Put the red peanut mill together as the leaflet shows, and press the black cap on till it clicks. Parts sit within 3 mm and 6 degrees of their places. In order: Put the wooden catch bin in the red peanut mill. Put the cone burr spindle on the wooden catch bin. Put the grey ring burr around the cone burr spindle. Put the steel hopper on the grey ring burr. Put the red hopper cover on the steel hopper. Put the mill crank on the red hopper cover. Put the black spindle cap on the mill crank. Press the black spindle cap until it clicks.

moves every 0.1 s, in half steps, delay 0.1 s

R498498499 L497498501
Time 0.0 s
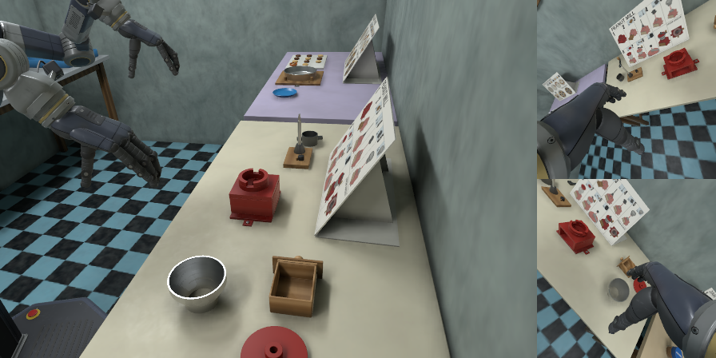C531 R433578391500600500599500512096t515488623i521606624m504606625r487607622l472604602e359581360 L420564509500600500401500488096t515512623i521394624m504394625r487393622l472396602e349555555

B503502498
B509506493
B518513486
R502502505 B527519479
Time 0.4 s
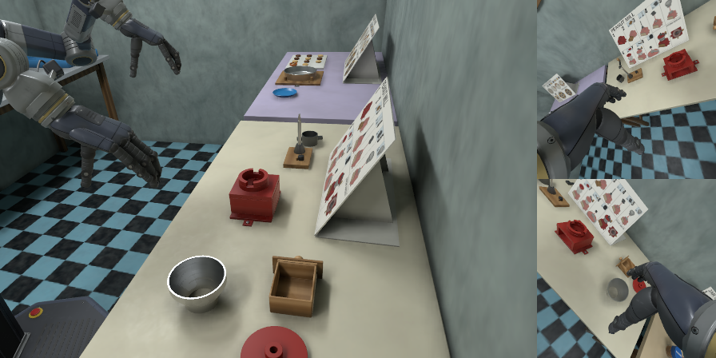C531 R434578390500600500600500510096t515488623i521606624m504606625r487607622l472604602e361581361 L424563509500600500400500490096t515512623i521394624m504394625r487393622l472396602e355555557

B536525473
B543529469
B547532465
L498500499 B551534461
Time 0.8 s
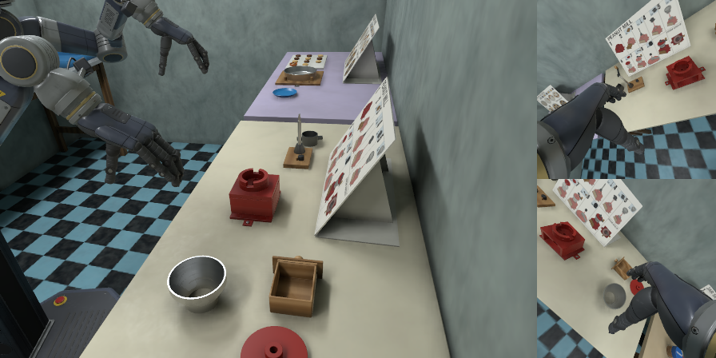C531 R444578392500600500600500502096t515488623i521606624m504606625r487607622l472604602e367581367 L443564511500600500400500498096t515512623i521394624m504394625r487393622l472396602e374555563

B553535459
B554535460
B552534461
B549533463
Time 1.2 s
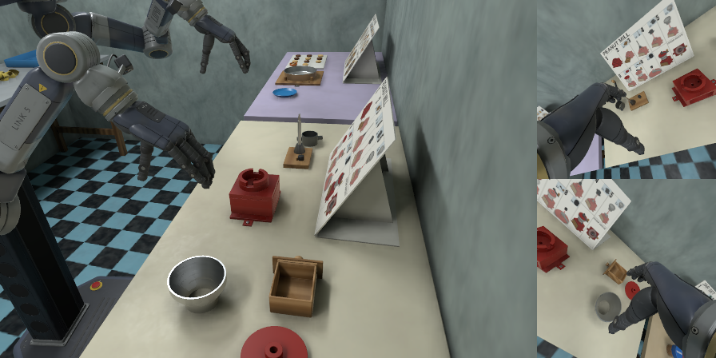C531 R460578391500600500599500488096t515488623i521606624m504606625r487607622l472604602e381581377 L476564509500600500401500512096t515512623i521394624m504394625r487393622l472396602e418555570

B545530466
B539526470
B532522476
B523517482
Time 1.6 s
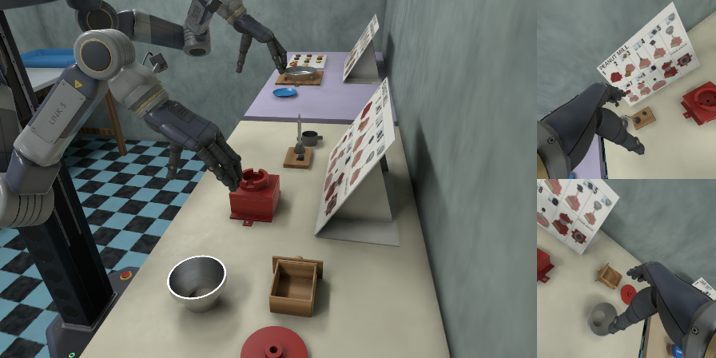C531 R471578389500600500598500479096t515488623i521606624m504606625r487607622l472604602e390581383 L497565505499600500402500521096t515512623i521394624m504394625r487393622l472396602e445555571

B514510489
B506504495
hold
hold
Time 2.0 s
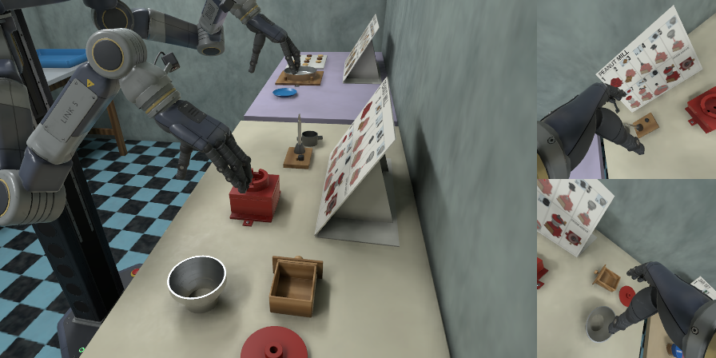C531 R473578389500600500597500477096t515488623i521606624m504606625r487607622l472604602e393581384 L502564504500600500403500523096t515512623i521394624m504394625r487393622l472396602e451555571

hold
hold
hold
hold
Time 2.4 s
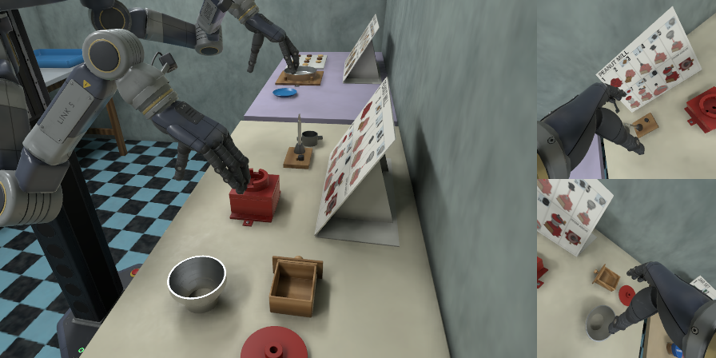C531 R472578388500600500597500477096t515488623i521606624m504606625r487607622l472604602e393581384 L501564503500600500403500523096t515512623i521394624m504394625r487393622l472396602e451555571

hold
hold
hold
hold
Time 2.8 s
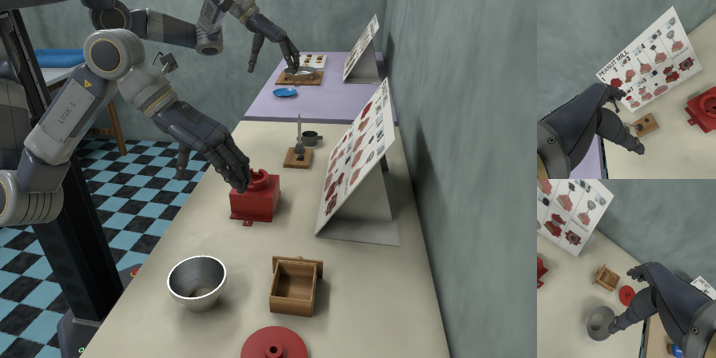C531 R472578388500600500597500477096t515488623i521606624m504606625r487607622l472604602e393581384 L501564503500600500403500523096t515512623i521394624m504394625r487393622l472396602e451555571

Rr500499500
Ri501500500m501500500r500480501l501492504
Ri502500500m502500500r501448487l503463506
Ri502500500r502437457l507439486
Rr502458447l506447460
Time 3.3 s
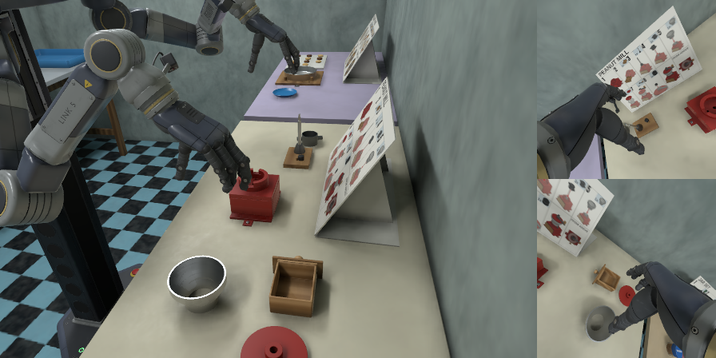C531 R473578388500600500597500477096t515488623i522605624m505606625r488567616l474579609e393581384 L501564503500600500403500523096t515512623i521394624m504394625r487393622l472396602e451555571

Rr502486461l505473456
Rr501499487l501496474
Rr500500498l500500491
R502502501t500501500m500499500r500500498 L497500505500502500500
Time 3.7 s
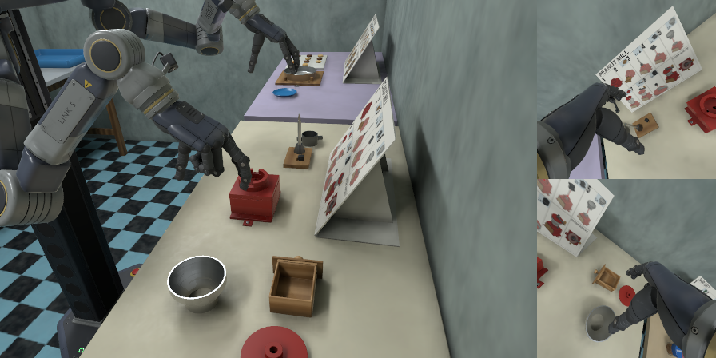C531 R473578388500600500597500477096t515488623i523606624m506606625r490540570l479539564e393581384 L501564503500600500403500523096t515512623i521394624m504394625r487393622l472396602e451555571

R515518500495500502500l500500498 L503508528499510497500
R535540501488500503500r500500498l500500498 L506518554497520492500
R553560500481498502500r500500498 L508526579494530489500
R564572499479498503500l500500498 L507532594493540486500
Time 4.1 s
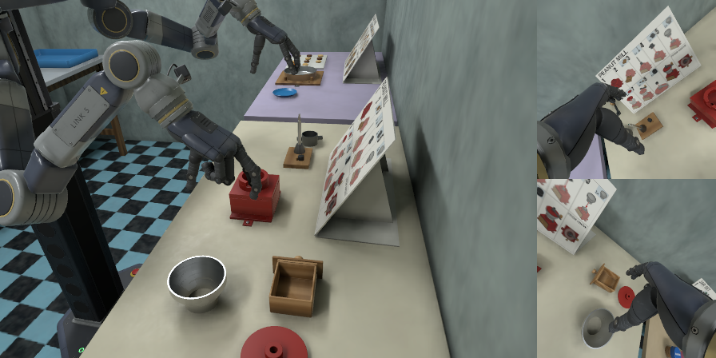C531 R478584388498600494597501477096t515489623i523606624m506606625r490540567l479538562e394581385 L503567511503600499406504534096t515512623i521394624m504394625r487393622l472396602e446559576

R569578499476498504500 L497534591491546485500e407558549
R572580498476498504500 L484534578491548485500
R570580497477500502500 L465532561490548484500
R568578496477500502500 L448532546489546486500
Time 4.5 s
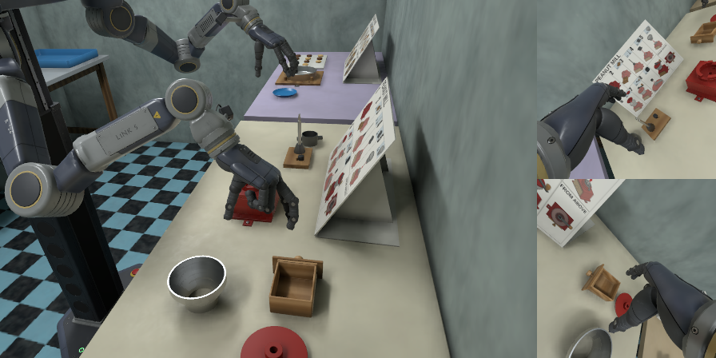C531 R494602387494597477598501478096t515489623i523606624m506605625r490540566l478539560e399582389 L502575529512599489424516563096t515512623i521394624m504394625r487393622l472396602e426572587

R562578495479498502500e539486520 L427536539490544489500
R553576496482498501500e535488520 L412540534489542490500
R532564497487500500500 L403542528490538493500
R516550499 L403540524491532496500
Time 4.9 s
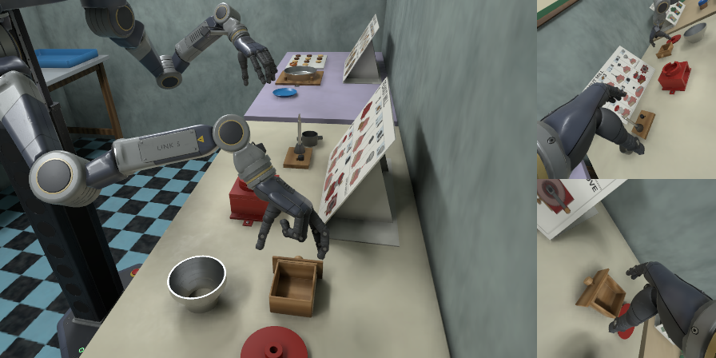C531 R506619385491593463598501479096t515489623i523606624m506605625r490540566l478539560e407579394 L486583537516596475449529581096t515512623i521394624m504394625r487393622l472396602e408584585

R505528498 L421532519493524497500e445530477
L444522512496518498500
L469512505
hold
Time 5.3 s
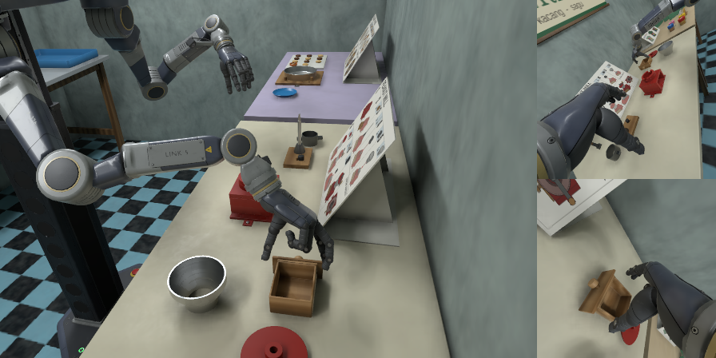C531 R508624385492592462598500479096t515489623i523606624m506605625r490540566l478539560e409580396 L471589541514594468464535586096t515512623i521394624m504394625r487393622l472396602e394593579

hold
L498500499
hold
hold
R496498500 L496498500
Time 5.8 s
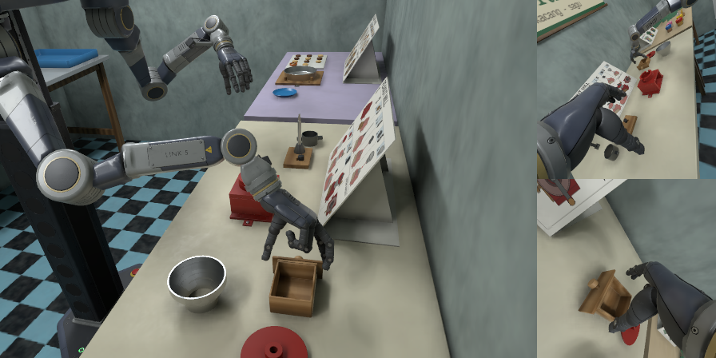C531 R508624385492592462598500479096t515489623i523606624m506605625r490540566l478539560e409580396 L470589541513594468464534587096t515512623i521394624m504394625r487393622l472396602e394593579

R496498500 L494498499
R496498498
hold
hold
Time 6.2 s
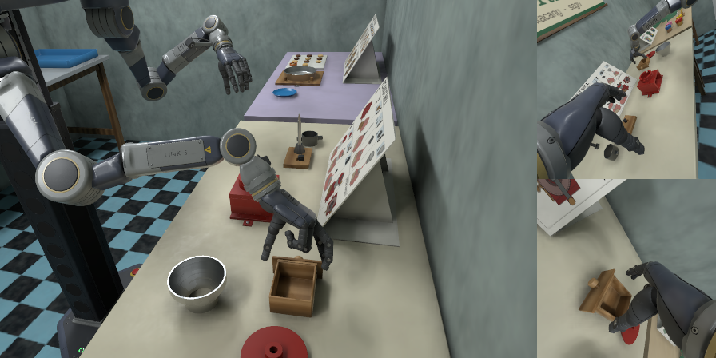C531 R507624385492592462598500479096t515489623i523606624m506605625r490540566l478539560e408580396 L470589541513594469464534587096t515512623i521394624m504394625r487393622l472396602e394593579

hold
R497522501
R499544502
R500550500
R500540500498498499500
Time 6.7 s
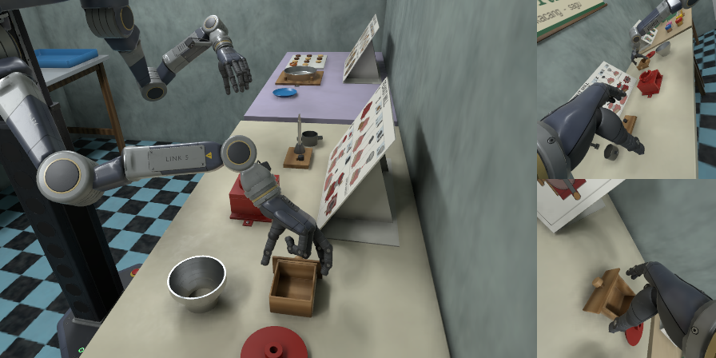C531 R508630385492592462598500479096t515489623i523606624m506605625r490540566l478539560e408582398 L470589541513594469464534587096t515512623i521394624m504394625r487393622l472396602e394593579

R497524501
hold
hold
hold
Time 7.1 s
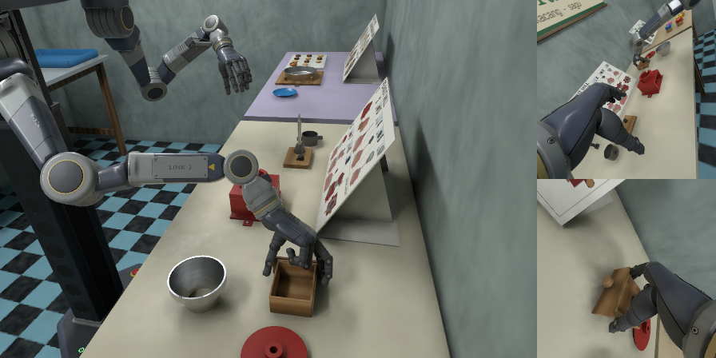C531 R508634385492592461598500480096t515489623i523606624m506605625r490540566l478539560e408582398 L470589541513594469464534587096t515512623i521394624m504394625r487393622l472396602e394593579

hold
Rt500510501i500492501m500495500
hold
Rt500508501i501493501m500495500
Rt500507500i501495500m500495500
Rt500506500i500495500m501495500
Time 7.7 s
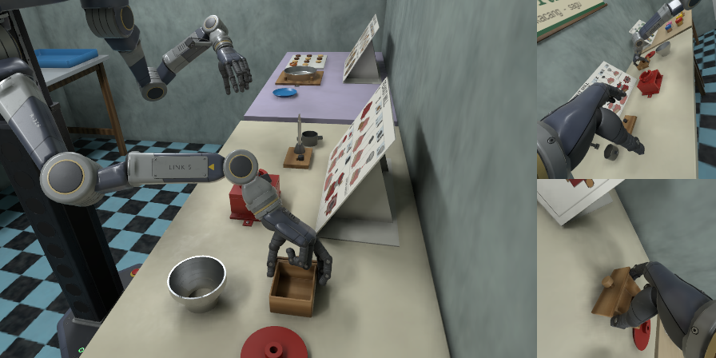C531 R508634385492592461598500480085t515499624i524597626m506600625r490540566l478539560e408582398 L470589541513594469464534587096t515512623i521394624m504394625r487393622l472396602e394593579

Rt500506500i500496500m501495500
Rt500501500i500501500m500495500
Rm500495500
Rt500504500i500498500m500499500
Rt500514501i499493501m500496500r500501498l501501498
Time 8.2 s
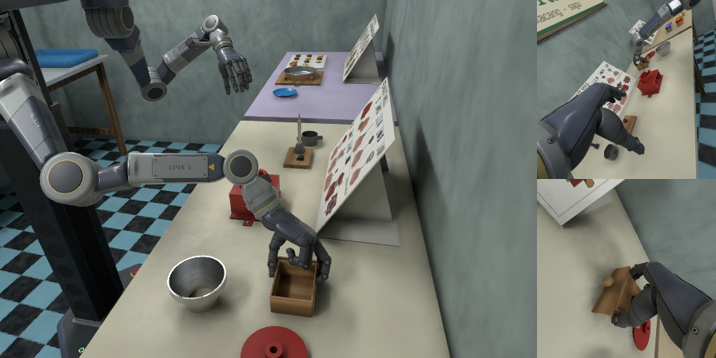C531 R508634385492592461598500480078t515501624i524595625m506594625r490540566l478539560e408582398 L470589541513594469464534587096t515512623i521394624m504394625r487393622l472396602e394593579

Rt500523500i499489501m500491500r500500497l501500497
Rt501527499i499487501m500488500r500500497l501500497
Rt501525498m500488499r500500497l501500497
Rr500500497
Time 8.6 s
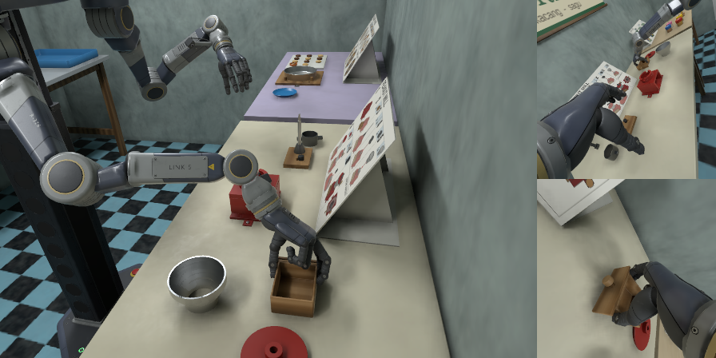C531 R508634385492592461598500480074t515505625i524594625m507594625r490540561l479539556e408582398 L470589541513594469464534587096t515512623i521394624m504394625r487393622l472396602e394593579

Rr500500497l501500498
Rr500500497l500500498
hold
R496490500r500501498l500500498
R492468503500498500500
R479450512500494500500
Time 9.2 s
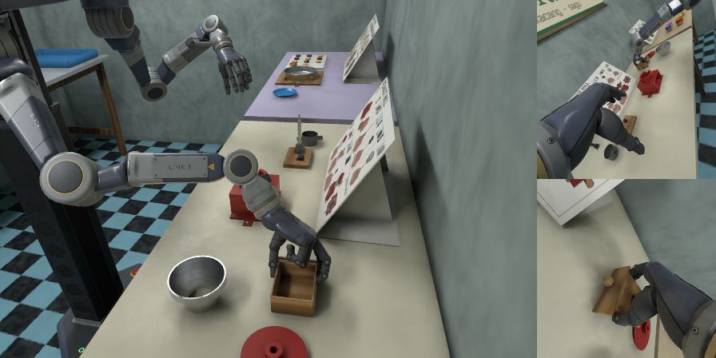C531 R507633385492592461598500480074t515505624i524594625m507594625r491540558l479539553e407582398 L470589541513594469464534587096t515512623i521394624m504394625r487393622l472396602e394593579

R456442533500486500500r499501498l500501499e462514478
R434444547500478500500e446524479
R426446551500474500500e442528487
R424446555502474501500r500502499l500501499e446526493
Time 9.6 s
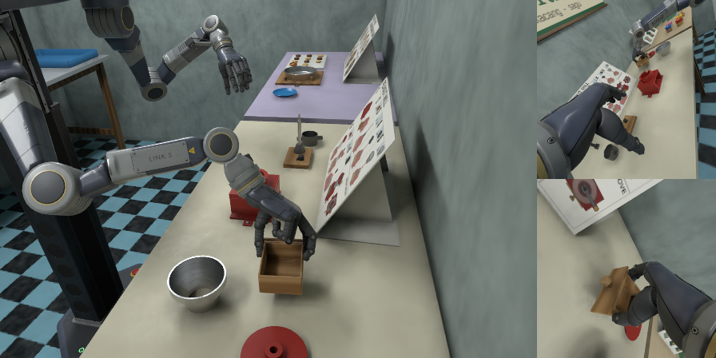C531 R499622392497592461599499490074t515505624i524594625m507594625r490541557l479540552e400586394 L470589541513594469464534587096t515512623i521394624m504394625r487393622l472396602e394593579

R423446557501474503500e451522497
R423448557499472502500e456518500
R424452560499470502500e458516500
R422456563499468502500e461516504
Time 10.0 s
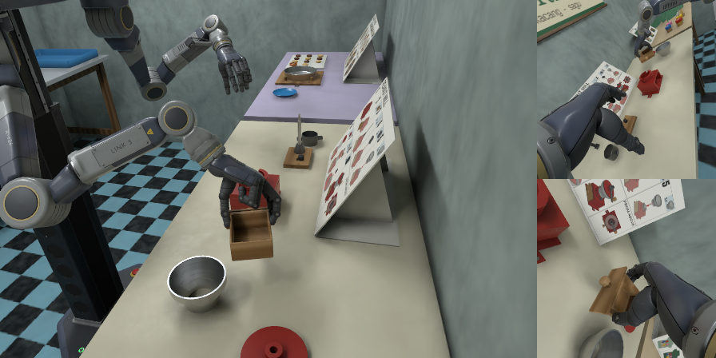C531 R481609405506592461599499513074t515505624i524594625m507594625r490543556l478541551e385592394 L470589541513594469464534587096t515512623i521394624m504394625r487393622l472396602e394593579

R422462568501466503500e464516507
R425470571502462501500e465516508
R426478574500458500500e463514509
R427486576499458502500e465514514
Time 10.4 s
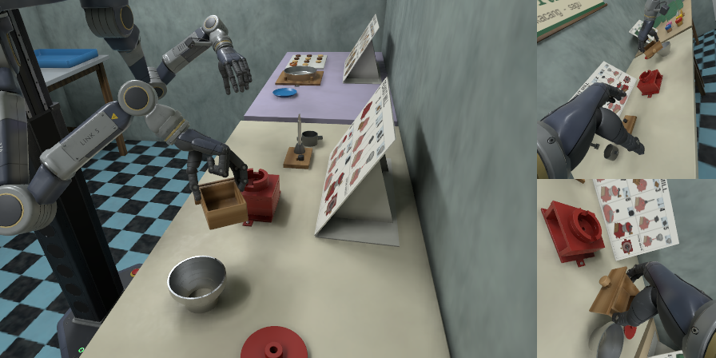C531 R466601420516592464592499539074t515505624i524594625m507594625r490543556l478541551e377596396 L470589541513594469464534587096t515512623i521394624m504394625r487393622l472396602e394593579

R433494579501456503500e467514520
R439506580501454503500e467516520
R446516579500454500500e465514519
R454528576500454500500
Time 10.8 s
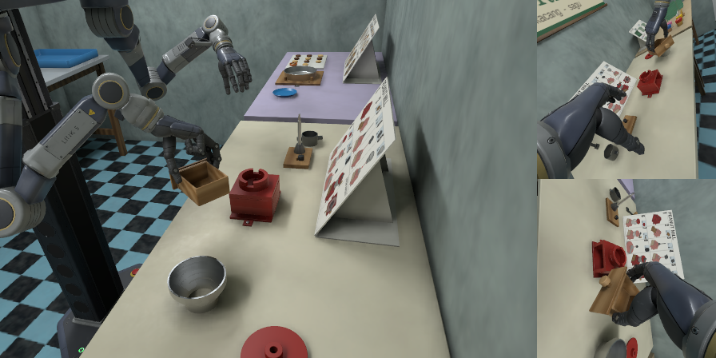C531 R452601438527592471574500567074t515505624i524594625m507594625r490543556l478541551e368599401 L470589541513594469464534587096t515512623i521394624m504394625r487393622l472396602e394593579

R464542574502452501500
R474558571501452503500
R488574563499456502500
R501582555500460500500
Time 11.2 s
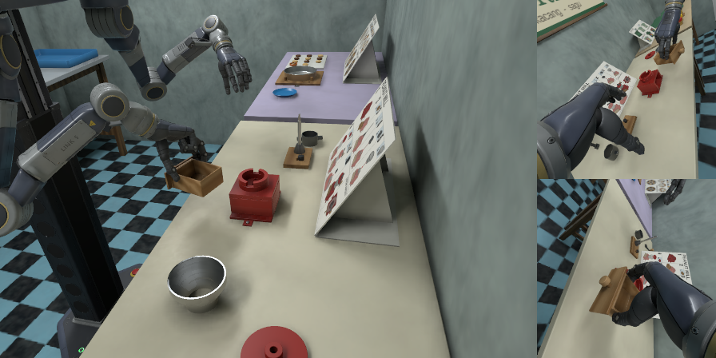C531 R446610453534592480549500587074t515505624i524594625m507594625r490543556l478541551e364600401 L470589541513594469464534587096t515512623i521394624m504394625r487393622l472396602e394593579

R511582547503464499500
R518572537503470499500
R527552517500484500500
R528530502500494500500
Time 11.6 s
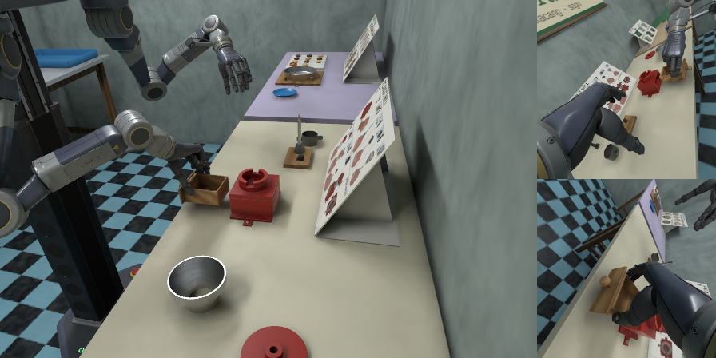C531 R450629464538592491523500597074t515505624i524594625m507594625r490543556l478541551e368599399 L470589541513594469464534587096t515512623i521394624m504394625r487393622l472396602e394593579

R513512500
hold
hold
hold
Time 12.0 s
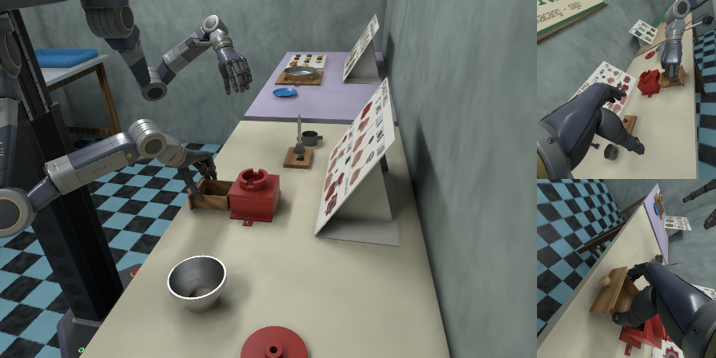C531 R453631464538592491521500598074t515505624i524594625m507594625r490543556l478541551e369599399 L470589541513594469464534587096t515512623i521394624m504394625r487393622l472396602e394593579

R499496497
R501492498502500501500
R501490498
R503490497502500501500
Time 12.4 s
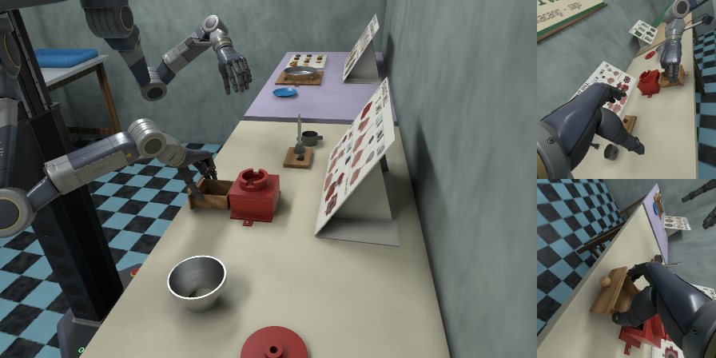C531 R453630464538592492521500598074t515505624i524594625m507594625r490543556l478541551e370598399 L470589541513594469464534587096t515512623i521394624m504394625r487393622l472396602e394593579

R506492496
R508496497
R509498495
R508498497
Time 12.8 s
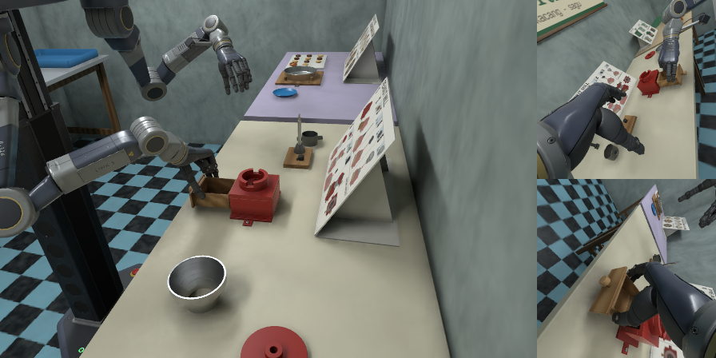C531 R454629464538592493521499598074t515505624i524594625m507594625r490543556l478541551e371598398 L470589541513594469464534587096t515512623i521394624m504394625r487393622l472396602e394593579

R508498497
R508500497t502524498m499488499l500501500
R511500496
R511500496
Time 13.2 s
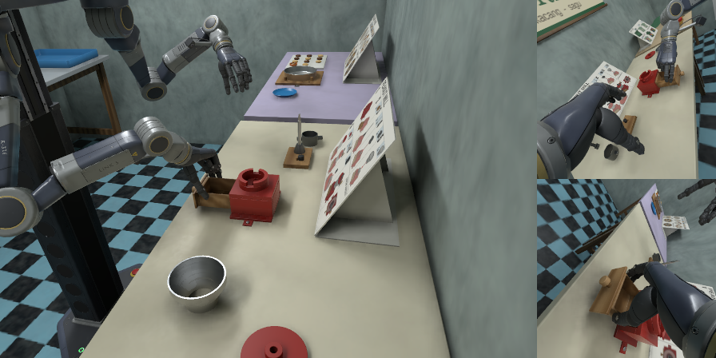C531 R457629463538592493521499598074t515505624i524594625m506594625r490543556l478541551e374598398 L470589541513594469464534587096t515512623i521394624m504394625r487393622l472396602e394593579

R508498497499500497500
R508500497
R508500497500500496500
R508500497
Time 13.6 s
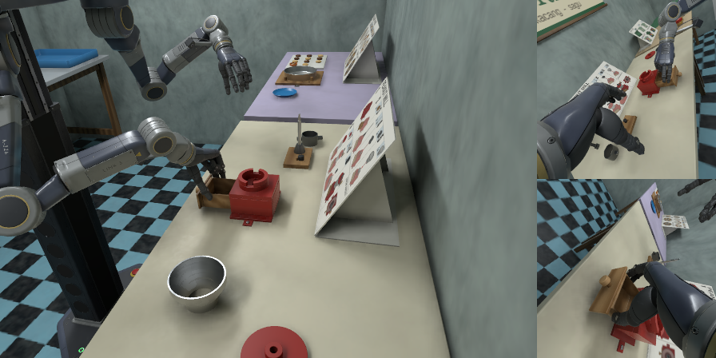C531 R460630463539592492521499598074t516505624i524594625m506594625r490543556l478542551e375597398 L470589541513594469464534587096t515512623i521394624m504394625r487393622l472396602e394593579

R508500497500500496500
R508500497
R508502497499500497500
R508500497499500497500
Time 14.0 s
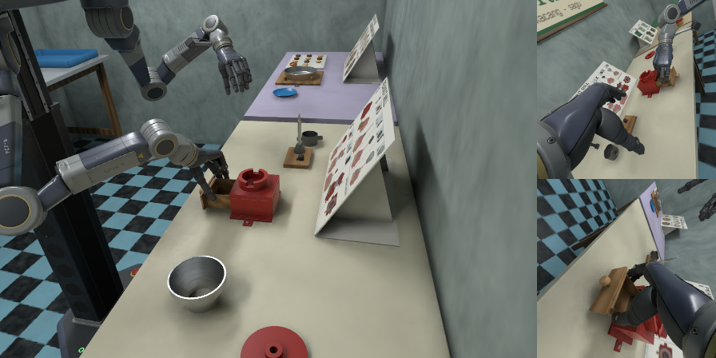C531 R462630462541591492521499598074t516505624i524594625m506594625r490543556l478542551e376597398 L470589541513594469464534587096t515512623i521394624m504394625r487393622l472396602e394593579

R508500497500500496500
R508500497500500496500
R508502497498500495500
R508500497t500524499i500487501
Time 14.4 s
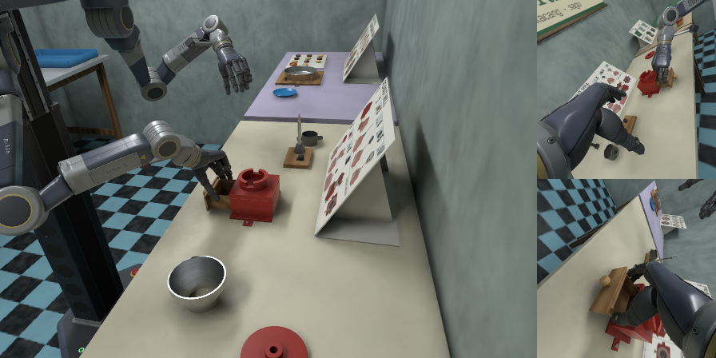C531 R464630462544590492521499598074t516505624i524594625m506594625r490543556l478542551e377597398 L470589541513594469464534587096t515512623i521394624m504394625r487393622l472396602e394593579

R505500498499500497500
hold
hold
R498498499
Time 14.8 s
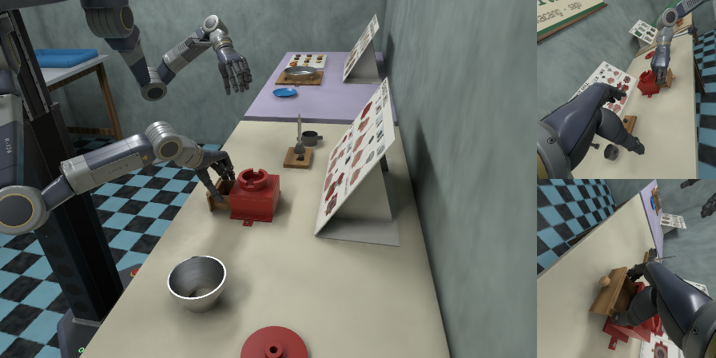C531 R466631461545589491521499598074t515504625i524594626m506594625r490543556l478542551e377597398 L470589541513594469464534587096t515512623i521394624m504394625r487393622l472396602e394593579

hold
Rt500515500i500493501m500493500
Rt500503500i500499500m500499500
Rt500499500i500501500m500501500
Rt500498500i500503500m500503500
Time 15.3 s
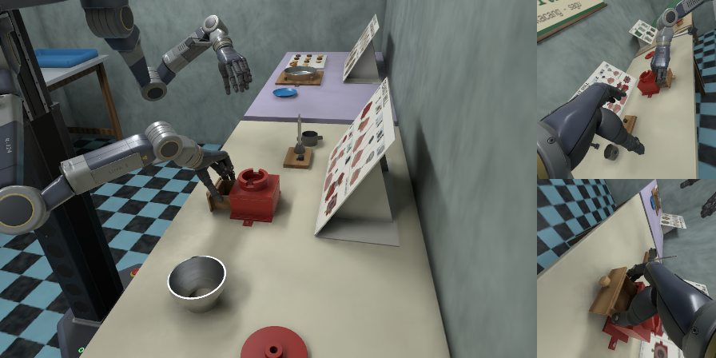C531 R466631461545589491521499598077t515503625i524595625m506595625r490543556l478542551e377597398 L470589541513594469464534587096t515512623i521394624m504394625r487393622l472396602e394593579

Rt500497500i500504500m500503500
R498500499t500492500i500506500m500506500r500499501l500499501
Rt500492500i500504500r500499502l500500503
Rt500494500r500498506l500499504
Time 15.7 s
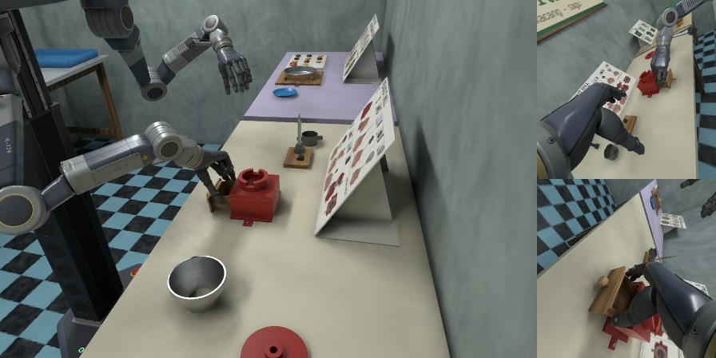C531 R466631461545589491521499598091t515495625i524602625m507601625r490542557l478541552e377597398 L470589541513594469464534587096t515512623i521394624m504394625r487393622l472396602e394593579

Rr500499504l501497504
Rr500498504l501498505
Rr500498503
Rr500499503
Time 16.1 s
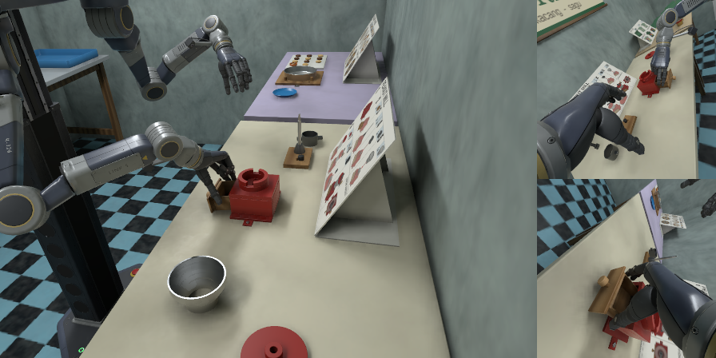C531 R466631461545589491521499598093t515493625i524601626m507602625r490540563l478539558e377597398 L470589541513594469464534587096t515512623i521394624m504394625r487393622l472396602e394593579

Rr500500502l501500502
hold
Rr500501502
R498490499
R498466499
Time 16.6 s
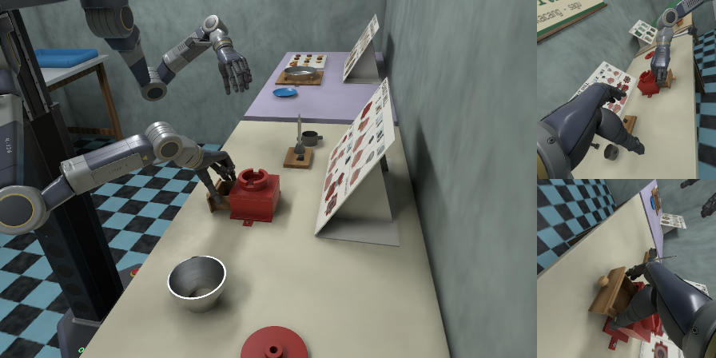C531 R466630461545589491521499598094t515493625i524601626m507602625r490540566l479539560e377597397 L470589541513594469464534587096t515512623i521394624m504394625r487393622l472396602e394593579

R491454505
R476464518
R464486530
R451506544
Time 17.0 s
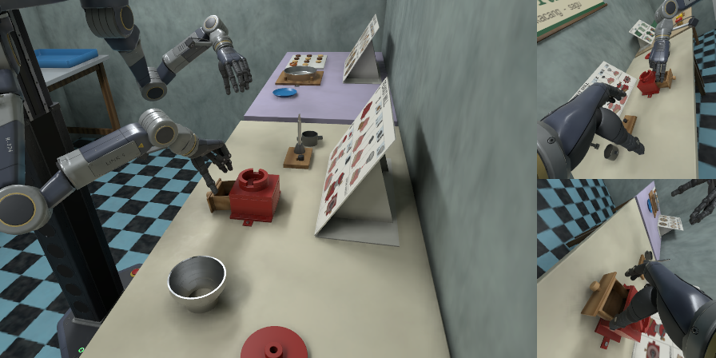C531 R462623465545589491521499598094t515493625i524601626m507602625r490540566l479539560e377597398 L470589541513594469464534587096t515512623i521394624m504394625r487393622l472396602e394593579

R451524544
R470544528
R493552510
R517536497
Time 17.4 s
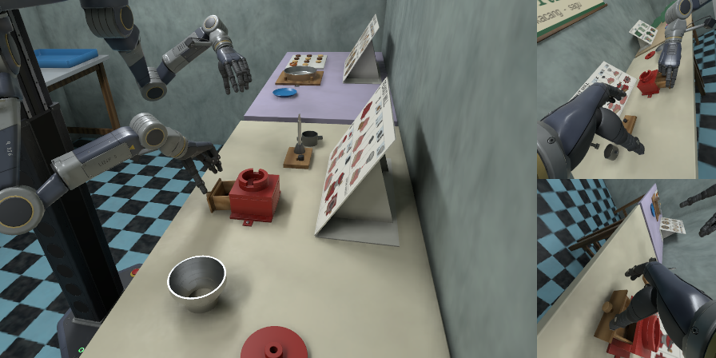C531 R456631472545589491521499598094t515493625i524601626m507602625r490540566l479539560e371600403 L470589541513594468464534587096t515512623i521394624m504394625r487393622l472396602e394593579

R535516490
R543504489
R540498490
R535496492
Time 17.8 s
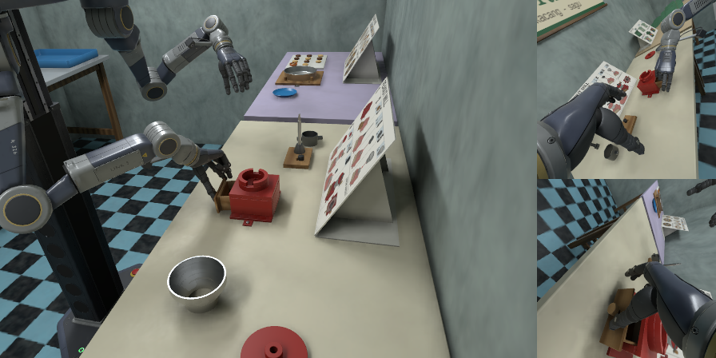C531 R463634470545589491521500598094t515493625i524601626m507602625r490540566l479539560e376599402 L470589541513594469464534587096t515512623i521394624m504394625r487393622l472396602e394593579

R532496493
R530496492
R523496493
hold
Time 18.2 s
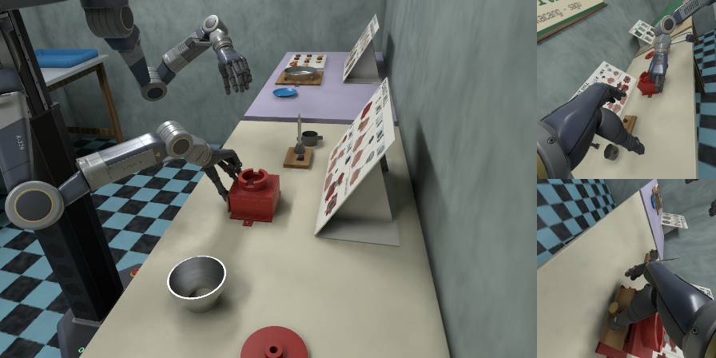C531 R471633468545589491521499598094t516492625i524601626m507602625r490540566l479539560e385596400 L470589541513594469464534587096t515512623i521394624m504394625r487393622l472396602e394593579

R501498498
Rt497500500
hold
Rt496500500
Li501500500r500505501
Rt495500499 Lm501500500r500528499l501515506
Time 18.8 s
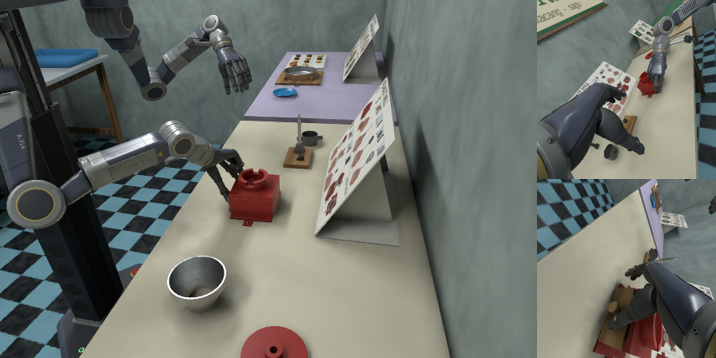C531 R471633468545589491522499598094t517492625i524601626m507602625r490540566l479539560e385596400 L470589541513594468464534587096t515512623i521394624m504394625r487393622l472396602e394593579

Li502500500m502500500r501560478l505546502
Rt495500499 Lr502558452l507563477
Rt495500499 Lr504534448l506547454
Ll503518458
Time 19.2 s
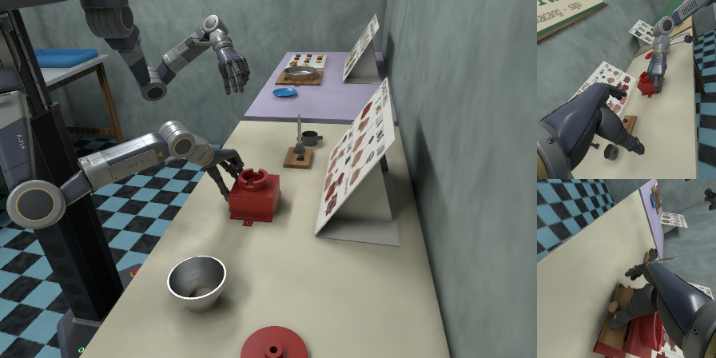C531 R471633468545589491522499598094t516492624i524601626m507602625r490540566l479539560e385596400 L470589541513594469464534587096t515512623i523394624m506394625r490460578l478461582e394593579

Rt495500499 Ll500500480
Rt493499498 Lr500499497l501500496
R491492500t494497497 L508500497502500501500t500494501i501510501m500507500r500500499l501500497
R472480504t493497498 L531500490505498503500t500488501i501515501m500512500r500500499
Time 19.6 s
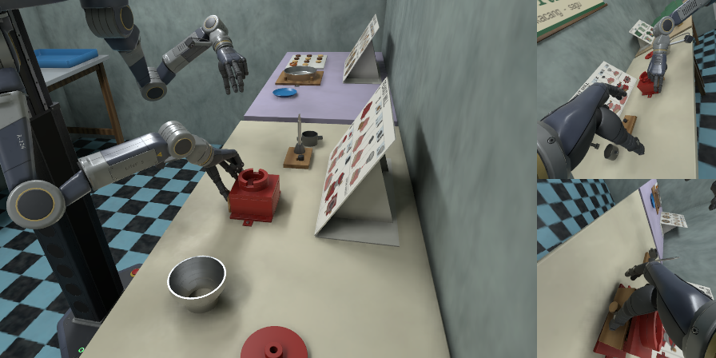C531 R471632468545589491522499598095t513491622i524601626m507602625r490540566l479539560e384597400 L471589541513594469463534587096t515511623i523397625m506395625r490460567l479462562e395592579

R457460507t498498499 L558500480511494505500t500488501i500514500m500512500
R462430502502500501500t501501502 L581502473515492507500t500487500i500511500m500512500
R468414483503502503500t502502502 L593502470516490508500t500488500i500512500m500512500e588450525
R471422449507508508500t502502502 L598502468517490506500t500487500i500513500m500512500e594444517
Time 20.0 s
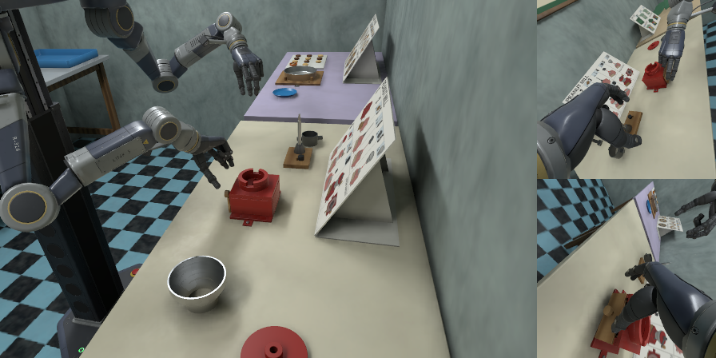C531 R463619468545589491522498598095t511491623i524601626m507602625r490540566l479539560e381597399 L487590536509597479457523588066t515494624i524415625m506412625r490460566l479461560e410584585

R468440421512514512500 L601502467519490507500t500487500i500512500m500512500e597444505
R468456403514516513500t503500501 L599502467518488508500t500489500i500512500m500512500e599442491
R468464397516516512500 L598504468516488508500t500490500i500505500m500512500e594442477
R468466397516516512500 L592510472516490508500t500491500i500505500m500505500e586446467
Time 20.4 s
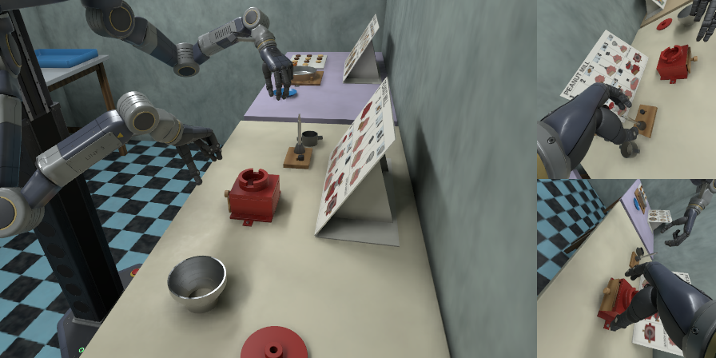C531 R456608449536593497533490594094t514492624i524601626m507602625r490540566l479539560e370596395 L509591530503600493450508586037t515480624i524430625m506427625r490460566l479461560e431571583

R468466397516518512500 L577518476513492506500t500497500i500503500m500505500e570458464
R469468395518518513500 L549530485508494502500t500497500
R468468397519518511500 L522532495504498500500t500496499i500502499m500503499
R468466397518520508500 L504520500t500499500i500501500m500502500
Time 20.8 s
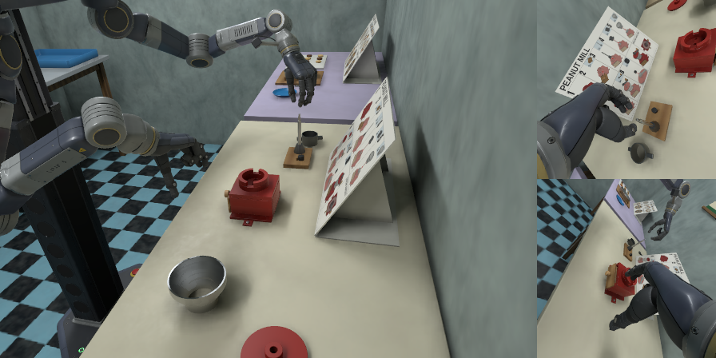C531 R449601427529596505546481587094t515492624i524601626m507602625r490540566l479539560e359595393 L521597526500600500446500584028t515475624i524433625m506432625r490460566l479461560e441566577

R468466397518520508500 Lt500496499i500502499m500502499
R470468398521520507500 Lt501491498i499505499m500505499r500500497l500500498
R470468398521520507500 Lt500500501i500499500m501500500r500499500l500499500
R470468398519520507500e479478473 Lt500503501r500500501
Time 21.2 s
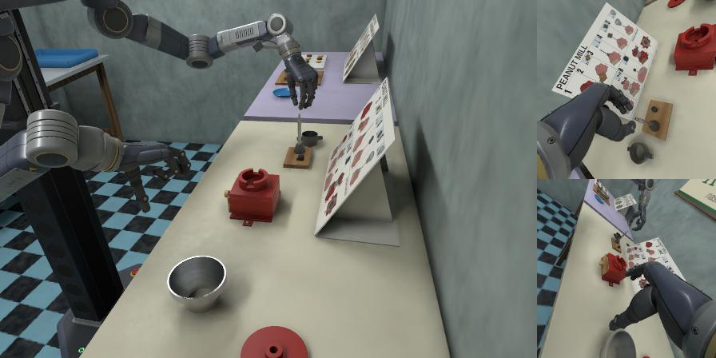C531 R443595408526596515558473576094t515492624i524601626m507602625r490540566l479539560e354593391 L521598526500600500446500584018t516469623i523436624m506435624r490460565l479461559e441567577

R472470408518518504500e479476473 Lm500497501l500500501
R476476427514514502500
R484484453508510502500
R493492481
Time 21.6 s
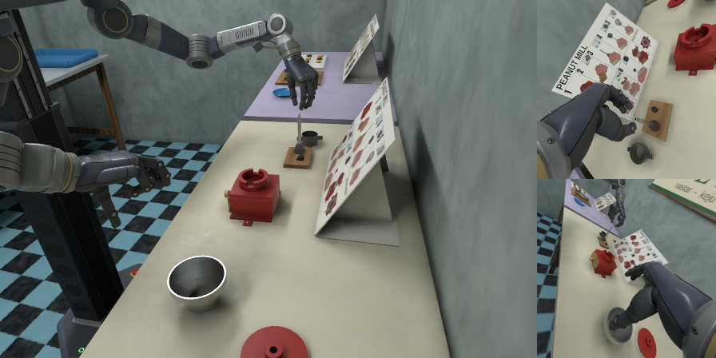C531 R438589390525594523568466565094t515492624i524601626m507602625r490540566l479539560e350589386 L521598526500600500446500584026t515474624i524433625m506433625r490460566l478461560e441567577

R497498497
hold
hold
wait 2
R498502504
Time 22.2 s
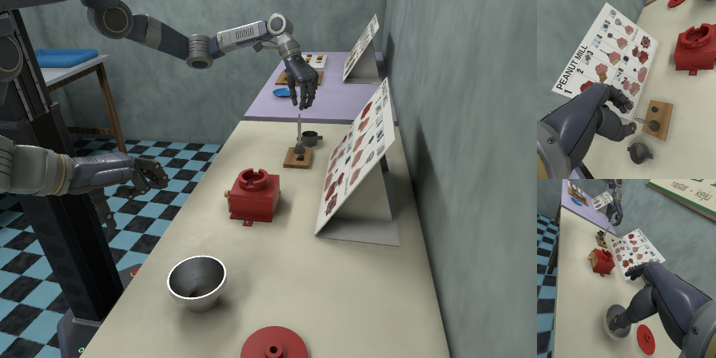C531 R438589388525594523569466564094t515492624i524601626m507602625r490540566l479539560e350588386 L521598526500600500446500584026t515474624i524433625m506433625r490460566l478461560e441567577

L499496502
hold
hold
hold
L498526499
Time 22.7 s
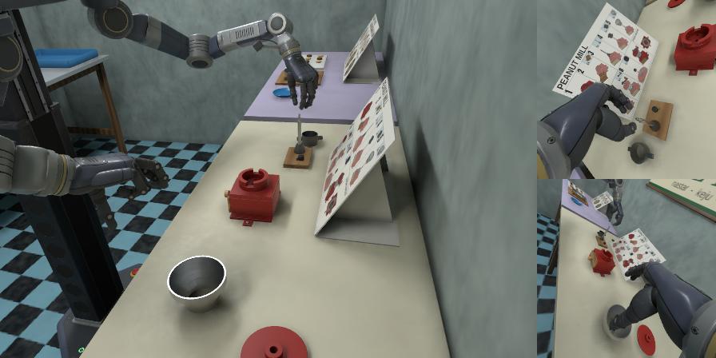C531 R438589388525594523569466564094t515492624i524601626m507602625r490540566l479539560e350589386 L522597526500600500446500584026t515474624i524433625m506433625r490460566l478461560e441567577

L496552498
L496562500
L497560501500498500500
L497552501
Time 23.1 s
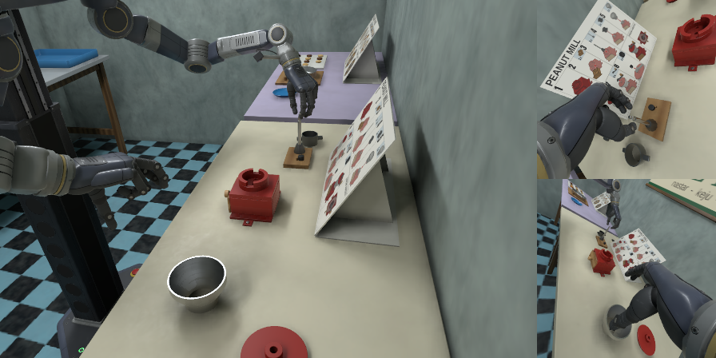C531 R438589388525594523569466564094t515492624i524601626m507602625r490540566l479539560e350589386 L521606526500600500446500584026t515474624i524433625m506433625r490460566l478461560e439571575

L497540501
L497522501
hold
hold
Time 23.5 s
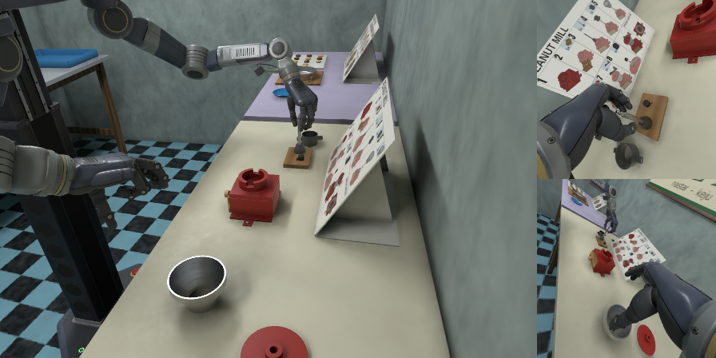C531 R438589388525594523569466564094t515492624i524601626m507602625r490540566l479539560e350589386 L521616526500600500446500584026t515474624i524433625m506433625r490460566l478461560e437575574

hold
Lt500495500i500504500m500505500
hold
Lt500495500m500505500
Lt500496500i500504500m500505500
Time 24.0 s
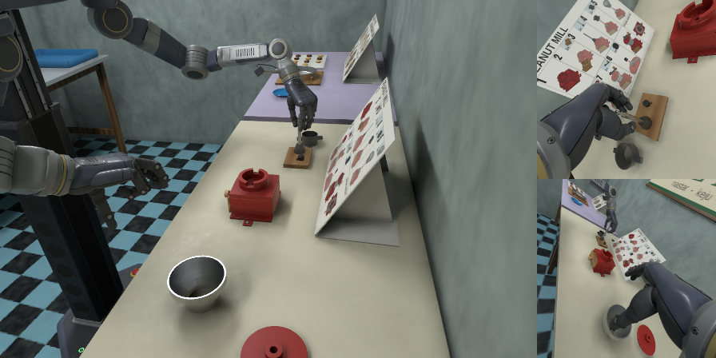C531 R438589388525594523569466564094t515492624i524601626m507602625r490540566l479539560e350589386 L521616526500600500446500584018t515470624i524436625m506437625r490460566l478461560e437575574

Lt500496500m500505500
Lt500496500i500504500m500505500
Lt500496500i500504500m500505500
Lt500496500i500504500m500505500
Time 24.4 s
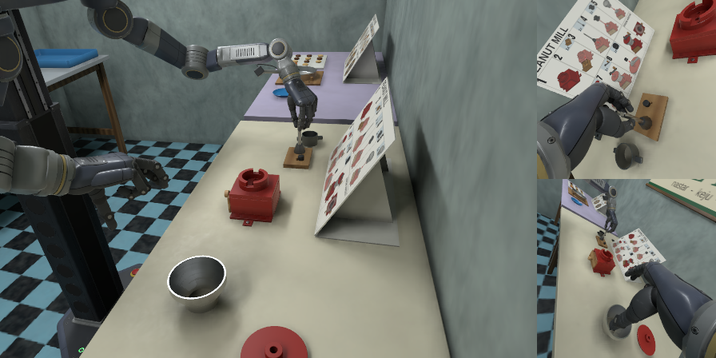C531 R438589388525594523569466564094t515492624i524601626m507602625r490540566l479539560e350589386 L521616526500600500446500584010t515466624i524440625m506442625r490460566l478461560e437575574

Lt499500500i500504500m500505500
Li500504500m500500499
Li500504500
Li500505500
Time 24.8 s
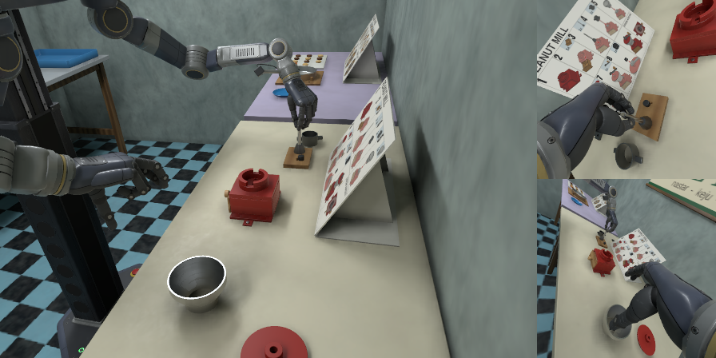C531 R438589388525594523569466564094t515492624i524601626m507602625r490540566l479539560e350589386 L521616526500600500446500584006t515465625i524445625m506445626r490460566l478461560e437575574

Lt500496499i499500500m500502500
Lt501493498i499500499m500504499r500499498l501500498
Lt501494498r500500497
Lt501495499i500502499r500500497l501500497
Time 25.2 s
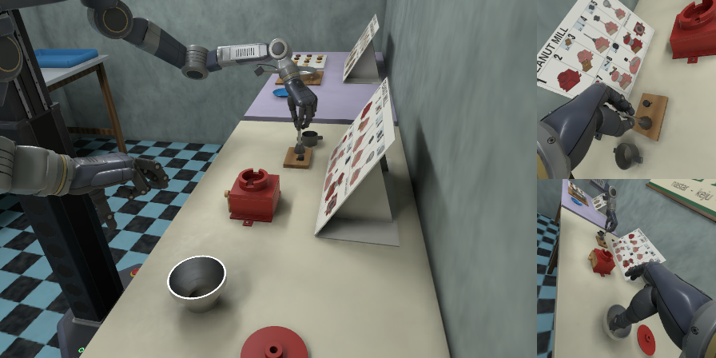C531 R438589388525594523569466564094t515492624i524601626m507602625r490540566l479539560e350589386 L521616526500600500446500584004t515464624i523446625m506445625r490460566l479461559e437575574

Lr500500497
Lt500496499l500499498
Lr500499498
L498488499e506488505
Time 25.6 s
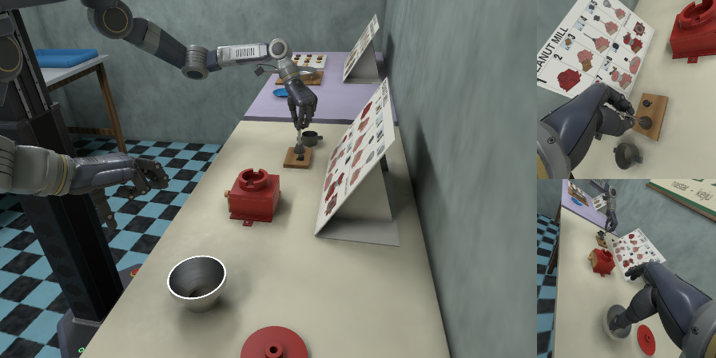C531 R438589388525594523569466564094t515492624i524601626m507602625r490540566l479539560e350589386 L521616526500600500446500584003t515464624i524446625m506445625r490460562l479460556e437575574

L498470499
L495458491
L486456478
L477460459
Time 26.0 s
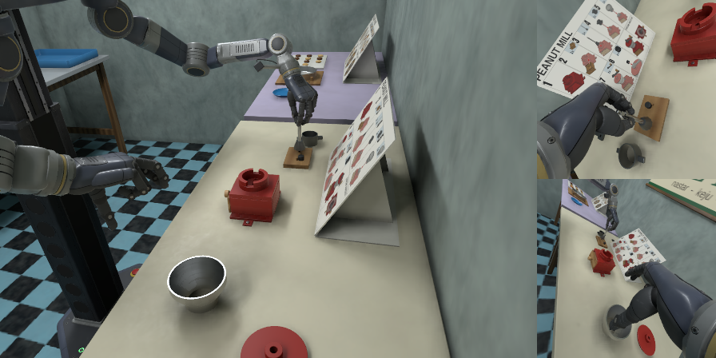C531 R438589388525594523569466564094t515492624i524601626m507602625r490540566l479539560e350588386 L521611525500600500446500584003t515464624i524446625m506445625r490459561l479460556e438572575

L467466443t500495499r500499499l500500499
L463472432t500494498
L462474430r500499498l500500499e508500493
L462474430l500500499e510496492
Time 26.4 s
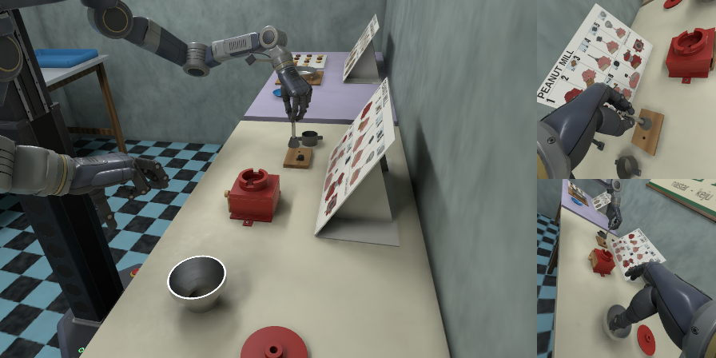C531 R438589388525594523569466564094t515492624i524601626m507602625r490540566l479539560e350589386 L514603512500600500446500584003t515463624i524446625m506445625r490458560l479460555e439573574

L461472431498500499500i499503499m500504498e513498486
L461472431e515498483
L461472431e518494480
L463472432
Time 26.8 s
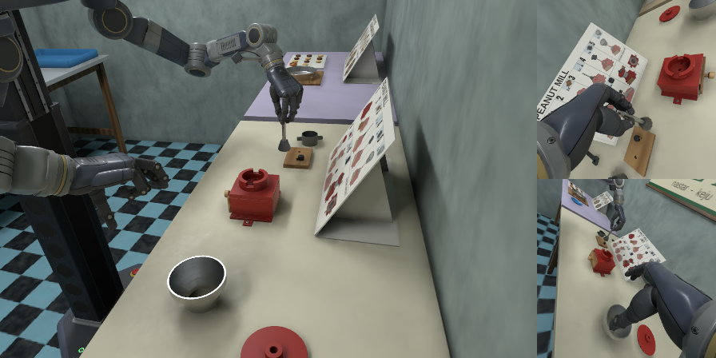C531 R438589388525594523569466564094t515492624i524601626m507602625r490540566l479539560e350589386 L506598496500600499446501584003t515463624i524446625m506446625r490458559l478460554e442572570

L462474430
L461474431498502499500
L463472432
L463472432e528484464
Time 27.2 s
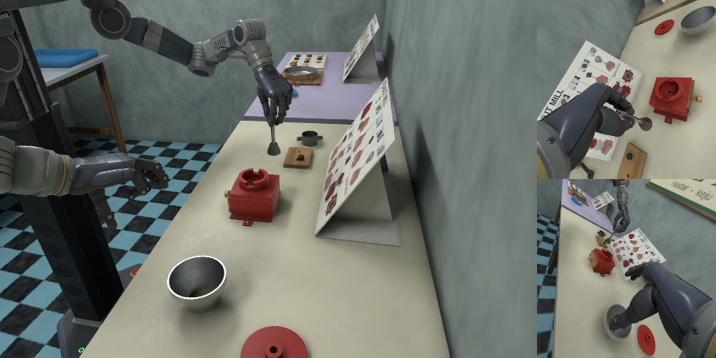C531 R438589388525594523569466564094t515492624i524601626m507602625r490540566l479539560e350589386 L498592481500600499446501584003t515463624i524446625m506446625r490458559l478460554e447570564

L461472431e528480462
L462474434e527482460
L464476435498500499500e525484456
L469488444e518490462
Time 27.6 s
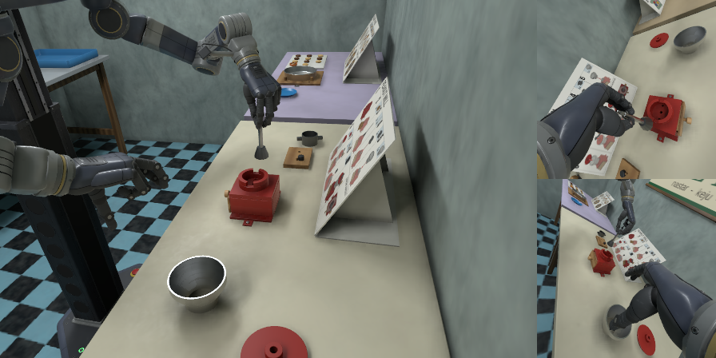C531 R438589388525594523569466564094t515492624i524601626m507602625r490540566l479539560e350589386 L490587466501600499446502584003t515463624i524446625m506446625r490458559l478460554e453567555

L476504460
L484520477
L493526490
L496522498
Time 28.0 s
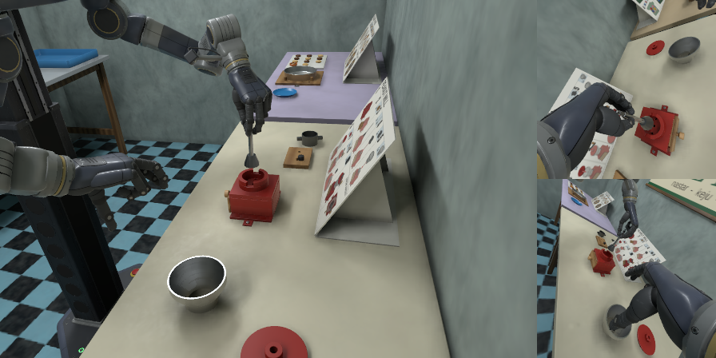C531 R438589388525594523569466564094t515492624i524601626m507602625r490540566l479539560e350589386 L486588458501600498446502584003t515463624i524446625m506446625r490458559l478460554e453567551

hold
hold
hold
hold
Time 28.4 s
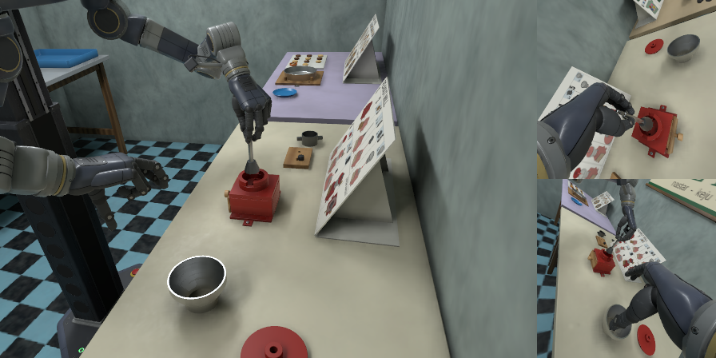C531 R438589388525594523569466564094t515492624i524601626m507602625r490540566l479539560e350589386 L486591457501600498446502584003t515463624i524446625m506446625r490458559l478460554e452569551

hold
Lt499495499m500503499
L498498504
L500498504
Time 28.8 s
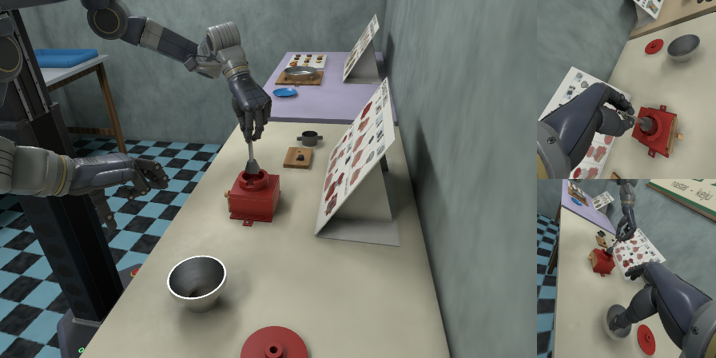C531 R438589388525594523569466564094t515492624i524601626m507602625r490540566l479539560e350589386 L486591457501600498446502584003t515464624i524446625m506445625r490458559l478460554e452569551

hold
L498498504
hold
hold
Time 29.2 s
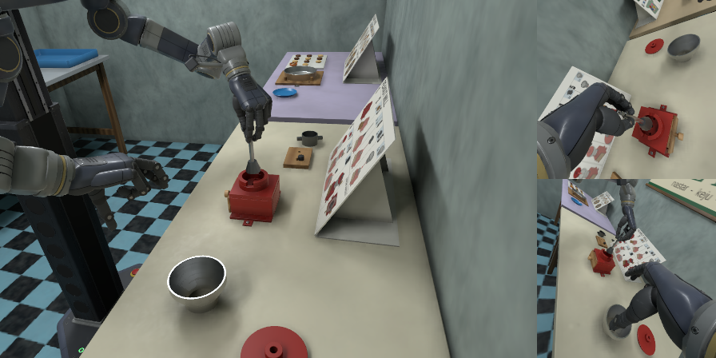C531 R438589388525594523569466564094t515492624i524601626m507602625r490540566l479539560e350589386 L486591457501600498446502584003t515464625i524446625m507445626r490458559l478460554e452569551

L497510503
L494522504
L494528504
L497526503
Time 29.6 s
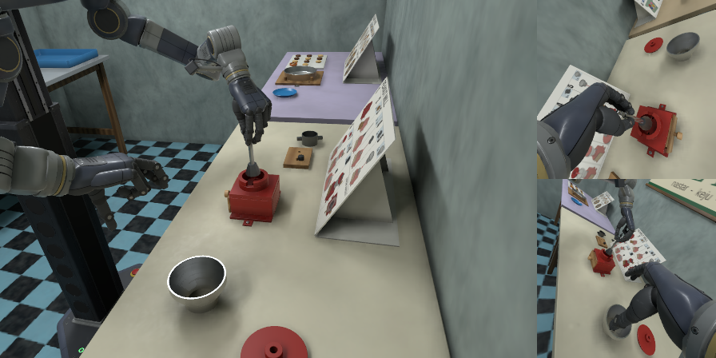C531 R438589388525594523569466564094t515492624i524601626m507602625r490540566l479539560e350589386 L485594458501600498446502584003t515464625i524446625m507445626r490458559l478460554e451571552

L498522504
L498514504
L499510502
L499508502
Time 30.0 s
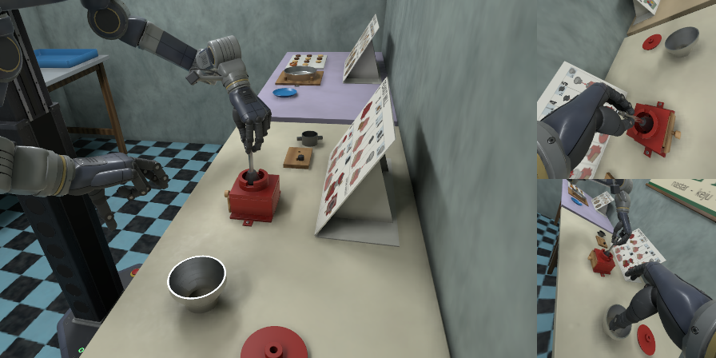C531 R438589388525594523569466564094t515492624i524601626m507602625r490540566l479539560e350589386 L485599458501600498446502584003t515464625i524446625m507445626r490458559l478460554e449574552

L498506504
hold
hold
hold
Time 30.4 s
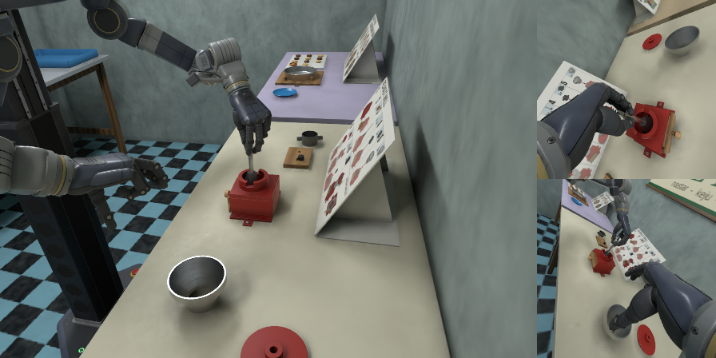C531 R437589388525594523569466564094t515492624i524601626m507602625r490540566l479539560e350589386 L485600458501600498446503584003t515464625i524446625m507446625r490458559l478460554e449574552

L497492501
L497480503e511484501
L497468501
L498464504
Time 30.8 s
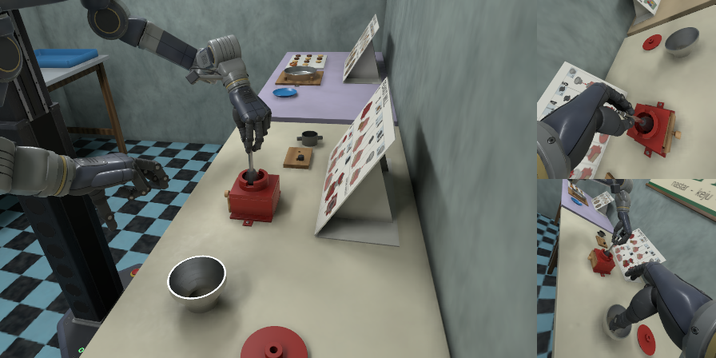C531 R438589388525594523569466564094t515492624i524601626m507602625r490540566l479539560e350589386 L485598458501600498446502584003t515464625i524446625m507445625r490458559l478460554e450573552

L497468501
L497476501t501494498i500501499m499504498
L499486502
hold
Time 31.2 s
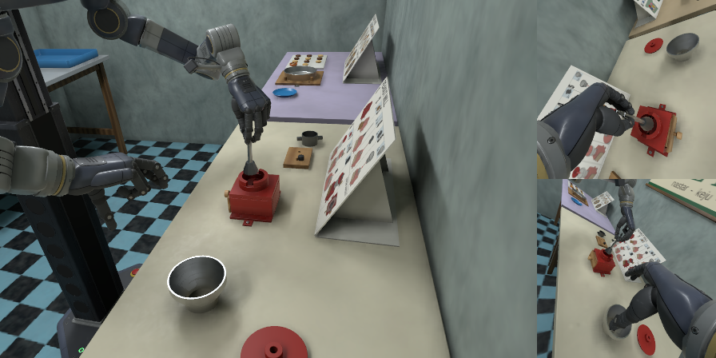C531 R438589388525594523569466564094t515492624i524601626m507602625r490540566l479539560e350589386 L485592458501600498446502584003t515463624i524446625m506446625r490458559l478460554e452570552

hold
L503510503
L505522504
L503526503
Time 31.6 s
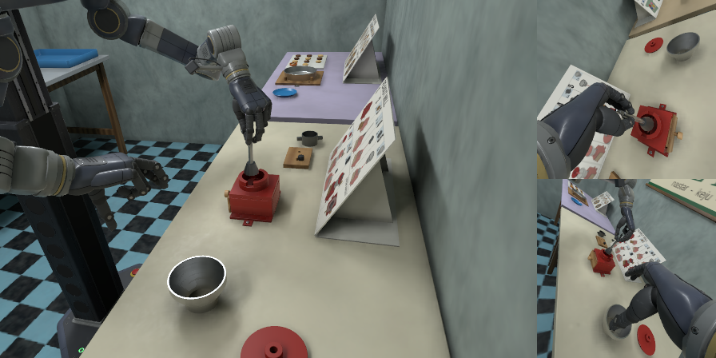C531 R438589388525594523569466564094t515492624i524601626m507602625r490540566l479539560e350589386 L486594458501600498446502584002t515463624i524445625m506446625r490458559l478460554e452570552

L501524503
L498522504
L498516504
L498510504501498498500
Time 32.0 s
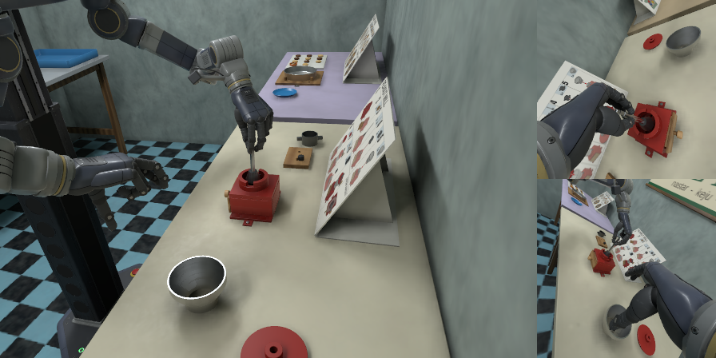C531 R438589388525594523569466564094t515492624i524601626m507602625r490540566l479539560e350589386 L486600458501600498446502584002t516463624i524445625m506446625r490458559l478460554e449574552

L499508502
L497506501500500500500
hold
L498504504t499496499i499503499
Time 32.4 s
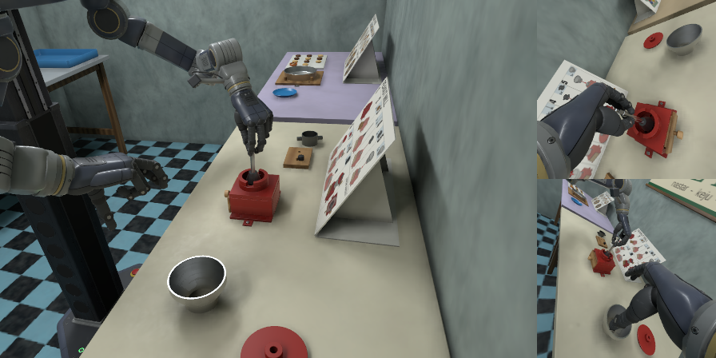C531 R437589388525594523569466564094t515492624i524601626m507602625r490540566l479539560e350589386 L486600458502600498446503584002t516462624i524445625m506447625r490458559l478460554e449574552

hold
L498502504
L497490501
L497480501m501501500
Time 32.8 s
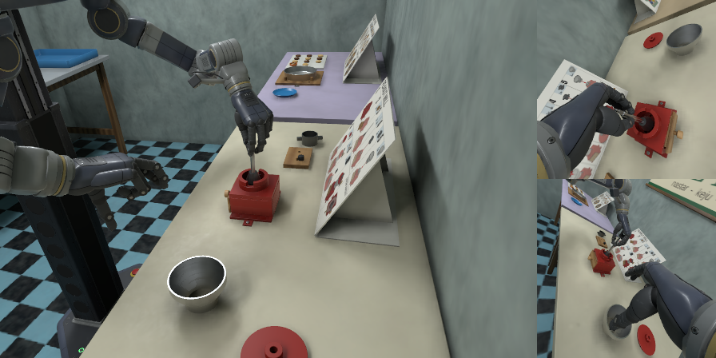C531 R438589388525594523569466564094t515492624i524601626m507602625r490540566l479539560e350589386 L486600458501600498446502584002t515463624i524445625m506447625r490458559l478460554e449574552

L497482501e509486500
hold
hold
hold
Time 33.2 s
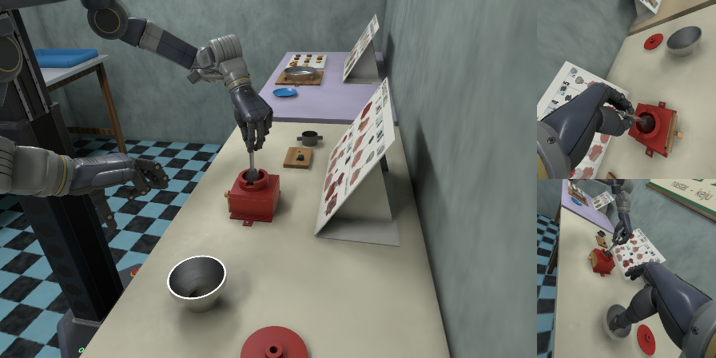C531 R438589388525594523569466564094t515492624i524601626m507602625r490540566l479539560e350588386 L486598458501600498446502584002t515463624i524445625m507446625r490458559l478460554e450572552

L499506502
L498512504
L498514504
L498512504
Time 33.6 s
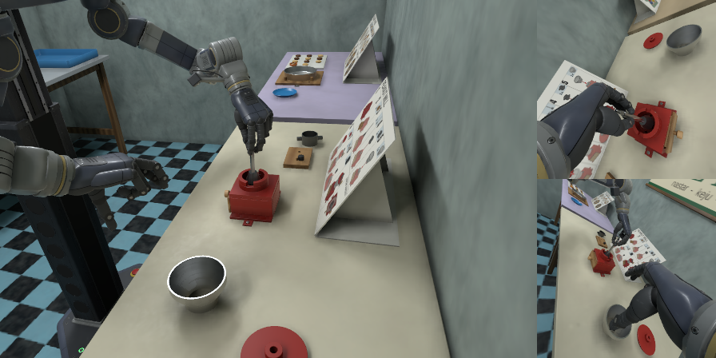C531 R438589388525594523569466564094t515492624i524601626m507602625r490540566l479539560e350588386 L486601458501600498446502584002t515463624i524445625m507446625r490458559l478460554e449573552

hold
L497500501t501495499m499503499
hold
hold
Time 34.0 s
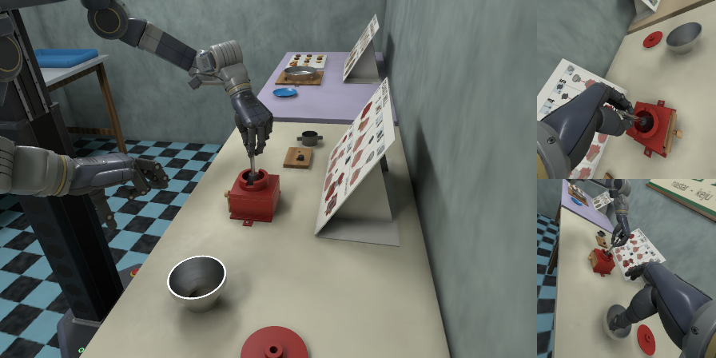C531 R438589388525594523569466564094t515492624i524601626m507602625r490540566l479539560e350588386 L486602458501600498446502584002t515463624i524445625m506447625r490458559l478460554e449574553

L499498502t501497499m500501499
Lt500499500i500501500
Lt500501500i500499500m500499500
Lt500502500i500498500m500497500
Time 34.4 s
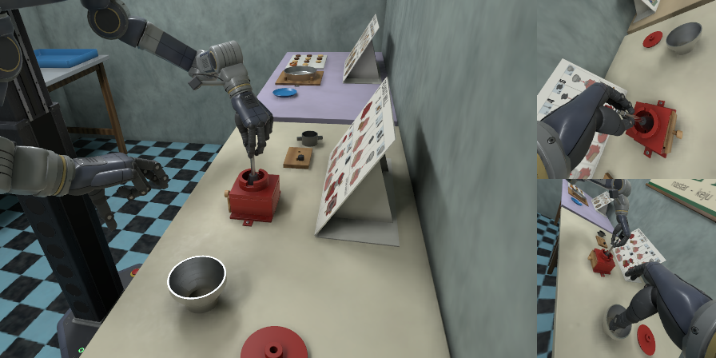C531 R438589388525594523569466564094t515492624i524601626m507602625r490540566l479539560e350588386 L486602458501600498446502584003t515464625i525444625m506447625r490458559l478460554e449574552

Lt500503500i500497500m500496501
Lt500504500i500496500m500495500
Lt500511500i500488500m500487500r500501503l500500502
Lt500510500m500487500r500501505l500501504
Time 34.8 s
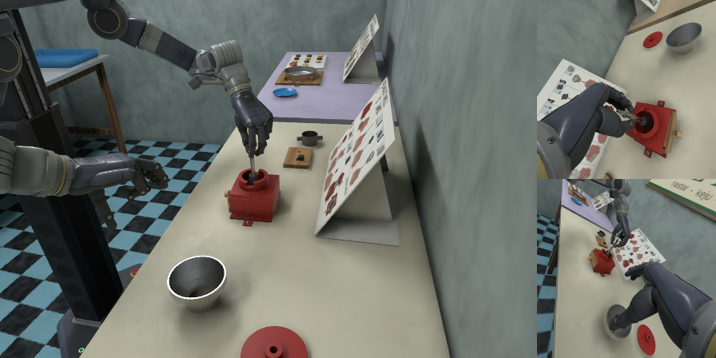C531 R438589388525594523569466564094t515492624i524601626m507602625r490540566l479539560e350588386 L486602458501600498446502584015t515469625i525438625m506440625r490458560l478460554e449574552

Li499492500
Li499497500r500501503l501501503
Lr500500502
Li500499500r500500502l501500502
Lm501500500l500500501
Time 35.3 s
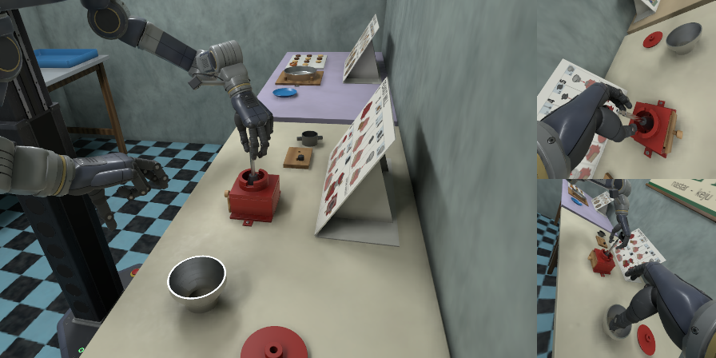C531 R438589388525594523569466564094t515492624i524601626m507602625r490540566l479539560e350588386 L486602458501600498446502584032t515476625i524430625m506430626r490459566l479461560e449574552

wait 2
L498474504
L498446504
L498426504500498500500
L502424510499496502500e525460498
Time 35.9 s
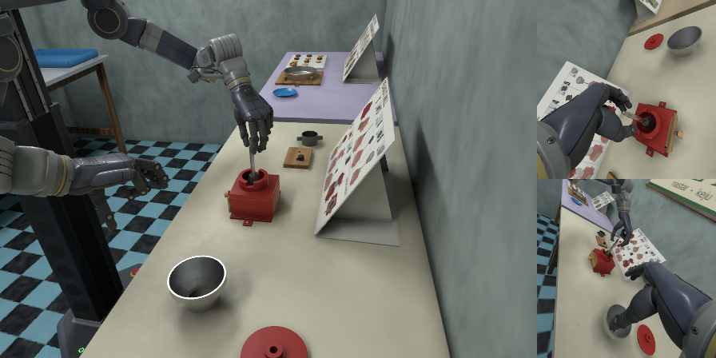C531 R438589388525594523569466564094t515492624i524601626m507602625r490540566l479539560e350588386 L486594458501600498445502584032t515476625i524430625m507430626r490459566l479461560e452570552

L514452533497484505500e509478515
L527488556494472508500e488504532
L536512574490462511500e471524544
L540524585488456512500e461534546
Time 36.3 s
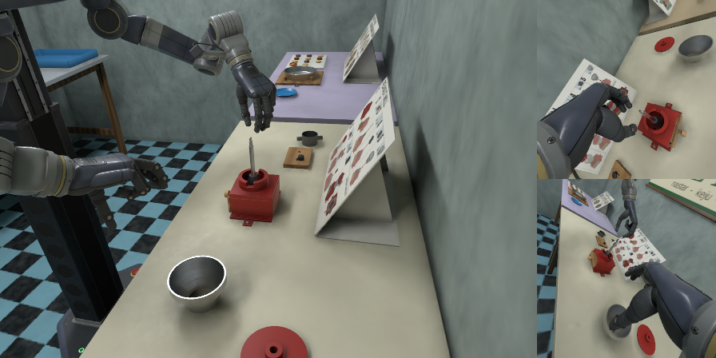C531 R438589388525594523569466564094t515492624i524601626m507602625r490540566l479539560e350588386 L491586466497600495433502574032t515476625i524430625m507430626r490459566l479461560e450569558

L540530589489454510500e456538543
L540530589487454509500e454538538
L541528587488454508500e454536532
L541528587486454507500e453532525
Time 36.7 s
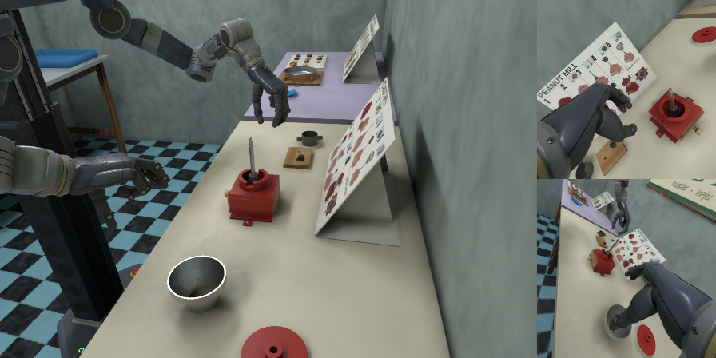C531 R438589388525594523569466564094t515492624i524601626m507602625r490540566l479539560e350589386 L500593485493598483412502547032t515476625i524430625m507430626r490459566l479461560e440578567

L539530586486454507500e453532520
L538530588485454504500e453532516
L538530588486454502500e456530510
L538530588486454502500e458528505
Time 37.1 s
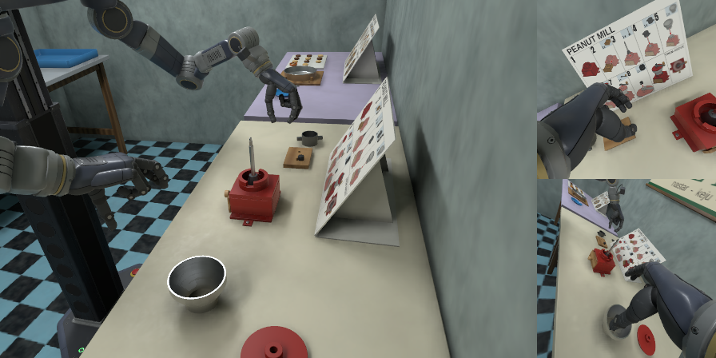C531 R438589388525594523569466564094t515492624i524601626m507602625r490540566l479539560e350589386 L509599504497595470401501513032t515476625i524430625m507430626r490459566l479461560e429585570

L538530586485454500500e462526500
L538528586484454497500e464524497
L537528587484454497500e468522494
L535530587486454496500e474520490
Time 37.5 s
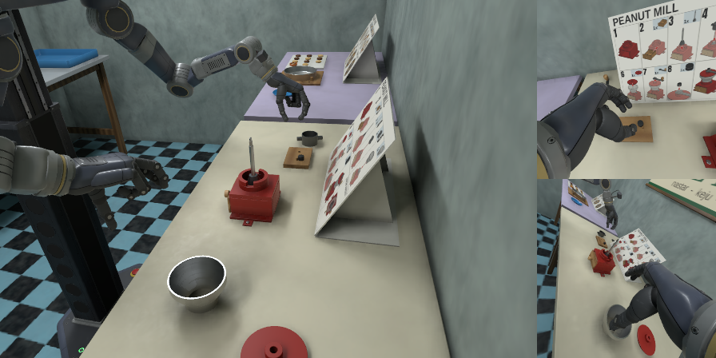C531 R438589388525594523569466564094t515492624i524601626m507602625r490540566l479539560e350588386 L518606522510591459403500478032t515476625i524430625m507430626r490459566l479461560e421590570

L536530585487454494500e478518490
L535530582485456493500
L534536580486458491500
L529542571489460490500
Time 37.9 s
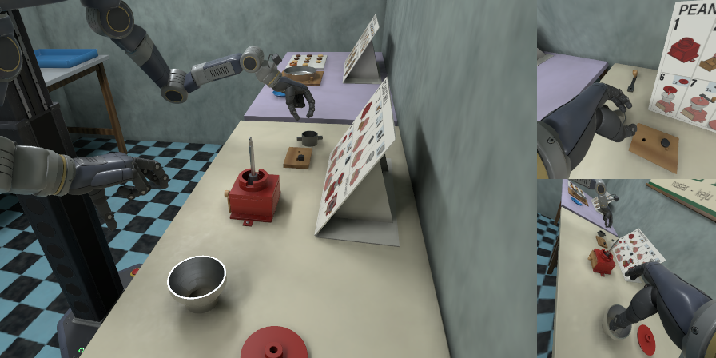C531 R438589388525594523569466564094t515492624i524601626m507602625r490540566l479539560e350589386 L527613541528585456416500446032t515476625i524430625m507430626r490459566l479461560e417594567

L518542546494474495500
L510540522497488497500
L503524508499494497500
hold
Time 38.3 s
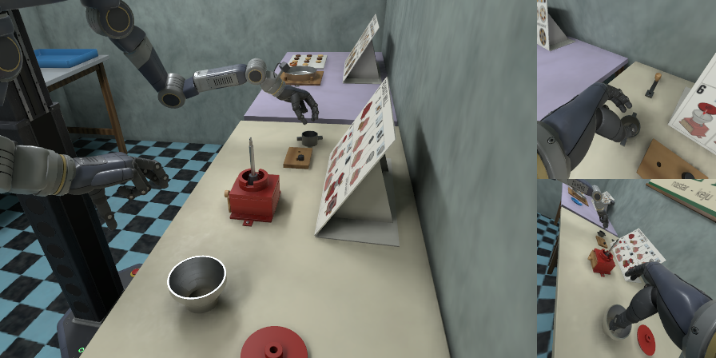C531 R438589388525594523569466564094t515492624i524601626m507602625r490540566l479539560e350589386 L532622549538582457426500433032t515476625i524430625m507430626r490459566l479461560e415596564

hold
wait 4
L498498499
hold
hold
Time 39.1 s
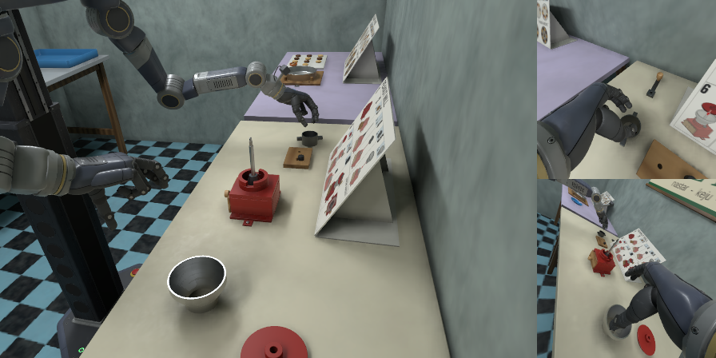C531 R438589388525594523569466564094t515492624i524601626m507602625r490540566l479539560e350589386 L532622549539582458426500433032t515476625i524430625m507430626r490459566l479461560e415596564

hold
Lt500501500i500498501m500500499
Lt500509501i499490502m499509495
Lt500521501i496477501m498522478
Lt501528500i496472499m499526459
Lt501526498i495476497m502516460
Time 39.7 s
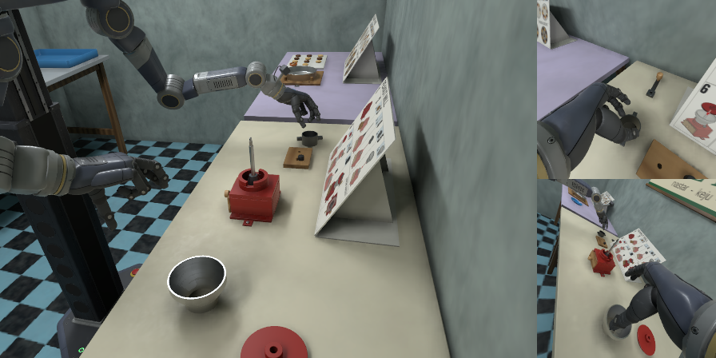C531 R438589388525594523569466564094t515492624i524601626m507602625r490540566l479539560e350589386 L532622549539582458426500433045t515490626i522413627m504447611r490459566l479461560e415596564

Lt500517497i494487497
Lm500501491
Lm500500495
Lm500499496
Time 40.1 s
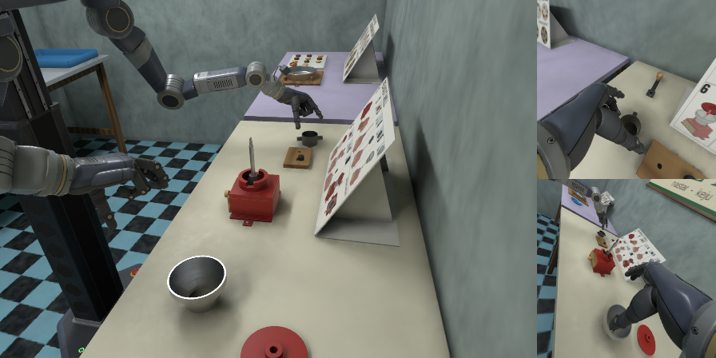C531 R438589388525594523569466564094t515492624i524601626m507602625r490540566l479539560e350589386 L532622549539582458426500433071t515512623i515395624m506458577r490459566l479461560e415596564

L497508501t500491501i500509501
L496524500i500510502
L496536498t500492501i500509501e496502498
L496540498t500496500i500502500
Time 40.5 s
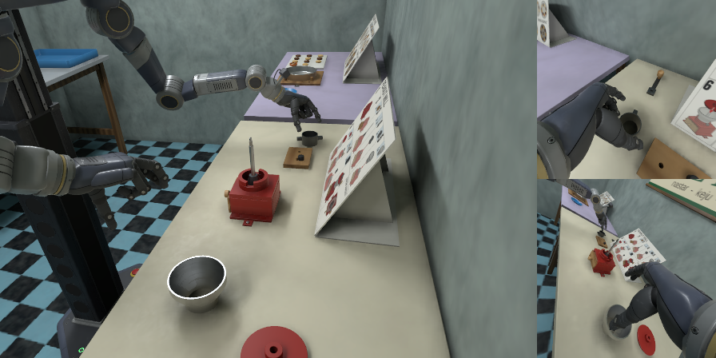C531 R438589388525594523569466564094t515492624i524601626m507602625r490540566l479539560e350589386 L532626549539582457426500433059t515504624i515403625m506456574r490459566l479461560e414597563

L496538500t500495501i500506501m500500499r500500499l500500499
L496532498t500497500i500501500m500500501r500501500l500499500
L498520499t500496501i500505501m500500499
L499510502t500495500i500504500m500500497r500500497l501499498
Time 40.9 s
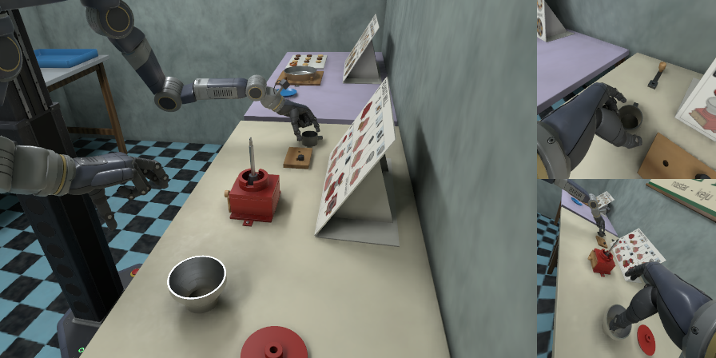C531 R438589388525594523569466564094t515492624i524601626m507602625r490540566l479539560e350588386 L531634549539582458426500433052t515499625i515408626m506456574r490460566l478461559e413598562

Lt500501500i500499500m500500501r499500500l501500500
Lm500500502l500501501
L497498501m500500502r500500502
Lt500497500i500502500
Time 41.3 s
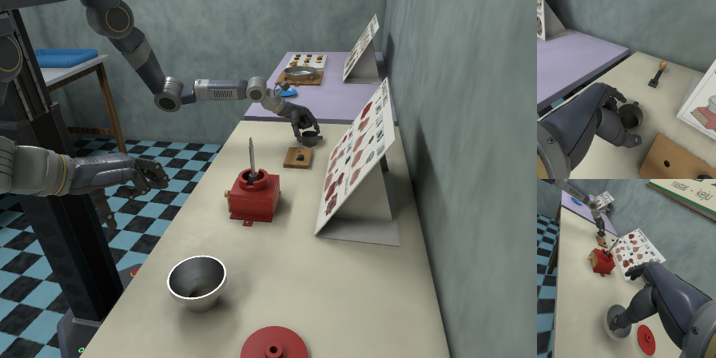C531 R438589388525594523569466564094t515492624i524601626m507602625r490540566l479539560e350588386 L531634549539582458426500433050t515498625i515409626m506456574r490460566l478461560e413598562

L497498501t500497500
hold
Lt500497500i500502500
Li500502500
Lt500497500
Lt500497500i500502500
Li500502500
Lt500497500i500502500
Li500503500
Lt500497500
hold
Lt500498500i500503500
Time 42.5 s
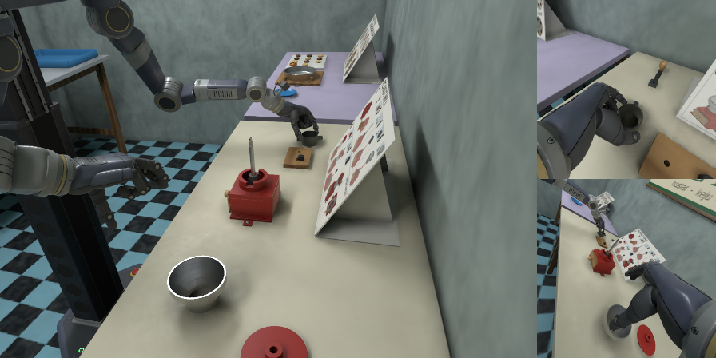C531 R438589388525594523569466564094t515492624i524601626m507602625r490540566l479539560e350588386 L531634549539582458426500433039t515490625i515415626m506456574r490460566l478461560e413598562

Lt500497500
Li500503500
Lt500497500i500504500
Lt500497500
Li500499500
Lt500494499i500507499m500500499r500500499l500500499
Lt501485498i502516498m500500497r500500497l501500497
Lt501478496i502523496
Lm500500497r500500497l501499497
Lt502476495i502524495m500500497r500500497l501499497
Lm500500497r500500497
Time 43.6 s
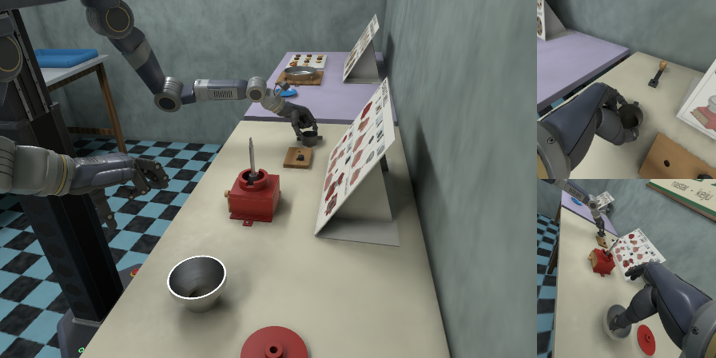C531 R438589388525594523569466564094t515492624i524601626m507602625r490540566l479539560e350588386 L531634549539582458426500433032t515485624i515420625m506456570r490460562l479460556e413598562

Lm500500497r500500497l500500498
Lm500500497r500500497l500500498
hold
L498484499m500500497r500499498l500499498
L497458497500502500500
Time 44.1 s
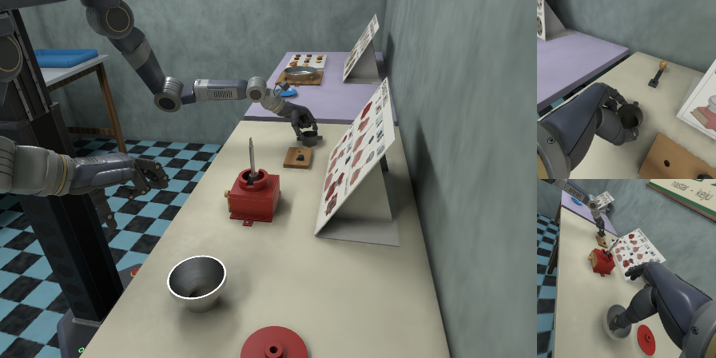C531 R438589388525594523569466564094t515492624i524601626m507602625r490540566l479539560e350588386 L531633549539582458426500433032t515485624i515420625m506456566r491460558l479460553e413598562

L492430488500508500500m500500497
L483412470500518500500m500499498r499499499l500499499e507488523
L476404456500526500500e511482529
L476402452500530500500
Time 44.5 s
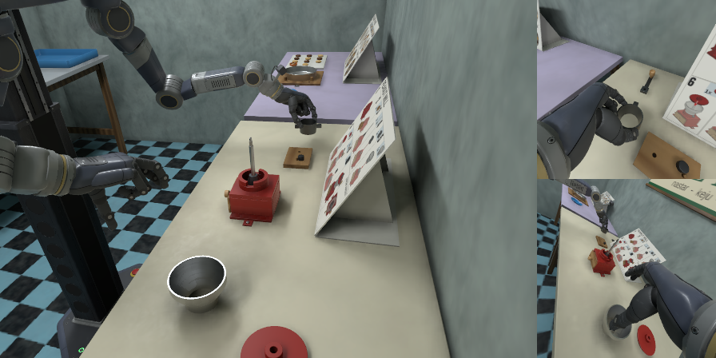C531 R438589388525594523569466564094t515492624i524601626m507602625r490540566l479539560e350589386 L529619544535582454420500439032t515485624i515420625m506455563r490459557l478459552e414596565

L477402450500532500500r500499499
L475404449500532500500
L474406446500532500500
L471410443500534500500e538462528
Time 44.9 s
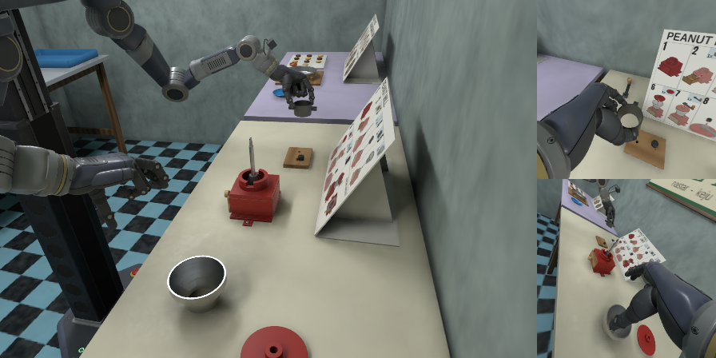C531 R438589388525594523569466564094t515492624i524601626m507602625r490540566l479539560e350588386 L523595531522582447407500462032t515485624i515420625m506455563r490458556l478459551e420590571

L467420434497540501500e539460525
L466432427497544501500e540464514
L464446421500546500500e540468505
L464460421500546500500e536472499
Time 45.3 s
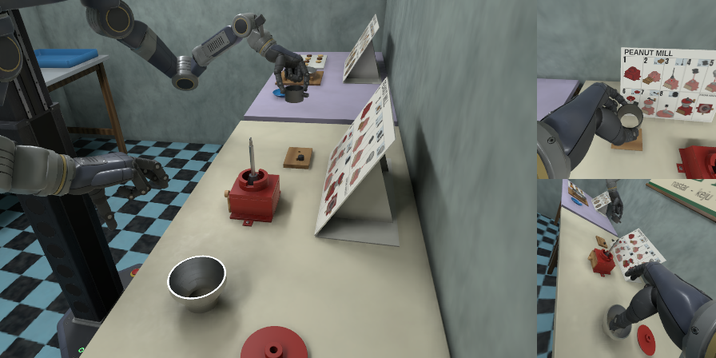C531 R438589388525594523569466564094t515492624i524601626m507602625r490540566l479539560e350589386 L515581515503582443400500494032t515485624i515420625m506455563r490458556l478459551e429582575

L464474421498546499500e533478491
L462488421498546499500e532484484
L461496418500548500500e532486479
L462496416500548500500e537484473
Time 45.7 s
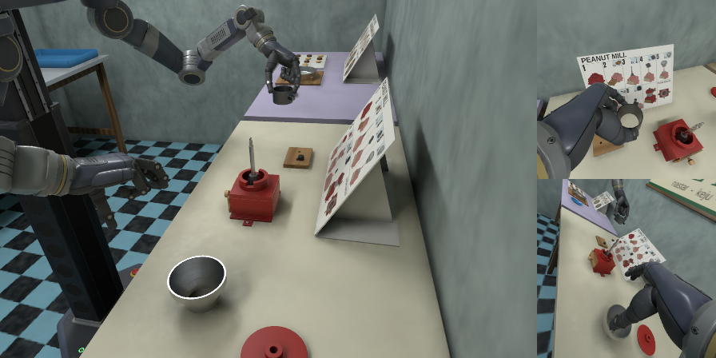C531 R438589388525594523569466564094t515492624i524601626m507602625r490540566l479539560e350589386 L507578499486582445403500525032t515485624i515420625m506455563r490458556l478459551e434579573

L462496416499548502500e539484467
L460498415499548502500e541482464
L459496413498550499500e542478458
L460496411498550499500e544476448
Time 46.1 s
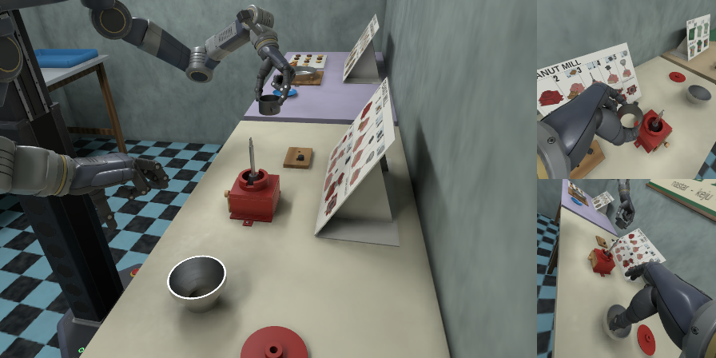C531 R438589388525594523569466564094t515492624i524601626m507602625r490540566l479539560e350589386 L497577478464582456422500563032t515485624i515420625m506455563r490458556l478459551e444574564

L460498411500550500500e544474439
L459500413500548500500e542472433
L466514431498538499500e526484444
L478538461498522499500
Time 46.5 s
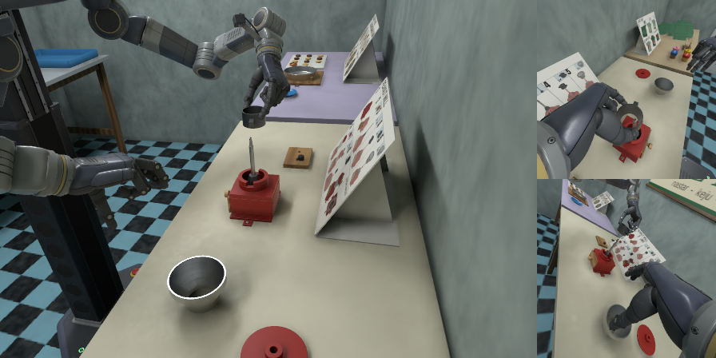C531 R438589388525594523569466564094t515492624i524601626m507602625r490540566l479539560e350588386 L488579460451582471448500586032t515485624i515420625m506455563r490458556l478459551e453569551

L491560487500508500500
L497574501500502500500
L498582504
L498584504
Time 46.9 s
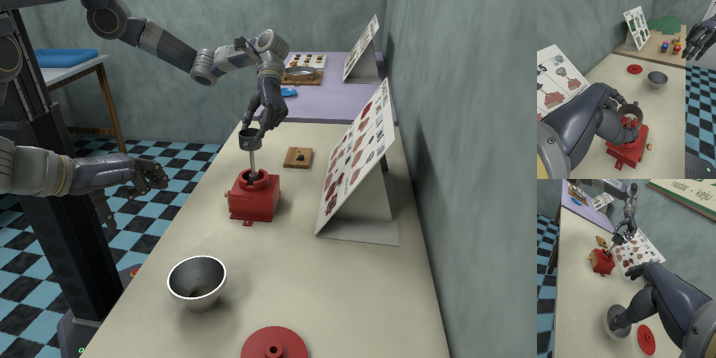C531 R438589388525594523569466564094t515492624i524601626m507602625r490540566l479539560e350588386 L487594458449582473452500588032t515485624i515420625m506455563r490458556l478459551e449575548

L497576501e481526498
L497562501e487518499
L498540504e492512498
L498516504e496504498
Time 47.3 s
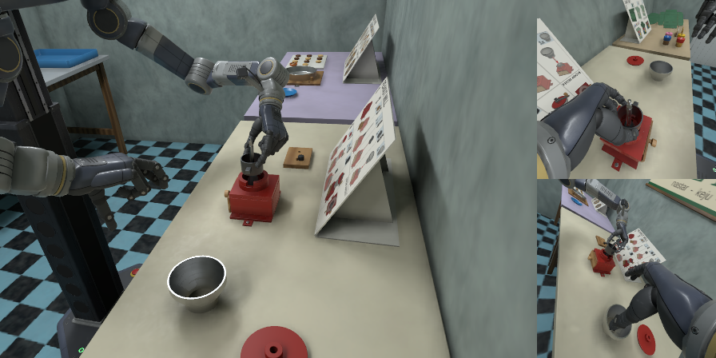C531 R438589388525594523569466564094t515492624i524601626m507602625r490540566l479539560e350589386 L487608458449582473452500588032t515485624i515420625m506455563r490458556l478459551e445580548

hold
hold
hold
L499500502
L501504503499500497500
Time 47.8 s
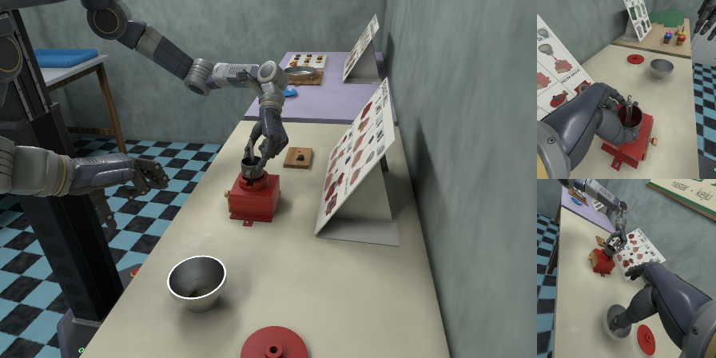C531 R438589388525594523569466564094t515492624i524601626m507602625r490540566l479539560e350589386 L487609458450582473452500588032t515485624i515420625m506455563r490458556l478459551e445580548

L499506502
L498508504
L498508504
L499508502
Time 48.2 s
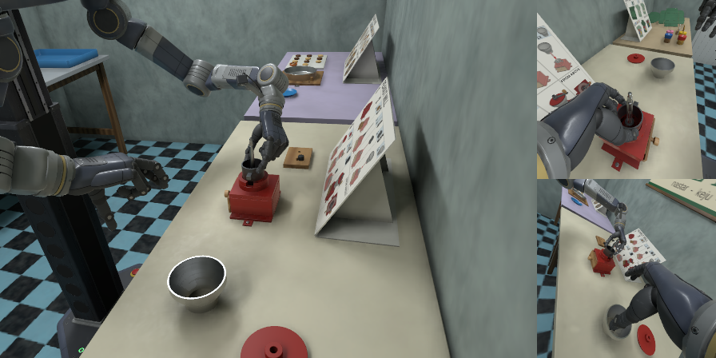C531 R438589388525594523569466564094t515492624i524601626m507602625r490540566l479539560e350589386 L487611458450582472452500588032t515485624i515420625m506455563r490458556l478459551e444581548

L497508501
L497510501
L499510502
L499508502
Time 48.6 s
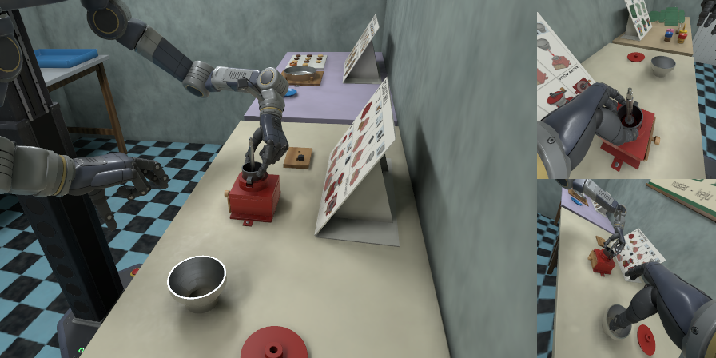C531 R438589388525594523569466564094t515492624i524601626m507602625r490540566l479539560e350589386 L487614458450582472452500588032t515485624i515420625m506455563r490458556l478459551e444582547

L498508504
L498508504
L499506502
hold
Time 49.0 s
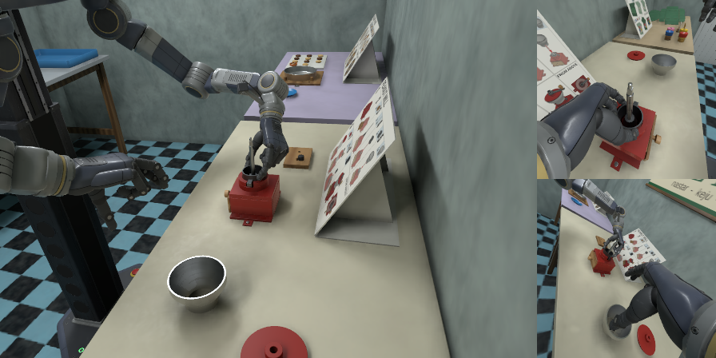C531 R438589388525594523569466564094t515492624i524601626m507602625r490540566l479539560e350589386 L487616458450582472452500588032t516485624i515421625m506455563r490458556l478459551e443582547

hold
L499498502
hold
Lt500476495r500499500
hold
Lt500485498i502515498
Lt500498500i500503500r500501500
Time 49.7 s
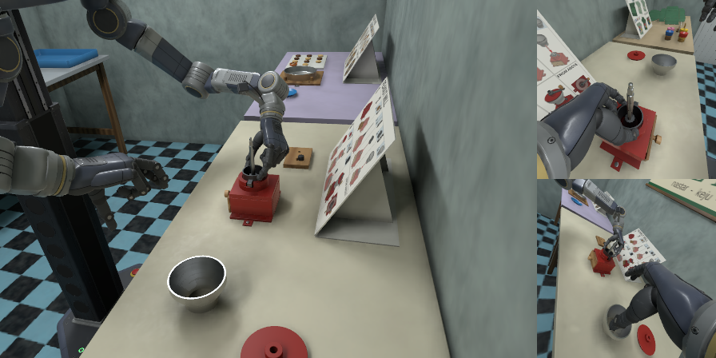C531 R438589388525594523569466564094t515492624i524601626m507602625r490540566l479539560e350589386 L487616458450582472452500588032t516485624i515420625m506455563r490457556l478458551e443582547

Lt500501500i500499500
Lt500503500i500498500
Lt500503500i500497500
Lt500506500i500494500m500500502r500500501l500501501
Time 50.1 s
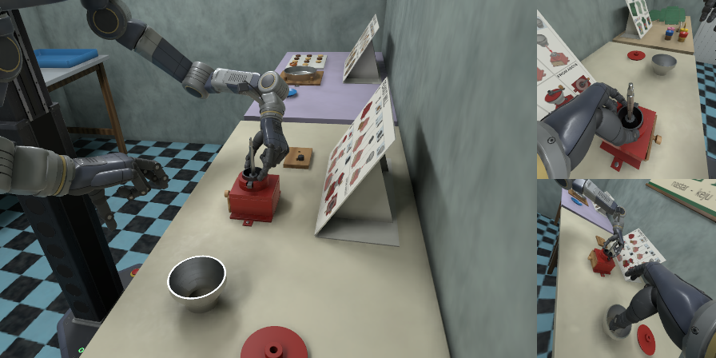C531 R438589388525594523569466564094t515492624i524601626m507602625r490540566l479539560e350589386 L487616458450582472452500588037t516488624i515418625m506455563r490458556l478459551e443582547

Lt500509500i500491500m500501506r500502503l501502503
Li500494500m500500506r500501506l500502505
Lm500500506l500500504
Lm500500505r500500503l500500503
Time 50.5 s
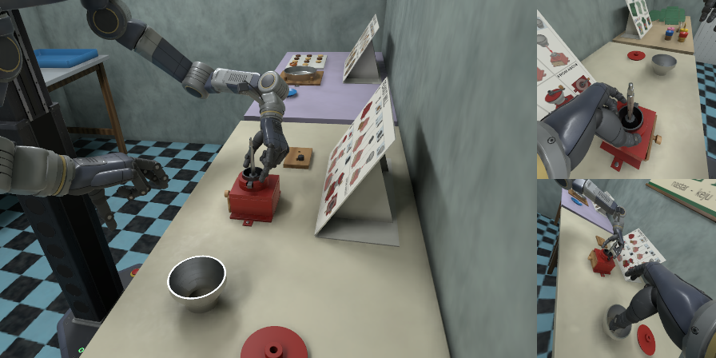C531 R438589388525594523569466564094t515492624i524601626m507602625r490540566l479539560e350589386 L487616458450582472452500588049t516496625i515410626m506456569r490460561l478461555e443582547

Lt499500500m500501505r500500502
Lr500500502l500500502
Lr500500502
Lr500500502l500500502
Lr500500502
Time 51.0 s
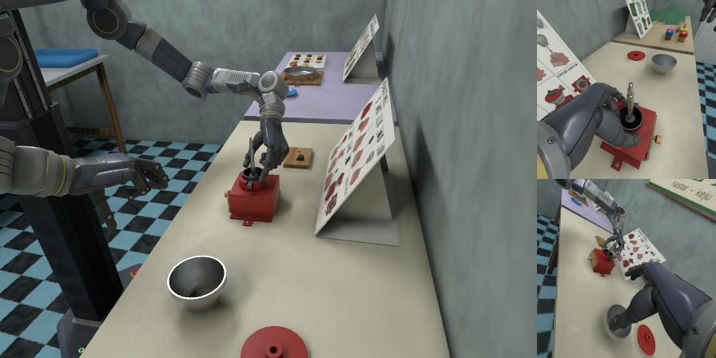C531 R438589388525594523569466564094t515492624i524602626m507602625r490540566l479539560e350589386 L487616458450582472452500588049t515497624i515410626m506457574r490460565l478460559e443582547

Ri500501500 Ll501501501
Rt500494498i499507497m500504499r500500503
Rt500485493i498513493m499513494r499505523l501498509
Rt500477487i497520487m498517491r497535546l497513535
Rt499478485i498522483m498523485r496576539l493552543
Ri499516488r495577517l487582516
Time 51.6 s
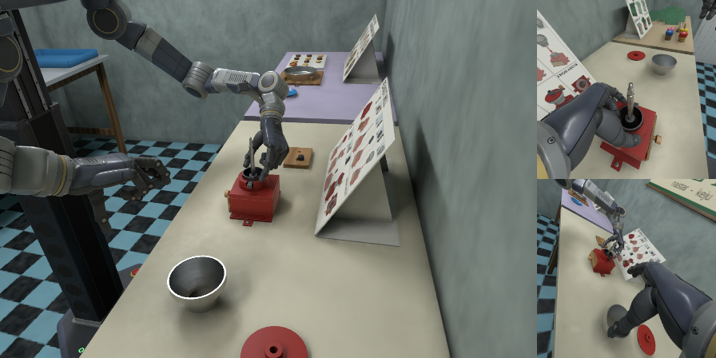C531 R438589388525594523569466564096t515473616i522618617m505616618r487557604l478542585e350589386 L487616458450582472452500588049t515497624i515410626m506457574r490460566l479461559e443582547

Rt500494493i500508493m499511492r501556493l492571489
Rl497538479
Rr502510494l501512489
R507506499498500504500t501504504i500495504m500495504r501496504l503498502 L498490504
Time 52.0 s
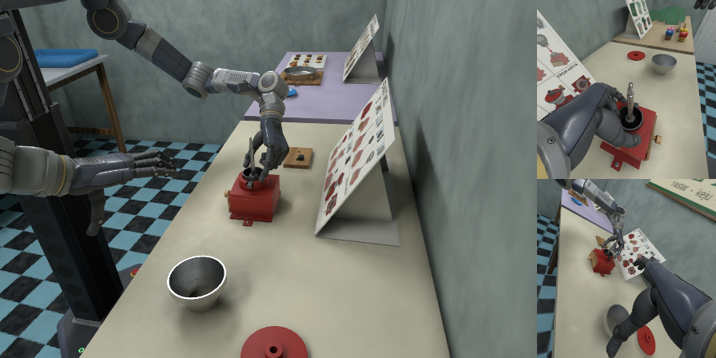C531 R438589388525594523569466564096t515464606i521630607m504630608r487628607l468623586e350589386 L487616458450582472452500588049t515497624i515410626m506457574r490460566l479461559e443582547

R526522492491498509500t500504505r500496504 L506470507
R546540486484494515500i500496504m500495504r500495504 L518448513
R567556480479492521500t500504503i500497503m500496504r500497503l501498503 L531430523
R574566477477492522500t500504503i500496504m500496504 L531428538500500496500
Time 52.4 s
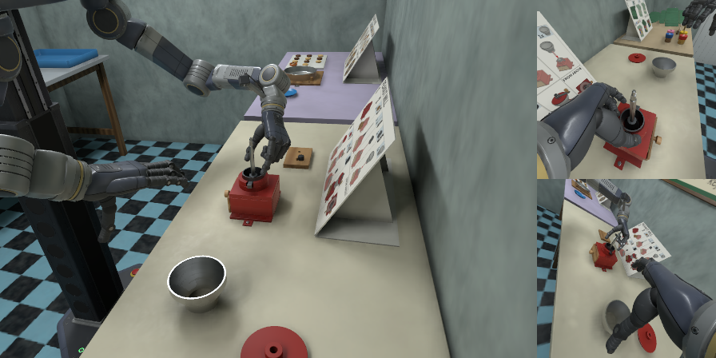C531 R445596385516597516569477568096t515468611i521625611m504625612r487624610l471620589e358584379 L490608460451582472452501588049t515497624i515410626m506457574r490460566l479461559e447578548

R569570479477492520500e569462466 L512444560501500489500
R553566485479494517500t500501500i500499500m500499500r500499500e558472479 L488462578501498483500
R530558492485498509500t500504503i500496502m500498501e537490495 L471476592500498480500e455524569
R512542497492500503500t500501500i500499500m500499500 L463482600499500478500e441530570
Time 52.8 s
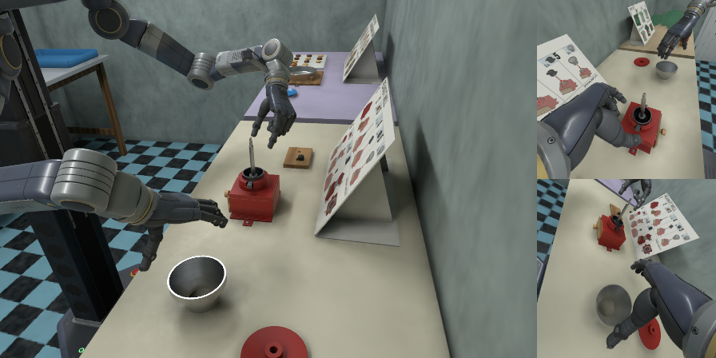C531 R457610380501600503568497574096t515471613i521621614m504622616r488622612l472617592e369578374 L493598471457586472451504587049t515497624i515410626m506457574r490460566l479461559e445578555

R502520501t500503501i500496502m500498501 L463486600500500476500e435532560
Rt500508504i500494503m500497501 L464488598500500476500e431530550
Rt500513507i500492504m500496502 L464486596500500476500e428528542
R498500499t500511505m500496501 L464486596500500476500e426526532
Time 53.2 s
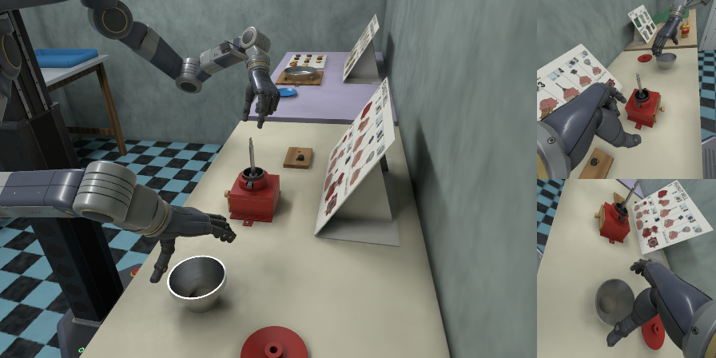C531 R459615380500600500567500574096t515478617i521616617m504619617r488622612l472617592e371579375 L485594496477593472452514586049t515497624i515410626m506457574r490460566l479461559e426586571

Rt500491495i500507497m500503499 L464488598498502477500e427526524
Rt500488494 L465488600498502477500e428524517
L465486599498502475500
Rt500497498i500502499 L464486598498502475500
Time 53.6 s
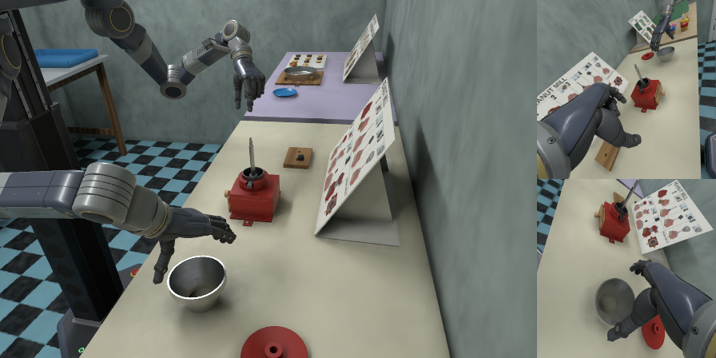C531 R459616380500600500568500574096t515474615i521620615m504620616r488622612l472617592e371579375 L478591517494595470455524586049t515497624i515410626m506457574r490460566l479461559e409592575

L464488596499504478500
L468490589498504479500
L475492568499504484500
L483494545499502488500
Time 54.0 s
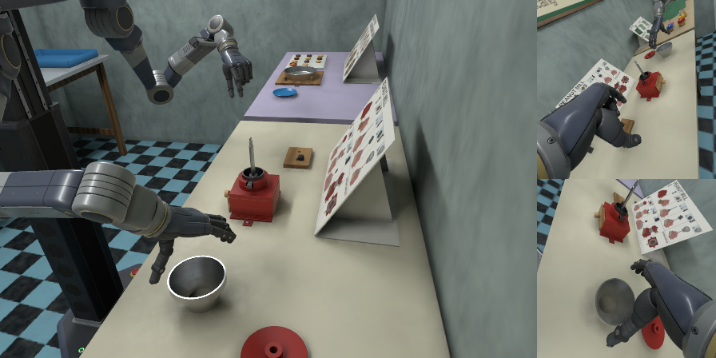C531 R459616380500600500568500574096t515473614i521621615m504621616r488622612l472617592e371579375 L472589535509595469461532586049t515497624i515410626m506457574r490460566l479461559e400595574

L493498521500502496500
hold
hold
hold
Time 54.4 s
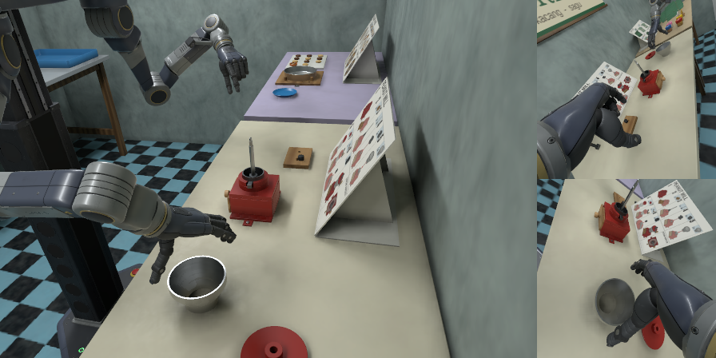C531 R459616380500600500568500574096t515473614i521621615m504621616r488622612l472617592e371579375 L471588540513594469464534587049t515497624i515410626m506457574r490460566l479461559e398595574

R499516502
R499536502
R498546504
R499546502
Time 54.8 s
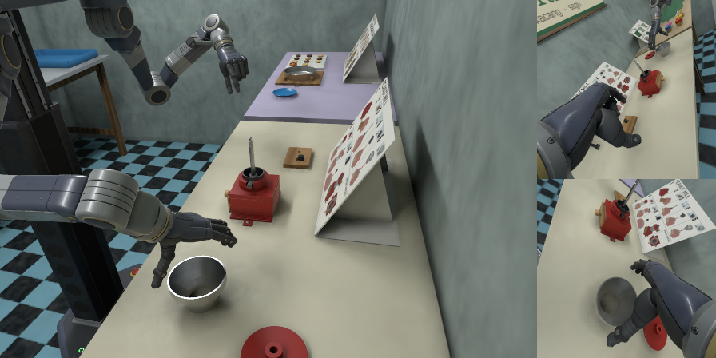C531 R459621380500600500568500574096t515473614i521621615m504621616r488622612l472617592e371581377 L471589540513594469464534587049t515497624i515410626m506457574r490460566l479461559e398595574

R497538501
R497530501
R497516501
hold
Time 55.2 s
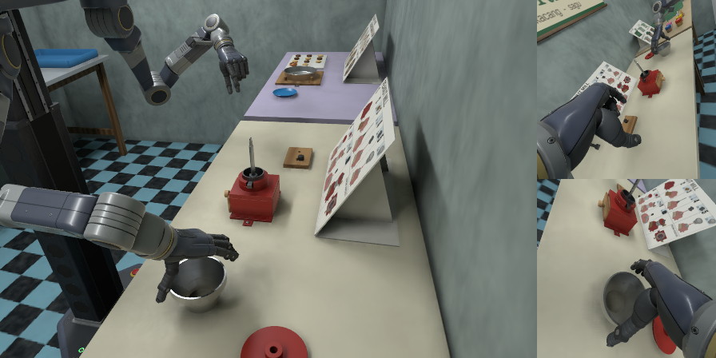C531 R459628380500600500568500574096t515473614i521621615m504621616r488622612l472617592e371583379 L471589540513594469464534587049t515497624i515410626m506457574r490460566l479461559e398595574

hold
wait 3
R500496500
hold
hold
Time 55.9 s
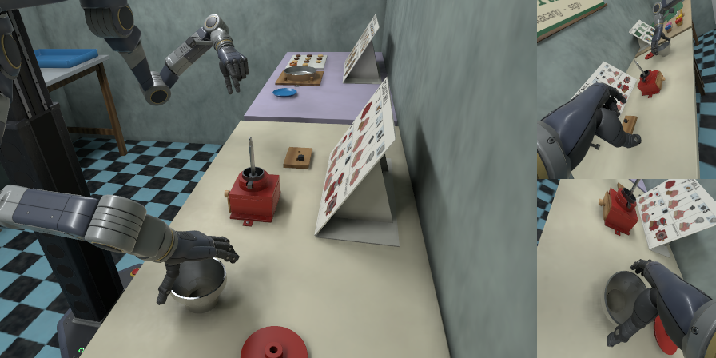C531 R459629380500600500568500574096t515473614i521621615m504621616r488622612l472617592e371583379 L471589540513594469464534587049t515497624i515410626m506457574r490460566l479461559e398595574

hold
Rt500505503i500494504m500495503r500495504l500495505
hold
Ri500494504m500496503r500495504l500495504
Ri500494503m500496503r500495503l500494505
Rt500501501i500495503m500496503r500494503l500491506
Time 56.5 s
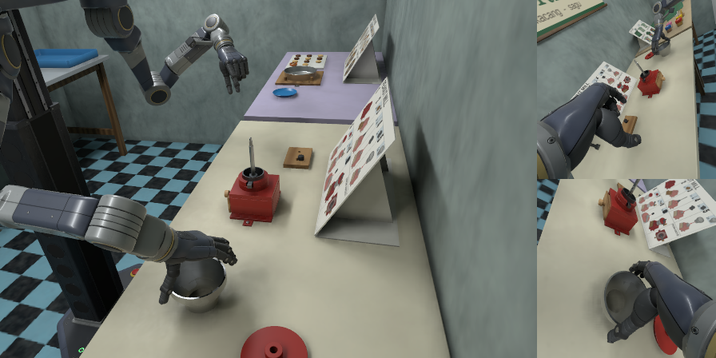C531 R459629380500600500568500574096t515478617i521615619m504616619r488617616l472610599e371583379 L471589540513594469464534587049t515497624i515410626m506457574r490460566l479461559e398595574

Rt500502501i500495503m500495503r500494503
Rt500503502m500495503r500495503
Rt500504503i500495503m500495503r500496502l500497502
Rt500503502i500500499m500495503r500496502l500496502
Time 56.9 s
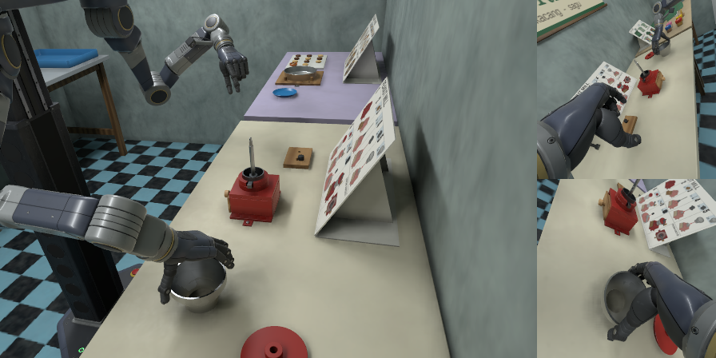C531 R459629380500600500568500574096t515480619i521610622m504610623r488610620l472602604e371583379 L471589540513594469464534587049t515497624i515410626m506457574r490460566l479461559e398595574

Rt500506503m500495501r500496501
Rt500502501m500495501r500496501
Rm500495500r500494500l500499501
Rm500499500r500494500
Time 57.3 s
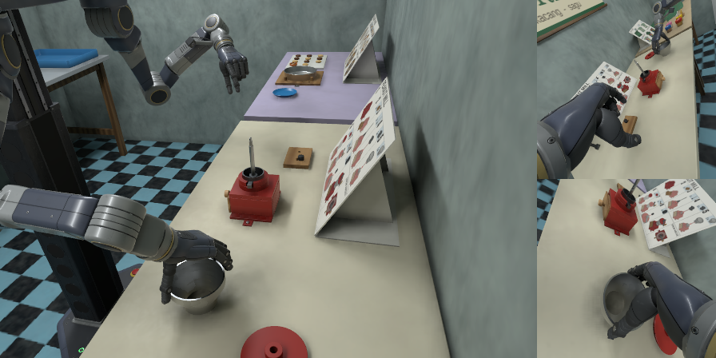C531 R459628380500600500568500574096t515481620i521610622m504605625r488605621l472598606e371583379 L471588540513594469464534587049t515497624i515410626m506457574r490460566l479461559e398595574

Rt500513504i500492503m500498500l500501499
Rt500522506i500487505m500495501r500499500
Rt500529506i500484505m500492501r500496501
Rr500495501
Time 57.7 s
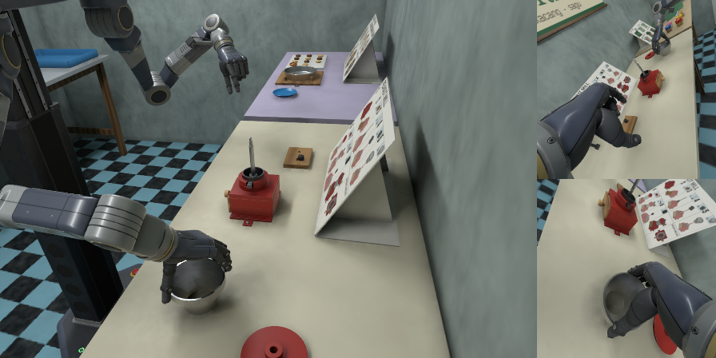C531 R459628380500600500568500574096t515483621i521607624m504605625r488602621l473596607e371583378 L471589541513594469464534587049t515497624i515410626m506457574r490460566l479461559e398595574

Rt500526505m500491501r500494501
Rm500490501
hold
hold
R497480503
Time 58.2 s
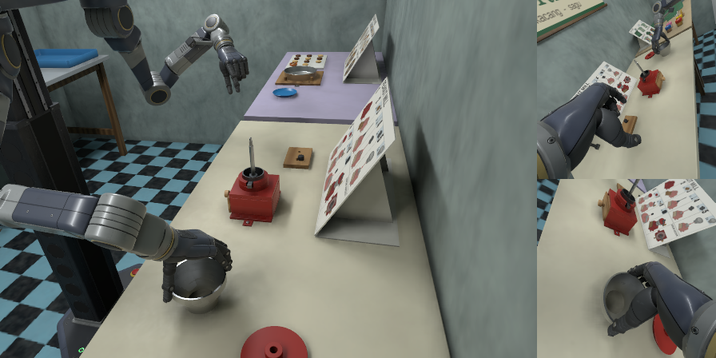C531 R459628380500600500568500574096t515484622i521608623m504605625r487602621l473596607e371583378 L471589541513594469464534587049t515497624i515410626m506457574r490460566l479461559e398595574

R499452506t498524504i499485504r501494501e500484485
R503424517e506476478
R506408529e512472479
R509402537e520470481
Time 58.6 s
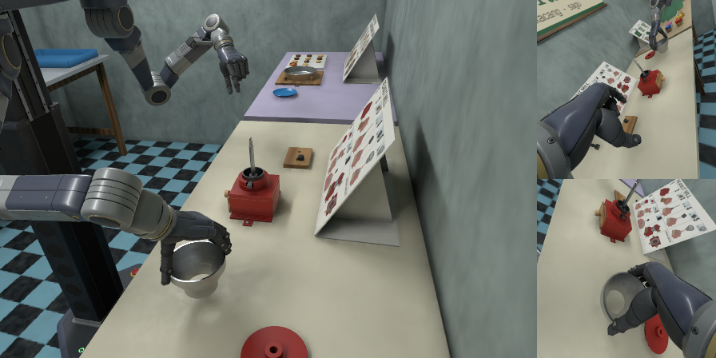C531 R460614383500600500568500574096t516485622i521608623m503606625r487602621l473596607e372579375 L471588540513594469464534587049t515497624i515410626m506457574r490460566l479461559e398595574

R512402541e525466479
R512404541t496522504m501488501r502492502e530464479 L499500502
R512402541e533460480
R511404543e537456482
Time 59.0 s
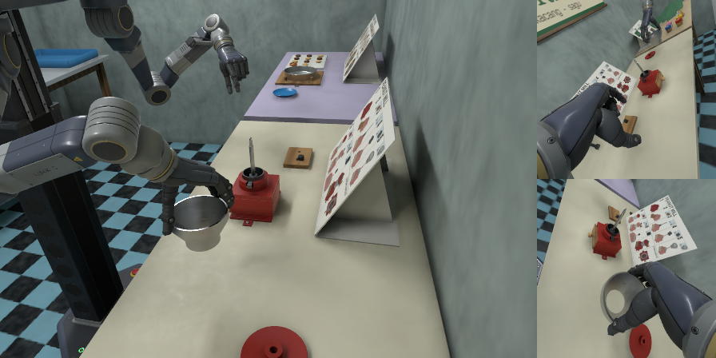C531 R463592392500600499568501574096t515485622i521607624m504606625r487602622l473596607e378571370 L471588541513594469464534587049t515497624i515410626m506457574r490460566l479461559e398595574

R511406547t496523504i499487504r501494501e541454484
R513412552e545454488
R516418560e551454495
R520430571e556456502
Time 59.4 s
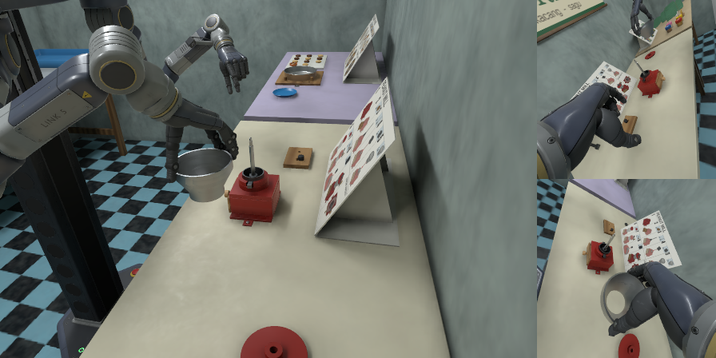C531 R467573404500600499568501574096t514485622i521608623m504606625r487603622l473596606e387561367 L471588541513594469464534587049t515497624i515410626m506457574r490460566l479461559e398595574

R524442582e559464510
R528464592e560472517
R528484597e558478522
R527498599t498522504i498485504r502494501e557488529
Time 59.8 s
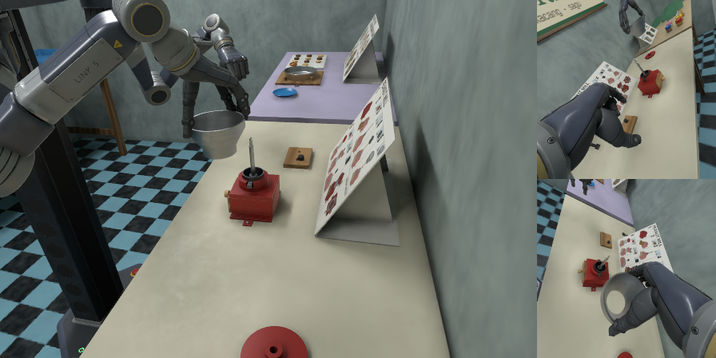C531 R473565423500600499568501574096t514485622i521608623m504606625r487603622l473596606e400554371 L471589541513594469464534587049t515497624i515410626m506457574r490460566l479461559e398595574

R529502599e558492536
R529510599e557494539
R528516597e553494542
R527520594e550498545
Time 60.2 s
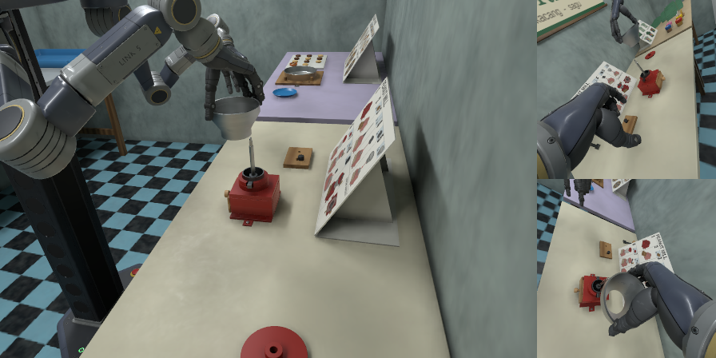C531 R480567445499600499568501574096t514485622i521607624m504606625r488603621l473596606e413552379 L471589541513594469464534587049t515497624i515410626m506457574r490460566l479461559e398595574

R526526587e544504547
R516540560e524516533
R507552532e504524515
R499566511t499521504i498487504r501493501
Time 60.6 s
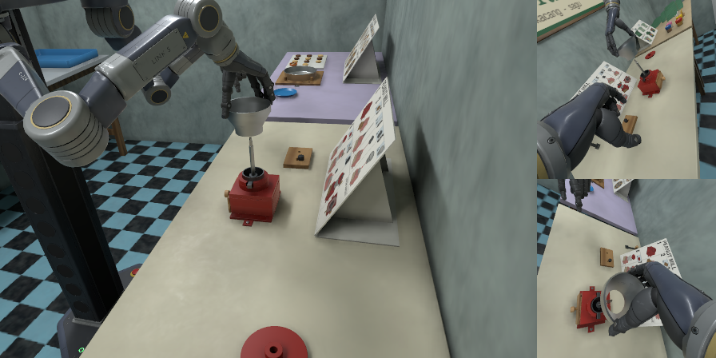C531 R484574459500600499568501574096t514485622i521607624m504606625r488603621l473597606e419553386 L471589541513594469464534587049t515497624i515410626m506457574r490460566l479461559e398595574

R497574501
R497578497
R497578497
R496566498e481532502
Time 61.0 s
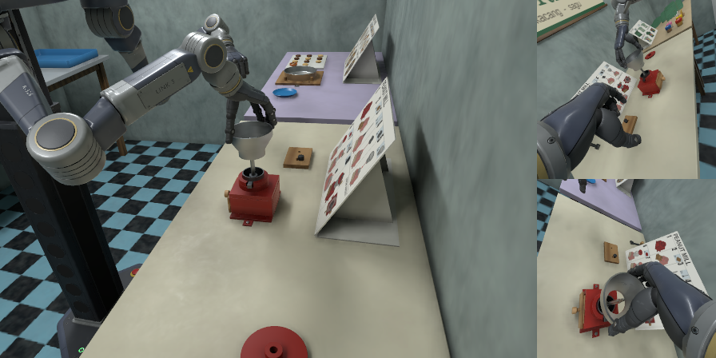C531 R485593459500600500568501574096t515485622i521608623m504606625r487602621l473597606e415564388 L471589541513594469464534587049t515497624i515410626m506457574r490460566l479461559e398595574

R498548499e487522500
R498526499e493512501
hold
hold
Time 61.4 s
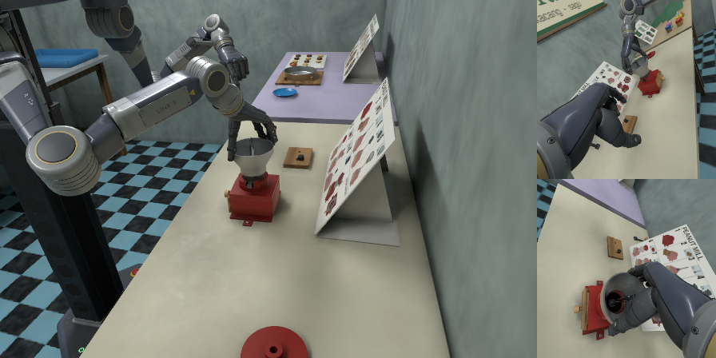C531 R485600459500600500568500574096t515485622i521608623m504606625r487602621l472597606e413567388 L471589541513594469464534587049t515497624i515410626m506457574r490460566l479461559e398595574

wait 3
R498500499502498501500
R499504497503498503500
R497508497t497520504m501488501
R496508498
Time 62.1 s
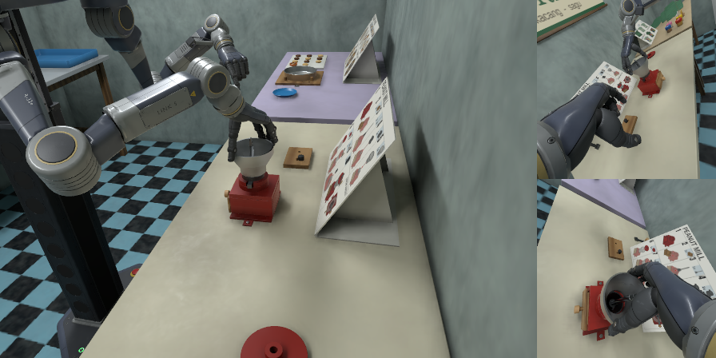C531 R485601459498600501567501574096t515485622i521608623m504606625r487602621l472597606e413568388 L471589541513594469464534587049t515497624i515410626m506457574r490460566l479461559e398595574

R496506498
R498506499
R498508499
R498506499
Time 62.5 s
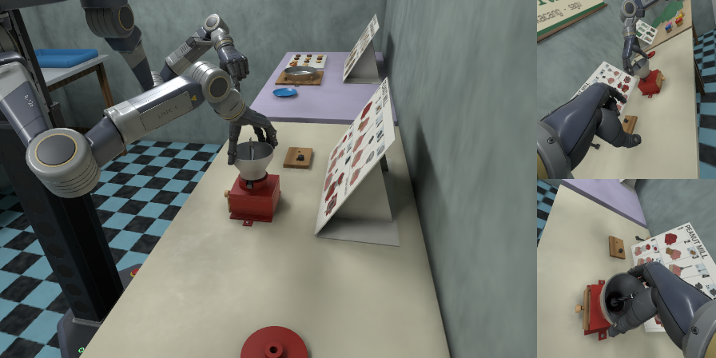C531 R485603459498600501567501574096t514484621i521607624m504605625r487602622l472598606e412569388 L471589541513594469464534587049t515497624i515410626m506457574r490460566l479461559e398595574

R496502498
hold
hold
hold
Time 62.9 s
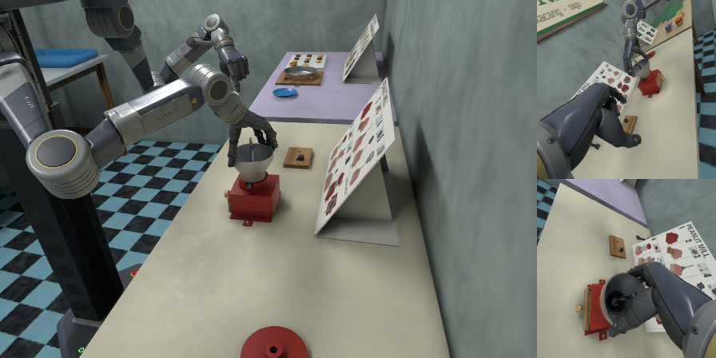C531 R484604459498600501567501574096t514484621i521607624m504605625r487602622l472598606e412569388 L471589541513594469464534587049t515497624i515410626m506457574r490460566l479461559e398595574

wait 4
R496500498t499510503i499494502m501494501r501497501l500501500
Rt501500500i500501500m500500501r500500501l500500501
Rt500499500i500502500m500502500r500502500l500501499
Rt500499500i500505498m500503499r500503500l500502499
Rt500498499i500506497m500504497r500504499l500504498
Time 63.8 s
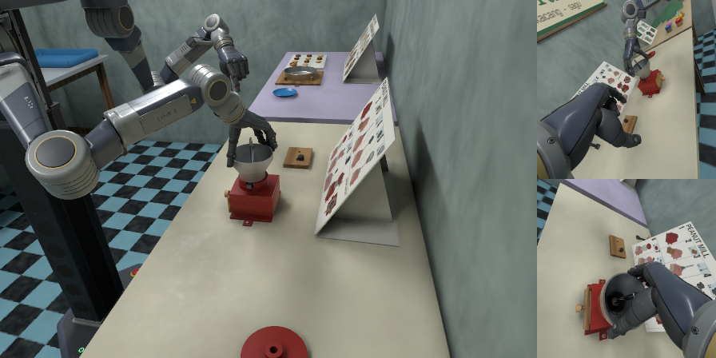C531 R484604459498600501567500574096t514481620i521609623m504607625r487604622l473597606e412569388 L471589541513594469464534587049t515497624i515410626m506457574r490460566l479461559e398595574

Rt500495497i500507495m500507495r500510496l499510495
Rt500490494i500508494m500512492r500511494l499518488
Rt501493495i500508494m500509494
R498498499t500498497i500503497r500508495
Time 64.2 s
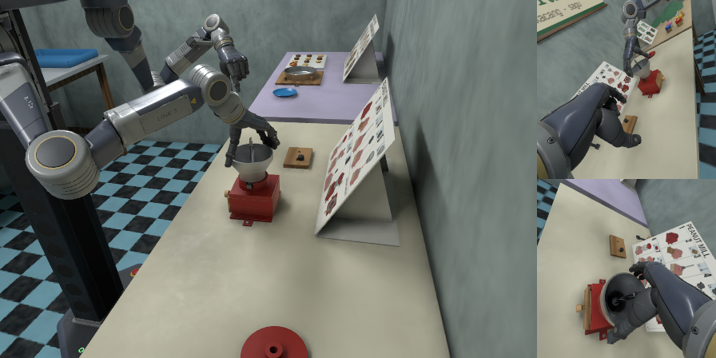C531 R484604459498600501567501574096t515473616i521619616m504618618r487615617l472612596e412569388 L471589541513594469464534587049t515497624i515410626m506457574r490460566l479461559e398595574

Rt501501500r500505497
Rt500502500l500502498
hold
hold
R498476499
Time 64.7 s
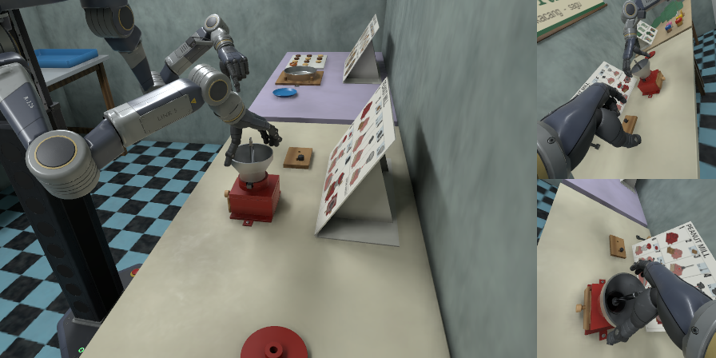C531 R484604459498600501567501574096t515475615i521618616m504619617r487620614l472615595e412569388 L471589541513594469464534587049t515497624i515410626m506457574r490460566l479461559e398595574

R498450499
R498428499
R498414499e523454493
R498406499e527446495
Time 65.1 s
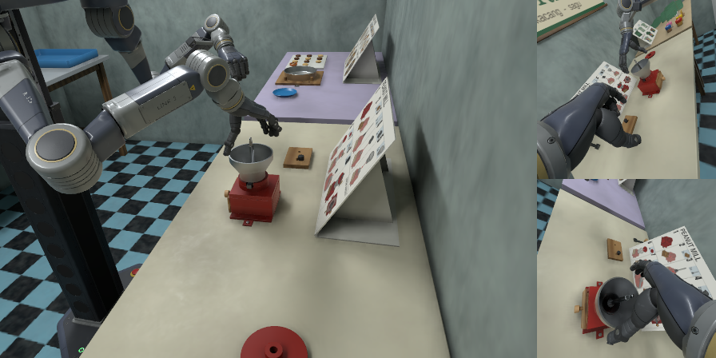C531 R485592459498600501567500574096t515475615i521618616m504619617r487620614l472615595e416562387 L471589541513594469464534587049t515497624i515410626m506457574r490460566l479461559e398595574

R496410500e523450498
R496430500e518462499
R498452499e513474501
R498474499
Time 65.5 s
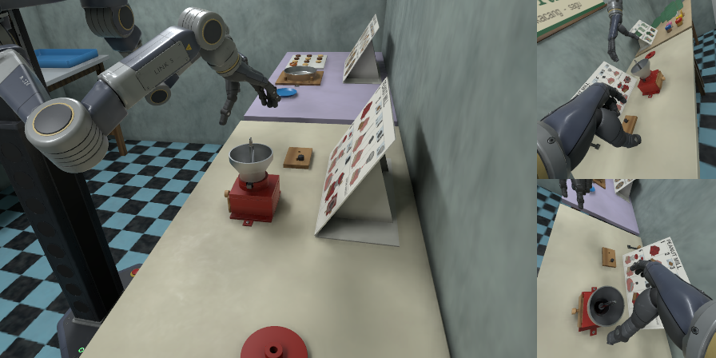C531 R484577459498600501567500574096t515475615i521618616m504619617r487620614l472615594e419555387 L471589541513594469464534587049t515497624i515410626m506457574r490460566l479461559e398595574

hold
hold
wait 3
R499500497
hold
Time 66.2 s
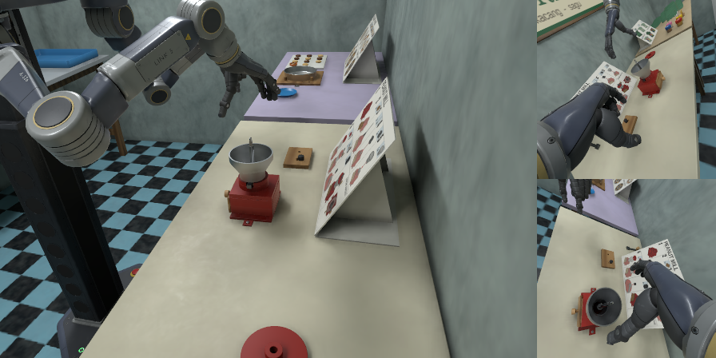C531 R484573459498600501567501574096t515475615i521618616m504619617r487620614l472615594e420553387 L471589541513594469464534587049t515497624i515410626m506457574r490460566l479461559e398595574

hold
hold
B503500500
B512500500
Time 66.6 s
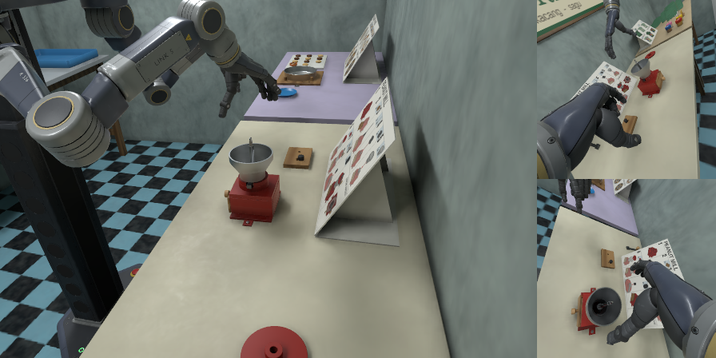C531 R485573459498600501567501574096t515475615i521618616m504619617r487620614l472615594e420553387 L471588541513594469464534587049t515497624i515410626m506457574r490460566l479461559e398595574

B524501500
R505504498 B535502500
B543502500
B547502499
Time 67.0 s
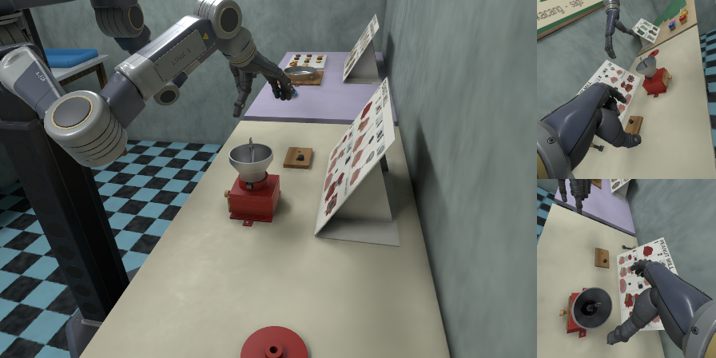C531 R495573457499600501567500574096t515475615i521618616m504619617r487620614l472615594e429553385 L482588539513594469464534587049t515497624i515410626m506457574r490460566l479461559e407595572

B548502499
B545502500
B538501500
B527501500
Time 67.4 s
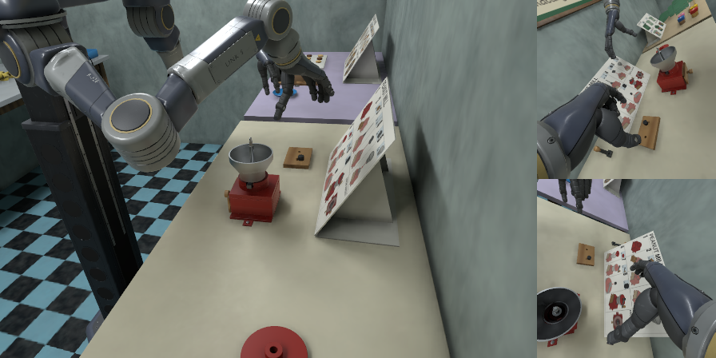C531 R517574453498600501567501574096t515475615i521618616m504619617r487620614l472615594e449553381 L503589534513594469464534587049t515497624i515410626m506457574r490460566l479461559e427595568

B516500500
hold
hold
hold
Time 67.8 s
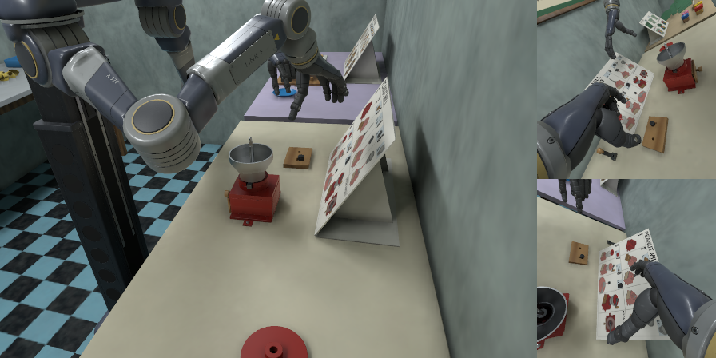C531 R522573451498600501567501574096t515475615i521618616m504619617r487620614l472615594e457553379 L508588533513594469464534587049t515497624i515410626m506457574r490460566l479461559e435595566

hold
hold
hold
hold
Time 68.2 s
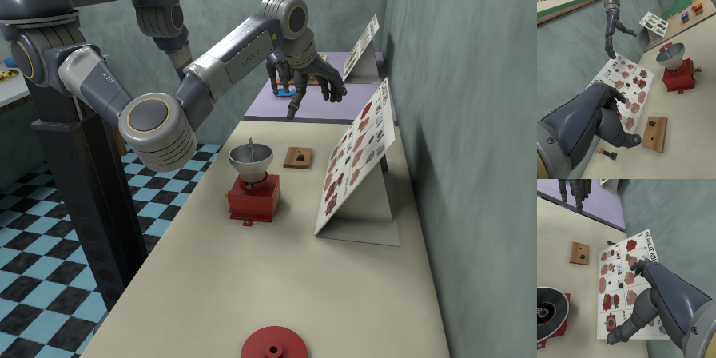C531 R522574451498600501567501574096t515475615i521618616m504619617r487620614l472615594e457553379 L508589533513594469464534587049t515497624i515410626m506457574r490460566l479461559e435595567

hold
hold
hold
hold
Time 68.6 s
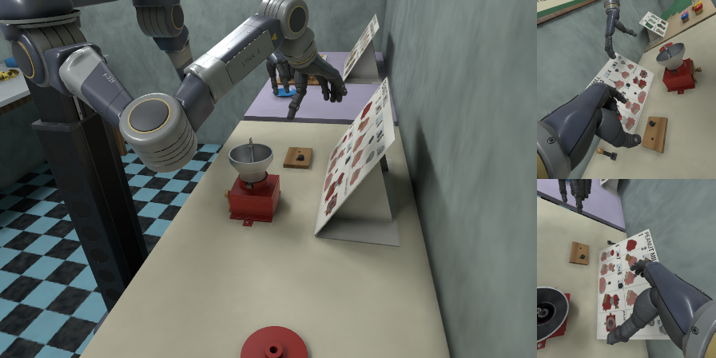C531 R522574451498600501567501574096t515475615i521618616m504619617r487620614l472615594e457553379 L508588533513594469464534587049t515497624i515410626m506457574r490460566l479461559e435595567

Rt500502502i501498502m501499501r500495502
Rt501506505i502492506m501495504r500467505l501486509
Rt498510507i502490507m502491507r501430484l504449510
Rt500511506i502488507m502489507r502431460l506428486
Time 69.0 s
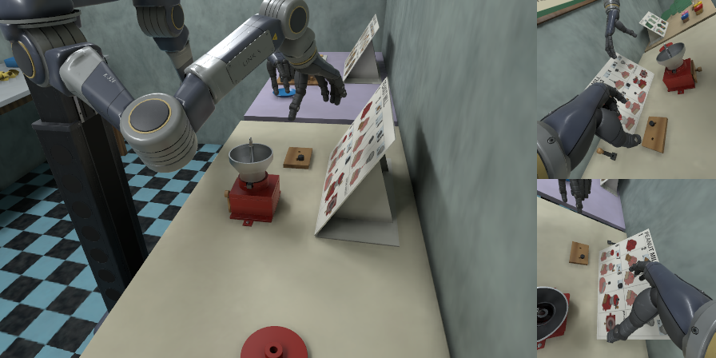C531 R522574451498600501567501574096t515480620i523613621m505615621r487582617l473596606e457553379 L508589533513594469464534587049t515497624i515410626m506457574r490460566l479461559e435595567

Rt501507503i501493503r503457453l506442457
Rt501504502r502488471l503475456
Rl501497479
Rm500499500
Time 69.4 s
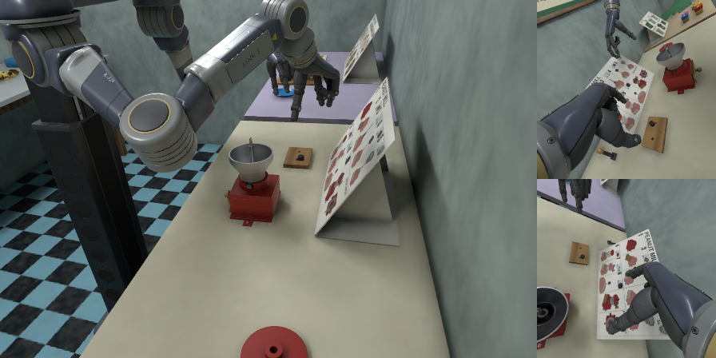C531 R522574451498600501567501574096t515487623i523602626m506607625r490540571l478538563e457553379 L508589533513594469464534587049t515497624i515410626m506457574r490460566l479461559e435595567

R496502489t500507502i500496500m500493500r500500495l500501497
R489514466500504500500t500514502i500491500m500488500
R482524439500508500500t500514501m500488500
R475534416500510500500m500488500
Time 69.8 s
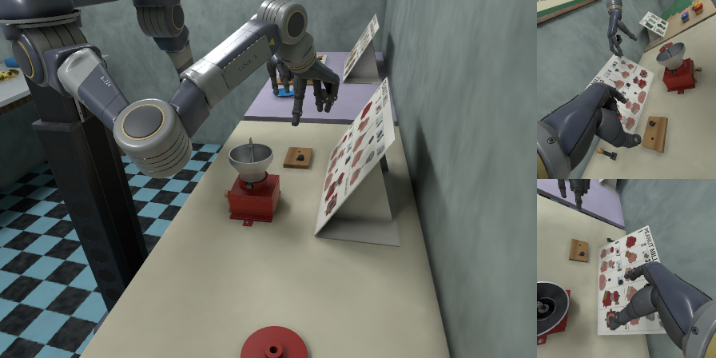C531 R521576447498600501569501573084t515496625i523593627m506598625r490540567l478539560e455555378 L508589533513594468464534587049t515497624i515410626m506457574r490460566l479461559e435595567

R473538401500512500500i500494499m500488500e430536457
R472540399501512498500i500491499m500488500e424532458
R472540399498512499500t500502498i500490500m500490500
R473542401498512499500t500508499i500496500m500495500
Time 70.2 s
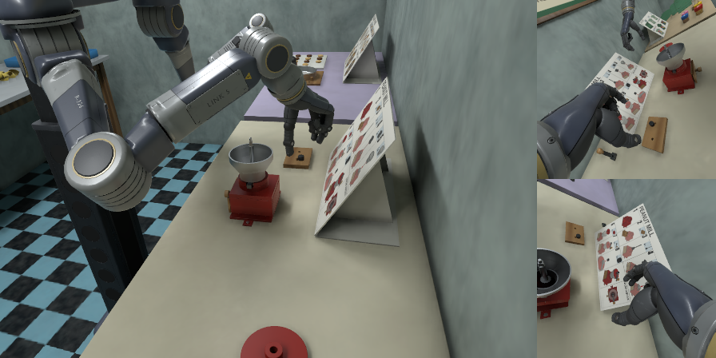C531 R514586423499600501576500565063t515504625i523584625m506582625r490540566l478539560e436564367 L508589533513594469464534587049t515497624i515410626m506457574r490460566l479461559e435595567

R473542401500510500500t500511500i500495500m500497500
R474542400500510500500t500503500i500497500m500497500e432524486
R474540400499512502500t500501500i500499500m500499500
R473540401497512501500t500503500i500499500m500498500
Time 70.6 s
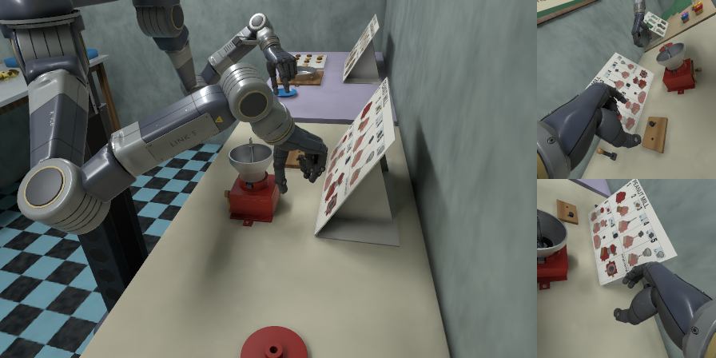C531 R509595401499600501581500559052t515511624i523580625m506578625r490540566l478539560e420571364 L508588533513594469464534587049t515497624i515410626m506457574r490460566l479461559e435595567

R473540401498512499500t501512499i500495499m500495499r500501498l501500498
R473540401500512500500t500501500i500499500m500500499r500501500l501500500e452516500
R474540400500512500500t500499500m500502500e458510500
R475540401498512499500r500500501e464508501
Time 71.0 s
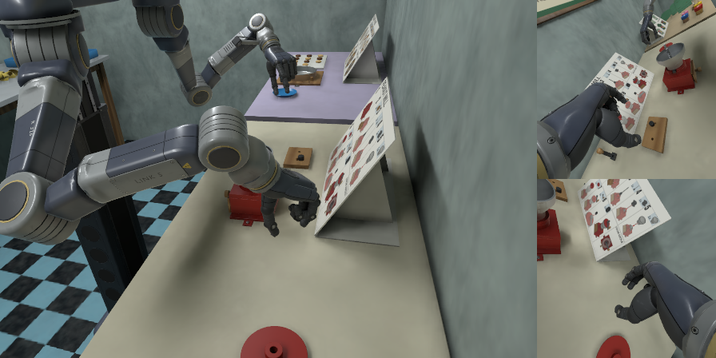C531 R503604379499600501586500551046t515516624i523578625m506577625r490540566l479539559e409575364 L508588533513594469464534587049t515497624i515410626m506457574r490460566l479461559e435595567

R475540402498512499500t500499500e471506502
R473540401498512499500e477504502
R474542404498512499500e484502501
R476546409500512500500e491502500
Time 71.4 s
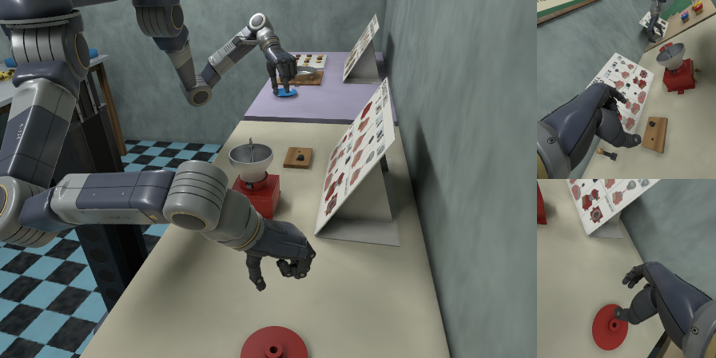C531 R498614357500600500590500543048t515515624i523579625m506578625r490540566l479539559e403576365 L508588533513594469464534587049t515497624i515410626m506457574r490460566l479461559e435595567

R479548426500508500500e499504502
R486548454498506499500e502506505
R494540480
R496520494
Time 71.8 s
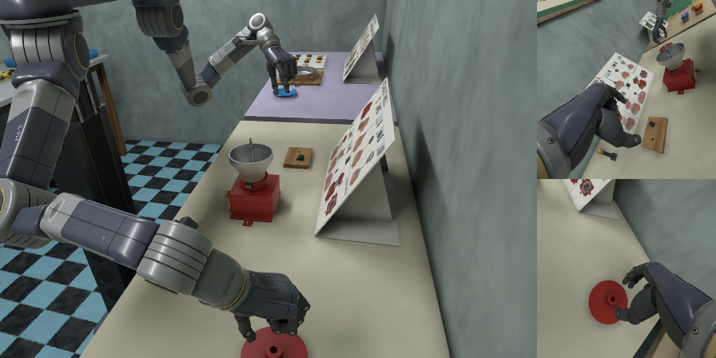C531 R495624345500600500592500539048t515515624i523579625m506578625r490540566l479539559e403577366 L508588533513594469464534587049t515497624i515410626m506457574r490460566l479461559e435595567

hold
hold
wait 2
R499498502
R500496504
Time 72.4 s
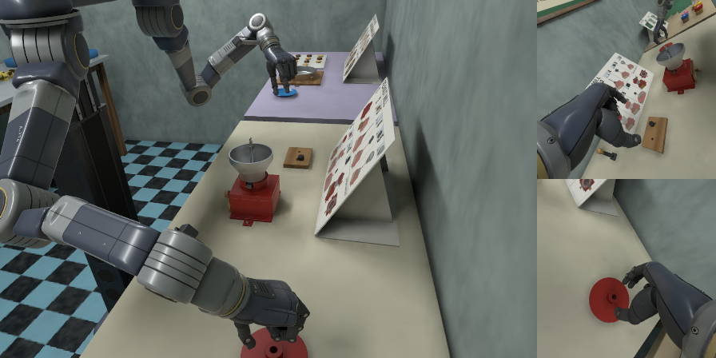C531 R495625345500600500592500539048t515515624i523579625m506578625r490540566l479539559e403577366 L508588533513594469464534587049t515497624i515410626m506457574r490460566l479461559e435595567

hold
hold
hold
R499516502
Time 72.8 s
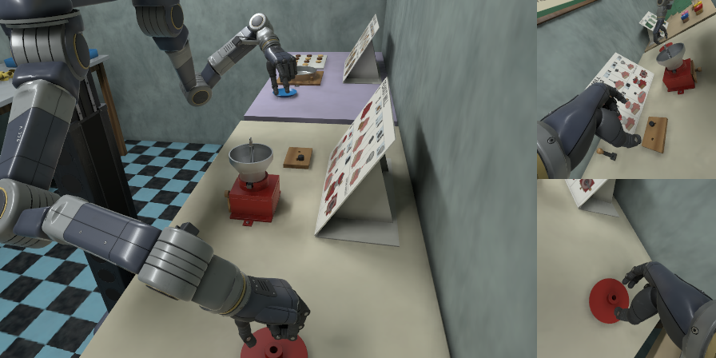C531 R495624346500600500592500539048t515515624i523579625m506578625r490540566l479539559e403577366 L508588533513594469464534587049t515497624i515410626m506457574r490460566l479461559e435595567

R499532502
R501542503
R501540503500500500500
R498536504
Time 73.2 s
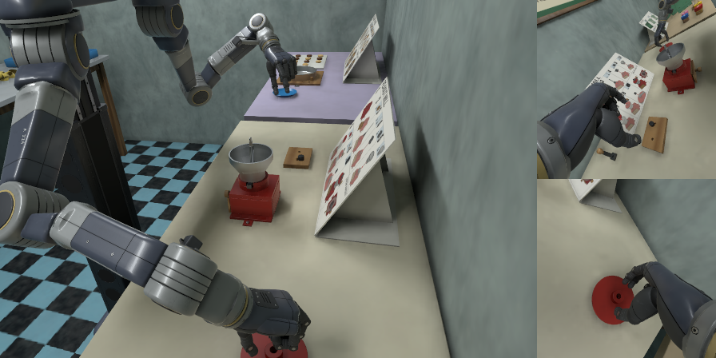C531 R495633346500600500592500539048t515515624i523579625m506578625r490540566l479539559e405580368 L508588533513594469464534587049t515497624i515410626m506457574r490460566l479461559e435595567

R497528501
R499514502
hold
hold
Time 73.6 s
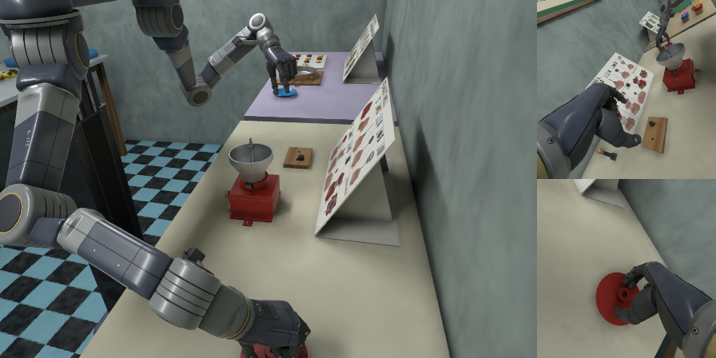C531 R495637346500600500592500539048t515515624i523578625m506578625r490540566l479539559e405581369 L508588533513594469464534587049t515497624i515410626m506457574r490460566l479461559e435595567

hold
Rt500505500i500495500m500495500
hold
R497500501t500505500i500495500m500495500
Rt500504500i500495500m500495500
Rt500504500i500495500m500495500
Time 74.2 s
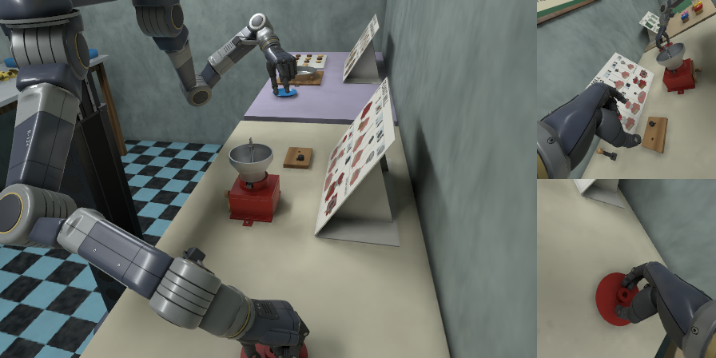C531 R495637346500600500592500539040t515519624i523574625m506573625r490540566l479539559e405581369 L508589533513594469464534587049t515497624i515410626m506457574r490460566l479461559e435595567

Rt500504500i500495500m500495500
Rt500505500i500495500m500495500
Rt500505500i500495500m500495500
Rt500505500i500494500m500501500
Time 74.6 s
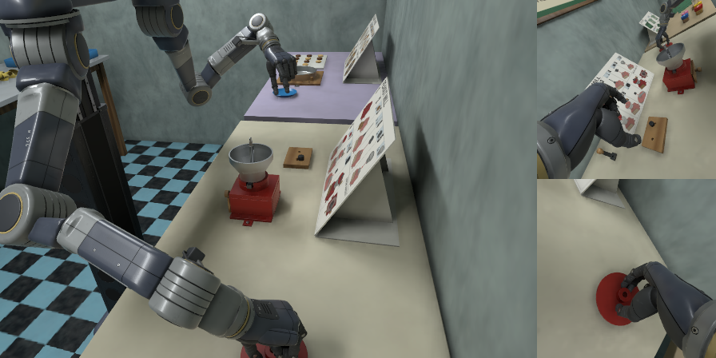C531 R495636346500600500592500539030t515523625i523568626m506568626r490540566l479539559e405581369 L508589533513594469464534587049t515497624i515410626m506457574r490460566l479461559e435595567

Rt500505500i500500499
Rt500505500i500501500
Rt500502499i500497499m500498499
Rt500506498i499492499m500495499r500500498l500500499
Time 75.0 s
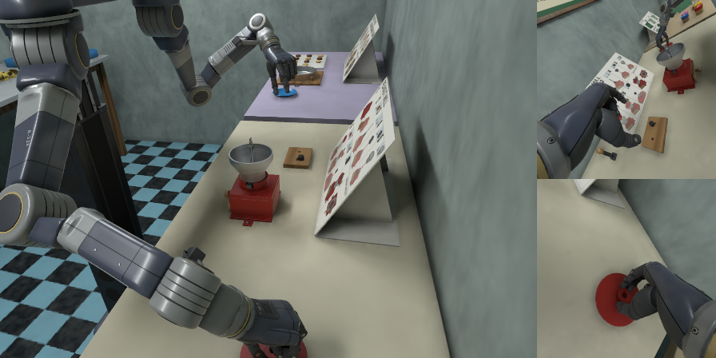C531 R495636346500600500592500539026t515527625i524567626m506569625r490540566l479539559e405581369 L508588533513594469464534587049t515497624i515410626m506457574r490460566l479461559e435595567

Rt501511497i499489498m500493498r500500497l500500497
Rt501514496m500493498
Rr500500497l501500497
Rt501515496r500500497
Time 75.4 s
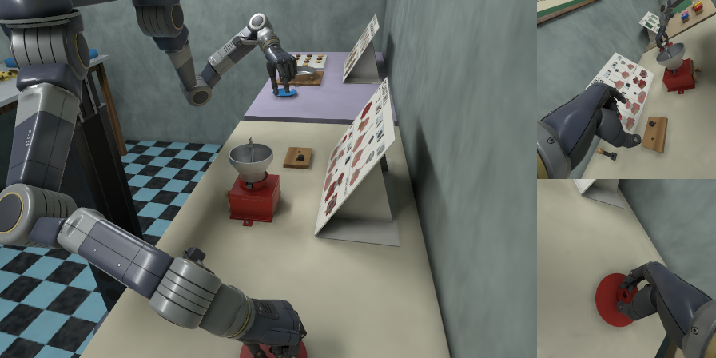C531 R495637346500600500592500539022t515527624i524564626m506565625r490540564l479539557e405581369 L508589533513594469464534587049t515497624i515410626m506457574r490460566l479461559e435595567

Ri499491497l501501498
Rr500500497l500500498
R499486502
R498462504t502513497i498492498m500496499r500501497l500500498
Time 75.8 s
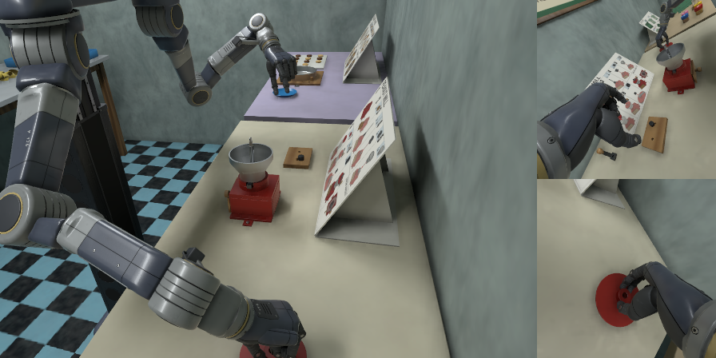C531 R495636346500600500592500539022t515528624i524564625m506565625r490540560l479540554e405581369 L508588533513594469464534587049t515497624i515410626m506457574r490460566l479461559e435595567

R498436514l500501498e487484485
R495418535r500501498e478484485
R493410549t502514496m500494498l500501499e479488488
R494410557i499491497r499501499l500501499e485488489
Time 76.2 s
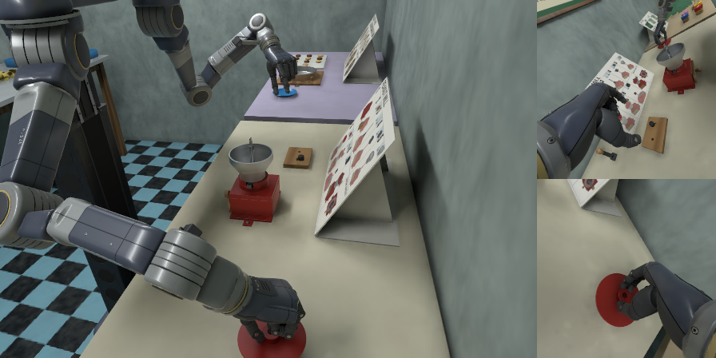C531 R495622351500600500592500539022t515528624i524564626m506566625r490541557l479541552e400579367 L508588533513594469464534587049t515497624i515410626m506457574r490460566l479461559e435595567

R494410557e492482488
R495410555r500501499e498478486
R494412557e503478484
R492414560e508476482
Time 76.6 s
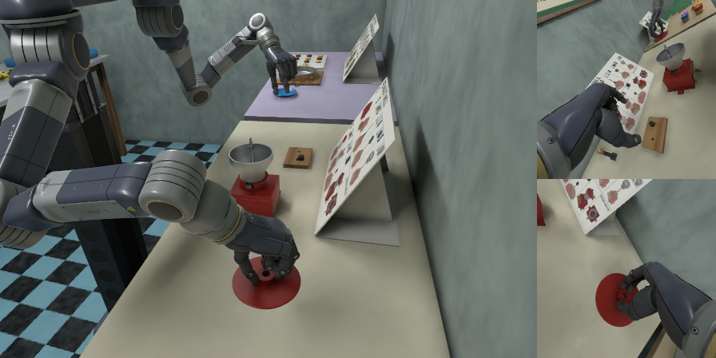C531 R494603363500600500592500539022t515528624i524564625m507565625r490542557l478541551e399575364 L508588533513594469464534587049t515497624i515410626m506457574r490460566l479461559e435595567

R494418566e512474484
R493424572e518474484
R491434582e522478486
R490444588e525480489
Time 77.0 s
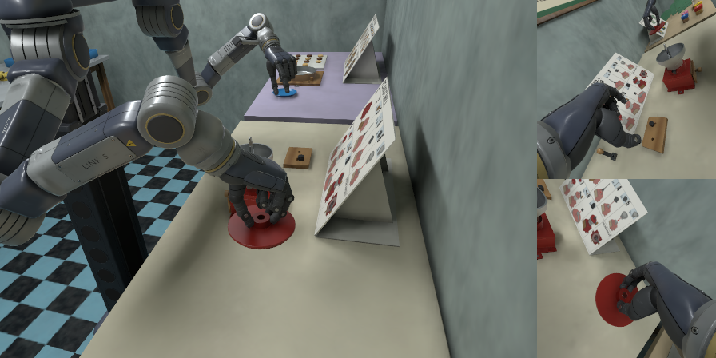C531 R493586378500600500592500539022t515528624i524564625m507565625r490542556l478541551e402569360 L508589533513594469464534587049t515497624i515410626m506457574r490460566l479461559e435595567

R490456592e529486494
R490470599e535488496
R490484603e540492499
R490494603e545496503
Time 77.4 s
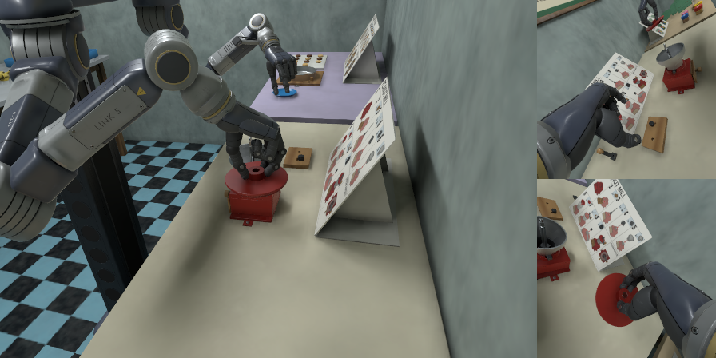C531 R491577399500600500592500539022t515528624i524564625m507565625r490542556l478541551e409567359 L508589533513594469464534587049t515497624i515410626m506457574r490460566l479461559e435595567

R490498603e552494506
R487500604e560492508
R487502604t503514497r499501499e570490515
R490502603e578490521
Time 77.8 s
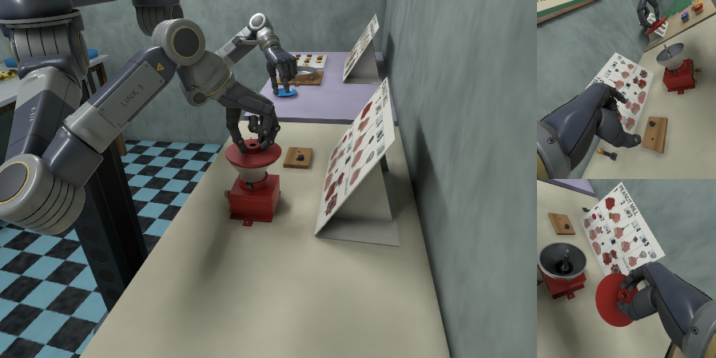C531 R489577419500600500592500539022t515528624i524564625m507565625r490542556l478541551e418565360 L508589533513594469464534587049t515497624i515410626m506457574r490460566l479461559e435595567

R490504603e585488531
R488506602e588488538
R490510599e586490548
R489516594e577496553
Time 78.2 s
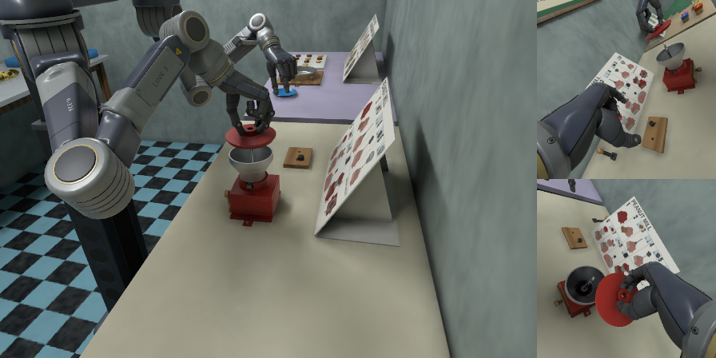C531 R487579442500600500592500539022t516527625i524564625m507565625r490543556l478542551e437563367 L508589533513594469464534587049t515497624i515410626m506457574r490460566l479461559e435595567

R490526570e551504543
R493536539
R496530514
R496514500
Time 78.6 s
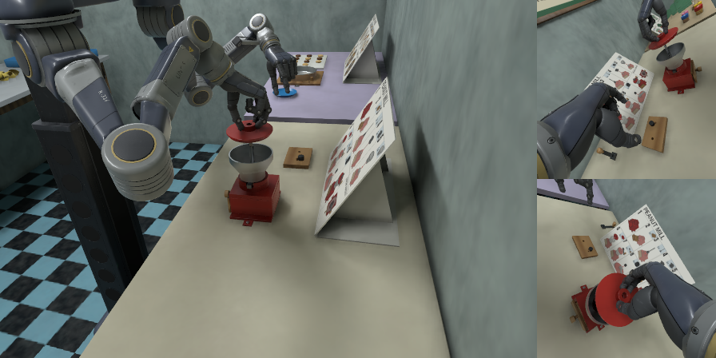C531 R486585458500600500592500539022t516527625i524564625m507565625r490543556l478542551e448564376 L508589533513594468464534587049t515497624i515410626m506457574r490460566l479461559e435595567

hold
hold
hold
hold
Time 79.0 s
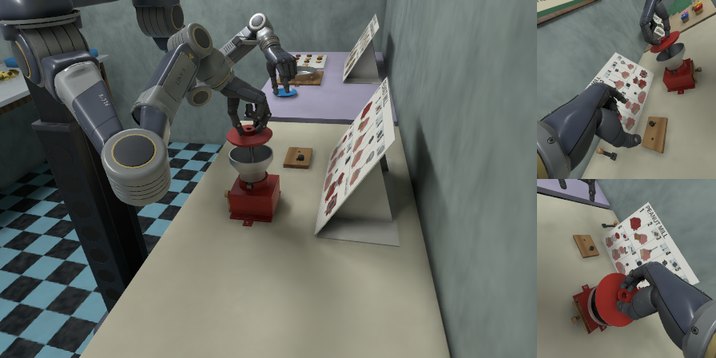C531 R486587458500600500592500539022t516527625i524564625m507565625r490543556l478542551e447565376 L508589533513594469464534587049t515497624i515410626m506457574r490460566l479461559e435595567

hold
R497498497
hold
hold
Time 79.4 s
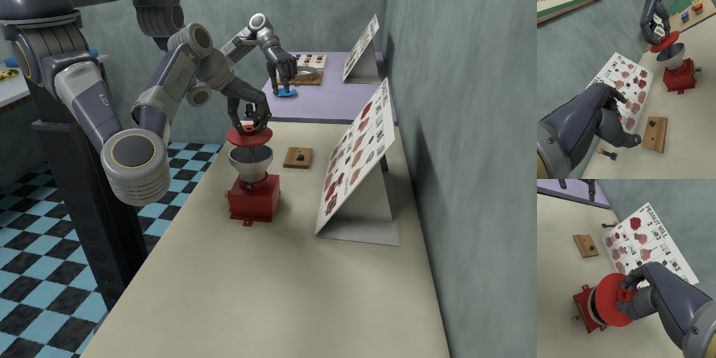C531 R486587458500600500592500539022t516527625i524564625m507565625r490543556l478542551e447565376 L508589533513594469464534587049t515497624i515410626m506457574r490460566l479461559e435595567

hold
R498500499
R501504498502500501500
R501508498
R499510497
R498510499
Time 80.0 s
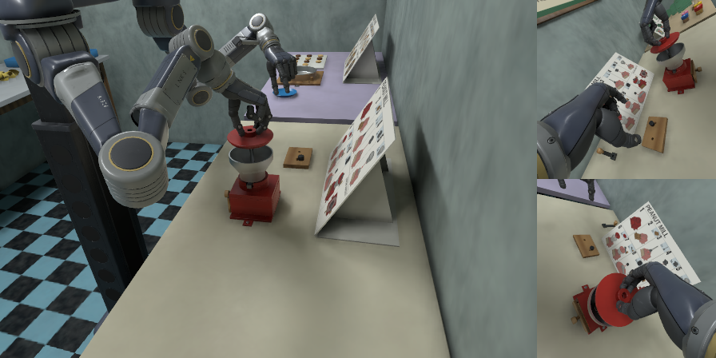C531 R486588457499600501592500539022t516527625i524564625m507565625r490543556l478542551e446566375 L508589533513594469464534587049t515497624i515410626m506457574r490460566l479461559e435595567

R498508499t501515496
R498508499
R498510499
R496510498
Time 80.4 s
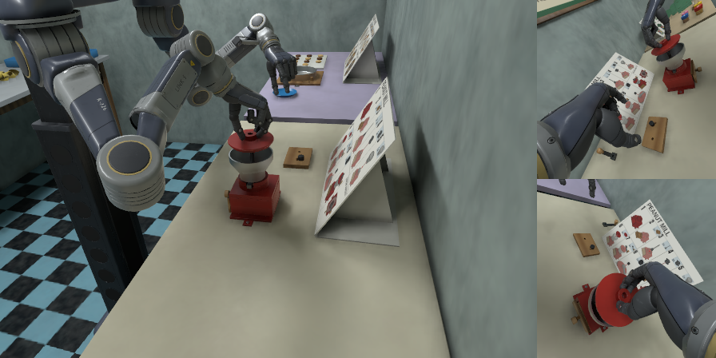C531 R486590458499600501592500539022t516527625i524564625m507565625r490543556l478542551e444568375 L508589533513594469464534587049t515497624i515410626m506457574r490460566l479461559e435595567

R496508498
R496508498500500500500
R496508500
R497508501
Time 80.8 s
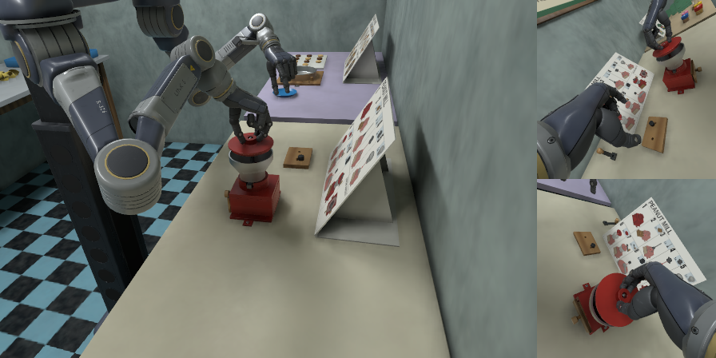C531 R486593457499600501592500539022t516527625i524564625m507565625r490543556l478542551e443569375 L508589533513594469464534587049t515497624i515410626m506457574r490460566l479461559e435595567

R498508499
R496510498
R496510498
R496508498
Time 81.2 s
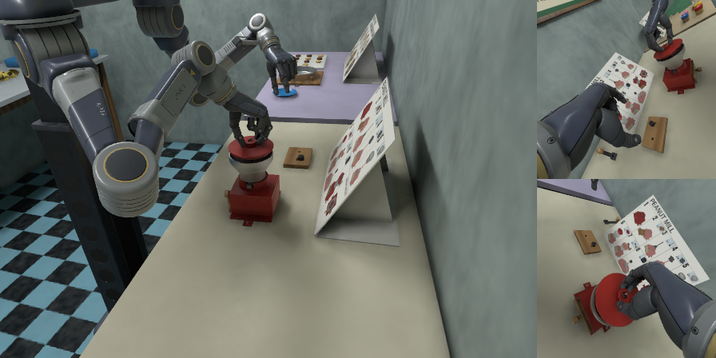C531 R486595457499600501592500539022t516527625i524564625m507565625r490543556l478542551e442570375 L508589533513594469464534587049t515497624i515410626m506457574r490460566l479461559e435595567

R498508499
R498508499
R498508499
R498506499
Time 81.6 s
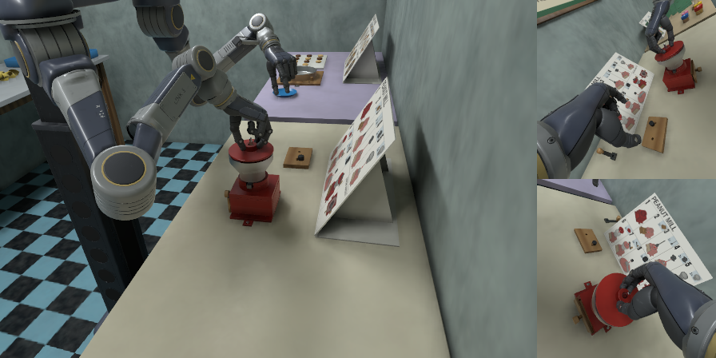C531 R486597457499600501592500539022t516527625i524564625m507565625r490543556l478542551e440572375 L508589533513594469464534587049t515497624i515410626m506457574r490460566l479461559e435595567

hold
hold
hold
R496500500t501507498i499496499m500497499
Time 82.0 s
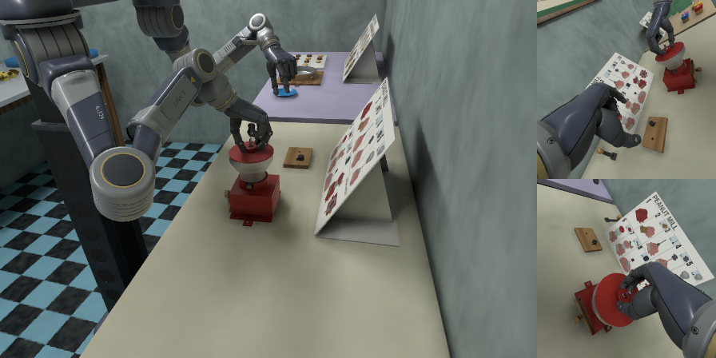C531 R486598457499600501592500539022t516527625i524564625m507565625r490543556l478542551e440572375 L508589533513594469464534587049t515497624i515410626m506457574r490460566l479461559e435595567

Rt501500500i500499500m500499500
R498498499t500498500i500501500m500502500
R498498499t500498500i500503500m500503500
Rt500497500i500504500m500504500
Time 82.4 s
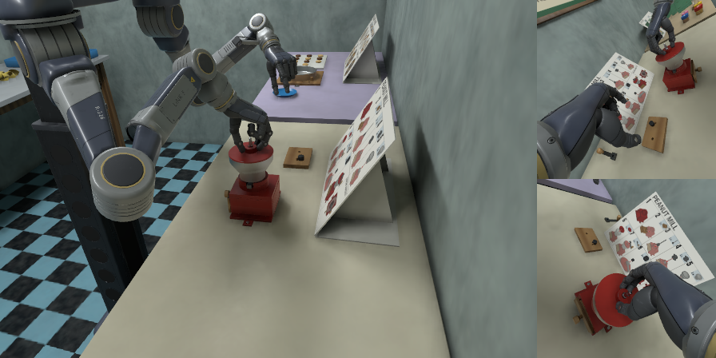C531 R486598457499600501592500539026t516525625i524565626m507566625r490543556l478542551e440572375 L508589533513594469464534587049t515497624i515410626m506457574r490460566l479461559e435595567

Rt500493500i500509500m500508500r500499502l500499502
Rt499491500i500510500m500509500r501497503l500499504
Rt499494500r500498506l500499503
Ri499504500r500499504l501499505
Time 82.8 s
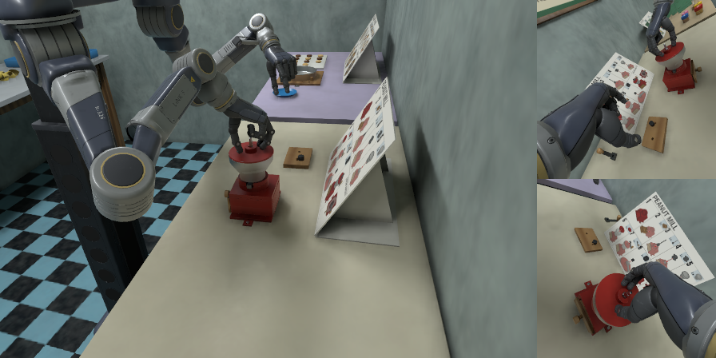C531 R486598457499600501592500539042t515518625i524575626m507575625r490541558l478540554e440572375 L508589533513594469464534587049t515497624i515410626m506457574r490460566l479461559e435595567

hold
Rr500500502l501499504
Rr500500502
Rr500500502
Rr500500502
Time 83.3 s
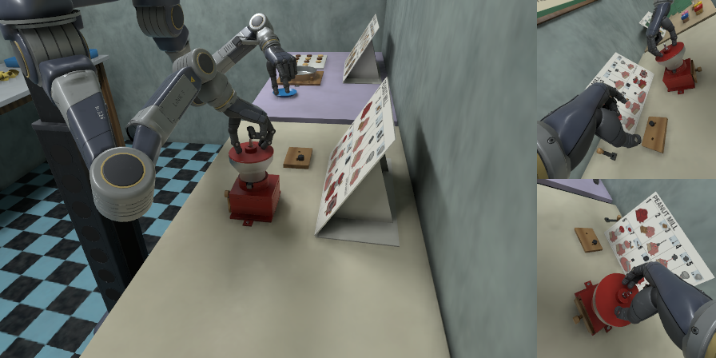C531 R486598457499600501592500539046t515516625i523577626m507577625r490540563l479539559e440572375 L508589533513594469464534587049t515497624i515410626m506457574r490460566l479461559e435595567

Rr500500502
Rr500500502
hold
Lt500501500i500497499m500500501
Lt500511499i501487496m499496512r500501505l500500501
Lt499524495i503474491m498473535r498491529l500500515
Lt500532488i505467485m498435538r494457547l497480540
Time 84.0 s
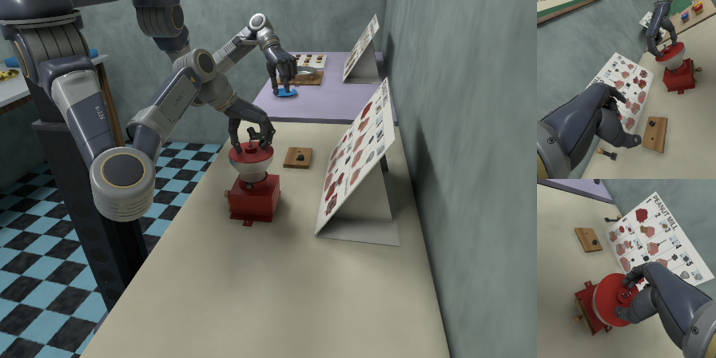C531 R486598457499600501592500539046t515516625i523577626m507577625r490540566l479539559e440572375 L508589533513594469464534587060t515503624i515402623m506455582r490461569l479461560e435595567

Lt501528484i505477488m499422520r496421536l492438539
Lt501517486i503485490m500444500r498421509l490416508
Lt499507492m500475493r502456494l494438487
Lt500502497m500489495r502485493l499475484
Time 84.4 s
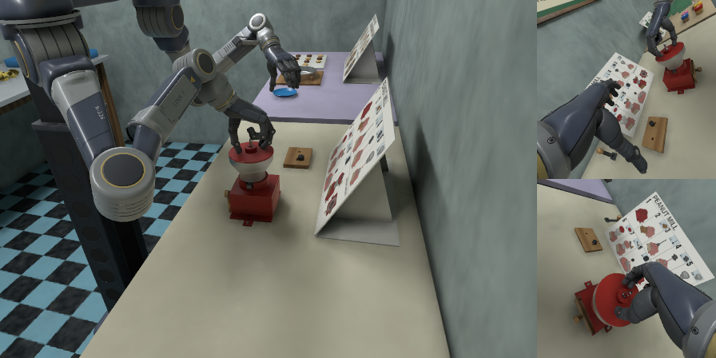C531 R486598457499600501592500539046t515516625i523577626m507577625r490540566l479539559e440572375 L508589533513594469464534587096t515534609i520374610m504380613r486389614l471404604e435595567

Lm500494497r501492495l501494494
R498484499e510486498 L511504501502494501500t500494506i500510508m500506507r500501503l502503503
R498458499e524474500 L534514503504486502500t500490509i500506505m500504504r500502503l500499499
R503438495e529466500 L559524505505476503500t500495504i500503502m500502501r500505505l500501501
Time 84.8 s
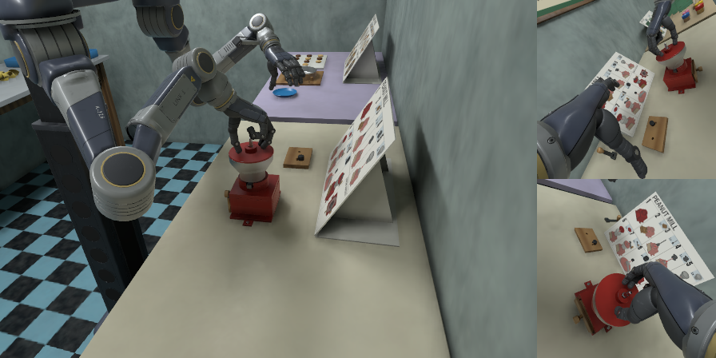C531 R486597457499600501592500538046t515516625i523577626m507577625r490540566l479539559e441571375 L509589533513594469462533586096t515535608i521372609m504372610r487372607l471381590e435595567

R514432484500498500500e522464490 L580532508505466503500t501500500i500503502m500504502r500503502l500502502
R532446464501496498500 L590538511507460503500t500499500i500505504m500505504r500505504
R554472441503496495500 L592538510509460504500i500504504m500504504
R568488425503494493500 L593536508509460504500t499497502i500504503m500504503
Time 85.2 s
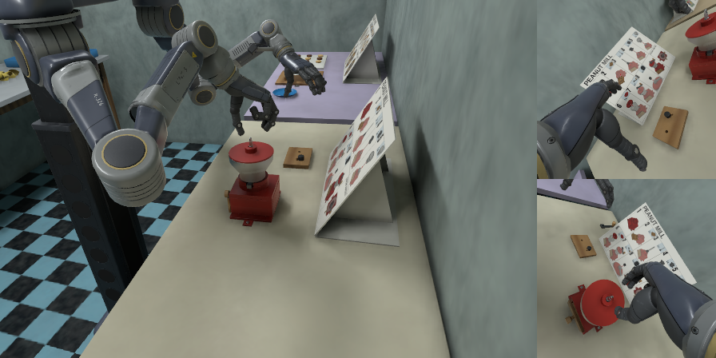C531 R490584454500600501592500540046t515516625i523578626m507577625r490540566l479539559e445564373 L526596535516596477442528576096t516530612i521379614m504378615r487378612l472384593e440595567

R572494421503494493500 L593538508507458503500t500498502
R569494417503492493500e463498476 L594538511507458503500t500498501m500502501r500501500
R564492415503492493500e466496478 L596538511506458505500t500498501
R554490408504492491500e463500481 L596538511506458505500t500495503i500504502m500502501
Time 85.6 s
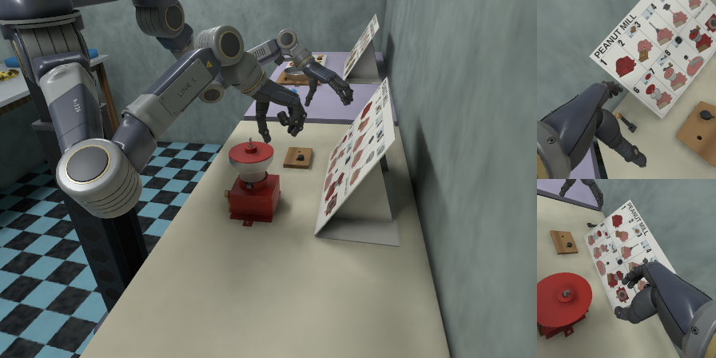C531 R507582434505600504589494545046t515516625i523578626m507577625r490540566l479539559e434564366 L550606538517598489418520554096t515526615i521382617m504382618r487381614l472384593e452591566

R539490401505490489500 L594538511505460504500t500499501i501500500m500500501
R517490396505490489500 L591538509505462504500m500499500
R499490394505488489500 L584542508505464504500e565468484
R477490397505488489500 L565544508503470503500
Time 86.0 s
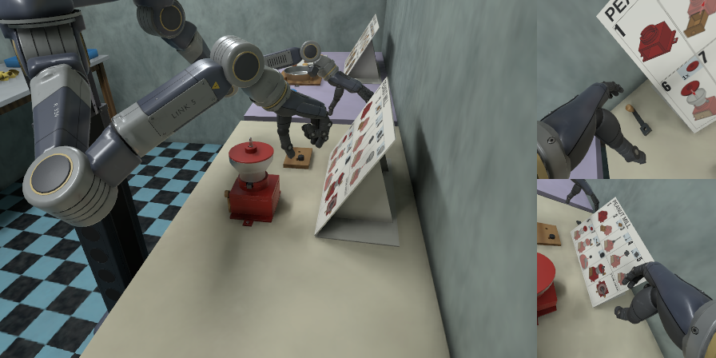C531 R515580413512599509585485551046t515516625i523578626m507577625r490540566l479539559e423566362 L570615541514599497405514529096t515524616i521383617m504382618r487381614l472384593e466585563

R456488400505488489500 L537544506502482501500
R437488412505488489500e427518495 L514534502500492500500
R423490423504490491500
R411492435505490494500 L497502501
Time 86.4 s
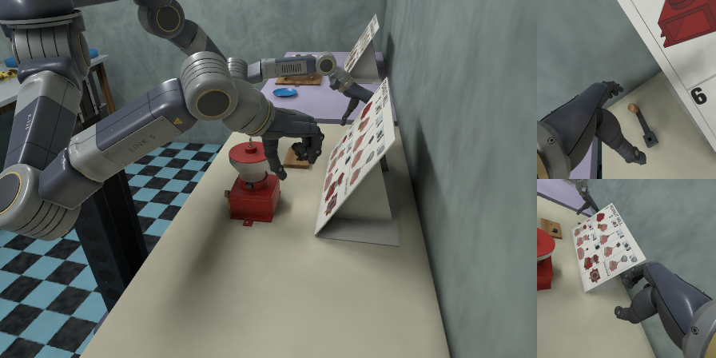C531 R505577392519597514578476557046t515516625i523578626m507577625r490540566l479539559e406571362 L578624541512599499402512518096t515524616i521383617m504381618r487381614l472384593e470584560

R404494447504490495500
R401494456504492495500e427520519
R398494464504492495500e430518523
R395494469503492497500e435518527
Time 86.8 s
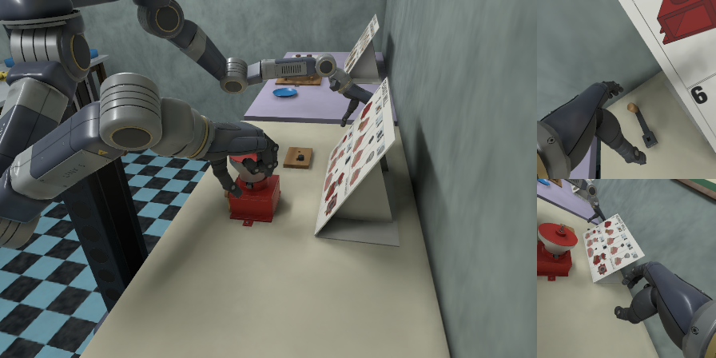C531 R484576380523595519573470561046t515516625i523578626m507577625r490540566l479539559e390577366 L578624542512599499402512517096t515524616i521383617m504381618r487381614l472384593e470584560

R394496471503494497500e440516530
R408496475503494499500e451510526
R430496481503496499500e466506517
R457498489502496501500
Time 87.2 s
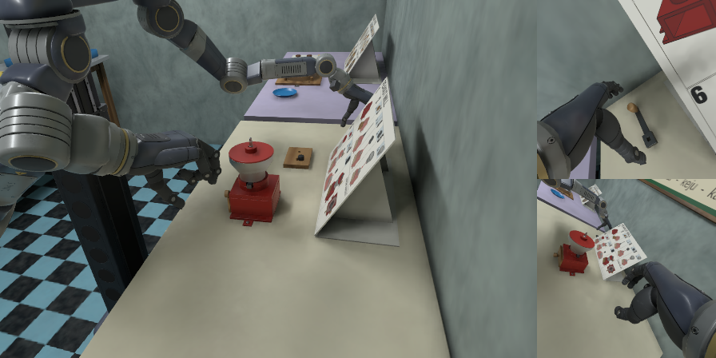C531 R463575374526594522570466563046t515516625i523578626m507577625r490540566l479539559e378580373 L578624542512599499402512517096t515524616i521383617m504381618r487381614l472384593e470584560

R482500496
R496500500
hold
hold
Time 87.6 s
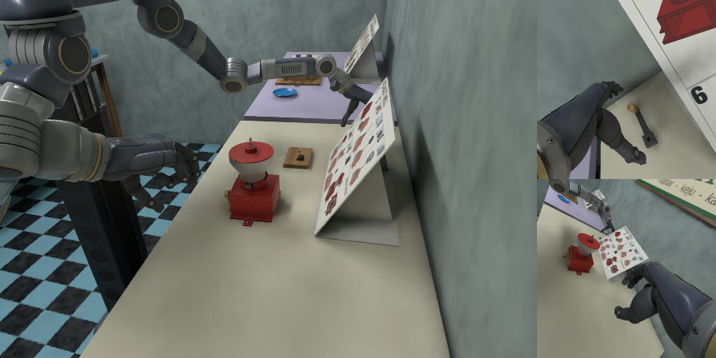C531 R460575373525594523569466564046t515516625i523578626m507577625r490540566l479539559e377580373 L578624541512599499402512518096t515524616i521383617m504381618r487381614l472384593e470584560

hold
hold
R498500504
hold
hold
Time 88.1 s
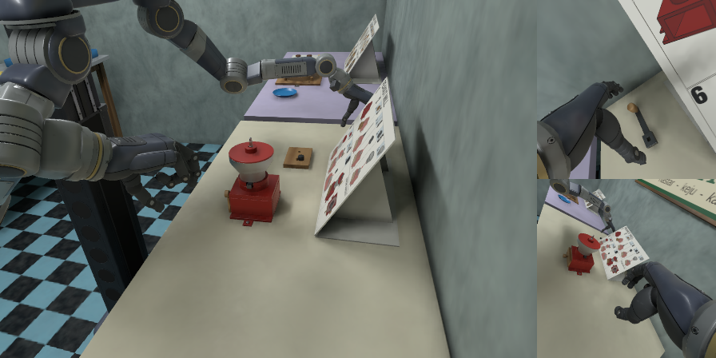C531 R460575374525594523569466564046t515516625i523578626m507577625r490540566l479539559e377580373 L578624542512599499402512517096t515524616i521383617m504381618r487381614l472384593e470584560

hold
L497518501
L498540499
L498550499
L498546499
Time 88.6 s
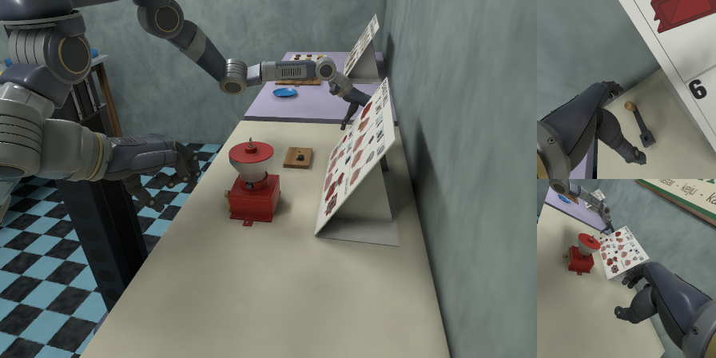C531 R460575374525594523569466564046t515516625i523578626m507577625r490540566l479539559e377580373 L578628541512599499402512518096t515524616i521383617m504381618r487381614l472384593e469585559

L497542501
L497534501
L497518501
hold
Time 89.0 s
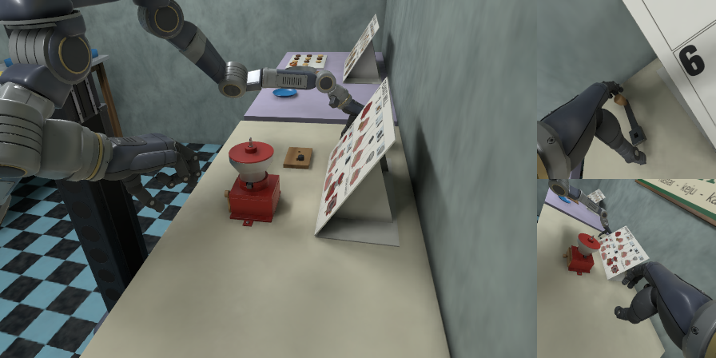C531 R460575374525594523569466564046t515516625i523578626m507577625r490540566l479539559e377580373 L578638541512599499402512518096t515524616i521383617m504381618r487381614l472384593e469586557

hold
hold
Lt500493504i500508505m500509505r500507505l500508506
Lt500488507i500512507m500513507r500511507l500511509
Li500512507m500513506r500511507l500511508
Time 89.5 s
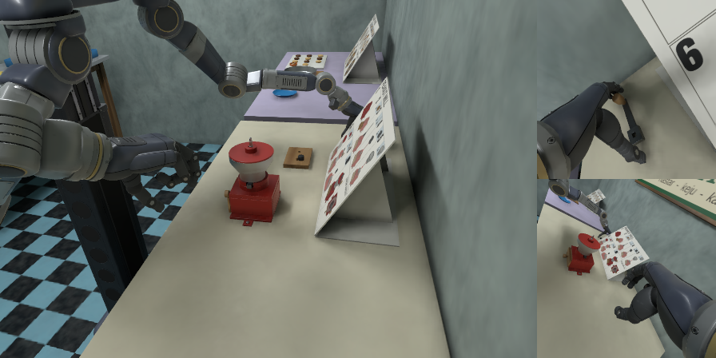C531 R460575374525594523569466564046t515516625i523578626m507577625r490540566l479539559e377580373 L577638541512599499402512517096t515519620i521389621m504388622r488387618l472391599e469586557

Li500511504m500500499r500512503l501509506
Lt500498501i500502501m500495498r500505501l501504502
Lt500492502i499499499m500501500r500503500
Lt500487504i499502501m500507503r500501500
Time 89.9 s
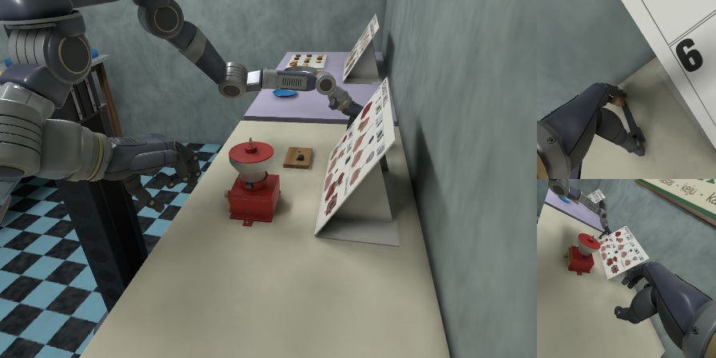C531 R460575374525594523569466564046t515516625i523578626m507577625r490540566l479539559e377580373 L577638541512599499402512517096t515513623i521395624m504389623r488397622l473400605e469586557

Lt500483504i499506502m500508503l499498499
Lm500508502l499498499
Lt500484503i500506502m501513502r500504500l499500500
Lt499485503m501514502
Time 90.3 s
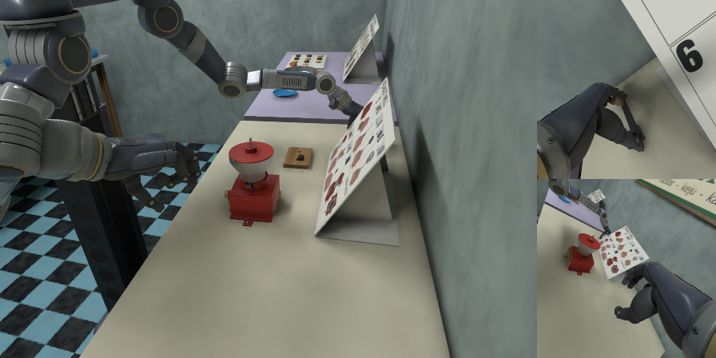C531 R460575374525594523569466564046t515516625i523578626m507577625r490540566l479539559e377580373 L577638541512599499402512517096t516508624i521400626m503388624r487398621l473402605e469586557

Li500502501
Li499499500m501514502
L497486501
L493460501
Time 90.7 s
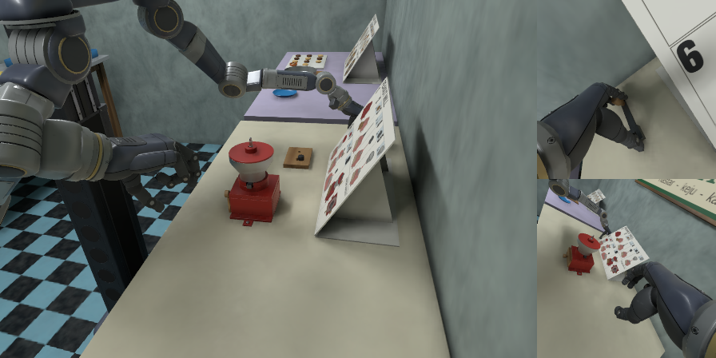C531 R460575374525594523569466564046t515516625i523578626m507577625r490540566l479539559e377580373 L577637541512599499402512518096t516508624i521402627m504389624r487400621l473403606e469586557

L480432500501502498500
L460414497501506498500e473502525
L445406495498508499500e470504528
L442404493498508499500t497485502e471504524
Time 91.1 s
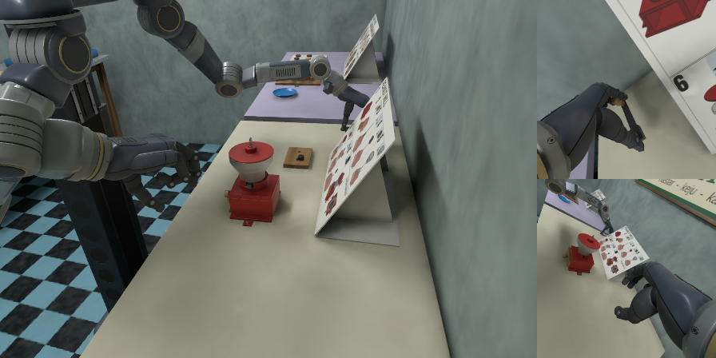C531 R460575374525594523569466564046t515516625i523578626m507577625r490540566l479539559e377580373 L570620541513599499403513521096t516508624i521403627m504389624r487400621l472403606e463587562

L438406491500510500500
L435408488500512500500
L430414479497516501500
L427422468496522500500
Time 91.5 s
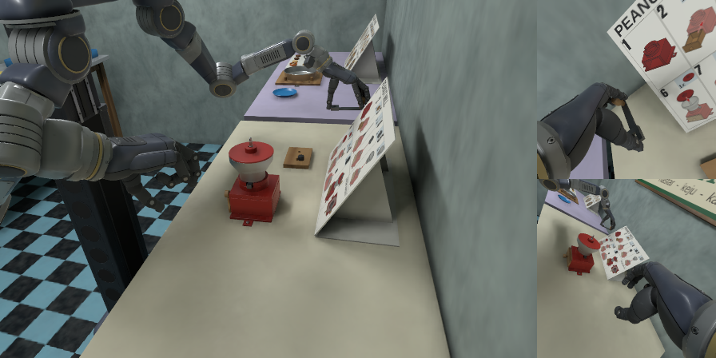C531 R460575374525594523569466564046t515516625i523578626m507577625r490540566l479539559e377580373 L556601537513599497405514529096t514508624i521403627m504389624r487400621l472403606e458588566

L421434457496526498500
L417446446496530498500e482502509
L416460439496536500500
L417474433496538500500
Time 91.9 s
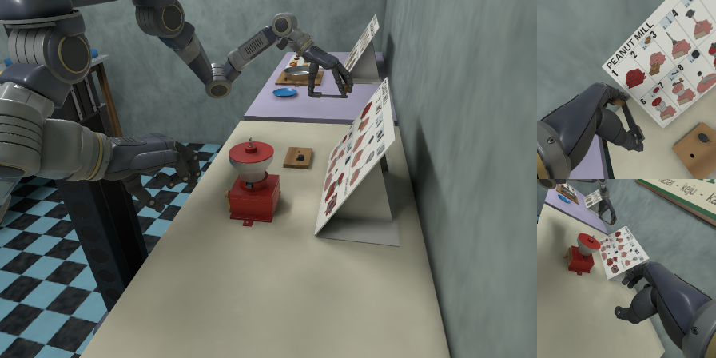C531 R460575374525594523569466564046t515516625i523578626m507577625r490540566l479539559e377580373 L539589526514599492414516549096t514508624i521403627m504389624r487400621l472403606e454589567

L417484426496540500500t499485503i499498499r502502501
L419490423496542500500
L419492423495542502500
L420492421495542502500e493510490
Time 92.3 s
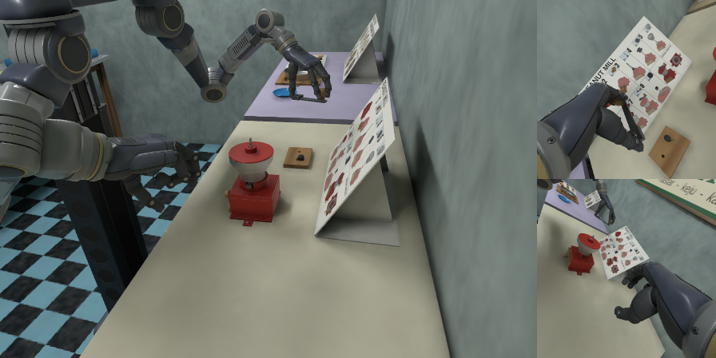C531 R460575374525594523569466564046t515516625i523578626m507577625r490540566l479539559e377580373 L521586510510598485433518572096t515508624i521404627m504389624r487400622l472403606e451593564

L421492424493540501500e498508490
L421494424493540501500i499495499r501503500e501508487
L421494424495540502500
L421492424495540502500
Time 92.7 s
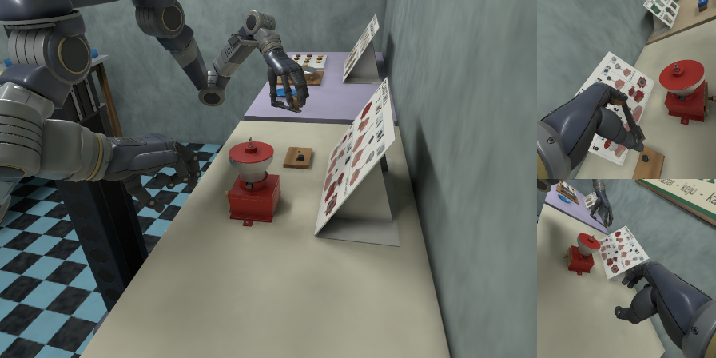C531 R460575374525594523569466564046t515516625i523578626m507577625r490540566l479539559e377580373 L504585492504598479457521588096t515508624i521402627m504389624r487400622l472403606e451594561

L423492425495540502500
L423492425495540502500
L423492423495540502500
L430490419495542502500
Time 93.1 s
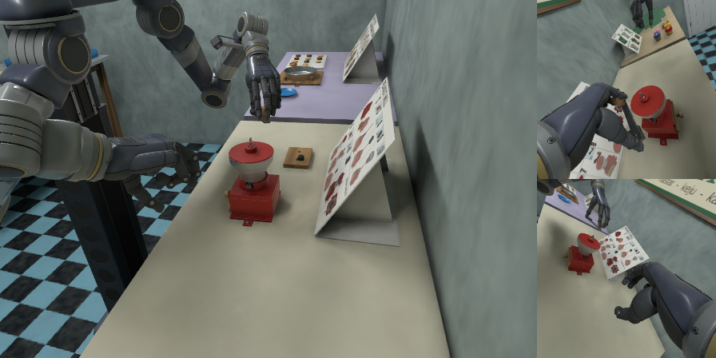C531 R460575374525594523569466564046t515516625i523578626m507577625r490540566l479539559e377580373 L489584477497597476482523596096t515508624i521401626m504389624r487401622l472403606e454595558

L442488416496542505500e565474475
L461486414496540505500e578464465
L492486421496534505500e577462456
L528490434497526503500e567462456
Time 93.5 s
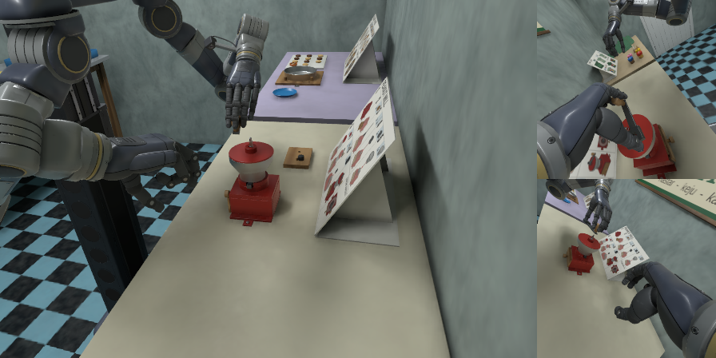C531 R460575374525594523569466564046t515516625i523578626m507577625r490540566l479539559e377580373 L478581456486596477514525596096t515508624i521401626m504389624r487401622l472403606e472587549

L540504452496516500500e541474468
L526526477497508501500
L511530496
L501516503498500499500
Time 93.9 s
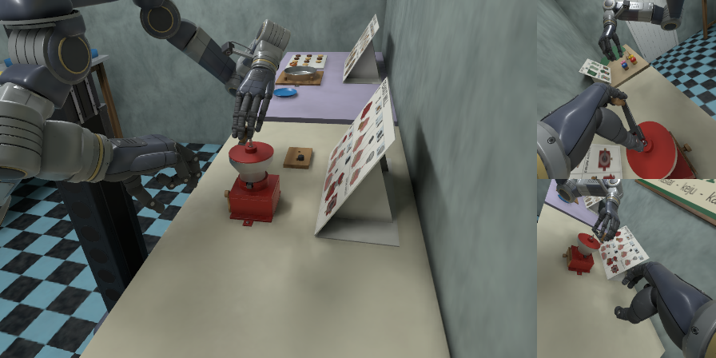C531 R460575374525594523569466564046t515516625i523578626m507577625r490540566l479539559e377580373 L484585449482596477522527594096t515508624i521401626m504389624r487401622l472402606e477585544

Lt500485503i499499500
hold
hold
hold
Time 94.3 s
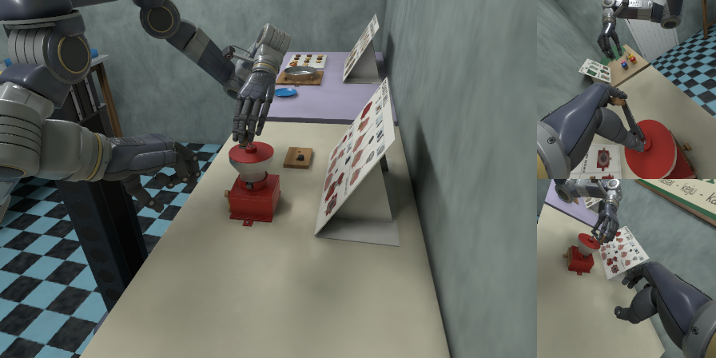C531 R460575373525594523569466564046t515516625i523578626m507577625r490540566l479539559e377580373 L484585449483596476522527594096t516508624i521401626m504389624r487401622l472402606e476585544

hold
hold
L498498504
Lt498486503
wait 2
L498500504499500497500
L500504504498498495500
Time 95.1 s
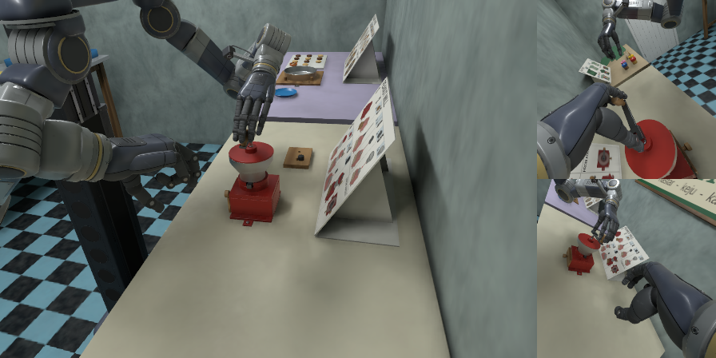C531 R460575374525594523569466564046t515516625i523578626m507577625r490540566l479539559e377580373 L484585449483596476522527594096t515509624i521400626m504389624r487401622l472402606e476586545

L500508504499498493500
L498508504
L498508504500500496500
L500510504
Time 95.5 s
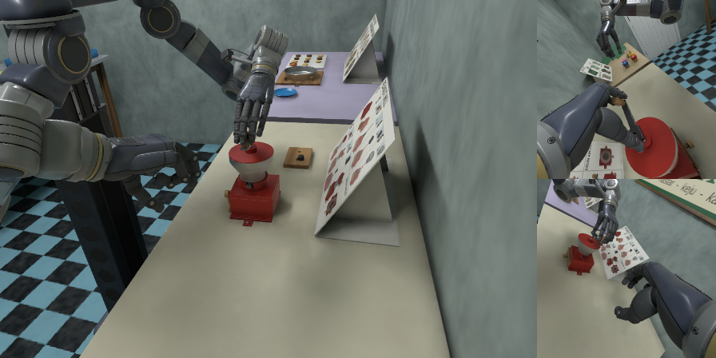C531 R460575374525594523569466564046t515516625i523578626m507577625r490540566l479539559e377580373 L484587450487596476522527594096t515509624i521400626m504389624r487401622l472402606e475587545

L500510504500502500500
L498508504500504500500
L497506503500508500500
L494502504500516500500
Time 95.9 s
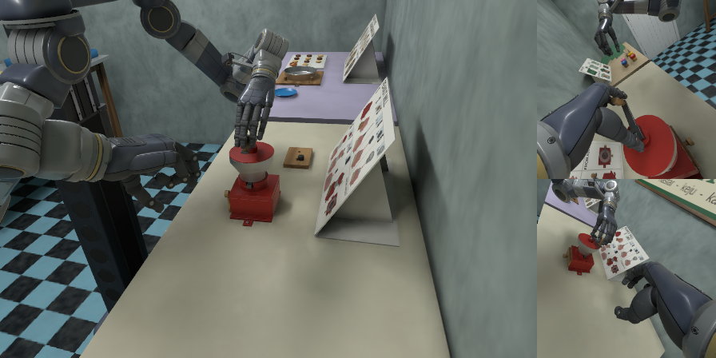C531 R460575374525594523569466564046t515516625i523578626m507577625r490540566l479539559e377580373 L484589450487596476524526593096t516508624i521400626m504389624r487401622l472402606e474587545

L494498504498522499500
L494498504498524499500t497486503
L493498506500524500500
L493498506500522500500
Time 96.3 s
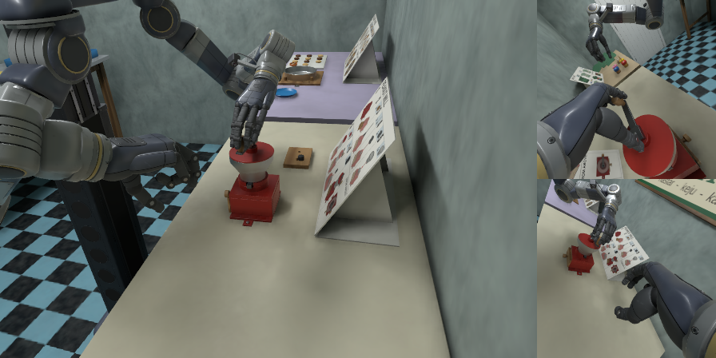C531 R460575374525594523569466564046t515516625i523578626m507577625r490540566l479539559e377580373 L483590450484596478537527589096t516509624i521400626m504389624r487401622l472402606e476586544

L496498505500516500500
hold
hold
hold
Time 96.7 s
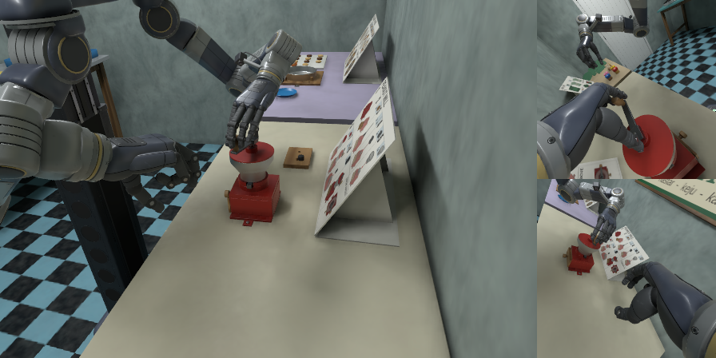C531 R460575373525594523569466564046t515516625i523578626m507577625r490540566l479539559e377580373 L483589451482596480547526584096t515508624i521400626m504389624r487401622l472402606e479584542

L499500502500492496500
L500502500502482492500
L501504498504478491500
L499504497505476489500e495502511
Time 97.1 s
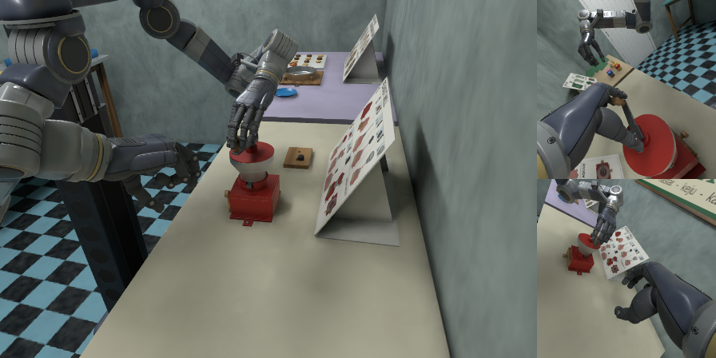C531 R460575374525594523569466564046t515516625i523578626m507577625r490540566l479539559e377580373 L483590450487597480541524588096t515508624i521400626m504389624r487401622l472402606e477585543

L501504498507474490500
L501504498507474490500
L499504497507476490500
L499506497506480492500
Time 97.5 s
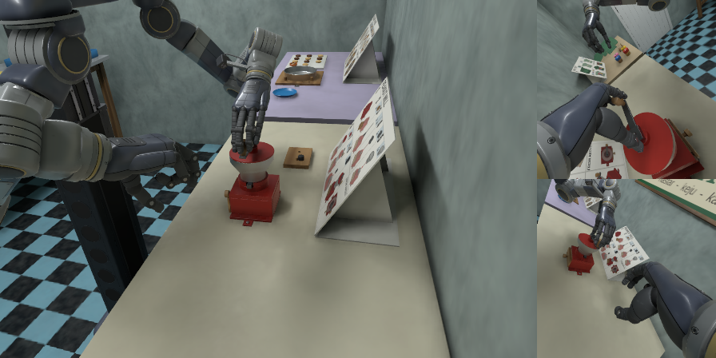C531 R460575374525594523569466564046t515516625i523578626m507577625r490540566l479539559e377580373 L484591449498599484524516596096t514509624i521400626m504389624r487401622l472402606e476585545

L498506499503496493500
L495506502502514496500
L491504505501520498500
L491504505501520498500
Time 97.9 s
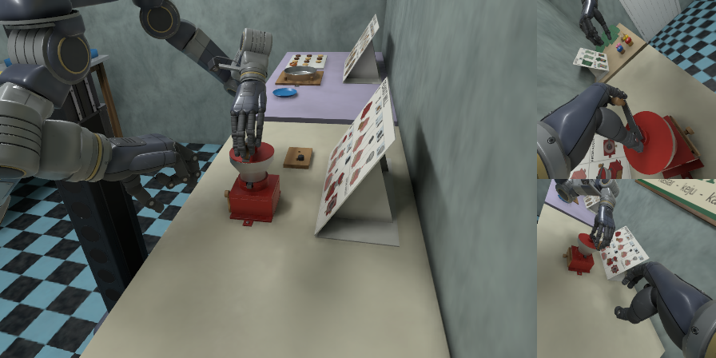C531 R460575374525594523569466564046t515516625i523578626m507577625r490540566l479539559e377580373 L483592449502599487526512596096t514509624i521400626m504389624r487401622l472402606e477584544

L494502504499514497500
hold
Lt500486503r501502501
L499498502499500502500
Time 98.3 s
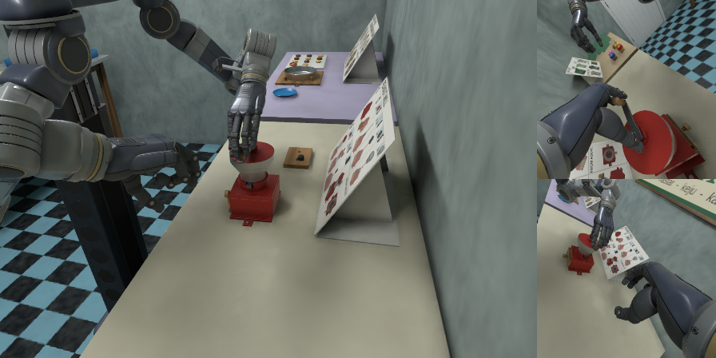C531 R460575374525594523569466564046t515516625i523578626m507577625r490540566l479539559e377580373 L483593449503599487533511594096t514509624i521400626m504389624r487401622l472402606e478584544

hold
hold
Lt499488503i499500500m500511502
L497500503t499495501m500505501r500501500l500499500
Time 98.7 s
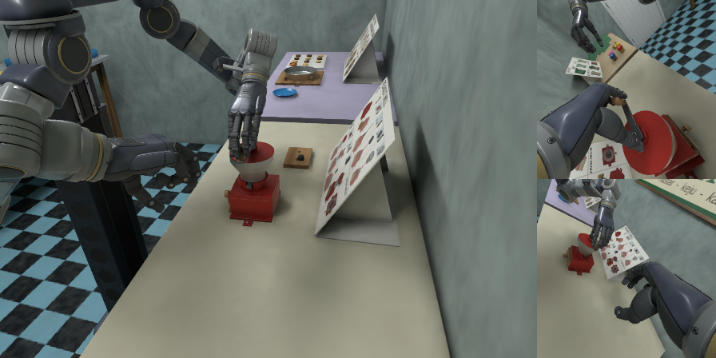C531 R460575374525594523569466564046t515516625i523578626m507577625r490540566l479539559e377580373 L483593449502599487533512594096t515508624i521400626m504389624r487401622l472402606e478584544

Lt500501500i500499500m500499500r500499500
Lt500501500i500498500m500498499r500498500l500499499
Lt501502500i500497499m500497498r500497500l500497499
Lt500503499i500495498m500496497r500495500
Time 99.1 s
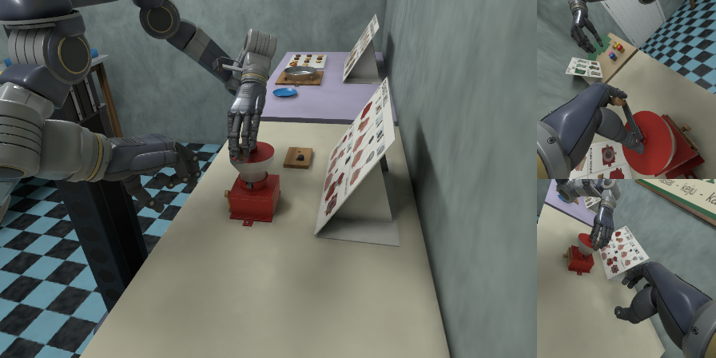C531 R460575374525594523569466564046t515516625i523578626m507577625r490540566l479539559e377580373 L483593449502599487533512594096t515511624i521399626m504386623r487399622l472401605e478584544

Lt500512494i500487493m500491493r501485494l500488493
Lt497512493i500487493m500492492r501486493l501489493
Lt497509495m500496496r500489494
Lt501504497i500495497m500502501l500495496
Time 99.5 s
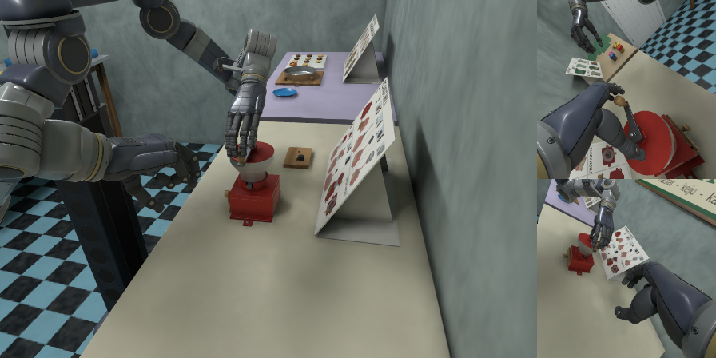C531 R460575374525594523569466564046t515516625i523578626m507577625r490540566l479539559e377580373 L482593449502599487533512594096t513522617i521385619m504378615r488384616l473389598e478584544

Lm500504504r500498499l499496497
Lt502500500
Lm500502501
hold
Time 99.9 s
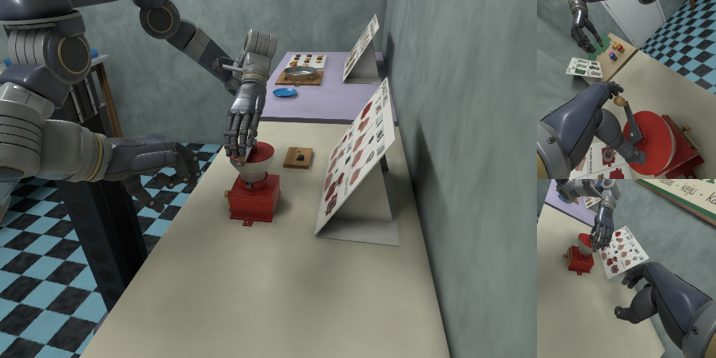C531 R460575374525594523569466564046t515516625i523578626m507577625r490540566l479539559e377580373 L482593449502599487533512594096t515523617i521383617m504382619r487382615l472386595e478584544

hold
L499474502
L500448504
L504446511501498498500
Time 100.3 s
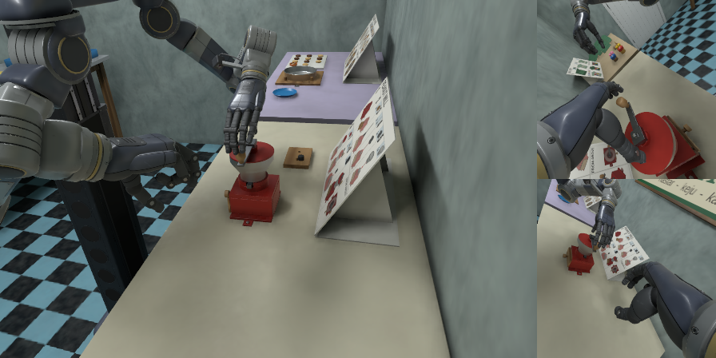C531 R460575374525594523569466564046t515516625i523578626m507577625r490540566l479539559e377580373 L483589449502599487533512594096t515523617i521383617m504383618r487382615l472386595e479583543

L509458519503494499500
L521486541504488502500e498492528
L533512562504484502500e474510547
L541524578504480502500e458522553
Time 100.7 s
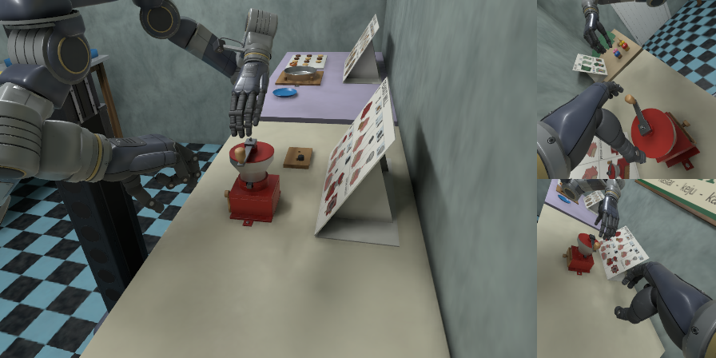C531 R460575373525594524569466564046t515516625i523578626m507577625r490540566l479539559e377580373 L488584457503599489525510596096t515523617i521383617m504383618r487382615l472386595e480580548

L546526585504476502500e453524553
L548526586504476500500e453520549
L548526586506476501500
L548526586505474503500
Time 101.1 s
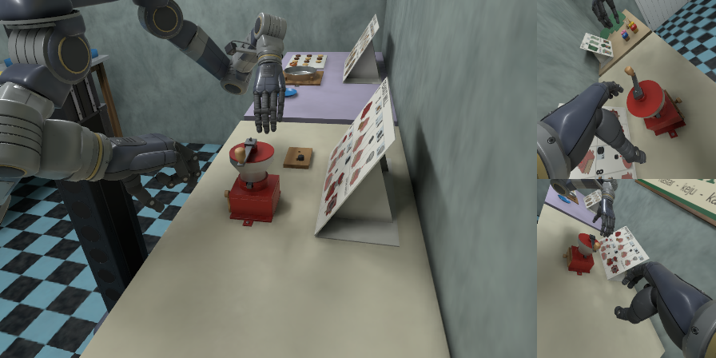C531 R460575374525594523569466564046t515516625i523578626m507577625r490540566l479539559e377580373 L498590476503600493507507599096t515523617i521383617m504383618r487382615l472386595e469585559

L550526587505474503500
L551526585505476503500
L549528584505476503500e468504527
L547534584504476502500
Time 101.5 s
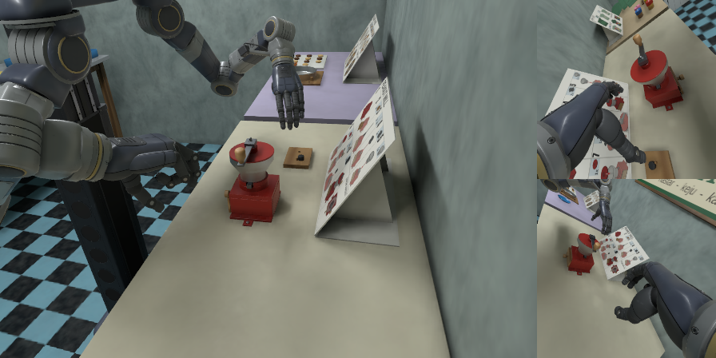C531 R460575374525594523569466564046t515516625i523578626m507577625r490540566l479539559e377580373 L510596495502600497488504599096t515523617i521383617m504383618r487382615l472386595e460587565

L546542581504478502500
R497498501 L540556571504480502500
L532568559504484502500
L523578541504488502500
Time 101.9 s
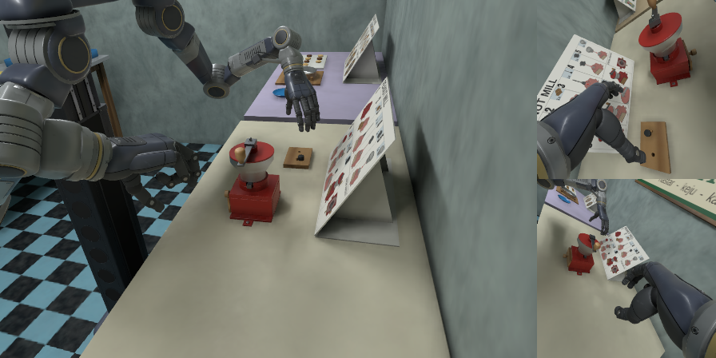C531 R460575374525594523569466564046t515516625i523578626m507577625r490540566l479539559e377580373 L519608511500600499473501596096t515523617i521383617m504383618r487382615l472386595e453591566

L513580524e472518489
L506568511501496498500e476514489
L501550507501498498500
L498526504
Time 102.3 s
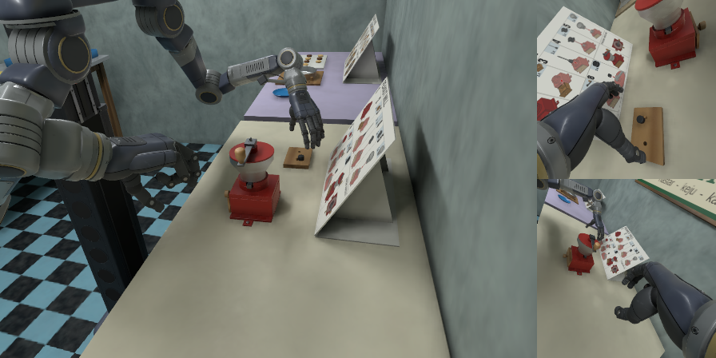C531 R460575374525594523569466564046t515516625i523578626m507577625r490540566l479539559e377580373 L521623514500600500469500595096t515523617i521383617m504383618r487382615l472386595e447594564

hold
L500500500
hold
hold
L497498501t500499501i500501502m500501501r500502501
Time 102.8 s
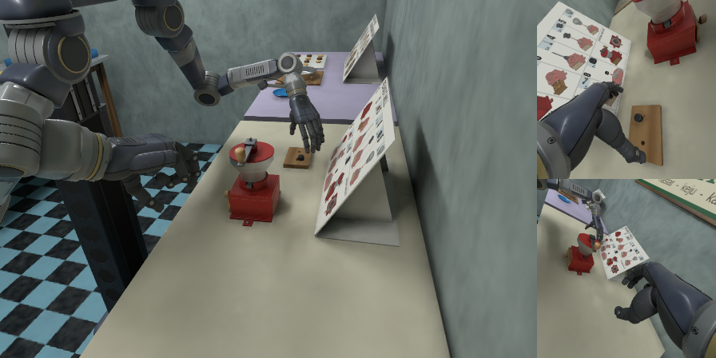C531 R460575374525594523569466564046t515516625i523578626m507577625r490540566l479539559e377580373 L521625514500600500470500595096t515523617i521383617m504383618r487382615l472386595e447594563

Lt500496503i501505504m501503503r499519503l500508505
Lt500492505i502509506m502507505r500559493l503538512
Lt500491505i502510505m502509505r502572463l506568493
Lt500493503m502508504r503551452l506564464
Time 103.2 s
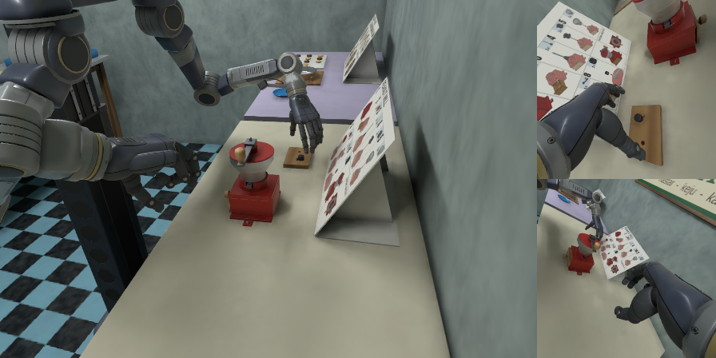C531 R460575374525594523569466564046t515516625i523578626m507577625r490540566l479539559e377580373 L521624514500600500470500595096t515516621i523391623m506389623r488441607l474427606e447595563

Lm501505502r502519461l505535455
Lr501503483
hold
Lt500496501i500508501m500505500r500500497l501499497
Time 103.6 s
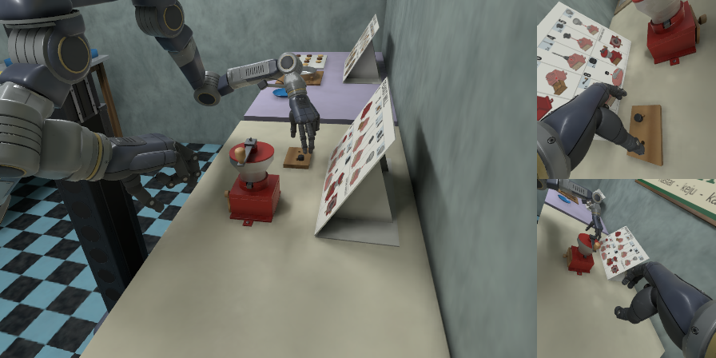C531 R460575374525594523569466564046t515516625i523578626m507577625r490540566l479539559e377580373 L521624514500600500470500595096t515513623i523394624m506394625r490460568l478462561e447595563

L500504500t500488501i500516501m500512500
L500510500t500489501i500515501m500512500r500500499
L498512499t500487500i500512500m500512500l500500499
L498512499t500488500i500512500m500512500
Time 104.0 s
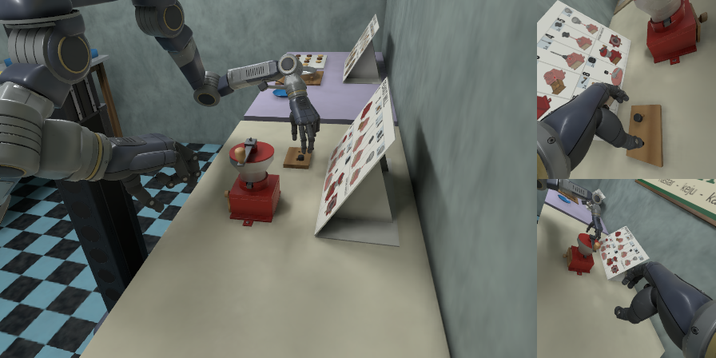C531 R460575374525594523569466564046t515516625i523578626m507577625r490540566l479539559e377580373 L521626514500600500470500595076t515500624i523411625m506407625r490460566l479461560e446595563

L498510499t500487500i500512500m500512500
L498510499t500487500i500512500m500512500
L500510500t500489500i500505500m500512500
L500512500t500496500i500504500m500505500
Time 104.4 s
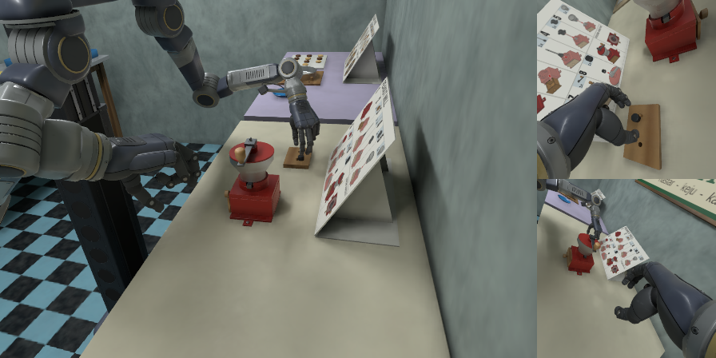C531 R460575374525594523569466564046t515516625i523578626m507577625r490540566l479539559e377580373 L521629513500600500470500595045t515484624i523425625m506422625r490460566l479461560e446596562

L498512499t500498500m500504500
L498512499t500501500i501500500m500501500
L500510500t500496500i500502500m500503500
L500510500t500497500i500501500m500501500
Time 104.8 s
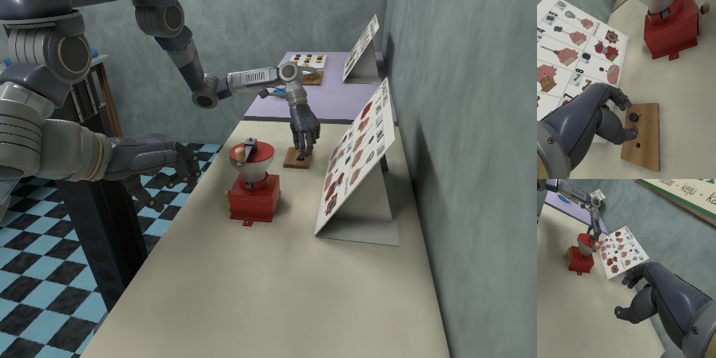C531 R460575374525594523569466564046t515516625i523578626m507577625r490540566l479539559e377580373 L521631513500600500470500595042t515483624i524426625m506426625r490460566l479461560e445596561

L497512501t500496500i500503500m500502500
L497512501t500499500i500499500m500499500
L499510502i500499500
L499510502m500499500
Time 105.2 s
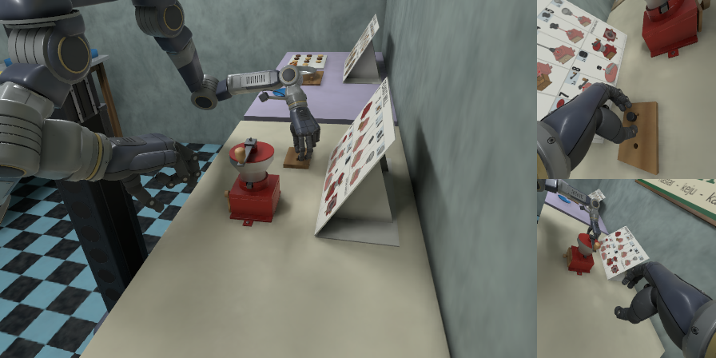C531 R460575374525594523569466564046t515516625i523578626m507577625r490540566l479539559e377580373 L521634513500600500470500595038t515479624i524427625m506426625r490460566l479461560e445597560

hold
L497502501
hold
hold
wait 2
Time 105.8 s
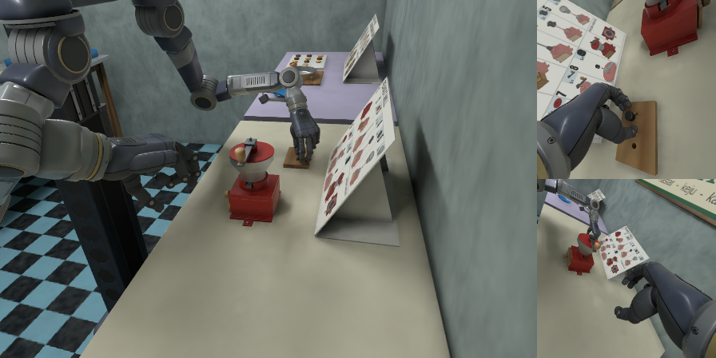C531 R460575374525594523569466564046t515516625i523578626m507577625r490540566l479539559e377580373 L521635513500600500470500595038t515479624i524427625m506426625r490460566l479461560e444597560

hold
L498500499
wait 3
Lt500495500i500505500m500505500
hold
Lt500495500i500505500m500505500
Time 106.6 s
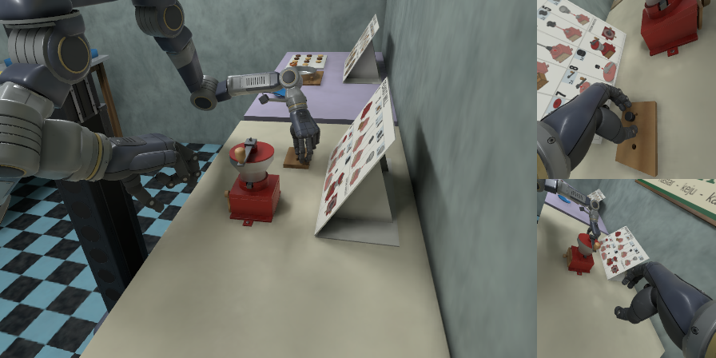C531 R460575374525594523569466564046t515516625i523578626m507577625r490540566l479539559e377580373 L521635513500600500470500595033t515477624i524429626m506429625r490460566l479461560e444597560

Lt500496500i500505500m500505500
Lt500496500i500505500m500505500
Lt500496500i500505500m500505500
Lt500496500i500506500m500505500
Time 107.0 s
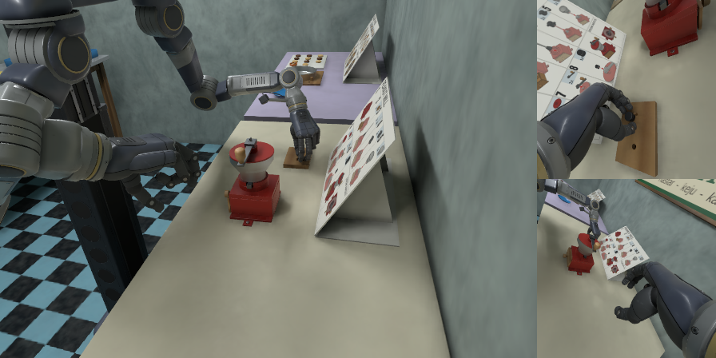C531 R460575374525594523569466564046t515516625i523578626m507577625r490540566l479539559e377580373 L521635513500600500470500595022t515472624i524436626m506435625r490460566l479461560e444597560

Lt500496500i500506500m500505500
Lt500496500i500506500m500505500
Lt499500500i500501500m500503500
Lt500493498i499503499m500502499r500500499
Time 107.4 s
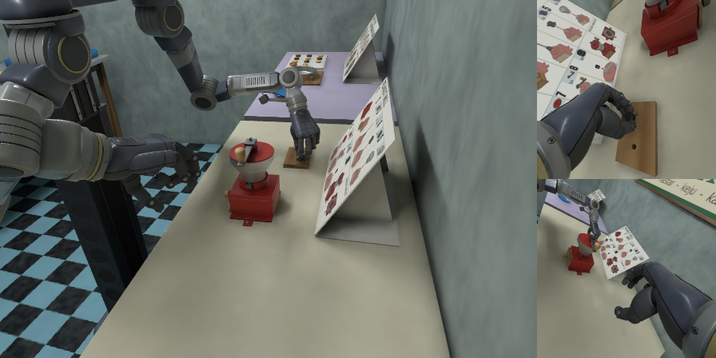C531 R460575374525594523569466564046t515516625i523578626m507577625r490540566l479539559e377580373 L521635513500600500470500595014t515470625i524441626m506440626r490460566l479461560e444597560

Lt501486495i499506497m500504497r500500497l500500497
Lt502481494i499508497m499507496l501500497
Lr500500497
Li498509497m499508497r500500497l501499497
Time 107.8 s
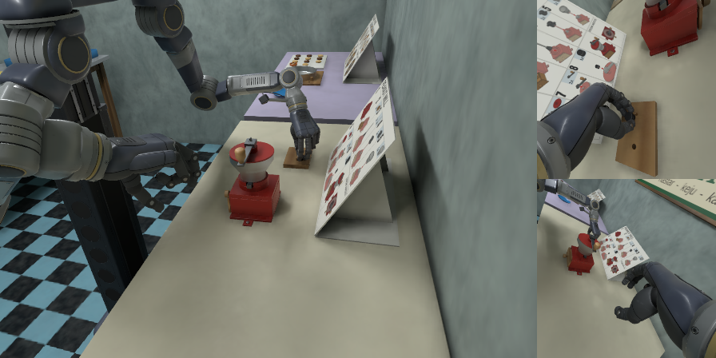C531 R460575374525594523569466564046t515516625i523578626m507577625r490540566l479539559e377580373 L521635513500600500470500595012t515467624i524441625m506440625r490460563l479461557e444597560

Lm500508497
Lr500500497l500500498
Lr500499497l500500498
hold
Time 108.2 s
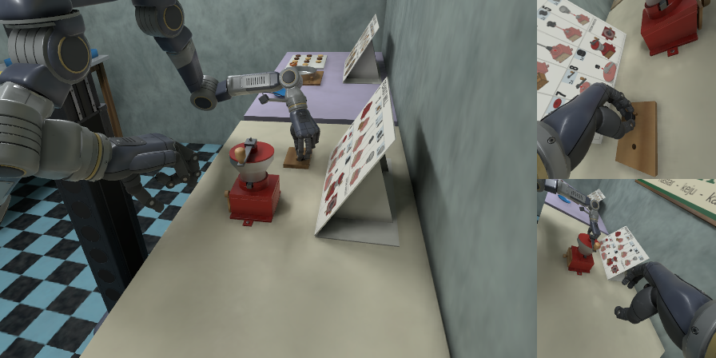C531 R460575374525594523569466564046t515516625i523578626m507577625r490540566l479539559e377580373 L521635513500600500470500595012t515467624i524441625m506440625r490460559l479460554e444597560

L498484499
L495460496i498510497r500499498l500499498
L486440483
L472428461e510494507
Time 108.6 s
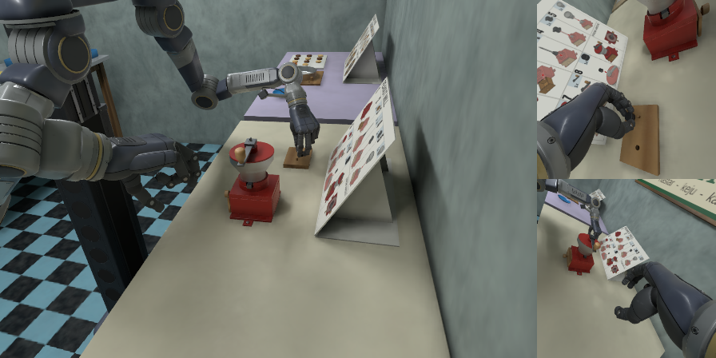C531 R460575374525594523569466564046t515516625i523578626m507577625r490540566l479539559e377580373 L521630512500600500470500595012t515467624i524441626m506440625r490459557l478460552e445597561

L461424442r499499499l500499499e514494504
L455424435
L454428432
L455432431
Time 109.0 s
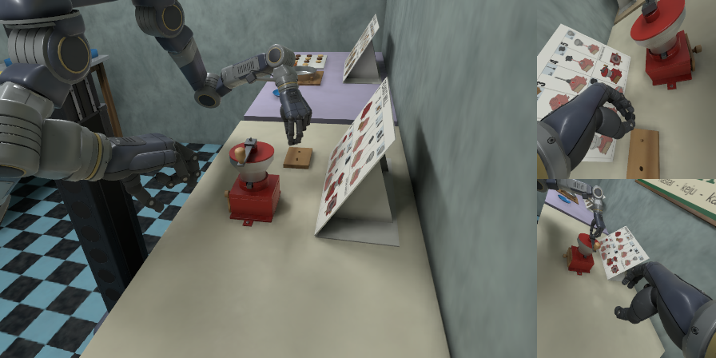C531 R459575374525594523569466564046t515516625i523578626m507577625r490540566l479539559e377580373 L512613499501600500470500595012t515467624i524441626m506440625r490458556l478458551e448595561

L451436429
L449438428
L450438426
L450440426e569470479
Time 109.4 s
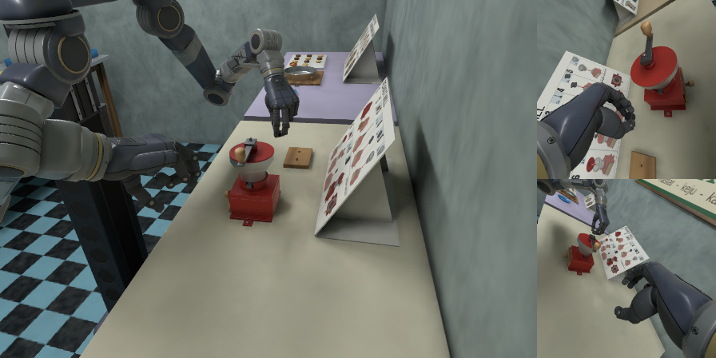C531 R460575374525594523569466564046t515516625i523578626m507577625r490540566l479539559e377580373 L501597481501600501470500595012t515467624i524441626m506440625r490458556l478458551e461592557

L452438427e577462472
L451436429
L453440434
L459450441
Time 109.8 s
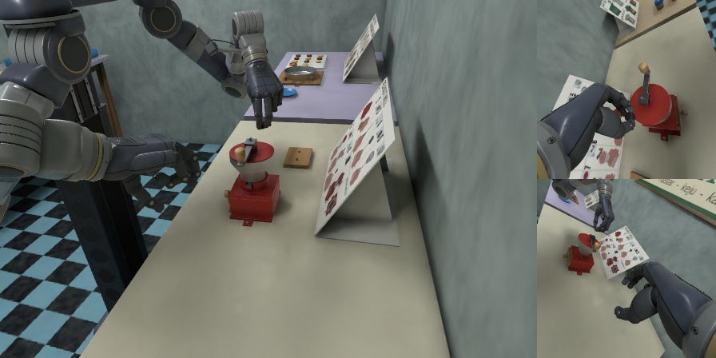C531 R460575374525594523569466564046t515516625i523578626m507577625r490540566l479539559e377580373 L490584465501600501470500595012t515467624i524441626m506440625r490458556l478458551e478583548

L470474455
L482506476
L492520494
hold
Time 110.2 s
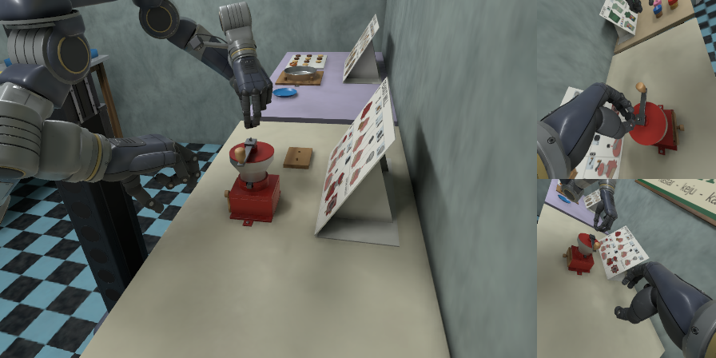C531 R459575373525594523569466564046t515516625i523578626m507577625r490540566l479539559e377580373 L486582458500600501470500595012t515467624i524441626m506440625r490458556l478458551e482580542

L498502504
hold
hold
L497508501
L497518501
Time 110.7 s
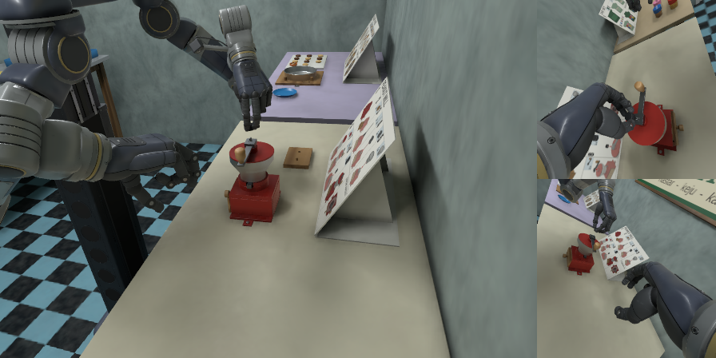C531 R460575373525594523569466564046t515516625i523578626m507577625r490540566l479539559e377580373 L486584458500600500470500595012t515467624i524441626m506440625r490458556l478458551e480582543

L499520502
L499520502
L497518501
L497514501
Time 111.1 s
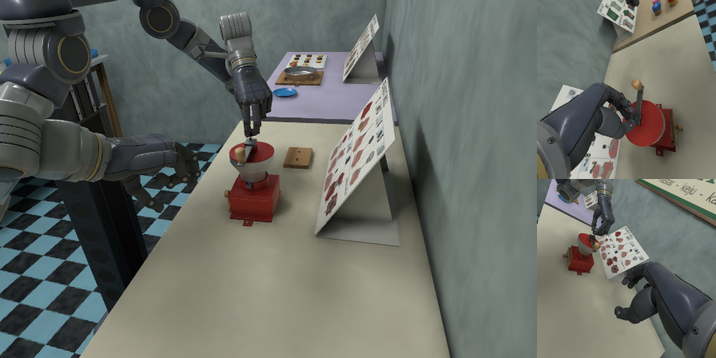C531 R459575373525594523569466564046t515516625i523578626m507577625r490540566l479539559e377580373 L486588458500600500470500595012t515467624i524441626m506440625r490458556l478458551e477585544

L499508502
hold
hold
hold
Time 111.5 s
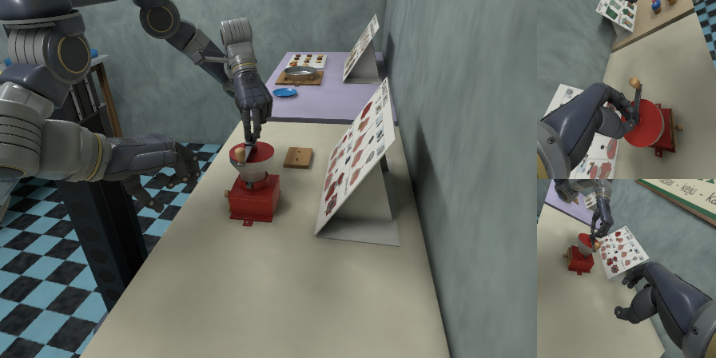C531 R460575373525594523569466564046t515516625i523578626m507577625r490540566l479539559e377580373 L486590458500600500470500595011t515467624i524441626m506440625r490458556l478458551e476586544

L498502504t502484495i498511496
L498504504
hold
L497500501
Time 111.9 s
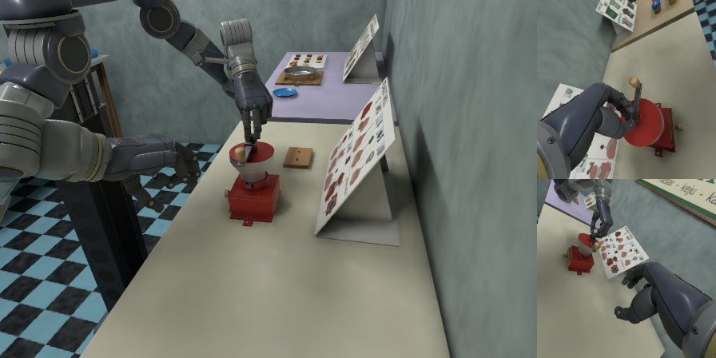C531 R460575373525594523569466564046t515516625i523578626m507577625r490540566l479539559e377580373 L486590458500600500470500595011t515467624i524442626m506440625r490458556l478458551e476586544

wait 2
Lt502488496i498507497m500505498
Lt501496499i499503499m500502499
Lt500501500i500499500m500499500
Lt500502500i500498500m500498500
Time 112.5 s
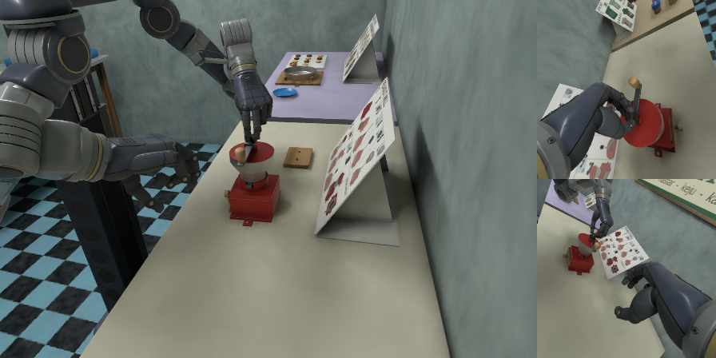C531 R460575373525594523569466564046t515516625i523578626m507577625r490540566l479539559e377580373 L486590458500600500470500595013t515469624i524442626m506440625r490458556l478458551e475586544

Lt500503500i500497500m500497500
Lt500504500i500496500m500496500
Lt500507500i500490500m500492500r500500503l501502504
Lt500504500i500492500m500494500r500501504l500501503
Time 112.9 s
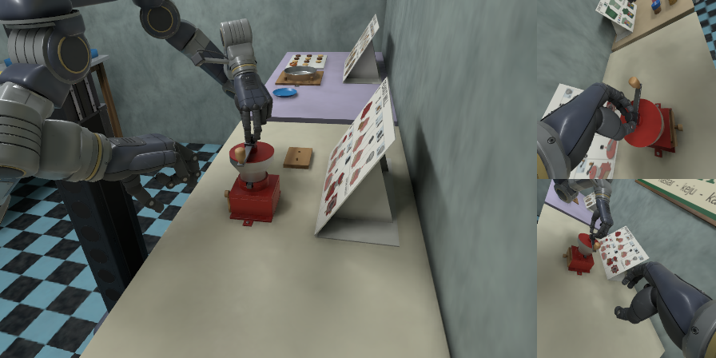C531 R460575373525594523569466564046t515516625i523578626m507577625r490540566l479539559e377580373 L486590458500600500470500595021t515473624i524437626m506436625r490458556l478458551e475586544

Lr500502507l501502506
Li499499500r500500504
Lr500499503l500500503
Lr500500502l500500502
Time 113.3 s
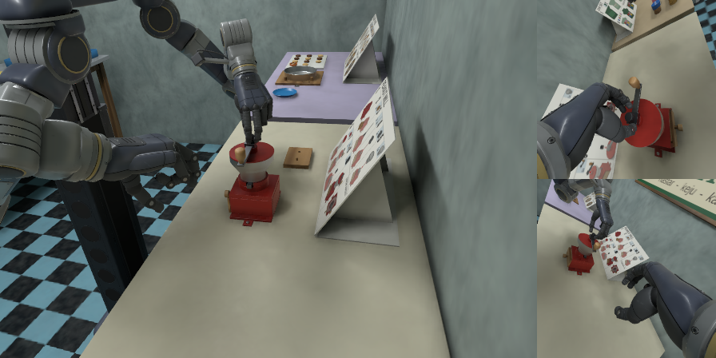C531 R460575373525594523569466564046t515516625i523578626m507577625r490540566l479539559e377580373 L486590458500600500470500595030t515476624i524431626m506431625r490458563l478461557e475586544

Lr500500502
hold
Lr500501501l501500501
L498498504r500501501
L500486504496500500500
L499474506491500500500e502496510
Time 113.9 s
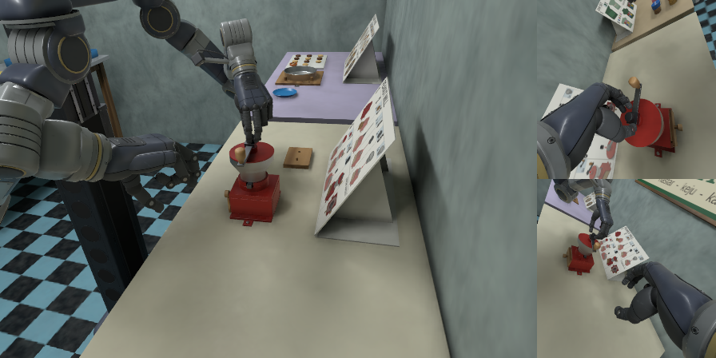C531 R460575373525594523569466564046t515516625i523578626m507577625r490540566l479539559e377580373 L486590458500600500470500595030t515476624i523431626m506431625r490459565l479461559e475586544

L501478512482500501500e479512521
L502486514473500501500
L501490516471498500500
L500492513476498500500
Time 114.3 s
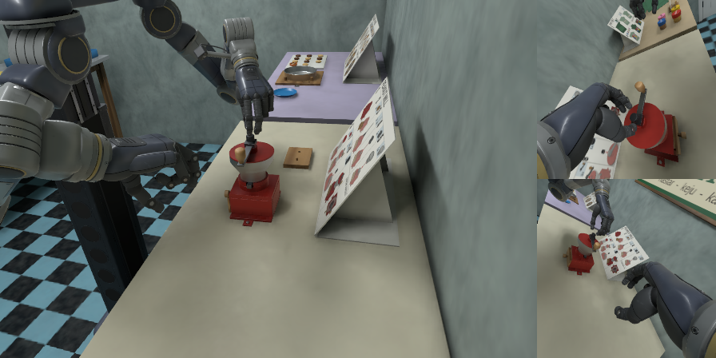C531 R460575374525594523569466564046t515516625i523578626m507577625r490540566l479539559e377580373 L487586459500598482469517594030t515476624i523431626m506431625r490460566l479461559e466592549

L501496507
hold
L499500502500500500500
hold
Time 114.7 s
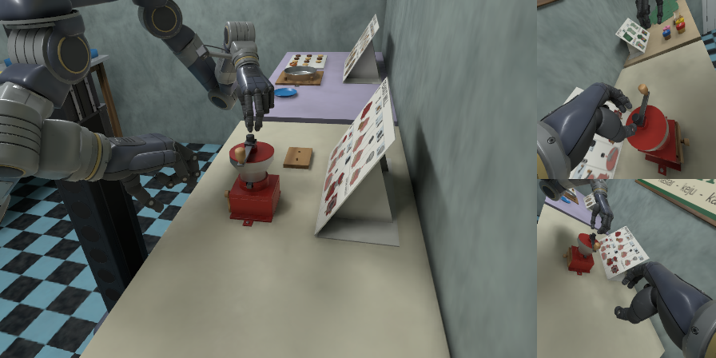C531 R460575373525594523569466564046t515516625i523578626m507577625r490540566l479539559e377580373 L487585460500597477469522592030t515476624i523431626m506431625r490460566l479461559e462594550

Li500499500
Lt515494500i501490501m501495502r500500502
Lt539476493i503465497m501476504r500502515l500502505
Lt550456478i503440482m500443496r497477547l497493528
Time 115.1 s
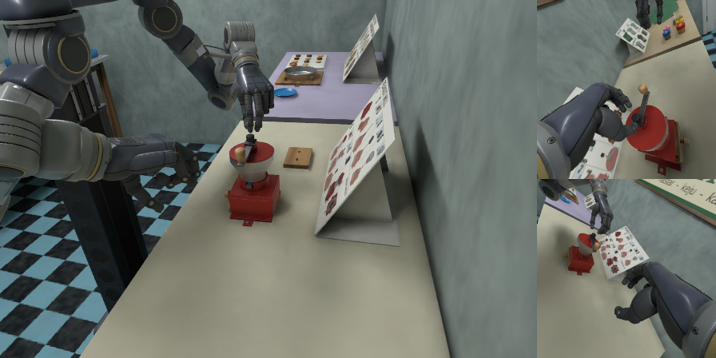C531 R459575374525594523569466564046t515516625i523578626m507577625r490540566l479539559e377580373 L487585460500597477469522592032t524473625i524424626m506428626r490460567l479461560e462594550

Lt536442462i502442474m498429480r493426548l487460544
Lt503441456i500463476m497449479r493396512l479424524
Lt489462470m498477485l484425497
Lt488484488i500497497m499491491r500472487l493463489
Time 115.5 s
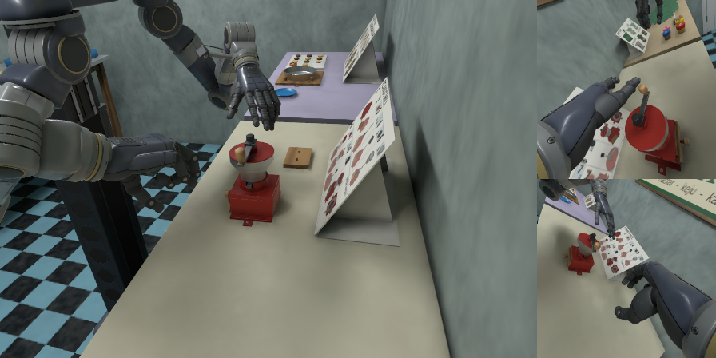C531 R460575373525594523569466564046t515516625i523578626m507577625r490540566l479539559e377580373 L487585460500597477469522592030t563402577i526360600m504354609r483364606l460393598e462594550

Lt498501501i497507507m500502501r500498498l498490493
Lt497513509i491537525m499543518r501522513l499507505
Lt489527512i490569527m500590504r504570510l506535513
Lt477539508i495577516m502594466r506593476l516569496
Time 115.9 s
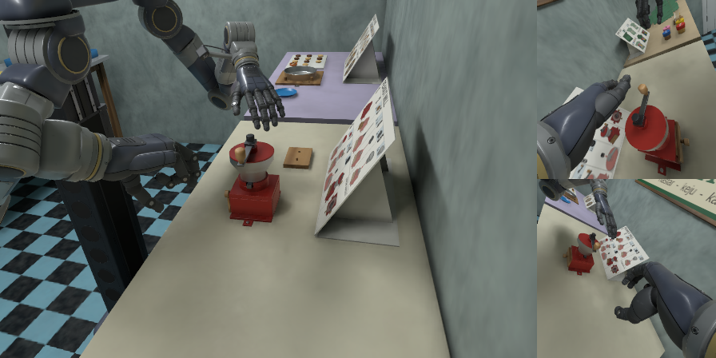C531 R460575373525594523569466564046t515516625i523578626m507577625r490540566l479539559e377580373 L487585460500597477469522592000t554411585i518394624m503399625r484390617l460395599e462594550

Lt468542496i500557501m503556452r506571451l518567465
Lt477530494m502517465r503528454l507540459
Lt486517495i500509498l505509471
Li500503499m500501495r500500494
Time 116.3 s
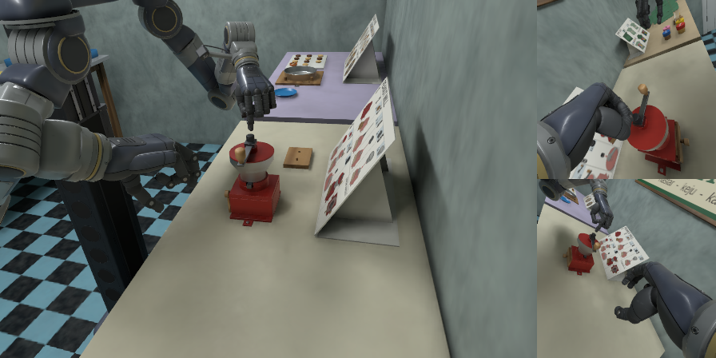C531 R460575373525594523569466564046t515516625i523578626m507577625r490540566l479539559e377580373 L487585460500597477469522592000t524452582i517450625m506456577r490460568l477462564e462594550

L499500502t497504498i500503499l501499496
L499508502t498502498
L497514501i500501500
L497510501
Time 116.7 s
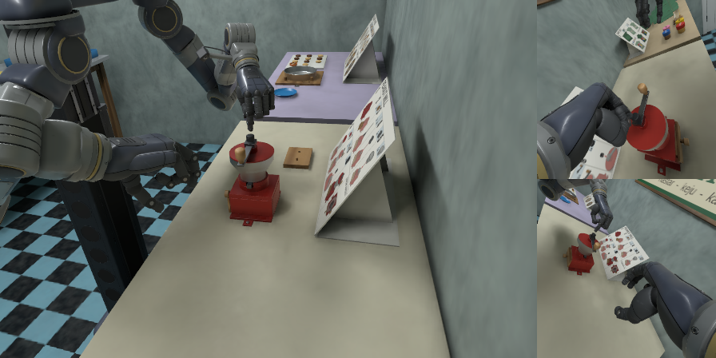C531 R460575373525594523569466564046t515516625i523578626m507577625r490540566l479539559e377580373 L487587460500597477469522592000t521456580i517452624m506456574r490460567l478461560e460595550

hold
L498500504
hold
hold
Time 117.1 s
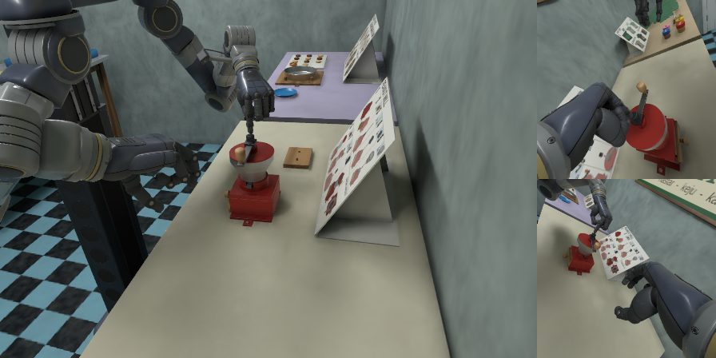C531 R460575373525594523569466564046t515516625i523578626m507577625r490540566l479539559e377580373 L487587460500597477469522592000t521456580i517452625m506456574r490460567l478461560e460595550

L497504503
L497510503
L497512503
L498516504
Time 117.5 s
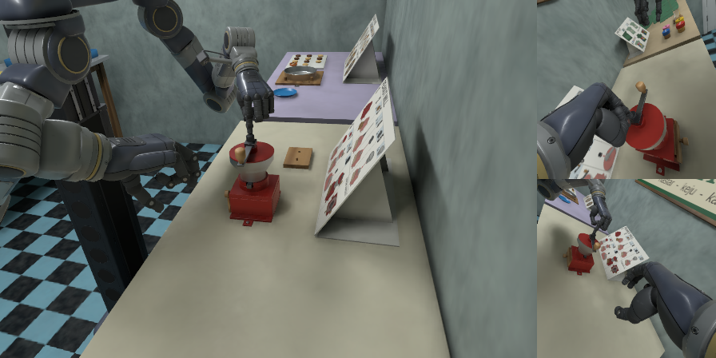C531 R459575374525594523569466564046t515516625i523578626m507577625r490540566l479539559e377580373 L486588460500597476469523592000t521456580i517452625m506456574r490460567l478461560e458596550

L499522502
L499524502
L499524502
L499526502
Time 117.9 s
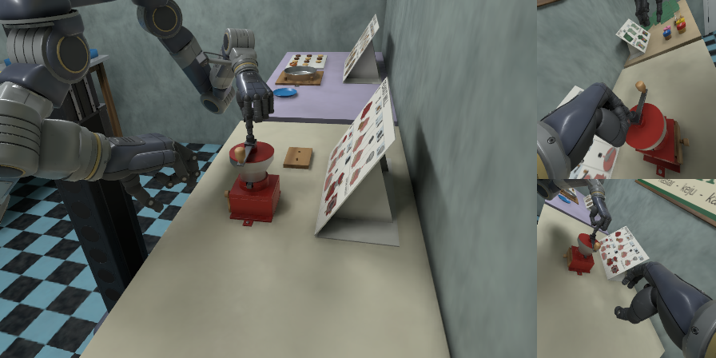C531 R459575374525594523569466564046t515516625i523578626m507577625r490540566l479539559e377580373 L486589460501597475469524592000t521456580i517452625m506456574r490460567l478461560e456597550

L499528502
hold
hold
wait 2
L500492500
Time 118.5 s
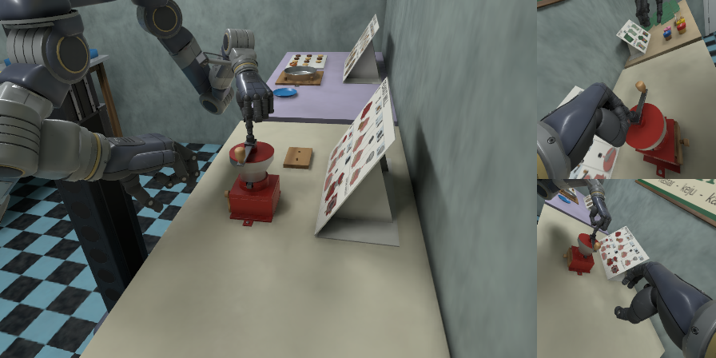C531 R459575374525594523569466564046t515516625i523578626m507577625r490540566l479539559e377580373 L486589460501597474469525592000t521456580i517452625m506456574r490460567l478461560e456597550

L498478499508502502500
L494460493
L484446488504500502500
L461452471
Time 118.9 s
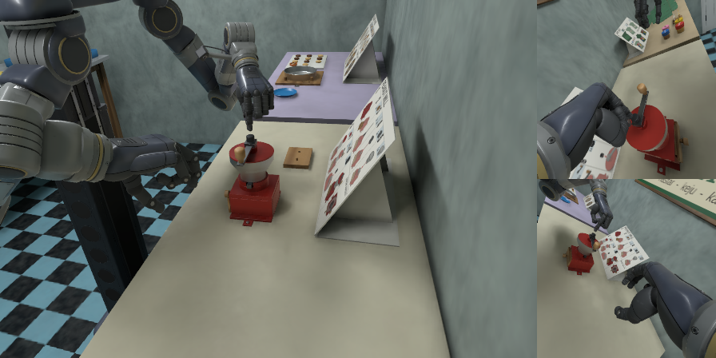C531 R460575373525594523569466564046t515516625i523578626m507577625r490540566l479539559e377580373 L486583459500597478469521593000t521456580i517452625m506456574r490460567l478461560e468591548

L441470451
L429482439
L424488432e545472431
L423488433e541470422
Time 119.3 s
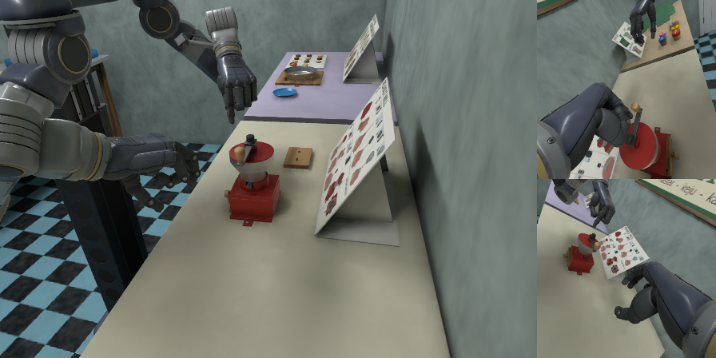C531 R459575374525594523569466564046t515516625i523578626m507577625r490540566l479539559e377580373 L475577449499598479469520593000t521456580i517452625m506456574r490460567l478461560e476587539

L427488438
L441490451
L458494467
L478496485
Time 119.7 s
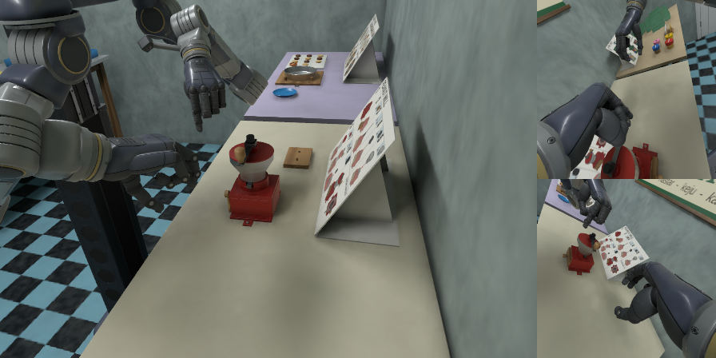C531 R459575373525594523569466564046t515516625i523578626m507577625r490540566l479539559e377580373 L459574435499598479469520593000t521456580i517452625m506456574r490460567l478461560e484580520

L493498497
hold
hold
L498500504
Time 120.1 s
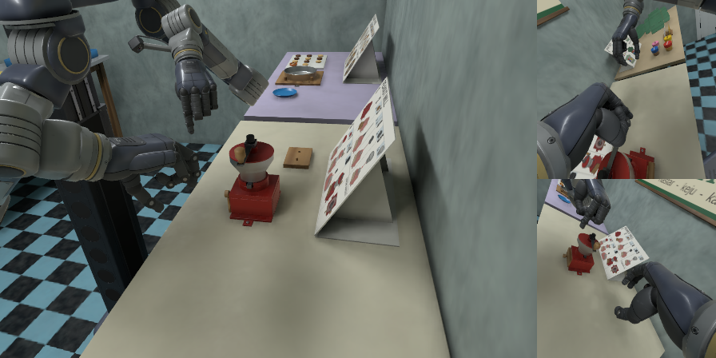C531 R460575374525594523569466564046t515516625i523578626m507577625r490540566l479539559e377580373 L457574433499598479469520593000t521456580i517452625m506456574r490460567l478461560e484580518

hold
L498500504
hold
L497500505
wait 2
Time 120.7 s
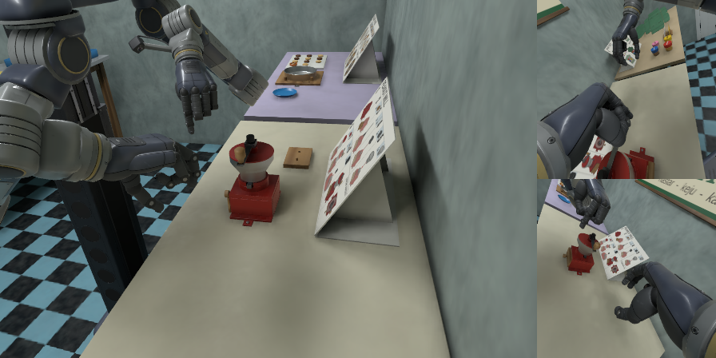C531 R460575373525594523569466564046t515516625i523578626m507577625r490540566l479539559e377580373 L457574434499598479469520593000t521456580i517452625m506456574r490460567l478461560e483580519

hold
Lt500500502i500497501m500500501
Lt499501516i499483504m500500512r500501504l500501501
Lt497517537i500467504m498489532r499499524l501503514
Lt495545541i502451500m498459547r498473550l499490538
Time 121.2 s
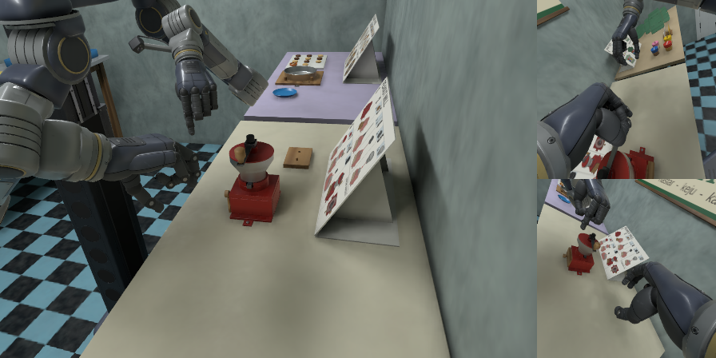C531 R460575373525594523569466564046t515516625i523578626m507577625r490540566l479539559e377580373 L457574434499598479469520593000t520457598i516436628m506456589r490462574l478463563e483580519

Lt496551526i504462497m498446537r498445550l494457546
Lt497538507m500455517r498436528l493437528
Lt499519498i503487497m500476502r499458505l496446504
Lt499508498m500487499r500481497l500477495
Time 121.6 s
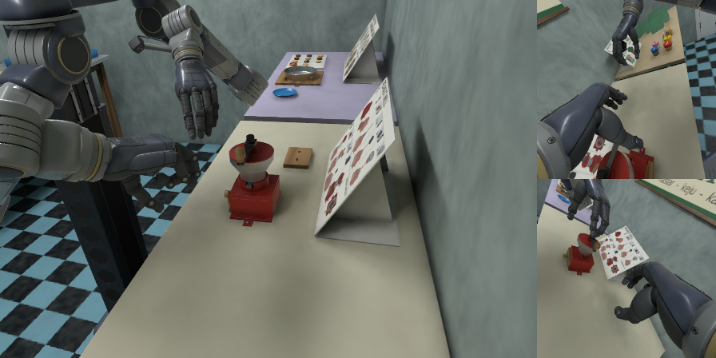C531 R460575373525594523569466564046t515516625i523578626m507577625r490540566l479539559e377580373 L457574434499598479469520593092t515508624i520401626m504401625r487399623l472405607e483580519

Li501493498m500493500l500490495
hold
Lr500499500
hold
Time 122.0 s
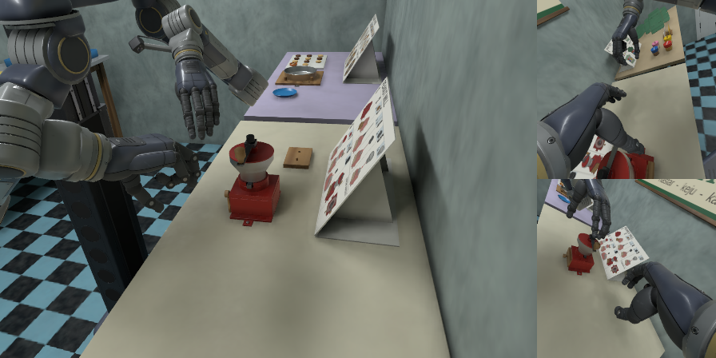C531 R460575373525594523569466564046t515516625i523578626m507577625r490540566l479539559e377580373 L457574434499598479469520593096t515512623i521394624m504394625r488393621l472396602e483580519

hold
hold
hold
hold
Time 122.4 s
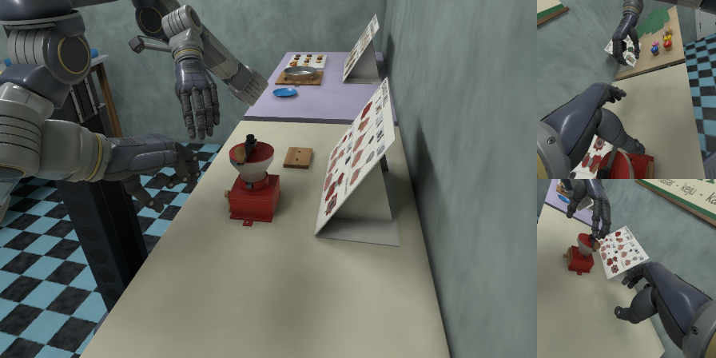C531 R460575373525594523569466564046t515516625i523578626m507577625r490540566l479539559e377580373 L457574434499598479469520593096t515512623i521394624m504394625r487393621l472396602e483580519

hold
hold
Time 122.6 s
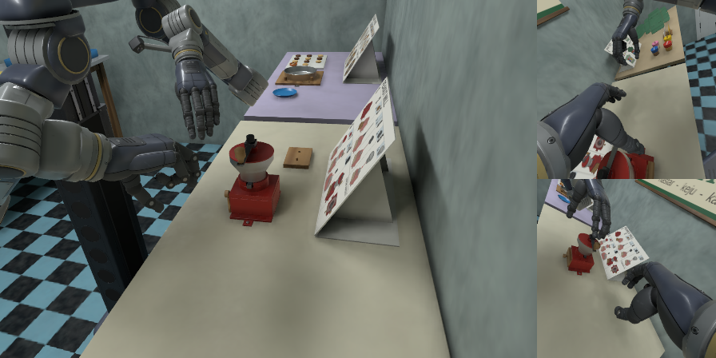C531 R460575373525594523569466564046t515516625i523578626m507577625r490540566l479539559e377580373 L457574434499598479469520593096t515512623i521394624m504394625r487393621l472396602e483580519

hold
hold
hold
hold
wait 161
done
